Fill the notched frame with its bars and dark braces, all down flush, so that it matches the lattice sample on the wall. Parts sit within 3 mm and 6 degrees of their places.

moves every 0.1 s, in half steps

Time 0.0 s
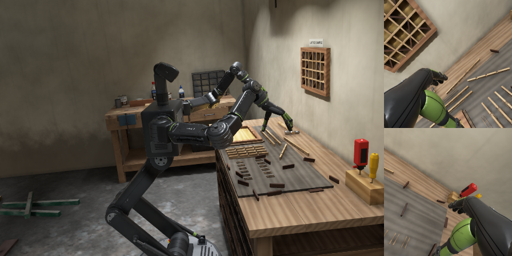C515 R586610606500600500599500489096t515488623i521606624m504606625r487607622l472604602e516596556 L586597725499600499400499510096t515512623i521394624m504394625r487393622l472396602e520598767

R497498499 L497498499
hold
Li501500500r500511501l500502501
Li502500500m501500500r500542494l502524507
Li502500500m502500500r502563467l506554496
Lr503551448l507561468
Ll505539455
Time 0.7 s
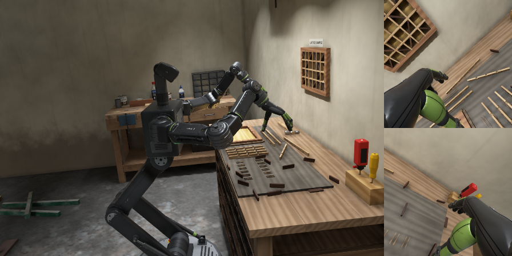C515 R586610606500600500599500489096t515488623i521606624m504606625r487607622l472604602e516596556 L586597725499600499400499510096t515512623i523394624m506394625r489457591l477450598e520598767

Ll501511465
Ll500499484
Lt500499500i501501500m500501500r500500495l500499494
R492502484 L503506493500502500500t500488501i501515501m500512500l501500497
R481506465500504500500 L513524487500504500500i500515501
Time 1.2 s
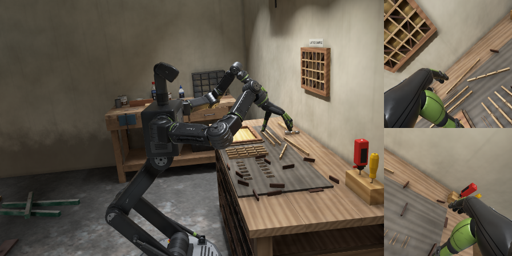C515 R585610605500600500599500489096t515488623i521606624m504606625r487607622l472604602e516596556 L586598725499600499401499510096t515509624i524399625m506397625r490460567l479461561e520598767

R469514439500506500500 L526544478500508500500t500486501i500513500m500512500
R458520420500508500500 L538560470502510499500t500488500i500512500m500512500
R452522407500508500500 L543570467502512499500t500487500i500512500m500512500
R450522404500510500500 L544574466499512498500t500487500i500512500m500512500
R451522405500510500500 L545576467499512498500t500488500i500512500m500512500
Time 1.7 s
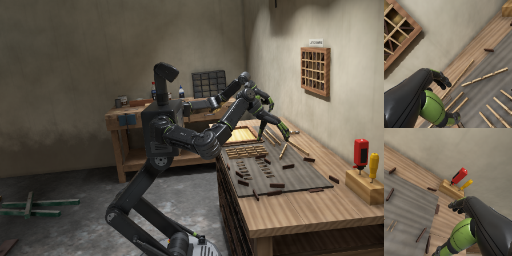C515 R576615586500600500598500483096t515488623i521606624m504606625r487607622l472604602e500600540 L595613719499600500402499519057t515490624i524420625m506416625r490460566l479461560e523606763

R449524406501508502500 L545576467499512498500t500490500i500512500m500512500
R450524408501508502500 L548576468499514498500t500491500i500512500m500512500
R453522411500510500500 L547576466500514500500t500491500i500505500m500512500
R460516423500508500500 L545576467502512499500t500490500i500505500m500505500
R469512443500506500500 L545576467501512497500t500496500m500505500
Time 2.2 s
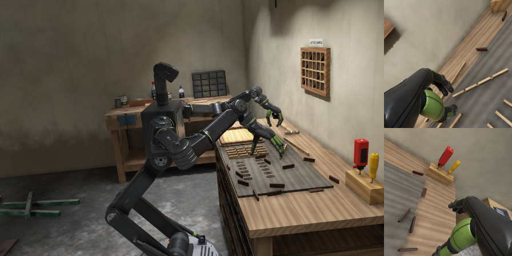C515 R562622560500600500596500474096t515488623i521606624m504606625r487607622l472604602e478602528 L610636709499600500405499532023t515473625i524435626m506435626r490460566l479461560e528615754

R482508469 L545576470499512498500t500496500
R492502488 L544572473499512498500t500497499i500503499m500504499r500499499l500500499
L538560477499510498500t501489497i499506498m500506498r500500497l500500498
L527542482499506498500t500499500i499500500m501500500r500499500l500500499
L512522489501504497500i500498501r500500501
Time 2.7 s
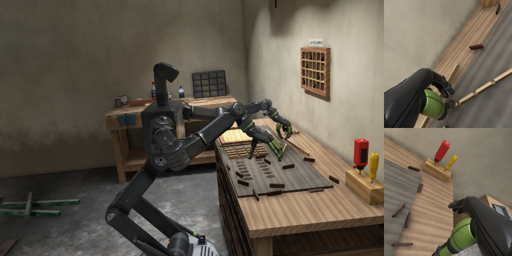C515 R560623555500600500596500472096t515488623i521606624m504606625r487607622l472604602e474602526 L621654702499600500409499541008t516464623i523441624m506440624r490460565l479461559e532620743

L503506498m500497501l500500501
hold
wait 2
L498498501
hold
R498496504 L497496502
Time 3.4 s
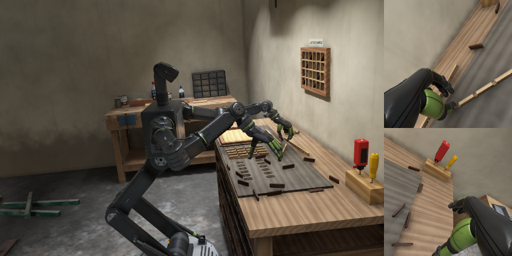C515 R560623555500600500596500472096t515488623i521606624m504606625r487607622l472604602e474602526 L621655701500600500409500541016t515469624i524438626m506438625r490460566l479461559e532621743

hold
R497496502 L497496502
hold
hold
L492518488e498504501
L488538479500498500500
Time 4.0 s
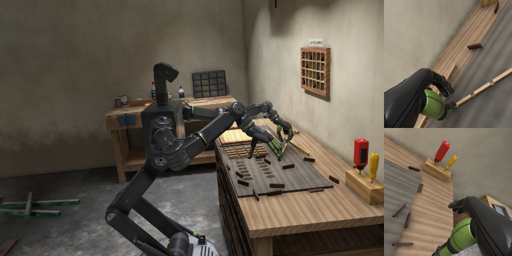C515 R560623555500600500596500472096t515488623i521606624m504606625r487607622l472604602e474602526 L620658700500600500409500541016t515469624i524438626m506438625r490460566l479461559e532621743

L487546480
L489544483
L493536490
L496526498
L498512501
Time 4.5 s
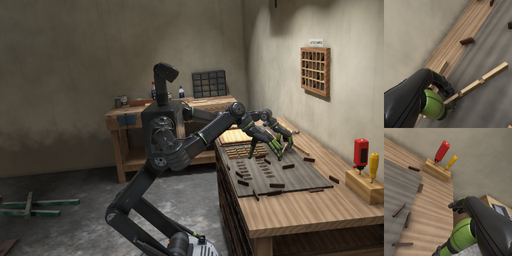C515 R560623555500600500596500472096t515488623i521606624m504606625r487607622l472604602e474602527 L619668697500600501409500541016t515469624i524438626m506438625r490460566l479461559e531626742

hold
L498498501
hold
Lt500495500i500505500m500505500
hold
Lt500495500i500506500m500505500
Lt500495500i500506500m500505500
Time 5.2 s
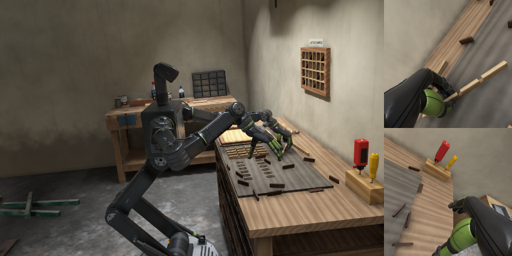C515 R560623555500600500596500472096t515488623i521606624m504606625r487607622l472604602e474602527 L619668697500600501409500541007t515464624i524442626m506442625r490460566l479461559e530626742

Lt500499500i500506500m500505500
Li500502499m500501499
Lt500493497i499503498m500501498r500500499
Lt501487496i499504498m500502498r500500497l500500497
L498494501t501489497l501500497
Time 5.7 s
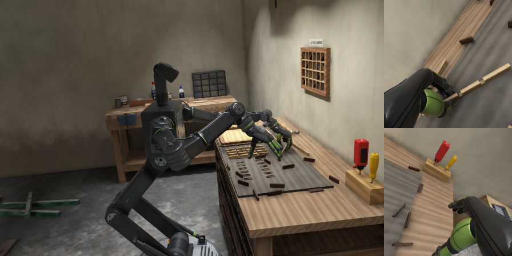C515 R560623555500600500596500472096t515488623i521606624m504606625r487607622l472604602e474602527 L619668697500600501409500541004t515463624i524445626m506443625r490460564l479461558e530626742

L498476501m500504498r500500497
L496452505r500500497l501499497
L487436521
L477432537500502500500r500500497l500500498
L471450546498512501500r500500497l500500498
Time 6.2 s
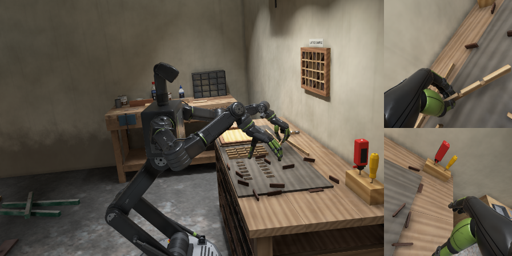C515 R560623555500600500596500472096t515488623i521606624m504606625r487607622l472604602e474602526 L616654702501600500409500542004t515463624i524445626m507444625r491460560l479460554e530622747

L468474553499524503500
L463490563502532503500t502491497r500499497l500499498
L455494573502536503500
L449498582501536502500
L446498589501536502500m499504499r499499499l500499499
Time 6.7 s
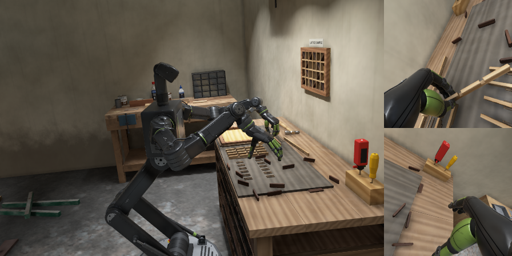C515 R560623555500600500596500472096t515488623i521606624m504606625r487607622l472604602e474602527 L604652721499600502426498567004t515463624i524445626m507444625r491459557l479459552e521621760

L445498590502536503500
L446500589502534503500
L446500589503534501500i498506498r500498499
L445500587503534501500e464484536
L445498587504536502500e470480530
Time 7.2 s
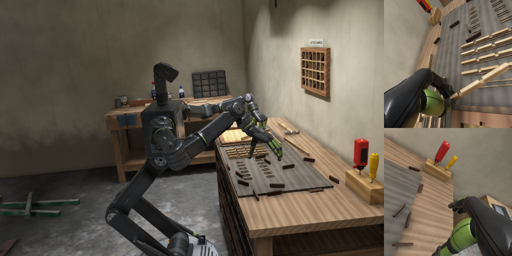C515 R560623556500600500596500472096t515488623i521606624m504606625r487607622l472604602e474602527 L590652745499600505452495587004t515463624i524445626m506444625r490457556l478459551e510618772

L445498590504536502500
L446498589502534503500
L447500586504534502500
L453500577503536501500
L458500567503534501500
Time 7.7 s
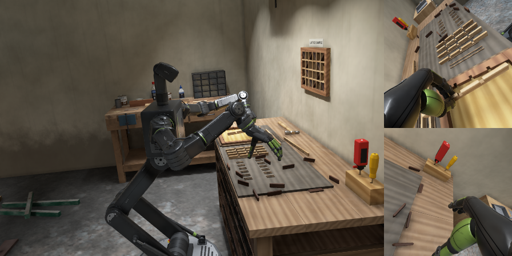C515 R560623556500600500596500472096t515488623i521606624m504606625r487607622l472604602e474602527 L576653768501600507483493598004t515463624i524445626m506444625r490457556l478459551e504614778

L463502556503528501500
L467506548503522501500
L475512538
L483518528
L488512515
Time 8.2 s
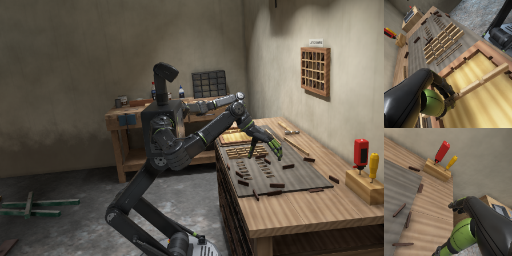C515 R560623556500600500596500472096t515488623i521606624m504606625r487607622l472604602e474602527 L569656779501600508495492600004t515463624i524445626m506444625r490457556l478459551e502613779

hold
hold
hold
L499498498
L499500498
L499506503501498502500
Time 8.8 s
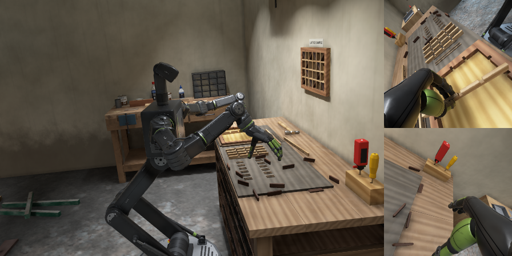C515 R560623556500600500596500472096t515488623i521606624m504606625r487607622l472604602e474602527 L569657779501600509495491600004t515463624i524445626m506444625r490457556l478459551e501613779

L499514506504496502500
L499516506
L498514504
L498508501499500498500t500491498
L497504499
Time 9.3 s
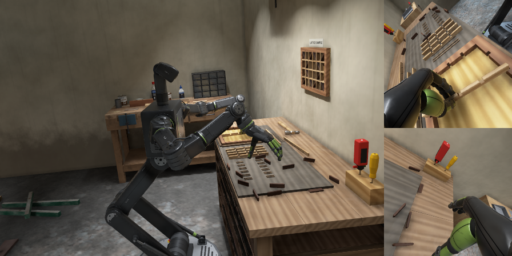C515 R560623556500600500596500472096t515488623i521606624m504606625r487607622l472604602e474602527 L569661780500600510494490599004t515463625i524445626m506444625r490457556l478459551e502614779

L496500498499498498500
L496500498
L499500498499498498500
L499500498497498499500
L498500501490500499500
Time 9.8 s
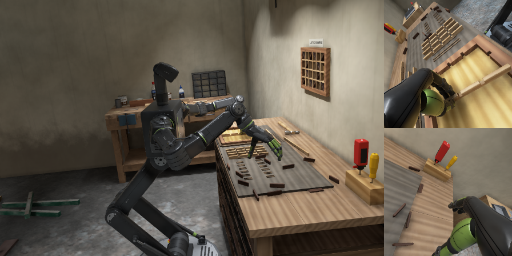C515 R560623556500600500596500472096t515488623i521606624m504606625r487607622l472604602e474602527 L569661780501600508492492599004t514463625i524445626m506444625r490457556l478459551e501615779

L498500504484502498500
L496502505490502499500
L494504502
L494504499499500503500
hold
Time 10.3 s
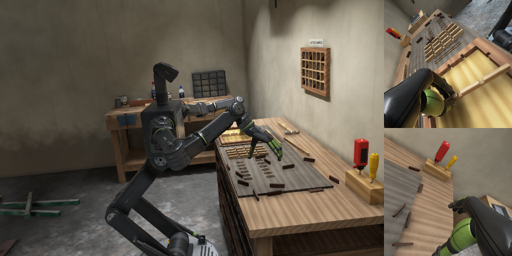C515 R560623556500600500596500472096t515488623i521606624m504606625r487607622l472604602e474602527 L569662780501600501493499600004t514463625i523445626m506444625r490457556l478459551e502615778

L499504498498502501500t502491497i499505498
L499506498497502502500
L498508501494500502500
L499508503492500503500
L499510503
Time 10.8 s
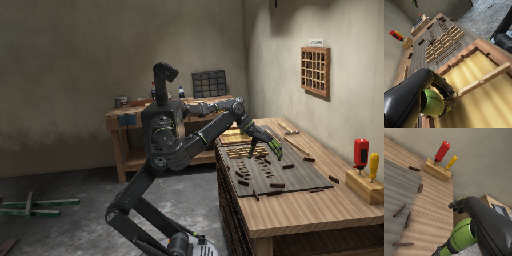C515 R560623556500600500596500472096t515488623i521606624m504606625r487607622l472604602e474602527 L569663780500600496493504600004t515463625i523445626m506444625r490457556l478459551e505616777

L500514500499500503500
L500516500
L500514500
hold
hold
hold
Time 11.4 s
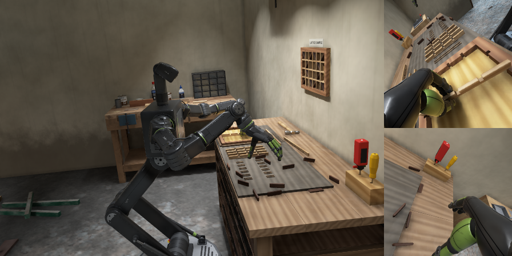C515 R560623556500600500596500472096t515488623i521606624m504606625r487607622l472604602e474602527 L569665780499600496493504600004t515463625i523445626m506444625r490457556l478459551e506616775

L497490499
L497476499
L498468501
L497468499
L497478499
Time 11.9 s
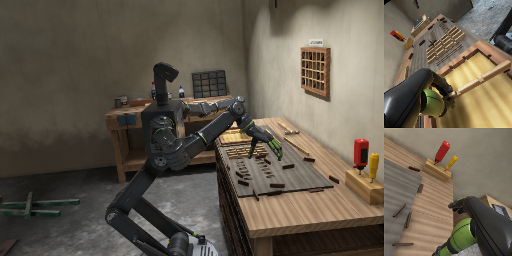C515 R560623556500600500596500472096t515488623i521606624m504606625r487607622l472604602e474602527 L569660780498600496493504600004t515464625i523445626m506444625r490457556l478459551e506615776

hold
hold
hold
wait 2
L498496497
hold
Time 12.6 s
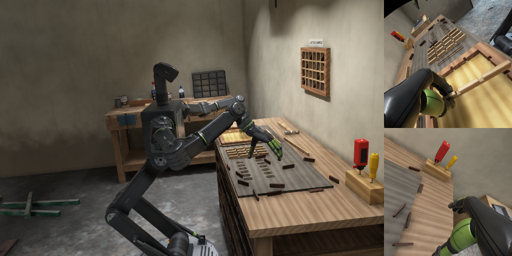C515 R560623556500600500596500472096t515488623i521606624m504606625r487607622l472604602e474602527 L569659780498600496493504600004t515464625i523445626m506444625r490457556l478459551e506615776

hold
hold
L499502498507498500500
L498508497516498499500
L498510497519498499500e477496513
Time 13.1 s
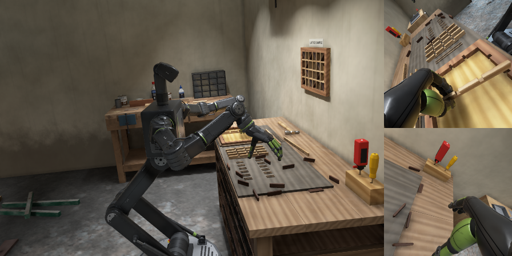C515 R560623556500600500596500472096t515488623i521606624m504606625r487607622l472604602e474602527 L569660780498600504492496600004t515464625i523445626m506444625r490457556l478459551e504615777

L498510497518496498500
L499512498513496498500
L498514501
L498510501502500499500
L499506498
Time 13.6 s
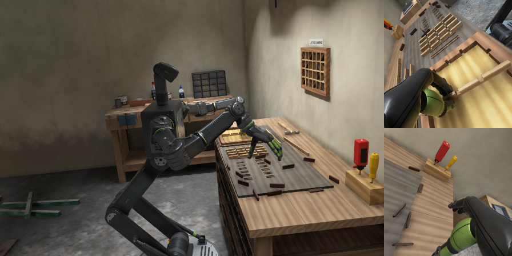C515 R560623556500600500596500472096t515488623i521606624m504606625r487607622l472604602e474602527 L569664781499599512490488599004t515464625i523445626m506444625r490457556l478459551e501615779

L499500498501498497500
L498500497
L496500498497498499500
L499500498494500499500
L498500501490500499500
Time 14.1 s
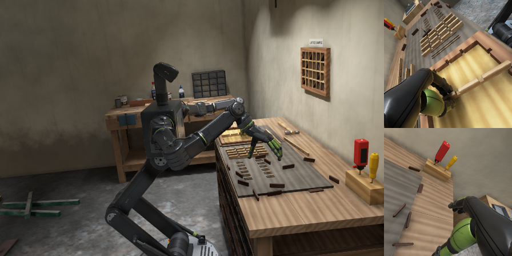C515 R560623556500600500596500472096t515488623i521606624m504606625r487607622l472604602e474602527 L569665780500600509489491599004t515464625i523445626m506444625r490457556l478459551e500615779

L497502502486502500500
hold
L496502501t501490497i500504499
L494500499498500501500
R497498499 L496500498
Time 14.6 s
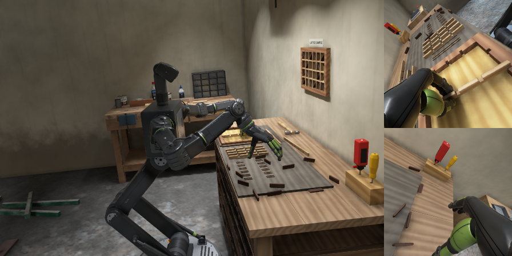C515 R560623556500600500596500472096t515488623i521606624m504606625r487607622l472604602e474602527 L569666780500600503489497599004t515463625i524445626m506444625r490457556l478459551e501616779

L498500497498502501500
L498502497497502502500
L497502499494500502500
L498502501494498502500
L500504500495500503500
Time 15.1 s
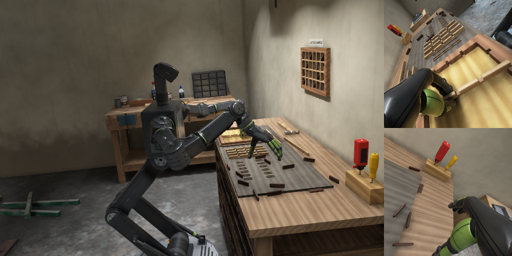C515 R560623556500600500596500472096t515488623i521606624m504606625r487607622l472604602e474602527 L569667780498600498490502599004t515463625i524445626m506444625r490457556l478459551e504617777

L500504500
L499502498
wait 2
L499498498t501492498i499503499m500502499
Lt500497500i500501500m500501500
Lt500501500i500499500m500499500
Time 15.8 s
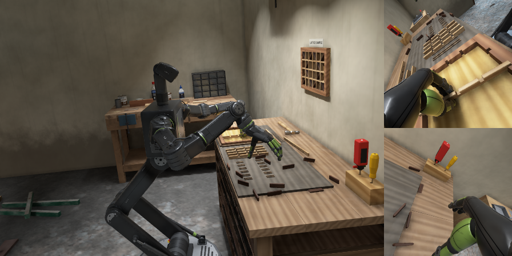C515 R560623556500600500596500472096t515488623i521606624m504606625r487607622l472604602e474602527 L569668780497600498490502599005t515464625i525445626m506444626r490457556l478459551e505617776

Lt500503500i500497500m500497500
Lt500505500i500494500m500495500
Lt500506499i500493499m500495500r500502503l500500503
Lr500503504l500501503
Lt500502500i499498500r500501505l501502506
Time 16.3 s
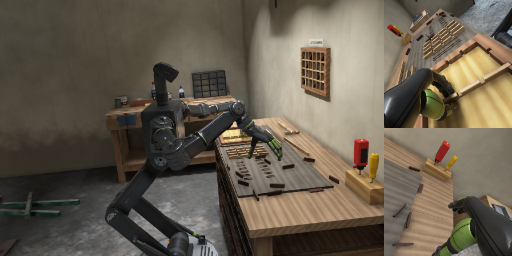C515 R560623556500600500596500472096t515488623i521606624m504606625r487607622l472604602e474602527 L569668780497600498490502599018t515471624i524437625m506438626r490459559l478459554e505617776

Lt500499500r500501503
Ll500500503
L497492499r500500502l500500502
L497472499r500500502l500500502
L498450494r500500502
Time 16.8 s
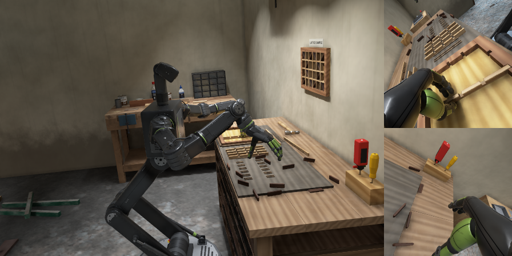C515 R560623556500600500596500472096t515488623i521606624m504606625r487607622l472604602e474602527 L569664780497600498490502599017t515469624i524437626m506438626r490459563l479460559e505616776

L500440468r500500502
L505444436r500500502
L506464409502502499500r500500502
L510482392e492506503
L510494390502502499500e502510496
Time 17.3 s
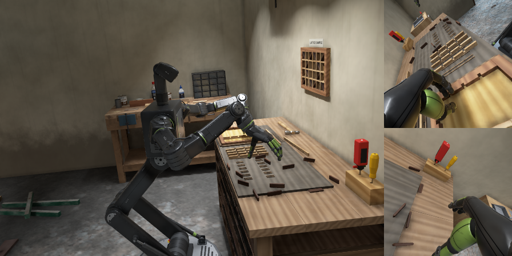C515 R560623556500600500596500472096t515488623i521606624m504606625r487607622l472604602e474602527 L572655759498600499491501600017t515469624i523438626m506438626r490460566l479460559e502615779

L510496390501504497500e512514489
L511498387e518518483
L510498390499502498500e524516479
L510498392501502497500
L510498400
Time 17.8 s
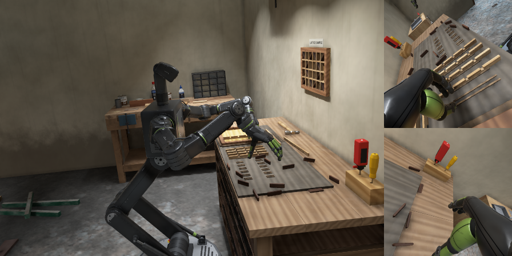C515 R560623556500600500596500472096t515488623i521606624m504606625r487607622l472604602e474602527 L575655729499600500494500600017t515469624i523438626m506438626r490460566l479460559e507620774

L509496420
L505496443499502498500
L500498471
hold
hold
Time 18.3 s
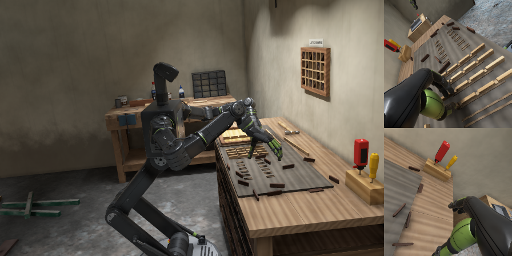C515 R560623556500600500596500472096t515488623i521606624m504606625r487607622l472604602e474602527 L576655719500600500495500600017t515469624i523438626m506438626r490460566l479460559e512622769

hold
hold
hold
L499500503
hold
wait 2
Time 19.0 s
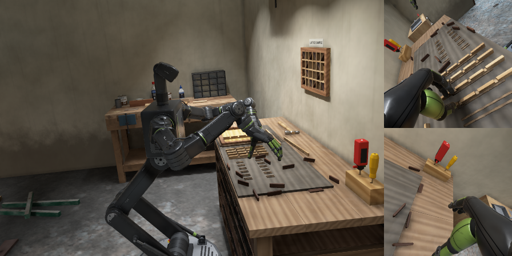C515 R560623556500600500596500472096t515488623i521606624m504606625r487607622l472604602e474602527 L577655719500600500495500600017t515469624i523438626m506438626r490460566l479460559e511622769

L482516498
L466534496
L464542497
L474542498
L486536500
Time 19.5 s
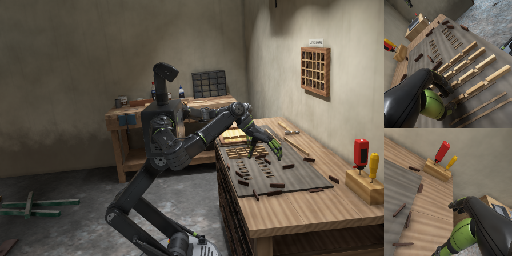C515 R560623556500600500596500472096t515488623i521606624m504606625r487607622l472604602e474602527 L570664719500600500495500600017t515469624i523438626m506438626r490460566l479460559e506625772

L494526499500498500500
L497512499
hold
L498498501
hold
Lt500495500i500506500m501505500
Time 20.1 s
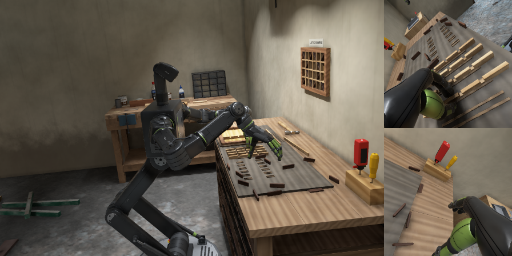C515 R560623556500600500596500472096t515488623i521606624m504606625r487607622l472604602e474602527 L570667719500600500494500600017t515469624i523438626m506438626r490460566l479460559e505626773

hold
Lt500495500i500507500m500506500
Lt500495500i500507500m500506500
Lt500497500i500507499m500506500
Li500503498m500501499
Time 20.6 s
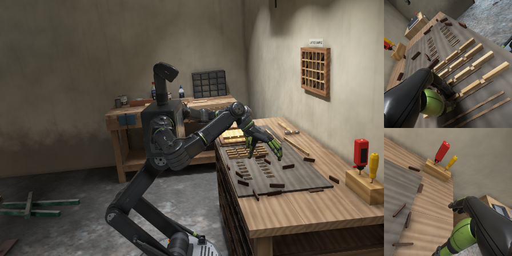C515 R560623556500600500596500472096t515488623i521606624m504606625r487607622l472604602e474602527 L570667718500600500494500600005t515466625i524446627m507446626r490460566l479460559e505626773

Lt501492497i499504498m499502498r500500499l500500499
Lt501488496i498504498m499503498r500500497l500500497
L498496501t501489496l501500497
L498478501i499507498m500505498r500500497
L499458503r500500497l501499498
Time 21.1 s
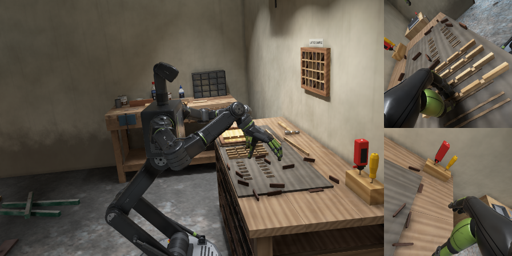C515 R560623556500600500596500472096t515488623i521606624m504606625r487607622l472604602e474602527 L570665719500600500494500600004t515464624i524445626m506445626r490460562l479460556e505625773

L498440516l500500498
L497434536i498506498r500500497l500500498
L496450563503500501500r500500497l500500498
L498472583504502499500
L500486594506502498500r500499498l500499498e483470521
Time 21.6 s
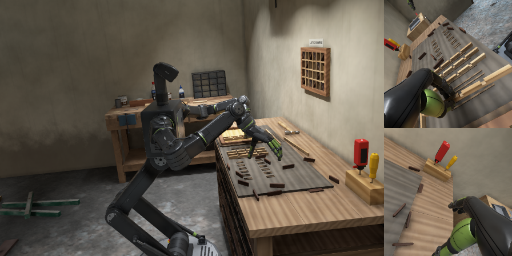C515 R560623556500600500596500472096t515488623i521606624m504606625r487607622l472604602e474602527 L570653731500600502494498600004t514464624i524446626m506445626r490460559l479460553e503619776

L500494597506500498500e482474519
L500498597507500500500
L497500593r499499499l500499499
L498502590506500498500
L499508580506500498500
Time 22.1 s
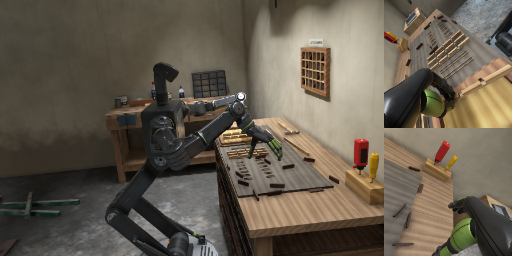C515 R560623556500600500596500472096t515488623i521606624m504606625r487607622l472604602e474602527 L570653757501600507495493600004t514464624i524446626m506445626r490458557l478458551e499614780

L498514559t502490498r500499499
L499518534
L499512513
hold
L497498499
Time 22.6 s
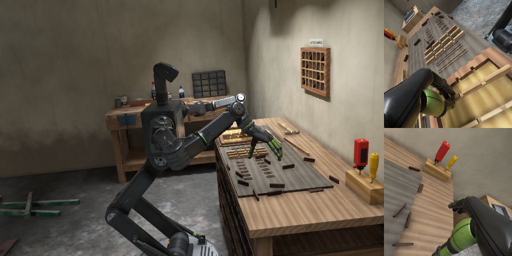C515 R560623556500600500596500472096t515488623i521606624m504606625r487607622l472604602e474602527 L570656766501600508495492600004t515464625i524446626m506445626r490458556l478458551e499614780

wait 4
L499496498
hold
hold
hold
L498504497504496499500
L498510497507492500500
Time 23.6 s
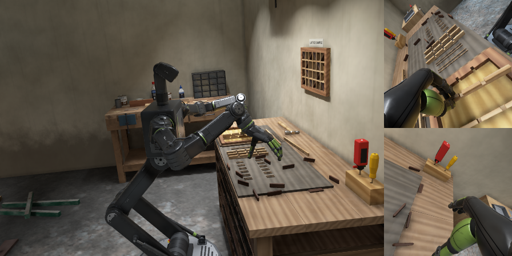C515 R560623556500600500596500472096t515488623i521606624m504606625r487607622l472604602e474602527 L570657766501600510493490599004t515464625i524446626m506445626r490458556l478458551e499614780

L499514498504492499500
L499512498502496499500
L499508498502498499500
Lt503489497
L499502498
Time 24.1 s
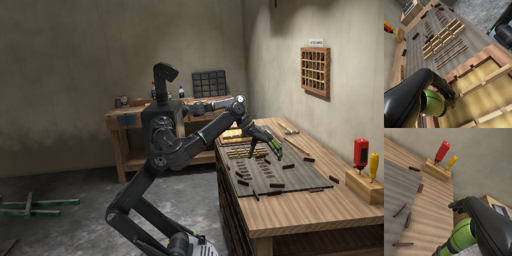C515 R560623556500600500596500472096t515488623i521606624m504606625r487607622l472604602e474602527 L570660766501599513489488599004t515464625i524446626m506445626r490458556l478458551e497615781

L499500498499498498500
L499500498
L497500499496498498500
L497500502489500498500
L496500505484502498500
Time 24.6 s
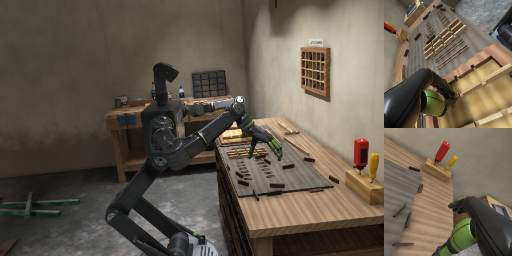C515 R560623556500600500596500472096t515488623i521606624m504606625r487607622l472604602e474602527 L570661766502600509488492599004t515464625i524446626m506445626r490458556l478458551e496615781

L495502503488502501500
L496502501
L496502501501500502500
L496502498501500502500
L496500498498502501500
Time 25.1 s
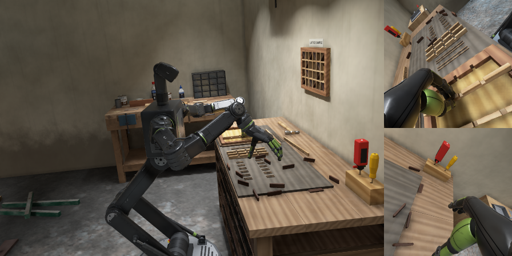C515 R560623556500600500596500472096t515488623i521606624m504606625r487607622l472604602e474602527 L570662766502600504489497599004t515464625i524446626m506445626r490458556l478458551e497616781

L496500498497502502500
L497502502494500502500
L498504504492498503500
L498506501
L497508499497500502500
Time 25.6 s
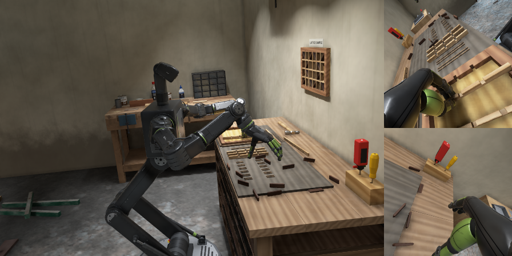C515 R560623556500600500596500472096t515488623i521606624m504606625r487607622l472604602e474602527 L570663766500600499489501599004t515464625i524446626m506445626r490458556l478458551e498617780

L497510499
L497510499
L497504499501500502500
hold
hold
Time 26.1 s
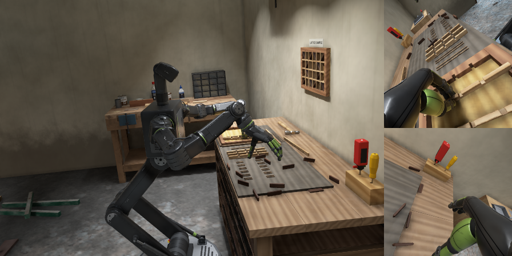C515 R560623556500600500596500472096t515488623i521606624m504606625r487607622l472604602e474602527 L570665766499600498489502599003t515464625i524446626m506445626r490458556l478458551e499618779

L497502499t502492497i499504498m500504498
Lt501497499i500501499m500501499
L497502499t500501500i500499500m500499500
L497496499t500503500i500497500m500496500
L497474499t500505500i500495500m500495500
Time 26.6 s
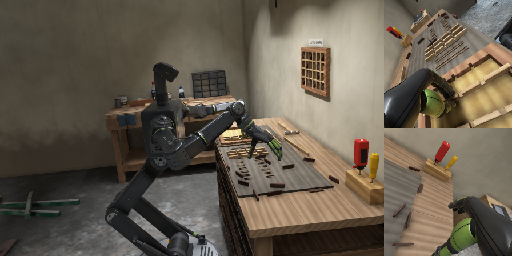C515 R560623556500600500596500472096t515488623i521606624m504606625r487607622l472604602e474602527 L569666766498600498489502599007t514466625i524445626m507443626r490458556l478458551e499618779

L499452496t501506500i500491500m500493500r500500503l501502502
L503448469502502499500t501503500i500494500m500496500r500501504l501503503
L505456436t500500499r500502507l501502506e503490501
L507472413r500500504l500501505e508498497
L508486401500502500500r500500503e512510489
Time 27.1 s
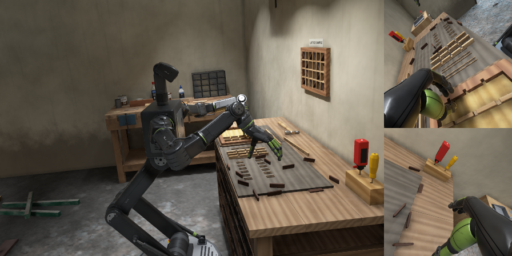C515 R560623556500600500596500472096t515488623i521606624m504606625r487607622l472604602e474602527 L571655755499600499490501599017t515470624i524437626m507437626r490459563l479461557e500616779

L509496395t500499500r500500502l500500502e520514484
L510496397499502498500l500500502e524518479
L509496398501502497500r500500502e529518476
L509498398r500500502
L509498398499502498500r500501501
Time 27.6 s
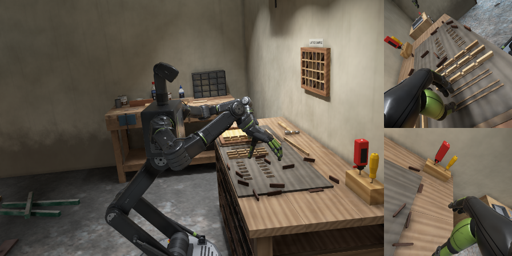C515 R560623556500600500596500472096t515488623i521606624m504606625r487607622l472604602e474602527 L574655726499600500492500600016t515469624i524437626m507437626r490459565l478461559e507620773

L509498398499504498500r500501501
L508496401
L508496408502502499500
L507498428
L503498450
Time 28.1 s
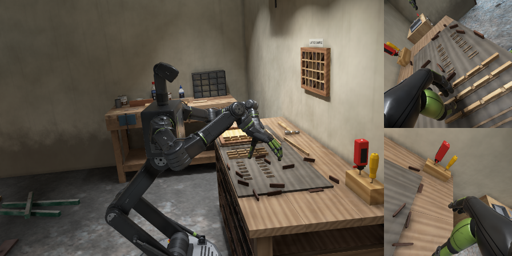C515 R560623555500600500596500472096t515488623i521606624m504606625r487607622l472604602e474602527 L577655701500600501495499600016t515469624i524437626m507437626r490460566l478461559e518625762

L500498476
hold
hold
hold
hold
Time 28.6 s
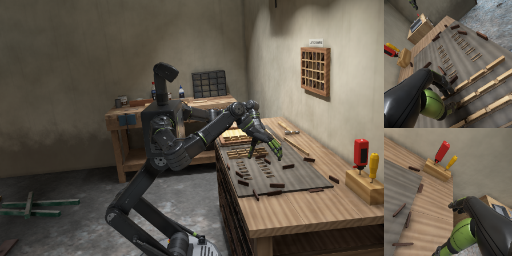C515 R560623556500600500596500472096t515488623i521606624m504606625r487607622l472604602e474602527 L578655698500600500494500600016t515469624i524437626m507437626r490460566l478461559e519625760

hold
hold
hold
L499498503
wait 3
L480516499
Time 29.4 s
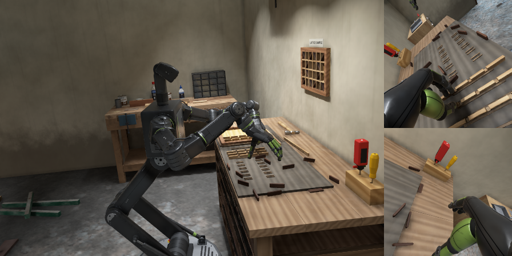C515 R560623556500600500596500472096t515488623i521606624m504606625r487607622l472604602e474602527 L577655698500600500494500600016t515469624i524437626m507437626r490460566l478461559e519625760

L464534497
L463544498
L473544499
L484538498
L494528499
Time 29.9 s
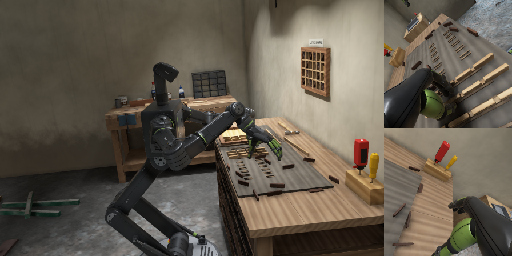C515 R560623556500600500596500472096t515488623i521606624m504606625r487607622l472604602e474602527 L570666697500600501495499600016t515469624i524437626m507437626r490460566l478461559e513630764

L497514499
hold
hold
hold
Lt500498500i500504500m500503500
Lt500495500i500506500m500506500
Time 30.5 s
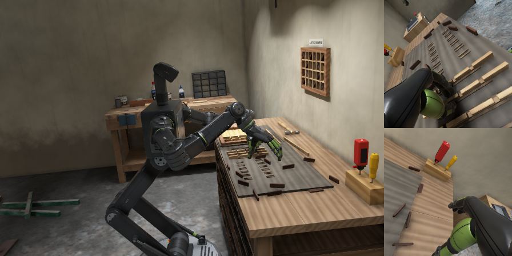C515 R560623556500600500596500472096t515488623i521606624m504606625r487607622l472604602e474602527 L570668697500600500495500600016t515469624i524437626m507438626r490460566l478461559e513630764

Li500507500
Lt500496500i500507499m500506499
Lt500496500i500507499m500506499
Lt500501500i499502500m500506500
Lt501495498i499502499m499501499
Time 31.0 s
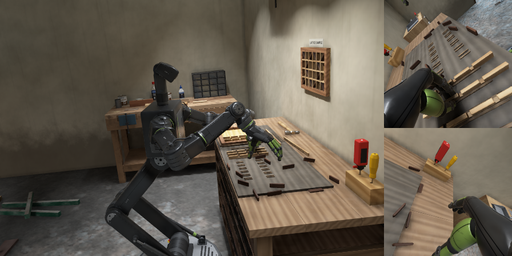C515 R560623556500600500596500472096t515488623i521606624m504606625r487607622l472604602e474602527 L570668697500600500494500600005t515466625i525446626m507446626r490460566l478461559e513630764

Lt501490496i498503498m499501498r500500497l501499498
Lt501488496i499504498m499501498
L498480501t501490497m500503498r500500497l501500497e505488504
L499456503t501492498m500504498r500500497l500500498e508480504
L496438522r500500497l500500498e500472514
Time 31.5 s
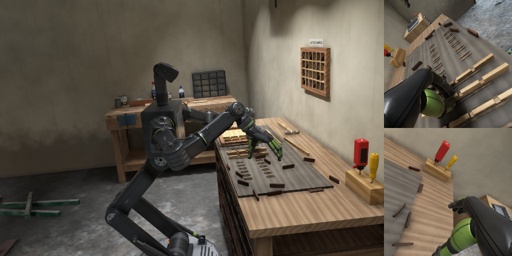C515 R560623556500600500596500472096t515488623i521606624m504606625r487607622l472604602e474602527 L571663697500600500495500600004t515464624i524445625m506445625r490460563l479461556e514628764

L488432547r500500497l500500498
L482446577
L476472598503498501500r500500497l500499498
L476490608504496499500
L477496609503496501500r500499498l500499498
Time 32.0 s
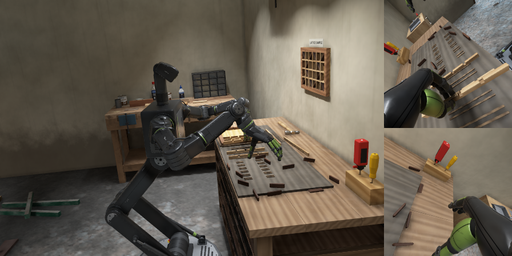C515 R560623556500600500596500472096t515488623i521606624m504606625r487607622l472604602e474602527 L566652718501600502493498600004t515464624i524445625m506445625r490460559l479460553e504620776

L477498609503496501500
L479500608503496501500
L476500608504496499500r499499499l500499498
L476500608
L476498608504498502500
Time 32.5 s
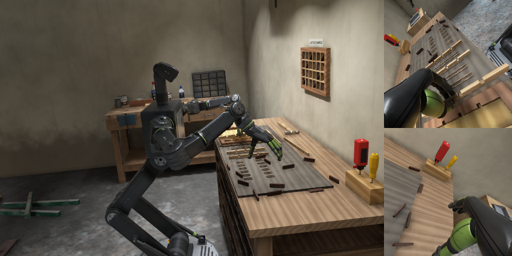C515 R560623556500600500596500472096t515488623i521606624m504606625r487607622l472604602e474602527 L560652748501600504489496599004t515464624i524445625m506445625r490459557l478458551e489610786

L478498607504496502500r500499499
L478500607503496501500
L476500608504496499500
L476500605504496499500
L477502599504496499500
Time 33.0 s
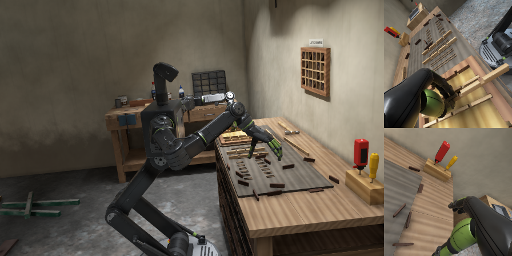C515 R560623556500600500596500472096t515488623i521606624m504606625r487607622l472604602e474602527 L554653775501600507486493599004t515464624i524445625m506445625r490458556l478458551e481603789

L483512579
L487520552
L493518526501500502500
hold
hold
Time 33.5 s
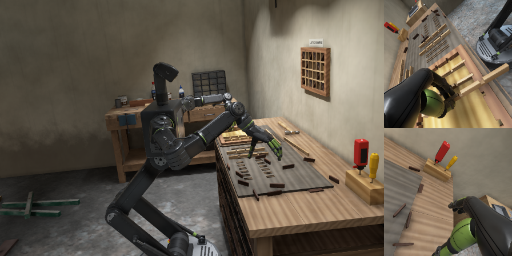C515 R560623556500600500596500472096t515488623i521606624m504606625r487607622l472604602e474602527 L551657791500600508485492598004t515464624i524445625m506445625r490458556l478458551e481604789

hold
hold
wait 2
L498496497
hold
hold
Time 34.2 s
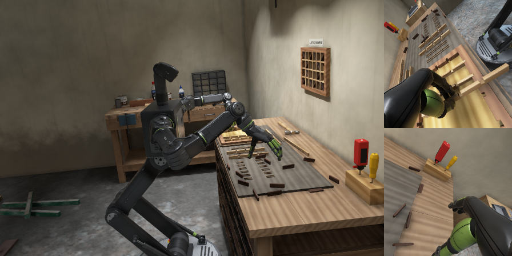C515 R560623556500600500596500472096t515488623i521606624m504606625r487607622l472604602e474602527 L551656790500600509485491598004t515464624i524445625m506445625r490458556l478458551e481603789

hold
B500505498
B499516495
B497529490
B496541486
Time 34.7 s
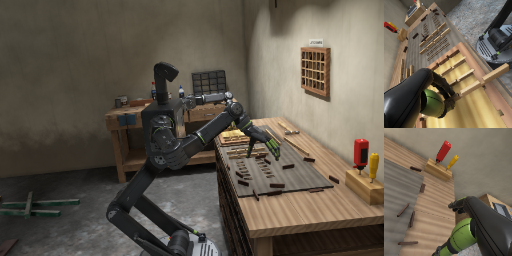C515 R559623559500600501596500471096t515488623i521606624m504606625r487607622l472604602e472602533 L553655794500600509486491599004t515464624i524445625m506445625r490458556l478458551e483603795

Lt500492498r500499499 B496549483
B496554482
B496554481
B497549482
B497540486
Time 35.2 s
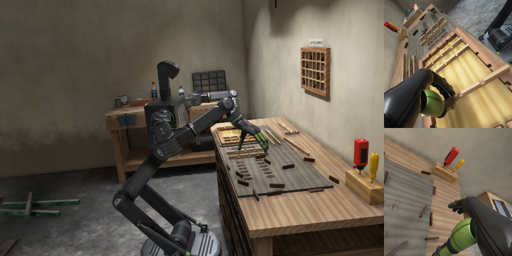C515 R553622582500600500594500465096t515488623i521606624m504606625r487607622l472604602e465602559 L563657816501600508493492599004t514464624i524445625m506445625r490457556l478458550e494603819

B498530490
B499516494
hold
hold
hold
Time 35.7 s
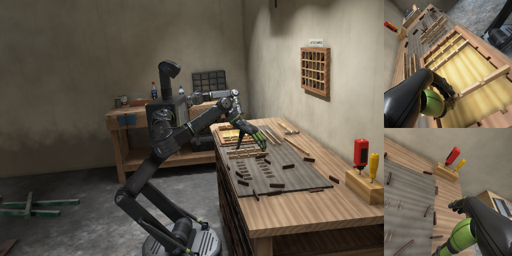C515 R552623586500600500593500463096t515488623i521606624m504606625r487607622l472604602e463602567 L567656820501600509495491599004t514464624i524445625m506445625r490457556l478458550e497603827

hold
hold
hold
hold
hold
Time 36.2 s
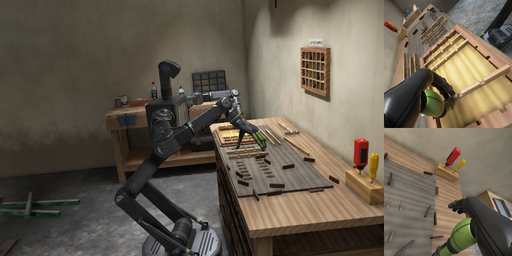C515 R552623587500600500593500463096t515488623i521606624m504606625r487607622l472604602e463602567 L567656821501600508495492600004t514464624i524445625m506445625r490457556l478458550e497603827

hold
L500504500504496499500
L503510501508492502500
L500514500507494503500
L500512500503496501500
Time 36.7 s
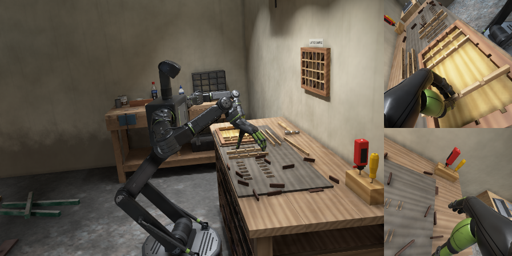C515 R552623587500600500593500463096t515488623i521606624m504606625r487607622l472604602e463602567 L567659822500599513491487599004t514464624i524445625m506445625r490457556l478458550e497604827

L500508500502498499500
L499504498
hold
L497500499499498498500
hold
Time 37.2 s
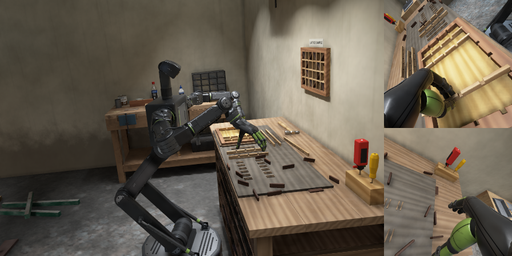C515 R552623587500600500593500463096t515488623i521606624m504606625r487607622l472604602e463602567 L567660822500599513489487599004t514464624i524445625m506445625r490457556l478458550e496603827

L497500499496500498500
L498500501489500498500
L498500504486500500500
L497502502488502501500
L496502501
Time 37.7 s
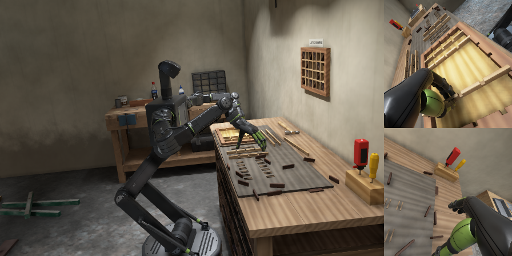C515 R552623587500600500593500463096t515488623i521606624m504606625r487607622l472604602e463602567 L567661822501600504490496599004t514464624i524445625m506445625r490457556l478458550e497605826

L494500499501500502500
L496500498501500502500
L498500497498502501500
L499500498497502502500
L498502501494500502500
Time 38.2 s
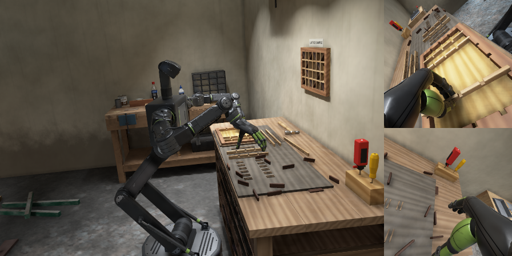C515 R552623587500600500593500463096t515488623i521606624m504606625r487607622l472604602e463602567 L567662822500600502491497600004t514464624i524446625m506445625r490457556l478458550e498606826

L499504503491498501500
L499506503494500502500
L500508500t502491497m500503499
L499508498501500502500
L499508498501500502500
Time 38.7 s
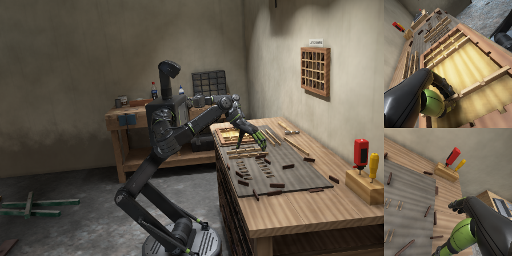C515 R552623587500600500593500463096t515488623i521606624m504606625r487607622l472604602e463602567 L567665822498600499490501600004t514464624i524445625m507444625r490457556l478458550e500609825

L499504498
hold
hold
L499500498t501493498i499503499
Lt500498500i500501500m500501500
L499500498t500501500i500499500m500499500
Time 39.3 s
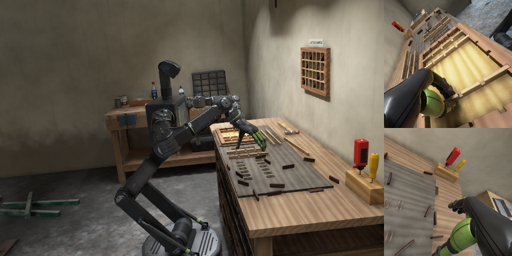C515 R552623587500600500593500463096t515488623i521606624m504606625r487607622l472604602e463602567 L567666822498600499491501600005t514465625i524445626m507444625r490457556l478458550e501610824

L499494498t500503500i500497500m500497500
L497474499t500505500i500495500m500494500
L498452494m500495500
L500446468t500501500i500495500m500496500r500501502l500501501
L503456436r500502506l501502505
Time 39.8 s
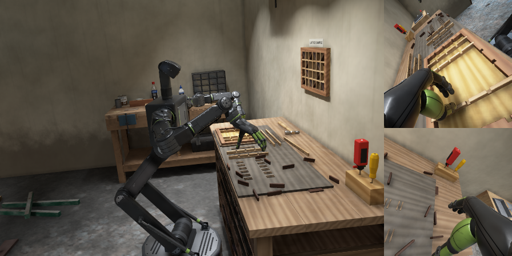C515 R552623587500600500593500463096t515488623i521606624m504606625r487607622l472604602e463602567 L568657818498600499491501600016t514469625i524439625m507438625r490458557l478459551e499607825

L504474413t501499500r500501504l500501504
L505488400500502500500r500503504l501502504
L508494396r500501505l500501504
L508496396l501501504
L508496396501500497500
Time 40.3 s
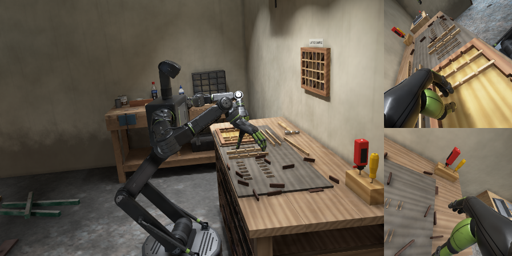C515 R552623587500600500593500463096t515488623i521606624m504606625r487607622l472604602e463602567 L570655790498600500492500600016t515469625i524438625m507438625r490460565l479461558e499607825

L508498396r500500502l500500502
L508498396
L508498396499502498500r500500501e535532477
L509496398e540528473
L507496399
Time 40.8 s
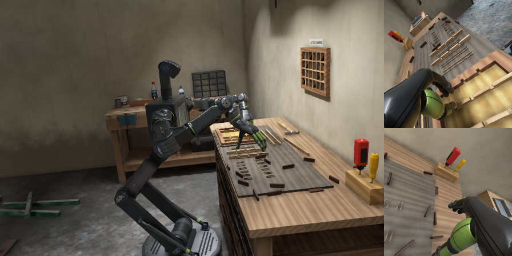C515 R552623587500600500593500463096t515488623i521606624m504606625r487607622l472604602e463602567 L573655762499600500493500600016t515469625i524438625m507438625r490460566l478461560e508615820

L506498397
L508498396
L509496398501502497500
L509496398
L506496397
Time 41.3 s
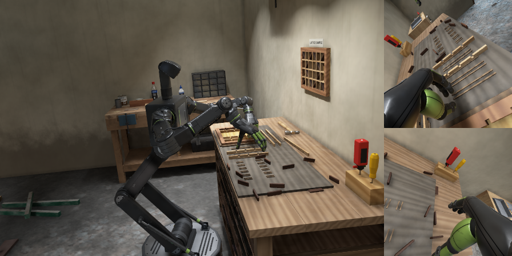C515 R552623587500600500593500463096t515488623i521606624m504606625r487607622l472604602e463602567 L576655734499600501494499600016t515469625i524438625m507438625r490460566l478461560e522624807

L506498397
L506498402
L506496409499500498500
L505496429
L503498450
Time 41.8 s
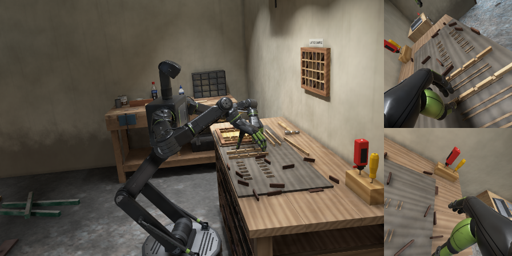C515 R552623586500600500593500463096t515488623i521606624m504606625r487607622l472604602e463602567 L578655710500600501494499600016t515469625i524438625m507438625r490460566l478461560e534628790

L499498477
hold
L499498503
hold
L496502501
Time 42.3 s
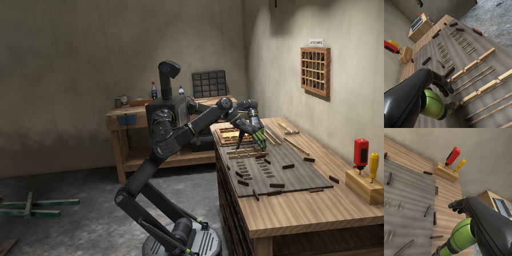C515 R552623587500600500593500463096t515488623i521606624m504606625r487607622l472604602e463602567 L578655708500600500494500600016t515469625i524438625m507438625r490460566l478461560e535629787

L481516501500502500500
L467532501
L464544500
L469546501
L482538502
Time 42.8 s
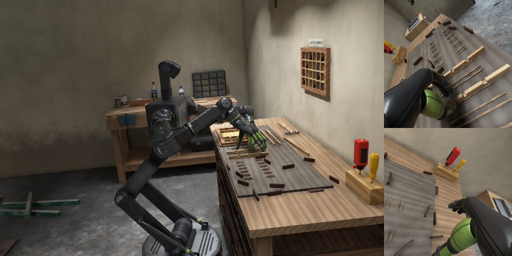C515 R552623587500600500593500463096t515488623i521606624m504606625r487607622l472604602e463602567 L571665708500600501495499600016t515469625i524438625m507438625r490460566l478461560e531633790

L494528502
L498514501
hold
L498498501
hold
hold
hold
L499498503
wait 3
Lt500494500i500505500m500505500
hold
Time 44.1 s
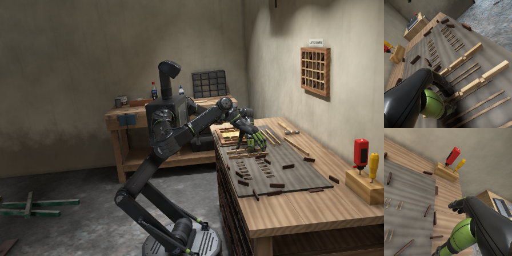C515 R552623587500600500593500463096t515488623i521606624m504606625r487607622l472604602e463602567 L571668708500600500495500600014t515468625i524438626m507438625r490460566l478461560e529635791

Lt500494500i500506500m500505500
Lt500495500i500506500m500505500
Lt500499500i500506500m500505500
Lt500496498i499502499m499501499
Lt501491497i499503498m499501498r500500498l501500499
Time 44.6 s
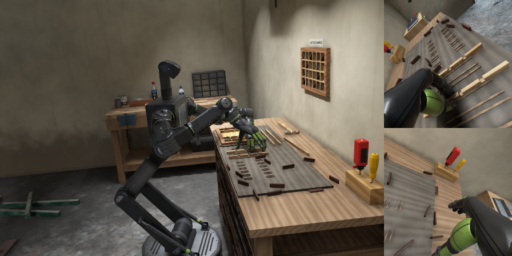C515 R552623587500600500593500463096t515488623i521606624m504606625r487607622l472604602e463602567 L571668708500600500495500600005t515465626i524445626m507444626r490460566l478461560e530635791

Lt501487496m499502498r500500497l501500497
L499488503t501489496i499504498
L498466504t501491497i499505498r500500497l501500497
L497444514m500504498r500500497l501499497e509472511
L500430532
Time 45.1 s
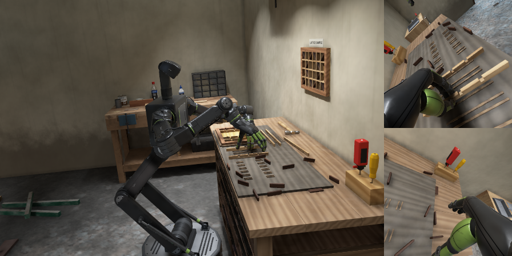C515 R552623587500600500593500463096t515488623i521606624m504606625r487607622l472604602e463602567 L571661709500600500495500600004t515462624i524444625m506443625r490460562l479461556e531632792

L497440557r500500497l500500498
L496462584502500499500l500500498
L497482600504500499500r500499497l500500498
L497494603
L497500603503502501500
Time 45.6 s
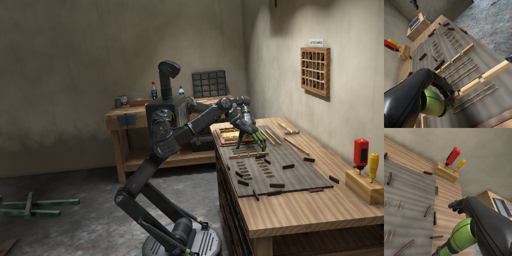C515 R552623587500600500593500463096t515488623i521606624m504606625r487607622l472604602e463602567 L570652731501600502495498600004t515462624i524444625m506443625r490459558l479460553e523624806

L499500602504500499500r499499499l500499499
L499498602
L497498600503500501500
L497500603503500501500r500499499l500499499
L497500603504500499500
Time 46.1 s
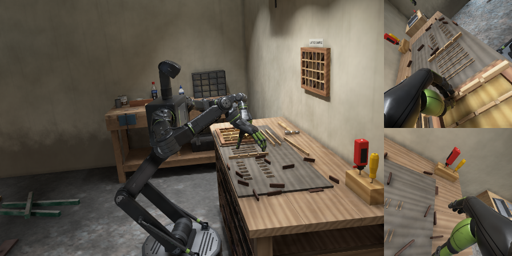C515 R552623587500600500593500463096t515488623i521606624m504606625r487607622l472604602e463602567 L570653759501600505495495600004t515462624i524444625m506443625r490458557l478459552e509616819

L497498600506500501500
L497498600
L496502599503500501500
L497504596504500499500
L497510579
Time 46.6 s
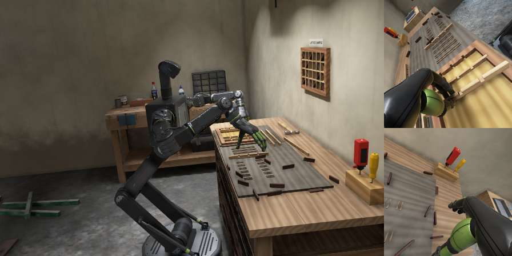C515 R552623587500600500593500463096t515488623i521606624m504606625r487607622l472604602e463602567 L569653786501600508495492600004t515462624i524444625m506443625r490458556l478459551e500607825

L498518552
L498518526
hold
L498500501
hold
hold
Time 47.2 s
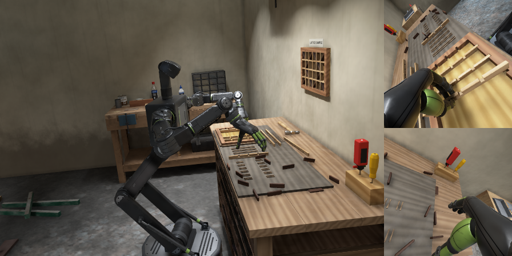C515 R552623587500600500593500463096t515488623i521606624m504606625r487607622l472604602e463602567 L569657794501600509495491599004t515462624i524444625m506443625r490458556l478459551e498606826

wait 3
L498496497
hold
Li498506498r500499499
hold
L498500501
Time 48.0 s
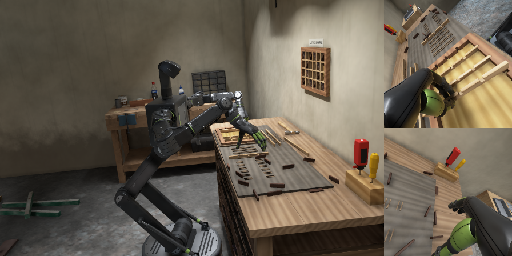C515 R552623587500600500593500463096t515488623i521606624m504606625r487607622l472604602e463602567 L569656794501600509495491599004t515462624i524444625m506443625r490457556l478459551e498606826

L498512504501498497500
L498522504501496494500
L498516504
L498506501501500497500
L499502498
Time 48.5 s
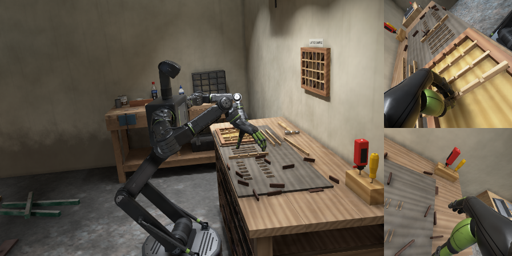C515 R552623587500600500593500463096t515488623i521606624m504606625r487607622l472604602e463602567 L569660795504599510493491599004t515462624i523444625m506443625r490457556l478459551e497604827

L498500497499498498500
L497500499
L498500501497498499500
L499502503490500499500
L498502504484502498500
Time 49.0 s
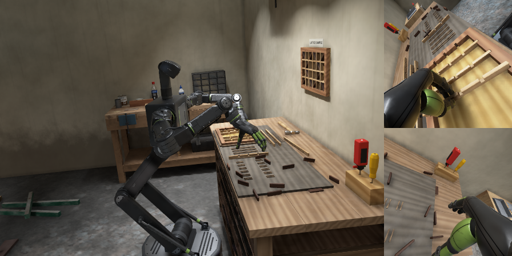C515 R552623587500600500593500463096t515488623i521606624m504606625r487607622l472604602e463602567 L569661795504600506492494599004t515462624i523444625m506443625r490457556l478459551e496604827

L495502503488500501500
L494500502
L494502499
L496500498500502500500
L498500497498502501500
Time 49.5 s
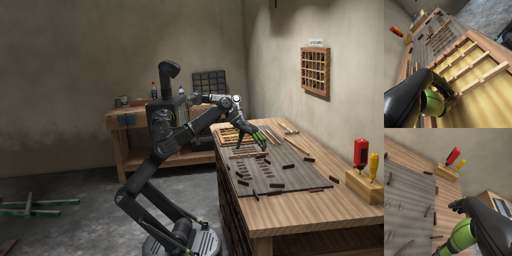C515 R552623587500600500593500463096t515488623i521606624m504606625r487607622l472604602e463602567 L569662795504600501492499600004t514462624i523444625m506443625r490457556l478459551e496604827

L499500498497502502500
L498502501494502502500
L501502504491500501500
L499506503494498502500
L500508500499500503500
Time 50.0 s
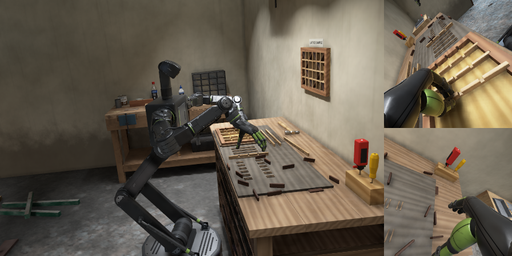C515 R552623587500600500593500463096t515488623i521606624m504606625r487607622l472604602e463602567 L569663795503600495492505600004t515462624i523444625m506443625r490457556l478459551e497606826

L500510500e508502497
L500508500
L498504501t500492498
hold
hold
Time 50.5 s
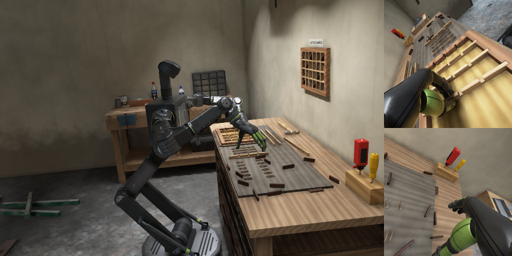C515 R552623587500600500593500463096t515488623i521606624m504606625r487607622l472604602e463602567 L569665795502600496493504600004t514462624i523444625m506443625r490457556l478459551e498606826

hold
L500500500t500496499i500503499m500502499
Lt500501500i500501500m500501500
L498500501t500502500i500498500m500498500
L497496499t500504500i500496500m500496500
L497474499t500506500i500494500m500494500r500501502l500501501
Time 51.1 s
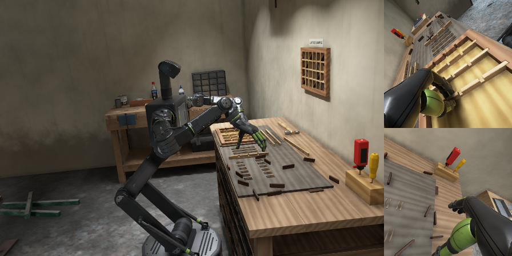C515 R552623587500600500593500463096t515488623i521606624m504606625r487607622l472604602e463602567 L569666795502600496493504600008t514465625i524442626m506441625r490457556l478459551e498606826

L498450494t500504500r500503503l501503503
L501446466i500498500m500499500r500502506l501502505
L505456432t501500500r500501504
L505472407501500502500m500501500r500500503
L508488396r500500502l500499503
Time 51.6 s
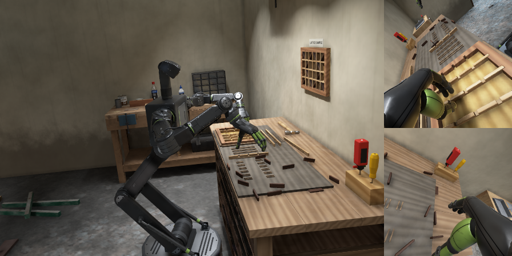C515 R552623587500600500593500463096t515488623i521606624m504606625r487607622l472604602e463602567 L570655782501600496493504600016t515469625i524437626m506438625r490460561l479461556e500607825

L510494392r500500502
L509496391502500499500r500500502l500500503
L507498392r500500502
L507498392r500500502
L508496393500500500500r500500502
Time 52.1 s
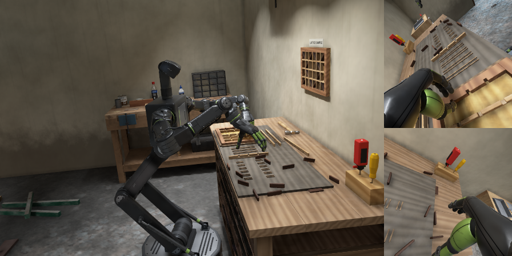C515 R552623587500600500593500463096t515488623i521606624m504606625r487607622l472604602e463602567 L573655753501600498493502600016t515468625i524437626m506438625r490460565l479461559e512618817

L506496395
L506496395502502499500
L508498393
L507498392e556516433
L508498393
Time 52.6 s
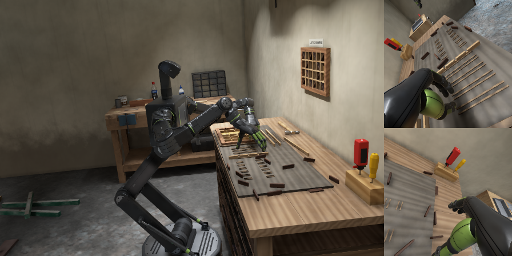C515 R552623587500600500593500463096t515488623i521606624m504606625r487607622l472604602e463602567 L576655723500600499494501600016t515468625i524437626m506438625r490460566l479461559e528625800

L506496395502500499500
L506496395
L506498397
L506498405500500500500
L505496425
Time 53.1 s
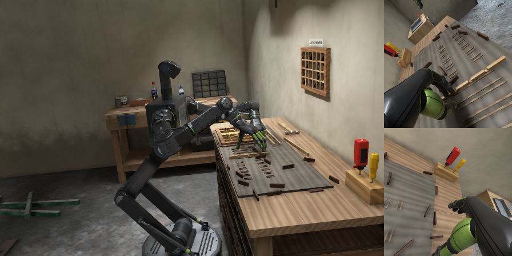C515 R552623586500600500593500463096t515488623i521606624m504606625r487607622l472604602e463602567 L578655695500600500494500600016t515468625i524437626m506438625r490460566l479461559e540627778

L503496447
L500498476
L499498496
hold
hold
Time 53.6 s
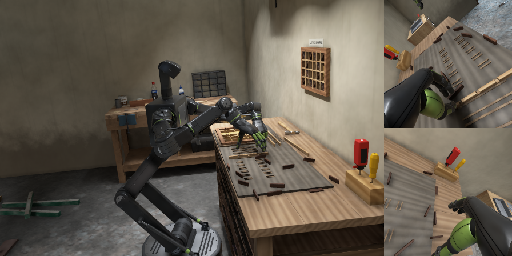C515 R552623587500600500593500463096t515488623i521606624m504606625r487607622l472604602e463602567 L579655688500600500494500600016t515468625i524437626m506438625r490460566l479461559e542627772

hold
hold
L499498503
L499498506
hold
hold
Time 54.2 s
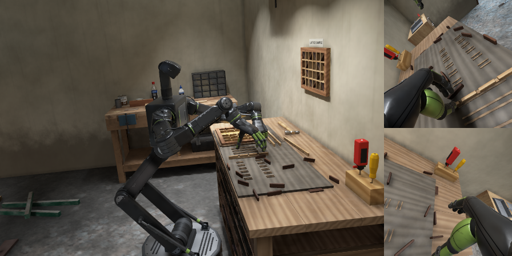C515 R552623586500600500593500463096t515488623i521606624m504606625r487607622l472604602e463602567 L579655688500600500494500600016t515468625i524437626m506438625r490460566l479461559e542627772

hold
L487510499
L474524498
L467534498
L467538498
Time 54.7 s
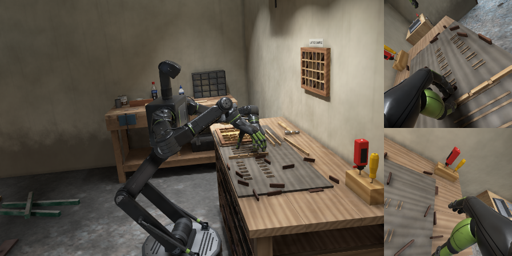C515 R552623586500600500593500463096t515488623i521606624m504606625r487607622l472604602e463602567 L575659687500600500494500600016t515468625i524437626m506438625r490460566l479461559e540630773

L476536500
L486528500
L494522502
L498518501
L499510503
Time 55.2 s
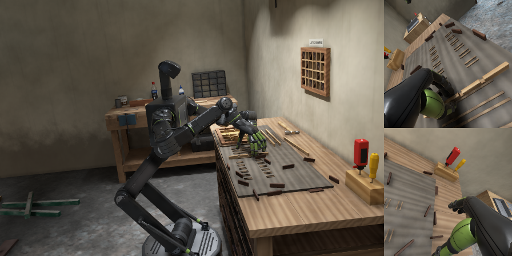C515 R552623586500600500593500463096t515488623i521606624m504606625r487607622l472604602e463602567 L571668687500600500494500600016t515468625i524437626m506438625r490460566l479461559e538634775

hold
hold
L498498501
Lt500494500i500506500m500505500
hold
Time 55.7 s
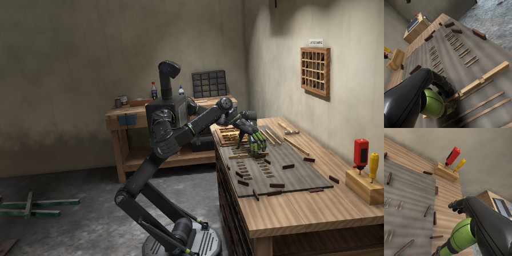C515 R552623586500600500593500463096t515488623i521606624m504606625r487607622l472604602e463602567 L571668687500600500494500600011t515466625i524440626m506440625r490460566l479461559e538635775

Lt500494500i500506500m500505500
Lt500494500i500507500m500505500
L499494503t500499500i500502500m500505500
L499476503t500495498i499503498m500501499
L499454506t501489496i499504498m500502498r500500498l500500498
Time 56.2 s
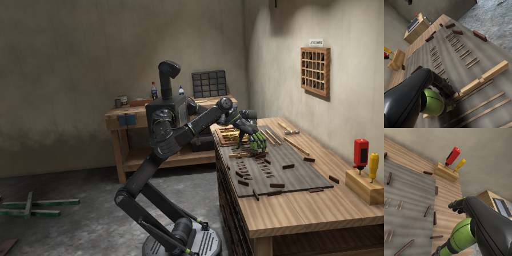C515 R552623587500600500593500463096t515488623i521606624m504606625r487607622l472604602e463602567 L571666687500600500494500600005t515465626i524445626m506444626r490460566l479461559e538634775

L497436524t501487496i499504498r500500497l501500497
L496432548i499505498m499504498
L497450574502502499500t501490497r500500497l501499497e490470557
L496472594i499506498r500500497
L495490604503500501500m500505498l500500498
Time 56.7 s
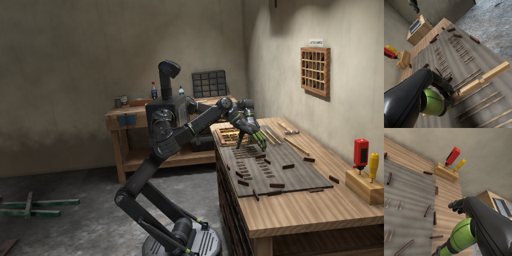C515 R552623587500600500593500463096t515488623i521606624m504606625r487607622l472604602e463602567 L571652704501600501495499600004t515462625i524444626m506443625r490460561l479460555e536627786

L496498606r500500497l500500498
L497500603503500501500
L497498603503500501500r500499497l500499498
L495498604503500501500
L496500606503500501500
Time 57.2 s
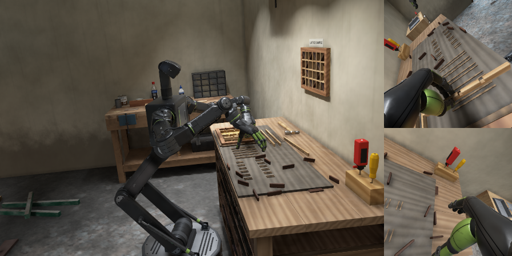C515 R552623587500600500593500463096t515488623i521606624m504606625r487607622l472604602e463602567 L570652733501600503495497600004t515462625i524444626m506443625r491459558l479459552e524623806

L496500606503500501500r499499499l500499499
L497500603503500501500
L497498603503500501500
L497498603503500501500r500499499l500500499
L497500603503500501500
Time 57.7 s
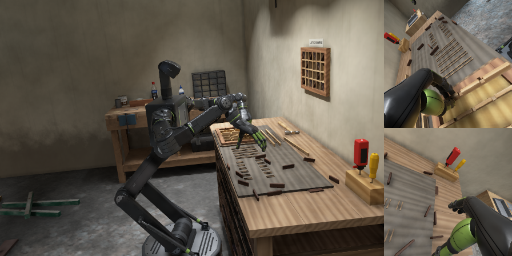C515 R552623587500600500593500463096t515488623i521606624m504606625r487607622l472604602e463602567 L570652758501600505494495600004t515462625i524444626m506443625r490458557l478458551e509614819

L494500603503500501500
L494498603503500501500
L496498602503500501500
L497498603503500501500
L497500603504500499500
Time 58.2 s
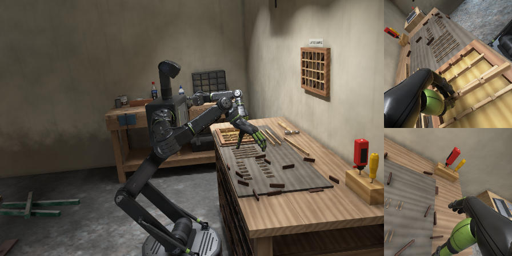C515 R552623587500600500593500463096t515488623i521606624m504606625r487607622l472604602e463602567 L569652790501600507494493600004t515462625i524444626m506443625r490458556l478458551e499605826

L496504599
L495508590
L497514564503500501500
L498518540
L497514517
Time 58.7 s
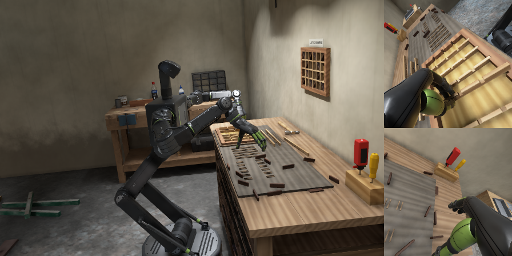C515 R552623587500600500593500463096t515488623i521606624m504606625r487607622l472604602e463602567 L568656808501600509494491599004t515462625i524444626m506443625r490458556l478458551e496602827

L498504504
hold
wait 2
Lt502490497r500499500
L498496497
L499496496
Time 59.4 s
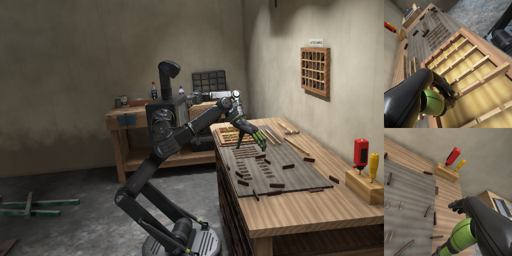C515 R552623587500600500593500463096t515488623i521606624m504606625r487607622l472604602e463602567 L568656808501600509494491599004t515462625i524444626m506443625r490457556l478458551e496602827

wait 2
L497498499
hold
L497502499
L500510500501496497500
L501516502
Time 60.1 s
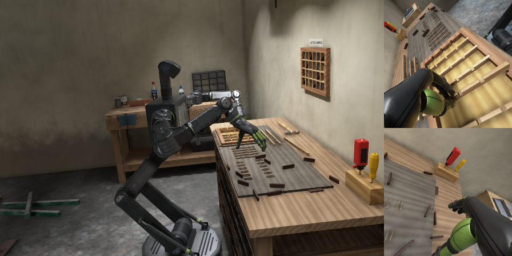C515 R552623587500600500593500463096t515488623i521606624m504606625r487607622l472604602e463602567 L568658808502600510493491599004t515462625i524444626m506443625r490457556l478458551e496602827

L499514503
L498510501
L499506498
L498502497501498497500
L498500497
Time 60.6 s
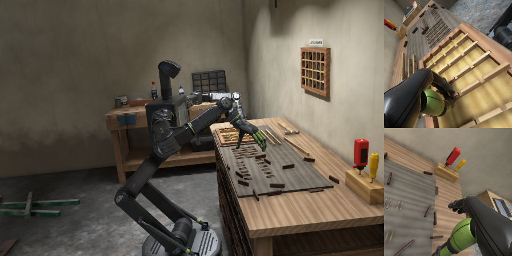C515 R552623587500600500593500463096t515488623i521606624m504606625r487607622l472604602e463602567 L569661808503599510492491599004t515462625i524444626m506443625r490457556l478458551e496602827

L497500499
L497500499497498499500
L498500501493498500500
L499502506486500500500
L498502504486502500500
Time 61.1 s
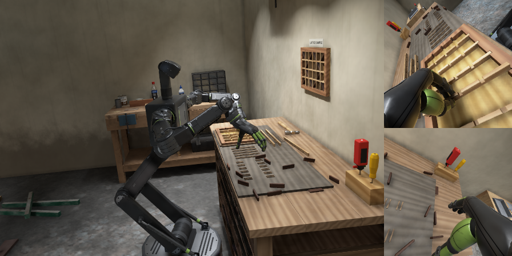C515 R552623587500600500593500463096t515488623i521606624m504606625r487607622l472604602e463602567 L568661808503600504491496599004t515462625i524444626m506443625r490457556l478458551e496602827

L494502502
hold
L497500499501500502500
L496502498499502503500
L498502497497502502500
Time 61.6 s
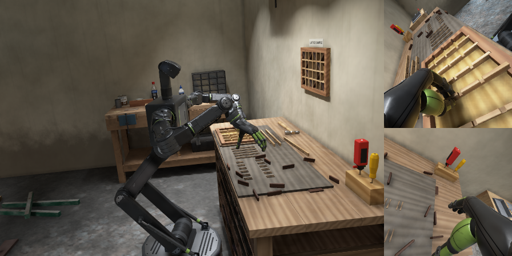C515 R552623587500600500593500463096t515488623i521606624m504606625r487607622l472604602e463602567 L568662809503600501491499600004t515462625i524444626m506443625r490457556l478458551e496603827

L497500499494502502500
L498502501491500501500
L498504501
L500506500497500502500e508500497
L499508498e508502497
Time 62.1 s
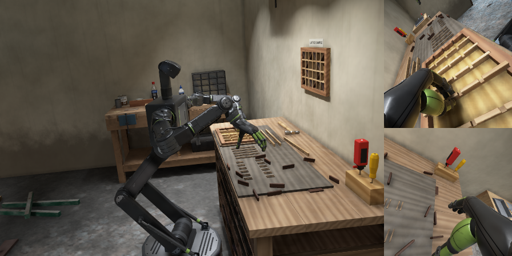C515 R552623587500600500593500463096t515488623i521606624m504606625r487607622l472604602e463602567 L568664809501600496492504600004t515463625i524444626m506444625r490457556l478458551e498605826

L499508498
L499508498
hold
hold
hold
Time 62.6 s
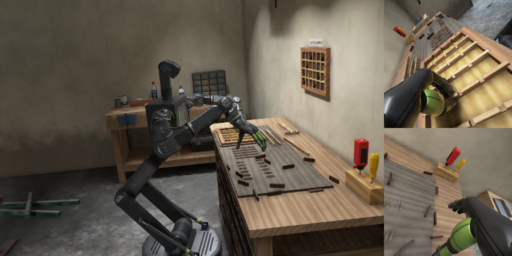C515 R552623587500600500593500463096t515488623i521606624m504606625r487607622l472604602e463602567 L568666809500600495492505600004t515463625i524444626m506444625r490457556l478458551e498606826

L497500499t501495498i499503499m500502499
Lt500499500i500500501m500501500
L499500498t500502500i500498500m500498500
L499494498t500504500i500496500m500495500
L499474498t500506499i500493499m500493499r500501502l500501501
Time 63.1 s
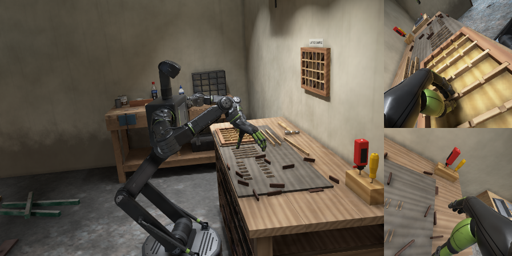C515 R552623587500600500593500463096t515488623i521606624m504606625r487607622l472604602e463602567 L568666809500600495492505600010t515466625i524442626m506440625r490457556l478458551e498606826

L501450497m500496500r500500504l501503503
L515446483501496502500t500502500i500497500r500502506l501502505
L533454466501490502500r500501503
L537472458500480500500t500499500r500500502l500500502
L535486459502470499500r500500502l500499503
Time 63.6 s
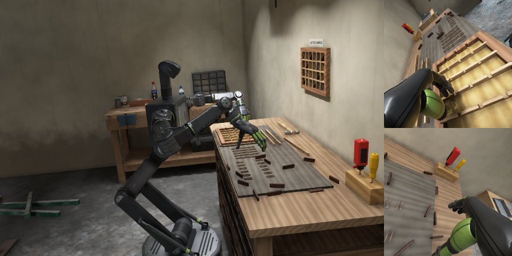C515 R552623587500600500593500463096t515488623i521606624m504606625r487607622l472604602e463602567 L575655802500600496481504598016t515469625i524437626m506438625r490458562l478461556e500606825

L537494458502464499500
L544496451500464500500r500500502l500500503
L550496445500464500500r500500502
L553496443502462499500
L555496442502462499500r500501501
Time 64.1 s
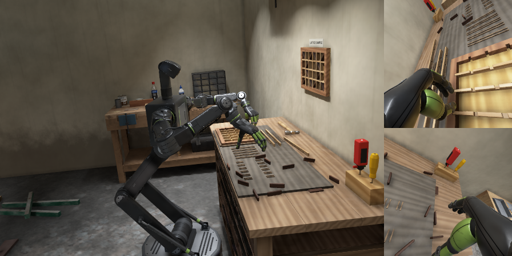C515 R552623587500600500593500463096t515488623i521606624m504606625r487607622l472604602e463602567 L589655788501600497449503586016t515469624i524437626m506438625r490459565l478461559e504610823

L555498442502464499500r500501501
L555498442502464499500
L555496442500464500500
L553496443500462500500
L553496443502462499500
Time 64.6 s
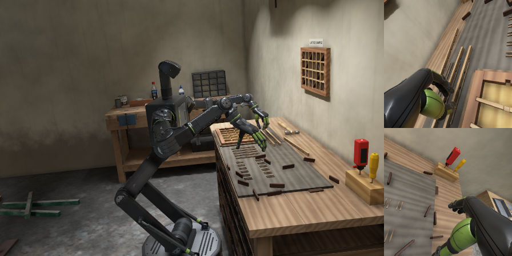C515 R552623587500600500593500463096t515488623i521606624m504606625r487607622l472604602e463602567 L604655772501600498423502564016t515469624i524437626m506438625r490460566l478461559e515615815

L555496442502464499500
L555496442500464500500
L553498443500462500500
L553498443502462499500
L553498443503464501500e554498437
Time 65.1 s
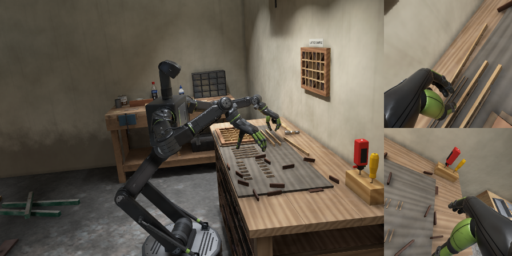C515 R552623587500600500593500463096t515488623i521606624m504606625r487607622l472604602e463602567 L620655756501600499406501534016t515469624i524437626m506438625r490460566l478461559e529619802

L555498442501464502500
L555498442500462500500
L550500445500462500500
L542498455500464500500
L534500465501464502500
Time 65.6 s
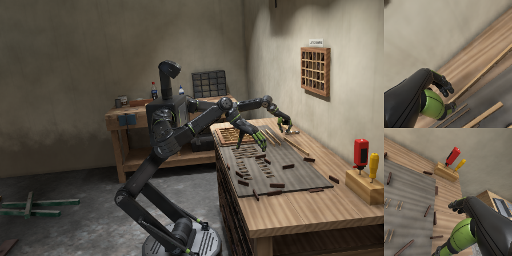C515 R552623587500600500593500463096t515488623i521606624m504606625r487607622l472604602e463602567 L633655742500600500400500501016t515469624i524437626m506438625r490460566l478461559e542618782

L532502469501468502500
L531504467502476499500
L528510469502488499500
L522514476500496500500
L511510488
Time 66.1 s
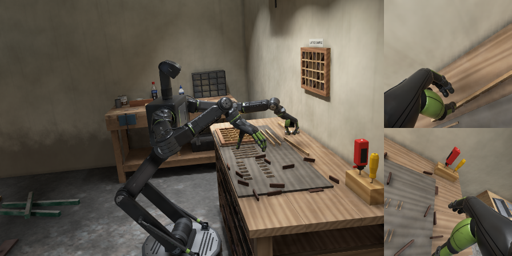C515 R552623586500600500593500463096t515488623i521606624m504606625r487607622l472604602e463602567 L641657734499600500401499486016t515469624i524437626m506438625r490460566l478461559e548615764

hold
hold
L497498502
hold
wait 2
L499500503
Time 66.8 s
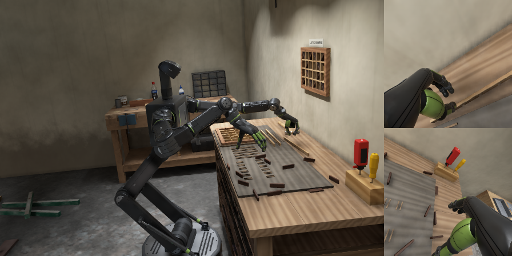C515 R552623586500600500593500463096t515488623i521606624m504606625r487607622l472604602e463602567 L641658734499600500401499486016t515469624i524437626m506438625r490460566l478461559e548615764

hold
hold
hold
L497514485
L499534469
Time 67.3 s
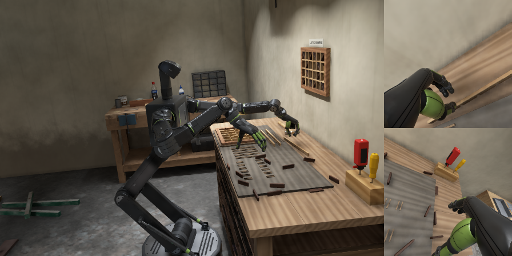C515 R552623587500600500593500463096t515488623i521606624m504606625r487607622l472604602e463602567 L641660732499600500401499486016t515469624i524437626m506438625r490460566l478461559e548615762

L500546464
L500544471
L498536487
L497526499
L497514502
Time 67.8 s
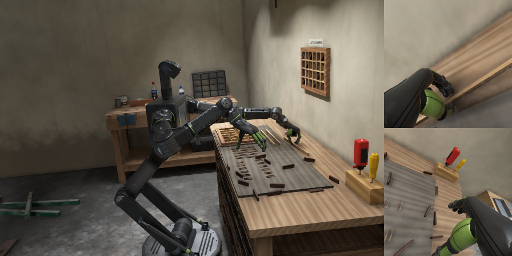C515 R552623587500600500593500463096t515488623i521606624m504606625r487607622l472604602e463602567 L642671727499600500401499486016t515469624i524437626m506438625r490460566l478461559e548619756

hold
hold
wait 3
L498496504
hold
L499496503500502500500
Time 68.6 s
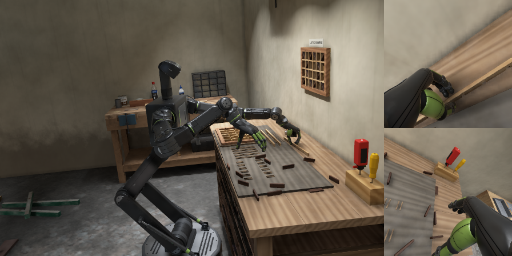C515 R552623586500600500593500463096t515488623i521606624m504606625r487607622l472604602e463602567 L642671727499600500401500486016t515469624i524437626m506438625r490460566l478461559e548619756

hold
hold
L497498502t500495500i500506500m500505500
hold
Lt500495500i499507499m500505500
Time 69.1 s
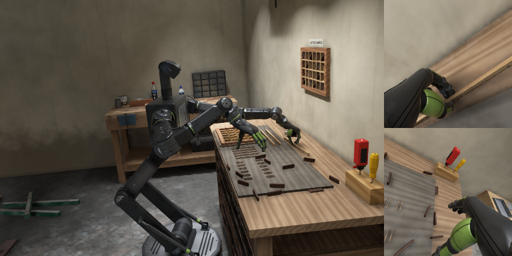C515 R552623586500600500593500463096t515488623i521606624m504606625r487607622l472604602e463602567 L642670727499600500401499487008t515465624i524442626m506442625r490460566l478461559e548619755

Lt500495500i499507499m500505500
Lt500501500i500505500m500505500
Li500501500m500505500
Lt500494498i499502499m500501499
Lt501487496i499503498m500501498r500500498l501500498
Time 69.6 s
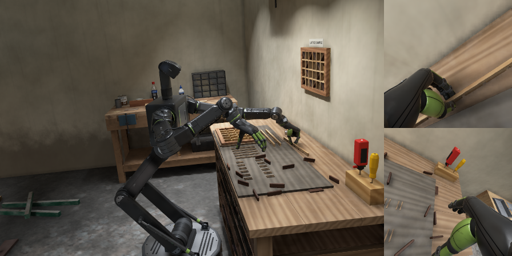C515 R552623586500600500593500463096t515488623i521606624m504606625r487607622l472604602e463602567 L642670727499600500401499487005t515465625i524445626m507445626r490460566l478461559e548619756

L497496502t501487496r500500497
L497476502t501489497i499504498m499504498l501499497
L496450505t501491498i499505498r500500497
L489426512r500500497l501500498
L477420523l500500498e500474550
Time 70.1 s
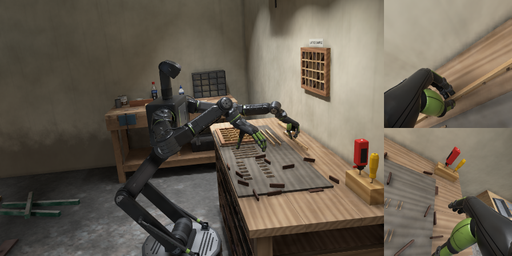C515 R552623586500600500593500463096t515488623i521606624m504606625r487607622l472604602e463602567 L640659728500600500401500487004t515463625i524445625m506444625r490460561l479460555e548617759

L455436544t501491497r500500497l500500498e489492580
L434462563499502503500e474508602
L423484576r500499497l500499498e463518607
L421496577498502504500
L421500577499502506500
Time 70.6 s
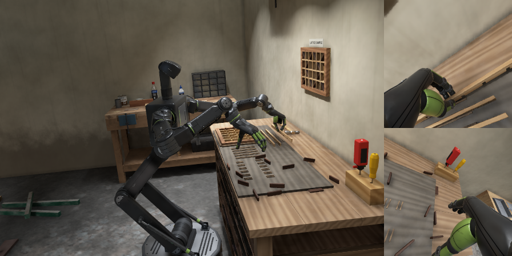C515 R552623587500600500593500463096t515488623i521606624m504606625r487607622l472604602e463602567 L622652745498600500401498488004t515463624i524445625m506444625r491459557l479459552e540618785

L421500577r499499499l500499498
L422500574499502503500
L422500574501504504500
L423500576r500499499
L423500576499502506500e424470577
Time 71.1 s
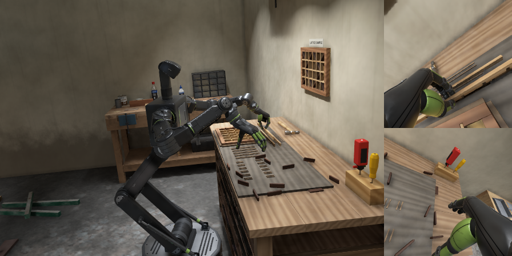C515 R552623587500600500593500463096t515488623i521606624m504606625r487607622l472604602e463602567 L602652765496600500401496490004t515463624i524445625m506444625r490458556l478458551e523617809

L422500574e419458573
L422500574499502503500
L422500574499504503500
L424498573499504506500
L423498571
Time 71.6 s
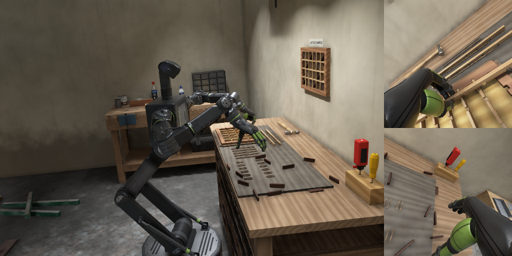C515 R552623587500600500593500463096t515488623i521606624m504606625r487607622l472604602e463602567 L583652783494600500400494493004t515463624i524445625m506444625r490457556l478458551e499603826

L423500571499502503500
L426502569499502503500
L431504563501502504500
L447510547499502503500
L468516531
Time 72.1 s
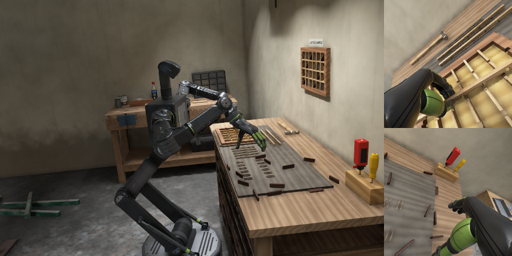C515 R551623587500600500593500463096t515488623i521606624m504606625r487607622l472604602e463602567 L563654801492600500401492494004t515463624i524445625m506444625r490457556l478458551e478582829

L486512514
hold
hold
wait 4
L501500497
hold
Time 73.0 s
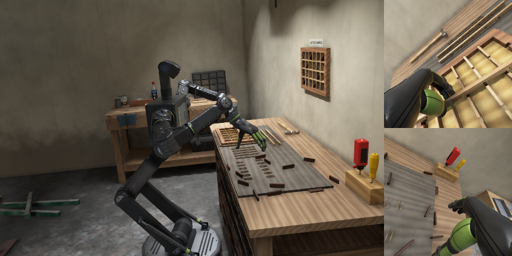C515 R552623587500600500593500463096t515488623i521606624m504606625r487607622l472604602e463602567 L563655802491600500401491494004t515463624i524445625m506444625r490457556l478458551e476581829

L499498498
hold
Li498506498
L498502501499500503500
L497512499500498507500
L499516498500498507500
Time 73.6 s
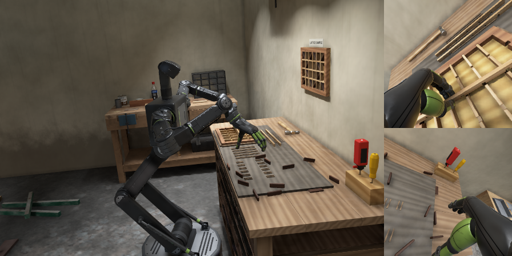C515 R552623587500600500593500463096t515488623i521606624m504606625r487607622l472604602e463602567 L562657802488599500401488494004t515463624i523445625m506444625r490457556l478458551e477581829

L499516498
L499512498
L500506500502500499500
L500502500
L499500498501498502500
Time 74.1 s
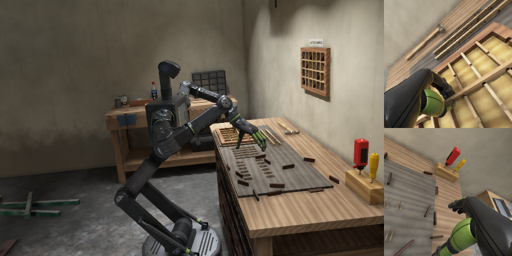C515 R552623587500600500593500463096t515488623i521606624m504606625r487607622l472604602e463602567 L562660802488599500401488493004t515463624i523445625m506445625r490457556l478458551e479583830

L499500498502498499500
L502500499
L500502500500500493500
L496502501499500488500
L492502498499500491500
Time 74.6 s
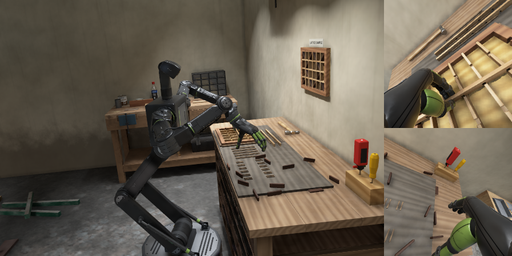C515 R552623587500600500593500463096t515488623i521606624m504606625r487607622l472604602e463602567 L562661802493600501401493492004t515464624i523445625m506444625r490457556l478458551e478582829

L495502496498500497500
L499504496497500502500
L503502498
L504500499498502501500
L504500499
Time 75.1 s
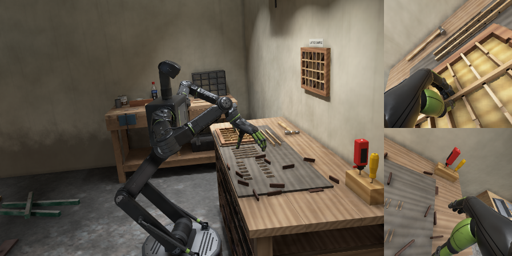C515 R552623587500600500593500463096t515488623i521606624m504606625r487607622l472604602e463602567 L563662801492600499401492494004t515464624i523445625m506445625r490457556l478458551e478582829

L500502500499500496500
L493502500499498488500
L491504501500498486500
L494506502499500488500
L498506501
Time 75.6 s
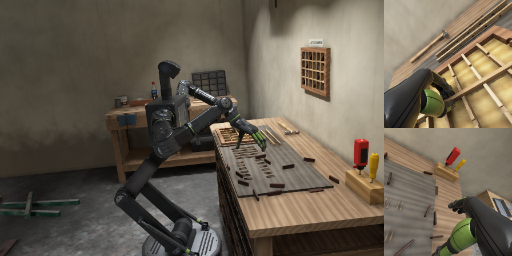C515 R552623587500600500593500463096t515488623i521606624m504606625r487607622l472604602e463602567 L562663801501600498400501493004t515464624i523445625m506445625r490457556l478458551e476580829

L500508500
L500508500
L497506499
L497504499
hold
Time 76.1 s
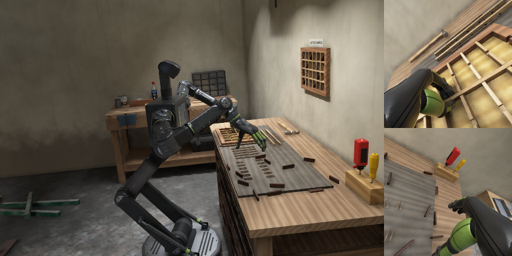C515 R552623587500600500593500463096t515488623i521606624m504606625r487607622l472604602e463602567 L562665801501600498400501493004t515464624i523445625m506445625r490457556l478458551e476581829

hold
L500498500
hold
Lt501495499i500502499m500502499
L500500500t500499500i500499500m500501500
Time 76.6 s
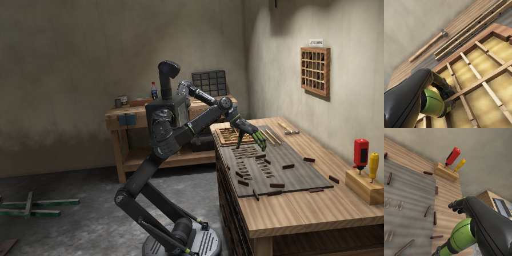C515 R552623587500600500593500463096t515488623i521606624m504606625r487607622l472604602e463602567 L562665801501600498400501493004t515464625i524445625m506445625r490457556l478458551e476581829

L500502500t500502500i500498500m500498500
Lt500504500i500496500m500496500
L497486499t500505500i500494500m500493500r500501502l500501501
L497464499r500503503l500502505
L513452498t500501500m500497500r500502506l500501504
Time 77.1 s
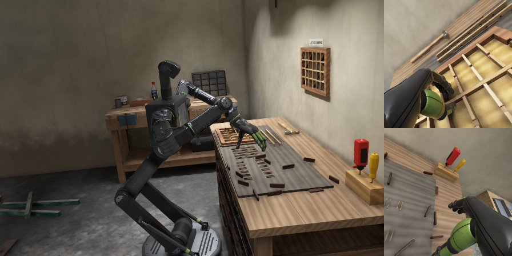C515 R552623587500600500593500463096t515488623i521606624m504606625r487607622l472604602e463602567 L562661801501600498400501493017t514470625i523439625m506438626r490460559l478460553e475580829

L539450493r500501504l501502504
L565462493r500500503l501501504
L585480491r500500502l501501504
L596492489r500500502
L599496486r500500502
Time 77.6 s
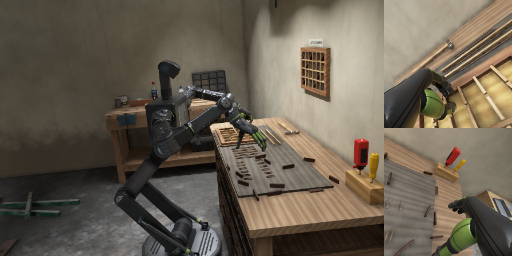C515 R552623587500600500593500463096t515488623i521606624m504606625r487607622l472604602e463602567 L583655799501600498400500493016t515469625i523438625m506438625r490460564l479461559e487591829

L597496483502502499500r500500502l500500501
L593496476r500500502e586576467
L591496468502500499500e588564455
L586496457e590552447
L577498446504500499500
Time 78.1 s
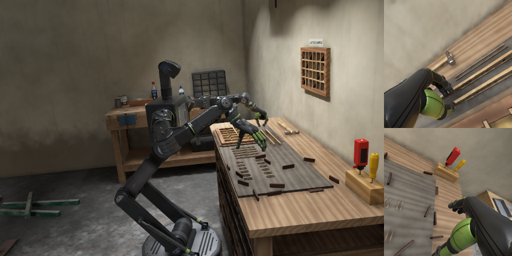C515 R552623587500600500593500463096t515488623i521606624m504606625r487607622l472604602e463602567 L608655790500600498400499494016t515469625i523438625m506438625r490460566l479461559e511611819

L565496439
L548494442
L529496454
L514496471502500499500
L504498488
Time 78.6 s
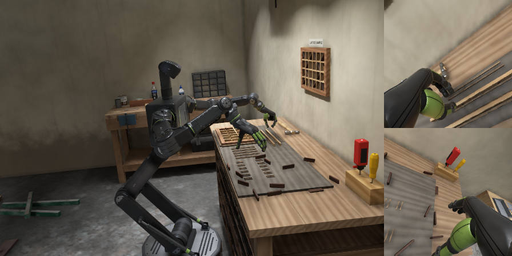C515 R552623587500600500593500463096t515488623i521606624m504606625r487607622l472604602e463602567 L618654778499600500400499494016t515469625i523438625m506438625r490460566l479461560e524616808

hold
L498498501
hold
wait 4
L497516485
L498534468
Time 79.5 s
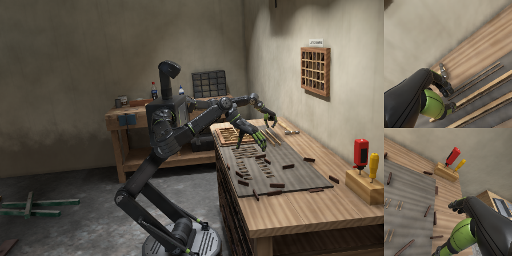C515 R552623587500600500593500463096t515488623i521606624m504606625r487607622l472604602e463602567 L618655778500600500400500494016t515469625i523438625m506438625r490460566l479461560e525617807

L500544464
L500544471
L500538486
L497528495
L498512501
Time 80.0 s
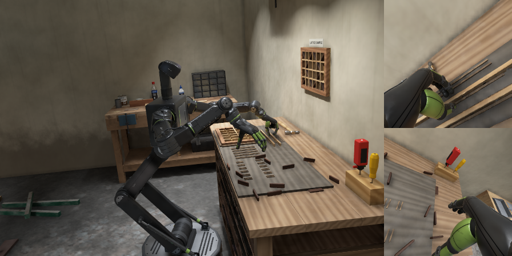C515 R552623587500600500593500463096t515488623i521606624m504606625r487607622l472604602e463602567 L618666771499600501400500494016t515469625i523438625m506438625r490460566l479461560e526622804

L498502501500502500500
hold
hold
Lt500493500i500505500m500505500
hold
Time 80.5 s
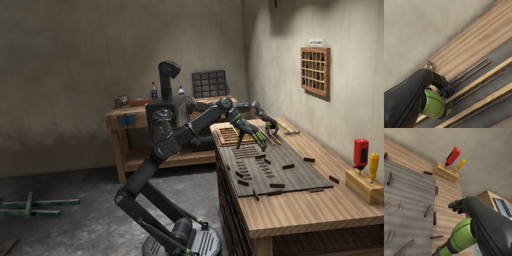C515 R552623587500600500593500463096t515488623i521606624m504606625r487607622l472604602e463602567 L618667771499600501400499495011t515466625i524440626m506440626r490460566l479461560e526622804

Lt500493500i500505500m500505500
Lt500494500i500506500m500505500
L497494499t500499500i500501500m500505500
L497478499t501494498i500502499m500502499
L495456503t501489496i499503498m500502498r500499498l500499498
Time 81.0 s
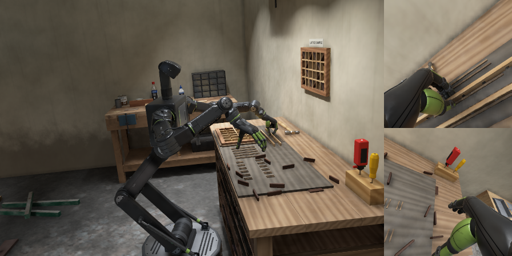C515 R552623587500600500593500463096t515488623i521606624m504606625r487607622l472604602e463602567 L618665771499600501400499495005t515463625i524443626m506444626r490460566l479461559e526621804

L483436514t501487495i499504498r500500497l501500497
L465430526t501488496i499506498m500505497l501499497
L443448541499500503500t501490497r500500497l501499497
L426472555499500506500r500500497e438466558
L419490562500500507500l500500498e429462560
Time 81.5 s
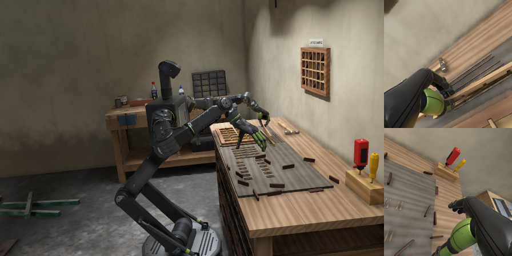C515 R552623587500600500593500463096t515488623i521606624m504606625r487607622l472604602e463602567 L604652781498600500400498495004t514462625i524444625m506443625r490460561l479460555e517614815

L417498563500500507500m500505498r500500497l500500498e422454557
L417502560499500506500
L419500559499500506500r500499497l500499498
L421502558498500508500
L427504553
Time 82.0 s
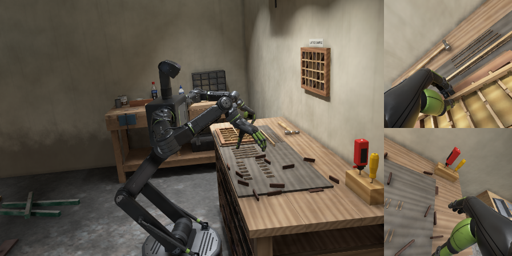C515 R552623587500600500593500463096t515488623i521606624m504606625r487607622l472604602e463602567 L583653798492600500400492495004t514462625i524444625m507443625r490459557l479459552e495599828

L445510540499500506500r499499499l500499498
L463514524499500503500
L483510511
Lt502489496r500498499
hold
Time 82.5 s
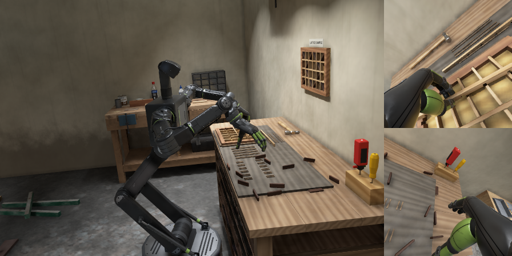C515 R552623587500600500593500463096t515488623i521606624m504606625r487607622l472604602e463602567 L576655802491600500401491495003t515462625i524444625m507443625r490457556l478458551e487591829

hold
hold
hold
L498508501496496501500
L497516502493492500500
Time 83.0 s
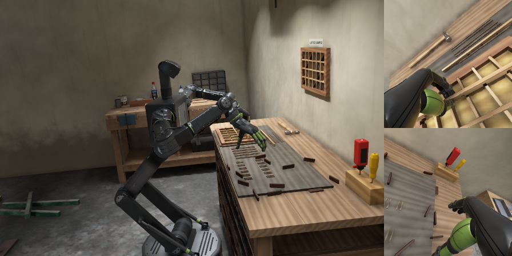C515 R552623587500600500593500463096t515488623i521606624m504606625r487607622l472604602e463602567 L576656802491600497401491493004t515462624i524444625m507443625r490457556l478458550e487591829

L496518501494494499500
L497514499
L499508498
L500504500
L500502500502498499500
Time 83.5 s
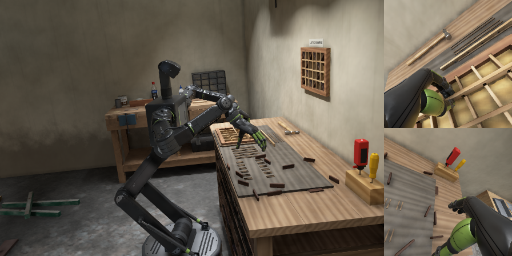C515 R552623587500600500593500463096t515488623i521606624m504606625r487607622l472604602e463602567 L576660803491600496401491491004t515462624i524444625m507443625r490457556l478458550e487591829

hold
L499500498
L499500498499498496500
L497502499501498490500
L493502500499500488500t503489497
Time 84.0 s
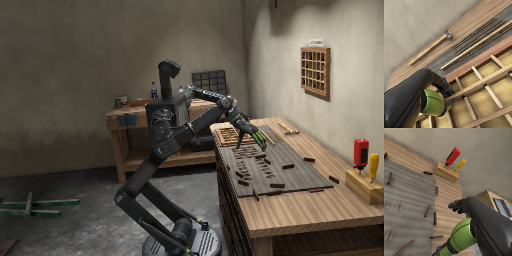C515 R552623587500600500593500463096t515488623i521606624m504606625r487607622l472604602e463602567 L576660802495600496401495490004t515462624i524444625m507443625r490457556l478458550e486590830

L493502497
L498502497498500501500
L501502497
L503502498498502501500
L503502498
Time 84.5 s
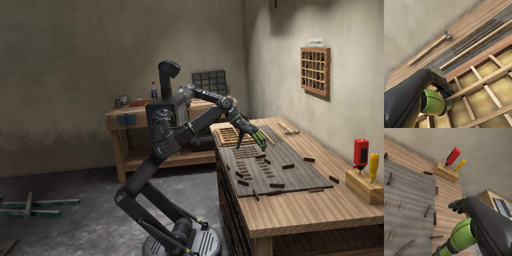C515 R552623587500600500593500463096t515488623i521606624m504606625r487607622l472604602e463602567 L576662802497600495401496491004t515462625i524444625m507443625r490457556l478458550e486590830

L502500499499502498500
L494500499499500491500
L490504499498498487500
L493506500499500488500
L498506501500500493500
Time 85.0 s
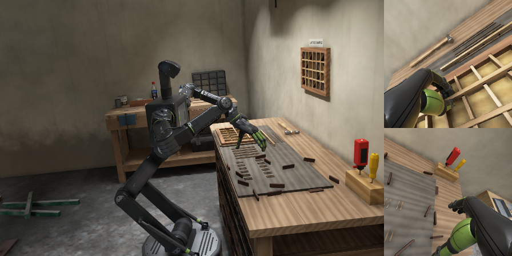C515 R552623587500600500593500463096t515488623i521606624m504606625r487607622l472604602e463602567 L576663802504600494400504491004t515462625i524444625m507443625r490457556l478458550e484588830

L498506501499500496500
L499506498
L499506498
L500506500
hold
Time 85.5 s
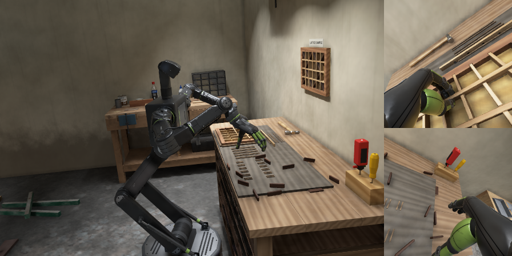C515 R552623587500600500593500463096t515488623i521606624m504606625r487607622l472604602e463602567 L576665802506600494401505491004t515462625i524444625m507443625r490457556l478458550e484588830

hold
hold
L499500498t501494498i499503499m499503499
Lt500501500i500501500m500501500
L497500499t500502500i500498500m500498500
L498496501t500504500i500496500m501496500
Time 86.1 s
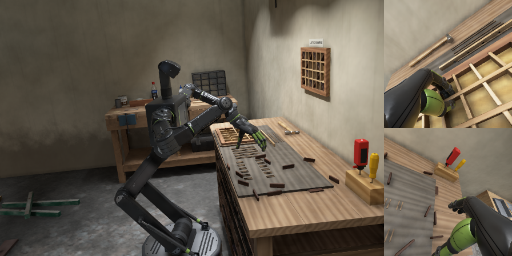C515 R552623587500600500593500463096t515488623i521606624m504606625r487607622l472604602e463602567 L575665802506600494401505491007t515464625i524443626m507442625r490457556l478458550e484588830

L498478501t500506500i500493500m500493500r500501502l500501501
L502456496i500495500m500495500r500500504l501502505
L518448483501500502500t500502500m499498500r500501504l500502504
L539454469r500503504l501502504
L559470455502502503500t500499499r500503504l500501504
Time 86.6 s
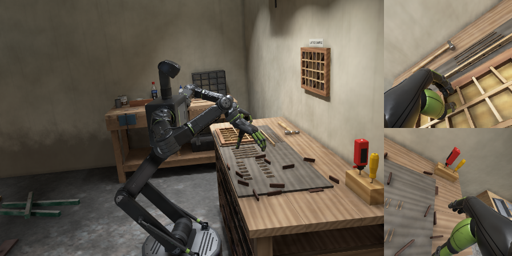C515 R551623587500600500593500463096t515488623i521606624m504606625r487607622l472604602e463602567 L581655798505600495400504491017t515469625i524437625m506437625r490459561l479461555e486590830

L573486447505502504500i500501500m500501500r500501504
L576494442505502504500r500499503l500499503
L576496442507502503500r500500502l501500502
L571496445507502503500r500500502e586558452
L565496449504502502500
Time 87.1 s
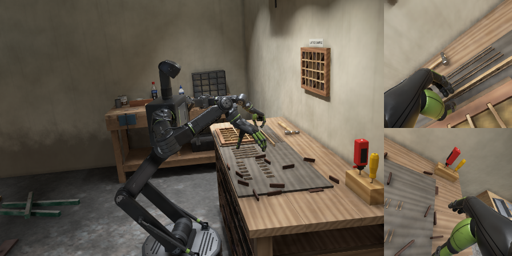C515 R552623587500600500593500463096t515488623i521606624m504606625r487607622l472604602e463602567 L602655783500600499400500493015t515468624i524438625m506438625r490460566l479461559e509610821

L550494459503502501500
L533498471
L517498486502500499500
hold
hold
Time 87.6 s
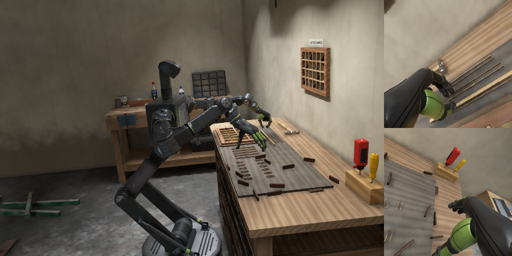C515 R552623587500600500593500463096t515488623i521606624m504606625r487607622l472604602e463602567 L609655778500600500400500494015t515468624i524438625m506438625r490460566l479461560e518615814

hold
L499516484500502500500
L498536468
L497546466
L498544475
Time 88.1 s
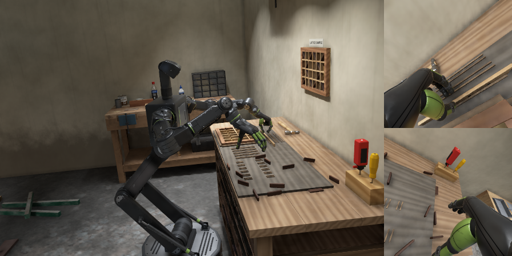C515 R552623587500600500593500463096t515488623i521606624m504606625r487607622l472604602e463602567 L608662772499600500400499495015t515468624i524438625m506438625r490460566l479461560e519618812

L498536487
L499526496
L497514499
hold
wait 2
Lt500496500i500505500m500505500
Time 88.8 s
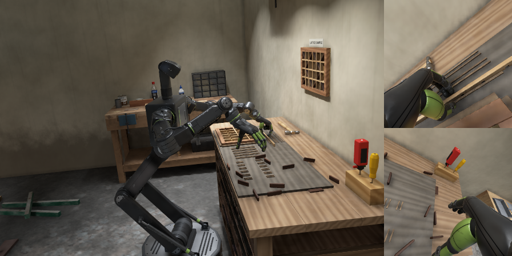C515 R552623587500600500593500463096t515488623i521606624m504606625r487607622l472604602e463602567 L608668771500600500400500495015t515468624i524438625m506438625r490460566l479461560e519620811

hold
Li500506500m500505500
Lt500496501i500506500m500506500
Li499506500
Lt500499500i499502500m500501500
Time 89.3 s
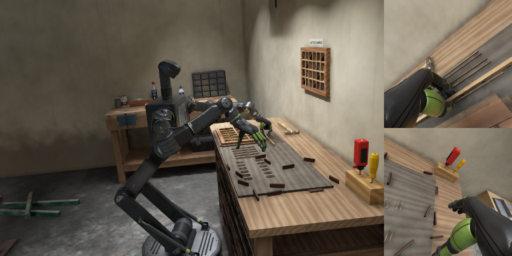C515 R552623587500600500593500463096t515488623i521606624m504606625r487607622l472604602e463602567 L608667771500600500400500495005t515465625i525445626m506445626r490460566l479461560e519620811

Lt501495497i499503498m500502498r500500499
Lt501490496i499505497m500504497r500500497l500500497
L498486501
L498462501r500500497l501500497
L487440506r500500497l501499497
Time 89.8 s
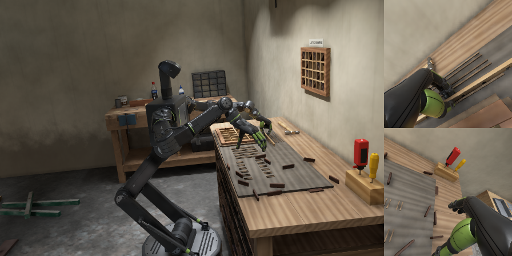C515 R552623587500600500593500463096t515488623i521606624m504606625r487607622l472604602e463602567 L608664771500600500400500495004t515464624i524445625m507445625r490460563l479461557e520619811

L467430515
L444438528r500500497l500500498
L421464541501500504500r500500497l500500498
L409486547500500507500
L404496547
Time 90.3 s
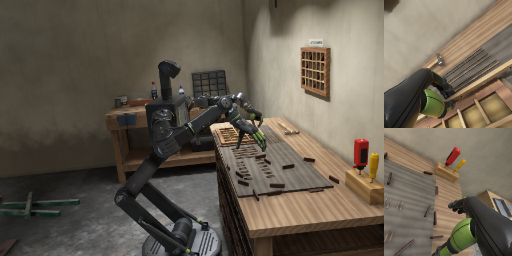C515 R552623587500600500593500463096t515488623i521606624m504606625r487607622l472604602e463602567 L595652778498600501400498495004t515464624i524446625m507445625r490460559l479460553e507609822

L402498548499500506500r500499498l500499498
L402500548499500506500
L403500546499500506500e406410522
L403500546499500506500r499499499l500499499e407414509
L406500546499500506500
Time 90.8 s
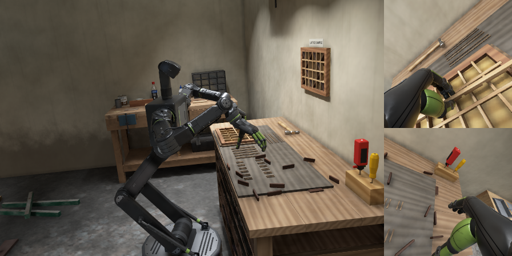C515 R552623587500600500593500463096t515488623i521606624m504606625r487607622l472604602e463602567 L566652792494600500400494495004t515464624i524446625m507445625r490459557l478459551e481586830

L410502546499500506500
L424508537499500506500i499504499r500498499
L447514526
L471514514
L489508505
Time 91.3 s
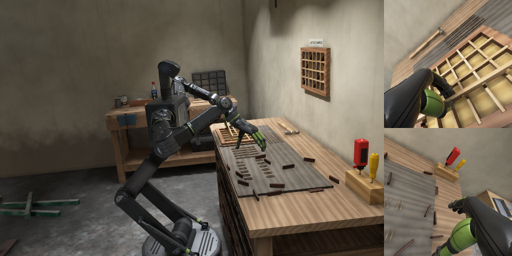C515 R551623587500600500593500463096t515488623i521606624m504606625r487607622l472604602e463602567 L549655800492600500401492495004t515464624i524445626m507445625r490457555l478458551e465572827

hold
hold
hold
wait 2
L502500499
hold
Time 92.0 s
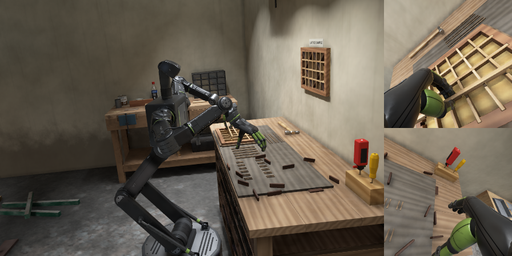C515 R552623587500600500593500463096t515488623i521606624m504606625r487607622l472604602e463602567 L549655800491600500401491495004t515464624i524445626m507445625r490457555l478458551e466573827

hold
hold
L499506503499498506500
L501514504496496512500
L502518503498496511500
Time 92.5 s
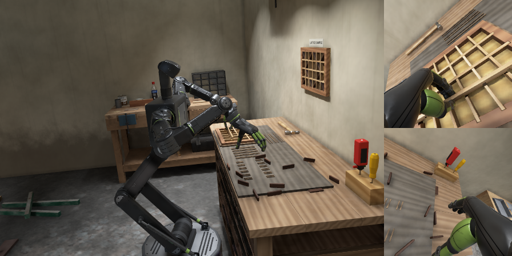C515 R552623587500600500593500463096t515488623i521606624m504606625r487607622l472604602e463602567 L549657801486599498401486493004t515464624i524445626m507445625r490457555l478458551e468573828

L502518503
L498512501
L499504498
L499500498
L500500500
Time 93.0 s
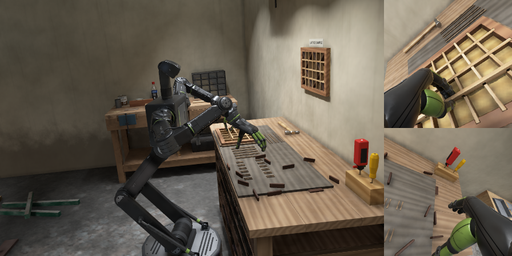C515 R552623587500600500593500463096t515488623i521606624m504606625r487607622l472604602e463602567 L549660801485599498401485493004t515464624i524445626m507445625r490457555l478458551e470575828

L501502502502498499500
L500502500501498497500
L497502499499500491500
L494502499499500488500
L495502496
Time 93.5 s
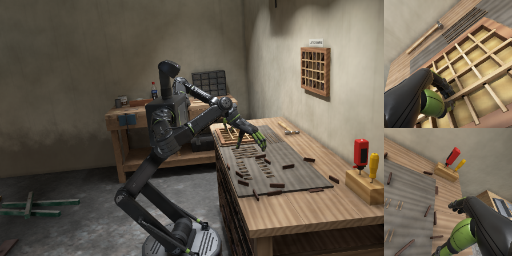C515 R552623587500600500593500463096t515488623i521606624m504606625r487607622l472604602e463602567 L548661801490600498401490492004t515464624i524445626m507445625r490457555l478458551e468574828

L499502496497500499500
L502504496497502502500
L504502499
L504500499500502500500
L502500499499502498500
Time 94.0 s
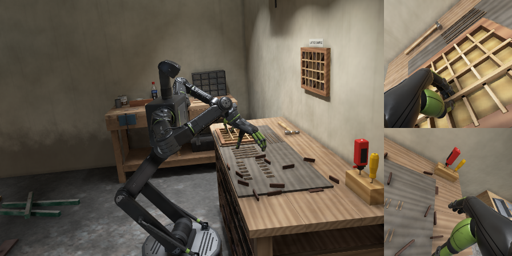C515 R552623587500600500593500463096t515488623i521606624m504606625r487607622l472604602e463602567 L549662801490599497401490493004t515464624i524446626m507445625r490457555l478458551e469575828

L496502501499500491500
L491504501500498486500
L494506502499498488500
L500506500498500494500t502490497
L500506500
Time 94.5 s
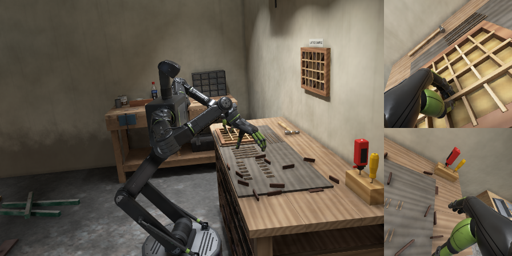C515 R551623587500600500593500463096t515488623i521606624m504606625r487607622l472604602e463602567 L548664801498600496400498493004t515464624i524445626m507445625r490457555l478458551e466575828

L500506500499500498500
L500508500
L500506500
hold
L502500499
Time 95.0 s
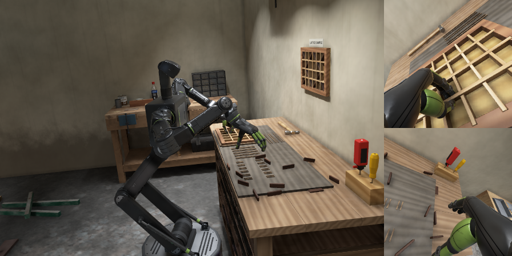C515 R552623587500600500593500463096t515488623i521606624m504606625r487607622l472604602e463602567 L548665801499600496400498493004t515464624i524445626m507445625r490457555l478458551e466576828

hold
hold
L500502500t501493498i499503499m499503499
Lt500498500i500501500m500501500
L502502499t500501500i500499500m500499500
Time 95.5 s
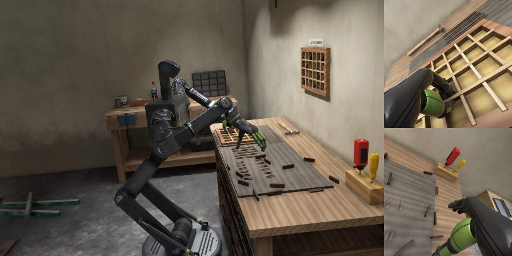C515 R552623587500600500593500463096t515488623i521606624m504606625r487607622l472604602e463602567 L548666801499600496400498493005t515465625i524445626m507445625r490457555l478458551e466576828

Lt500503500i500497500m500497500
Lt500504500i500494500m500494500
Lt500505500i500493500m500494500r500502504l500501504
Lt500503500r500501503l500501503
Lt500499500r500502507l501502506
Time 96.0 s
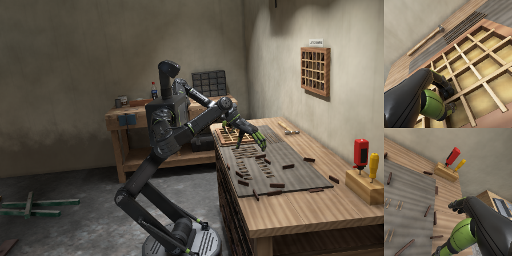C515 R552623587500600500593500463096t515488623i521606624m504606625r487607622l472604602e463602567 L548666801499600496400498493017t515471625i524438626m507438625r490458559l478459554e467577828

L498494501t500498500r500501503l500501503
L498476501
L501456494r500500502l500500502
L510448469r500499503
L523454441502498499500
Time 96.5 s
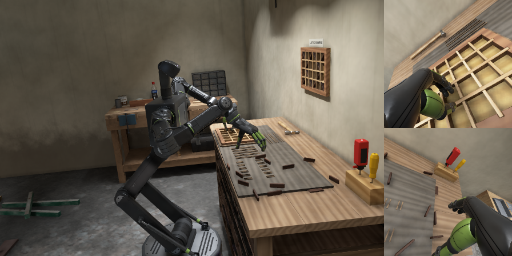C515 R551622587500600500593500463096t515488623i521606624m504606625r487607622l472604602e463602567 L550657797499600496400498493016t515469625i524438626m507438625r490459564l478461558e465573827

L534472417502496499500r500500502l501500502
L539488407502494499500
L541496403
L541496403500496500500r500501501
L538496402500496500500
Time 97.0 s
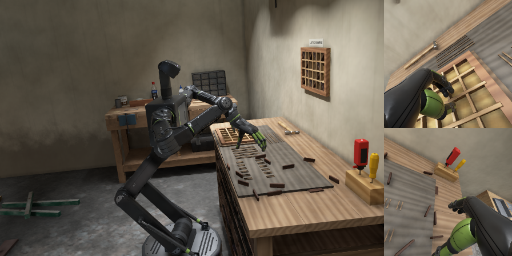C515 R552623587500600500593500463096t515488623i521606624m504606625r487607622l472604602e463602567 L561655771499600496401498488016t515469625i524438626m507438625r490459566l479461560e486591830

L538498402502496499500
L537498401502494499500
L534498400
L530496398502496499500e608568420
L527498397502494499500
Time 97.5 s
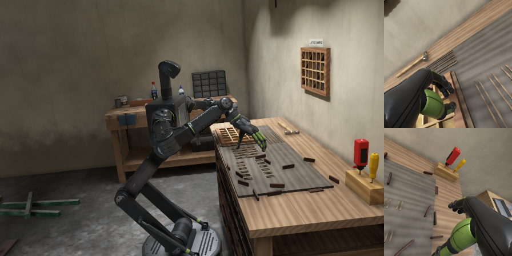C515 R552623587500600500593500463096t515488623i521606624m504606625r487607622l472604602e463602567 L571655744499600498401499484016t515469625i524438626m507438625r490460566l479461560e516615815

L526498398
L523498398500496500500
L522498396500496500500
L522498396502496499500
L520498397502496499500e552508391
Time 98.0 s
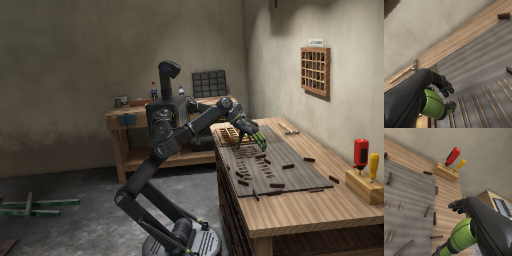C515 R552623587500600500593500463096t515488623i521606624m504606625r487607622l472604602e463602567 L578655715499600499402499480016t515469625i524438626m507438625r490460566l479461560e537625787

L518496397500494500500e544498393
L518496397500494500500
L516498398
L513498397499496498500
L513498397499494498500e511486394
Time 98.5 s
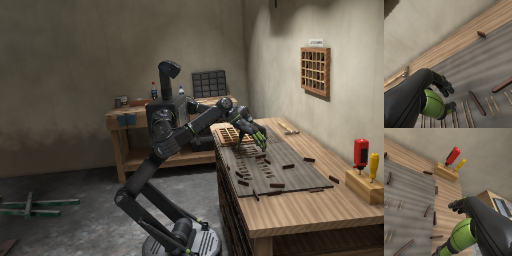C515 R552623586500600500593500463096t515488623i521606624m504606625r487607622l472604602e463602567 L583655687499600500403499475016t515469625i524438626m507438625r490460566l479461560e546624757

L513498400502496499500e511462401
L511498408502496499500e509448412
L507498428e503458428
L505496451
L503496476
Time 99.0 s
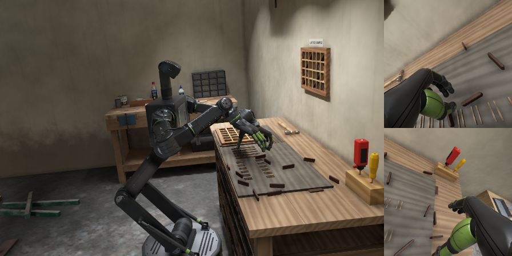C515 R552623586500600500593500463096t515488623i521606624m504606625r487607622l472604602e463602567 L586655666499600501404500473016t515469625i524438626m507438625r490460566l479461560e547615735

hold
hold
hold
hold
L497498502500498500500
L498506497
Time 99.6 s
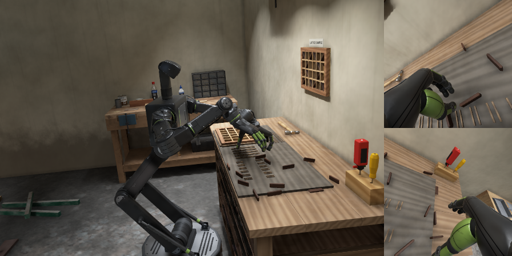C515 R552623586500600500593500463096t515488623i521606624m504606625r487607622l472604602e463602567 L586655666499600501404500472016t515469625i524438626m507438625r490460566l479461560e547615734

L500518486
L502530477
L502538470
L500538476e491502472
L498532487e497492485
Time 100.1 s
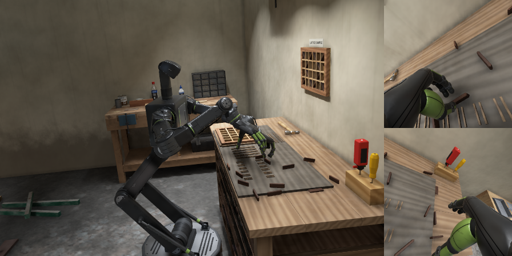C515 R552623586500600500593500463096t515488623i521606624m504606625r487607622l472604602e463602567 L586662661499600501404499472016t515469625i524438626m507438625r490460566l479461560e544617728

L499524496e498496494
L500520500e498500497
L499512503e499500498
Le499498498
hold
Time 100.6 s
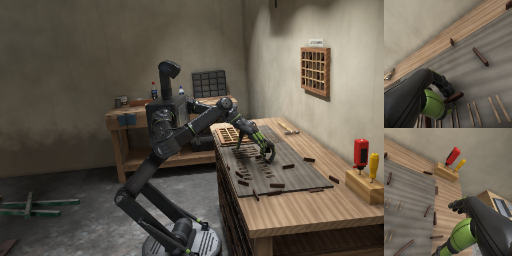C515 R552623587500600500593500463096t515488623i521606624m504606625r487607622l472604602e463602567 L586668659500600501404500472016t515469625i524438626m507438625r490460566l479461560e544616727

hold
L498500504
Lt500494500i499506500m500505500
hold
Lt500494500i500507500m500505500
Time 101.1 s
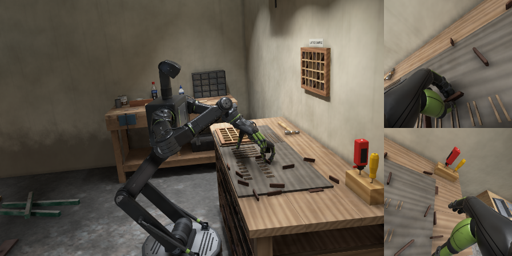C515 R552623586500600500593500463096t515488623i521606624m504606625r487607622l472604602e463602567 L586668659500600500404500472011t515467625i524440626m507440625r490460566l479461560e544616727

Lt500494500i500507500m500505500
L498498501t500499500i500502500m500505500
Lt500496498i499503498m499501499
Lt501490496i499504497m499502498r500500498l500500499
Lt501487496i499505498m499502498r500500497l500500497
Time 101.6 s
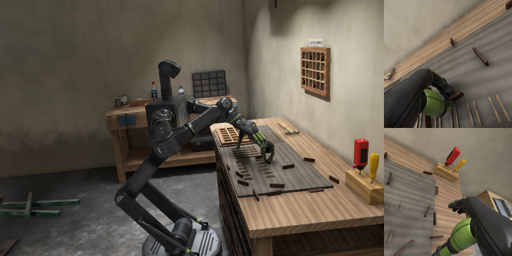C515 R552623586500600500593500463096t515488623i521606624m504606625r487607622l472604602e463602567 L586668659499600501404500472004t514464625i524445625m506444625r490460566l479461559e544616727

L499486503t502489497l501500497
L499462503m500504498r500500497e508466502
L497440514i499506498r500500497l501499498e515452512
L497428536l500500498e518456534
L497436557500508500500r500500497l500500498e520470559
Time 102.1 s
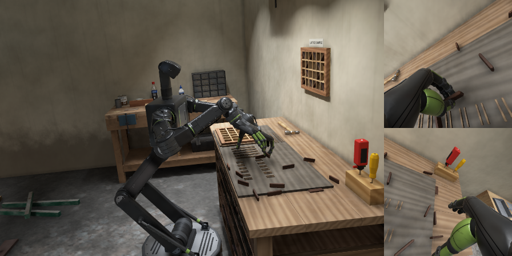C515 R552623586500600500593500463096t515488623i521606624m504606625r487607622l472604602e463602567 L586658662500600500404500472004t515463625i524445626m506443625r490460561l479460555e547609731

L500460575500520500500l500500498e520484590
L498482590500526500500r500499497l500499498e515494608
L497492600500526500500e505500619
L498496605500526500500r500499498l500499498e495502621
L496500606501524502500e484510619
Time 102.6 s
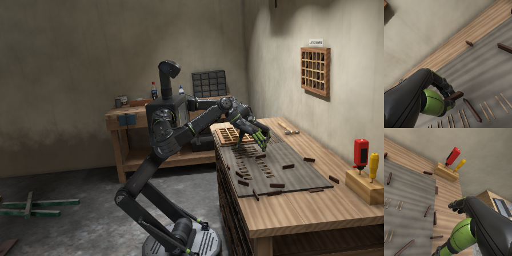C515 R552623587500600500593500463096t515488623i521606624m504606625r487607622l472604602e463602567 L586652686500600500400500493004t515463625i524445626m507443625r490459558l479459552e550607761

L497498608501524502500
L497498608500524500500r499499499l500499499
L497498608500524500500
L497500608501524502500
L497500608501524502500r500499499
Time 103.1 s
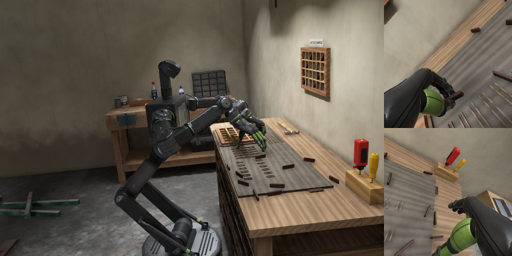C515 R552623587500600500593500463096t515488623i521606624m504606625r487607622l472604602e463602567 L585652715500600501401500516004t515463625i524445626m507443625r490458556l478458551e539607793

L499498607500524500500e430482597
L497498608500524500500
L496498606498524501500
L496498606498524501500
L497500608500524500500
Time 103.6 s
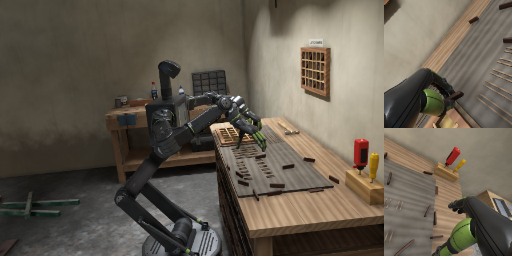C515 R552623587500600500593500463096t515488623i521606624m504606625r487607622l472604602e463602567 L585652744500600500407500538004t515463625i524445626m507443625r490457556l478458551e518603816

L499500607500524500500
L499498607501524502500
L497498603501526502500
L496500602500528500500
L497502593500526500500
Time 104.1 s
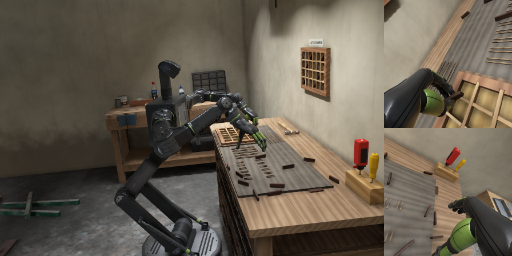C515 R552623587500600500593500463096t515488623i521606624m504606625r487607622l472604602e463602567 L584652773500600500419500558004t515463625i524445626m507443625r490457556l478458551e501600825

L497506582500522500500
L498514562500516500500
L497524543
L498522523
L498510508
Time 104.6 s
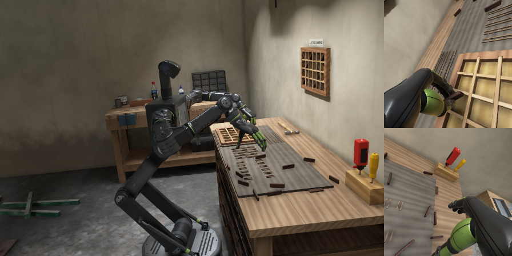C515 R552623587500600500593500463096t515488623i521606624m504606625r487607622l472604602e463602567 L584656788500600500426500567004t515463625i524445626m507443625r490457556l478458551e497599827

hold
hold
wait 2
L496496498
hold
hold
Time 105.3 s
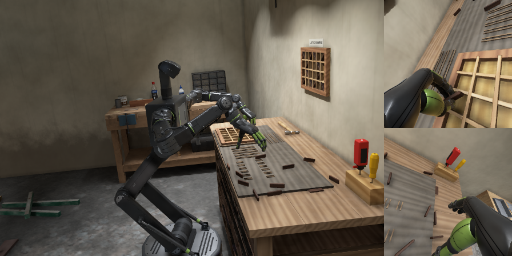C515 R552623587500600500593500463096t515488623i521606624m504606625r487607622l472604602e463602567 L584657788500600500426499567004t515463625i524445626m507443625r490457556l478458551e497599827

hold
L497500499504498492500
L497504499510496486500
L496506501512494485500
L496508501512494485500
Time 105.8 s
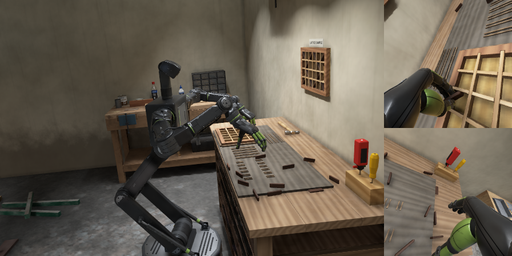C515 R552623587500600500593500463096t515488623i521606624m504606625r487607622l472604602e463602567 L584658788507600506424501565004t515463625i524445626m507443625r490457556l478458551e494598828

L496510498508496487500
L496512498504498492500
L497512499
L497510499
L496506498498500501500
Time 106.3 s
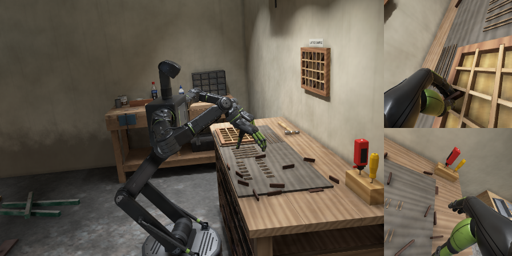C515 R552623587500600500593500463096t515488623i521606624m504606625r487607622l472604602e463602567 L583662788513599510423503563004t515463625i524445626m507443625r490457556l478458551e493598828

L495502496495500503500
L495500496493500507500
L499500498491500508500
L502500499491504508500
L501500502491506508500i498507498
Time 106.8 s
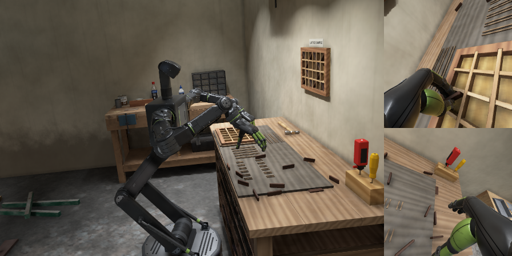C515 R552623587500600500593500463096t515488623i521606624m504606625r487607622l472604602e463602567 L583663788507600503424503564004t515463625i524445626m507443625r490457556l478458551e494598828

L499498503491498508500
L499498503492490506500
L500500500497496502500
L499502498500506500500
L499502498500504500500
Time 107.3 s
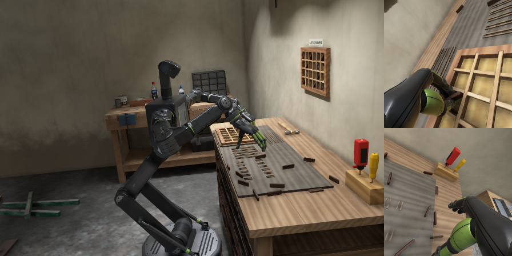C515 R552623587500600500593500463096t515488623i521606624m504606625r487607622l472604602e463602567 L583663788503600499423503564004t514463625i524445626m506444625r490457556l478458551e495599827

L498502501500498500500
L498504501
L499506503
L500504500
L500502500
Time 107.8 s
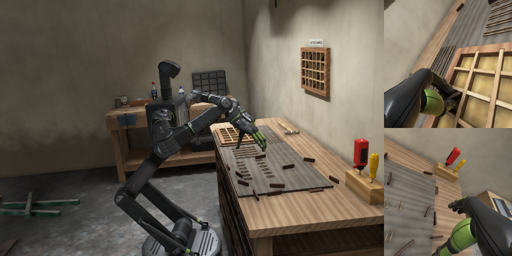C515 R552623587500600500593500463096t515488623i521606624m504606625r487607622l472604602e463602567 L583665788503600499422503563004t515463625i524445626m506444625r490457556l478458551e496599827

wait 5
L498498501
hold
hold
hold
L498500501t501495499i499503499m500502500
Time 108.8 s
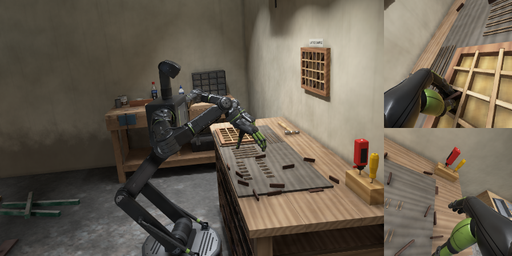C515 R552623587500600500593500463096t515488623i521606624m504606625r487607622l472604602e463602567 L583665788503600499422503563004t515463625i524445626m506444625r490457556l478458551e496599827

L498502501t499500500i500501500m500501500
Lt500502500i500498500m500498500
L500496500t500504500i500496500m500496500
L499474498t500506499i501489500m500493499r500501502l500501501
L498450494500502500500t500504499i500493499m500494500r500502506l501503503
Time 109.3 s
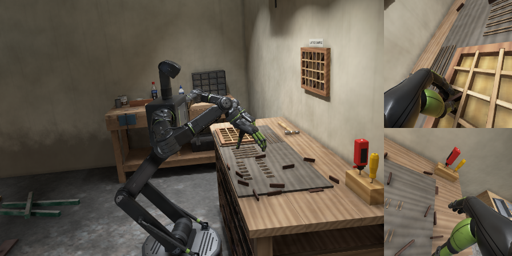C515 R552623587500600500593500463096t515488623i521606624m504606625r487607622l472604602e463602567 L583664788503600499422503563012t515467625i524440626m507440625r490458556l478458551e495599827

L498448465500504500500i500497499m500498500r500501505l500501504
L499458431500508500500r500501503l500501503
L501476405501514502500t500499500r500500502l500499504
Re502500499 L503490397501518502500r500500502l501501504e552508480
L503496392500520500500r500500502l501501504
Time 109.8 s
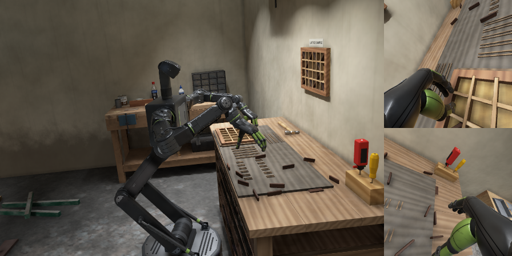C515 R552623587500600500593500463096t515488623i521606624m504606625r487607622l472604602e463602567 L584655770502600499429502570017t515469624i524437625m507438625r490459562l478460557e503600825

L503494392500518500500r500500502
L500498392501516502500r500500502
L501498393500516500500r500500502
L503498392499518498500r500500502
L501498393500518500500
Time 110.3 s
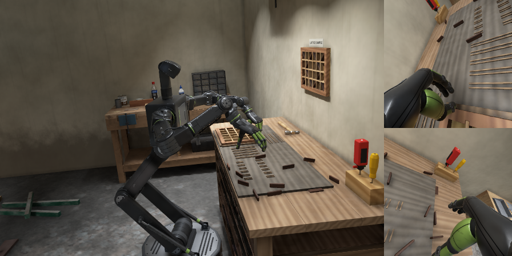C515 R552623587500600500593500463096t515488623i521606624m504606625r487607622l472604602e463602567 L585655743501600499440501580016t515469624i524437625m507438625r490460565l479461559e520604814

L501496393500516500500e565504442
L501496393500516500500
L501496393502518499500
L501498393500516500500
L501498393500516500500
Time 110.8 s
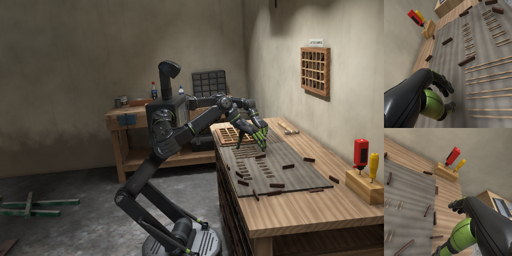C515 R552623587500600500593500463096t515488623i521606624m504606625r487607622l472604602e463602567 L586655711500600500455500589016t515469624i524437625m507438625r490460566l479461559e537606796

L502498395500516500500
L501496398500516500500
L501498405500516500500e536498413
L500498425499512498500
L499496448499508498500
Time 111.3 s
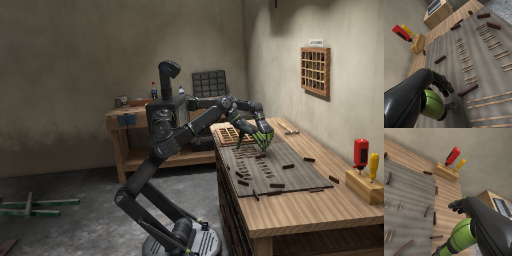C515 R552623586500600500593500463096t515488623i521606624m504606625r487607622l472604602e463602567 L587655684500600501468499595016t515469624i524437625m507438625r490460566l479461559e547607774

L498498475
L498498494499502498500
hold
hold
hold
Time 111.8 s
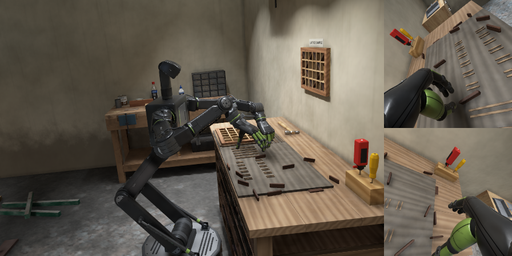C515 R552623587500600500593500463096t515488623i521606624m504606625r487607622l472604602e463602567 L587655681500600500470500596016t515469624i524437625m507438625r490460566l479461559e548607771

hold
L499498503
L499498506
hold
hold
hold
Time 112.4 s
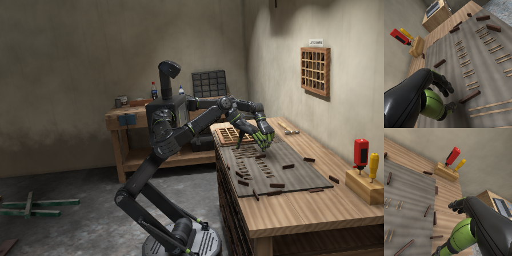C515 R552623587500600500593500463096t515488623i521606624m504606625r487607622l472604602e463602567 L588655681500600500470500596016t515469624i524437625m507438625r490460566l479461559e548607771

L489508498
L477522494
L470534491
L470538491
L476536492
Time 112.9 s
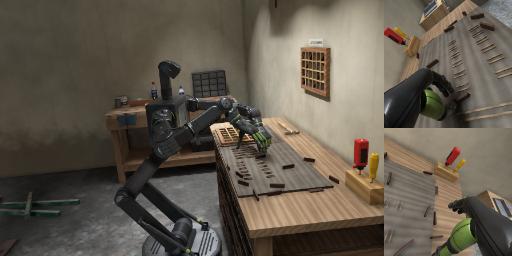C515 R552623586500600500593500463096t515488623i521606624m504606625r487607622l472604602e463602567 L581663679500600501470500596016t515469624i524437625m507438625r490460566l479461559e547611771

L488528496
L494522499
L498518501
hold
hold
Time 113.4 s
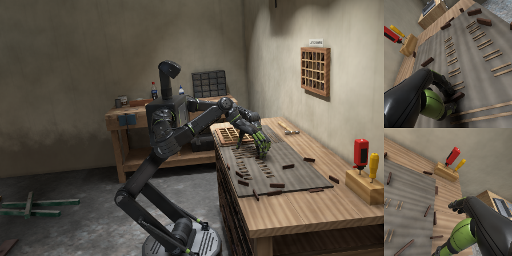C515 R552623586500600500593500463096t515488623i521606624m504606625r487607622l472604602e463602567 L581668678500600501470500596016t515469624i524437625m507438625r490460566l479461559e547614771

L498498504
hold
Lt500496500i500505500m500505500
L498498501
Lt500496500i500505500m500505500
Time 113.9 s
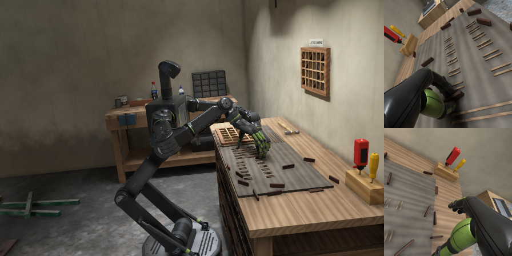C515 R552623587500600500593500463096t515488623i521606624m504606625r487607622l472604602e463602567 L581668678500600500470500596009t515465624i524441625m507442625r490460566l479461559e547614771

Lt500496500i500505500m500505500
Li500505500m500505500
Lt500501500i500506500m500503500
Lt501496499i499501499m499501499
Lt501491497i499502498m499502498r500500498l500500498
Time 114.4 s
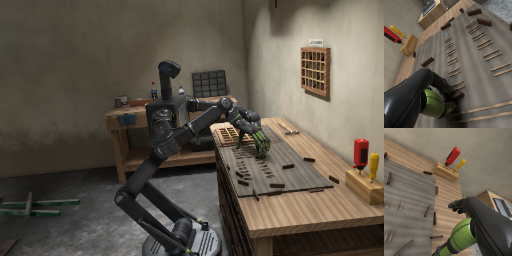C515 R552623586500600500593500463096t515488623i521606624m504606625r487607622l472604602e463602567 L581668678500600500470500596005t515466625i524445626m506445625r490460566l479461559e547614771

L499494503t501488496r500500497l501500497
L499474503t501490497i499504499m500504498
L499450506r500500497l501499497e505470504
L502434528t501492498m500505498r500500497
L506430556i499505498l500500498
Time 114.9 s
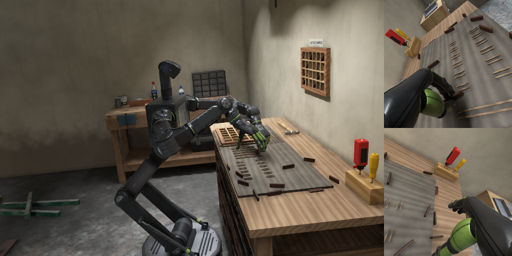C515 R552623586500600500593500463096t515488623i521606624m504606625r487607622l472604602e463602567 L581657682501600500470500596004t515464624i524444626m506445625r490460561l479460555e547609773

L510450583500494500500r500500497l500500498
L513474602500488500500
L514492611501486502500r500499497l500499498
L514498611501488502500e459492576
L513500609500488500500
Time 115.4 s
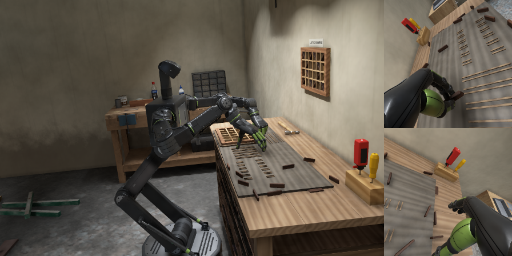C515 R552623587500600500593500463096t515488623i521606624m504606625r487607622l472604602e463602567 L585652710500600501461500592004t515464624i524445625m506445625r490459558l479459552e538605794

L515498608500488500500i499504499r499499498l500499499
L513498609500490500500
L511498610500490500500
L509498610501488502500
L506498609501488502500
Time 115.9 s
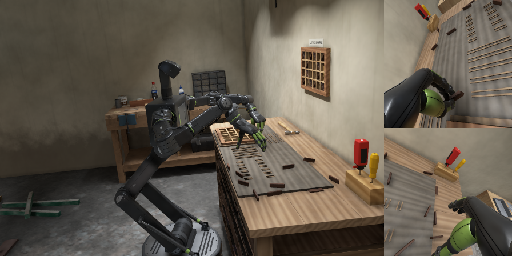C515 R552623587500600500593500463096t515488623i521606624m504606625r487607622l472604602e463602567 L588652736500600500452500588004t515464624i524445626m506445625r490458556l478459551e524604810

L504500610500490500500e446484546
L501500610500490500500
L500498608500488500500
L499498609500488500500
L497498610501488502500
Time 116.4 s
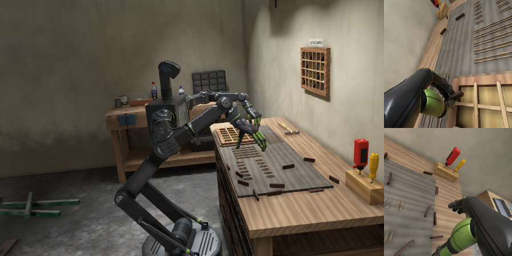C515 R552623587500600500593500463096t515488623i521606624m504606625r487607622l472604602e463602567 L588652770500600500442500581004t515464624i524445626m506445625r490458556l478459551e510602821

L493498608501488502500
L490498608500490500500
L489498609500490500500
L486498608500488500500
L486498608500488500500
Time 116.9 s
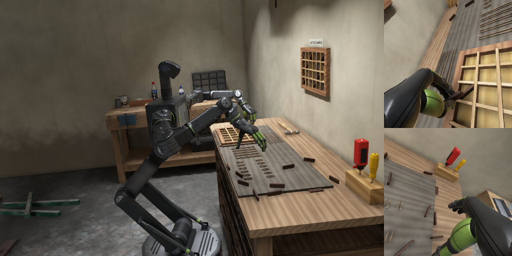C515 R552623587500600500593500463096t515488623i521606624m504606625r487607622l472604602e464602567 L586652796500600500434500575004t515464624i524445626m506445625r490458556l478459551e499599826

L486498608500488500500
L486500605501488502500
L487504603502488499500
L487510595502490499500
L491518569500492500500
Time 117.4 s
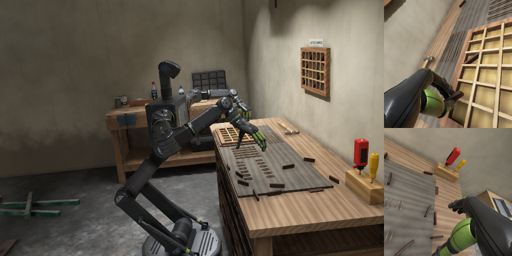C515 R552623587500600500593500463096t515488623i521606624m504606625r487607622l472604602e464602567 L582654825500600500426500568004t515464624i524445626m506445625r490458556l478459551e494598828

L495524539
L497518517
hold
hold
hold
hold
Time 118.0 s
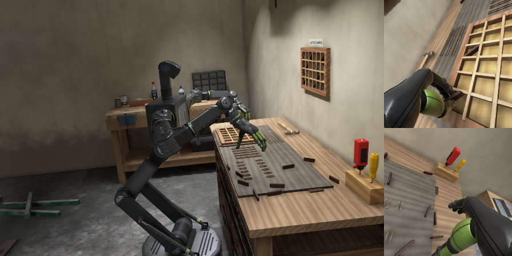C515 R552623587500600500593500463096t515488623i521606624m504606625r487607622l472604602e464602567 L581657831500600500425500566004t515464624i524445626m506445625r490458556l478459551e495599827

hold
L499496496
hold
L498496497
hold
hold
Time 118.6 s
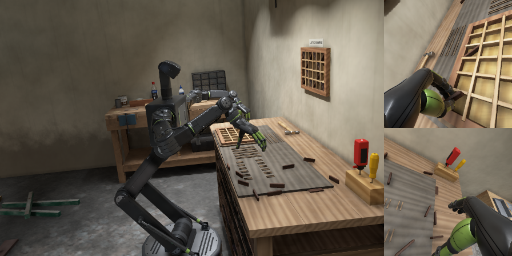C515 R552623587500600500593500463096t515488623i521606624m504606625r487607622l472604602e464602567 L581657830500600500425500566004t515464624i524445626m506445625r490458556l478459551e495599828

L499502498503502493500
L496504498508502487500
L494504499511502483500
L494504499509502484500
L497506499507500488500
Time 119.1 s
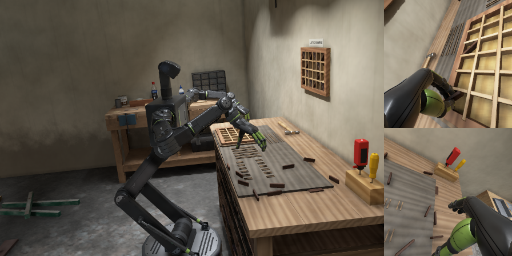C515 R552623587500600500593500463096t515488623i521606624m504606625r487607622l472604602e464602567 L581659831511599507427503568004t515464624i524445626m506445625r490458556l478459551e490597829

L499510498504500492500
L499512498
L499510498
L498504497498500501500
L494500494495500503500
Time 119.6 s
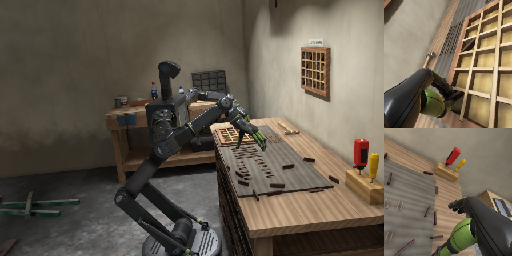C515 R552623587500600500593500463096t515488623i521606624m504606625r487607622l472604602e464602567 L581662830513599508427504568004t515464624i524445626m506445625r490458556l478459551e489597829

L495500496493500507500
L499500498491500508500t500491497m500503499r500499499l500500499
L502498499491504508500
L500498500491506508500
L498500501493498507500
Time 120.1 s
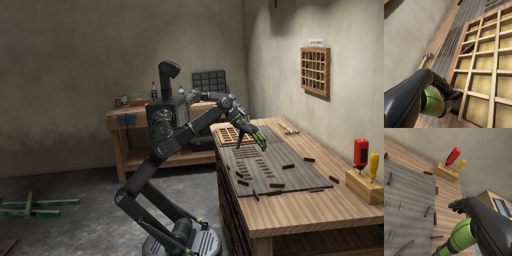C515 R552623587500600500593500463096t515488623i521606624m504606625r487607622l472604602e464602567 L581662830506600500428504569004t514463624i524445626m507444625r490457555l478459551e493599828

L498500501494492506500
L498500501497498502500
L499500498498506501500
L499502498500502500500
L500502500500496500500
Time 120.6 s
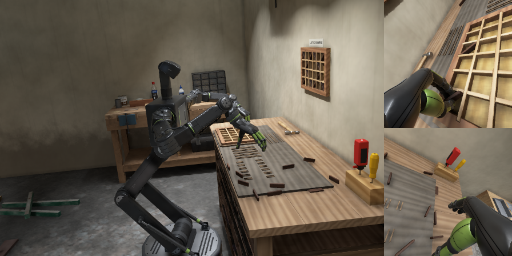C515 R552623587500600500593500463096t515488623i521606624m504606625r487607622l472604602e464602567 L581663830504600497426505567004t514463624i524445626m507444626r490457555l478459550e495600827

L498504501500498500500
L500506500
L499506498
hold
hold
hold
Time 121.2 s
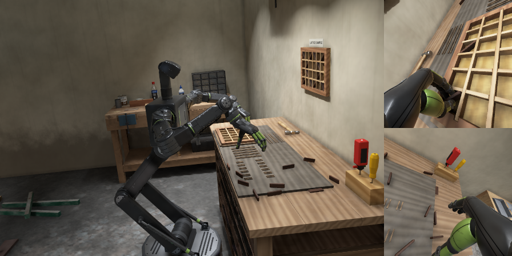C515 R552623587500600500593500463096t515488623i521606624m504606625r487607622l472604602e464602567 L581665830504600497426505567004t514463624i524445626m507444626r490457555l478459550e496600827

L500500500t501496499i499502499m500502499
L500502500t501500500i500501500m500501500
Lt500502500i500498500m500498500
L499494498t500504500i500496500m500495500
L497470499t500505500i500492500m500493500r500501502l500501501
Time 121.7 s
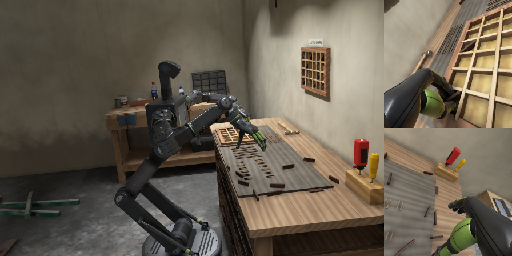C515 R552623587500600500593500463096t515488623i521606624m504606625r487607622l472604602e464602567 L581665830504600497426504567010t515467624i524442626m507441626r490457555l478459550e496600827

L496448498i500494500r500502506l501502505
L488448486502490503500t500501500i500497500r500501505l501501504
L483460475504482507500m499500500r500501503l501502504
L481476475506480506500r500501505l500501504
L486488478504484502500
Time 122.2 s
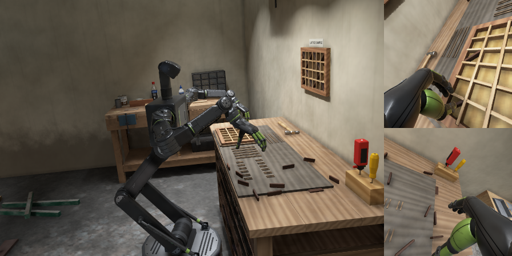C515 R552623587500600500593500463096t515488623i521606624m504606625r487607622l472604602e464602567 L578655826501600501418500558016t515469624i524437626m506438626r490460563l478461557e489596829

L491496487501490502500r500500504l500499503
Ll501500502
Ll501500501
hold
hold
B501497494
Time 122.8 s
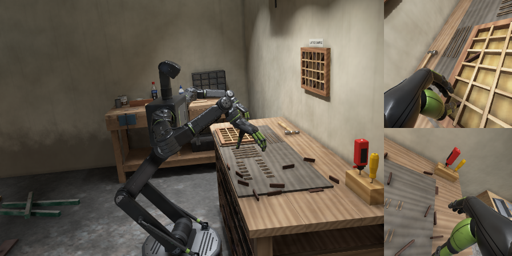C515 R552623587500600500593500463096t515488623i521606624m504606625r487607622l472604602e464602567 L578655825500600500417500556016t515469624i524437626m506438626r490460566l479461559e487595830

B504491484
B506484472
B509478461
B511472451
B512467442
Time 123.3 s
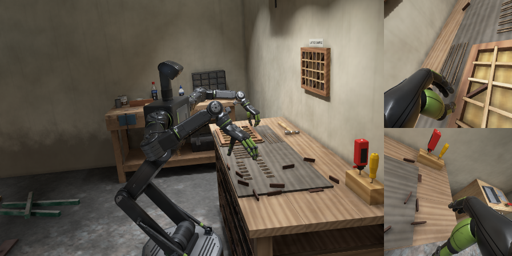C515 R537623562500600500587500450096t515488623i521606624m504606625r487607622l472604602e449602556 L595655794500600500425500567016t515469624i524437626m506438626r490460566l479461559e503595815

B513463435
B514460429
B515458425
B515456422
B515456422
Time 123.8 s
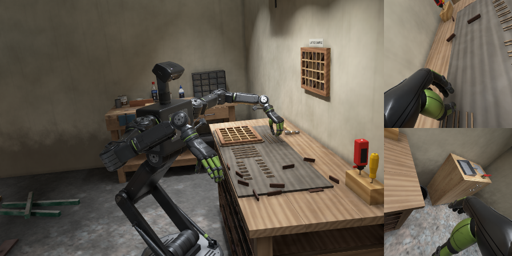C515 R497623520500600500570500428096t515488623i521606624m504606625r487607622l472604602e412602538 L617655727500600500447500585016t515469624i524437626m506438626r490460566l479461559e533595773

B515457424
B514458427
B514461431
B513465437
B511470446
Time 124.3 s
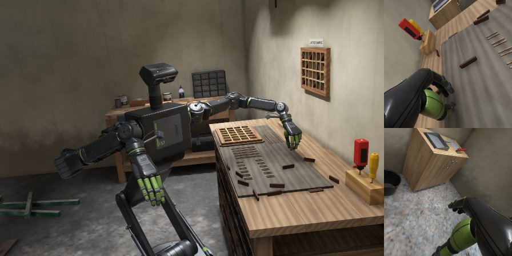C515 R450623491500600500549500413096t515488623i521606624m504606625r487607622l472604602e372602531 L619655661500600501470499595016t515469624i524437626m506438626r490460566l479461559e551595725

B509475455
B507480465
B505486476
B503493488
hold
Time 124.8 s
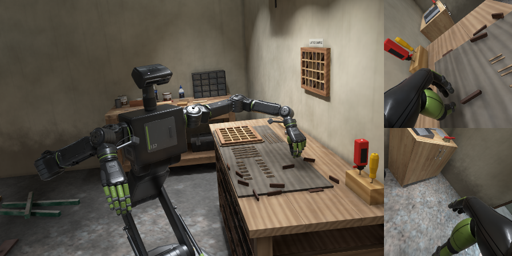C515 R430623484500600500540500408096t515488623i521606624m504606625r487607622l472604602e353602532 L615654636501600501480499598016t515469624i524437626m506438626r490460566l479461559e554595703

hold
hold
hold
hold
L484506494
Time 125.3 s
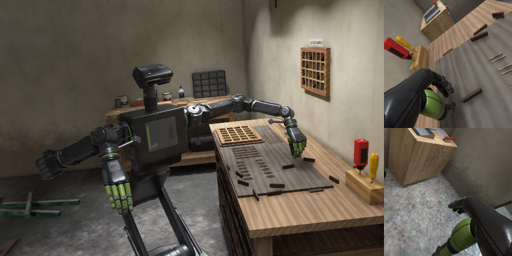C515 R431623485500600500540500408096t515488623i521606624m504606625r487607622l472604602e354602532 L616655637500600500479500598016t515469624i524437626m506438626r490460566l479461559e554595703

L471520493
L463530491500498500500
L460536491
L471534493
L485528496
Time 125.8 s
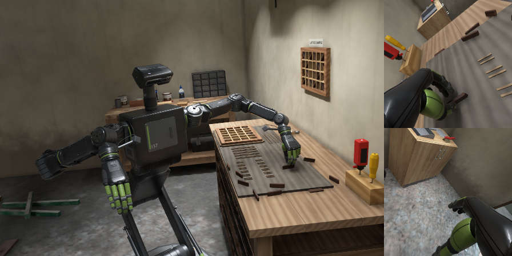C515 R431623485500600500540500408096t515488623i521606624m504606625r487607622l472604602e354602532 L608664635500600501479499598016t515469624i524437626m506438626r490460566l479461559e552594706

L493522497
L494518499
L497508499
hold
hold
Lt500495500i500506500m500506500
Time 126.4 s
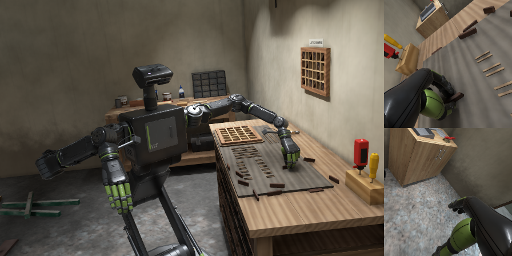C515 R431623485500600500540500408096t515488623i521606624m504606625r487607622l472604602e354602532 L607667634500600501479499598016t515469624i524437626m506438626r490460566l479461559e553594705

L500498500
Lt500495500i500507499m500506499
Lt500495500i500507499m500506499
L498494501t501500500i500506500m500506500
L498476501t501496498i499501499m500501499
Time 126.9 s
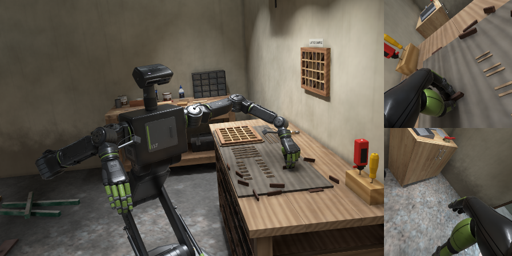C515 R431623485500600500540500408096t515488623i521606624m504606625r487607622l472604602e354602532 L607667634500600501479499598005t515465625i525445626m506445626r490460566l479461559e553594705

L499454503t501491497i499501499m500502498r500500498l500499498
L504434509500504500500t501488496i499501498r500500497l501500497
L509428521500508500500i499503498m500503498l501500497
L519452535500518500500i499505498m500504498r500500497l501500497
L522486540500526500500t500492498r500500497
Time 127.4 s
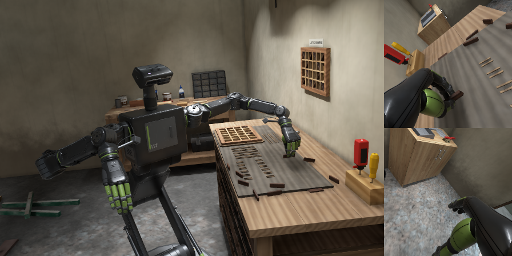C515 R431623485500600500540500408096t515488623i521606624m504606625r487607622l472604602e354602532 L610653639500600500486500599004t515463624i524444625m506444625r490460562l479461556e551593707

L518516531498518501500l500500498
L511528519r500500497l500500498
L504520509
L499506503502500499500t501491497i499504499r500499497l500499498
hold
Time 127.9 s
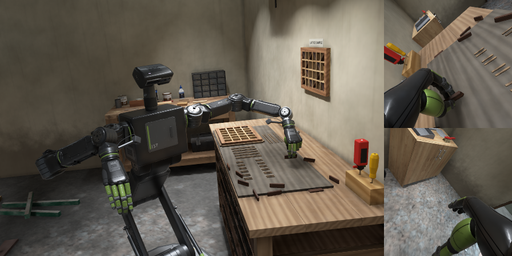C515 R431623485500600500540500408096t515488623i521606624m504606625r487607622l472604602e354602532 L613657644500600500494500600004t515464624i524445625m507444625r490460558l479460553e553594706

hold
hold
Lr500499499l500499499 B498502506
B495506516
B492510528
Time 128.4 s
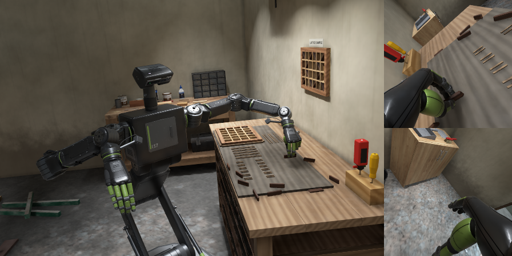C515 R434623485500600500542500409096t515488623i521606624m504606625r487607622l472604602e356602531 L613657648500600501492499600004t515463624i524444625m507444625r490459557l478459551e552594710

Lr499499499 B489514539
B486517549
B483520557
B480523565
B478525571
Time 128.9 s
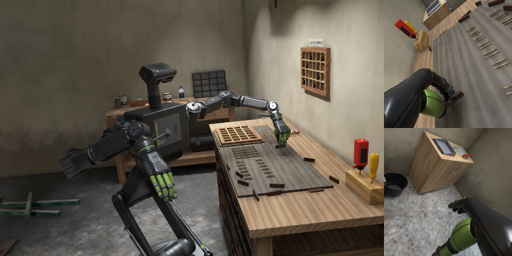C515 R467623500500600500559500419096t515488623i521606624m504606625r487607622l472604602e381602530 L610657694500600501473499596004t515463624i524444625m507444625r490458556l478459551e538594742

B477525575
B477526578
B477527579
B477526577
B477525574
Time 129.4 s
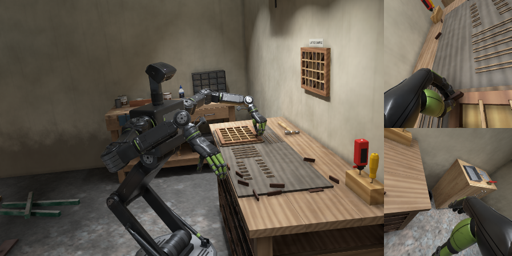C515 R508623533500600500580500439096t515488623i521606624m504606625r487607622l472604602e418602537 L590658760500600500446500584004t515463624i524444625m507444625r490458556l478459551e507594785

B478524570
L496494498 B481522564
B484520556
B486516547
B489513537
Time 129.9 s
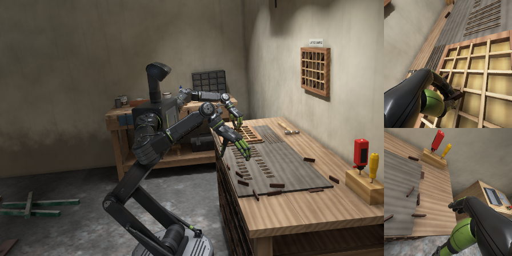C515 R533622567500600500591500459096t515488623i521606624m504606625r487607622l472604602e444602549 L561657806500600500428500570004t515463624i524444625m507444625r490458556l478459551e474594812

B493509526
B496505514
hold
hold
hold
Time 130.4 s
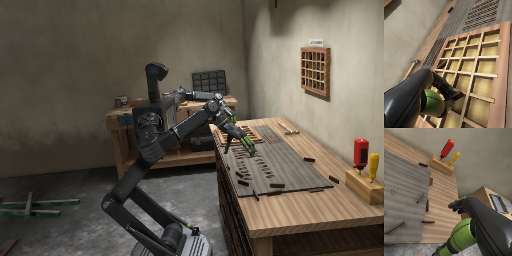C515 R537623574500600500593500464096t515488623i521606624m504606625r487607622l472604602e449602553 L553657815500600500425500566004t515463624i524444625m507444625r490458556l478459551e466594817

hold
hold
hold
hold
hold
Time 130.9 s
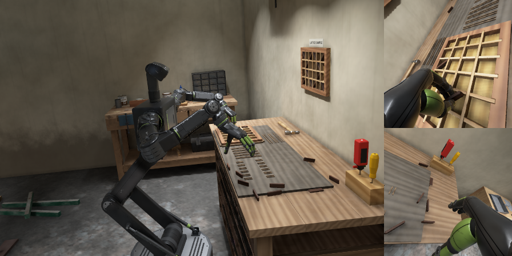C515 R537623574500600500593500464096t515488623i521606624m504606625r487607622l472604602e449602553 L553657815500600500425500566004t515463624i524444625m507444625r490458556l478459551e467594817

L499500498503500493500
L499502498508502487500
L499504498509502484500
L499504498509500484500
L499506498507500488500
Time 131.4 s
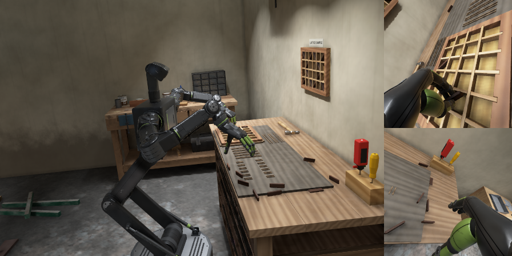C515 R537623574500600500593500464096t515488623i521606624m504606625r487607622l472604602e449602553 L554659815511599507426504567004t515463624i524444625m507444625r490458556l478459551e463592817

L500508500504500492500
L501512497
L499510498
L497506495498502501500t502492497r500499500l500499500
L494500494495500503500
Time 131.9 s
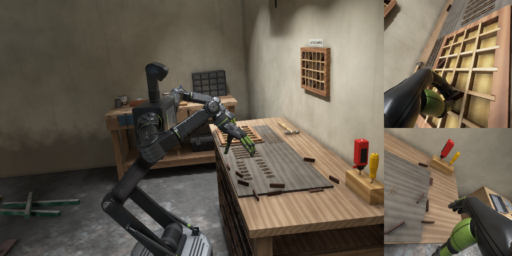C515 R537623574500600500593500464096t515488623i521606624m504606625r487607622l472604602e449602553 L553662815513599507426504567004t515463624i524444625m507444625r490457556l478458551e462592817

L497498495492500506500
L499498498491500508500
L503500501491504508500
L503500501491504508500
L500500500493498507500
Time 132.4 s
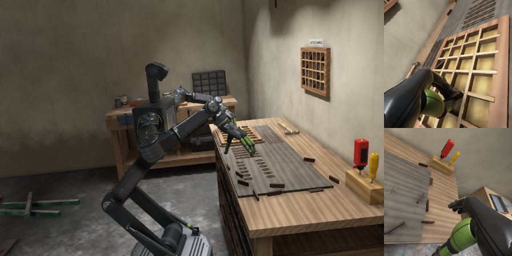C515 R537623574500600500593500464096t515488623i521606624m504606625r487607622l472604602e449602553 L554662815506600499427505568004t515464624i524445625m507445625r490457556l478458551e466594817

L498500501494492506500
L498500501495498503500
L499500498498506501500
L499502498500504500500
L500504500500496500500
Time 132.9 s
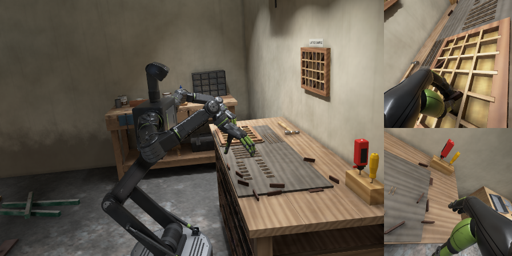C515 R537623574500600500593500464096t515488623i521606624m504606625r487607622l472604602e449602553 L554663815504600496426505567004t515464624i524445625m507445625r490457556l478458551e468595817

L498506501
L499504498500500500500
L500504500
hold
L499500498
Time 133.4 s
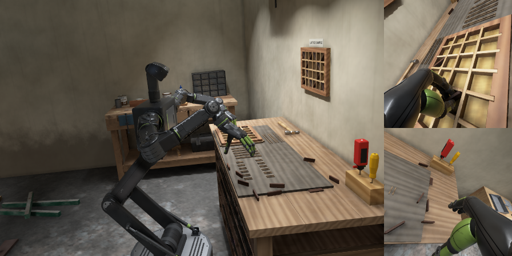C515 R537623574500600500593500464096t515488623i521606624m504606625r487607622l472604602e449602553 L554665815503600496425505566004t515464624i524445625m507445625r490457556l478458551e468595816

hold
hold
hold
L499498498t500496499i500502499m500502499
L499500498t499500500i500501500m500501500
Lt500502500i500498500m500498500
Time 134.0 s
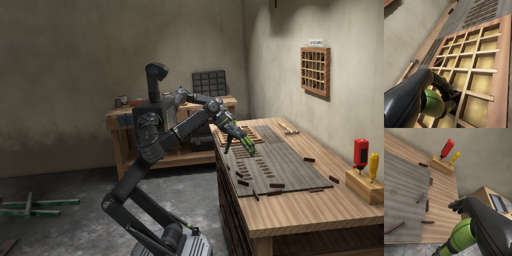C515 R537623574500600500593500464096t515488623i521606624m504606625r487607622l472604602e449602553 L554665815504600496425505566006t515465624i524444626m507444625r490457556l478458551e468595816

L500494500t500504500i500496500m500495500
L500472500i500495500
L500450493i500495500m500495500r500501501l500501501
L502450460503496501500r500500503l500500503
L506462423503490501500r500500504l500501504
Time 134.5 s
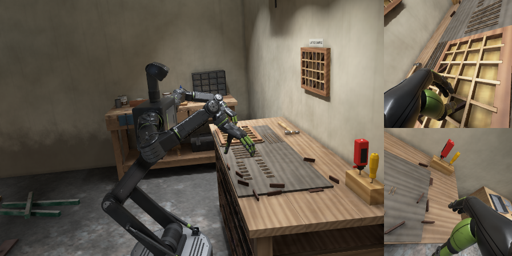C515 R537622574500600500593500464096t515488623i521606624m504606625r487607622l472604602e449602553 L555657809503600497424504565015t515468624i524438625m507438625r490458558l478458553e466594817

L510478400501486502500r500501503l501502506
L510490392500482500500r500503504l501502503
L512496388500482500500r500502504
L512498388500482500500r500501505l500500502
L510498390500482500500r500500502
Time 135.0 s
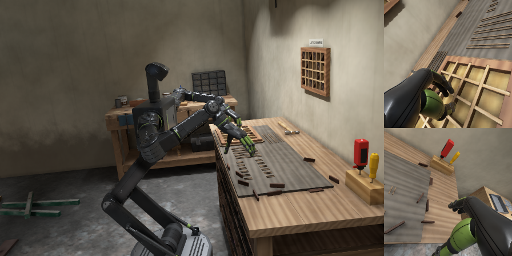C515 R537623574500600500593500464096t515488623i521606624m504606625r487607622l472604602e449602553 L558655780503600499415503552015t515468624i524438625m507438625r490460565l478460558e466592817

L509498391500482500500r500500502
L505498388500482500500
L500496389500482500500l501501501
L495496392500482500500
L491496393500482500500
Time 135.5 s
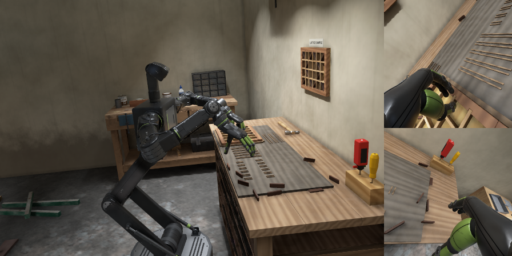C515 R537623574500600500593500464096t515488623i521606624m504606625r487607622l472604602e449602553 L559655750503600499408503538016t515468624i524438625m507438625r490460566l479461560e479600814

L487496391500482500500e574540470
L483496391500484500500
L478496392500484500500
L476498393498482501500
L474498392498482501500
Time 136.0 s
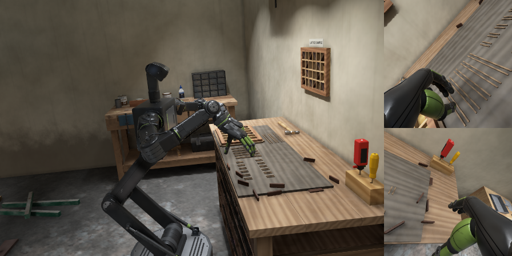C515 R537623574500600500593500464096t515488623i521606624m504606625r487607622l472604602e449602553 L554655720502600499403502523016t515468624i524438625m507438625r490460566l479461560e501612801

L470498395501484502500e589540407
L468498394501484502500e585532397
L466498395500484500500
L464498396500484500500
L464498396501486502500e555518370
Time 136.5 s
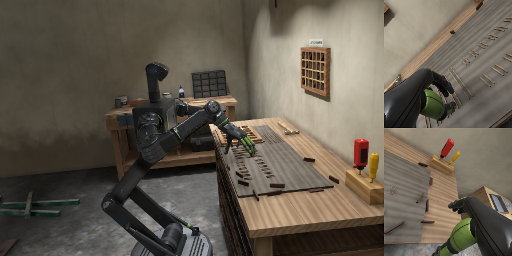C515 R537623574500600500593500464096t515488623i521606624m504606625r487607622l472604602e449602553 L545655691501600500400501509016t515468624i524438625m507438625r490460566l479461560e523622772

L461498396499486503500e549490371
L460498397499486503500e542464373
L460498401500486500500e534448378
L463498409500486500500e521444385
L469498429498488501500e509452405
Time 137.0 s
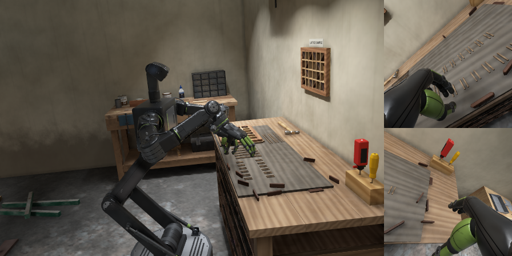C515 R537623574500600500593500464096t515488623i521606624m504606625r487607622l472604602e449602553 L536655664500600500400500495016t515468624i524438625m507438625r490460566l479461560e533613738

L478498452498492501500e502464434
L487498477e499482467
hold
hold
L499498503500500500500
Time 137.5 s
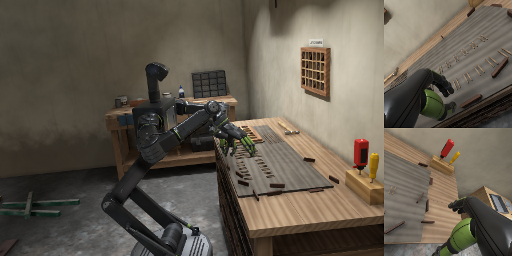C515 R537623574500600500593500464096t515488623i521606624m504606625r487607622l472604602e449602553 L534655659500600500400500493016t515468624i524438625m507438625r490460566l479461560e533608729

L499502498
L494516484e499488481
L490534471e498474465
L490544468e496482462
L493546476e493504468
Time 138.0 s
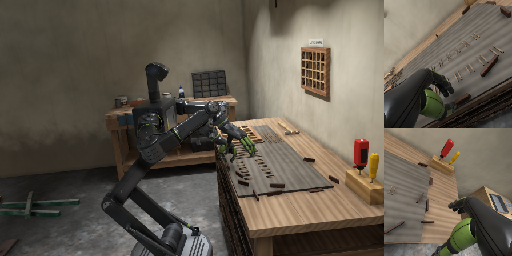C515 R537623574500600500593500464096t515488623i521606624m504606625r487607622l472604602e449602553 L532663653500600500400500492016t515468624i524438625m507438625r490460566l479461560e533605723

L495538489
L496526498
L499512503
L499502503
hold
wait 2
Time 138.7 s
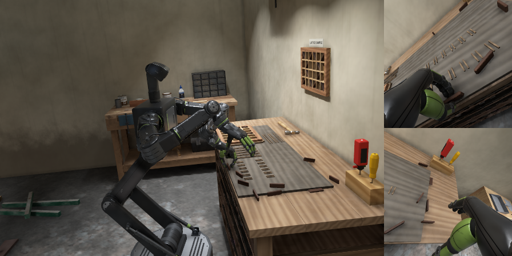C515 R537623574500600500593500464096t515488623i521606624m504606625r487607622l472604602e449602553 L532668652500600500400500493016t515468624i524438625m507438625r490460566l479461560e532608721

hold
L499498506
hold
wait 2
Lt500496500i500505500m500505500
hold
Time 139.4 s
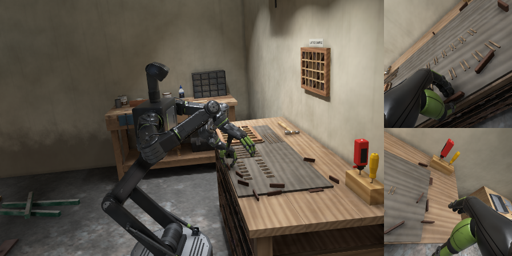C515 R537623574500600500593500464096t515488623i521606624m504606625r487607622l472604602e449602553 L532668652500600500400500493014t515468624i524439625m507438625r490460566l479461560e532608722

Lt500496500i500505500m500505500
Lt500496500i500506500m500505500
Lm500505500
Lt500501500i500503500m500503500
L498486501t500495499i499502499m499501499
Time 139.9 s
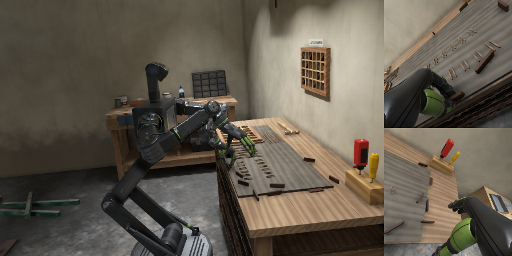C515 R537623574500600500593500464096t515488623i521606624m504606625r487607622l472604602e449602553 L532668652500600500400500493005t515466625i525445626m507445626r490460566l479461560e532608722

L499464503t501490497i498503498m499502498r500500497l500500498
L503444515t501489496l501500497
L509430535t501490497i499505498m500505498r500500497e510454532
L518438560500496500500r500500497l501499497e512434554
Re496496498 L527462583500488500500r500500497e509442571
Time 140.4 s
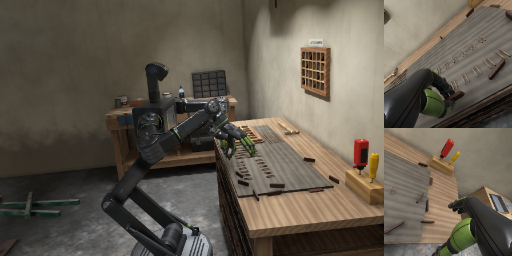C515 R537623574500600500593500464096t515488623i521606624m504606625r487607622l472604602e449602553 L534655657500600500400500492004t515463624i524445625m506444625r490460563l479461557e534598729

L531484597501484502500r500500497l500500498e504450584
L533494603501484502500r500500497l500500498e497466589
L535494602500484500500e492482597
Re503508501 L534500600500486500500r500499497l500499498e486494594
L534498600502486499500
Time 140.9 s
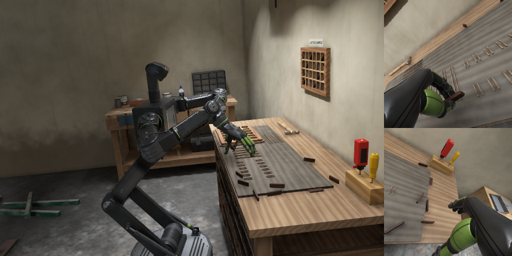C515 R537623574500600500593500464096t515488623i521606624m504606625r487607622l472604602e449602553 L544652686500600500403500477004t515464624i524445625m506445625r490460558l479460553e533590754

L532498601502486499500
L533498603500486500500r500499499l500499499
L531498604500486500500e459498593
L529498604500486500500e453494584
L527498602502486499500r499498499l500499499
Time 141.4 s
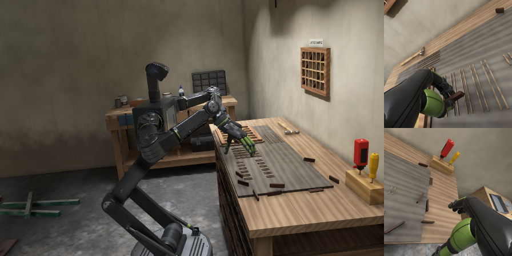C515 R537623574500600500593500464096t515488623i521606624m504606625r487607622l472604602e449602553 L552652713500600500407500464004t515464624i524445625m506445625r490459557l478459552e522590780

L526498603502486499500
L526498603500486500500
L524498604500486500500
L521498604500486500500
L519498603502486499500
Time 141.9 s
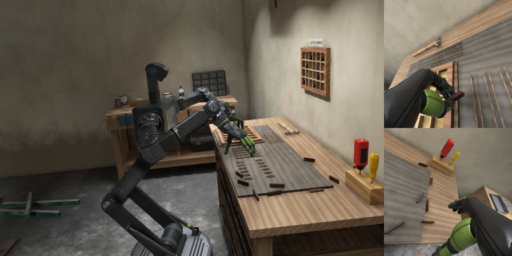C515 R537623574500600500593500464096t515488623i521606624m504606625r487607622l472604602e449602553 L559652742500600500412500453004t515464624i524445625m506445625r490457556l478458551e506593799

L517498604502486499500
L515498605500486500500
L515498605500486500500
L514498604500486500500
L511498603502486499500
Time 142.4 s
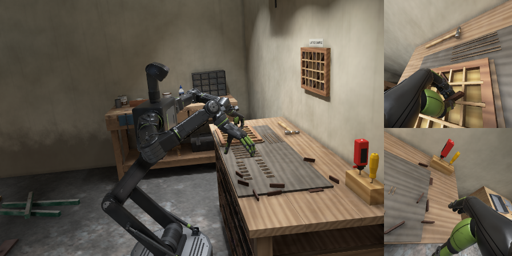C515 R537623574500600500593500464096t515488623i521606624m504606625r487607622l472604602e449602553 L564652770499600500419499442004t515464624i524445625m506445625r490457556l478458551e489596810

L508498605502484499500
L508498605500484500500
L510498604500486500500
L510498604502486499500
L510500601501484497500
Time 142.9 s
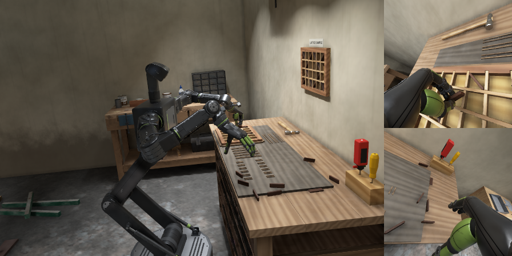C515 R537623574500600500593500464096t515488623i521606624m504606625r487607622l472604602e449602553 L566652799499600500428500431004t515464624i524445625m506445625r490457556l478458551e479598814

L510506597499484498500
L506514578500488500500
L505522550
L501522523
L498510508
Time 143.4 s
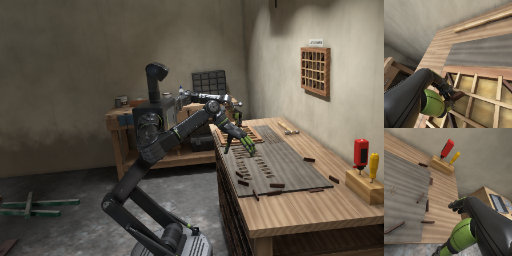C515 R537623574500600500593500464096t515488623i521606624m504606625r487607622l472604602e449602553 L568657817499600500434500425004t515464624i524445625m506445625r490457556l478458551e477598815

hold
hold
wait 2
L499498498
L499498496
hold
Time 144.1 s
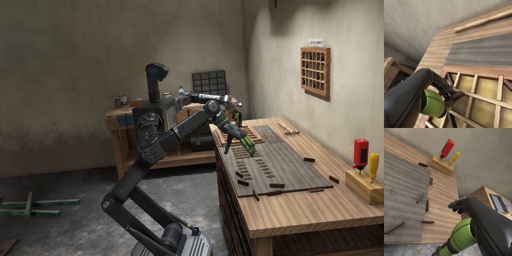C515 R537623574500600500593500464096t515488623i521606624m504606625r487607622l472604602e449602553 L568658817500600500434500425004t515464624i524445625m506445625r490457556l478458551e477598815

hold
hold
L498500497505500504500
L498502494511500509500
L498504494515498512500
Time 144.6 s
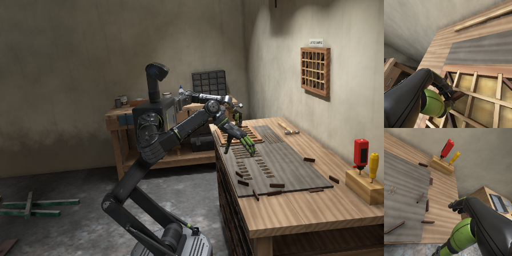C515 R537623574500600500593500464096t515488623i521606624m504606625r487607622l472604602e449602553 L568658816496600504434501425004t515464624i524445625m506445625r490457556l478458551e479598814

L499504496515498512500e528494491
L499506496514500510500
L498510497509500506500
L498512497
L499510498
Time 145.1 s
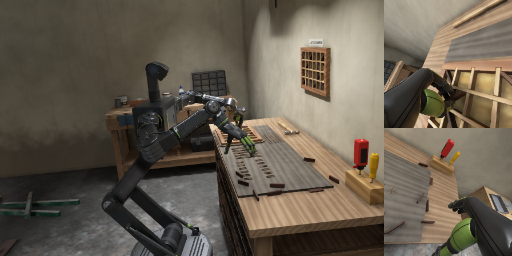C515 R537623574500600500593500464096t515488623i521606624m504606625r487607622l472604602e449601553 L568661816489598514434503425004t515464624i524445625m506445625r490457556l478458551e484598812

L501506497499500498500
L502500496497500495500
L502498496493500493500
L499498498491500489500
L496498501491504489500
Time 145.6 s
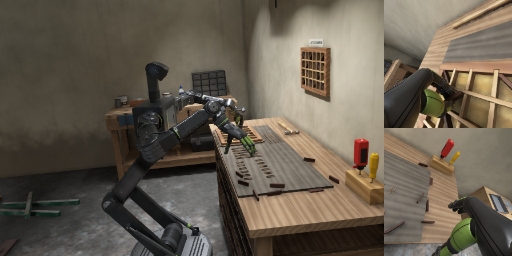C515 R537623574500600500593500464096t515488623i521606624m504606625r487607622l472604602e449601553 L568662815494599509434503425004t515464624i524445625m506445625r490457556l478458551e483598813

L496498501492506491500
L496500501493498493500
L496500498493490493500
L497500499497498495500
L500500500499506498500
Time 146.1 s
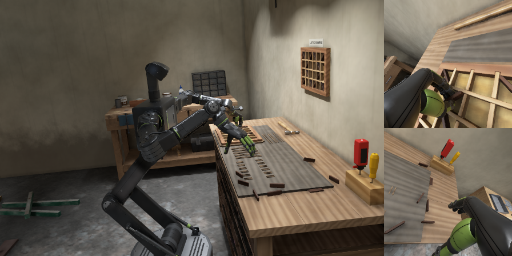C515 R537623574500600500593500464096t515488623i521606624m504606625r487607622l472604602e449601553 L568663816501600503435503424004t515464624i524445625m506445625r490457556l478458551e479598814

L500502500
L497504499500498500500
L497506499
L497506499
L497504499
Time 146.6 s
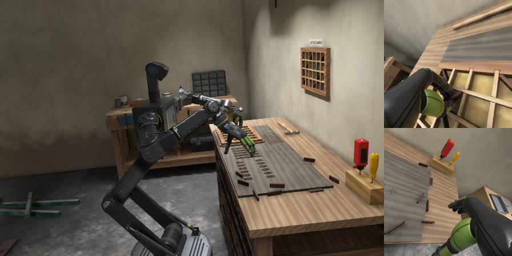C515 R537623574500600500593500464096t515488623i521606624m504606625r487607622l472604602e449601553 L568664816500600503435503424004t515464624i524445625m506445625r490457556l478458551e479598814

L497502499
hold
L499500498
hold
hold
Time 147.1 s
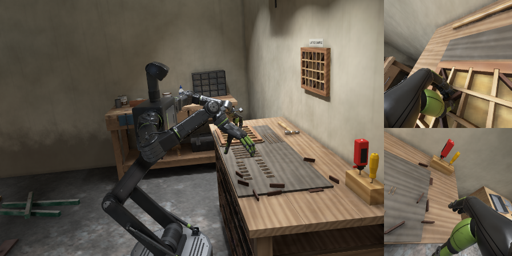C515 R537623574500600500593500464096t515488623i521606624m504606625r487607622l472604602e449601553 L568665816500600503435503424004t515464624i524445625m506445625r490457556l478458551e479598814

Lt502493498i499503499m500504498
L497500499t501498500i500501500m500501500
Lt500501500i500499500m500499500
L499496498t500503500i500497500m500497500
L499478498t500505500i500495500m500495500
L501458502t500505500i500493500m500493500r500502504l501502503
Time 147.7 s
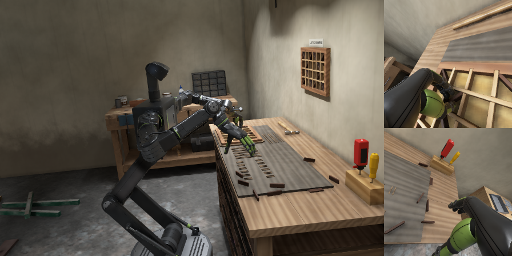C515 R537623574500600500593500464096t515488623i521606624m504606625r487607622l472604602e449601553 L568663816500600503435503424012t515468625i524441626m507441626r490457556l478458551e479598814

L517450511500496500500t500502500i500495500m500495500r500501504l501503504
L537452519500492500500i500498500m500498500r500502507l500501504
L559470528498486501500l500501502
L574488535496480501500r500500504l500500502
L573500533496478501500r500500502
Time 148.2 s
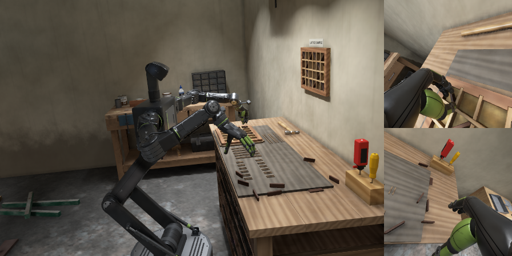C515 R537623574500600500593500464096t515488623i521606624m504606625r487607622l472604602e449601553 L582655823499600500445500417016t515469625i524438626m507437626r490459564l478460556e490597810

L565504529497478499500r500500502l501500502
L545510520r500500502
L526516514502496499500l500500502
L510510508r500500501l500500502
hold
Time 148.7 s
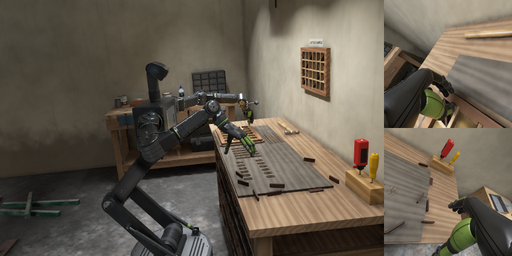C515 R537623574500600500593500464096t515488623i521606624m504606625r487607622l472604602e449601553 L591658827500600500451500413016t515469625i524438626m507438626r490460566l478461559e502599802

hold
hold
B501499497
B504494490
B509488478
B513481467
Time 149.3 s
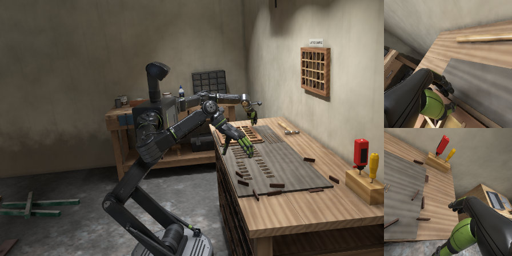C515 R534622567500600499591500460096t515488623i521606624m504606625r487607622l472604602e446601550 L599658817500600500447500415016t515469625i524438626m507438626r490460566l478460559e507599797

B517475456
B521469447
B523465438
L499498498 B525461432
B527458427
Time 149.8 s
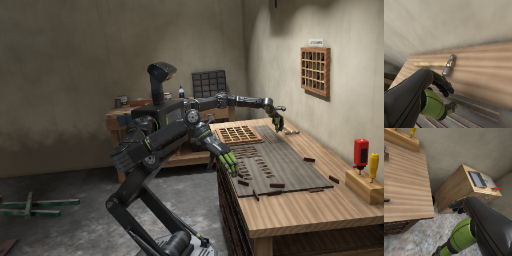C515 R512623526500600500580500440096t515488623i521606624m504606625r487607622l472604602e424601531 L631658755500600500430500429016t515469625i524438626m507438626r490460566l478460559e535599760

B528456423
B529455421
B529455422
B528456424
B526458428
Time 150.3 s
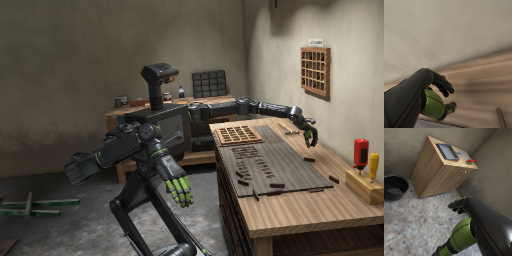C515 R470623483500600500560500420096t515488623i521606624m504606625r487607622l472604602e388601513 L651658668500600500412500452016t515469625i524438626m507438626r490460566l478460559e561599700

B525461433
B522466440
B519471448
B516476458
B512482469
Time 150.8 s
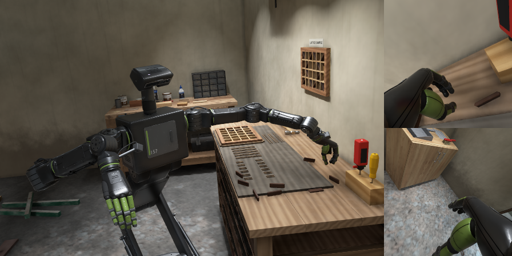C515 R435623461500600500543500409096t515488623i521606624m504606625r487607622l472604602e358601508 L649658607500600501404500470016t515469625i524438626m507438626r490460566l478460559e567599653

B508489480
B504496491
hold
hold
hold
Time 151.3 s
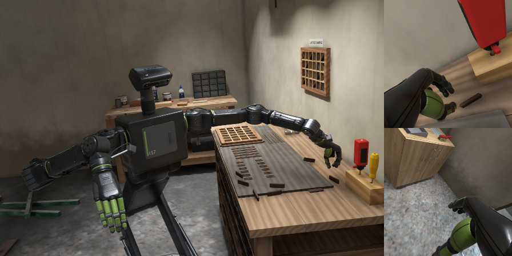C515 R431622460500600500540500408096t515488623i521606624m504606625r487607622l472604602e354601507 L648658601500600500404500473016t515469625i524438626m507438626r490460566l478460559e568599645

hold
hold
hold
hold
hold
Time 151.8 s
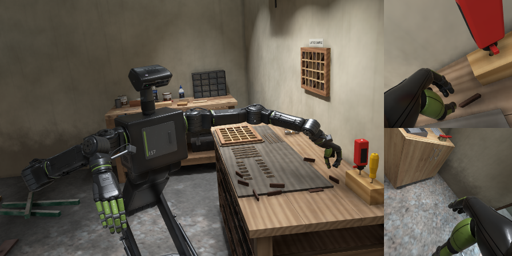C515 R431623459500600500540500408096t515488623i521606624m504606625r487607622l472604602e354601507 L648658600500600500404500473016t515469625i524438626m507438626r490460566l478460559e568599645

L498516487
L499536469
L499546467
L498544475
L497534488
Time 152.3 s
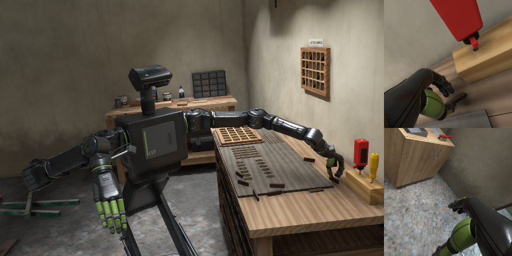C515 R431623459500600500540500408096t515488623i521606624m504606625r487607622l472604602e354601507 L648668594500600501404500473016t515469625i524438626m507438626r490460566l478460559e568603638

L499524498
L499512503
hold
hold
Lt500494500i500506500m500506500
hold
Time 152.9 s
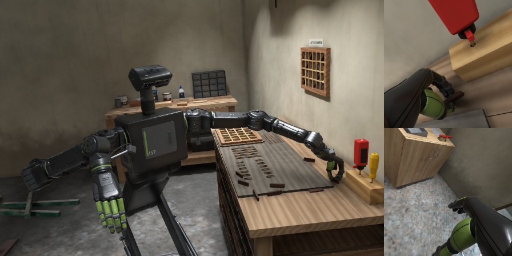C515 R431623460500600500540500408096t515488623i521606624m504606625r487607622l472604602e354601507 L648671594500600500404500473011t515467625i524440626m507440626r490460566l478460559e568604637

Li500507500m500506500
Lt500495500i500507500m500506500
L498494501t500499500m500506500
L498476501t500495498i499503498m499502498
L498454501t501490496i498503497m499503497r500500497l501500498
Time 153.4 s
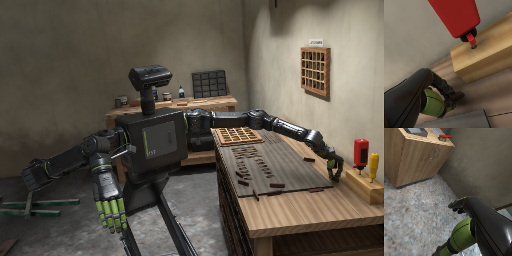C515 R431623460500600500540500408096t515488623i521606624m504606625r487607622l472604602e354601507 L648668594500600500404500473005t515466625i524446626m506445626r490460566l478460559e568604637

L499430510t502487496
L503420522500502500500i499504499r500500497l501500497
L512434550500508500500t501490497i499505499m500504498r500500497
L522456576500516500500i499506498m500505498l501500498
L528478592498518501500r500500497l500500498
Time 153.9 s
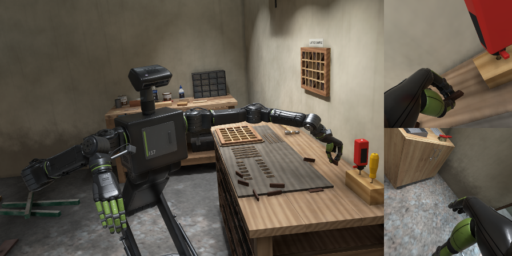C515 R431623460500600500540500408096t515488623i521606624m504606625r487607622l472604602e354601507 L652653606500600500402500481004t515463624i524445626m507444625r490460562l479460555e567599647

L527492595498518501500
L525504591500518500500r500499497l500500498
L523510581499518498500
L516518557499512498500r500499497l500499498
L508522533
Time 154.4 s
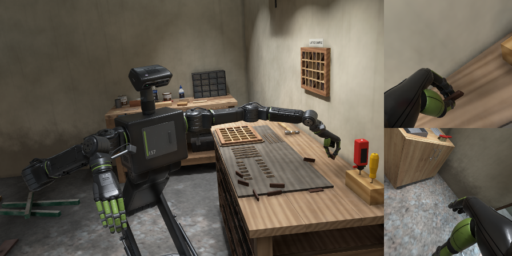C515 R431623460500600500540500408096t515488623i521606624m504606625r487607622l472604602e354601507 L658656626500600500400500494004t515463624i524445625m507444626r490459558l478460553e565599658

L501516512
L498504504r500499499l500499499
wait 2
Lr500499499
hold
B499501506
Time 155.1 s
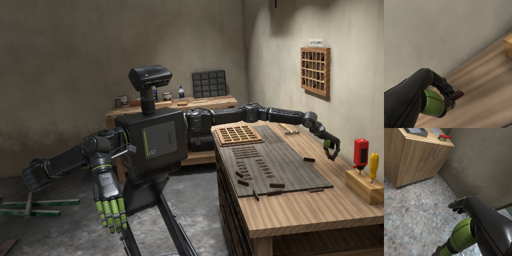C515 R432623460500600500540500408096t515488623i521606624m504606625r487607622l472604602e354601507 L658658628500600500400500494004t515463624i524445625m507444626r490457556l478459551e565600658

B498503516
B496505528
B494507539
B493509550
B492510558
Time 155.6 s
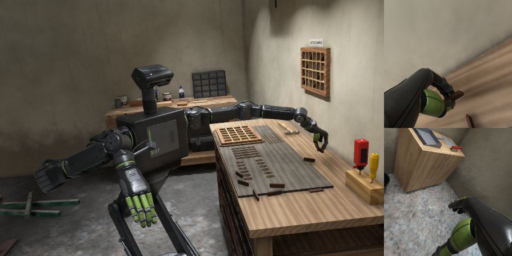C515 R454623465500600500553500415096t515488623i521606624m504606625r487607622l472604602e368601502 L655657663500600500402500480004t515463624i524445625m507444626r490457556l478459551e559600676

B491511565
B489512571
B489513575
B489513578
B488513578
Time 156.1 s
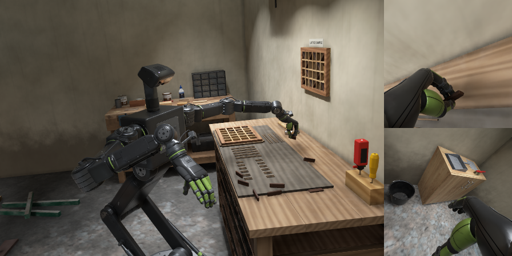C515 R496623483500600500574500433096t515488623i521606624m504606625r487607622l472604602e402601495 L635658729500600500411500454004t515463624i524445625m507444626r490457556l478459551e540600715

B488513577
B489512574
B490511568
R498500497 B491511561
B493509554
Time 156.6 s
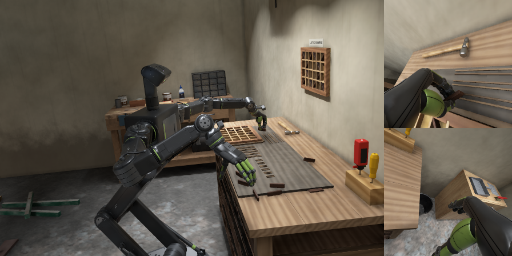C515 R528623510500600500589500454096t515488623i521606624m504606625r487607622l472604602e435601498 L600658784500600500426500433004t515463624i524445625m507444626r490457556l478459551e510600747

B494507545
B495506534
B497504522
B499502511
hold
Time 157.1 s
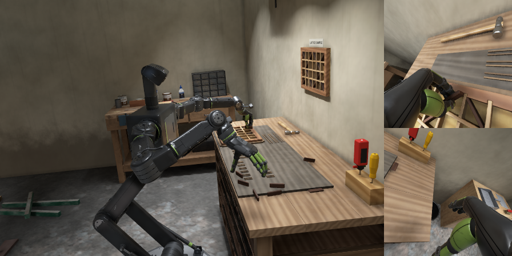C515 R538623522500600500593500462096t515488623i521606624m504606625r487607622l472604602e449601502 L584658801500600500433500426004t515463624i524445625m507444626r490457556l478459551e495600757

hold
hold
hold
L495500503508500504500
L492502506514498510500
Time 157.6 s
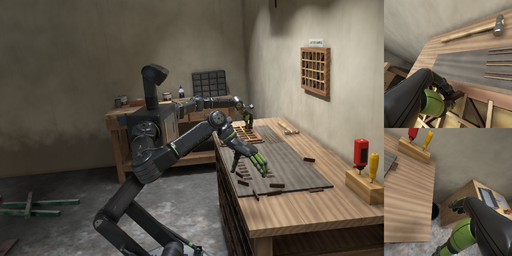C515 R538623522500600500593500462096t515488623i521606624m504606625r487607622l472604602e450601502 L583658801498600504433501426004t515463624i524445625m507444626r490457556l478459551e496600757

L492504506518498512500
L492504506518498512500
L492506506513500508500
L492510503509500506500
L496512501
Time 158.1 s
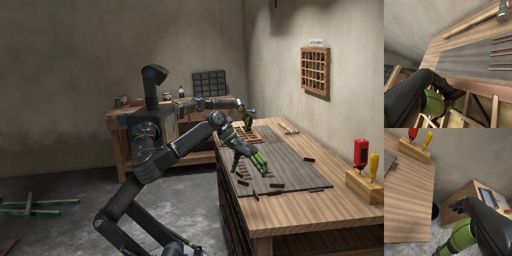C515 R538623522500600500593500462096t515488623i521606624m504606625r487607622l472604602e450601502 L581661803489598515433504426004t515463624i524445625m507444626r490457556l478459551e498601756

L499510498
L501504497498500497500
L502500496497500495500
L501498497493500493500
L499498498492500491500
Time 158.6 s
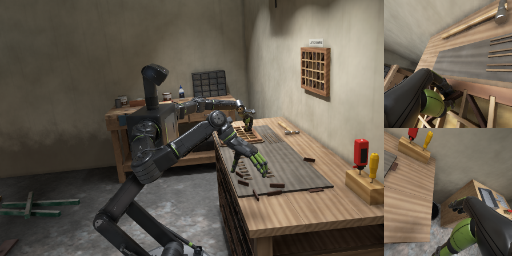C515 R538623522500600500593500462096t515488623i521606624m504606625r487607622l472604602e449601502 L582662803493599511433504426004t515463624i524445625m507444626r490457556l478459551e498601756

L497498499491502489500
L497498499491504489500
L494498499493498490500t503490498i499505499
L494498499496492493500
L497498499498498497500
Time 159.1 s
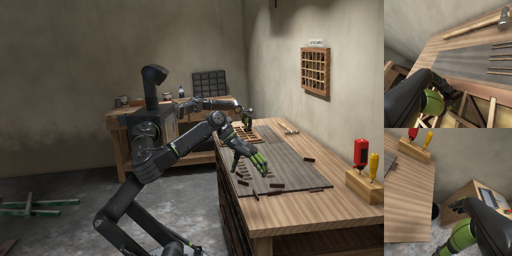C515 R538623522500600500593500462096t515488623i521606624m504606625r487607622l472604602e450601502 L582663803500600505435504424004t515464625i524445626m507444626r490457556l478459551e494601758

L500500500499506498500
L499502498499504498500
L496502498500498500500
L497504499
L497506499
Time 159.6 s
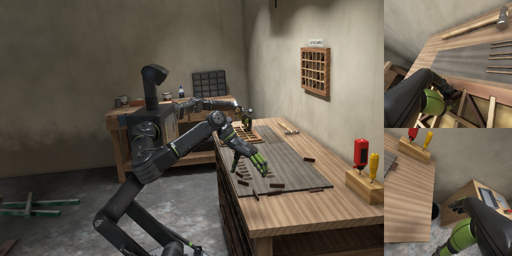C515 R538623522500600500593500462096t515488623i521606624m504606625r487607622l472604602e449601502 L582664803501600505434504425004t515464625i524445626m507444626r490457556l478459551e494602758

hold
hold
hold
Lt501490496
hold
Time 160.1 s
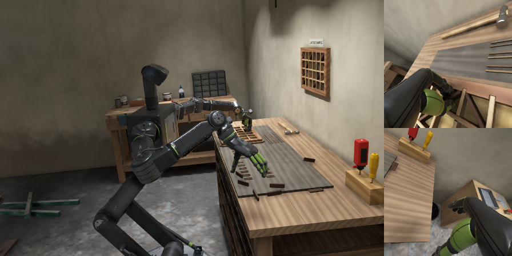C515 R538623522500600500593500462096t515488623i521606624m504606625r487607622l472604602e449601502 L582665803501600505434504425004t515463625i524445626m507444626r490457556l478459551e494602758

L497496499
hold
hold
L497496499
Lt501494499i499503499m499503499
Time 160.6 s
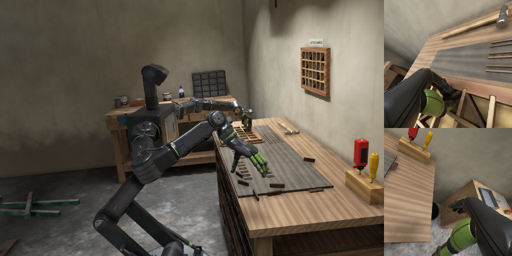C515 R538623522500600500593500462096t515488623i521606624m504606625r487607622l472604602e450601502 L582665803501600505434504425004t515464624i524445626m507444626r490457556l478459551e494602758

Lt500499500i500501500m500501500
L497498499t500501500i500498500m500498500
Lt500503500i500496500m500496500
L497490499t500506499i500492499m500493499r500500501l500500501
L497466499r500500503
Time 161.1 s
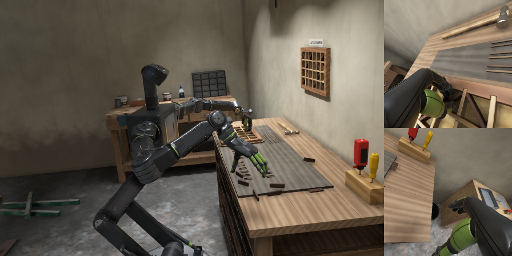C515 R538623522500600500593500462096t515488623i521606624m504606625r487607622l472604602e450601502 L582664803501600505434504425014t515468624i524439626m507439625r490457557l478459552e494602758

L495448489t500502500i500496500m500497500r500501503l501502505
L488448457i499499500r500502507l500501503
L482460423r500501504l501503504
L476476403500502500500r499500504l501502503
L475490394i500501500r500500502l501501503
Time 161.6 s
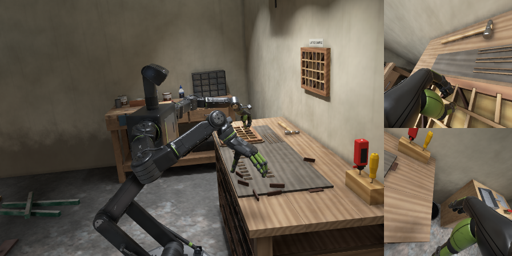C515 R538623522500600500593500462096t515488623i521606624m504606625r487607622l472604602e450601502 L578654786501600505433505426017t515469625i523437626m507437626r490459563l479462557e486598762

L474498392r500500502
L475500391r500500502
L474498392r500501501l500499501
L475498391496502501500r500501501
L475500391
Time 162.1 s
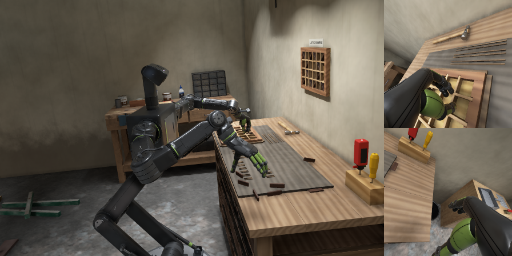C515 R538623522500600500593500462096t515488623i521606624m504606625r487607622l472604602e450601502 L572654757501600504433504426016t515469625i524438626m507437626r490460566l479461559e482598763

L475500391
L474500392
L474500392498502501500e535502488
L476498393e545500484
L476498393
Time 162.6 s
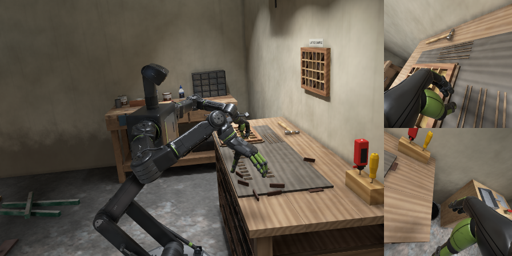C515 R538623522500600500593500462096t515488623i521606624m504606625r487607622l472604602e449601502 L566654728501600503432503427016t515469625i524438626m507437626r490460566l479461559e490598760

L475500394
L475498394498502501500
L475498394
L475498394
L476498396e574506441
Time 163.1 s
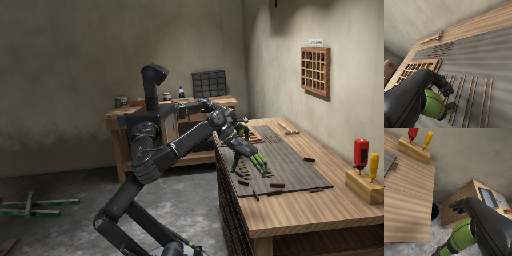C515 R538623522500600500593500462096t515488623i521606624m504606625r487607622l472604602e450601502 L560654699501600503432503427016t515469625i524438626m507437626r490460566l479461559e507602750

L476498396498502501500
L475498394e572494425
L475500394498502501500e571476416
L476498396e567462407
Re500494500 L476498396e559456398
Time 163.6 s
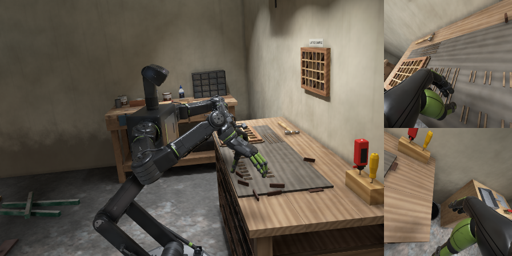C515 R538623522500600500593500462096t515488623i521606624m504606625r487607622l472604602e450602502 L554654670501600502431502428016t515469625i524438626m507437626r490460566l479461559e526598728

L475498394498502501500e551450389
L474498397e540448387
Re500502500 L474496397e529442385
L474500397e517448382
L476500396498502501500e509476383
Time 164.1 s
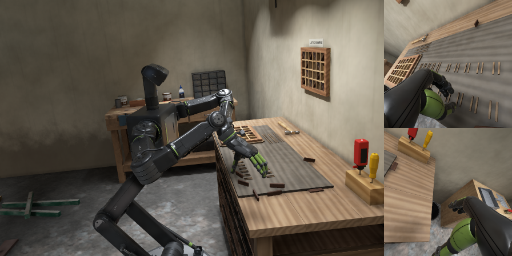C515 R538623521500600500593500462096t515488623i521606624m504606625r487607622l472604602e449601502 L548655641501600502430502428016t515469625i524438626m507437626r490460566l479461559e536584696

L476496396e504500394
L475498399e498514400
L475498399e490512399
L476498400497502499500
L478498409e482524416
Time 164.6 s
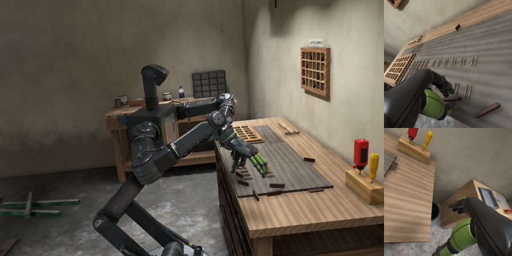C515 R538623521500600500593500462096t515488623i521606624m504606625r487607622l472604602e449601502 L542654612500600501429501429016t515469625i524438626m507437626r490460566l479461559e535586668

L482498430e486538440
L487498456e491536465
L495498482498500501500
hold
hold
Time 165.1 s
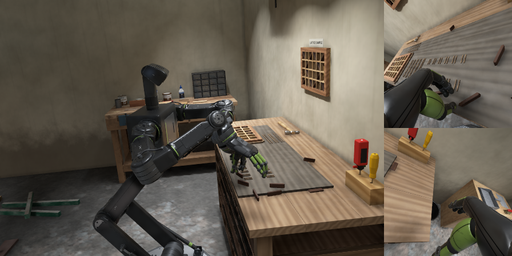C515 R538623522500600500593500462096t515488623i521606624m504606625r487607622l472604602e450601502 L540654604500600500429500429016t515469625i524438626m507437626r490460566l479461559e532592659

hold
hold
hold
L501500504
hold
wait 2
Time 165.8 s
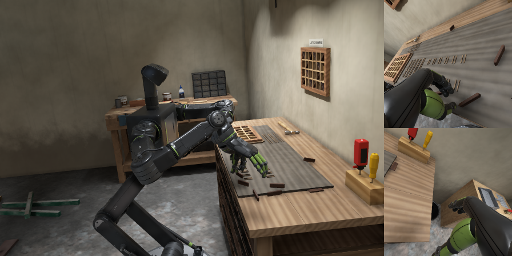C515 R538623521500600500593500462096t515488623i521606624m504606625r487607622l472604602e450601502 L540655604500600500429500429016t515469625i524438626m507437626r490460566l479461559e533592659

L508518490e496518486
Re500500500 L516536477e494546480
L515546476e491552479
L512544482e491544482
L506536491e492536488
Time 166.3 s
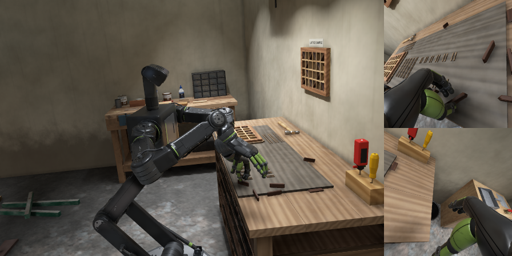C515 R538623521500600500593500462096t515488623i521606624m504606625r487607622l472604602e450601502 L544665599500600501429500429016t515469625i524438626m507437626r490460566l479461559e531601655

L500526500e495532496
hold
L499502503
hold
hold
Lt500494500i500506500m500506500
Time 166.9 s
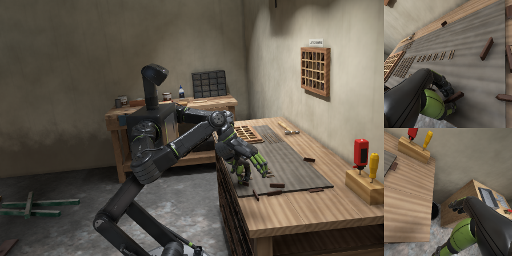C515 R538623521500600500593500462096t515488623i521606624m504606625r487607622l472604602e449601502 L544668599500600500429500429016t515469625i524438626m507438626r490460566l479461559e530606655

hold
Lt500494500i500506500m500506500
Lt500494500i500506500m500506500
L497494502t500499500i500503500m500504500
L497474502t500494498i499503499m500502499
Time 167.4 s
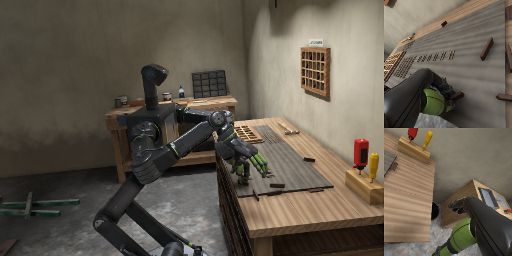C515 R538623521500600500593500462096t515488623i521606624m504606625r487607622l472604602e449601502 L543667599500600501429500429005t515465626i524445626m507445627r490460566l479461559e530605655

L500450507t501489496i499504498m499503497r500500497l500500498
L506434530t501488496l501500497
L511430555t501488497i499506498m499506498r500500497e523454552
L515450584t501489497m500506498r500500497l501499498e525440577
L517476601r500500497l500500498e521432589
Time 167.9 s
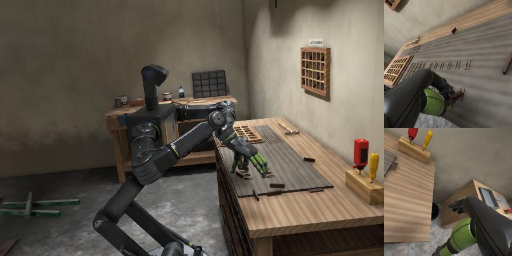C515 R538623521500600500593500462096t515488623i521606624m504606625r487607622l472604602e450601502 L546653609500600500429500429003t515463625i524445626m506444626r490460562l479460556e535595666

L520492609r500500497l500500498e514438592
L521496611500498500500r500500497l500500498e508462598
L521498611
L521498611r500499498l500499498
L520498612
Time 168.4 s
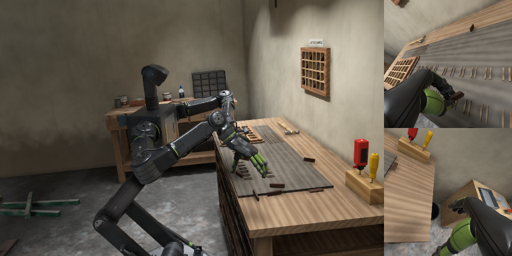C515 R538623522500600500593500462096t515488623i521606624m504606625r487607622l472604602e449601502 L552652642500600499430500429003t515463625i524445626m507444626r490460558l479460553e537586695

L519498610e480492603
L517498609502498499500r499499498l500499499e473490603
L516498610e464494601
R498498501 L512498612500498500500
L511498613t502489496r500498499
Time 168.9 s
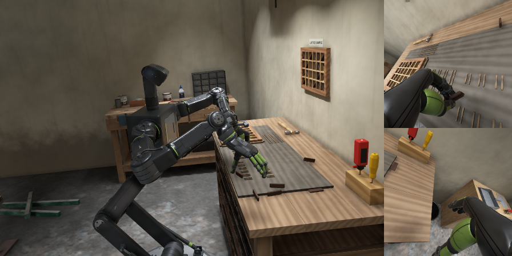C515 R538623521500600500593500462096t515488623i521606624m504606625r487607622l472604602e449601502 L556652672500600499430500428003t515463625i524445626m507444626r490458556l478458551e528585724

L508498613
L504498610502498499500e431508592
L500498611e424508584
L498498612
L495498612500498500500
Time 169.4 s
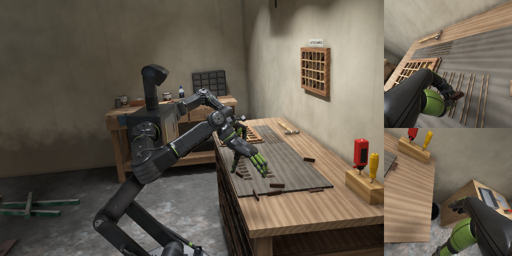C515 R538623522500600500593500462096t515488623i521606624m504606625r487607622l472604602e449601502 L557652702500600500431500428003t515463625i524445626m507444626r490457556l478458551e508588749

L491498612
L488498612
L487498610502498499500
L484498609
L480498610
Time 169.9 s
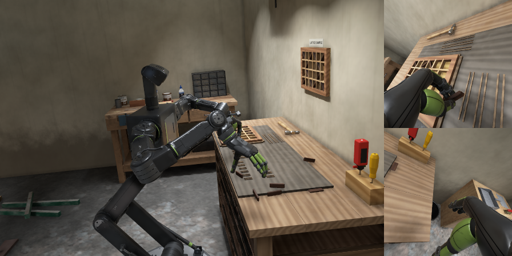C515 R538623522500600500593500462096t515488623i521606624m504606625r487607622l472604602e449601502 L554652732500600500432500427003t515463625i524445626m507444626r490457556l478458551e481597763

L477498609501498502500
L476498608e416534511
L475498606e421536505
L475498606
L476498608
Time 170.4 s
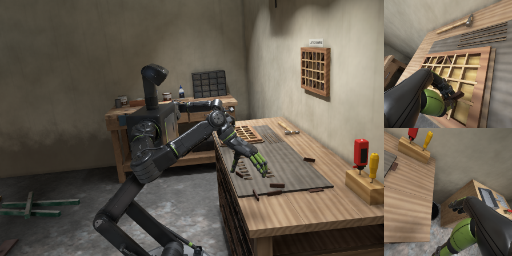C515 R538623522500600500593500462096t515488623i521606624m504606625r487607622l472604602e449601502 L547652759500600500432499426003t515463625i524445626m507444626r490457556l478458551e458606766

L475498606502498499500
L475502603e458516495
L478508597e472516495
L485520570500498500500
L491526540
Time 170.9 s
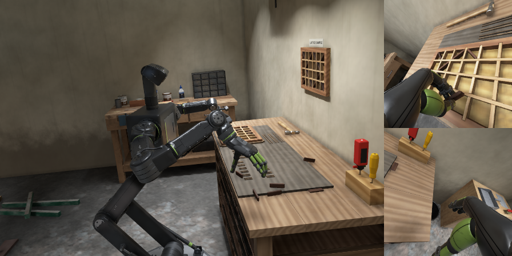C515 R538623522500600500593500462096t515488623i521606624m504606625r487607622l472604602e449601502 L541656786500600500433499425003t515463625i524445626m507444626r490457556l478458551e449609765

L496518515
hold
hold
hold
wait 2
L501498497
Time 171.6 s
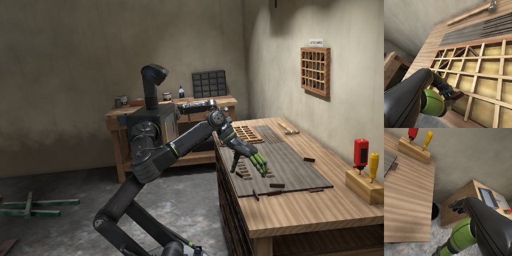C515 R538623522500600500593500462096t515488623i521606624m504606625r487607622l472604602e449601502 L541657787500600500434500425003t515463625i524445626m507444626r490457556l478458551e448609765

L502498496
hold
hold
hold
L498500497507500503500
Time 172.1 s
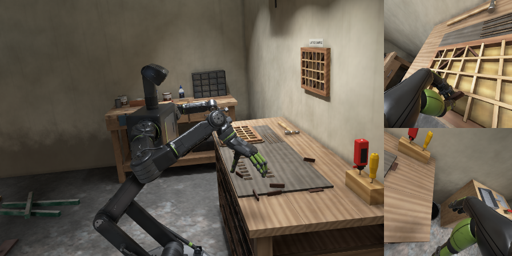C515 R538623522500600500593500462096t515488623i521606624m504606625r487607622l472604602e449601502 L541657787500600501434500425003t515463625i524445626m507444626r490457556l478458551e448609765

L498504494513500506500
L498506494517500508500
L498506494517500508500
L499510496513500506500
L499512496508500504500
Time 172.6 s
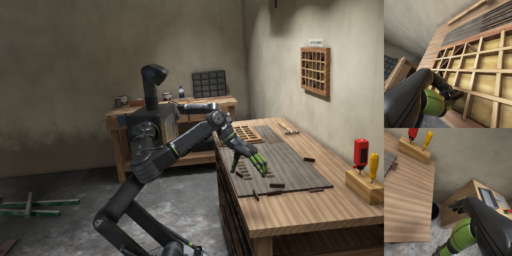C515 R538623522500600500593500462096t515488623i521606624m504606625r487607622l472604602e449601502 L540660786494599514433506426003t515463625i524445626m507444626r490457556l478458551e451607765

L499512498504500502500
L499512498
L502506496498500497500
L504500495497500495500
L502498496493500493500
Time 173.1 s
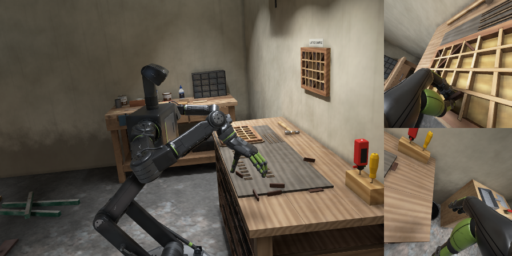C515 R538623522500600500593500462096t515488623i521606624m504606625r487607622l472604602e449601502 L541662786495599513433507426003t515463625i524445626m507444626r490457556l478458551e451607765

L500500500492500491500
L498500501491502489500
L498500501492504491500e482518495
L497500499493498493500t502490497i498507497m499506497
L496500498493492493500
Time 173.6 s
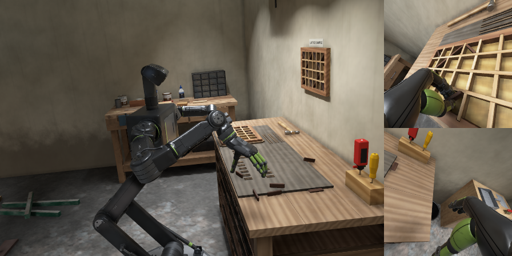C515 R538623522500600500593500462096t515488623i521606624m504606625r487607622l472604602e449601502 L541663786503600506435506425003t515463625i524445626m506445626r490457556l478458551e447610765

L499500498497498495500
L500502500499506498500
L500502500500504500500
L499502498500498500500
L499506498
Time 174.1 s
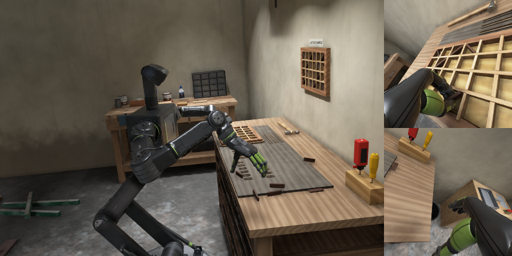C515 R538623522500600500593500462096t515488623i521606624m504606625r487607622l472604602e449601502 L541664786505600504434506425003t515464625i524445626m506445625r490457556l478458551e446610764

L498506501
L498506501
L499504498
hold
hold
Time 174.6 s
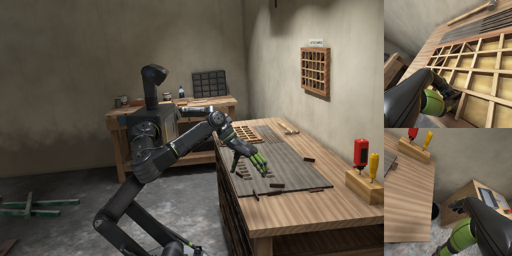C515 R538623522500600500593500462096t515488623i521606624m504606625r487607622l472604602e449601502 L541665786505600504434506425003t515464625i524445625m506445625r490457556l478458551e446610764

L499500498t501492498i499504499m500504499
L499502498t500497499i500501499m500501499
Lt500501500i500499500m500499500
L500494500t500503500i500497500m500497500
L499472498t500505500i500495500m500495500
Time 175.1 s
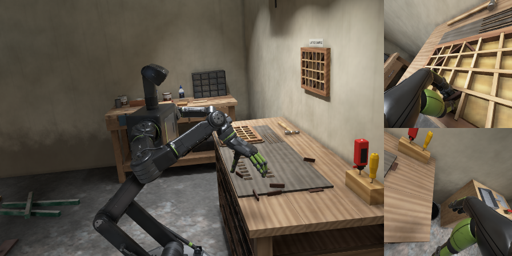C515 R538623522500600500593500462096t515488623i521606624m504606625r487607622l472604602e449601502 L541665786504600504434506425008t515466625i524443626m506442626r490457556l478458551e446610764

L501452494t500506500i500494500m500494500r500502504l500501502
L511448466500502500500t500503500r500501504l501502505
L524458436501504502500m500498500r500502507l500501504
L533474416501506502500t500499500r500500504e538492506
L538488405498508501500r500500503l500500502e549490505
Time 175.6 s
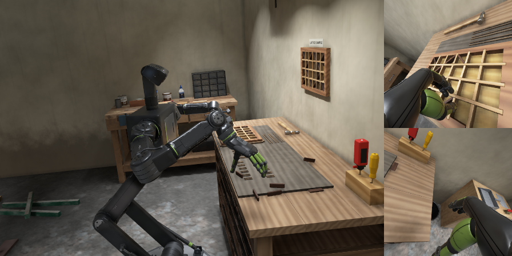C515 R538623522500600500593500462096t515488623i521606624m504606625r487607622l472604602e449601502 L546655772504600504432506427017t515469625i524437626m506437626r490459563l478460556e450608765

L539496400498508501500r500500502e555480507
L539498400498508501500r500500502e567476503
L537500398498508501500r500500502l500500502e572476500
L536498399498508501500r500500502
L530498398498508501500r500501501
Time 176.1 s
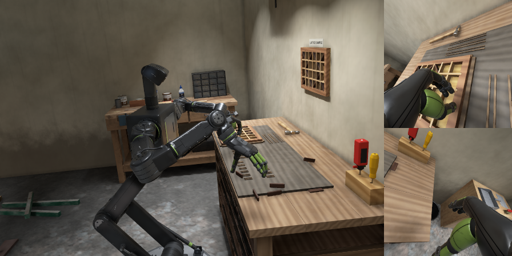C515 R538623522500600500593500462096t515488623i521606624m504606625r487607622l472604602e449601502 L557655744504600503427505432017t515469625i524437626m506437626r490459566l478460559e469602766

L524498395498508501500r500501501
L515498393498508501500l501501501
L508498393498506501500
L502498395500506500500
L498498396500508500500
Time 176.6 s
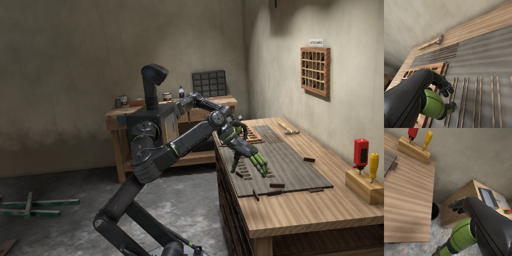C515 R538623522500600500593500462096t515488623i521606624m504606625r487607622l472604602e449601502 L560655715503600502422504437017t515469625i524437626m506437626r490460566l479461560e491594759

L492498395498508501500e581470453
L488498392498508501500e583468444
L485498395498508501500e580474437
L480500395499508503500
L479498396498506501500
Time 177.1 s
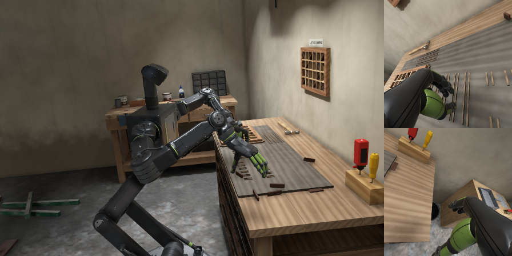C515 R538623522500600500593500462096t515488623i521606624m504606625r487607622l472604602e449601502 L557655686502600502418503443017t515469625i524437626m506437626r490460566l479461560e513587744

L476498396498506501500
L473498398498508501500e564488412
L471498399498508501500e557488409
L471498399498506501500e551494403
L468500399499506503500e545500398
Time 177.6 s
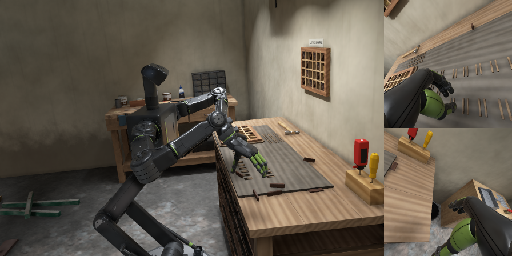C515 R538623521500600500593500462096t515488623i521606624m504606625r487607622l472604602e449601502 L550655658501600501415502448017t515469625i524437626m506437626r490460566l479461560e530584719

L466498400499506503500e537504401
L465498401498506501500e529504399
L464498406498506501500e519496398
L465498412498506501500e508480401
L473498431498506501500e502482424
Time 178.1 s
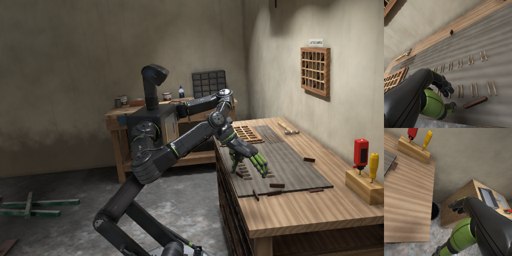C515 R538623521500600500593500462096t515488623i521606624m504606625r487607622l472604602e449601502 L541655632500600500412501452017t515469625i524437626m506437626r490460566l479461560e537583691

L482498455e499492448
L490498478
hold
hold
hold
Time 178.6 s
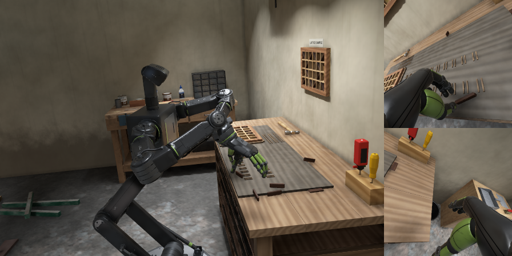C515 R538623522500600500593500462096t515488623i521606624m504606625r487607622l472604602e449601502 L539655627500600500412500453017t515469625i524437626m506437626r490460566l479461560e536582684

L498498501
hold
hold
L498498504
hold
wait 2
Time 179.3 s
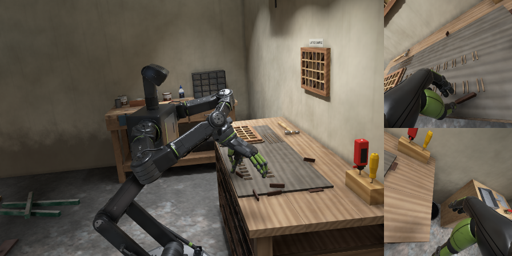C515 R538623521500600500593500462096t515488623i521606624m504606625r487607622l472604602e449601502 L539655627500600500412500453017t515469625i524437626m506437626r490460566l479461560e536582684

L507518496500508500500
L514538488500516500500
L514546486500514500500
L509542489499510498500
L504534495
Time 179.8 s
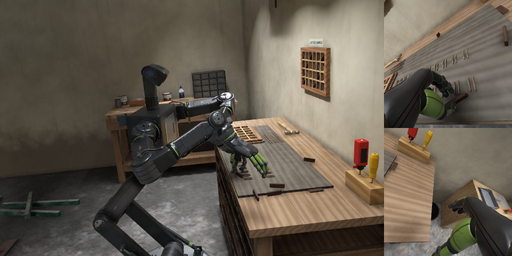C515 R538623521500600500593500462096t515488623i521606624m504606625r487607622l472604602e449601502 L542664624500600500408500462017t515469625i524437626m506437626r490460566l479461560e537588683

L500524500
L498514501
hold
hold
hold
Lt500493500i500506500m500506500
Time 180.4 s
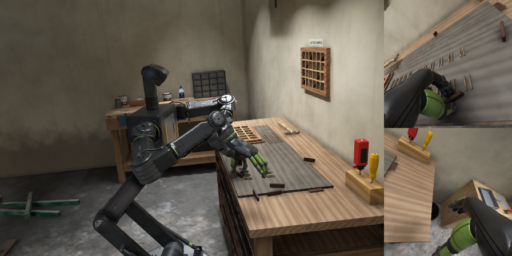C515 R538623521500600500593500462096t515488623i521606624m504606625r487607622l472604602e449601502 L542668624500600500407500462016t515469625i524438626m506438626r490460566l479461560e537590682

hold
Lt500493499i500507499m500506499
Lt500494499i500507499m500506499
Lt500497499i500502499m500502499
Lt501492498i499503499m500503499r500500498l500500499
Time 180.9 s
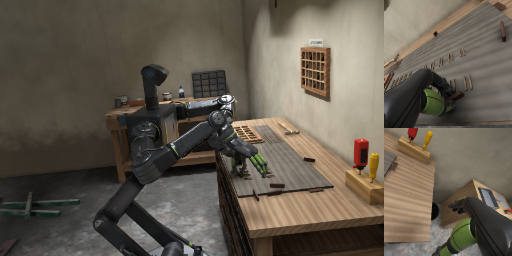C515 R538623521500600500593500462096t515488623i521606624m504606625r487607622l472604602e449601502 L542668624500600500407500462005t515464625i524444626m507444626r490460566l479461560e537590682

Lt501488496i499503499m499503498r500500497l501500497
Li499504499m499504498
L499486503m499505498r500500497l501499497
L499464503i499506498r500500497l501500497e498474504
L503444512t501491497r500500497e497462521
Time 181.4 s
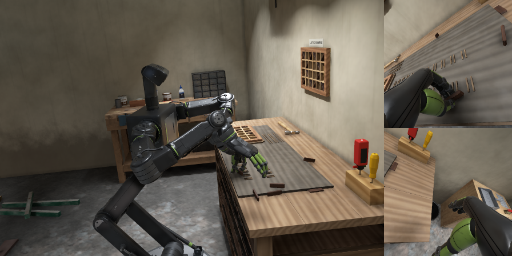C515 R538623521500600500593500462096t515488623i521606624m504606625r487607622l472604602e449601502 L543663624501600500407500462004t515462625i524444626m506443626r490460561l479461555e537588682

L512432533r500500497l500500498e495456547
L522440558501508502500e490458572
L531462575500520500500m500505498r500499497l500500498e486470601
L537484588500526500500e478486618
L540494596500526500500l500499498e467496623
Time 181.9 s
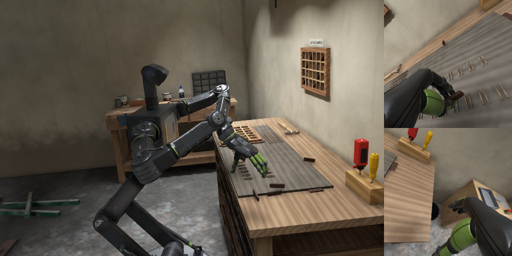C515 R538623522500600500593500462096t515488623i521606624m504606625r487607622l472604602e449601502 L551653642500600500403500476004t515463625i524444626m506444626r491460558l479461552e534579705

L540498596500524500500e457502623
L540498596500524500500r499499499e446506618
L540496599500522500500
L535498599500522500500
L532498601502524499500r500499499l500499499
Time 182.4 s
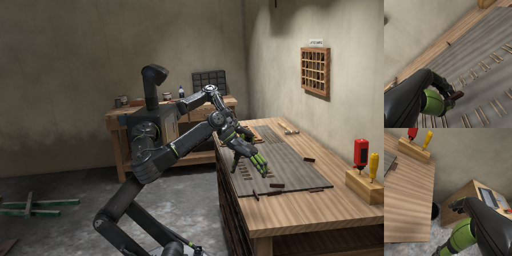C515 R538623521500600500593500462096t515488623i521606624m504606625r487607622l472604602e449601502 L560652666500600500400500496004t515463625i524444626m506444626r490459557l479460552e518582737

L526498603502524499500
L519498603500524500500e411528579
L511498603500526500500e407534570
L502498604500526500500e401544564
L495498607500526500500
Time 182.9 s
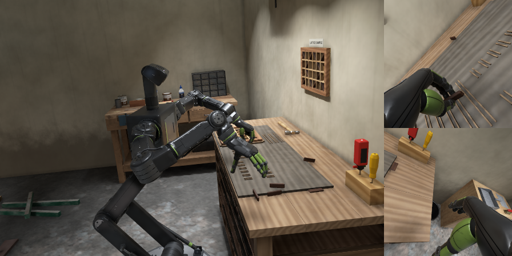C515 R538623522500600500593500462096t515488623i521606624m504606625r487607622l472604602e449601502 L564653697500600499402500521004t515463625i524444626m506444626r490458556l478459551e493591758

L486498605502526499500
L479498601502526499500
L470498599500526500500
L465496598500526500500
L460498599503524501500
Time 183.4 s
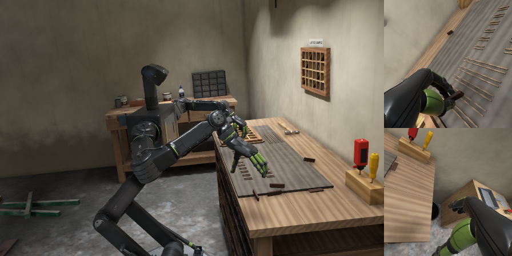C515 R538623522500600500593500462096t515488623i521606624m504606625r487607622l472604602e449601502 L557652725500600499410501543004t515463625i524444626m506444626r490458556l478459551e469602766

L458498596503524501500e441536501
L455498595501526502500e448536498
L457498594500528500500
L459502590500526500500
L464506579503524501500
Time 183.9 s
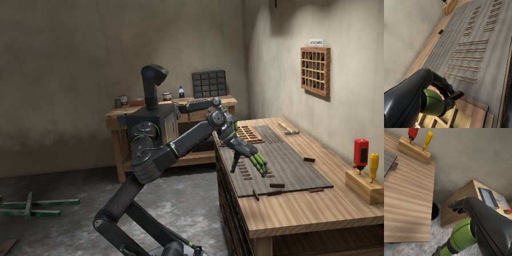C515 R538623522500600500593500462096t515488623i521606624m504606625r487607622l472604602e449601502 L546653750500600499422501563004t515463625i524444626m506444626r490458556l478459551e455610765

L472514559503516501500
L482524538501508502500
L490524521
hold
hold
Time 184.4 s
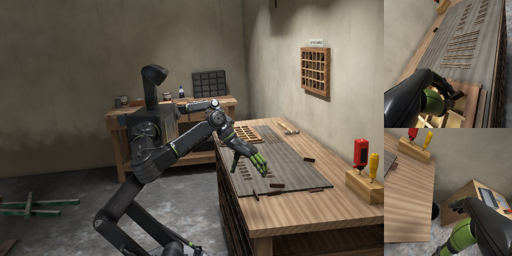C515 R538623522500600500593500462096t515488623i521606624m504606625r487607622l472604602e449601502 L542658758500600500426500567004t515463625i524444626m506444626r490458556l478459551e453611765

hold
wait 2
L501498497t502490497i498506498r500499500
hold
L501498497
hold
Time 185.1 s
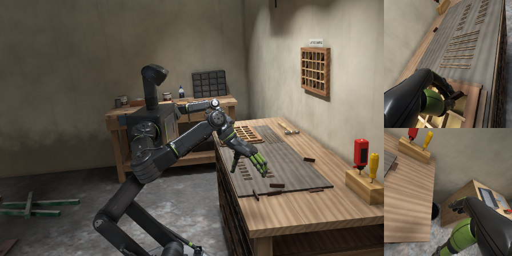C515 R538623522500600500593500462096t515488623i521606624m504606625r487607622l472604602e449601502 L542657757500600500426500567004t515463625i524444626m506444626r490457556l478459551e454610765

hold
L497502499503500493500e488516496
L498504501506500484500
L497504502507500481500
L496506501508502483500
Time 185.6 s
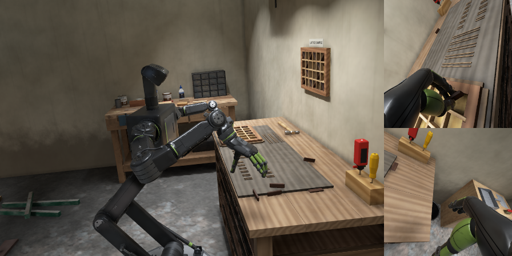C515 R538623522500600500593500462096t515488623i521606624m504606625r487607622l472604602e449601502 L542659758510599504426505567004t515463625i524444626m506444626r490457556l478459551e450614764

L498510501506502487500
L498512501504500492500
L500512500502500496500
L499512498
L498506497497500502500
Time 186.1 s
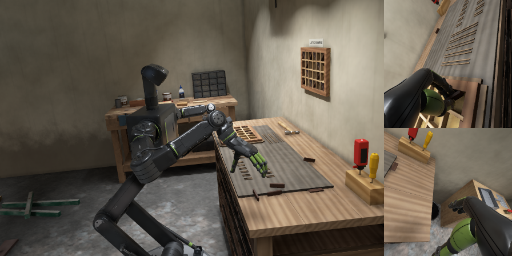C515 R538623522500600500593500462096t515488623i521606624m504606625r487607622l472604602e449601502 L542662758515599506427507568004t515463625i524444626m506444626r490457556l478459551e446616763

L494502494496500505500
L497500495493500507500
L499500498491500508500
L503500501491504508500
L503500501491506508500
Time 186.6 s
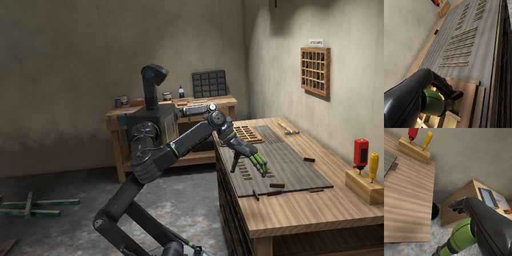C515 R538623522500600500593500462096t515488623i521606624m504606625r487607622l472604602e449601502 L542663757509600500427507568004t515463625i524444626m506444626r490457556l478459551e449615764

L501500502491498508500
L499500503493490507500
L500500500497496502500
L501500497500506500500
L502502499500504500500
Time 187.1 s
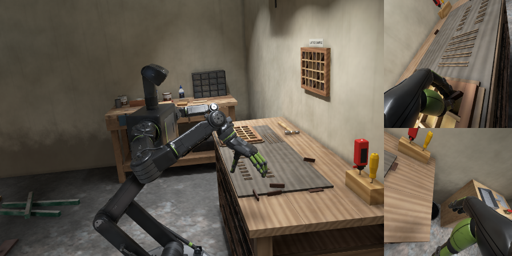C515 R538623522500600500593500462096t515488623i521606624m504606625r487607622l472604602e449601502 L542663758505600495427507568004t515463625i524444626m506444626r490457556l478459551e452614764

L500504500500498500500
L500504500
L500506500
L500504500
L500502500
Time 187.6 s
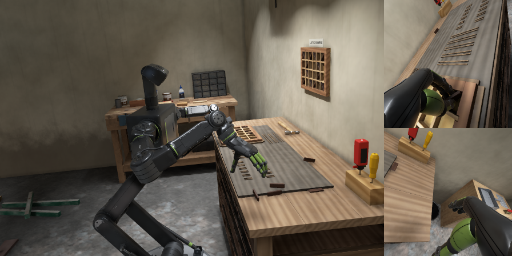C515 R538623522500600500593500462096t515488623i521606624m504606625r487607622l472604602e449601502 L542665758505600495426507567004t515463625i524444626m506444626r490457556l478459551e452614764

hold
hold
hold
L499500498t500495499i499503499m500502499
Lt499500500i500501500m500501500
L499500498t500502500i500498500m500498500
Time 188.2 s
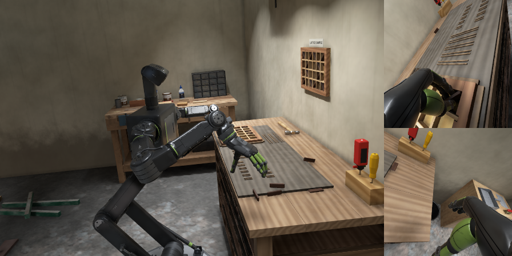C515 R538623522500600500593500462096t515488623i521606624m504606625r487607622l472604602e449601502 L542666758505600495426507567005t514464625i524444626m506444626r490457556l478459551e452614764

L500496500t500504500i500496500m500495500
L500476500t501505500i500492500m500493500r500501502l500501501
L501456494500502500500t500504500i500494500m500495500r500502504l501502505
L508452473501506502500i500497500r500501503l500501504e511494502
L517458450502514503500r500501506l500501503e527488504
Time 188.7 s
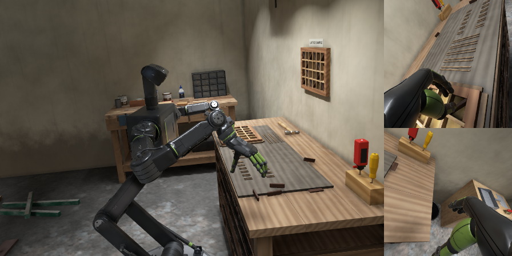C515 R538623522500600500593500462096t515488623i521606624m504606625r487607622l472604602e449601502 L543658754504600495428506569017t515469625i524437626m506437626r490459560l478460555e453613765

L527472429505522504500t500499500l500501504e542478505
L534488414505528504500r500501505l501501504e557470505
L535496412505530504500r500500502l501500504
L531498417504526502500r500500502
L523498434504520502500
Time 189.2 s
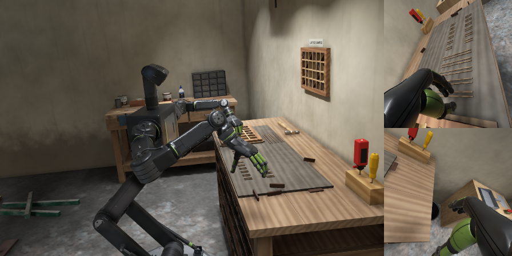C515 R538623522500600500593500462096t515488623i521606624m504606625r487607622l472604602e449601502 L551655735500600499445501584016t515468625i523437626m506437626r490460565l479461559e467605766

L515498454501514502500
L508498476500508500500
hold
hold
hold
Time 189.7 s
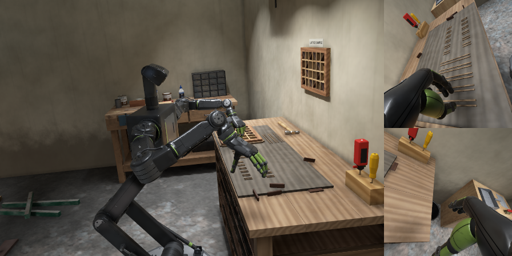C515 R538623522500600500593500462096t515488623i521606624m504606625r487607622l472604602e449601502 L554655729500600500451500587016t515468625i523437626m506437626r490460566l479461560e473601765

hold
L498498501
hold
L498498501
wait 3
B501498494
B503496484
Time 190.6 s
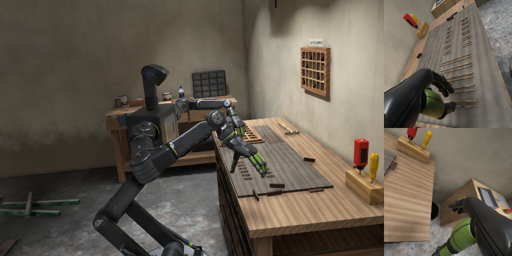C515 R537622520500600500592500461096t515488623i521606624m504606625r487607622l472604602e449601502 L555655727500600500452500588016t515468625i523437626m506437626r490460566l479461560e473602765

B505493472
B507489462
B508486452
B509484442
B511482435
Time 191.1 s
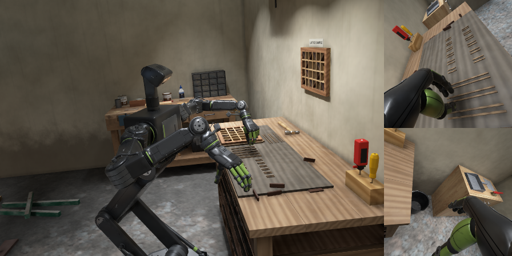C515 R517623497500600500584500446096t515488623i521606624m504606625r487607622l472604602e430601495 L572655697500600500468500595016t515468625i523437626m506437626r490460566l479461560e495602751

B512480429
B512479425
B512478422
B513478422
B513478422
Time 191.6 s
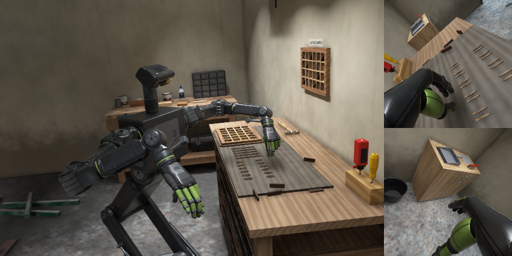C515 R478623466500600500565500424096t515488623i521606624m504606625r487607622l472604602e394601489 L587655643500600500497500600016t515468625i523437626m506437626r490460566l479461560e528602717

B512479425
B511480430
B510482436
B509485443
B508487452
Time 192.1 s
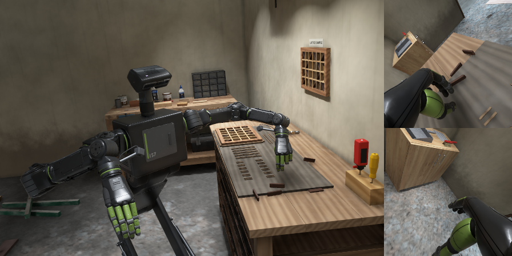C515 R438623451500600500545500411096t515488623i521606624m504606625r487607622l472604602e361601494 L587655596500600500521500598016t515468625i523437626m506437626r490460566l479461560e549602680

B507490463
B505493474
B503496484
L501498504
hold
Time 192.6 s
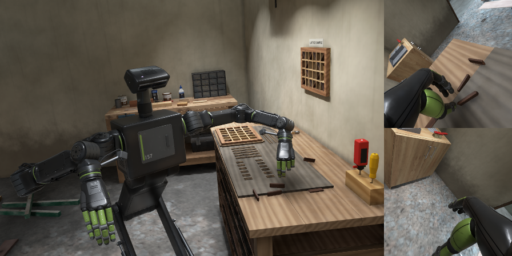C515 R426623448500600500538500408096t515488623i521606624m504606625r487607622l472604602e350601497 L585655582500600500528500596016t515468625i523437626m506437626r490460566l479461560e554602665

hold
hold
hold
L484516501500498500500
L471536503500496500500
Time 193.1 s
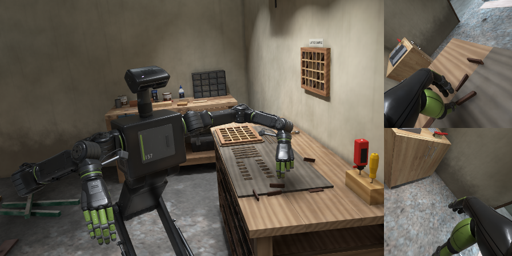C515 R427623448500600500538500408096t515488623i521606624m504606625r487607622l472604602e350601497 L583658583500600500527500596016t515468625i523437626m506437626r490460566l479461560e553602666

L469546504499496498500
L475544502
L486536500500498500500
L496528501e503490498
L498514501e503490498
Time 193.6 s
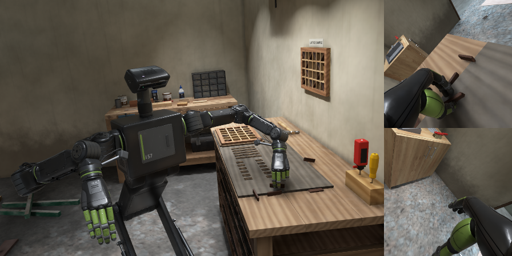C515 R427623448500600500538500408096t515488623i521606624m504606625r487607622l472604602e350601497 L579668583500600500525500597016t515468625i523437626m506437626r490460566l479461560e552602668

hold
hold
hold
hold
Lt500493500i500506500m500506500
hold
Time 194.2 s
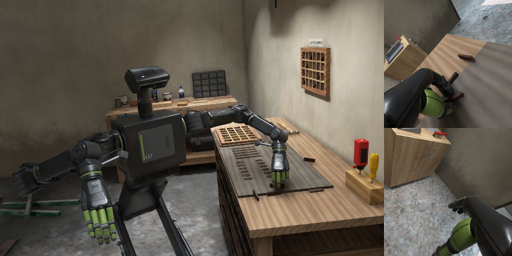C515 R427623448500600500538500408096t515488623i521606624m504606625r487607622l472604602e350601497 L579668583500600500525500597014t515467625i524438626m506438626r490460566l479461560e552602668

Lt500493499i500507499m500506499
Lt500493499i500507499m500506499
L500494500t500495498i500502499m500502499
L500480500t501490497i499503499m500503499r500500499l500500499
L500460500t502487496i499503499m500504498r500500497l500500497
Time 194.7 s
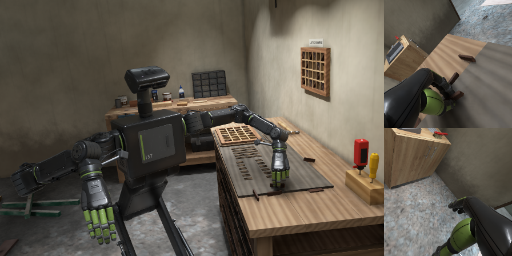C515 R427623448500600500538500408096t515488623i521606624m504606625r487607622l472604602e350601497 L579666583500600500525500597004t515463625i524443626m506443626r490460566l479461560e552602668

L503440501i499505499l501500497
L511430502t501489497i499505498r500500497
L533450502500496500500i499506498r500500497l501499497
L552482502500494500500
L542510501500496500500i499505498r500500497
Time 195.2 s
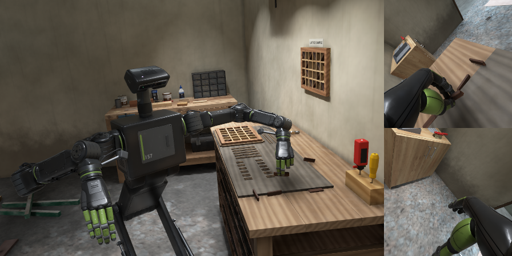C515 R427623448500600500538500408096t515488623i521606624m504606625r487607622l472604602e350601497 L586654584500600500522500597004t515462625i524443626m507443626r490460561l479460555e553601667

L521524503r500500497l500500498
L506518501
L500504500r500499497l500500498
hold
hold
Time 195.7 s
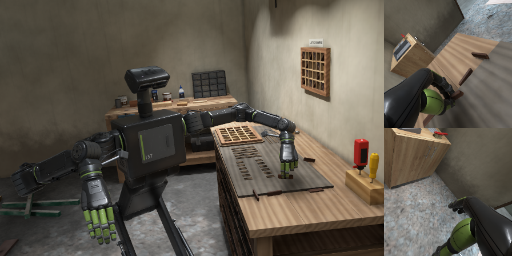C515 R427623448500600500538500408096t515488623i521606624m504606625r487607622l472604602e350601497 L589658584500600500522500598004t515462625i524443626m507443626r491459557l479460552e554600666

Lr499499499l500499499
hold
B500501502
B499504508
B497509518
B495514527
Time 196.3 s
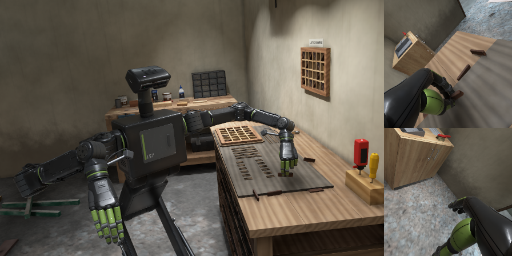C515 R434623449500600500542500409096t515488623i521606624m504606625r487607622l472604602e354601496 L591658591501600500518500598004t515462625i524443626m507443626r490458556l478459551e553600670

B494518536
B492522544
B490526552
B489529559
B488532566
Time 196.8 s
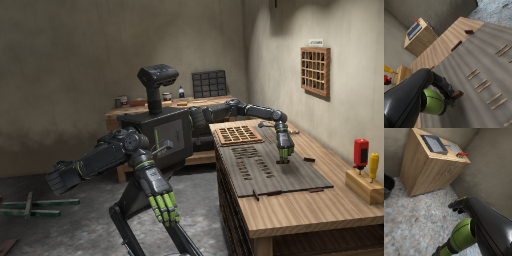C515 R470623464500600500558500419096t515488623i521606624m504606625r487607622l472604602e381601494 L598658632500600500499500600004t515462625i524443626m507443626r490458556l478459551e546600700

B487534571
B486536575
B485538578
B485539580
B485540581
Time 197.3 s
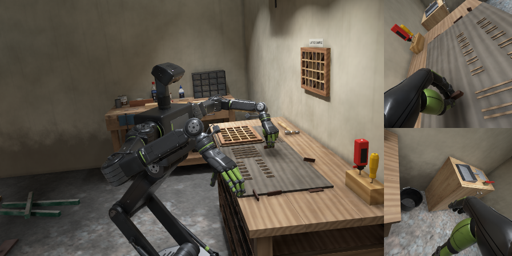C515 R520623498500600500579500439096t515488623i521606624m504606625r487607622l472604602e425601501 L594658696500600500470500596004t515462625i524443626m507443626r490458556l478459551e525600745

B484540582
B484539580
Lt502489496m499505497r500499499l500499499 B485538578
B486536575
B487534570
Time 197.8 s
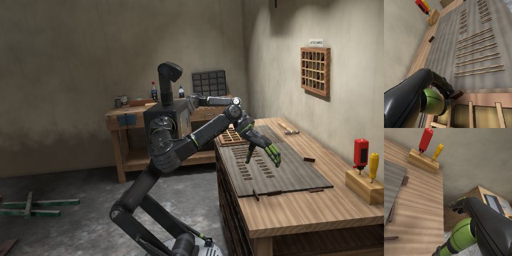C515 R558623546500600500594500465096t515488623i521606624m504606625r487607622l472604602e466601521 L570658757500600500444500583003t515462625i524443626m506443625r490457556l478458551e490600784

B488531564
B490529559
B491525552
B492522544
B494517535
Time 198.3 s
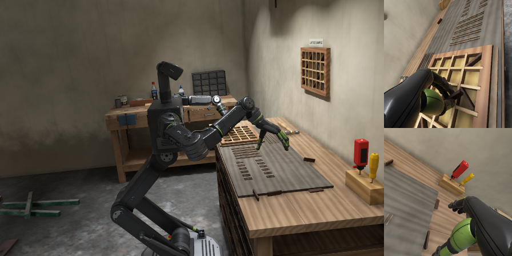C515 R574623580500600500598500483096t515488623i521606624m504606625r487607622l472604602e491601542 L547658790500600500430500571004t515462625i524443626m506443625r490457555l478458550e459600804

B496513526
B497508517
B499504508
hold
hold
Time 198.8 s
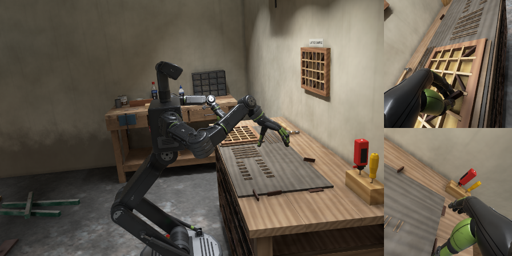C515 R577623591500600500599500488096t515488623i521606624m504606625r487607622l472604602e497601549 L539658799500600500426500567003t515462625i524443626m506443625r490457555l478458550e450600809

hold
hold
hold
hold
hold
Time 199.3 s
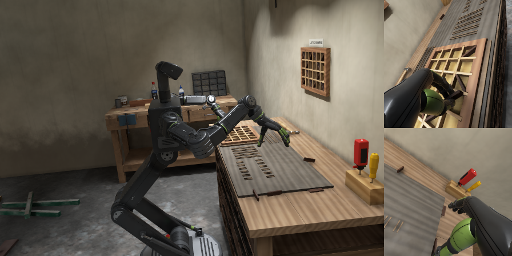C515 R577623591500600500599500488096t515488623i521606624m504606625r487607622l472604602e497601549 L539658799500600500426500567003t515462625i524443626m506443625r490457555l478458550e450600809

L500500500503500493500
L501502502506500487500
L502504503508502483500
L502506503509502484500
L502508503507500488500
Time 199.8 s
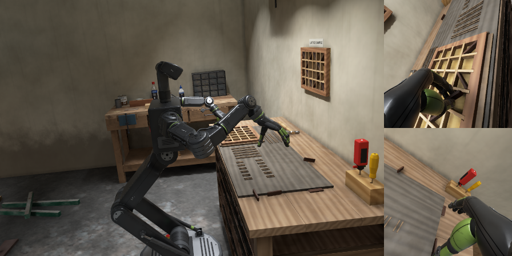C515 R577623591500600500599500488096t515488623i521606624m504606625r487607622l472604602e497601549 L540659800512599506426505568003t515462625i524443626m506443625r490457555l478458550e446602808

L501510502504500492500
L500512500
L499510498
L498504497497500499500
L495500496495500503500
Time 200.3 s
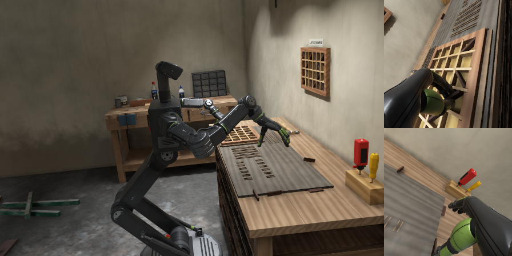C515 R577623591500600500599500488096t515488623i521606624m504606625r487607622l472604602e497601549 L540662800514599506427506568003t515462625i524443626m506443625r490457555l478458550e445602808

L495500496493500507500
L499500498491502508500
L502500499491504508500
L503500501491504508500m500504499
L500500500491498508500
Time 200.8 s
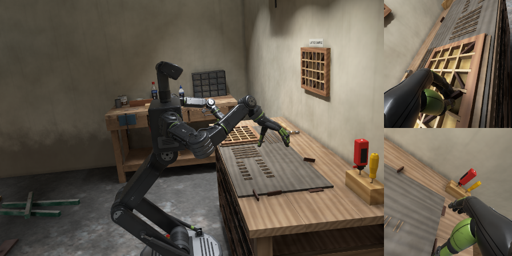C515 R577623591500600500599500488096t515488623i521606624m504606625r487607622l472604602e497601549 L540663800506600498427506569004t515462625i524443626m506443625r490457555l478458550e449601809

L498500501493492507500
L498500501497498502500
L499500498500506500500
L499502498500502500500
L500504500500496500500
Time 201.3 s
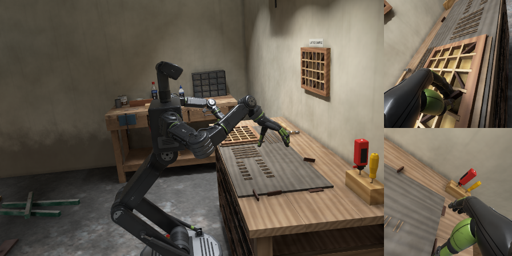C515 R577623591500600500599500488096t515488623i521606624m504606625r487607622l472604602e497601549 L540664800504600496426506567004t515462625i524443626m506443626r490457555l478458550e451600809

L498506501
L498506501500500500500
L500504500
hold
L499500498
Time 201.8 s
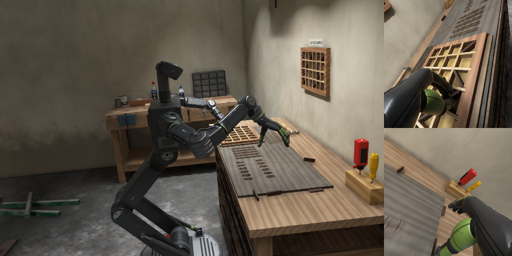C515 R577623591500600500599500488096t515488623i521606624m504606625r487607622l472604602e497601549 L540665800504600496426506567004t515462625i524443626m506443626r490457555l478458550e452600809

L499498498
hold
hold
L499500498t500495499i499503499m500502499
Lt499500500i500501500m500501500
L499500498t500502500i500498500m500498500
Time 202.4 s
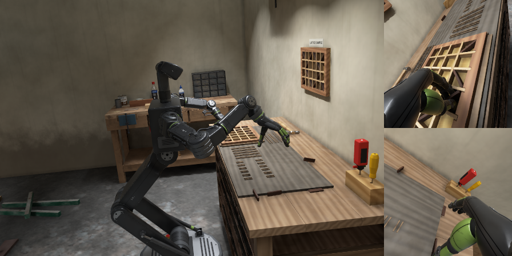C515 R577623591500600500599500488096t515488623i521606624m504606625r487607622l472604602e497601549 L540666800504600496426506567005t515463625i524443626m506443626r490457555l478458550e452600809

Lt500504500i500495500m500495500
Lt500506499i500493499m500493499r500501502l500501501
Li500496500m500496500r500502506l501502505
Li500496500m500499500r500501505l500502504
Lt500501500i500497501r500501503l501502506
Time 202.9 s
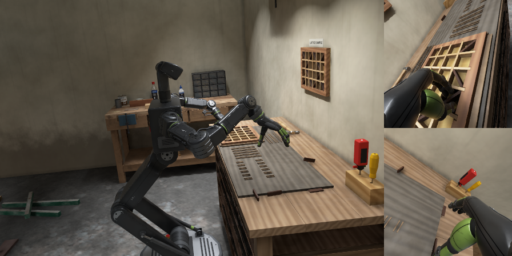C515 R577623591500600500599500488096t515488623i521606624m504606625r487607622l472604602e497601549 L540666800504600496426506567016t515469624i523439625m506437625r490459560l478460554e452600809

L499494498r500501505
L499476498i501497501l501501504
L501456494i501497501r500500504
L509452477502494499500i500501500
L519458456503488501500
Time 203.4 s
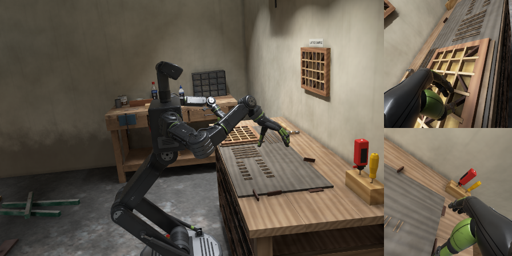C515 R577623591500600500599500488096t515488623i521606624m504606625r487607622l472604602e497601549 L541659798505600496425506566017t515469624i524436626m506437625r490460565l479461559e450600809

L526474442504478499500
L532488433506468498500
L536496425506464498500
L538498417505464497500
L539498414505464497500
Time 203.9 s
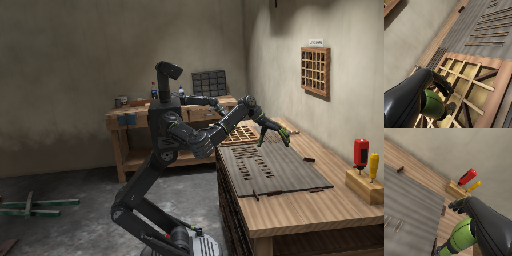C515 R577623591500600500599500488096t515488623i521606624m504606625r487607622l472604602e497601549 L550655780506600503410504543017t515469624i524438625m506437625r490460566l479461559e455598809

L539496414506462498500
L536498413506462498500e584476492
L533498413505462497500e595468484
L530496412503462498500e607468476
L526496413504462499500e615474464
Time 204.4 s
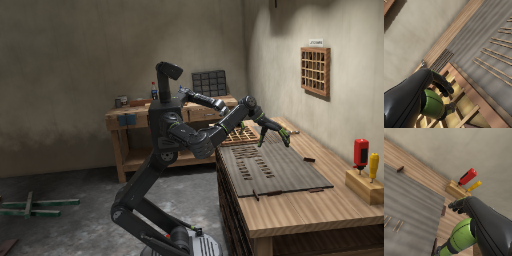C515 R577623591500600500599500488096t515488623i521606624m504606625r487607622l472604602e497601549 L560655757504599510401503511017t515469624i524438625m506437625r490460566l479461559e479592806

L524498410504464499500e622476449
L519500410506464501500e622480435
L518496408506464501500
L516498410506464501500
L515498411504464502500
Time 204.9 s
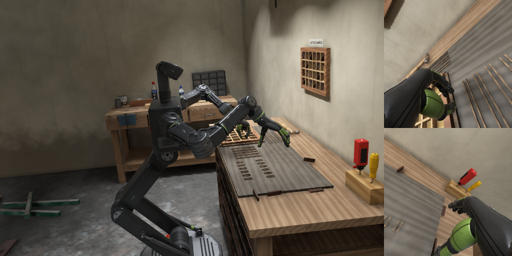C515 R577623591500600500599500488096t515488623i521606624m504606625r487607622l472604602e497601549 L566655732499599515402502478017t515469624i524438625m506437625r490460566l479461559e511587787

L513498412505464504500e591494391
L510500411505464504500e579496384
L510498411505464504500e566506383
L510498414502466503500e551510389
L509498420502470503500
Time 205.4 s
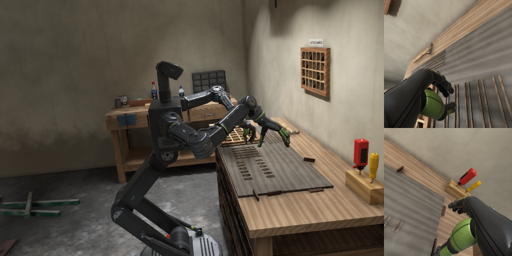C515 R577623591500600500599500488096t515488623i521606624m504606625r487607622l472604602e497601548 L570655708489598518415500447017t515469624i524438625m506437625r490460566l479461559e531587757

L504498437502476503500
L501498458501482502500
L501500480
L499498496500498500500
hold
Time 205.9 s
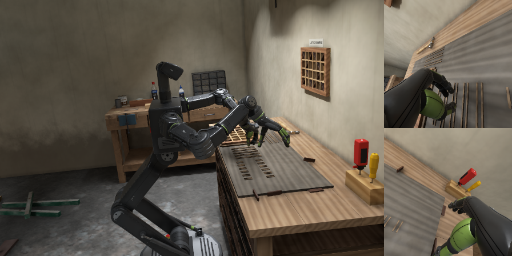C515 R577623591500600500599500488096t515488623i521606624m504606625r487607622l472604602e497601549 L571655697485597517424500436017t515469624i524438625m506437625r490460566l479461559e535590743

hold
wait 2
L499498503
L499500506
hold
hold
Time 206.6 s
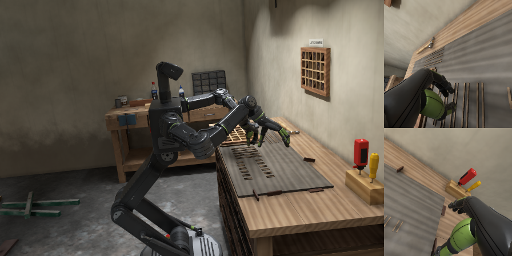C515 R577623591500600500599500488096t515488623i521606624m504606625r487607622l472604602e497601549 L571656698485597517423500436017t515469624i524438625m506437625r490460566l479461559e535590744

hold
B500498497
B500490489
B500480477
L498496494 B500470465
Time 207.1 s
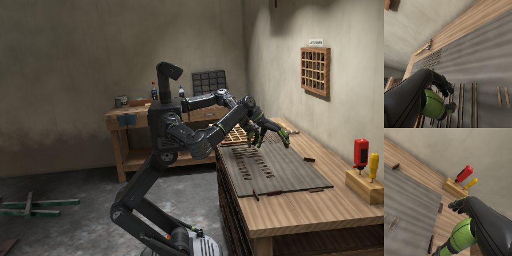C515 R575622584500600499599500485096t515488623i521606624m504606625r487607622l472604602e493601543 L572656691486598517421499438017t515469624i524438625m506437625r490460566l479461559e537590737

B499461455
B499453447
B499448441
B498444436
B497443434
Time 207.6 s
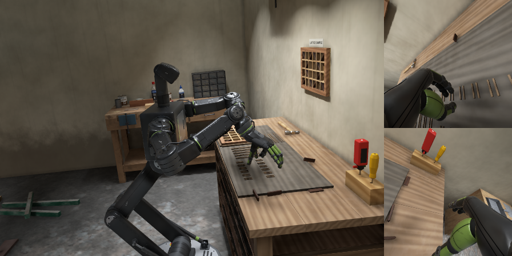C515 R553623533500600500594500465096t515488623i521606624m504606625r487607622l472604602e465601511 L572656639490597520410500456017t515469624i524438625m506437625r490460566l479461559e547590692

B498444435
B498447438
B498451444
B499458452
B500466461
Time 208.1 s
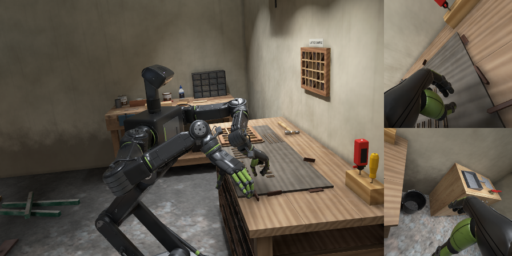C515 R518623486500600500584500445096t515488623i521606624m504606625r487607622l472604602e428601484 L559655585495597522403500476017t515469624i524438625m506437625r490460566l479461559e548590643

B500475472
B500486483
hold
hold
hold
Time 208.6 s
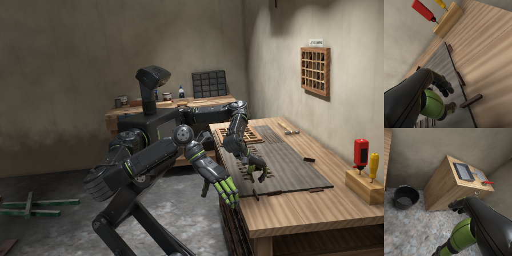C515 R508623476500600500580500440096t515488623i521606624m504606625r487607622l472604602e418601479 L555655572496597522402500482017t515469624i524438625m506437625r490460566l479461559e547590631

hold
hold
hold
hold
hold
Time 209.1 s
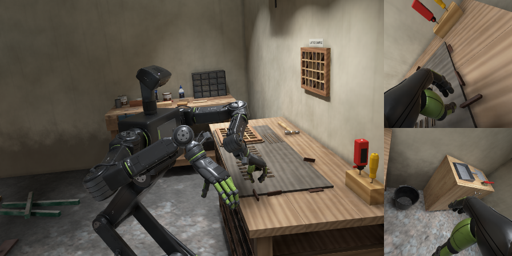C515 R508623476500600500580500440096t515488623i521606624m504606625r487607622l472604602e417601479 L555655572496597522402500482017t515469624i524438625m506437625r490460566l479461559e546590630

R501496504 L496518491
L492540477
L492550477500502500500
L494548484
L495538496
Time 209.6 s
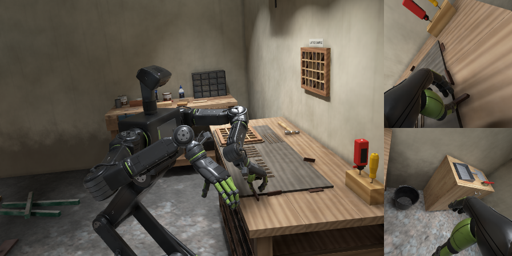C515 R508623476500600500580500441096t515488623i521606624m504606625r487607622l472604602e417601479 L554665567496597523401500483017t515469624i524438625m506437625r490460566l479461559e545596625

L496528505
L499512506
hold
L499498503
hold
Lt500495500i500505500m500505500
hold
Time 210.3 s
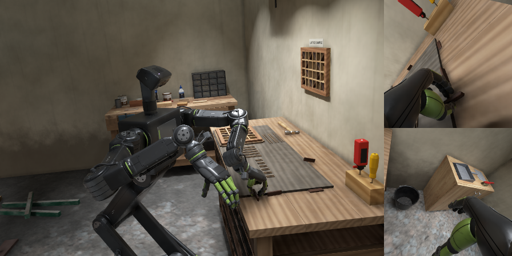C515 R508623476500600500580500441096t515488623i521606624m504606625r487607622l472604602e417601479 L553669568496597522401500483015t515468624i524438625m506438625r490460566l479461559e545598624

Lt500495500i500505500m500505500
Lt500495500i500506500m500505500
Lt500495500m500505500
Lt500499500i500503500m500501500
Lt501494498i499502499m500502499
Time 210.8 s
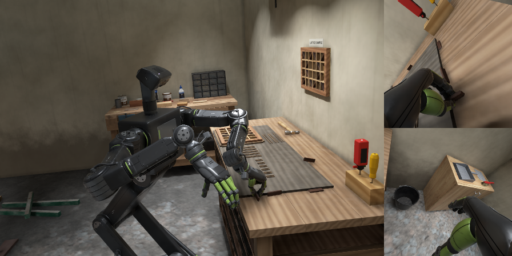C515 R508623476500600500580500441096t515488623i521606624m504606625r487607622l472604602e417601479 L553669568496597522401500483005t515464625i524445626m506444626r490460566l479461559e545598625

Lt501489496i499504498m500503497r500500497l500500498
L499496503l501500497
L499476503t501489497i499506498m499505498r500500497
L501452504t501490497m499506498r500500497l501499497e502466506
L506432516r500500497
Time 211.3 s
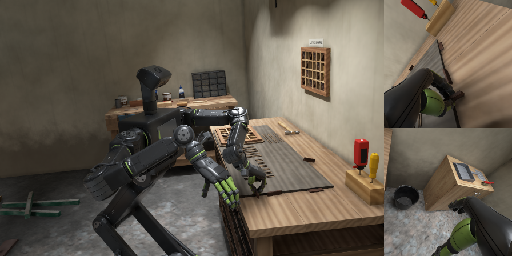C515 R508623476500600500580500441096t515488623i521606624m504606625r487607622l472604602e417601479 L553664568496597522401500483004t515463625i524445626m506444625r490460562l479461556e545595625

L514424532494502499500
L526444557484508498500r500500497l500500498
L538472578474514498500
L539494580472514497500
L531506568474512498500r500499498l500499498e509502617
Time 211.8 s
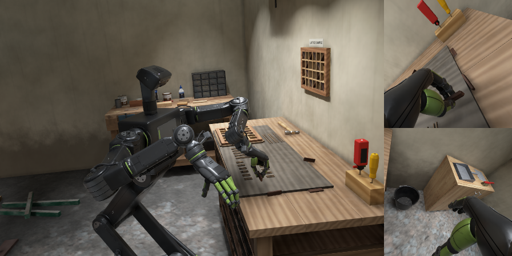C515 R508623476500600500580500441096t515488623i521606624m504606625r487607622l472604602e417602479 L561653583499600506400500491003t515463625i524445626m506444625r490460558l479461553e551589651

L520518547484508498500
L512524528
L506518513m500505498r499499499l500499499
L501506504
hold
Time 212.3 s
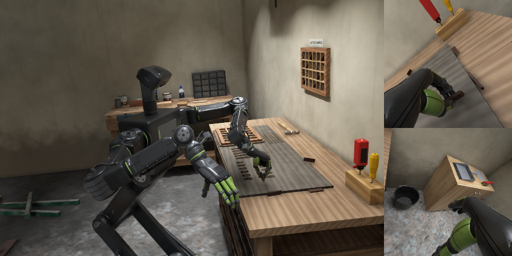C515 R508623476500600500580500441096t515488623i521606624m504606625r487607622l472604602e417602479 L564658589500600500400500495004t515463625i524445626m506444626r490459556l478459551e551591662

Lr500498499l500499500
hold
L499498503
B500502502
B500508510
B501518522
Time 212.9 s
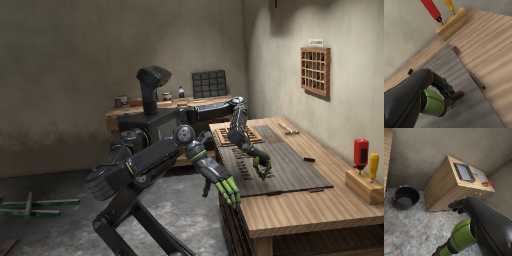C515 R510623477500600500581500441096t515488623i521606624m504606625r487607622l472604602e419602480 L565658591500600500400500493004t515463625i524445626m506444626r490457556l478458551e551591664

B501527534
B501536544
B501544553
B501550561
B500555568
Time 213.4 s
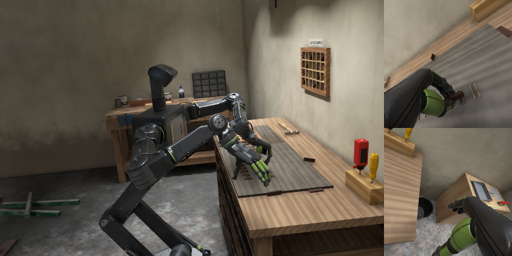C515 R541623511500600500590500457096t515488623i521606624m504606625r487607622l472604602e452602497 L576658633500600500403500476004t515463625i524445626m506444626r490457556l478458551e549591702

R496498501 B500559573
B500562576
B500563578
B499563578
B499562576
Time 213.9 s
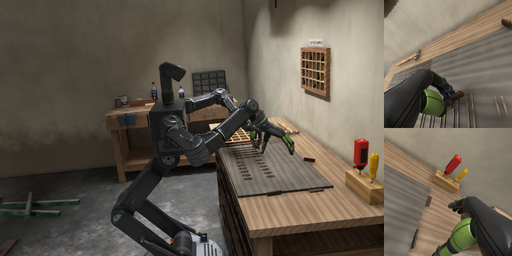C515 R578623575500600500599500484096t515488623i521606624m504606625r487607622l472604602e496602536 L577658702500600500414500449004t515463625i524445626m506444626r490457556l478458551e531591760

B500559572
B500554567
B500548560
B501541552
B501534542
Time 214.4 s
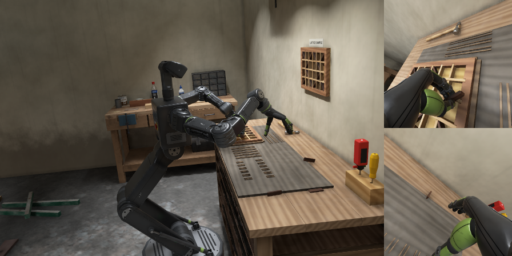C515 R594623636500600500600500508096t515488623i521606624m504606625r487607622l472604602e523602578 L562658759500600499428500430004t515463625i524445626m506444626r490457556l478458551e504591804

B501526531
B501516520
B501507509
hold
hold
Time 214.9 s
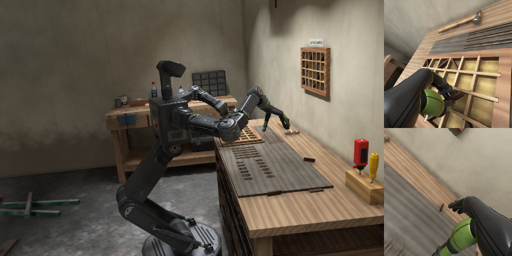C515 R596623653500600500599500515096t515488623i521606624m504606625r487607622l472604602e529602591 L556658773500600499433500426004t515463625i524445626m506444626r490457556l478458551e495591815

hold
hold
hold
L498502504507500503500
L498504501512498507500
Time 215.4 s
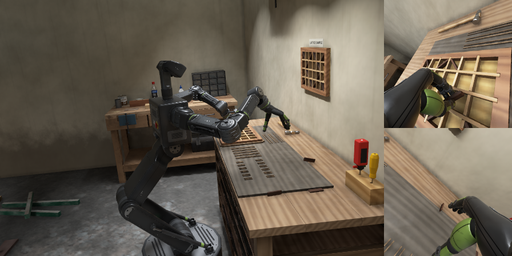C515 R596623653500600500599500515096t515488623i521606624m504606625r487607622l472604602e529602591 L556658773499600502433501426004t515463625i524445626m506444626r490457556l478458551e496591814

L499504498516498509500
L497504499516498509500t502490497
L497506502512498507500
L498510504508498504500
L498512504
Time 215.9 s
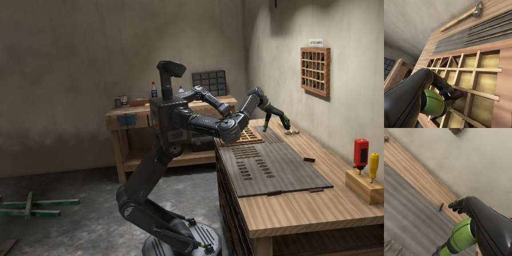C515 R596623652500600500599500515096t515488623i521606624m504606625r487607622l472604602e529602591 L555660773493599512434505425004t515463625i524445626m506444626r490457556l478458551e501591809

L498510501
L501506497498500497500
L502502496497500495500
L501500497493500493500
L498500501492502491500
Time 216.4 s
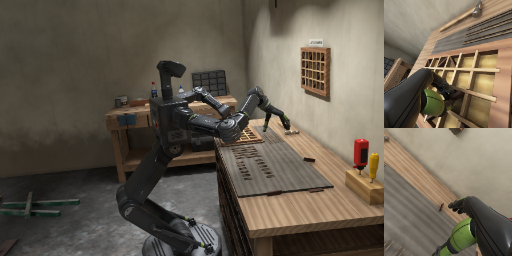C515 R596623653500600500599500515096t515488623i521606624m504606625r487607622l472604602e529602591 L556662773495599511435505424004t515463625i524445626m506444626r490457556l478458551e501593809

L496500505491504489500
L496500505491504489500
L495500503492498491500
L494500499494492494500
L496502501498496497500
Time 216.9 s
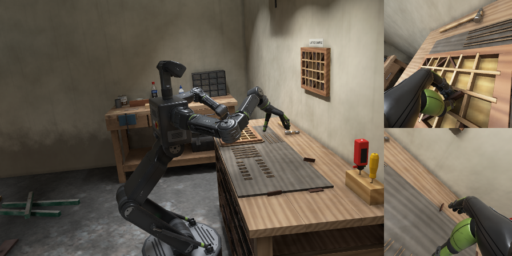C515 R596623653500600500599500515096t515488623i521606624m504606625r487607622l472604602e529602591 L556663773503600504436505424004t515463625i524445626m506444626r490457556l478458551e497594813

L499502503499506498500
L498502504500504500500
L495504503500496500500e502498499
L496506501e503500498
L497506502500500500500e502500499
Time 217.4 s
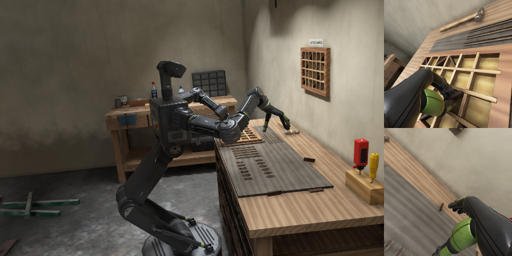C515 R596623652500600500599500515096t515488623i521606624m504606625r487607622l472604602e529602591 L556664773504600503436505424004t515463625i524445626m506444626r490457556l478458551e497595813

L497504502
L497504502
hold
hold
hold
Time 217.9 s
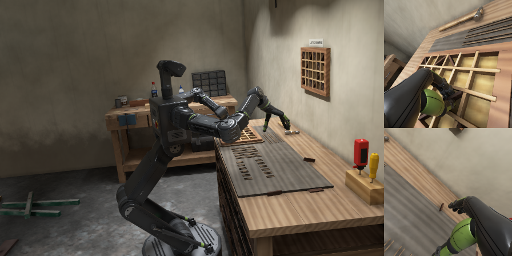C515 R596623653500600500599500515096t515488623i521606624m504606625r487607622l472604602e529601591 L556665773503600503435505424004t516463625i524445626m506444626r490457556l478458551e497595813

L497500502t500495499i499503499m500502499
L498502501t500501500i500501500m500501500
Lt500502500i500498500m500498500
Lt500504500i500496500m500496500
Lt500505499i501491500m500493499r500501502l500501501
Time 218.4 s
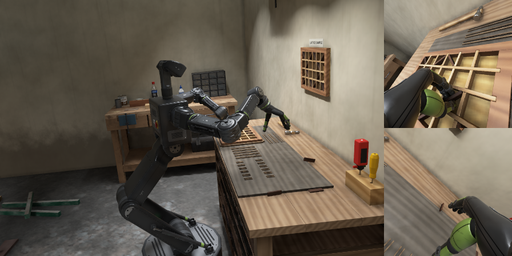C515 R596623653500600500599500515096t515488623i521606624m504606625r487607622l472604602e529601591 L556666773503600503435505424009t515467625i524442626m506443625r490457556l478458551e497595813

Li500494500m500492500r500504503l501502505
Lt500502500r500501505l500501503
Lm500494501r500501503l501502505
Lt500499500r500499505l501501504
Ri499500500m500493500r500499500 Li499500500m500495502r500501505
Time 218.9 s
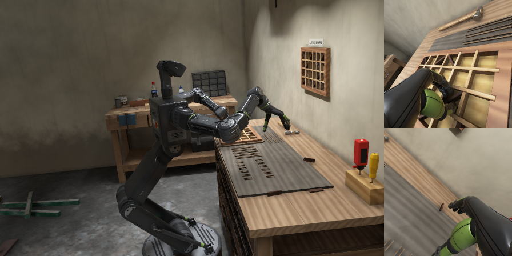C515 R596623653500600500599500515096t515488623i521606624m504606625r487607622l472604602e529601591 L556666773503600503435505424016t515469625i524438626m506438624r490459562l479461557e497595813

Ri497500500m500467494r500480501l501492504 Lr500501505l500500502
Ri495500500m501445473r501448487l503463506 Lm500495503r500500502l500500502
Ri495500500m502449457r502437457l507439486 Lr500500501
Rm502472461r502458447l506446460 Li501500500
Rm501491478r502486461l505473456 L498500504m500494502
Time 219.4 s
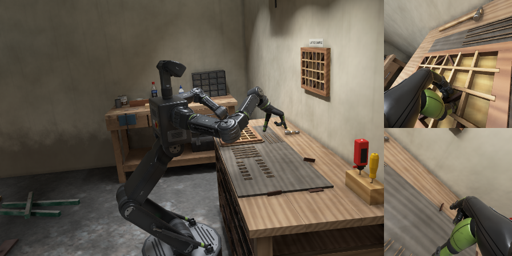C515 R596623652500600500599500515072t515488623i515605624m506544582r489540576l479539579e529601591 L556665773503600503435505424016t515469624i524438626m506438625r490460566l479461560e497595813

Rm500497491r501499487l501496474
Rm500500494r500500498l500500491
Rr500500498 Lm500494502
Rr500500498l500500498
Rr500500498l500500498 L499492506
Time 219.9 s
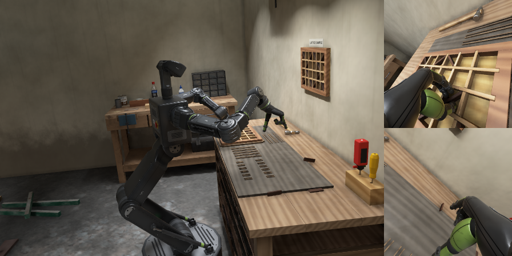C515 R596623652500600500599500515072t515488623i515605624m506544574r490540568l479538562e529601591 L556665773503600503435505424016t515469624i524438626m506438625r490460566l479461560e497595813

Rr500500498 L499472506m500494503
Rl500500498 L498446504
L497420502m500501500
L494406506m500504498e484448506
Rl500501499 L492400510m500505498e478444507
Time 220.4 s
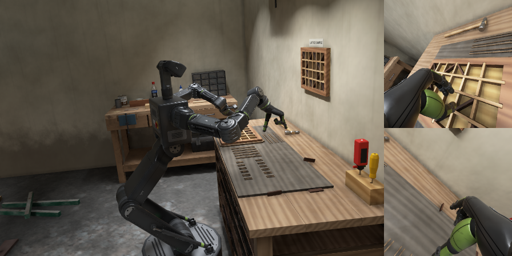C515 R596623653500600500599500515072t515488623i515605624m506544574r490540566l478538560e529601591 L556647774504600503435505424017t515469624i524438626m506435626r490460566l479461560e494587815

L492398517e472450512
L488402529e463456517
L482412546501506502500
L476430564499516503500
L472452581497524502500
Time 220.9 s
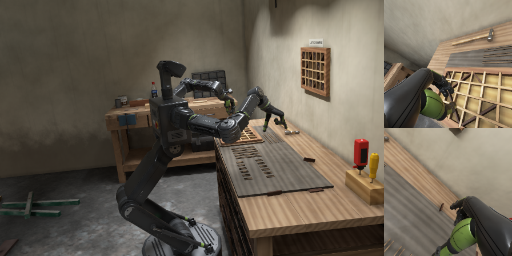C515 R596623653500600500599500515072t515488623i515605624m506544574r490540566l478539559e529602591 L552624786503600502429504429016t515469624i524438626m506437626r490460566l479461560e481577821

L469476593497524502500
L466492597499522503500
L466498597499520503500e409526532
L468498596499520503500e409522525
L470498592499520503500
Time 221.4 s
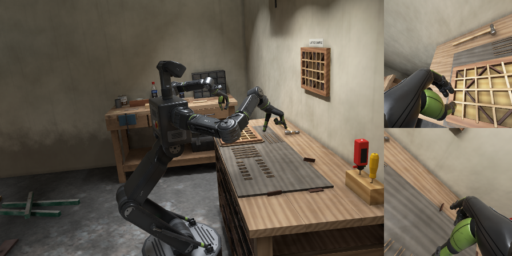C515 R596623653500600500599500515072t515488623i515605624m506544574r490540566l478539559e529602591 L543623812501600500416501445016t515469624i524438626m506437626r490460566l479461560e456583832

L472498581498518501500
L477498563500512500500
L486498541500508500500
L492498517
hold
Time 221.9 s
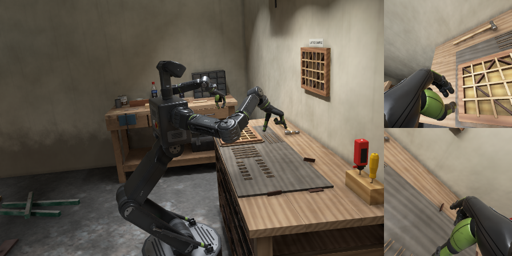C515 R596623653500600500599500515072t515488623i515605624m506544574r490540566l478539559e529602591 L539623824500600499412500453016t515469624i524438626m506437626r490460566l479461560e445588834

hold
hold
hold
hold
L498498497
hold
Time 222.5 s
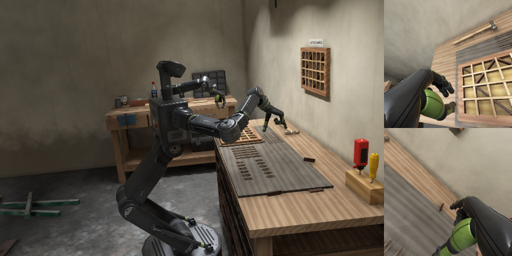C515 R596623653500600500599500515072t515488623i515605624m506544574r490540566l478539559e529602591 L539623824500600499412500452016t515469624i524438626m506437626r490460566l479461560e445588834

hold
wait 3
R497500502503500501500
R494502509507500503500
R489504517513500506500
R488504525518500509500
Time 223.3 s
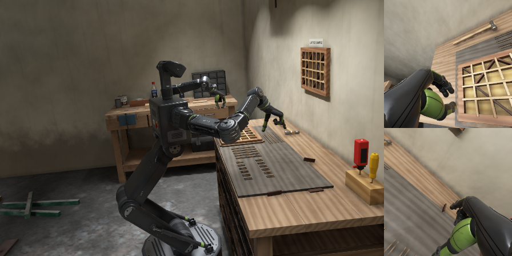C515 R595624655498600505599501515072t515488623i515605624m506544574r490540566l478539559e529602591 L539623824500600499412500452016t515469624i524438626m506437626r490460566l479461560e445588834

R485504532524500510500e495498496
R482506538529502514500e493498493
R477502544536504517500e494498494
R472500548541506521500e495500496 L497500499
R471492551546508525500e495498496
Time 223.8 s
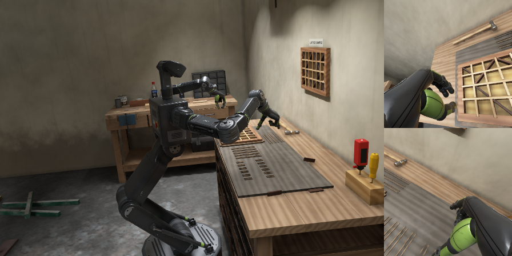C515 R589625667484593534598512514072t515488623i515605624m506544574r490540566l478539559e528602590 L539623824500600499412500452016t515469624i524438626m506437626r490460566l479461560e445588834

R471486553549510530500e495498496
R470478556555512535500e491502494
R472468555558516540500e490504492
R476460550561520544500e490500492
R484450544562524550500e489500491
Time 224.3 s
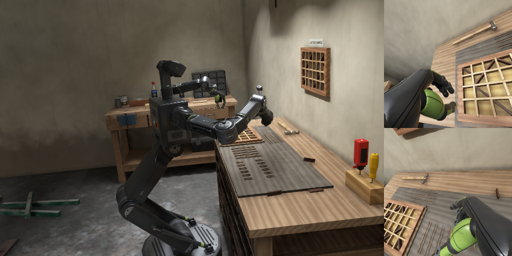C515 R581617684466555577591538513072t515488623i515605624m506544574r490540566l478539559e526602588 L539623824500600499412500452016t515469624i524438626m506437626r490460566l479461560e445588834

R493438536567526556500e490500492
R505434526568530563500e491500494
R519434511567534568500e486504490
R534434497568536573500e486504490
R548438482570538576500e486502490
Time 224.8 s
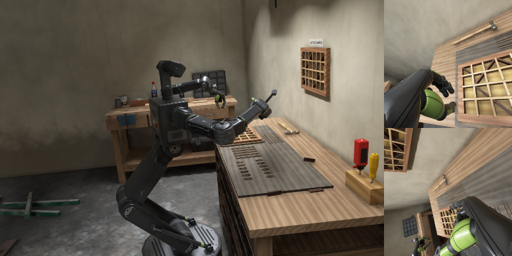C515 R586597690484480597561575526072t515488623i515605624m506544574r490540566l478539559e523603586 L539623824500600499412500452016t515469624i524438626m506437626r490460566l479461560e445587834

R561450466570540579500e486500490
R574462448571540580500e485496488
R581468431572542582500
R584468413573544581500
R578470397577544579500
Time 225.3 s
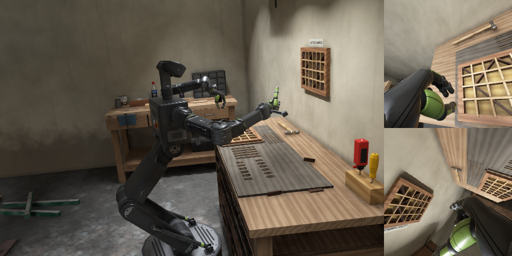C515 R609585673553438558518575564072t515488623i515605624m506544574r490540566l478539559e519602583 L539623824500600499412500452016t515469624i524438626m506437626r490460566l479461560e445588834

R571478387580544576500
R564494383579542575500
R550512385579540572500
R535526390580540569500
R521542399579538567500
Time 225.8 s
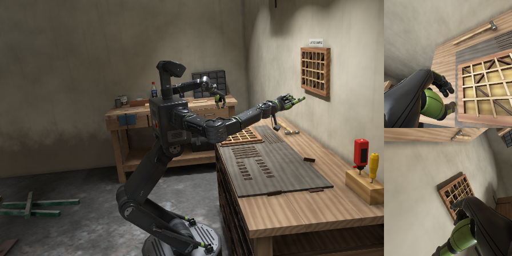C515 R627588640597476489516522596072t515488623i515605624m506544574r490540566l478539559e514598580 L539623824500600499412500452016t515469624i524438626m506437626r490460566l479461560e445588834

R508550408577538564500
R495556417574538561500
R483564420573538559500
R470570416568542558500
R458576408563546559500
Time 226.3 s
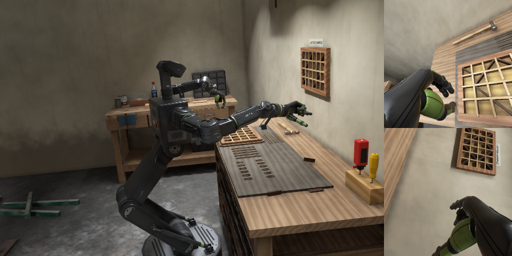C515 R625605617583543464548478585072t515488623i515605624m506544574r490540566l478539559e508597577 L539623824500600499412500452016t515469624i524438626m506437626r490460566l479461560e445588834

R443576408559548556500
R434570419554548553500
R432562435549546549500
R433552451545540542500e472502490
R437542463539536537500e472504490
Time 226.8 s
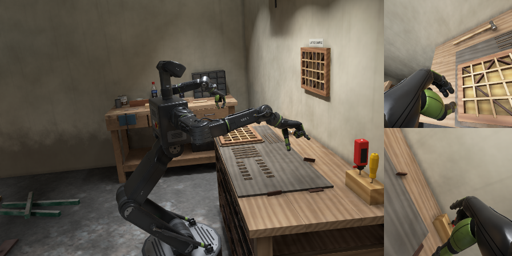C515 R605628595530592476591480536072t515488623i515605624m506544574r490540566l478539559e498596574 L539623823500600499412500452016t515469624i524438626m506437626r490460566l479461560e445588834

R442534471534530533500e478502493
R451526480529526529500e482500495
R457520486523520523500e483502497
R466512492518516517500
R475506495512512511500
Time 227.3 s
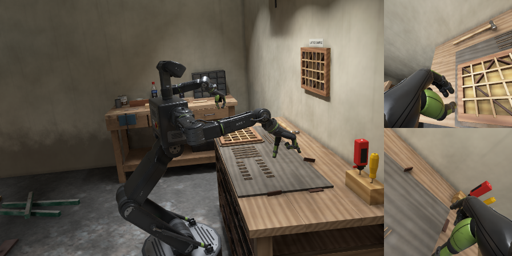C515 R592636590503600497599497511072t515488623i515605624m506544574r490540566l478539559e492596573 L539623823500600499412500452016t515469624i524438626m506437626r490460566l479461560e445588834

R487502499507506507500
hold
hold
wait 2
R498498501
hold
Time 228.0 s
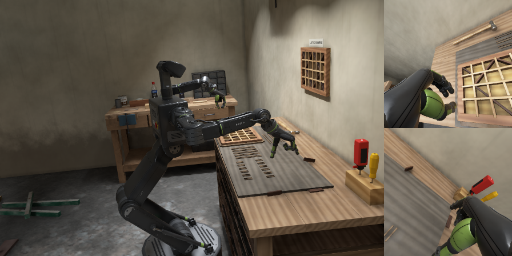C515 R590636590500600500600500508072t515488623i515605624m506544574r490540566l478539559e492596573 L539623823500600499412500452016t515469624i524438626m506437626r490460566l479461560e445588834

R507504496t500510502i500490502
R522514483t500507502i500487503r500500499
R541526468t500504501i500493501r500501500
R559536455t500504500i500498500r500501500
R571542448t500513502i500489501m500500499r500500499l501500499
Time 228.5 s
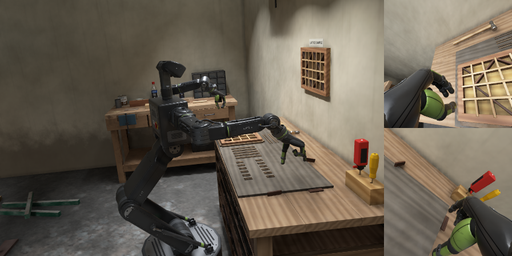C515 R600643582500600501600500508058t515497625i515595626m506544574r490541566l478539559e499597575 L539623823500600499412500452016t515469624i524438626m506437626r490460566l479461560e445588834

R575546443497500499500t500501500i500500499m500499500r500499500l501500500
R573546444t500505501i500493501
R569544449t501515500i501485500m500500497r500500498l500500498
R559542455t500496499i500504500m500501500r500501500l500500501
R541536468t500494498m500500501r500500501l500500501
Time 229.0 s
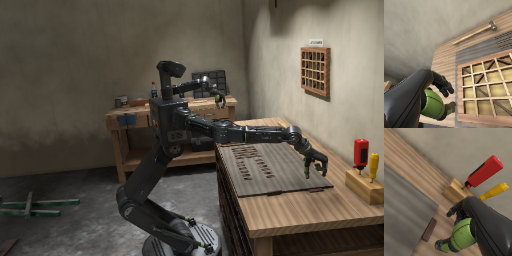C515 R618656569499600500600501509045t515505626i515586627m506544573r490540565l479539559e522601585 L539623823500600499412500452016t515469624i524438626m506437626r490460566l479461560e445588834

R525528481
R511512491t500496499i500505499
hold
R497496499
hold
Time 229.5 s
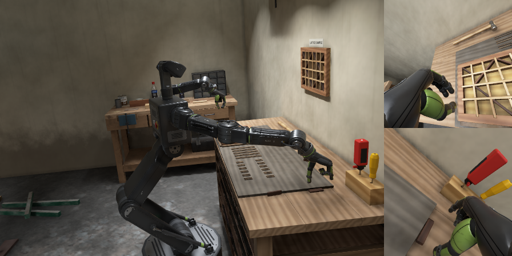C515 R621659567500600500600500509057t515498624i515595626m506543574r490540566l479539560e528603590 L539623823500600499412500452016t515469624i524438626m506437626r490460566l479461560e445588834

R498502504t500501500
R493514512499500498500t500511501i500490501m500500499r500501499l500500499e485496488
R488528518501502497500t500502500i500498500m500501500r500501500l500499500
R484538523t500513501i500487501m500500498r500500498l500500499
R485544524501502497500t500500499i500501500m500500501r500500501l501500500
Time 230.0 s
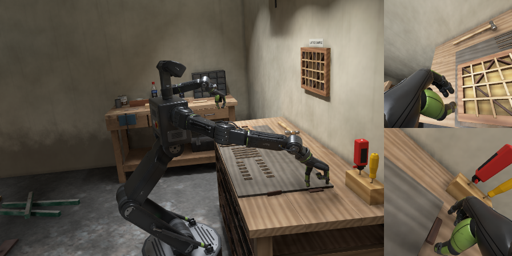C515 R619666571501600500600499508043t515507625i515586626m506544573r490540565l479539559e524603587 L539623823500600499412500452016t515469624i524438626m506437626r490460566l479461560e445587834

R489538517t500497499i500503499
R494528509t500493499m500500501r500500501l500500501
R498520504
R498514501
R498506501
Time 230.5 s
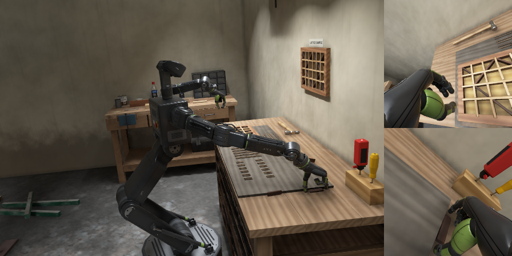C515 R618673572502600500600498507052t515501624i515592625m506543574r490540566l479539560e523606586 L539623824500600499412500452016t515469624i524438626m506437626r490460566l479461560e445587834

hold
hold
R497502499t500501500i500497499
R497498499t501506495i500494494
Rt500507493i500494493
Rt500506493i500496492
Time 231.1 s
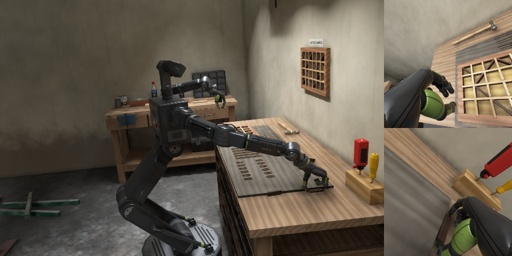C515 R618673572501600500600499507042t515508619i515585619m506543574r490540566l479539560e523606586 L539623823500600499412500452016t515469624i524438626m506437626r490460566l479461560e445587834

Rt500503494i500498495
R497496499t500504499i500497500m500500499r500500499l500500499
R492494488t499501498i500499499m501500500r499500500l501500500
R486492476
R481494467t500499498
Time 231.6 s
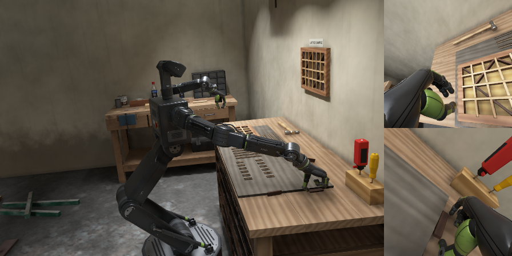C515 R616672569502600500600498507038t514511615i515583615m507543574r490540566l479539560e522606586 L539623823500600499412500452016t515469624i524438626m506437626r490460566l479461560e445587834

R479496466m499500500
R481496465m499500500
R482498466
R483498468r501500500
R485500474
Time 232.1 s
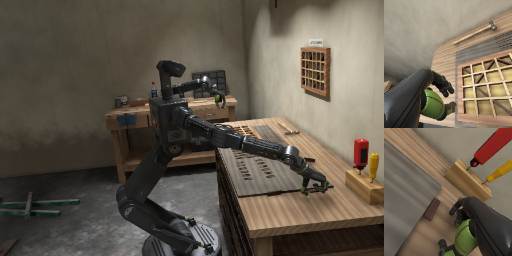C515 R612672559502600500600498507038t515510614i515583615m506543574r490540566l479539560e521606585 L539623823500600499412500452016t515469624i524438626m506437626r490460566l479461560e445587834

R490500485
hold
hold
hold
R501478509
R506460520
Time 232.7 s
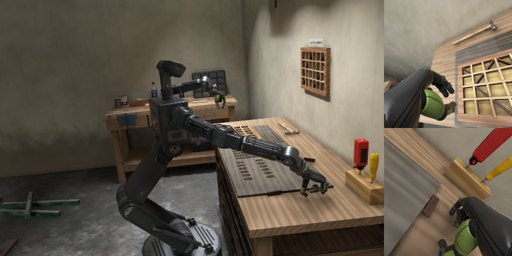C515 R611671559502600500600498507038t515510614i515583615m506543574r491540566l479539560e520606585 L539623823500600499412500452016t515469624i524438626m506437626r490460566l479461560e445587834

R516460542
R527470562
R527478562
R521486546498498501500
R508492523
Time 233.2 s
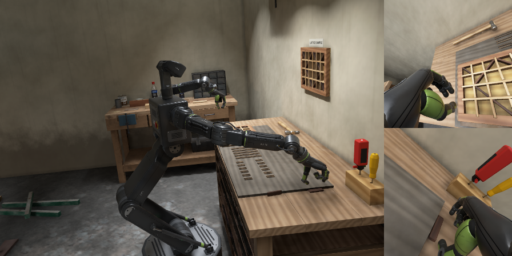C515 R617665571501600499600499508038t515510614i515583615m506543574r491540566l479539560e521603585 L539623824500600499412500452016t515469624i524438626m506437626r490460566l479461560e445587834

R501496509500500500500
hold
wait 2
Rt500498502i499503503
Rt503492507i499511508
Rt498485509i500519508
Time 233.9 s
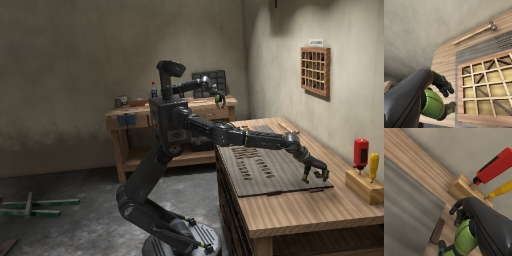C515 R618665572501600499600499508043t516507617i514588619m506543574r491540566l479539560e521603585 L539623823500600499412500452016t515469624i524438626m506437626r490460566l479461560e445587834

Rt498482507i501520504
Rt496487502i501510501
Rt503492500
Rt501497499
Rt501498500
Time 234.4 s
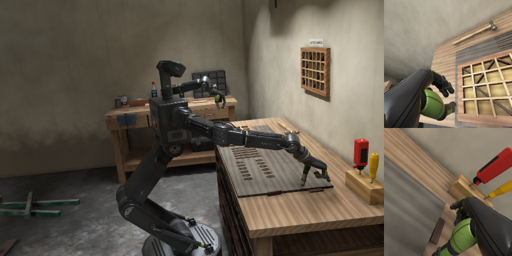C515 R618665572501600499600499508071t515489623i515606624m506543574r491540566l479539560e521603585 L539623823500600499412500452016t515469624i524438626m506437626r490460566l479461560e445587834

R497498499t500510502i500495502
R497510499t500510502i500489502
R498520501i500489501
R499522503t500504500i500495500
R498518501t500502500i500499500
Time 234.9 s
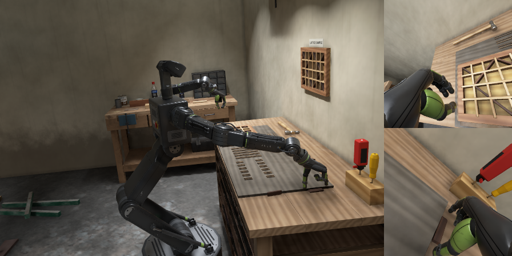C515 R618669572501600499600499508056t515498625i515594625m506543574r491540566l479539560e522605586 L539623823500600499412500452016t515469624i524438626m506437626r490460566l479461560e445587834

R497514499t500514501i500488502m500500498r499500498l500500498
R497510499t500503500i500495500m501500500r499500500l500500499
R498504501t500509500i500489500m500500498r500500498l500500498
R498500501t500493499i500507499m500500501r500500501l500500501
Rt500494499
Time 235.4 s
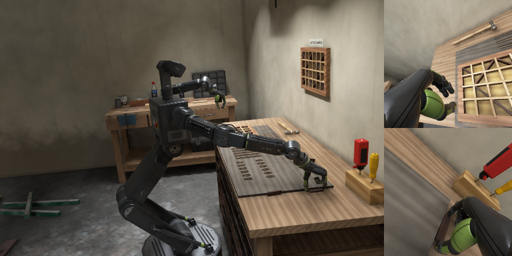C515 R618672572501600499600499508043t515506625i515585626m506543573r490540565l479539558e523606586 L539623823500600499412500452016t515469624i524438626m506437626r490460566l479461560e445587834

hold
Rt500505499i500496499
R498498501t500511500i500490500
R498500501t500506500i500491500
Rt500505500e503494501
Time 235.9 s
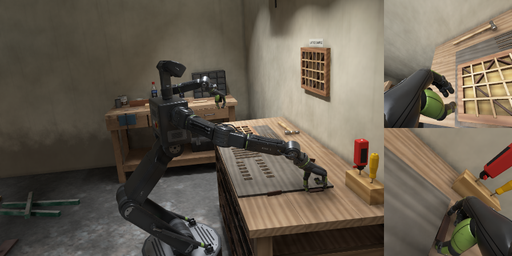C515 R618672572501600499600499508040t515509624i515584626m506543574r490540566l479539560e523606586 L539623823500600499412500452016t515469624i524438626m506437626r490460566l479461560e445587834

Rt500503500i500498500
Rt500508500i501494500m500500497r500500497l500500498
hold
Rt500507500i500493500m500500497r500500497l501500497
Rt500507499i500493499m500500497r500500497
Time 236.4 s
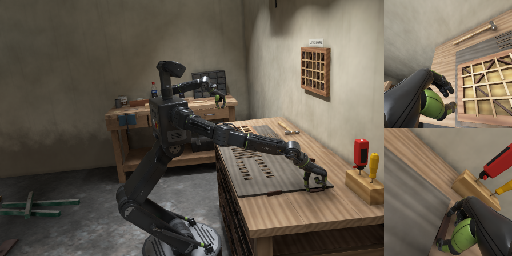C515 R618672572501600499600499508034t515513624i516581626m506543571r490540563l479539557e523605586 L539623824500600499412500452016t515469624i524438626m506437626r490460566l479461560e445588834

Rt500505499i500495499m500500497r500500497l501501498
Rt500503500i500498500m500500497l500501498
Rt500501500r500501499
Rt500496501i500505501m500500501r500501501l500500501
Rt500488501i500513501m500500504r500500502
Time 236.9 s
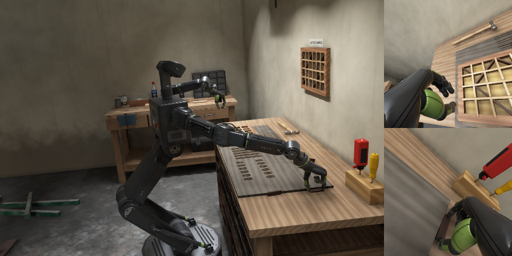C515 R618671572502600499600499508033t515514624i515579626m506543568r490541561l479540556e523605586 L539623824500600499412500452016t515469624i524438626m506437626r490460566l479461560e445588834

Rt500482500i500519500m500500506r500498503
Rt500485500i500516499m500500505r500499503l500500502
Ri500508499
Rl500500502
R497498502r500501502
Ri500499500
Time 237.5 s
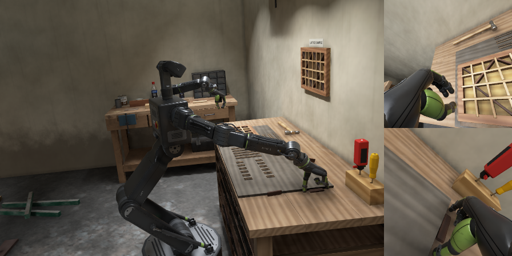C515 R618672572501600499600499508060t515496625i515598625m506543574r490540565l478540558e523605586 L539623823500600499412500452016t515469624i524438626m506437626r490460566l479461560e445588834

R497500499l500499501
R497500499
R498500501
hold
Rl501500500
Rt500500499
Rt500505500i500494500
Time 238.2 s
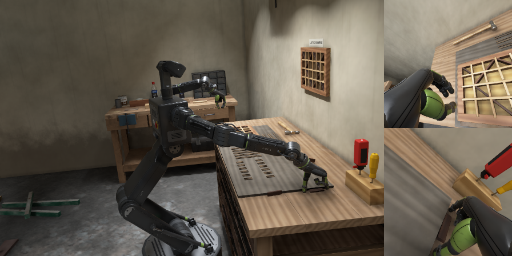C515 R618673572501600499600499508059t515496625i515597625m506543574r490540566l479539559e523605586 L539623824500600499412500452016t515469624i524438626m506437626r490460566l479461560e445588834

Rt500511500i500488500
Rt500513500i500489500
Rt500507501i500498501m500500499r500500499
Rt501512500i501493500m500500497r500500497l500500498
Rt501511500i501492500
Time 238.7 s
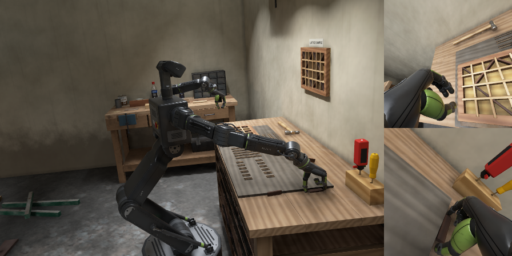C515 R618673572501600499600499508046t514504625i515586626m506543573r490540565l479539559e523605586 L539623824500600499412500452016t515469624i524438626m506437626r490460566l479461560e445588834

Rt501511500m500500497r500500497l501500497
Rt501509500i500495500m500500497r500500497
Rt500508500m500500497r500500497l501501498
Rt500506500m500500497r500500497l500500498
Rt500503500i500497500m500500497r500501498l500501498
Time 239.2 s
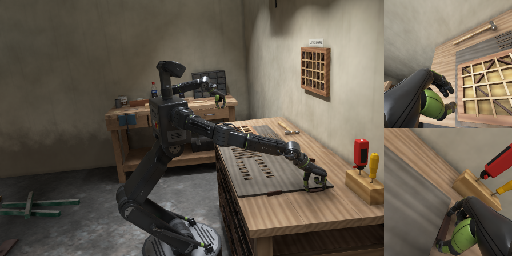C515 R618672572501600499600499508038t515510625i515582626m506544567r490540560l479540554e523605586 L539623824500600499412500452016t515469624i524438626m506437626r490460566l479461560e445588834

Rt500502500i500499500m500500499
Rt500501500m500500501r499501501l500500501
Ri500500499m500500503
R498500494m500500503r500500503l500499502
R497500485t500500499m500500503l500500502
R494500477t499500500r500499502l500500502
R491500475i500500501m500500502
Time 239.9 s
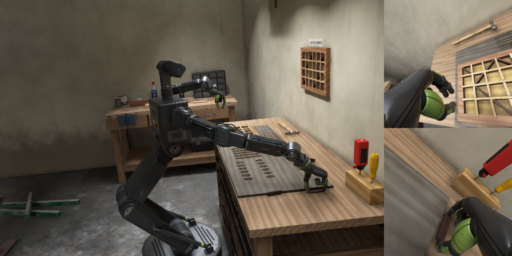C515 R618672570501600500600499508039t515510624i515583625m506543571r490541563l479540557e524606587 L539623824500600499412500452016t515469624i524438626m506437626r490460566l479461560e445588834

R486498471r500500501l500500501
R481500467r500500501
R478500467t499502500i500496500m500500501
R479500468t500505500i501491500m500500499r500500499
R480500470t499506500i500490499m500500497r500500497l501500498
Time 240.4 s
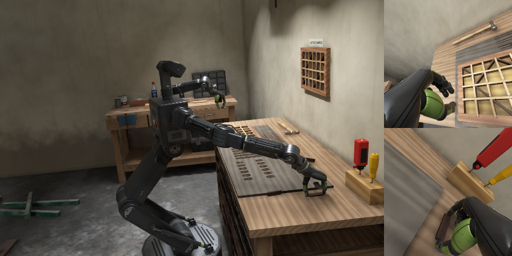C515 R613672562501600500600499508039t515510624i515583626m506543572r490540564l478540558e522606586 L539623824500600499412500452016t515469624i524438626m506437626r490460566l479461560e445588834

R482500473
R486500483t499505500i500495500m500500497r500500497l501501498
Rt499504500i500497500m500500497r500501498l500501498
Rt500503500i501498500m500500498
Rt500502500i501498500m500500501r500501500
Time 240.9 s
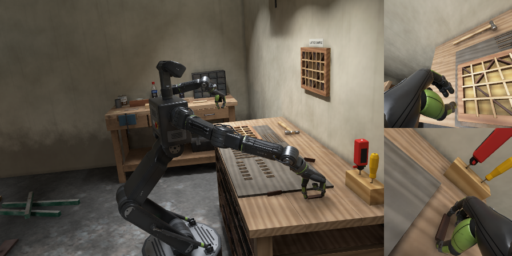C515 R611672558501600500600499508038t515510625i516583625m506543568r490541560l478541554e521606585 L539623824500600499412500452016t515469624i524438626m506437626r490460566l479461560e445588834

Rt500501500i500499500m500500501r500500501l500499501
Ri500499500l500500501
Rt500499500i500501500m500500499r500499500
Rt500497500i500503500r500500499l500501500
Rt500494500i500505500
Rt500482499i500517499m500500503r500500502l500500501
Rt501478498i500520498m500500505l501498503
Rt501477495m500500505
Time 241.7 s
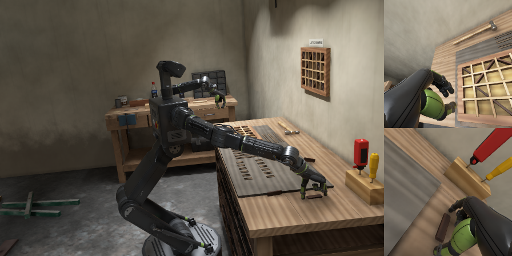C515 R611672558501600499600499508056t515499625i515596625m506543569r490541561l478541556e521606585 L539623823500600499412500452016t515469624i524438626m506437626r490460566l479461560e445588834

Rt501485495m500500504r500500502l501499503
Rt500497499r500500502l500500502
Rt500504502
Rr500500502
hold
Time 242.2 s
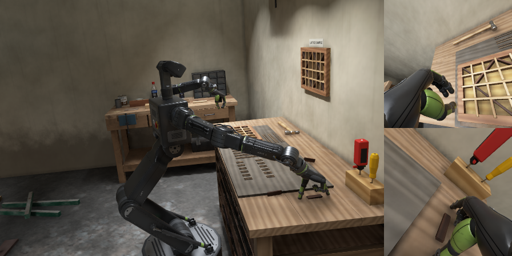C515 R611673558501600499600499508075t515485622i515606623m506543574r490541564l479539559e521606585 L539623823500600499412500452016t515469624i524438626m506437626r490460566l479461560e445588834

Rt500502501
hold
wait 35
R498494501
R498478501
R498462501
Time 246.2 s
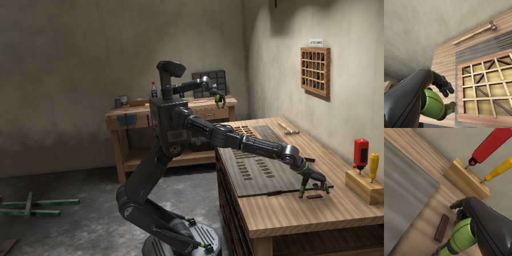C515 R611670558501600499600499508072t515488623i515606623m506543574r490541566l479539560e521606585 L539623823500600499412500452016t515469624i524438626m506437626r490460566l479461560e445588834

R498456501
R496460501
R496476501
R498490501
hold
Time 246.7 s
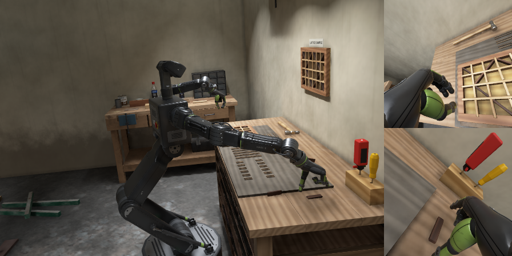C515 R611664558501600499600499508072t515488623i515606623m506543574r490541566l479539560e519603583 L539623823500600499412500452016t515469624i524438626m506437626r490460566l479461560e445588834

hold
hold
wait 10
R498472501t500505501i500495501
R498448501500502500500t500516501i500482499
R498440497500508500500t500515500i500483498
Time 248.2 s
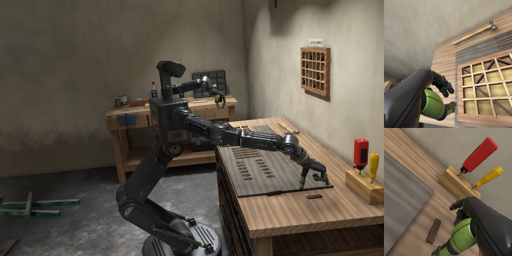C515 R611659558501600499600499507062t516494624i515598625m506543574r490541566l479539560e518602583 L539623823500600499412500452016t515469624i524438626m506437626r490460566l479461560e445588834

R498448494500518500500t500512496i500485491
R498466494502528499500t500510490i501487484
R498482494502534499500t500511484i501489487
R500492493500536500500t500510486i501490492
R501494494500538500500t501511491i500498498
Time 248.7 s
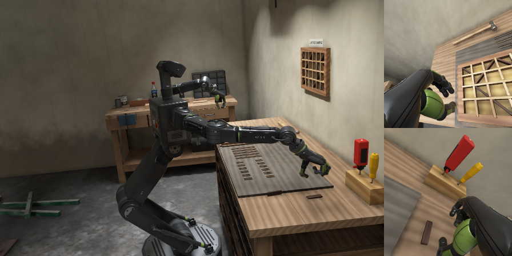C515 R611652556501600499598499481030t516515609i516575608m506543574r490541566l479539560e515599581 L539623823500600499412500452016t515469624i524438626m506437626r490460566l479461560e445588834

R500496493500538500500t500506498i500499499
R499496491500538500500t500504499i501493498m500500499r500500499l500500499
R497498495500538500500i500496500m500501500r500500501l501500500
R493498497500538500500t500502500
R492498498500538500500t500502499i500498500r499500500
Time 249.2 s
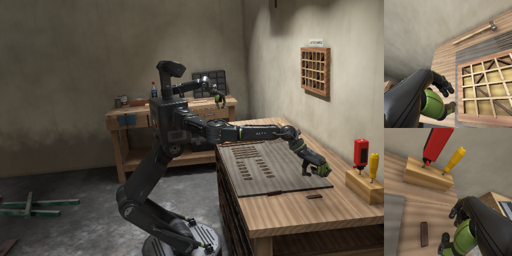C515 R611651554501600499585499448020t516522606i517570607m506544574r490541566l479539559e515599581 L539623823500600499412500452016t515469624i524438626m506437626r490460566l479461560e445588834

R490496499500538500500t501509498i502491497m500500497r500500497l500500498
R487496502500538500500t501501500i500501500m500499500r500499500l499500500
R485498503500538500500r500500501l500500501
R482498505500538500500t500496501m500500502
R481498508500538500500
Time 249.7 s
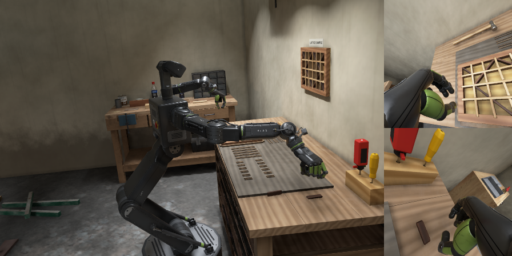C515 R608651554501600498561498421018t517524606i517570607m506543574r490540566l479539560e515599581 L539623823500600499412500452016t515469624i524438626m506437626r490460566l479461560e445588834

R477498508500538500500
R476498511500538500500e506494501
R477500508500538500500e508496504
R479502509501536502500e515498504
R481506508501536502500
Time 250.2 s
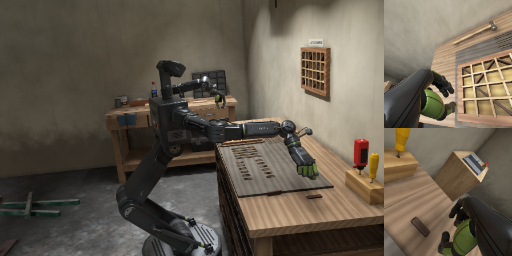C515 R602652556500600497530497405019t517523606i517570607m506544574r490540566l479539560e517599582 L539623823500600499412500452016t515469624i524438626m506437626r490460566l479461560e445587834

R484510508500536500500
R479532509500528500500
R477550508501518502500
R482554505
R492546503500502500500
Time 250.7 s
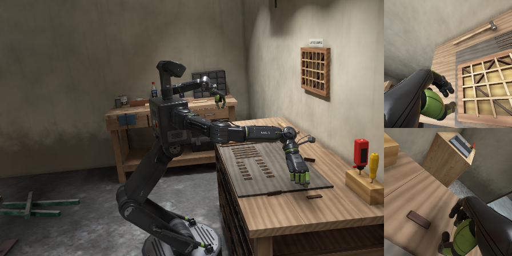C515 R598662558500600498509498400019t517523606i517570607m506544574r490540566l479539560e519601583 L539623823500600499412500452016t515469624i524438626m506437626r490460566l479461560e445588834

R497526502
hold
hold
hold
hold
R516512499
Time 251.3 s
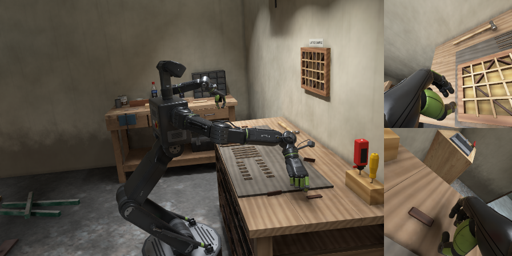C515 R597666558500600498508498400019t517523606i517570607m506544574r490540566l479539560e519602584 L539623823500600499412500452016t515469624i524438626m506437626r490460566l479461560e445588834

R532528500
R534538501
R526536499
R512530499
R502522499
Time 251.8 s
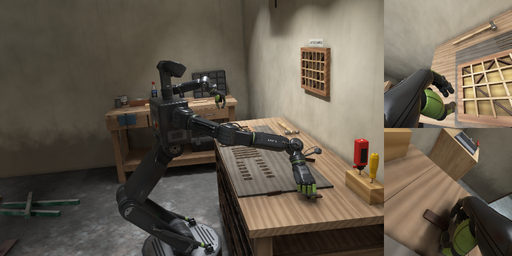C515 R605675558499600498509498400019t517523606i517570607m506544574r490540566l479539560e528606590 L539623824500600499412500452016t515469624i524438626m506437626r490460566l479461560e445588834

R497510499
hold
R498498501
hold
hold
R498498501
R498500501
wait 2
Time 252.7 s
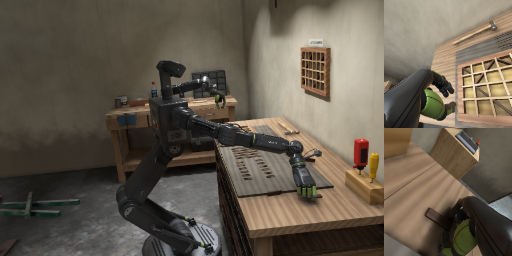C515 R605677558500600498509498400019t517524606i517570607m506544574r490540566l479539560e529607591 L539623824500600499412500452016t515469624i524438626m506437626r490460566l479461560e445588834

Rt500504501i500496501
hold
Rt501504500i501495500
Rt501503500i501495500
Ri501495500
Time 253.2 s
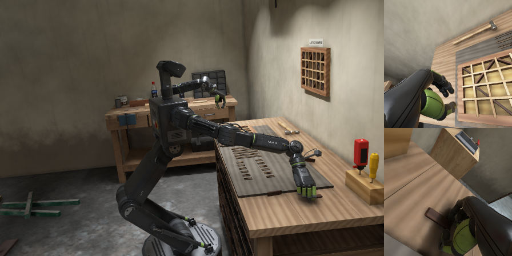C515 R605677558500600498509498400012t517528606i518565608m506544574r490540566l479539560e529607591 L539623824500600499412500452016t515469624i524438626m506437626r490460566l479461560e445588834

Rt500497500i500495500
Ri500495500
Ri500495500
Ri501495500
Ri501496500
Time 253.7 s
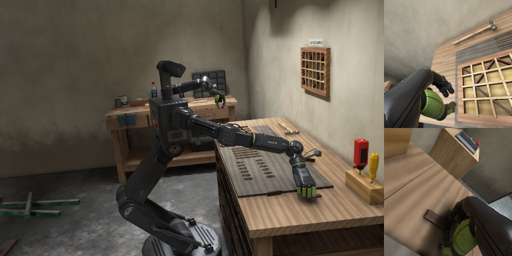C515 R605677557500600497508497400011t517525606i519558608m506544574r490540566l479539560e529607591 L539623824500600499412500452016t515469624i524438626m506437626r490460566l479461560e445588834

R498492501t500501500i500499500
R498482501t500504499i500499499m500500499r500500498l500500498
R497474499t500506499i500498498m500500497r500500497
R497472499t500504499i500497498l501500497
R498474501t500504499i501494498m500500497r500500497
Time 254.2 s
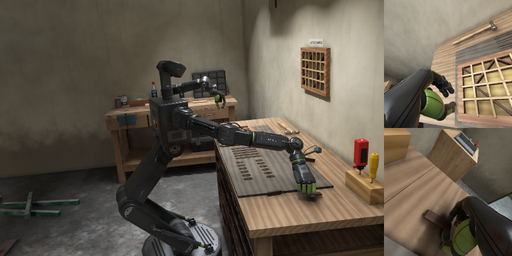C515 R605672557500600498509498400008t517528606i518559608m506544572r490540564l479539557e528606590 L539623823500600499412500452016t515469624i524438626m506437626r490460566l479461560e445588834

R498476501i501493497m500500497r500500497l501501497
R498482501m500500497r500500497
Rm500500497r500500497l500500498
Rt500502498m500500497r500500497l500500498
hold
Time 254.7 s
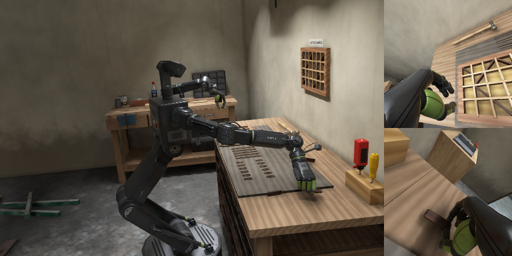C515 R605670557500600498508498400008t518529607i518559609m506544567r490540559l479540554e527605589 L539623824500600499412500452016t515469624i524438626m506437626r490460566l479461560e445588834

R498496501m500500497r500501497l500501498 Lt500504500i500496500m500497500
R498478501 Lt500505500i500495500m500495500
R497452502
R494426506m500501498r499501499l500501499e492470488
R493408512500500500500e489470491
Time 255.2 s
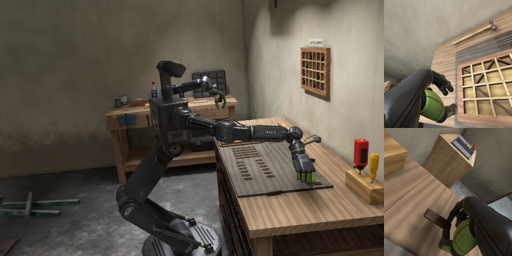C515 R604658558500600497508497400008t518529607i518559609m506544564r490541557l478541552e526601588 L539623823500600499412500452026t515473624i524433626m506433626r490460566l479461560e445588834

R492416532500494500500e487480487
R491440552500486500500r500502499e481488486
R492462560500476500500e477492484
R491476559500468500500
R490484567501462502500
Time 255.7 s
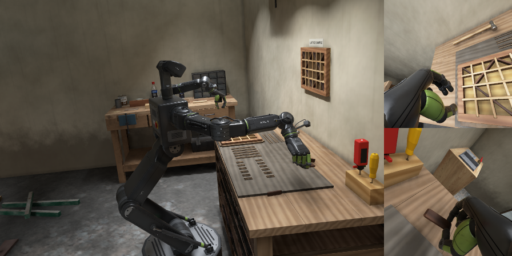C515 R603647571500600497525497403008t518529607i518559609m506545563r490543556l478542551e520598584 L539623824500600499412500452026t515473624i524433626m506433626r490460566l479461560e445587834

R487486578501462502500
R487486585500462500500
R488486590502462499500
R488486590503464501500
R487486588501464502500
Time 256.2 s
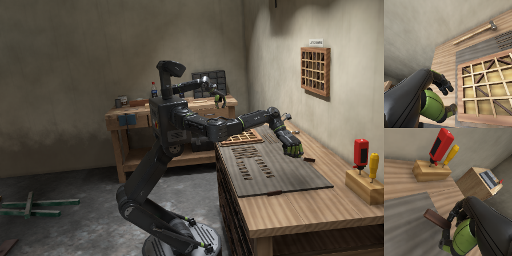C515 R600643596501600498560498420008t518529607i518559609m506545563r490543556l478542551e516597581 L539623824500600499412500452026t515473624i524433626m506433626r490460566l479461560e445587834

R487488588501462502500
R488488590503462501500
R487488588503462501500t498502498
R487488588500462500500
R487486585500464500500
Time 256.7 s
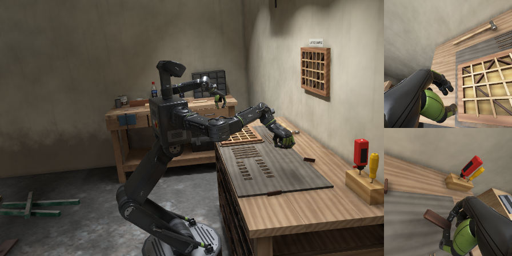C515 R597640620501600499584498446008t517529606i518559609m506545563r490543556l478542551e517598582 L539623824500600499412500452026t515473624i524433626m506433626r490460566l479461560e445587834

R487488585501464502500e518492512 Le502500499
R489488584501462502500
R489486584500462500500
R488490583500462500500
R488490583502464499500
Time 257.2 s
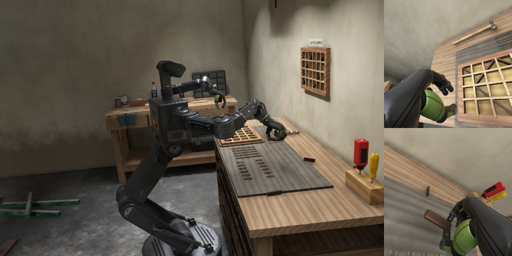C515 R594638643500600499598499479008t517529606i518559609m506545563r490543556l478542551e523596586 L539623824500600499412500452026t515473624i524433626m506433626r490460566l479461560e445587834

R488490583502466499500
R488490583499466496500
R485490585500474486500e528496524
R482492589501484473500e532496529 L499498498
R479492591501490466500t500501499 L507494486499502503500
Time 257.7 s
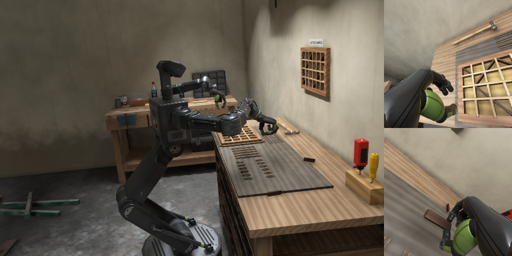C515 R591636667515599499599485502008t517529606i518559609m506545563r490543556l478542551e532596593 L539623823500600499412500453026t515473624i524433626m506433626r490460566l479461560e445587834

R479494591502490463500 L520490469499504506500
R482494589502490463500 L538484448497504509500
R483496586503490464500 L548482432494506513500
R485498585504490466500 L556478422493506514500
R484498583505490465500e542520566 L556476419493506514500e591464468
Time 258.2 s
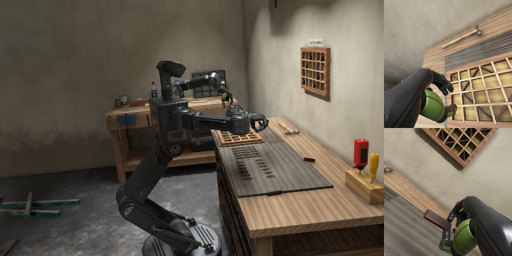C515 R588635691546588505588453510009t517528606i518559608m506545563r490543556l478542551e544600607 L551619807489599495410488457026t515473624i524433626m506433626r490460566l479461560e462581830

R482496582504490463500e540520570 L556478419493508514500e590462459
R482496582504488463500e534526576 L556478419493508514500
R484498583507488464500e530528576 L558476421494506513500
R485500582507490464500 L559476419494506513500
R485500582507490464500 L558478418493508514500
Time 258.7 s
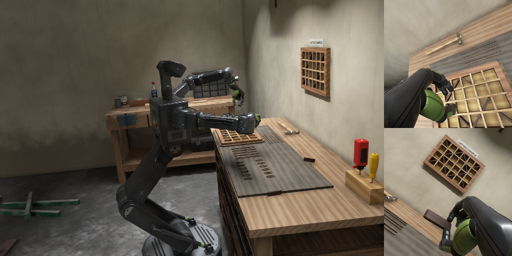C515 R585634715572568515566426515009t517528606i518559608m506545563r490543556l478542551e553607628 L567613786475596490411473465026t515473624i524433626m506433626r490460566l479461560e487573816

R485500582507490464500e515532579 L556480419494508516500
R486498579510490464500e511524577 L554482418496508515500
R486498577511490466500e506522573 L550484416496508515500
R490492567509490470500e501520562 L543494416495504511500
R495482554506492477500e500510546 L533502416
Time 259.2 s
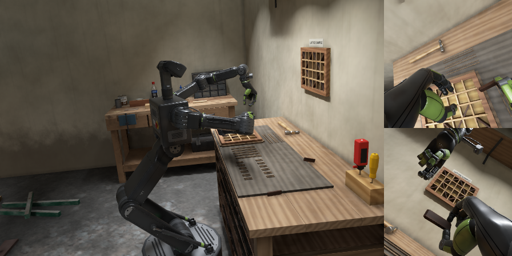C515 R583632734586544526542410513009t517528606i518559608m506545563r490543556l478542551e555614648 L580610765462592487413460471026t515473624i524433626m506433626r490460566l479461560e507570793

R505470535504494485500e502492528 L521506431500500500500
R510462522e503482512 L512506449
R507470510e503482505 L504506473
Re501494502 L499502491
R498496501
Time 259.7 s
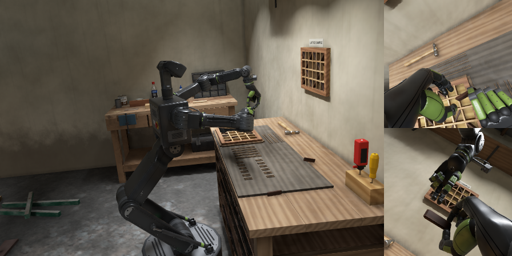C515 R585626740588537529535407512009t517528606i518559608m506545563r490543556l478542551e556611652 L584612754462592487413460471026t515474624i524433626m506433626r490460566l479461560e512571784

hold
hold
hold
R499498498
R498498497
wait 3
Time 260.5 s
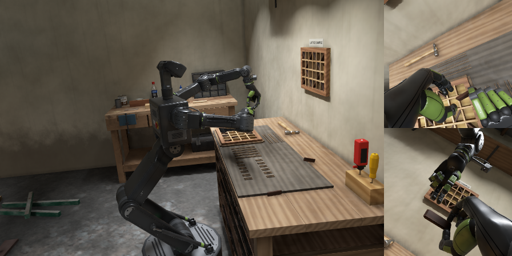C515 R585626739588537529535407512009t517528606i518559608m506545563r490543556l478542551e556612651 L584611754462592487413460471026t515474624i524433626m506433626r490460566l479461560e512571784

L499508491501502494500
L501518483502504489500
L499528477502504484500
L498532475502504484500
L496530479501502490500
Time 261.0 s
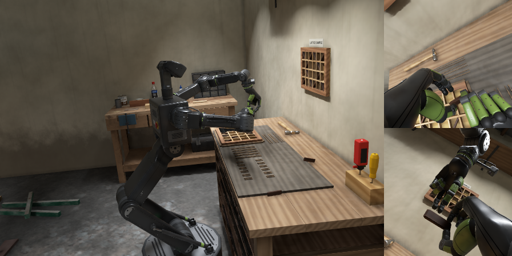C515 R585626739588537529535407512009t517528606i518559608m506545563r490543556l478542551e556612651 L584617750471595489409469473026t515474624i524433626m506433626r490460566l479461560e511573788

L496526486
L494522492
L494516494
L493508497
hold
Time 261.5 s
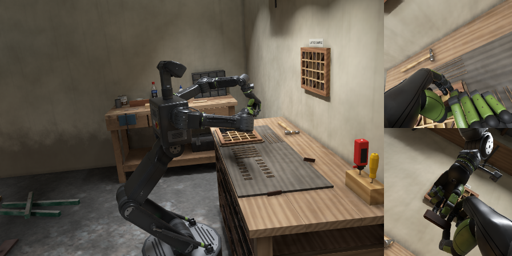C515 R585626739588537529535407512009t517528606i518559608m506545563r490543556l478542551e556612651 L584623747472596489408470474026t515474624i524433626m506433626r490460566l479461560e511575789

L497498499
hold
Ri502493496 Lt500495500i500506500m500506500
hold
Lt500495500i500506500m500506500
Lt500496500i500507499m500506499
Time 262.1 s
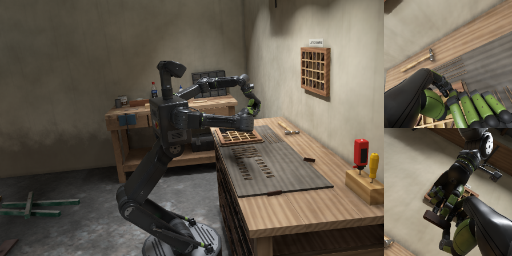C515 R585626739588537529535407512009t517528606i519558608m506545563r490543556l478542551e556612651 L584623747472595489408470474014t515469624i524439626m506439626r490460566l479461560e511576789

Lt500496500i500506500m500506500
Lt500496500i500506500m500505500
Lt499496500i499505500m500505500
Lt499498500i499506500m500506500
Lt500497499i499503499m500501499
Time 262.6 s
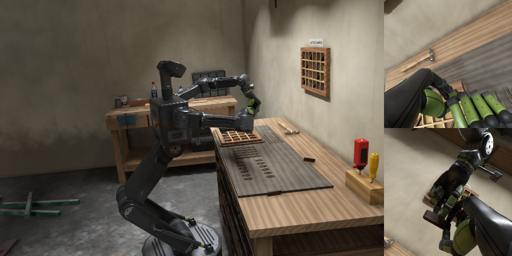C515 R585626739588537529535407512009t517528606i519558608m506545563r490543556l478542551e556612651 L584623747472595489408470474005t515466625i524445626m506446626r490460566l479461560e511576789

Lt501492497i499504498m500502498r500500498l500500498
Lt501490497i499505497r500500497l501500497
Lt501490497i499503498
R500498500 Li499503498r500500497l501499497
Li499503498r500500497
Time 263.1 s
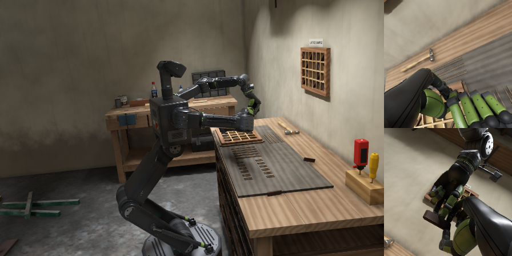C515 R585626740588537529535407512009t517528606i519558608m506545563r490543556l478542551e556612652 L584623747472595489408470473004t515465624i523447626m506447625r490460562l479460556e511576789

Li499503497l500500498
Rt500502499i500495497 Lr500500497l500500498
Rt500501500i500498499
Rt500499500i500501500 Lt501492498i499505498r500499497l500499498
Rt500496500i501503500
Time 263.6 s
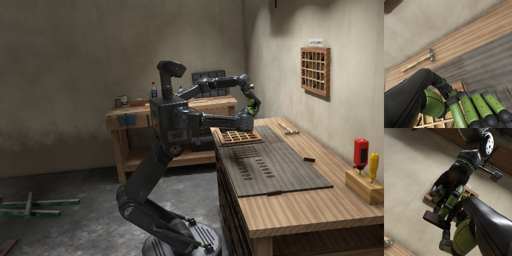C515 R585626740588537529535407512010t517528607i519559608m506545563r490543556l478542551e556612651 L584623747472595489408470474004t515464624i523445626m506446625r490460558l479459553e511576789

Rt499494500i500505500
Rt498490501i498515499m500499505r500498503l500499501 Lr499499499l500499498
Rt500494500i498512500m500498507r500499503l501498505
Rt501499500i498507500m500498508r500498507l500499504
R497496495t501503499i499501500m500500506r500499503l500499503 Lr500499499
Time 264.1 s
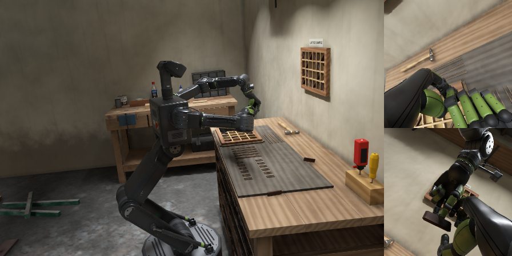C515 R585626739588537529535407512023t517519607i517573608m506543571r490541561l478540555e556612651 L584623747472595489408470474004t515464624i523446626m507445625r490458557l478458551e511576789

R492492477m500501504r500497504l500500502
R485486452r500499503
R473480427r500500504l501500502e498484436
R465476412499500503500m500500501r500500502e494480422
R478480421496502512500r500501502l500500502e490478427
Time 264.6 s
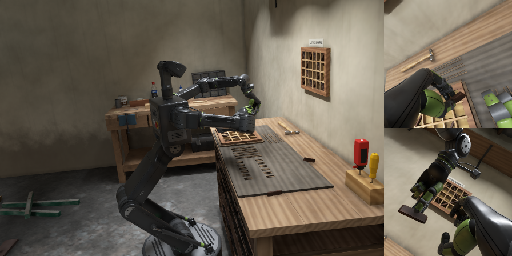C515 R579622723587539529537408513022t517522606i517573608m506544574r490540565l479540558e555609638 L584623747472595489408470474004t515464624i523446626m507445625r490458556l478458551e511575789

R499488433492506524500e489474433 L497498499
R513494433488506532500e482468423
R519494427488506537500l501499501e474466414
R521494423490506536500e467462414
R520494422490506536500e459462414 Le502502499
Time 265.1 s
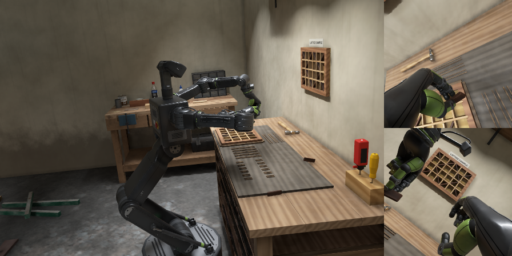C515 R583622703572567519564425518022t517522606i517573608m506544574r490541566l479539560e549600617 L584623747472595489408470474004t515464624i523446626m507445625r490458556l478458551e511575789

R520494422491506537500e452466417 Le502502499
R521496423491504537500e449468424 Le499496498
R521498423491504537500
R521496423491506537500
R522496425491506537500
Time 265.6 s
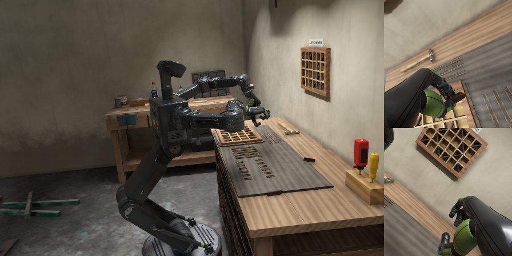C515 R589622681545589509587454519022t517522606i517573608m506544574r490541566l479539560e535593597 L584623747472595489408470474004t515464624i523446626m507445625r490458556l478458551e511575789

R522496425491506537500
R522496425492506539500
R523498422494506538500
R522498425493504536500
R521498431493504533500
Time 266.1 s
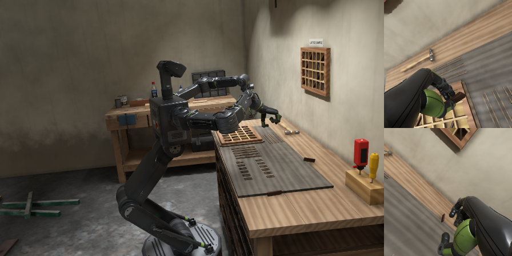C515 R594623662516599502597484517022t517522606i517573608m506544574r490541566l479539560e527591589 L584623747472595489408470474004t515464624i523446626m507445625r490458556l478458551e511575789

R514498445496504527500
R509498463496504519500
R504498481498502511500
hold
hold
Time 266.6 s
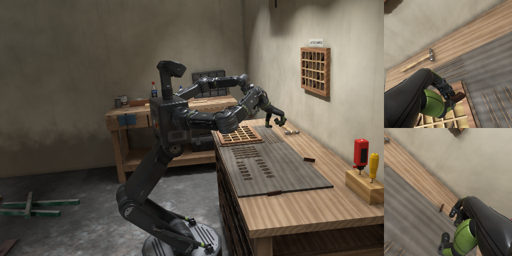C515 R596623653500600500599500515022t517522606i517573608m506544574r490541566l479539560e526591589 L584623747472595489408470474004t515464624i523446626m507445625r490458556l478458551e511575789

hold
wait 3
R498496504
Re501494502
R497496502
hold
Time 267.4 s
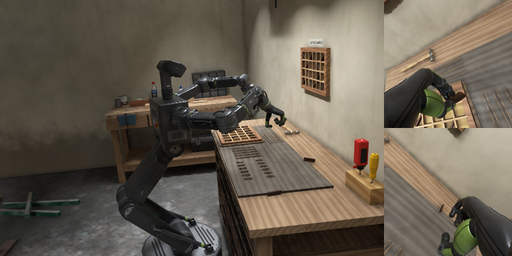C515 R596623653500600500599500515022t517522606i517573608m506544574r490541566l479539560e526590589 L584623747472595489408470474004t515464624i523446626m507445625r490458556l478458551e511575789

L497500502
L493506507499508498500
L490512514499516496500
R497498502 L487520523502524492500
L485526527503528491500
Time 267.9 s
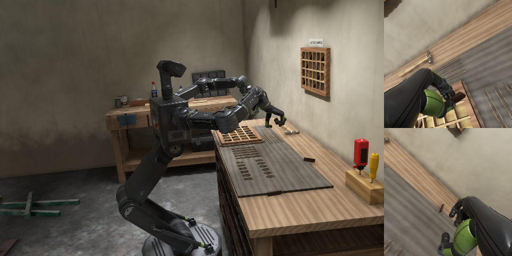C515 R596623653500600500599500515022t517522606i517573608m506544574r490541566l479539560e526590589 L583625749473596492406472481004t515464624i523446626m507445625r490458556l478458551e509577794

L481530529502532492500
L481532529501534490500
L482532531499534488500
L482532531499534491500e470524542
L482530531499534491500
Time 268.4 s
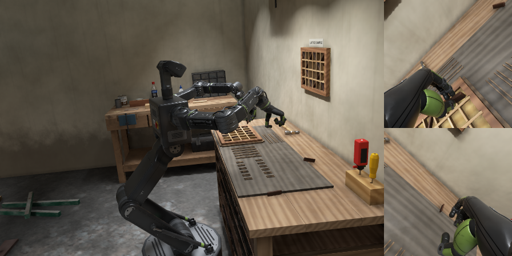C515 R596623653500600500599500515022t517522606i517573608m506544574r490541566l479539560e526590589 L579634757482598500402482511004t515464624i523446626m507445625r490458556l478458551e502584807

L481532529498534489500
L480532531498534489500
L481532532496534491500
L485528527496532491500
L485526524496532491500
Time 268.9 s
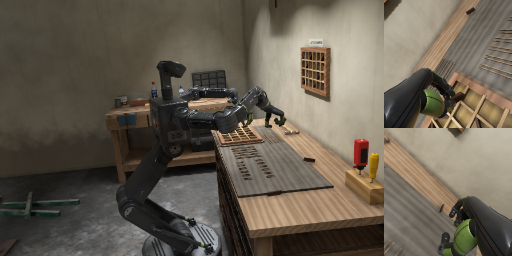C515 R596623653500600500599500515022t517522606i517573608m506544574r490541566l479539560e526590589 L574644766492600503411492544004t515464624i523446626m507445625r490458556l478458551e493593816

L487520521494534492500
L487522521494534492500
L487530523496528493500
L485540527497518495500e482526512
L487542521498510497500e488518508
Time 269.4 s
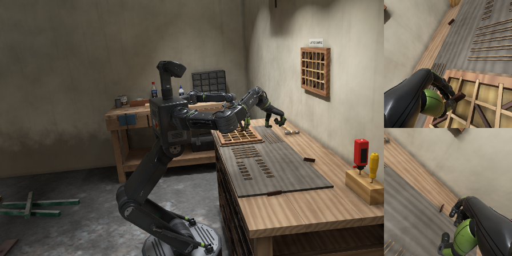C515 R596623653500600500599500515022t517522606i517573608m506544574r490541566l479539560e526590589 L571653772500600500425499566004t515464624i523446626m507445625r490458556l478458551e487601821

L492538513
L494524506
hold
L498498501
hold
hold
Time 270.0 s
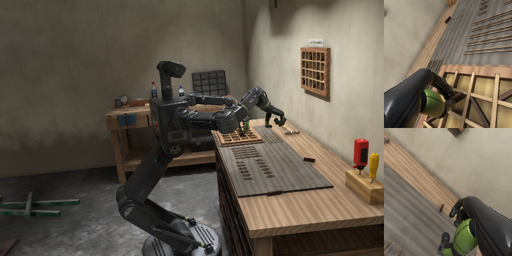C515 R596623653500600500599500515022t517522606i517573608m506544574r490541566l479539560e526590589 L570658773500600500426500567004t515464624i523446626m507445625r490458556l478458551e486603822

L496498501501498490500
L496496501502498482500
L494498502503498476500
L494498502504496473500
L493498500502496474500
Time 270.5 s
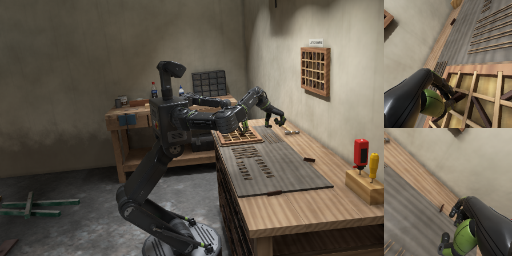C515 R596623653500600500599500515022t517522606i517573608m506544574r490541566l479539560e526590589 L570658774519598503425512565004t515464624i523446626m507445625r490458556l478458551e480604825

L493498500503498476500
L494502502503498479500
L496504501503498483500
L496508501
L496510498501500497500
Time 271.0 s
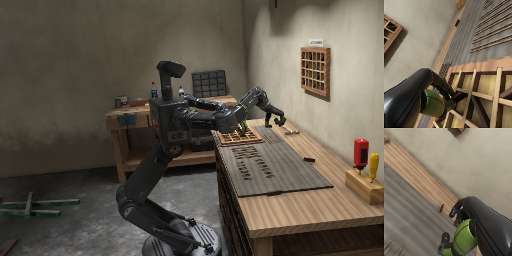C515 R596623653500600500599500515022t517522606i517573608m506544574r490541566l479539560e526590589 L570660774532595506427521565004t515464624i523446626m507445625r490458556l478458551e475606827

L496506498497500499500
L495500496495502503500
L494498499493500507500
L498500501491500508500
L501500502491504508500
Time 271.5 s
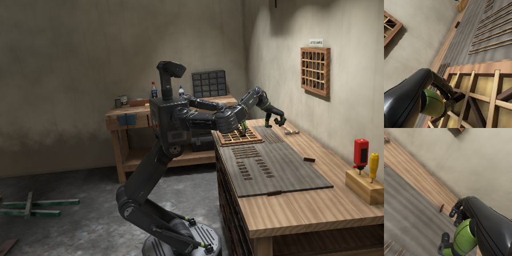C515 R596623653500600500599500515022t517522606i517573608m506544574r490541566l479539560e526590589 L569661773527596500426521564004t515464624i523446626m507445625r490458556l478458551e475607827

L501498502491506508500e509492496
L499498503490498507500
L498500504492492506500
L497504502498498504500
L500502500500506500500
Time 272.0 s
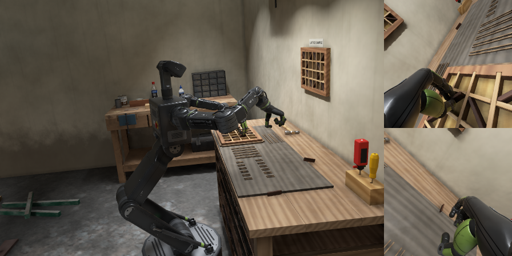C515 R596623653500600500599500515022t517522606i517573608m506544574r490541566l479539560e526590589 L570661774523597495425521563003t515464624i523446626m507445625r490458556l478458551e476606827

L500502500500502500500
L498504501
L498504501500498500500
L498508501
L497508499
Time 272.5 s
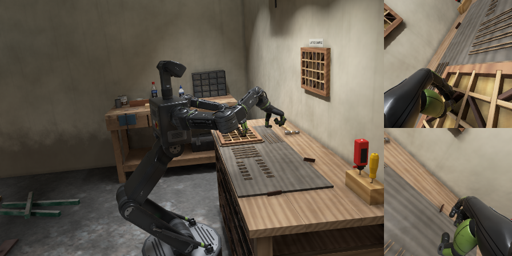C515 R596623653500600500599500515022t517522606i517573608m506544574r490541566l479539560e526590589 L570663774523597495425521563003t515464624i523445626m506446625r490458556l478458551e476607826

L497506499
L497504499t502492497i500504498r500499500
hold
hold
hold
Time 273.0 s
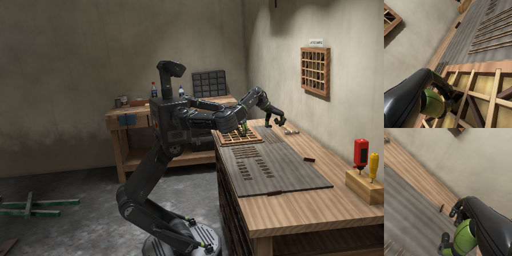C515 R596623653500600500599500515022t517522606i517573608m506544574r490541566l479539560e526590589 L570663774523597495425521563003t515463624i524445625m506446625r490457556l478458551e476607826

L497486499
L497472499
L498464501
L501466504496500501500t500495499m500502499
L507478510489500502500
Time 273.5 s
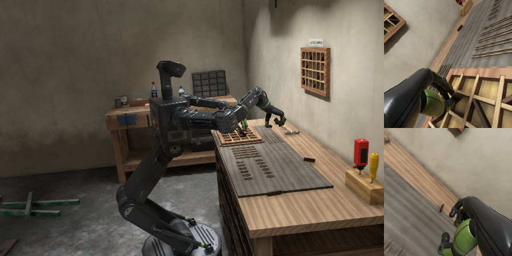C515 R596623653500600500599500515022t517522606i517573608m506544574r490541566l479539560e526590589 L570657774522597492425522562000t514461623i525445625m506448624r490457556l478458551e476605827

L513490516484498506500
L510502515486498504500
L507508510491498501500t502495499i498506499m500501500
L501510504496500501500
L496508498498500501500
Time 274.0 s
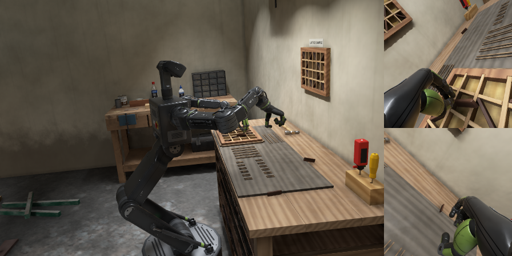C515 R596623653500600500599500515022t517522606i517573608m506544574r490541566l479539560e526590589 L572658777520597484424525559000t515459623i523449625m507448624r490457556l478458551e476609826

L494506494i499503499m499502499
L492508496t501496499m499503499
L492508496i500503499e498496501
L493508497
L496504498
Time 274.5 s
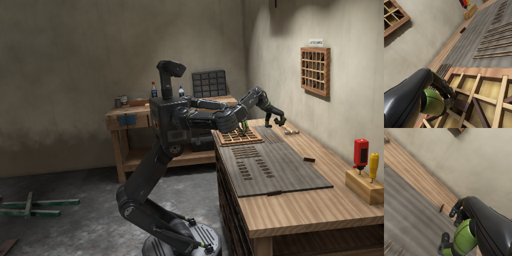C515 R596623653500600500599500515022t517522606i517573608m506544574r490541566l479539560e526590589 L571661775519597484423525559000t515459623i524450625m506449624r490457556l478458551e476608826

L497500499i499503499
L496490498
L494480494
L494478494
L492480496t501495498
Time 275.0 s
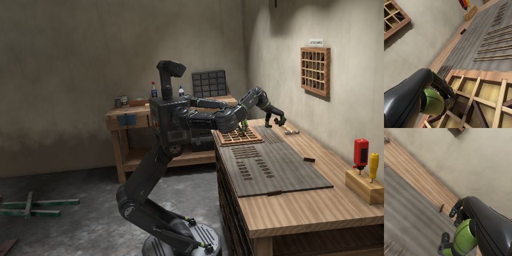C515 R596623653500600500599500515022t517522606i517573608m506544574r490541566l479539560e526590589 L570658774519597484423525559000t515459623i523450625m506449624r490457556l478458551e476607827

L493488497
L497494499
Lt501496499
hold
Ri500499500 L497494499t501492498i499504499m500504499
R491502504497508499500t500503500i500497499m500500499r500500499l500500499 L497474499t503482492i497509496m500508496r500500501l500500501
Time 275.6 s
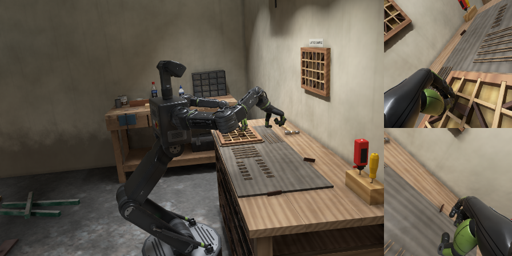C515 R596623653500600500599500515022t517522606i517572608m506544574r490541566l479539560e526590589 L570657774519597484423525559000t515458623i523450625m506450624r490457556l478458551e475606827

R481506508496516498500t500501500i500499500m499500500l500500499 L498448501t504471485i496515493m499514492
R470510513494524499500t500504499i500496499m500500499 L495420503t505471484i496516492m499514492r499500500
R465514516493530500500t500499500i500500501m500500501l500500501 L491404508r500500499l501500500e496456505
R462516518491534501500t500500501l500500501 L486396519t505473485
R462516518491536501500t500499501e530482530 L480402531501498502500l500500499
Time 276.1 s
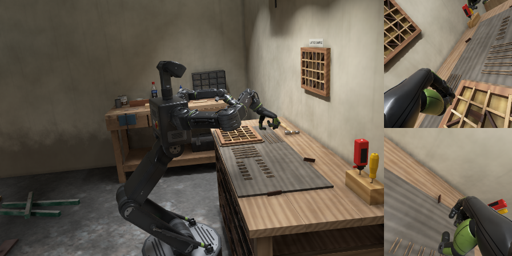C515 R588627656499600494599500488019t517523606i517570608m506544574r490540566l479539560e530589592 L568633777520597484423525559000t514455622i522450625m505452623r490457556l478458551e473598828

R465516519491536501500e533482535 L477428534502486503500
R466516518492536503500 L478456532503474505500
R465518516492536506500 L478474532504466507500
R466516518491536504500 L477482534504464507500
R468516517492536503500e535484552 L475488541504464507500
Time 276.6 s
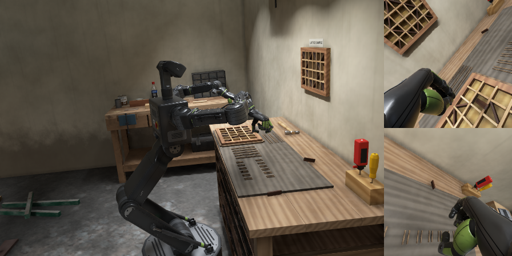C515 R579632661494599487589499455019t517523607i517570608m506544575r490540566l479539560e539586603 L562623786518598492409519537000t514455622i522450625m505452623r490457556l478458551e465590831

R469516518492536503500e531476549 L469494547504464507500
R471516517492536506500e529476550 L467496551503462508500
R471518517493536507500e526476553 L464498553501462509500
R475516517494536506500e521474549 L466498554501464509500
R475516517494536506500e518474553 L466496554503464508500
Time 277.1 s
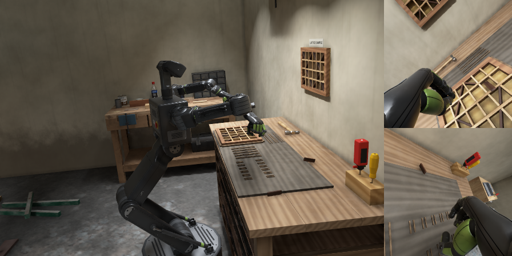C515 R572637665486598484572499430019t517523607i517570608m506544575r490540566l479539560e546580616 L554623800512599498401512507000t514455622i522450625m505452623r490457556l478458551e455589833

R477516516494536506500e516476549 L465496552503464508500
R480516516494534506500e515484548 L465498552500462507500
R482516517496534508500e512484547 L466498554498462508500
R482516517496536508500e511486545 L466498554498464508500
R485516517496536508500e509488542 L468496553498466508500
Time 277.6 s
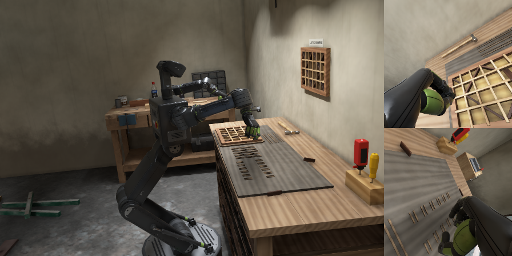C515 R566642670474595485542498409019t517523607i517570608m506544575r490540566l479539560e550575629 L544623816504600500405504469000t514455622i522450625m505452623r490457556l478458551e448589834

R489518517498536508500e507488543 L469496547498468508500
R492518517498536508500e506490542 L475498538499474506500
R494514516498534508500e506492537 L482496527501480504500
R494514513498534508500e504496531 L489498512
R498512511500536507500e506506523
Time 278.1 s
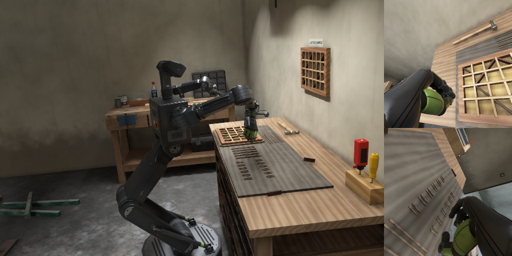C515 R564646675464593493513497401019t517523607i517570608m506544575r490540566l479539560e552572639 L539623824500600500412500453000t514455622i522450625m505452623r490457556l478458551e445589834

R497512509501536509500e506514513 L498498497500500500500
R497512507501536509500
R496512505501534509500
R497510507500530507500
R495518511501518504500
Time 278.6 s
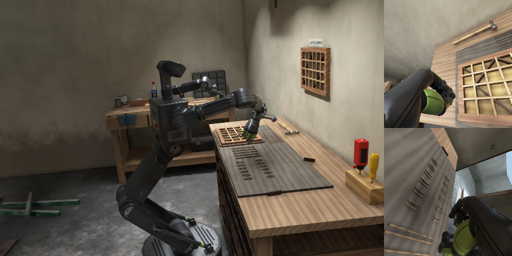C515 R563650679457590506479497402019t517523607i517570608m506544575r490540566l479539560e553577641 L539623824500600500412500453000t514455622i522450625m505452623r490457556l478458551e445589834

R492526517
R493520512
hold
hold
hold
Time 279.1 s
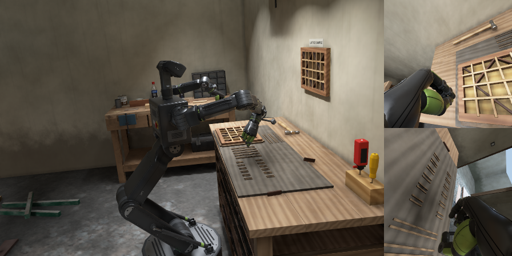C515 R562653681457590507479497402019t517523607i517570608m506544575r490540566l479539560e554579643 L539623824500600500412500453000t514455622i522450625m505452623r490457556l478458551e445589834

hold
L501496497
R499498496
R501498494 L499496496
hold
hold
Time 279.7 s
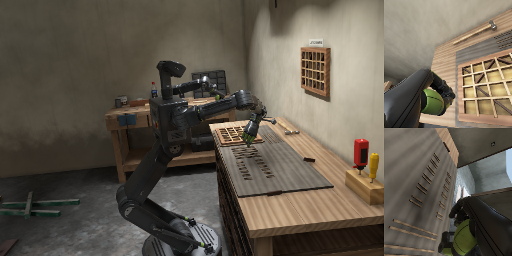C515 R562653680457590507479497402019t517523607i517570608m506544575r490540566l479539560e554579643 L539623824500600500412500453000t514455622i522450625m505452623r490457556l478458551e445589834

hold
B501503502
B504511507
R498500501500502500500 B509522514
B514533521
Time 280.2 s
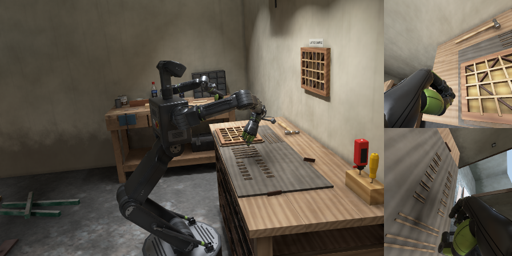C515 R563654686456590507480498402019t517523607i517570608m506544575r490540566l479539560e556580650 L537622829500600500413500451000t514455622i522450625m505452623r490457556l478458551e443589839

B518543527
B520551532
B521556536
R496496498 B522558537
B522558536
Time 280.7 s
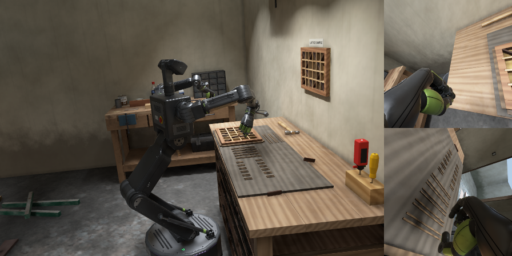C515 R565654726456590502490497401019t517523607i517570608m506544575r490540566l479539560e562580693 L523623865500600500419500442000t514455622i522450625m505452623r490457556l478458551e426589866

B521555534
B519549531
B516541527
B512531521
B508521513
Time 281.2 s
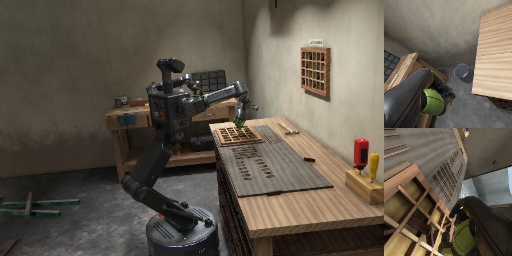C515 R561653770456590496503497400019t517523607i517570608m506544575r490540566l479539560e563579731 L502623903500600499426500432000t514455622i522450625m505452623r490457556l478458551e409589889

B504509506
hold
hold
hold
hold
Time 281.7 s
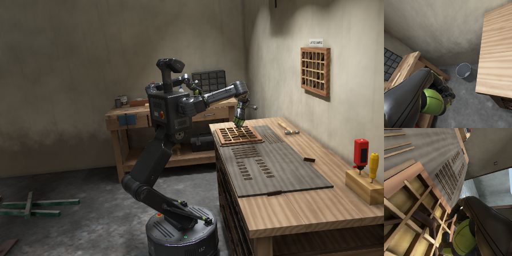C515 R561653772456590496504497400019t517523607i517570608m506544575r490540566l479539560e562579734 L501622905500600500427500432000t514455622i522450625m505452623r490457556l478458551e407589891

hold
hold
hold
hold
R507522493500502500500
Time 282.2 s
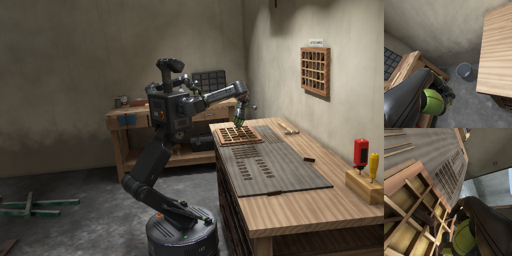C515 R560653773456590496504497400019t517523607i517570608m506544575r490540566l479539560e562580735 L500623906500600500427500432000t514455622i522450625m505452623r490457556l478458551e407589891

R511544491
R508552490499502503500
R502548492
R496538493
R491524497
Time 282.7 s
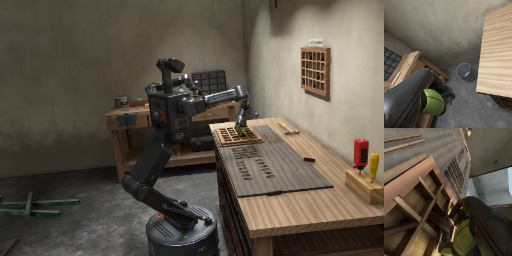C515 R562666772455589496502497400019t517523607i517570608m506544575r490540566l479539560e564587736 L501623906500600500427500432000t514455622i522450625m505452623r490457556l478458551e407589891

R492512498
hold
hold
hold
Rt501505500i501495500
hold
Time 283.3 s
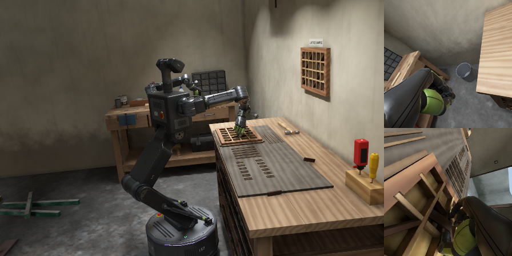C515 R561667772455589496502496400018t517524606i517570608m506544575r490540566l479539560e564588736 L500623906500600500427500432000t514455622i522450625m505452623r490457556l478458551e407589891

hold
Ri500495500
Ri500495500
Rt500497500
Rt500496500i500496500
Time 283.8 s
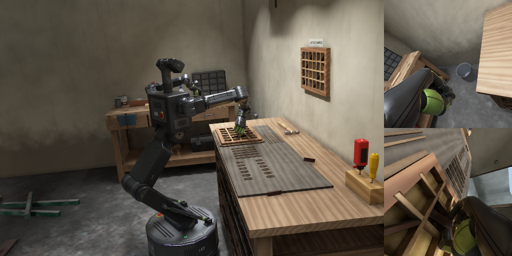C515 R561667772455589496502497400010t517528606i518563607m506544575r490540566l479539560e564588736 L500623906500600500427500432000t514455622i522450625m505452623r490457556l478458551e407589891

Ri500496501
Ri500496501
Ri500496501
R499494498i500496500
R499484498i500498500
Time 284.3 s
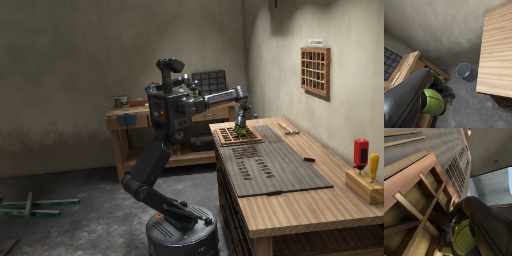C515 R561667772455589496502496400011t517525606i518558608m506544575r490540566l479539560e564588736 L500623906500600500427500432000t514455622i522450625m505452623r490457556l478458551e407589891

R501476497t500503500i500499499m500500499l500500499
R501474497m500500497r500500497l501500497
R498474497t500503499i500498499
R498476497m500500497r500500497
R501484497m500500497r500501498l500501498
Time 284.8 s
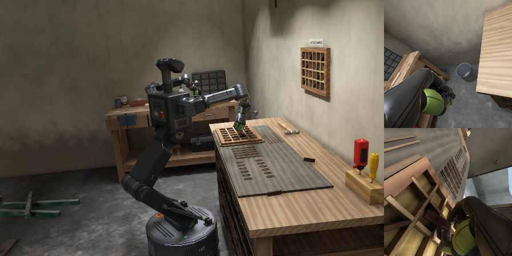C515 R561661772455589496502497400009t517527606i518558608m506544571r490540563l479539557e563584734 L500623906500600500427500432000t514455622i522450625m505452623r490457556l478458551e407589891

R501492497m500500497r500501498
hold
hold
R498474501 Lt505474486
R500450507e493470504 Lt504481491i498511495m500508495r500500501l501501501
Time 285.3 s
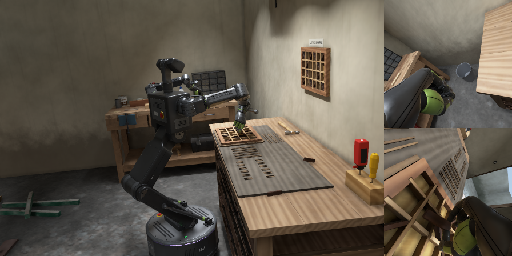C515 R561658772455589496502497400009t517527606i518558608m506544569r490541561l479540555e563583734 L501623906500600500427500432000t514455622i522450625m505452623r490457556l478458551e407589891

R501440523501494497500e487460523 Lt502500499i501494501m500494500r500501504l501501504
R499446534501486497500e480456542 Lt501516503i502486501m501484502r500502508l501502507
R498464530501476494500e482464541 Lt500520503i502484500m502486501r500501505l500501505
R499480520502468492500e486474529 Lt499517503i500488500m502486502l500500502
R499490513503464491500 Lm501493501r500500502l500500502
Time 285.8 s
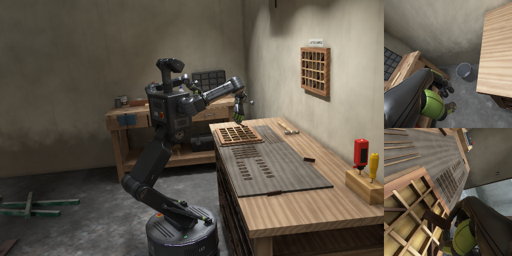C515 R561647779459591491515497401009t517527606i518558608m506544569r490541561l479540555e559573742 L500623906500600500427500432017t515469624i525436626m506438624r490459563l478460557e407589891

R498490511503462491500 Lt500502500i499498500
R496488512503462491500
R497488514505462489500 Lr500500502
R498488516506464491500 Lr500501501l501501501
R498490518506464491500 Lr500501501
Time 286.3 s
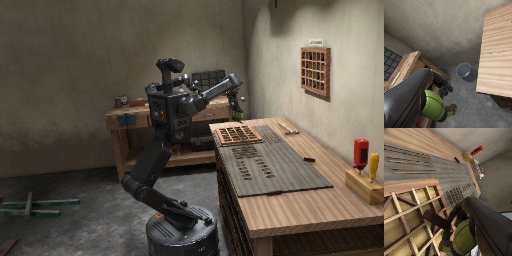C515 R561644783473594481551498414009t517527606i518558608m506544569r490541561l479540555e557568744 L500623906500600500427500432025t515473625i524433625m506433625r490459566l479461559e407589891

R498490518506462491500
R498488518507462493500i501496498
R499488520508464494500
R500488522510464493500e490480499
R499490520510462493500
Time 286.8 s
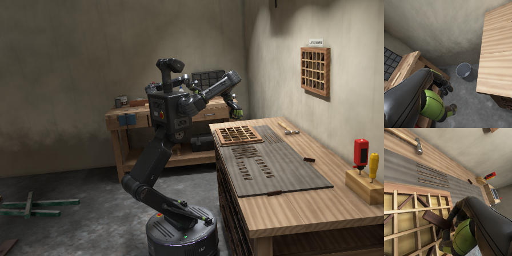C515 R562642789486597481578499437009t517527606i519558608m506544569r490541561l479540555e554564745 L501623906500600500427500432025t515473625i524433625m506433625r490460566l479461560e407589891

R499490520508462494500
R499490520508464494500
R500490522509464496500
R500488522511462498500e507500481
R501488519511462498500
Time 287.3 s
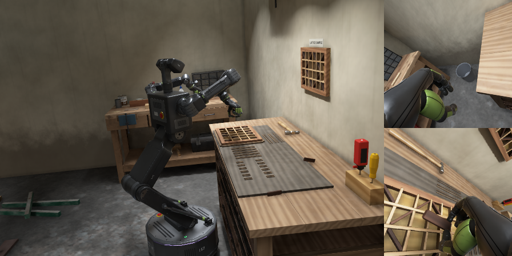C515 R562639796496599486595499468009t517527606i519558608m506544569r490541561l479540555e554561742 L500623906500600500427500432025t515473625i524433625m506433625r490460566l479461560e407589891

R501492519511464498500
R501492519511464498500
R501490519512462499500 L499498498
R501490519510462501500
R501492519510462501500
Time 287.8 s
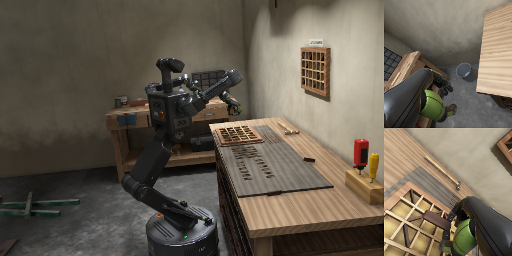C515 R562638802500600494600500503009t517527606i519558608m506544569r490541561l479540555e556562734 L500623906500600500427500432025t515473625i524433625m506433625r490460566l479461560e407589891

R501492519512464499500
R500492522511472491500
R498492526510480479500e493492514 L501496494
R495492528509484470500 L514494486497502502500
R496492529511488466500 L533488471496504505500
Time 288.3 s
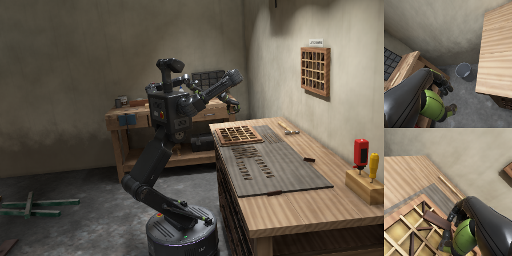C515 R563636810514599504595485527009t517527606i519558608m506544569r490541561l479540555e556561734 L502623905500600498427499432025t515473625i524433625m506433625r490460566l479461560e409588891

R497494528513490465500 L555482456494504509500
R498496526513490465500 L570478443491506511500
R498496526513490465500 L576478437491506511500
R498496526513490465500e486504551 L576478437492506513500e598466492
R496496527514490464500 L576476437490508514500e601464483
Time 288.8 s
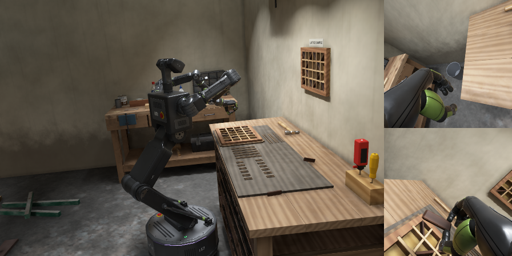C515 R563635819544588518582453533009t517527606i519558608m506544569r490541561l479540555e553562746 L520618891489599491424486436025t515473625i524433625m506433625r490460566l479461560e432581892

R496496527514490464500e498528544 L578474436489508512500
R498500526515490466500e512554533 L579476435491506511500
R500500524517490467500e518566524 L579478435492506513500
R500500522517490467500t501502500m500500499r500500499l500500499e516570520 L576478434492508513500
R500498522518488466500i501496498m500500498r500500498e514568514 L576478434492508513500
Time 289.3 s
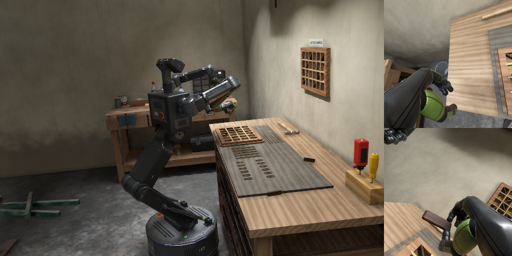C515 R563634826564569533562428531009t517527606i519558608m506544569r490541561l479540555e555575754 L539612875477596483423472443025t515473625i524433625m506433625r490460566l479461560e460574882

R499498520518488466500t501503499i501495497l500501498e512568511 L574482434490508514500
R499498517519490468500m500500497r499501498l500501498e510564508 L571486430490506514500
R503492519519490471500r499501498l500501498e510550501 L562496427496504508500
R506482523515492476500m500501498r500501498l500501498e506540498 L550504428
R510468522508496487500t499501499i500496498e508520487 L536506442
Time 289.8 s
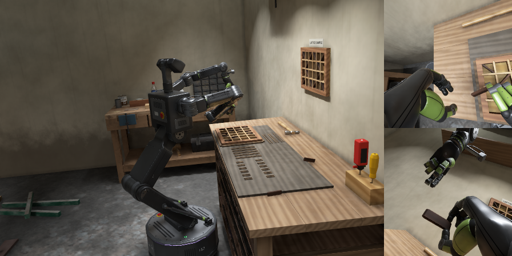C515 R565631834577540550533408522008t518528607i519558607m506544565r490542558l478541552e558590756 L559610855466592479423460450025t515473625i524433625m506433625r490460566l479461560e482572864

R511464519t499500499l501500500e509504482 L521506459
R508472512i500497499m500500502r500500501l501499501e507498486 L509502477499500498500
Rr500499502l501499502
Rt500501500m500499503r500499502l500499502
R497498499502500499500i501496498
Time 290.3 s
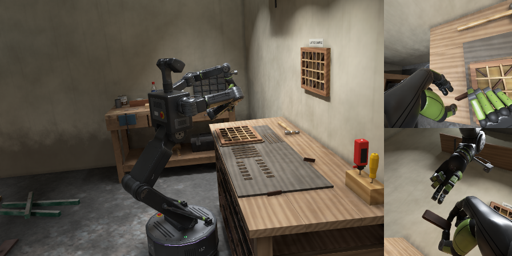C515 R567626836577538551532408521009t517527606i518558608m506544566r490541559l479541553e559590754 L562611850467592478423460450025t515473625i524433625m506433625r490460566l479461560e485572860

hold
hold
R499498498
hold
L496498501
R497498499
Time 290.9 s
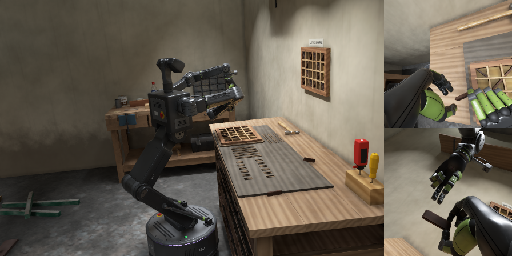C515 R567626836577538551532407520009t517527607i519558608m506544567r490541559l478540554e559591754 L562611850467592478423460450025t515473625i524433625m506433625r490460566l479461560e485572861

L496498501
hold
hold
hold
L501508494498504497500
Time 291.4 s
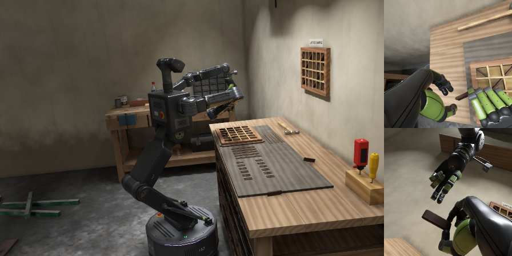C515 R566626836578538551532407520009t517527607i519558608m506544567r490541559l478540554e559591754 L562611850467592478423460450025t515473625i524433625m506433625r490460566l479461560e485572861

L502520489496508493500
L503530486493510490500
L503534483491512487500
L499534484
L497530485498504497500
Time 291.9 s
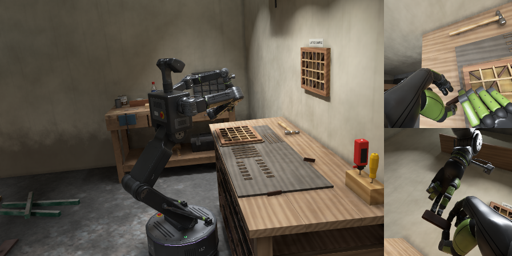C515 R566626837577538551532407520009t517527607i519558608m506544567r490541559l478540554e559591754 L563620846472593476416464459025t515473625i524433625m506433625r490460566l479461560e483578866

L496526486
L495518489
L496508493
L496502498
hold
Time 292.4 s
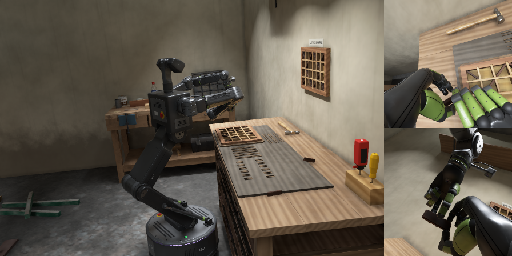C515 R566626837578538551532407520009t517527607i519558608m506544567r490541559l478540554e559591754 L563624844472593476416464459025t515473625i524433625m506433625r490460566l479461560e482580867

hold
Lt500494500i500505500m500505500
hold
Rt499502498i500497499r500500501 Lt500494500i500506500m500506500
Lt500495500i500506500m500506500
Lt500495500i500506500m500506500
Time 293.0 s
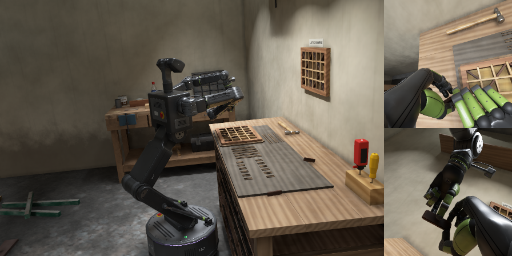C515 R566626837578538551532407520009t517527606i518558608m506544567r490541560l478540554e559591754 L563624844472593476416464459012t515467625i524439626m506439626r490460566l479461560e482580867

Lt500495500i500506500m500506500
Lt500495500i500506500m500506500
Lt500499499i500506499m500501499
Lt500495498i499502499m500502498
Lt501490496i499503498m500504497r500499498l500499498
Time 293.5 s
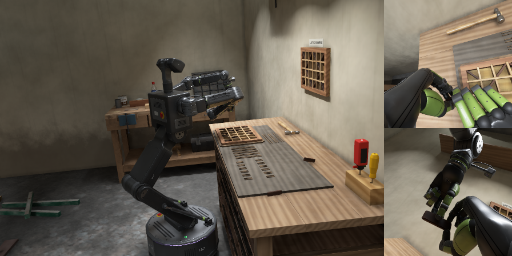C515 R566626836578538551532407520009t516527606i518558608m506544567r490541560l478540554e559591754 L563624844472593476416464459005t515465625i524445626m506444625r490460566l479461560e482580867

Lt501488496i499503498r500500497l501500497
Li499504498
Rt501501500 Lt501490497r500500497l501500497
Lr500500497
Ll500500498
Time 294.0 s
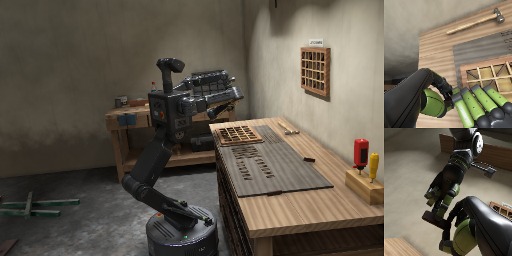C515 R566626837578538551532407520009t517527607i518558608m506544567r490541560l478540554e559591754 L563624844472593476416464459004t515463624i524444625m507444625r491460562l480461555e482580867

Lr500500497l500500498
Rt500500499i500499500
Rt500499500i500501500 Lr500500497l500499498
Rt499497500i499503500
Rt499495501i499505500
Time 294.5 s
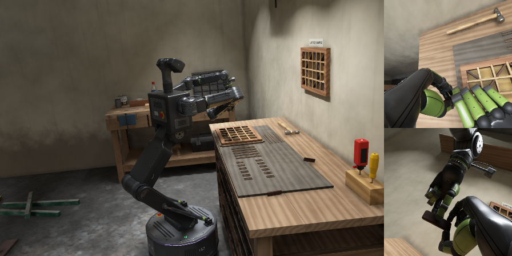C515 R566626837577538551532407520011t517526607i518560609m506544568r490541560l478540554e559591754 L563624844472593476416464459004t515463624i524444625m507444625r491460558l479460553e482580867

Rt498490501i498515499m500500502r500500502l500500502 Lr499499499l500499499
Rt500495500i499512499m500500505l500499504
Rt500500499i499507499m500500505
R499496496t501503499m500500504r500500502l501499503 Lr500499499l500499499
R498492475e511512473
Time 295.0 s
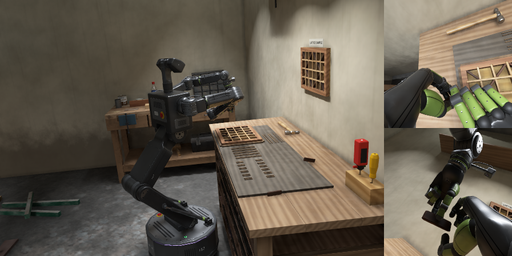C515 R566626836577538551532407520023t516521607i517573608m506543573r490541563l478539558e559591754 L563624844472593476416464459004t515463624i524444625m507444625r490459557l478459552e482580867

R497488449r500500502e525522440
R494480422m500500501r500500502l500500501e530532412 Lr500498499
R491474407498500501500e527536397
R502482417492502510500r500499501e519526398
R516488434487504521500r500499501e509496410 Le505502497
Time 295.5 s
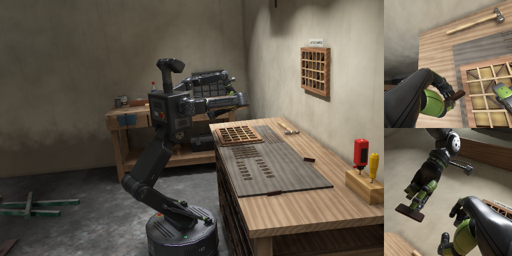C515 R566622817576542549535409523022t517521607i517573608m506543574r490541565l479539560e565598731 L563624844472593476416464459004t515463624i524444625m507444625r490457556l478458551e482580867

R529492439483504528500e502476410
R536494435481504532500e495468400
R540494430481506532500e489464394
R539496428481506532500e479468401
R540494430481506532500e474472400
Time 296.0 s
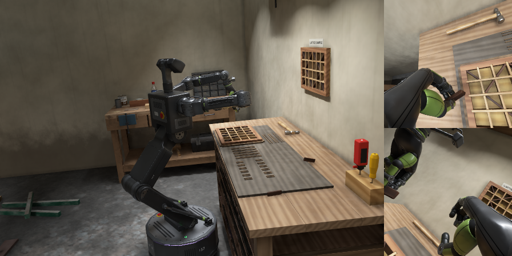C515 R576622799562569536560428535022t517521607i517573608m506543574r490540566l479539560e563590705 L563624844472593476416464459004t515463624i524444625m507444625r490457556l478458551e482580867

R540496430482506534500e467476404
R541496432482506534500
R541496432482504534500
R541496432482504534500
R541496432482506534500
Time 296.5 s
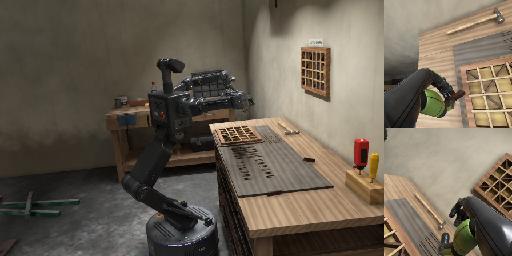C515 R587622779538590519580457542022t517521607i517573608m506543574r490540566l479539560e553586682 L563624844472593476416464459004t515463624i524444625m507444625r490457556l478458551e482580867

R541496432485506534500
R541498432485506534500
R542498433483506533500
R538498438485504532500e492492491
R530498451488504525500
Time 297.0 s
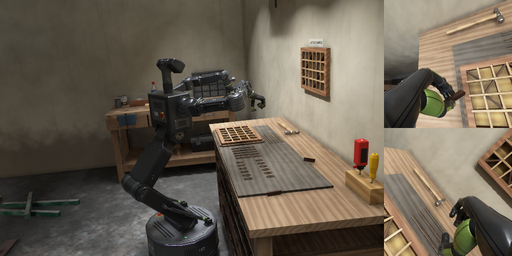C515 R597623760508600504591491541022t517521607i517573608m506543574r490540566l479539560e548586675 L563624844472593476416464459004t515463624i524444625m507444625r490457556l478458551e482581867

R520498465492504517500
R507498481494502509500
hold
hold
hold
hold
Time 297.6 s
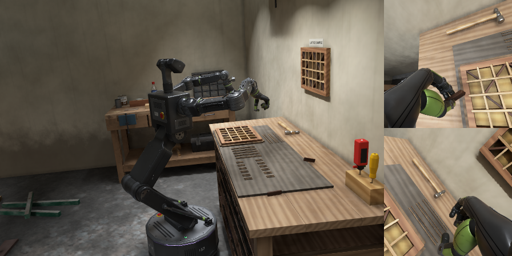C515 R600623755500600500592500539022t517521607i517573608m506543574r490540566l479539560e548585675 L563624844472593476416464459004t515463624i524444625m507444625r490457556l478458551e482580867

hold
R497498502
hold
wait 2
L486512493504494495500
L470528484508488490500
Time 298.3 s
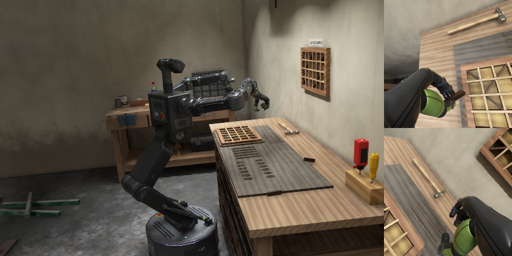C515 R600623755500600500592500539022t517521607i517573608m506543574r490540566l479539560e548585675 L561626843475594477416467456004t515463624i524444625m507444625r490457556l478458551e481581868

L453542476513482487500e468500531
L444552470516478484500e470498527
L442560467518476483500e479502519
L441564465519476482500
R498498501 L444558467520476484500
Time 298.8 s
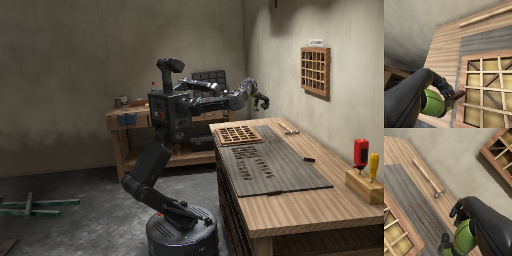C515 R600623755500600500592500539022t517521607i517573608m506543574r490540566l479539560e548585675 L547642835493599490424488436004t515463624i524444625m507444625r490457556l478458551e474581875

L452552472520476487500
L459550475517480489500
L464548478512486492500
L473546485507492496500e518518488
L482538491
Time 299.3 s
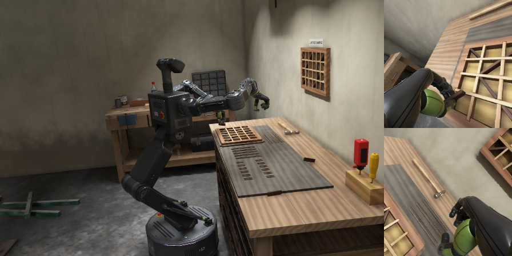C515 R600623755500600500592500539022t517521607i517573608m506543574r490540566l479539560e548585675 L539655829502600501433502426004t515463624i524444625m507444625r490457556l478458551e480586871

L491522497
hold
hold
hold
L499500498504500507500
L502502499509500511500
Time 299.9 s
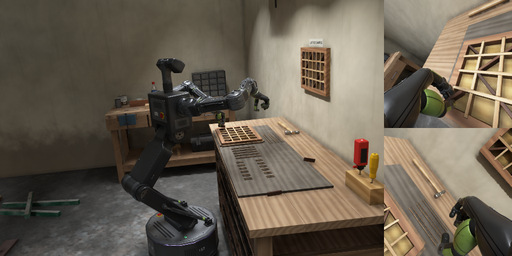C515 R600623756500600500592500540022t517521607i517573608m506543574r490540566l479539560e548585675 L538658829499600502433501426004t515463624i524444625m507444625r490457556l478458551e481587870

L503502498513500513500
L501502497513500513500
L502506499509500511500
L500510500506500506500
L498510501
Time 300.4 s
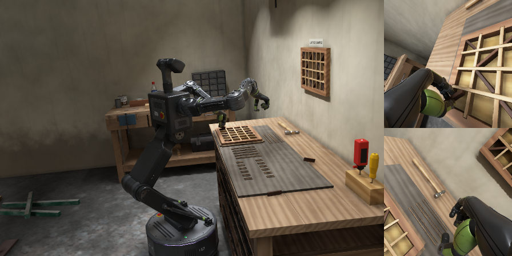C515 R600623755500600500592500539022t517521607i517573608m506543574r490540566l479539560e548585675 L539659829490599512433502426004t515463624i524444625m507444625r490457556l478458551e486587865

L498510501500500500500
L501506497497500499500
L502502496495500496500
L501498497494500492500
L497500499491502489500
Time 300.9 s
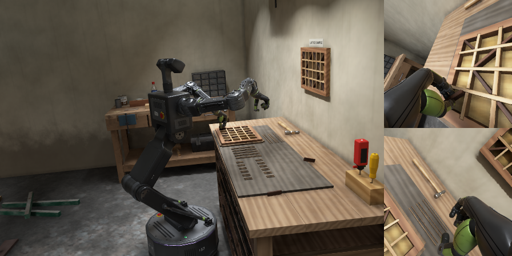C515 R600623755500600500592500540022t517521607i517573608m506543574r490540566l479539560e548585675 L540661828492599510433502426004t515463624i524444625m507444625r490457556l478458551e486589865

L497500502491504489500
L495500503492504491500
L496500501493498493500e493502507
L494500499494492492500
L496500501497498495500
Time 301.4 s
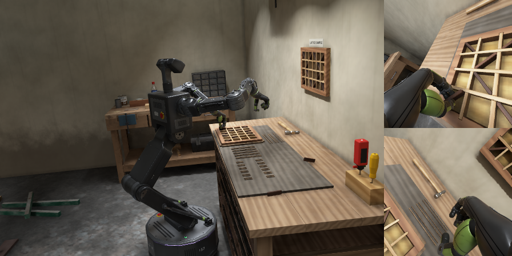C515 R600623756500600500592500540022t517521607i517573608m506543574r490540566l479539560e548585675 L540662828500600503434502425004t515463624i524444625m507444625r490457556l478458551e483590869

L499502503499506498500
L498504501500504500500
L496504501500496500500
L496504501
L497506499500500500500
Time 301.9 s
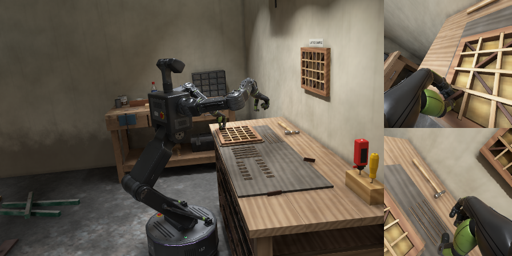C515 R600623755500600500592500539022t517521607i517573608m506543574r490540566l479539560e548585675 L539663829501600502434502425004t515463624i524444625m507444625r490457556l478458551e482591869

L496508501
L497506502
hold
hold
hold
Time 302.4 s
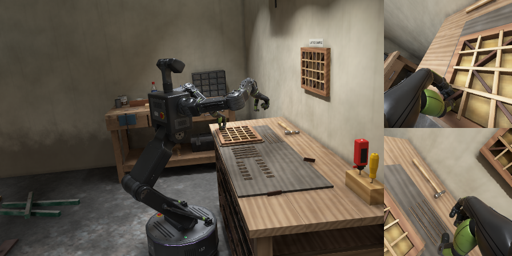C515 R600623755500600500592500539022t517521607i517573608m506543574r490540566l479539560e548585675 L539665829501600502433502426004t515463624i524444625m507444625r490457556l478458551e482592870

L497500499t501496499i500503499m499502499
L497502499t501500500i500501500m500501500
Lt500502500i500498500m500498500
L497496499t500504500i500496500m501496500
L497474499t500504500i500495500m500495500
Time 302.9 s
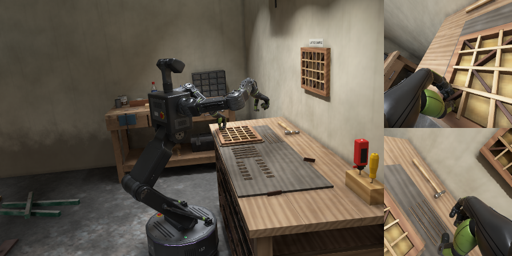C515 R600623755500600500592500539022t517521607i517573608m506543574r490540566l479539560e548585675 L539665829500600502433502426010t515466624i524441625m507441625r490457556l478458551e483592869

L501450502499502498500e494470502
L516450502499508498500m500497500r500502504l500502504e492464503
L532464500500516500500i500499500m500499500l500501503
L535480498501526502500r500502507l501502506
L531490499500534500500
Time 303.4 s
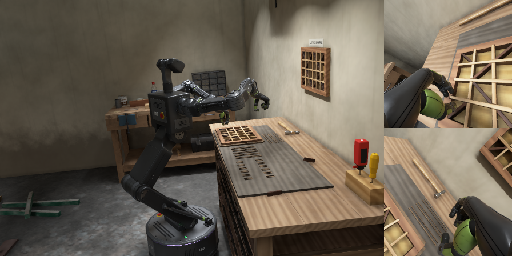C515 R600623755500600500592500539022t517521607i517573608m506543574r490540566l479539560e548585675 L546655828500600502423502437015t515468625i524438626m507438625r490459562l479460556e481586870

L529494500499536498500l500500503
L529496500498538501500r500500502l500500502
L532496500498538501500r500500502l500500502
L534498501499536498500r500500502
L536498500499536498500r500500502e500500500
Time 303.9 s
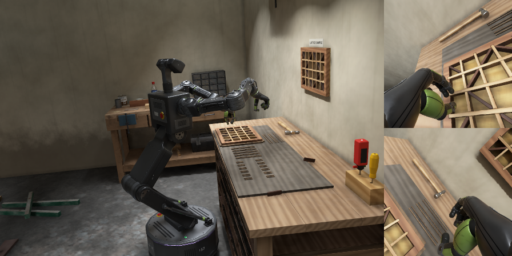C515 R600623755500600500592500539022t517521607i517573608m506543574r490540566l479539560e548585675 L555655828501600501406501467015t515468625i524438626m507438625r490460565l479461559e479587872

L537498497500538500500
L539496498500538500500
L538498499500536500500
L538498499499536498500
L538498499499538498500
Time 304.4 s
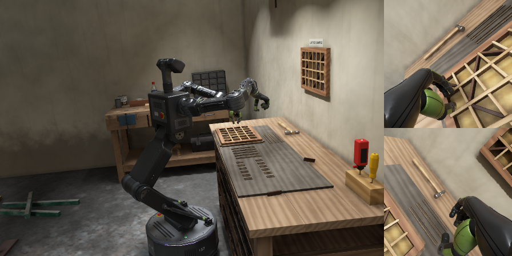C515 R600623755500600500592500539022t517521607i517573608m506543574r490540566l479539560e548585675 L567655828501600500400501502015t515468625i524438626m507438625r490460566l479461559e480588871

L536498500500538500500
L535498498500538500500
L532498498500538500500
L526498499500538500500
L522498500499538498500
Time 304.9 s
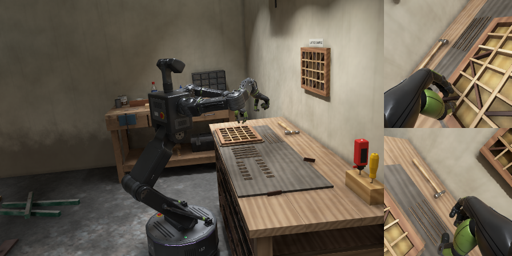C515 R600623755500600500592500539022t517521607i517573608m506543574r490540566l479539560e548585675 L576655828500600500407500536015t515468625i524438626m507438625r490460566l479461559e485594867

L519498499499536498500
L522498500500534500500
L526500499500532500500
L531506499500520500500
L532510498
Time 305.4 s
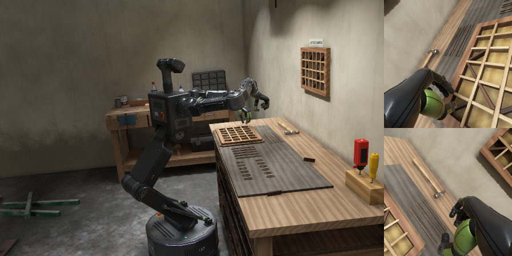C515 R600623755500600500592500539022t517521607i517573608m506543574r490540566l479539560e548585675 L584656827499600500418500558015t515468625i524438626m507438625r490460566l479461559e491602859

L519508499
hold
L497496502
hold
hold
hold
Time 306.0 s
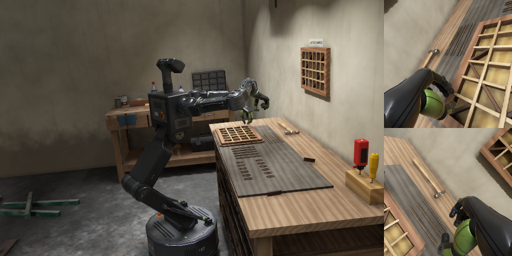C515 R600623755500600500592500540022t517521607i517573608m506543574r490540566l479539560e548585675 L586657828500600500418500558015t515468625i524438626m507438625r490460566l479461559e493603855

B500499499
B499495496
B497488491
B495482485
B493476480
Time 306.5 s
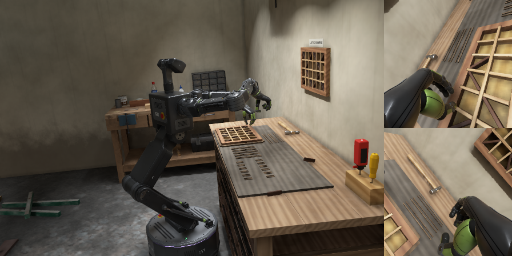C515 R601623745500600499593500536022t517521607i517573608m506543574r490540566l479539560e548585668 L589657817500600500420500561015t515468625i524438626m507438625r490460566l479461559e497603850

B492471476
B490465472
B488461468
B487456464
B486452461
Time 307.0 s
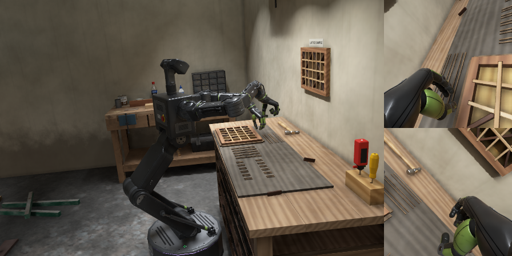C515 R604623706500600499597500525022t517521607i517573608m506543574r490540566l479539560e542585638 L601657779500600500428500570015t515468625i524438626m507438625r490460566l479461559e512603824

B485448458
B484445455
B482443452
B481441451
B481440450
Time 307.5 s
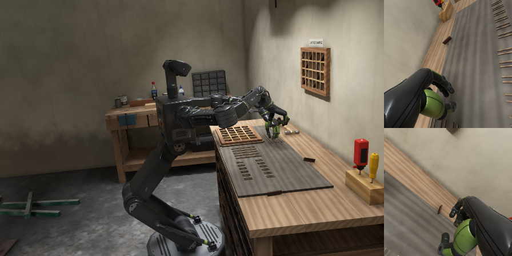C515 R599623648500600500600500508022t517521607i517573608m506543574r490540566l479539560e526585593 L609657720500600500441500581015t515468625i524438626m507438625r490460566l479461559e529603782

B481439449
B481438449
B481438449
B482440450
B482441451
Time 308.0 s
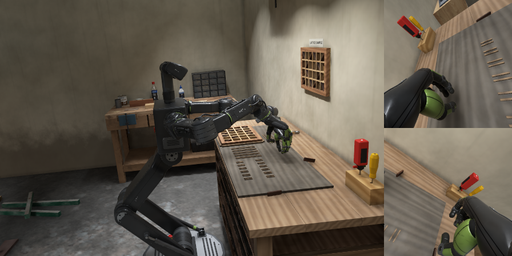C515 R582623587500600500599500488022t517521607i517573608m506543574r490540566l479539560e501585547 L606657656500600500458500591015t515468625i524438626m507438625r490460566l479461559e539603732

B483443453
B483446455
B485449458
B486452461
B487457465
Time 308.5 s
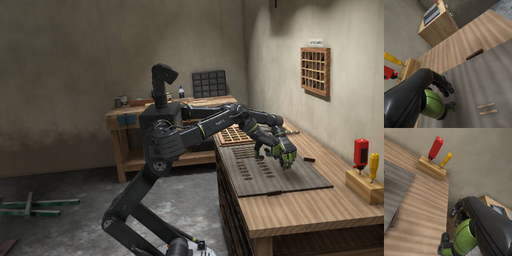C515 R559623539500600500596500473022t517521607i517573608m506543574r490540566l479539560e472585512 L594657604500600500473500596015t515468625i524438626m507438625r490460566l479461559e540603688

B489461468
B491466472
B492472476
R499498503500500500500 B493477481
B495483486
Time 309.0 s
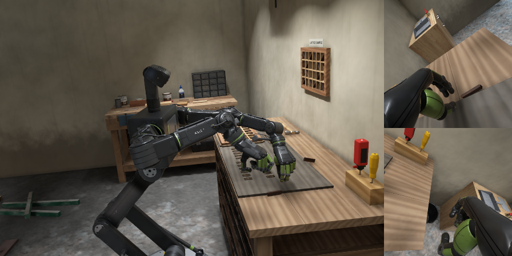C515 R543623514500600500593500464022t517521607i517573608m506543574r490540566l479539560e452585494 L583657575500600500482500598015t515468625i524438626m507438625r490460566l479461559e537603661

B497489491
L499498503
hold
hold
hold
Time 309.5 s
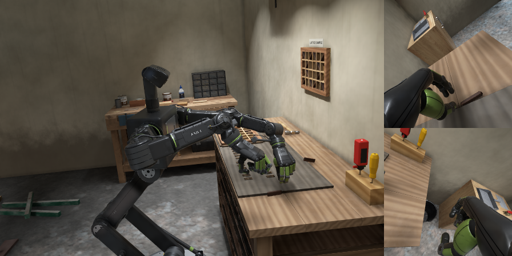C515 R541623512499600500593500463022t517521607i517573608m506543574r490540566l479539560e448585491 L582657573500600500483500599015t515468625i524438626m507438625r490460566l479461559e537604657

hold
L484508498
L472520502
L466532503
L465536502
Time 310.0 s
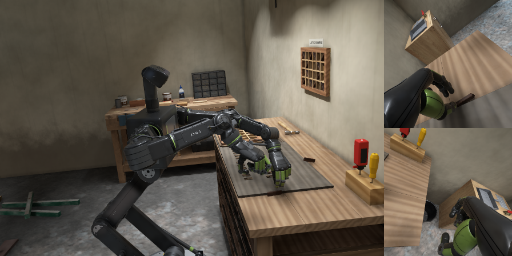C515 R541623511500600500593500463022t517521607i517573608m506543574r490540566l479539560e448585491 L577663572500600500483500599015t515468625i524438626m507438625r490460566l479461559e537605660

L474534501
L484528501
L494522502
L497516502
L498508501
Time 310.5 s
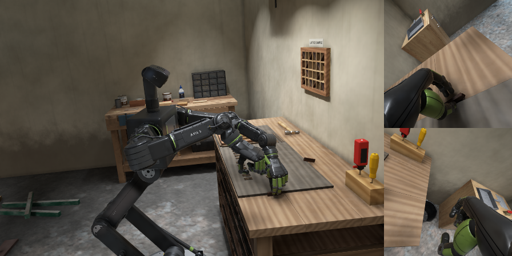C515 R541623511500600500593500463022t517521607i517573608m506543574r490540566l479539560e448585491 L574669571500600500483500599016t515469625i524438626m507438625r490460566l479461559e537609661

hold
Lt499500500
R499498503
Lt499495500i500506500m499505500
L499500503
L499498503t500494500i500506500m500506500
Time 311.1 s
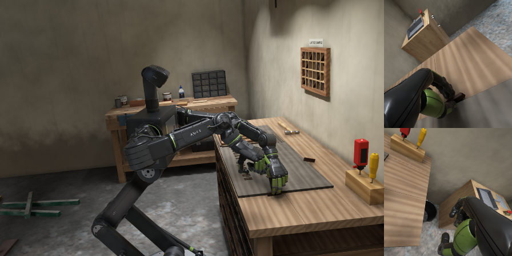C515 R541623511500600500593500463022t517521607i517573608m506543574r490540566l479539560e448585491 L574669572500600500483500599008t515466625i524443626m506442626r490460566l479461559e537609661

Lt500493500i500506500m500505500
Lt500494500i500506500m500505500
Lt500497499i499502499m500501499
Lt501492497i498503498m500502498r500500499l500500499
Lt501490496i498504498m500503498r500500497l500500497
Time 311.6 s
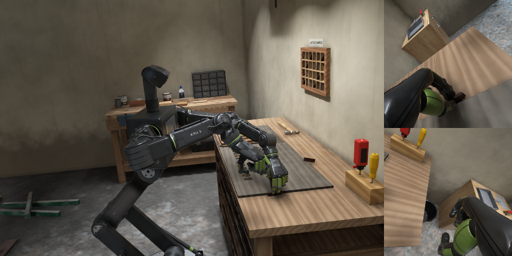C515 R541623511500600500593500463022t517521607i517573608m506543574r490540566l479539560e448585491 L574669571500600500483500599003t515464625i524445626m506445625r490460566l478461559e537609661

Ll501500497
Li499506498r500500497
Lm499504499r500500497l501499498
hold
L498496497r500500497l500500498
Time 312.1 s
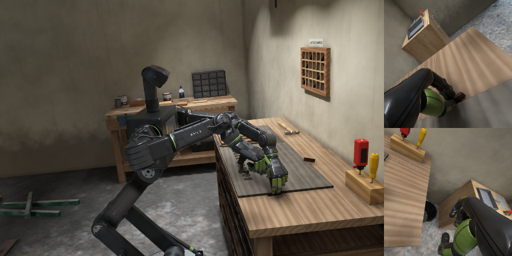C515 R541623511500600500593500463022t517521607i517573608m506543574r490540566l479539560e448585491 L574669571500600500483500599003t515463625i524446626m506445626r490460561l479460555e537609661

L498492489m500504498r500500497l500500498
L498492482
L498496482r499499498l500499498
L499500484
L498504487r500499499l500499499
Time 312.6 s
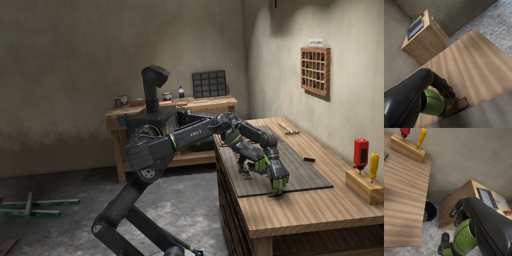C515 R541623511500600500593500463022t517521607i517573608m506543574r490540566l479539560e448585491 L574669567500600500483500599000t515458623i523449625m506448624r490459558l479459552e536609656

L498502494r500498499
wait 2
L499498503
hold
Rt500499501i500501502
Rt501495508i499508510
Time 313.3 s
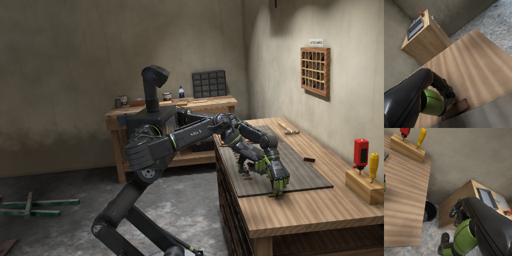C515 R541623511500600500593500463023t517521607i516573609m506543574r490540566l479539560e448585491 L574669566500600500483500599000t515458623i523449625m506448624r490457557l478459552e535610654

Rt501484516i498520517
Rt499473515i499526513
Rt501473508i500520506
Rt498482501
Ri500505499
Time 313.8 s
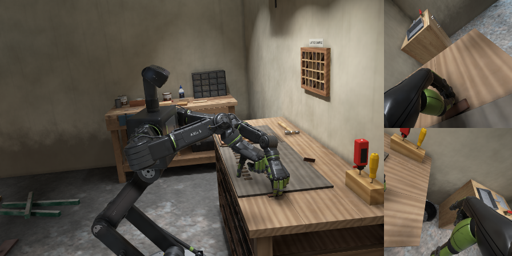C515 R541623511500600500593500463069t516489623i515603625m506543574r490540566l479539560e448585491 L574669566500600500483500599000t515458623i523449625m506448624r490457557l478459552e535610654

Ri500503499
hold
Rt500504501i500497501 Lt500496499
Rt500509503i500490503 L498480501t502486495i499507497m500505497r500501501l500500501
Rt500504501i500495501 L497456502t503476488i497512494m499510494e503470505
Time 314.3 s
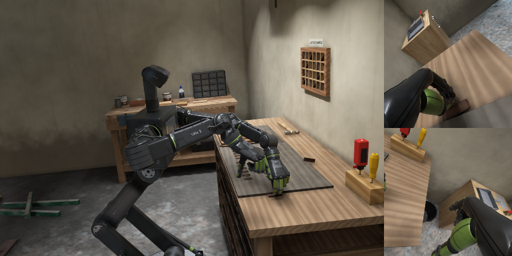C515 R541623511500600500593500463063t515493625i515599626m506543574r490540566l479539560e448585491 L574667566500600500483500599000t515456623i524449625m506449624r490458558l478459552e535609654

Rt500509502i500491502 L498428504t503476488i497512494m499511494
Rt500521502i501480502m500500497r500500497l500500498 L499406506t503477488i497512494r500499499l500500499
Rt501535501i502466501l501500497 L497392509500500500500t504477488i497513494m499510494
Rt501531499i502470499m500500497r500500497 L498390516t504476487i496513494m499511494e502436513
Rt499482497i499518497m500500502r500500502l500500502 L498392526t504477487r500500499e502438518
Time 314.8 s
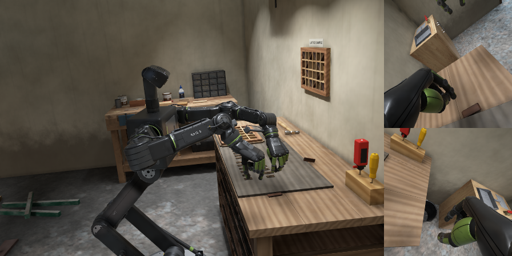C515 R541623511500600500593501463012t516527626i517565627m506543571r491540563l479539557e448586491 L574641568500600500483500599000t515441616i524455622m504458619r490457557l478459552e537595658

Rt499483498i498519498l500500502 L498396537t504486491
Rt499473498i498528498 L500414546500492500500t503491495
Rl500500501 L500440550500480500500m500501500l500499499
L502462564500470500500
L502476578500466500500r500499499
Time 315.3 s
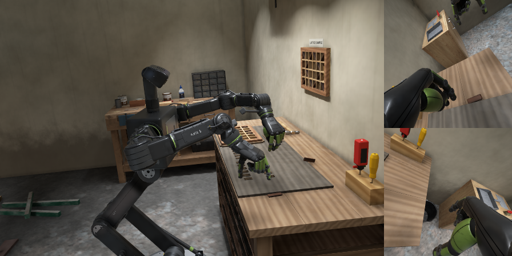C515 R541623511500600500593500463059t515497625i514597625m506543574r491540566l479539560e448585491 L575624582500600500467500594000t515438615i524456622m504459619r490457556l478458551e538583672

L500488594500464500500e494472588
L501496605503464501500e486472594
R507504514500498500500 L502498611501464502500e480478595
R516514530500492500500 L502498611500464500500e476488593
R529524550500488500500 L504498610500466500500e471490587
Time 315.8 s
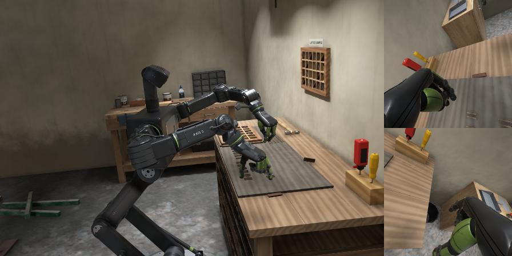C515 R544625515500600500594501467059t515496625i514598625m506543574r491540566l479539560e450585491 L575623610501600500438501578000t515438615i524456622m504459619r490457556l478458551e533577698

R539534565500484500500 L503498609501466502500
R545540574499482498500 L502498611501464502500
R547542577499482498500 L502498611502464499500
R546540580500482500500 L501498610502464499500e457504572
R546540580500480500500 L501498610500464500500e454502567
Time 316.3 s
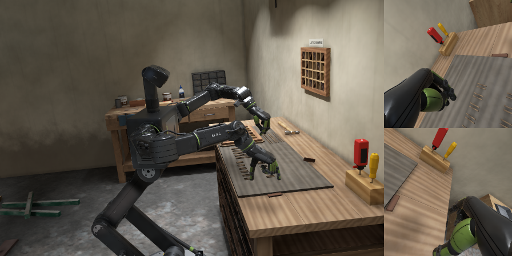C515 R556637536499600500599501483059t515496625i514598625m506543574r491540566l479539560e466584496 L576623640501600500415501553000t515438615i524456622m504459619r490457556l478458551e523577720

R545542578501480497500 L503498609500466500500
R547542577501482497500e567506535 L503498609501466502500
R547542577502480499500e567508539 L501498610501464502500
R546542575500478500500e568516544 L501496610502464499500
R541544569499480498500e559518542 L501496605502466499500
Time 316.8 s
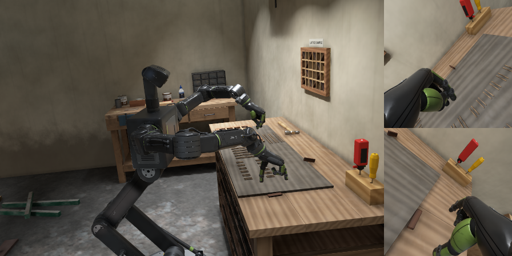C515 R569649556499600500600501502059t515496625i514598625m506543574r491540566l479539560e485587506 L577623670500600500403500522000t515438615i524456622m504459619r490457556l478458551e509581736

R536546560501484497500 L502498600501468502500
R525544541502490499500 L501498584501472502500
R514538522 L500496560502478499500
R506524508 L498496533502488499500
L498496511
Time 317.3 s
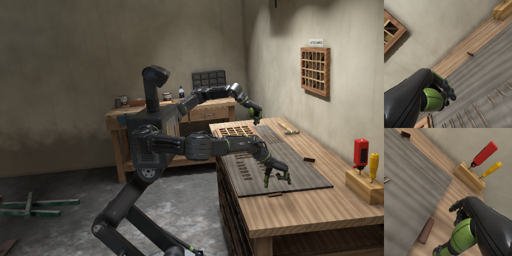C515 R575659565499600500600501508059t515496625i514598625m506543574r491540566l479539560e494592513 L577623687500600500400500503000t515438615i524456622m504459619r490457556l478458551e500585743

hold
R497498499
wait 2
L498498497
R497498495 L498498494
hold
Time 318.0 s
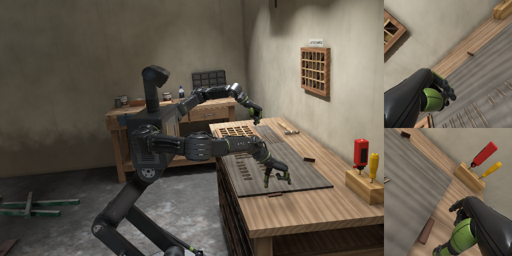C515 R575659565500600500600500508059t515496625i514598625m506543574r491540566l479539560e494592513 L577623687500600500400500503000t515438615i524456622m504459619r490457556l478458551e501585743

hold
hold
R492518513499500498500
R487538523
R486550526501498497500
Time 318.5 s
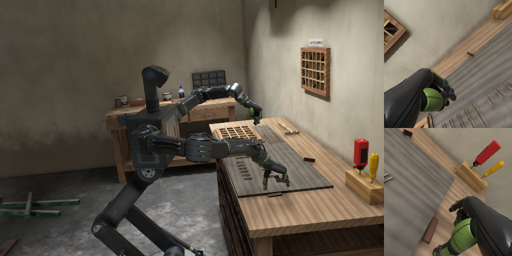C515 R573663567500600500600500508059t515496625i514598625m506543574r491540566l479539560e495595513 L577623687500600500400500503000t515438615i524456622m504459619r490457556l478458551e501585743

R490548521
R492540510e508518509
R496528501
hold
R497504499
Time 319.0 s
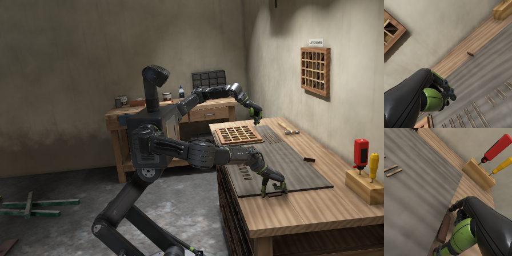C515 R572673570501600500600499509060t515496625i514598625m506543574r491540566l479539560e496599515 L577623687500600500400500503000t515438615i524456622m504459619r490457556l478458551e501585743

hold
hold
Rt501511500i501488500
hold
Rt500512500i500490500
Rt500504500i500499500
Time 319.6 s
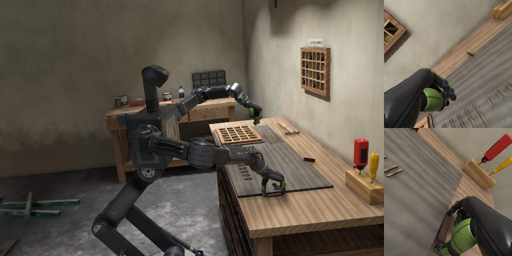C515 R572673570501600500600499509046t515504624i515586626m506543574r491540566l479539560e496599515 L577623687500600500400500503000t515438615i524456622m504459619r490457556l478458551e501585743

Rt500508500i500494500m500500498r499500498l500501498
Rt501510500i501492500m500500497r500500497l501500497
Rt501511500m500500497r500500497l501500497
Rt500510500i500494499m500500497r500500497l501500497
Rm500500497r500500497
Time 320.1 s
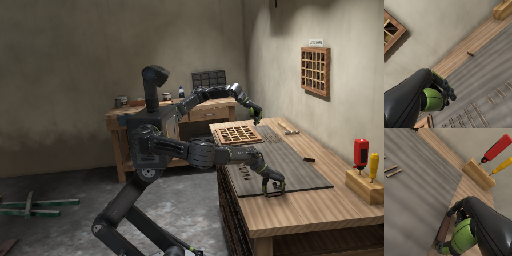C515 R572672570501600500600499509039t515508624i515581625m506544570r490540562l479539556e496599515 L577623687500600500400500503000t515438615i524456622m504459619r490457556l478458551e501585743

Rt500506500i500496500m500500497r500500497l500500498
Rt500504500i500498500m500500497r500501498l500501498
Rt500503500i500499500m500500499r499502500l500501500
Rt500502500i500499500m500500501r499501501
R498502494m500500503r500500502l500500502
R498502487t500502500i500500501m500500503r500500502l500499502
R499502477m500500503r500500503l500499502
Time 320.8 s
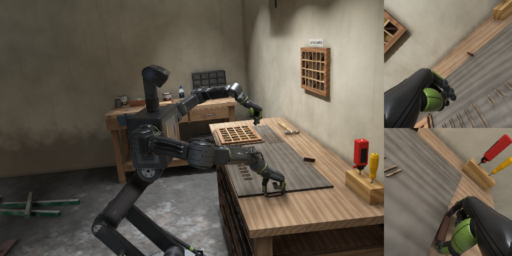C515 R572672569501600500600499509040t515508624i515582625m506543570r490541562l478540556e496599515 L577623687500600500400500503000t515438615i524456622m504459619r490457556l478458551e501585743

R499502469i500499500
R500500464t499501500m500500502l501500501
R500500461t499504500i501493499m500500501
R500500461i501495500m500500498r500500498l500500499
R499500462i500497500
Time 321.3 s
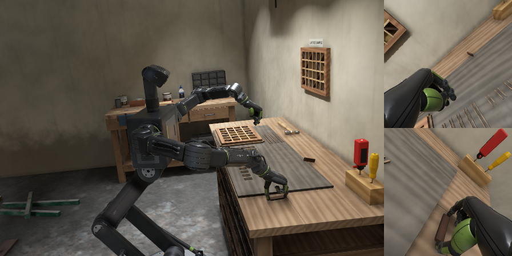C515 R573672561501600500600499509040t515508624i516581625m506543572r490541563l479540557e492599511 L577623687500600500400500503000t515438615i524456622m504459619r490457556l478458551e501585743

R498500472t499503500i500498500
R497500485i500499500
Rt499502500m500500501r500500501
Rl501500501
Rt500501500i500499500m500500502r500500502
Rm500500501r500500501
Rt501500500i500499500m500500499r500500499l499500499
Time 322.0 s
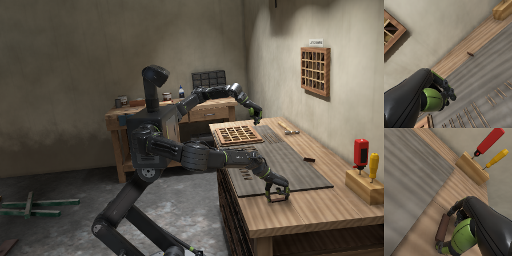C515 R573673557501600500600499509040t515508624i515583625m506543571r490541563l478539557e491599510 L577623687500600500400500503000t515438615i524456622m504459619r490457556l478458551e501585743

Rt500498500i500502500
Rt500495500i500504500
Rt500489500i500512500m500500501r500500501l501500501
Rt500478498i500519499m500500503r500500502l501500502
Rt500479497i500515499
Rt500486496i500510498m500500503r500500502l500500502
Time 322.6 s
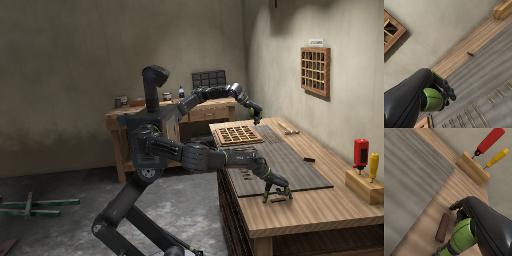C515 R573673557501600500600499509073t515486622i515603625m506543573r490541564l478539558e491599510 L577623687500600500400500503000t515438615i524456622m504459619r490457556l478458551e501585743

Rt500498499
Rt500503501r500500502
Rl501500501
hold
hold
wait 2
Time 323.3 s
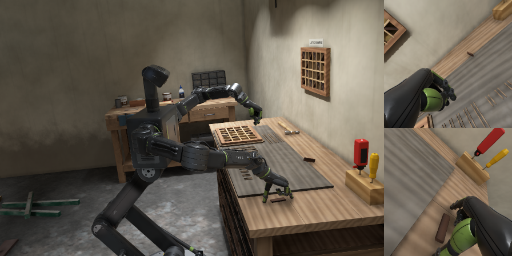C515 R573673557501600500600499509072t515487623i515605624m506543574r490541566l479539560e491599510 L577623687500600500400500503000t515438615i524456622m504459619r490457556l478458551e501585743

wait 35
R499488498
R497470499
R497458499e496474498
R497458499
R499470498 L497496499
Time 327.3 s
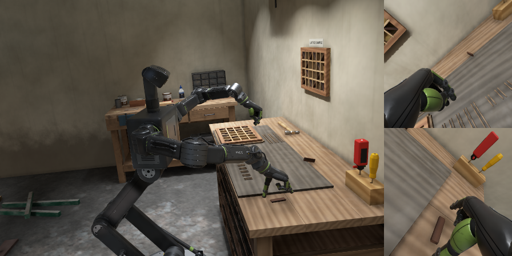C515 R573666557501600500600499509072t515487623i515606624m506543574r490541566l479539560e490595509 L577623687500600500400500503000t515438615i524456622m504459619r490457556l478458551e501585743

R499484498
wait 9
R497498499
hold
hold
hold
hold
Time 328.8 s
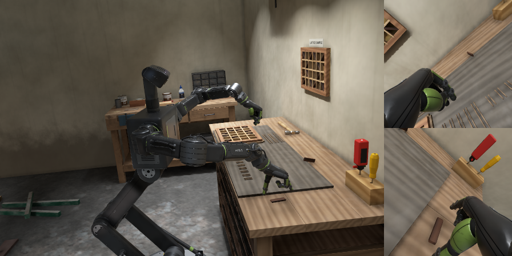C515 R573664557501600500600499509072t515487623i515606624m506543574r490541566l479539560e490594509 L577623687500600500400500503000t515438615i524456622m504459619r490457556l478458551e501585743

R497474499t500513502i500488502
R496452498500502500500t500517500i500483499
R490442499500508500500t500516498i500485497
R483448499500514500500t500511492i500488487
R484466498500524500500t501512485i501488484
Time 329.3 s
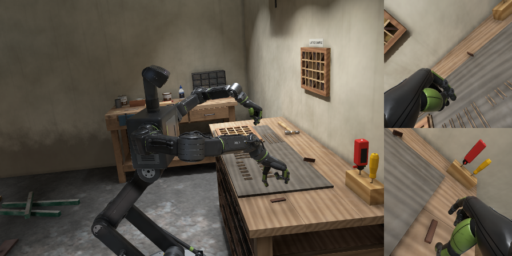C515 R571654557501600500600499504043t515506621i515585620m506543574r490541566l479539560e488589508 L577623687500600500400500503000t515438615i524456622m504459619r490457556l478458551e501585743

R489486498500534500500t501510486i501489488e508484509
R490496499500538500500t501511490i501490494
R490496499500536500500t500505496i500497498
R489496498500536500500t500511496i501491497m500500498r500500498l500500498
R488496501500538500500t500502499i500497499m500501500r500500499l500500499
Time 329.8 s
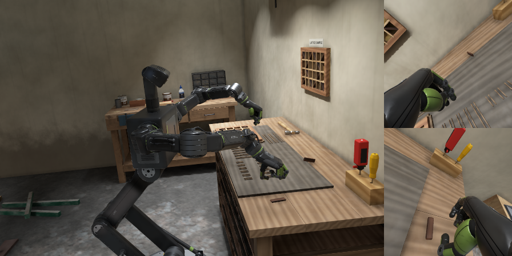C515 R569651557502600500596498470022t516521606i517571607m506543574r490541566l479539559e490587510 L577623687500600500400500503000t515438615i524456622m504459619r490457556l478458551e501585743

R488496501500538500500t500507498i501491497m500500498r500500498l500500498
R487498499500536500500t500497501i500500501m500500501r500500501l500500501
R486498497500536500500t500499501i499503502e519492521
R486498497498538501500t501498501
R487498499498538501500
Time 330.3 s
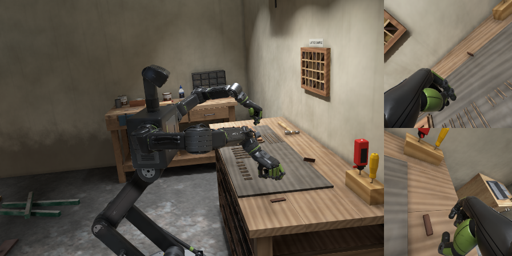C515 R566651557502600499579498439019t516523606i517570608m506544574r490541566l479539559e495586515 L577623687500600500400500503000t515438615i524456622m504459619r490457556l478458551e501585743

R487500499501536502500i500501500
R487502499500536500500
R487502499500536500500
R489502498500538500500
R490502499500538500500e522502529
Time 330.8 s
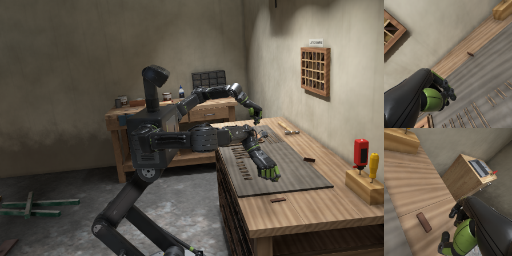C515 R563652557502600498553498415019t517523606i517571608m506544574r490541566l479539560e500588521 L577623687500600500400500503000t515438615i524456622m504459619r490457556l478458551e501585743

R490502499500536500500e522502529
R492502498500536500500e517504525
R492504498500538500500 Le500500500
R491510497498536501500
R486528497500526500500
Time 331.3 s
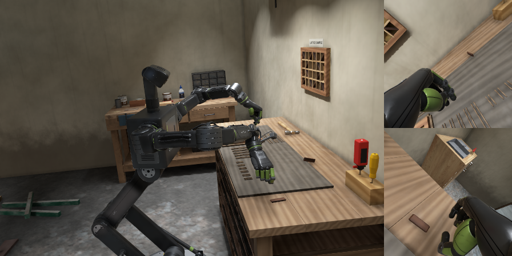C515 R561653557501600497521497402019t517523606i517571608m506544574r490541566l479539560e505589528 L577622687500600500400500503000t515438615i524456622m504459619r490457556l478458551e501585743

R481552496501516502500
R485554496
R492544498
R497526499
hold
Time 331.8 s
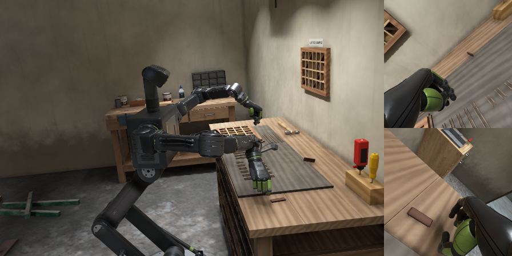C515 R559665556500600497514497401019t517523606i517571608m506544574r490541566l479539560e506596528 L577623687500600500400500503000t515438615i524456622m504459619r490457556l478458551e501585743

R497498499
hold
R501500497
R516514499
R530528502
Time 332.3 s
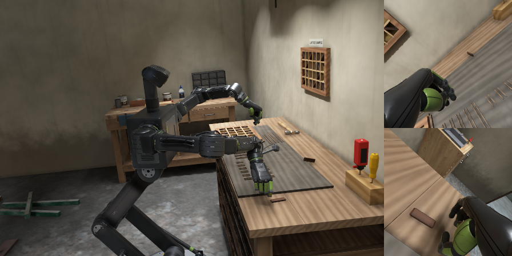C515 R561668557500600498514498401019t517523606i517571608m506544574r490541566l479539560e506597529 L577623687500600500400500503000t515438615i524456622m504459619r490457556l478458551e501585743

R533538502
R526538499
R513534498
R502524499
R497512499
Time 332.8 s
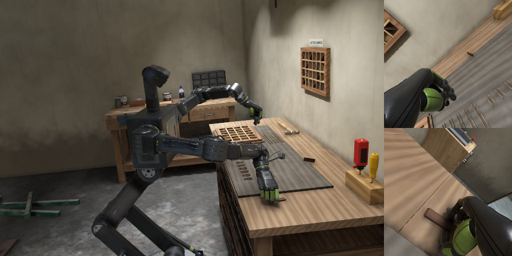C515 R566677557500600498514498401019t517523606i517571608m506544574r490541566l479539560e509603534 L577623687500600500400500503000t515438615i524456622m504459619r490457556l478458551e501585743

hold
hold
R499500498
R499502498
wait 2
Rt500505500i500495500
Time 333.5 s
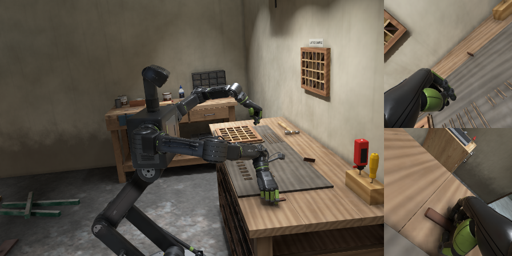C515 R566677557500600497514497401019t517523606i517570607m506544574r490541566l479539560e509604534 L577623687500600500400500503000t515438615i524456622m504459619r490457556l478458551e501585743

hold
hold
Ri500495500
hold
Rt500502500i500496500
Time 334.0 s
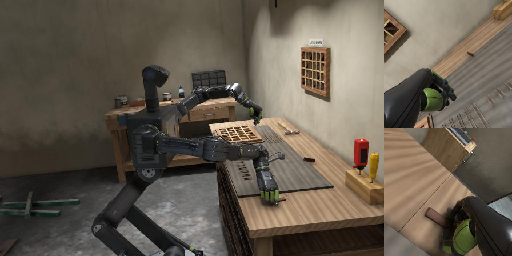C515 R566677557500600498514498401010t517528606i518563607m506544574r490541566l479539560e509604534 L577623687500600500400500503000t515438615i524456622m504459619r490457556l478458551e501585743

Rt500503500i500496500
Ri500496500
Rt500499500i500499500
Rt501502499i501498499m500500498r500500498l500500498
R497494499t501503498i501497498m500500497r500500497
R497484499m500500497l501500497
R499474498t500504499i500495498m500500497r500500497e503484501
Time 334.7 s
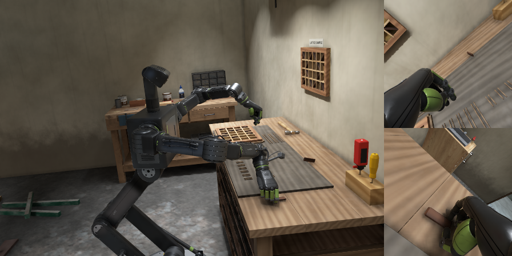C515 R566675557500600497514498401007t518531606i518562607m506544571r490541563l479539557e509603534 L577623687500600500400500503000t515438615i524456622m504459619r490457556l478458551e501585743

R499472498m500500497r500500497l501501498e502480499 Le500498500
R497474499m500500497l501500498
R499474498m500500497r500500497l500500498
R496484498
Rm500500497r500501497l500500498
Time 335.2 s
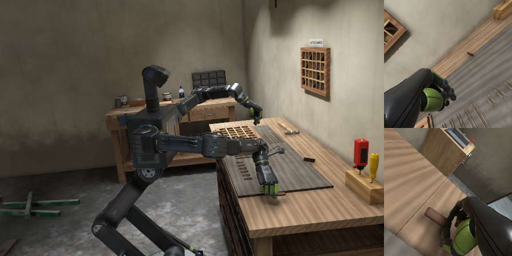C515 R566670557500600497514497401007t518531606i518562608m507544567r490540559l479540554e508599533 L577623687500600500400500503000t515438615i524456622m504459619r490457556l478458551e501585743

hold
Rm500500497r500501498l500501498
R499498498
R499480498m500501498r499501498 Lt503498499i497503499m501500500r500501501l501501501
R497456499 Lt501515506i499492502m501489504r500501502l501503503
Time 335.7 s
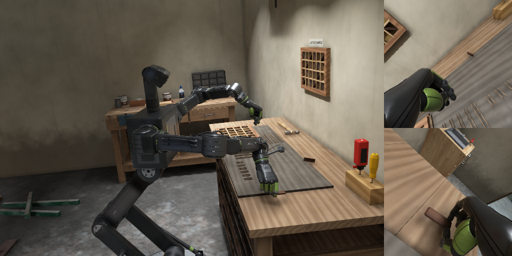C515 R566667557500600497514497401007t518531606i518562608m507544563r490542557l478541552e508598533 L577623687500600500400500503000t516438615i524454623m505458619r490457556l478458551e501585743

R499428503r499501499l500501499 Lt501527509i501482504m501478506r500504506l501502507
R499406506e499450503 Lt499534509i501481502m501474506r500502506l501502507
R499412513500492500500e497448502 Li501483503
R501434519500478500500 Lt499534510i501484503m501477509r500500502
R502458521500470500500 Li502483504m501479509r500500502l500500502
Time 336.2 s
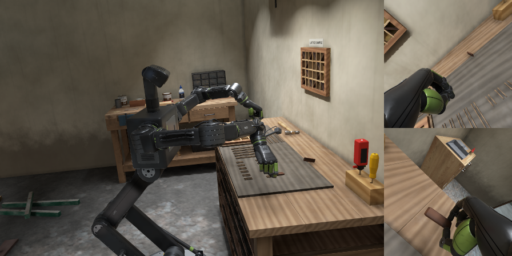C515 R566647560501600497525497403007t518531606i518562608m506545563r490542556l478542551e507587532 L577623687500600500400500503000t516441613i523451620m505454615r490460563l479461559e501585743

R502470521502464499500 Lm501480509r500500502l500500501
R503476522503462501500 Li502482505r500500502
R504476524501462502500 Lt499532511m501480509r500500502
R502478525500462500500 Lm501483508
R502480528502462499500
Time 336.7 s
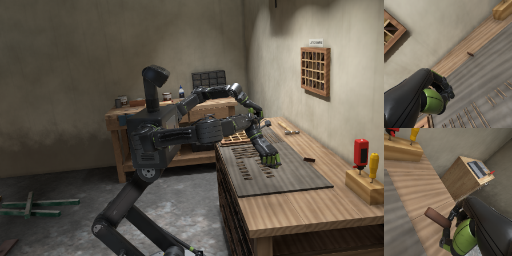C515 R568641567500600499557499418007t518531606i518562608m506545563r490542556l478542551e505583529 L577623687500600500400500503000t516441613i523451620m505454614r490460566l479461560e501585743

R502480528502462499500e493486493 Lm501482509
R503480527502462499500e493486493
R503482527503462501500e493490493
R503484527500462500500
R502486525496468493500
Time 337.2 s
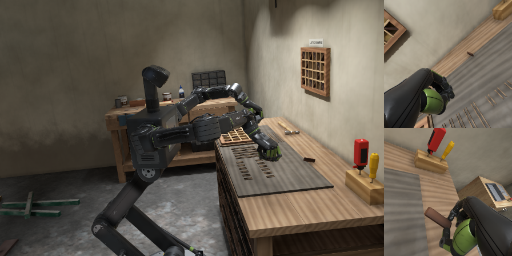C515 R569637575501600499582499443007t518531606i518562608m506545563r490542556l478542551e503580527 L577623687500600500400500503000t516441613i523451620m505454614r490460566l479461560e501585743

R498488523492476484500
R497490521486484476500 L499494484499500503500
R496492519484488470500 L502490463501502504500
R496494519483488468500 L505486439501504509500
R495496518482490466500 L508482418502506513500
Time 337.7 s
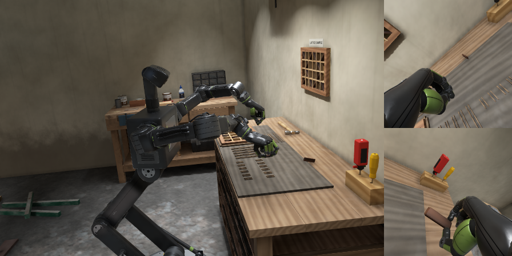C515 R570635580523597488586474456007t518531606i518562608m506545563r490542556l478542551e503579528 L578621680496600500400496505000t516441613i523451620m505454614r490460566l479461560e506582738

R497496517484490465500e511496519 L509478405501508516500e563458432
R497496517485490467500t498503498i501494498r500501500 L509476402501508516500e561456423
R495496518485490467500 L509476402501506516500
R495498518487490466500 L508476401503506515500
R497500517487490466500 L510478400503508515500
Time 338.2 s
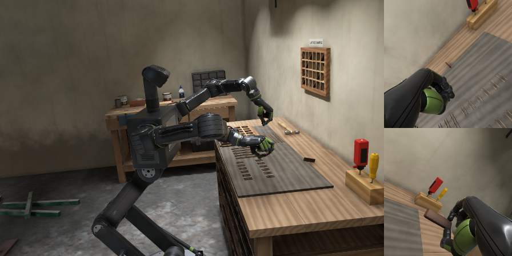C515 R571634585557580479574439472007t516531606i518562608m506545563r490543556l478542551e507580534 L581615651479598503403479511000t516441613i523451620m505454614r490460566l479461560e522572717

R497500514487490466500 L510478400501508516500
R496498512488490465500e513514523 L509478402501506516500e538478395
R495498511488490465500e513512523 L509478402503506515500
R497498509488490465500e512520518 L505478400503508515500
R498498508491488465500e509540506 L503486400504508517500
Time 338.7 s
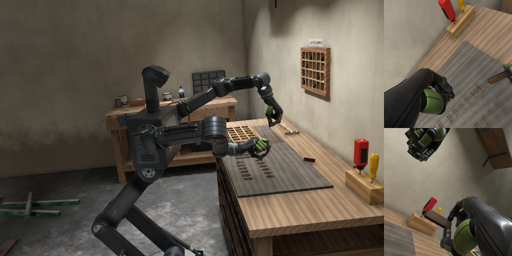C515 R571633589581554478552416486007t516531606i518562608m506545563r490543556l478542551e510585539 L584610624464593507408464517000t516441613i523451620m505454614r490460566l479461560e532567689

R501494509492490467500e506548498 L496494404503506512500
R504488509493492468500e504544499 L488502410501502504500
R509476513496494479500e500526493 L484506429
R512462511e494514484 L484506451
R510468508e494502484 L489504473
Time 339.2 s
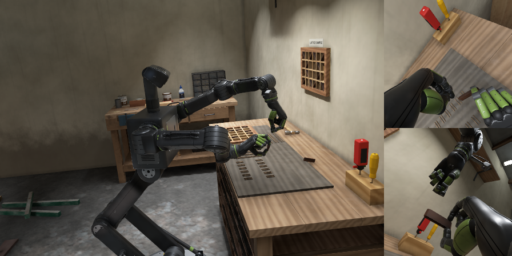C515 R574626592591538481537407492007t516531606i518562608m506545563r490543556l478542551e511593538 L581611605461592509410460519000t516441613i523451620m505454614r490460566l479461560e533568667

R504486502
Rt501502499i501494497
hold
hold
hold
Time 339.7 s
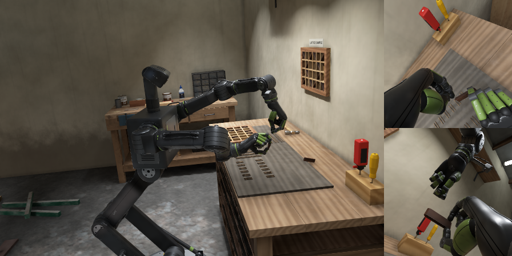C515 R575626592591538481537407492007t517531606i518562608m506545563r490543556l478542551e510593537 L581611604461592508410460519000t516441613i523451620m505454614r490460566l479461560e533568666

hold
L497498502
hold
L497498502
hold
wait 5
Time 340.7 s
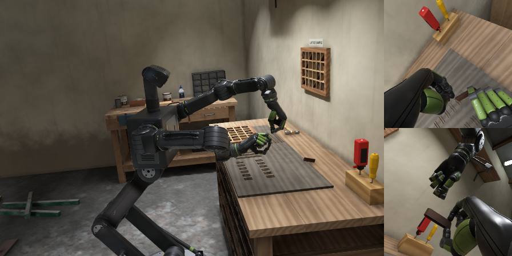C515 R575626592591538481537407492007t517531606i518562608m506545563r490543556l478542551e510593537 L581611605461592508410460519000t516441613i523451620m505454614r490460566l479461560e533568667

L498516489497500507500
L496534479496500512500
L492544477498500511500
L488540482497500507500
L483532489
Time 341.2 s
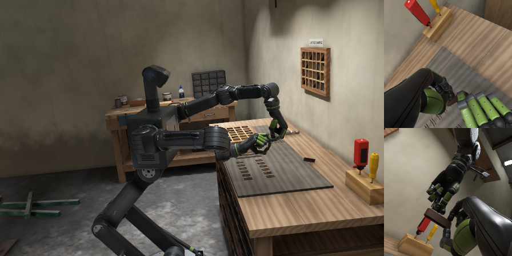C515 R575626592591538481537407492007t517531606i518562608m506545563r490543556l478542551e510593537 L579621600454589506414454520000t516441613i523451620m505454614r490460566l479461560e534574663

R497496502 L484522498
hold
hold
L494502499
hold
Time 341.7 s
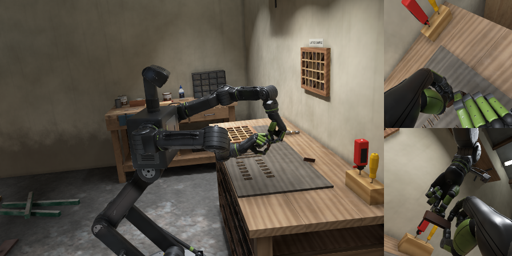C515 R575626592591538481537407492007t516531607i518561608m506545563r490543556l478542551e510593537 L578622599454589506413454520000t516441613i523451620m505454614r490460566l479461560e535575664

L496502501
Lt499519511i501492506m501489511
hold
Lt499518510i501493505
Lt499516508i501497503m501492508
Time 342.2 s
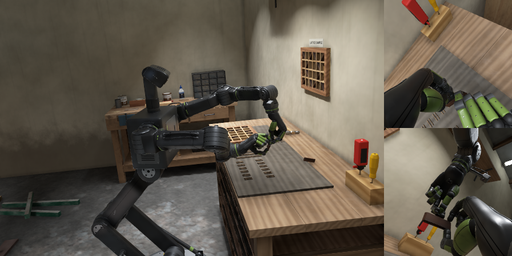C515 R575626592591538481537408492008t516530607i518561608m506545563r490543556l478542551e510593537 L578622600454589506413454520000t516442617i523451623m505455618r490460566l479461560e535575664

Lt499515508m501493508
Li501498503m501493507
Rt502504497 Lt499514506i500496502m501491506
Lt500509504i499500500m501493504r500500498l500500498
Lt500507503i498503499m501494504r500500497l501500497
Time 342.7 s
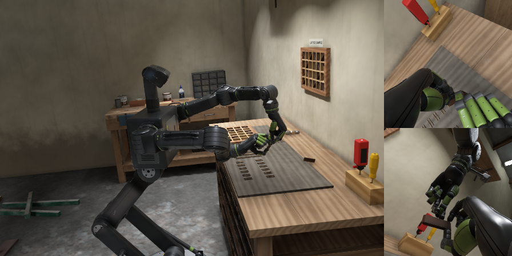C515 R574626592591538481537408492007t515530607i518561608m506545563r490543556l478542551e510593537 L578622600454589505413454520000t516442619i524450625m505457620r490460565l479461559e535575664

L494500499m501494503
L500492500r500500497l501499497
L507480503r500500497
L516466509l500500498
L523456516i498503498r500500497l500500498
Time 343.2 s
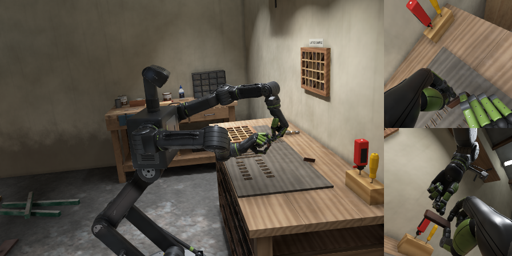C515 R575626592591538481537407492006t518532606i518561608m506545563r490543556l478542551e510593537 L581617601454589506413454520000t516442619i524449626m505456620r491460561l479460555e534574662

L522458519l500500498
L517468518r500500497l500499498
L507482510r499499498l500499498
hold
Lr499499499l500499499
Lr500499499l500499499
Lt499508503i499502499m501494504
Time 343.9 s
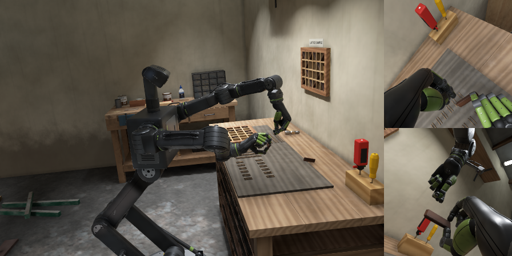C515 R575626592591538481537407492006t518532606i518561608m506545563r490543556l478542551e510593537 L585612603454589506413454520000t516442618i524450625m505456620r490459557l478459551e533572659

Lt499518505i500494501m501486505r500500502l500500501
Lt499531507i501482502m501476506r500501506l501502506
Lt499536507i500476502m501471506r500501505l501502507
Li501478502
Li501480502r500500502l500501503
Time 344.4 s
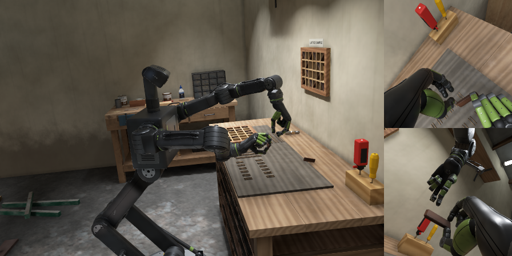C515 R575626592591538481537407492006t518532606i518561608m506545563r490543556l478542551e510593537 L585612603454589506413454520008t517459622i525434626m506439622r490460562l479460558e533572659

Rt500502500 Lt498524503i499490500m501484503r500500502l500500502
Lr500500502
Li499497500m500496500r500500502l500500501
Lr500500502
hold
hold
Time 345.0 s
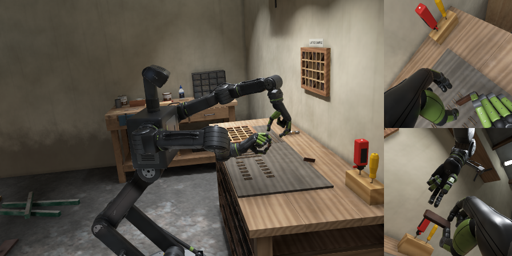C515 R575626592591538481537407492007t518531607i518561608m506545563r490543556l478542551e510593537 L585612603454589506413454520045t515483625i524424625m506423625r490460566l479461560e533572659

hold
hold
R498498501497500492500 L498506508496498501500t500494500i500505500m500505500
R498500501497498485500e501526497 L499510513491498501500
R498502501496498483500e499538496 L499508510t500494500i500505500m500505500
R498502501495498482500e498542494 Lt500495500i500505500m500505500e500498500
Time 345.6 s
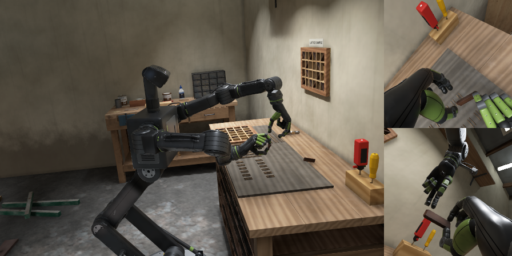C515 R575626592594528482528404495007t518531607i518561608m506545563r490543556l478542551e510597537 L585614605454589502414454521034t515477625i524429625m506428625r490460566l479461560e534573664

R497500499497498481500e496544493 Lt501492498i500504499m500504499r500500499l500500499
R498498497497498481500e495542496 Lt500498500i500502500m500503500r500500501l501500500
R499502498498500482500 Lm500501500r500500501
R500500500497500485500e497524499
R498500501499498491500 Lt500501500
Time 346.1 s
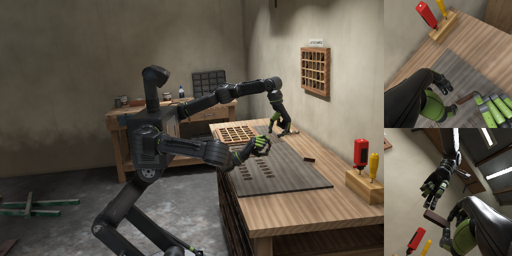C515 R575626592597513482513401497007t518531607i518561608m506545563r490543556l478542551e509607536 L585614605454589502413454521028t515475625i524432625m506432625r490460567l479461560e534572664

hold
Lr500500499
hold
L496500501
L486512490
L479528480501502497500
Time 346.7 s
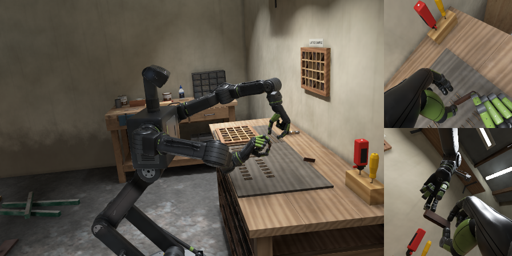C515 R575626592598512483512401497007t518531607i518561608m506545563r490543556l478542551e509607536 L583616603454589502413455521028t515475624i524432625m506432625r490460566l479461560e534573664

L474534479
L476534485500502500500
L480528492
L485520496
L490510499
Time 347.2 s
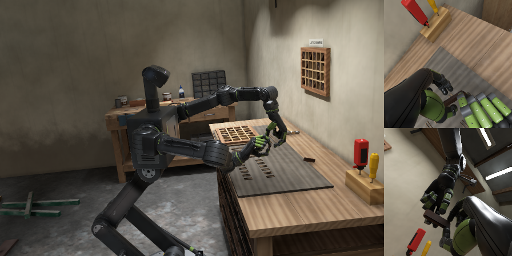C515 R575626592598512483512401497007t518531607i518561608m506545563r490543556l478542551e509607536 L579624600454589503414455522028t515475624i524432625m506432625r490460566l479461560e535576667

Rt498502499i501494496
hold
hold
Lt500495500i500505500m500505500
hold
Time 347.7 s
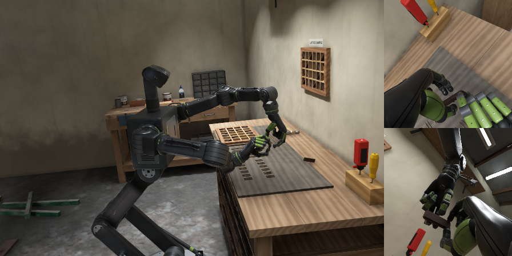C515 R575626592598512483512401497007t517531607i518561608m506545563r490543556l478542551e509607536 L578624600454589503414455522023t515473624i524434626m506434625r490460566l479461560e535576667

Lt500495500i500506500
Lt500496500i500506500m500505500
Lt500496500i500506500
Lt500496500i500506500m500505500
Lt500495500i500506500m500505500
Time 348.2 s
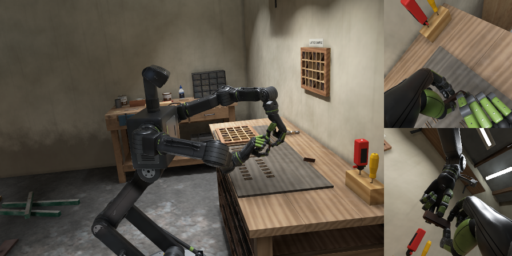C515 R575626592598512483512401497007t517531607i518561608m506545563r490543556l478542551e509607536 L578624600454589503414455522009t515466624i524443626m506441625r490460566l479461560e535576667

Lt500495500i500506500m500505500
Lt500495500m500505500
Lt500500499i500501499m500505500
Lt500495498i499504498m500501499
R498498501 Lt501490497i498506498m500502498r500499498l500500498
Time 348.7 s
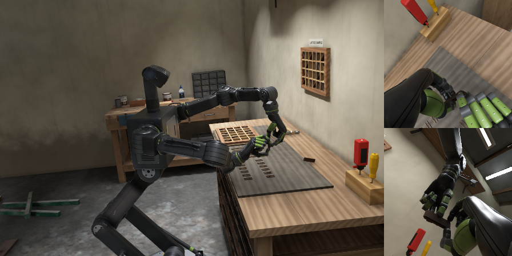C515 R575626592598512483512401497007t517531607i518561608m506545563r490543556l478542551e509607536 L579624600454589503414455522005t515465625i524445626m506445626r490460566l479461560e535576667

Lt501488497r500500497l500500497
Li499506498m500503498r500500497
Li499507498r500500497l501500497
Rt500501499i501497498 Lt501491497m499504498r500500497
Rt500500501i500499500 Lr500500497l501500498
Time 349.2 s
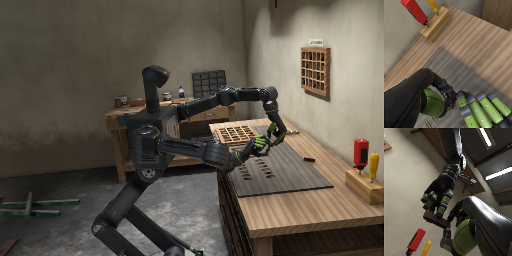C515 R575626592598512483512401497007t517531606i518562608m506545563r490543556l478542551e509607536 L579624600454589503414455522004t515464625i525445626m506444625r490460561l480461555e535576667

Rt500498500i500502500 Lr500500497l500500498
Rt499495500i499504500
Rt499489499i499511499m500499503r500499502l500499501 Lr500499497l500500498
Rt500490500m500499506r500500504l501497503
Rt500495500m500500507r500499504l501498505
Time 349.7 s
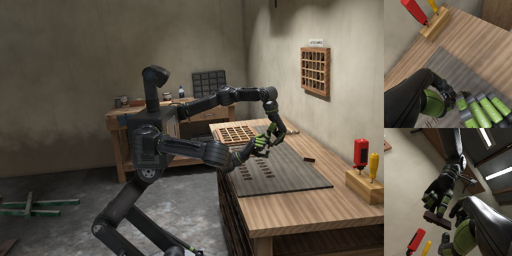C515 R575626592598512483512401497023t516520606i517572607m507544567r490543559l478539553e509607536 L578624600454589503414455522004t515464624i524446626m506445625r491459557l479461553e535576667

Rm500500506r500497504 Lr499499499l500499499
R489498491m500500506r500498504l500500502e492508484
R472496476r500499504l500500502e477524462
R451494459r500501503e459532436 L497498499r500499499l500499499
R429490444r500500502l501500502e441538419
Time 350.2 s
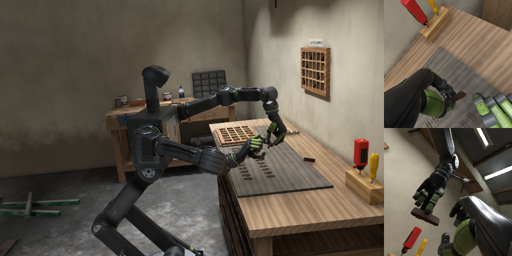C515 R568625585598513482512401497023t516521607i517573607m506544574r490541564l478539557e505611528 L579624600454589503414455522004t515464624i524446626m506445625r490458556l478459551e535576667

R431490443499502506500r500500502l501500502e435534421
R454490449502504518500e444512434
R473490453506504527500
R482490447508504533500l500500501
R483490442507504536500
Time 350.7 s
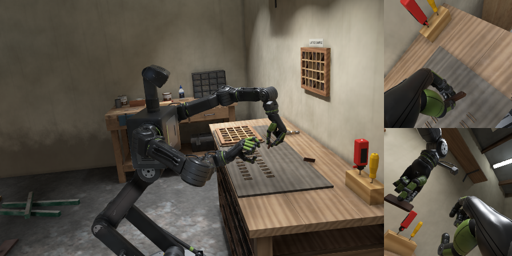C515 R558624570592535480534406492023t516521607i517573607m506544574r490541566l479539559e489613511 L579624600454589503414455522004t515464624i524446626m506445625r490458556l478459551e536576667

R483492439507504536500e444460449
R482492437509506535500e443452451
R482490437510506537500
R483490439510506537500
R483492439510504537500
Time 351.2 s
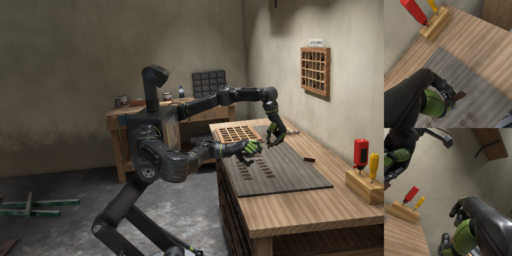C515 R553624553573565481563424482023t516521607i517573607m506544574r490541566l479539560e473601498 L578624600454589503414455522004t515464624i524446626m506445625r490458556l478459551e536576667

R483492439510504537500
R483492439510504537500
R485492438510506537500
R485492438510506537500
R485494438512504535500e451476492
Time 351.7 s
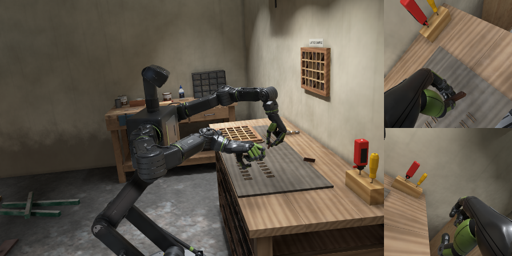C515 R548623537549586484582449474023t516521607i517573607m506544574r490541566l479539560e455594491 L578624600454589503414455522004t515464624i524446626m506445625r490458556l478459551e536576667

R485494438512504535500
R485492438512506535500
R485494438512506535500
R485496438513506534500
R486496440512504533500
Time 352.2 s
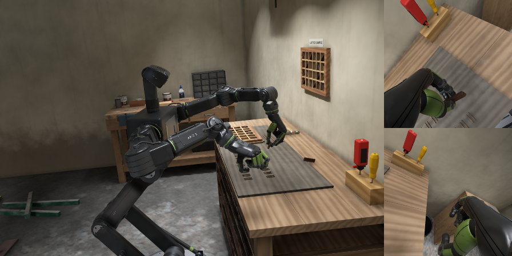C515 R544623519518598494592481465023t516521607i517573607m506544574r490541566l479539560e447591490 L578624600454589503414455522004t515464624i524446626m506445625r490458556l478459551e535576667

R488494450510504529500
R490494463507502522500
R493496478504502514500
hold
hold
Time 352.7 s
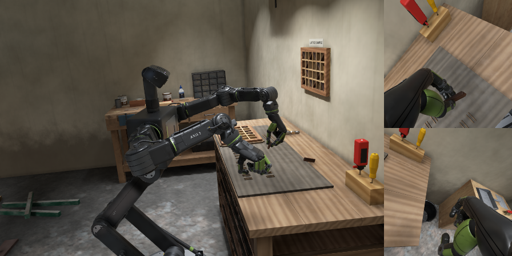C515 R541623510500600500593500463023t516521607i517573607m506544574r490541566l479539560e448589490 L578624600454589503414455522004t515464624i524446626m506445625r490458556l478459551e536576667

hold
R499498503500500500500
hold
L498500516501498497500t503490497i498507497r500499500l500499500
L500504539499492496500
L502508568498486494500
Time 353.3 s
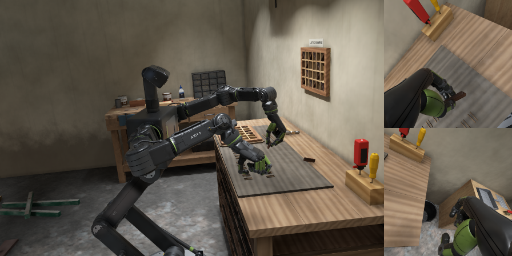C515 R541623510500600500593500463023t516521607i517573607m506544574r490541566l479539560e448589490 L579625603456590502412456520004t515464625i524446626m506445625r490457556l478458551e536576671

R498496504 L503512594500482493500e496492592
L505514608502480492500e489492599
L504516610501480490500e485498599
L504518610501480490500e478504597
L502516611502478492500e474506590
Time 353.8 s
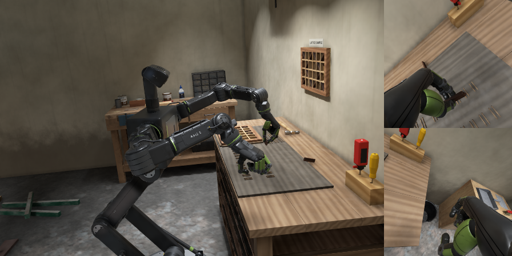C515 R541623511500600500593500463023t516521607i517573607m506544574r490541566l479539560e448589490 L580629630464593495407464503004t515464625i524446626m506445625r490457556l478458551e532575698

L502516611502478492500e470510585
L504516610503478491500e465510581
L504518610503478491500e462512576
L504516610503478491500
L504516610503478491500
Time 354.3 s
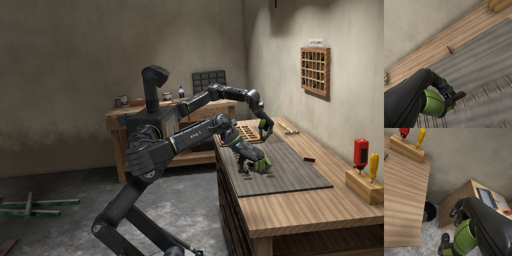C515 R541623511500600500593500463023t516521607i517573607m506544574r490541566l479539560e448589490 L582635660473596490406472482004t515464625i524446626m506445625r490457556l478458551e522578721

L503516609504478492500
L503518609504478492500
L503518609504480492500e456516549
L503516609506480491500e455514544
L503516609506478491500e457520541
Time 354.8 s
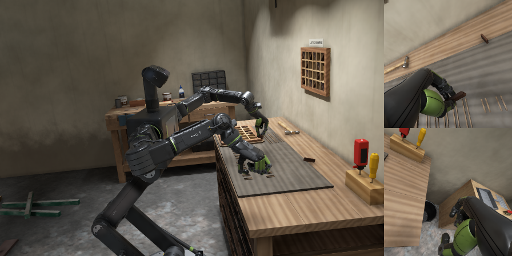C515 R541623511500600500593500463023t516521607i517573607m506544574r490541566l479539560e448590490 L583640690483598490409480463004t515464625i524446626m506445625r490457556l478458551e510584736

L503516609506478491500e458524538
L505518608507478493500e462518530
L505516608507478493500
L505516608507478493500
L505518608507478493500
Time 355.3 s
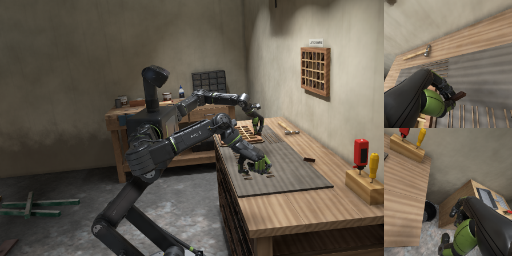C515 R541623511500600500593500463023t516521607i517573607m506544574r490541566l479539560e448589490 L584645716491599492417488445004t515464625i524446626m506445625r490457556l478458551e500589744

L504516606507478493500
L504516606507478493500
L504516603507476493500
L504518596508476494500t501490497m500503499
L502520585508480494500e500500500
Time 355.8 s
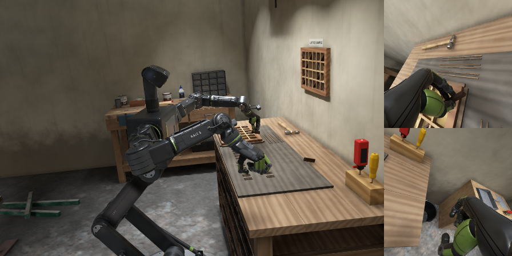C515 R541623511500600500593500463023t516521607i517573607m506544574r490541566l479539560e448589490 L586651748498600498432497427004t515464625i524446626m506445625r490457556l478458551e495593747

L501524567507486496500
L501526545
L500524524
L498510508
hold
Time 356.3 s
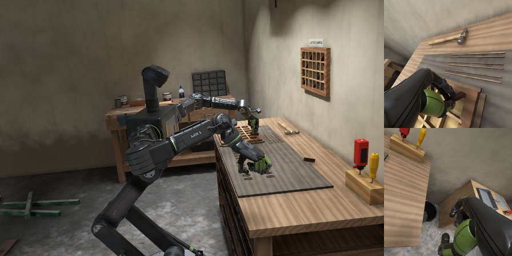C515 R541623511500600500593500463023t516521607i517573607m506544574r490541566l479539560e448589490 L586657760500600501436501423004t515464624i524446626m506444625r490457556l478458551e495594747

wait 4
L499498498
hold
hold
hold
L494498502506498506500
L491502504511496509500
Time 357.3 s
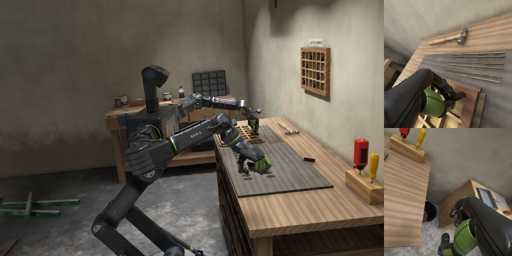C515 R541623511500600500593500463023t516521607i517573607m506544574r490541566l479539560e448589490 L586657759499600502436501423004t515464624i524446626m506444625r490457556l478458551e496594746

L491504504513494513500
L489504505513494513500t503490497i498506498m500504498
L491506504509496511500
L492508503507498507500
L494508502
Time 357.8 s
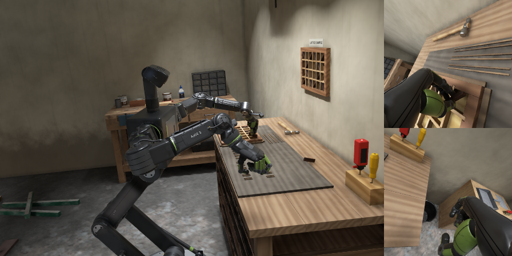C515 R541623511500600500593500463023t516521607i517573607m506544574r490541566l479539560e448589490 L584659761488598512440503420004t515464624i524446626m506444625r490457556l478458551e500593744

L497510499
L501506497499500498500
L504500495495500496500
L502498496493500493500
L497498499492500491500
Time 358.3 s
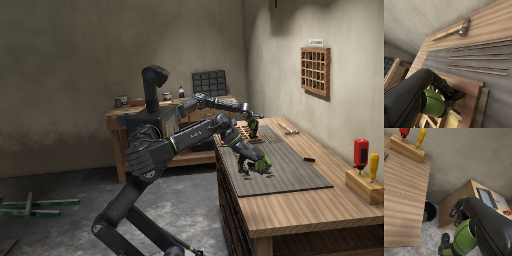C515 R541623511500600500593500463023t516521607i517573607m506544574r490541566l479539560e448589490 L584661761490599510440502420004t515464624i524446626m506444625r490457556l478458551e500594744

L497498499491502489500
L498498501491504489500
L496500501492498491500
L494500499496492493500
L497500499498498497500
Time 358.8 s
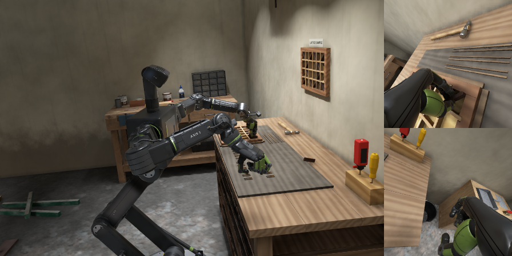C515 R541623511500600500593500463023t516521607i517573607m506544574r490541566l479539560e448589490 L584662761498600503441501420004t515464624i524446626m506445625r490457556l478458551e496595747

L500500500499506498500
L500502500499504498500
L497504499500498500500
L496506498500496500500
L497508499
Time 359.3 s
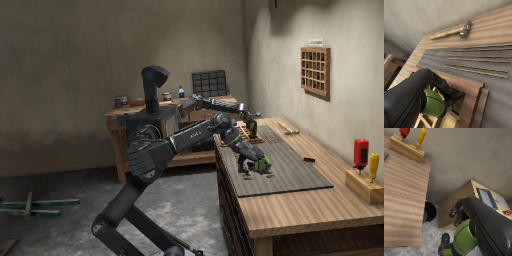C515 R541623511500600500593500463023t516521607i517573607m506544574r490541566l479539560e448589490 L584663761499600502441501420004t515464624i524446626m506444625r490457556l478458551e495595747

L499506498
L499504498500502500500
L499502498
L499500498500500500500
hold
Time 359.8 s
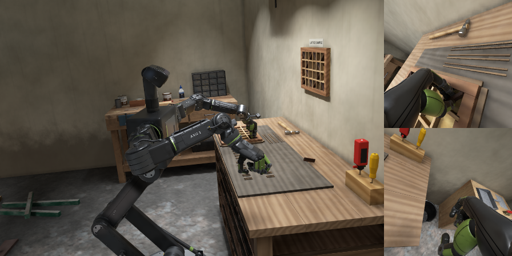C515 R541623511500600500593500463023t516521607i517573607m506544574r490541566l479539560e448589490 L584664761499600502440501420004t515464624i524446626m506444625r490457556l478458551e495596747

hold
L499500498t501495499i500503499m500502499
L499502498t501500500i500501500m500501500
Lt500502500i500498500m500498500
L499494498t500504500i500496500m500496500
L497472499t500506499i500489500m500493499r500501502l500501501
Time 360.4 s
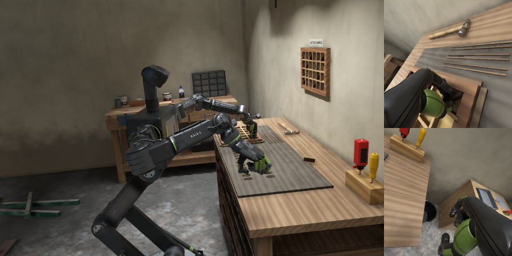C515 R541623511500600500593500463023t516521607i517573607m506544574r490541566l479539560e448589490 L584665761499600502440501420008t515466625i524444626m506442625r490457556l478458551e496596747

L494448502500498500500t500504500i500492499m500495500r500502504l501502505
L482450512500490500500t500501500i500496499r500501503l500501503
L470466520501480502500r500501506l501501505
L470482520501470502500l500501504
L475490517501464502500r500501505
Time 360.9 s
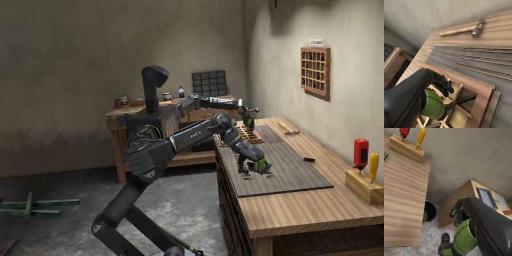C515 R541623511500600500593500463023t516521607i517573607m506544574r490541566l479539560e448589490 L580656764498600502449501414017t515470624i524437625m506437625r490459562l478460556e492595748

L477496516501462502500
L475496517499462503500l501500501
L473496518501462504500r500500501e513490491
L472496516501462504500e516490492
L471496517499462503500e508494494
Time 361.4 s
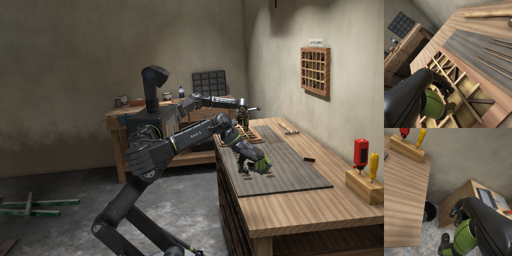C515 R541623511500600500593500463023t516521607i517573607m506544574r490541566l479539560e448589490 L573655768495600502482501402017t515469624i524437625m506437625r490460566l479461559e495593747

L468498521499462503500
L468498521499462503500
L470498520499462503500
L470498520499462503500
L468498521499464503500
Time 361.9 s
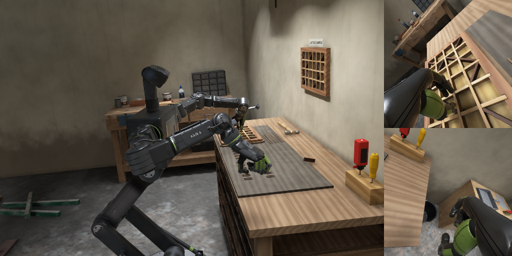C515 R541623511500600500593500463023t516521607i517573607m506544574r490541566l479539560e448589490 L565655774493600499518500402017t515469624i524437625m506437625r490460566l479461559e498593746

L467498519499464503500
L468498521499462503500
L470498520499462503500
L471498517499466503500
L477498513498474501500
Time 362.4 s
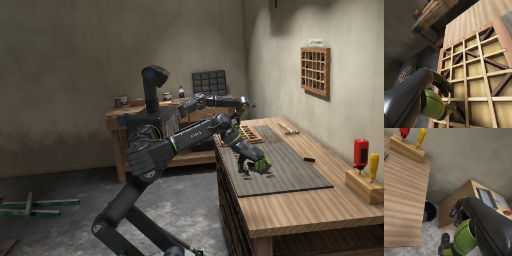C515 R541623511500600500593500463023t516521607i517573607m506544574r490541566l479539560e448589490 L556655780492600495553500415017t515469624i524437625m506437625r490460566l479461559e500594744

L484498508498480501500
L489496505
hold
hold
hold
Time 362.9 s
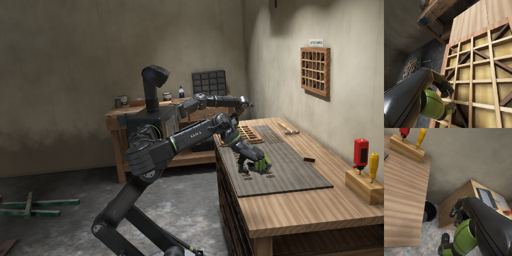C515 R541623511500600500593500463023t516521607i517573607m506544574r490541566l479539560e448589490 L554655781492599493561500421017t515469624i524437625m506437625r490460566l479461559e501594744

B502498497
B507494487
L501496497 B513487472
B520479458
B526473446
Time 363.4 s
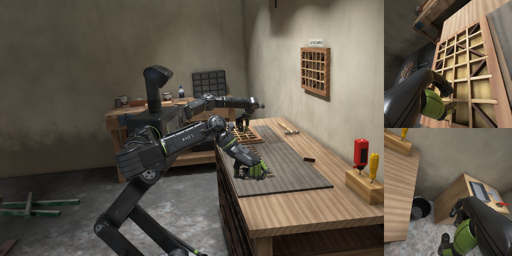C515 R534622494500600500589500454023t516521607i517573607m506544574r490541566l479539560e442589484 L573655762491599494553499415017t515469624i524437625m506437625r490460566l479461559e514594733

B530468437
B532465431
B534463427
B534463427
B532465430
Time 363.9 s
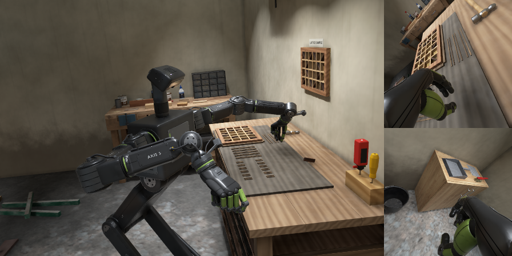C515 R512623454500600500575500434023t516521607i517573607m506544574r490541566l479539560e418589465 L614655705490599497531500405017t515469624i524437625m506437625r490460566l479461559e551594687

B529468437
B525473446
B520479458
B514486471
B507493486
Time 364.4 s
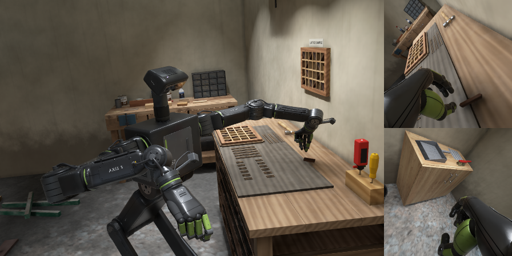C515 R487623426500600501561500421023t516521607i517573607m506544574r490541566l479539560e397589456 L634655653490599499512500401017t515469624i524437625m506437625r490460566l479461559e569594649

hold
hold
hold
hold
hold
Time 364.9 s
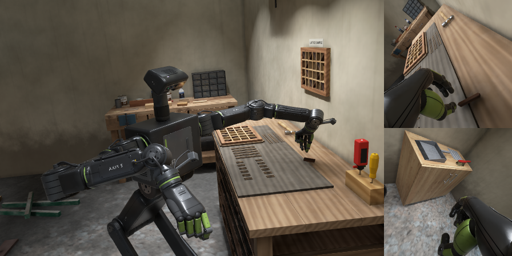C515 R487623427500600500562500421023t516521607i517573607m506544574r490541566l479539560e397589455 L635655654489599498512500401017t515469624i524437625m506437625r490460566l479461559e570594648

hold
hold
hold
L513518501499500503500
L526540499499498506500
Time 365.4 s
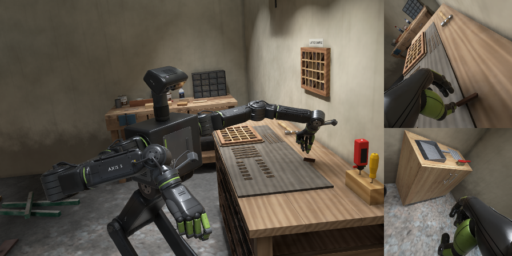C515 R487623427500600500561500421023t516521607i517573607m506544574r490541566l479539560e397589455 L637658654488599498513500401017t515469624i524437625m506437625r490460566l479461559e571595646

L526550499
L519548499499500503500
L507538500
L498526501
L495510503
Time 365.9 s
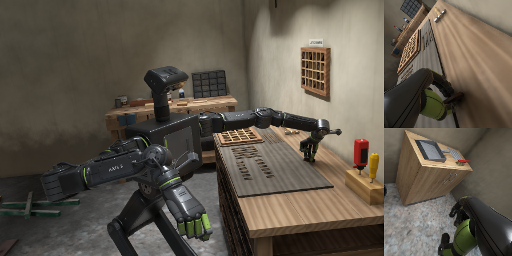C515 R487623426500600500562500421023t516521607i517573607m506544574r490541566l479539560e397589455 L640669654486599498513500401017t515469624i524437625m506437625r490460566l479461559e575601634

hold
L497498499
L499498498
hold
hold
Lt500494500i500504500m500505500
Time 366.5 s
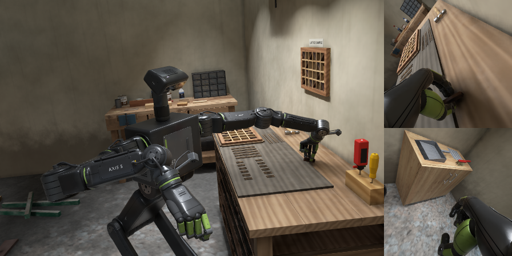C515 R487623426500600500562500421023t516521607i517573607m506544574r490541566l479539560e397589455 L640669654486599498513500401017t515469624i524437625m506437625r490460566l479461559e575602634

hold
Li500505500m500505500
Lt500495500i500505500m500505500
Lt500495500i500505500m500505500
Lt500500499m500501500
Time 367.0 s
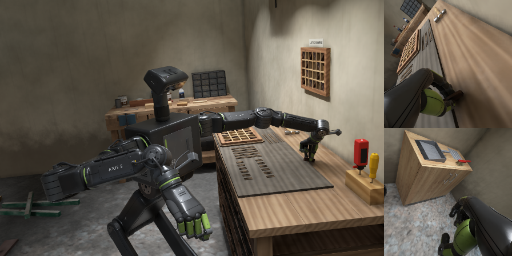C515 R487623426500600500562500421023t516521607i517573607m506544574r490541566l479539560e397589455 L640669654486599498513500401005t515464625i524443626m507444626r490460566l479461559e575602634

Lt501494498i499501499m500502499
Lt501489496i499503498m499503497r500500497l500500498
L497494499i499502499m499504498
L497476499i499504499r500500497l501500497
L497456502m500505498r500500497
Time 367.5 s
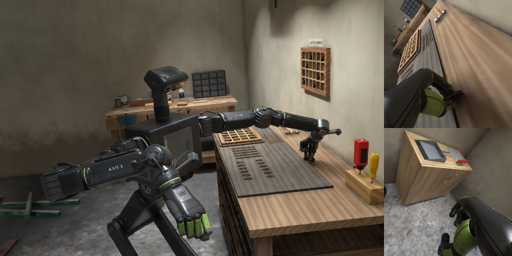C515 R487623426500600500561500421023t516521607i517573607m506544574r490541566l479539560e397589455 L640667654486599498513500401004t515462624i524443626m506444625r490460563l479461557e575601635

L498434508l501500498
L499424517501498497500r500500497l500500498
L498442526501492487500
L498468533504486478500r500500497l500500498
L497488538505482472500
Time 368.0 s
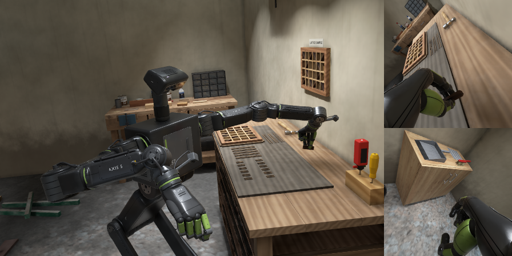C515 R487623426500600500562500421023t516521607i517573607m506544574r490541566l479539560e397589455 L640653659495600499519500402004t515463624i524443626m506444625r491460559l479461554e572595644

L498496540505482472500r499499498l500499498
L498502537505484475500
L498508530505486479500
L498518523504492488500r500499499l500499499
L498526516
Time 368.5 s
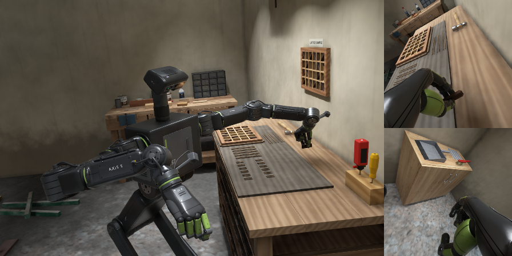C515 R487623427500600500561500421023t516521607i517573607m506544574r490541566l479539560e397589455 L641655668515599505531500405004t515463624i524443626m506444625r490459557l479459552e567596652

L498518508
Lr500499499l500499499e501496497
hold
hold
B500500501
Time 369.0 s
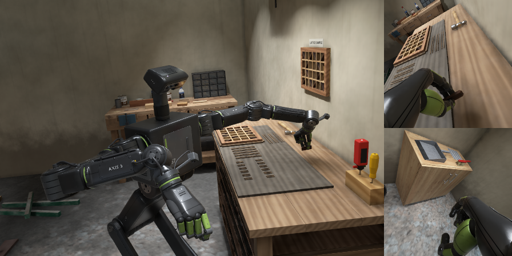C515 R487623426500600500562500421023t516521607i517573607m506544574r490541566l479539560e397589455 L641658669515599505531500405004t515463624i524443626m506444625r490458556l478458551e567596652

B499502508
B496506520
B493511535
B491514548
B488517559
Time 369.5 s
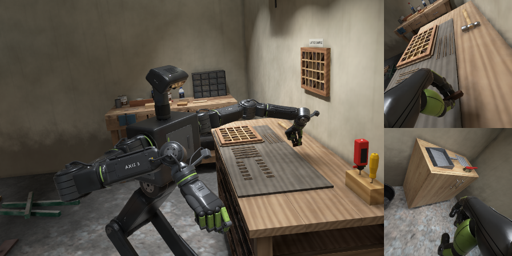C515 R502623435500600500569500427023t516521607i517573607m506544574r490541566l479539560e409589455 L632658691514599506540500409004t515463624i524443626m506444625r490458556l478458551e560596667

B487519566
B486521571
B486521573
B486520571
B487519566
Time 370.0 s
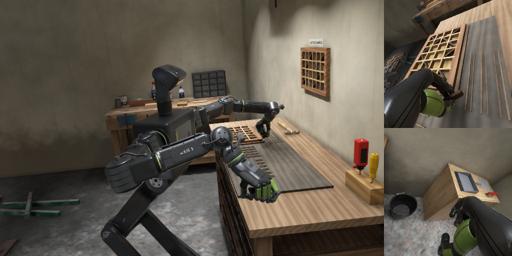C515 R539623465500600500585500448023t516521607i517573607m506544574r490541566l479539560e443589460 L597658747512599509563500422004t515463624i524443626m506444625r490458556l478458551e534596704

L498496497502500499500 B488517558
L498496497 B490514547
B493510534
B497506520
hold
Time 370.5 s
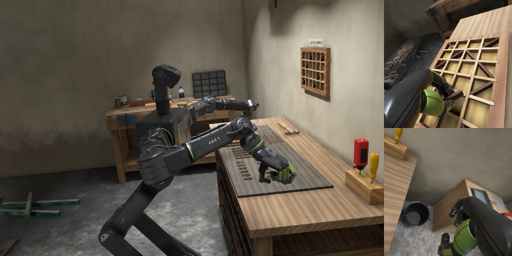C515 R555622488500600500593500462023t516521607i517573607m506544574r490541566l479539560e463589468 L568658775511599511574500433004t515463624i524443626m506444625r490458556l478458551e513596723

hold
hold
hold
hold
R497498499 L497500499497502507500
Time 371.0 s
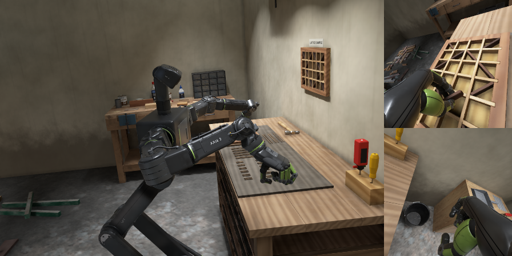C515 R556623488500600500593500462023t516521607i517573607m506544574r490541566l479539560e463589468 L569658775511599512574500433004t515463624i524443626m506444625r490458556l478458551e513596723

L499502496496504515500
R498500497 L501504494495504518500
L501506494497504517500
L499508496496504512500
L498512497497502507500
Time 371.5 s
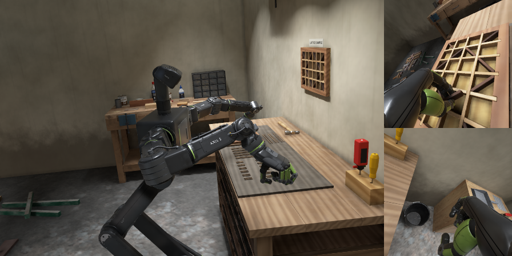C515 R556623487500600500593500462023t516521607i517573607m506544574r490541566l479539560e463589468 L569660774498600508572507431004t515463624i524443626m506444625r490458556l478458551e521598718

L497512499499500503500
L498510501
L501504502502500499500
L502500503504500495500
L501498502507500493500t501492498i499505498r500499500
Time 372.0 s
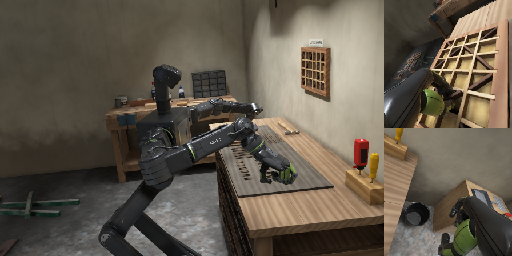C515 R556623487500600500593500462023t516521607i517573607m506544574r490541566l479539560e463589468 L569663774497600508571508430004t515463624i524443626m506444625r490458556l478458551e522599717

L497496499511502491500
L494498499511504491500
L494500499509504492500
L498500497507498493500
L499500496507492493500
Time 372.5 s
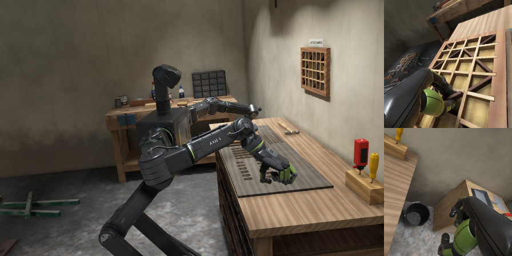C515 R555623487500600500593500462023t516521607i517573607m506544574r490541566l479539560e463589468 L569663774505598517571508430004t514463625i524444625m506445625r490457556l478458551e516598721

L498500497504496495500
L496500501502506499500
L497502499500504500500
L498502497500498500500
L498504497
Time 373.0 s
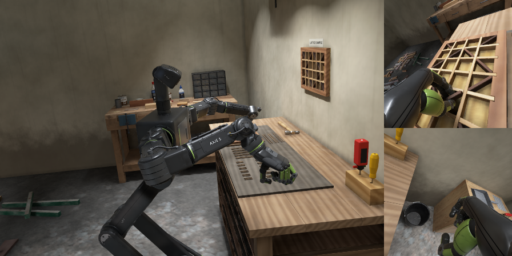C515 R556623487500600500593500462023t516521607i517573607m506544574r490541566l479539560e463589468 L569664774506598519572509431004t514464625i524444625m506445625r490457556l478458551e515598722

L497506499t501490497i500503499
hold
hold
hold
L496498498t500495498i499502499m500502499
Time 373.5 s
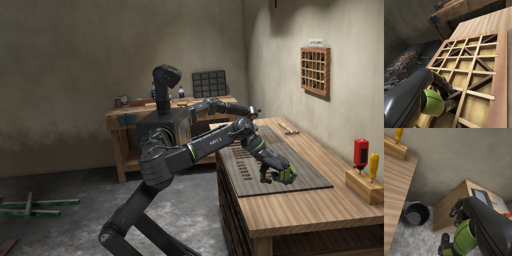C515 R556623487500600500593500462023t516521607i517573607m506544574r490541566l479539560e463589468 L569665774506598519572509431004t515463625i524444625m506445625r490457556l478458551e515599722

L497500499t499500500i499500500m500501500
Lt500502500i500498500m500498500
L499494498t500504500i500496500m500495500
L499476498t500505500i501494500m500493500r500501502l500501501
L499452498i500496500m500494500r500500504l501503503
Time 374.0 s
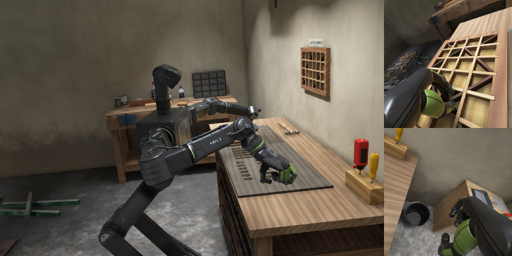C515 R556623487500600500593500462023t516521607i517573607m506544574r490541566l479539560e463589468 L569664774506598519572509431012t514468625i524440625m506440625r490457556l478458551e515598722

L505426489497500499500t501502499m500497500r500501503l500501504
L513412479494500502500r500502506l500501503
L523408470489500505500r500502505l500501506e520470484
L530410463484500506500t500499500r500501505e541466475
L534414458483500507500e549466465
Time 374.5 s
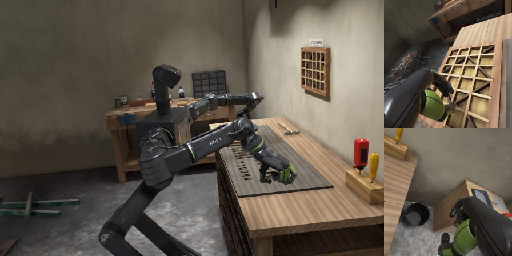C515 R556623487500600500593500462023t516521607i517573607m506544574r490541566l479539560e463589468 L574642768504599510572504430016t515469624i524438625m506437625r490460564l478461558e518591720

L531424460484500506500r500500502
L525440469488500503500
L514458478491500504500
L507476488
hold
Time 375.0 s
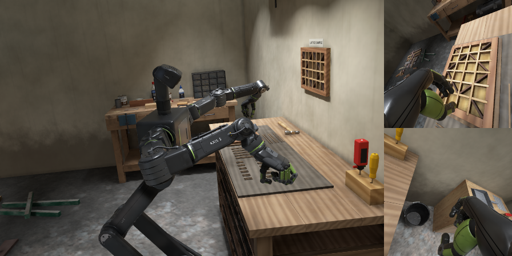C515 R556623487500600500593500462023t516521607i517573607m506544574r490541566l479539560e463589468 L580629760500600500572500430016t515468624i524438625m506437625r490460566l478461559e528586712

L497498499
hold
hold
hold
hold
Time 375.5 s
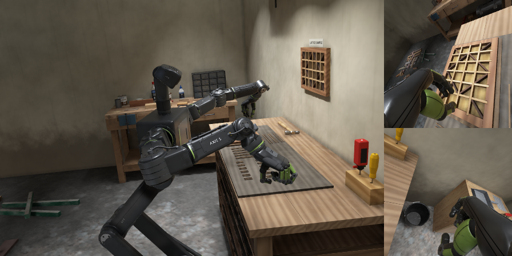C515 R556623487500600500593500462023t516521607i517573607m506544574r490541566l479539560e463589468 L580629761500600500572500430016t515468624i524438625m506437625r490460566l478461559e528586712

hold
hold
hold
hold
hold
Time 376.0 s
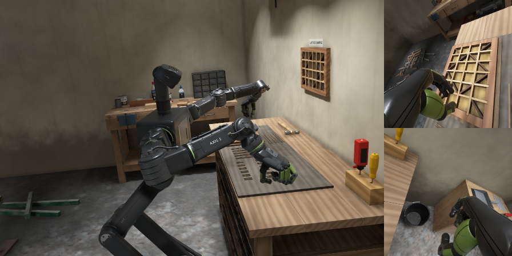C515 R556623487500600500593500462023t516521607i517573607m506544574r490541566l479539560e463589468 L580629760500600500572500430016t515468624i524438625m506437625r490460566l478461559e528586712

done
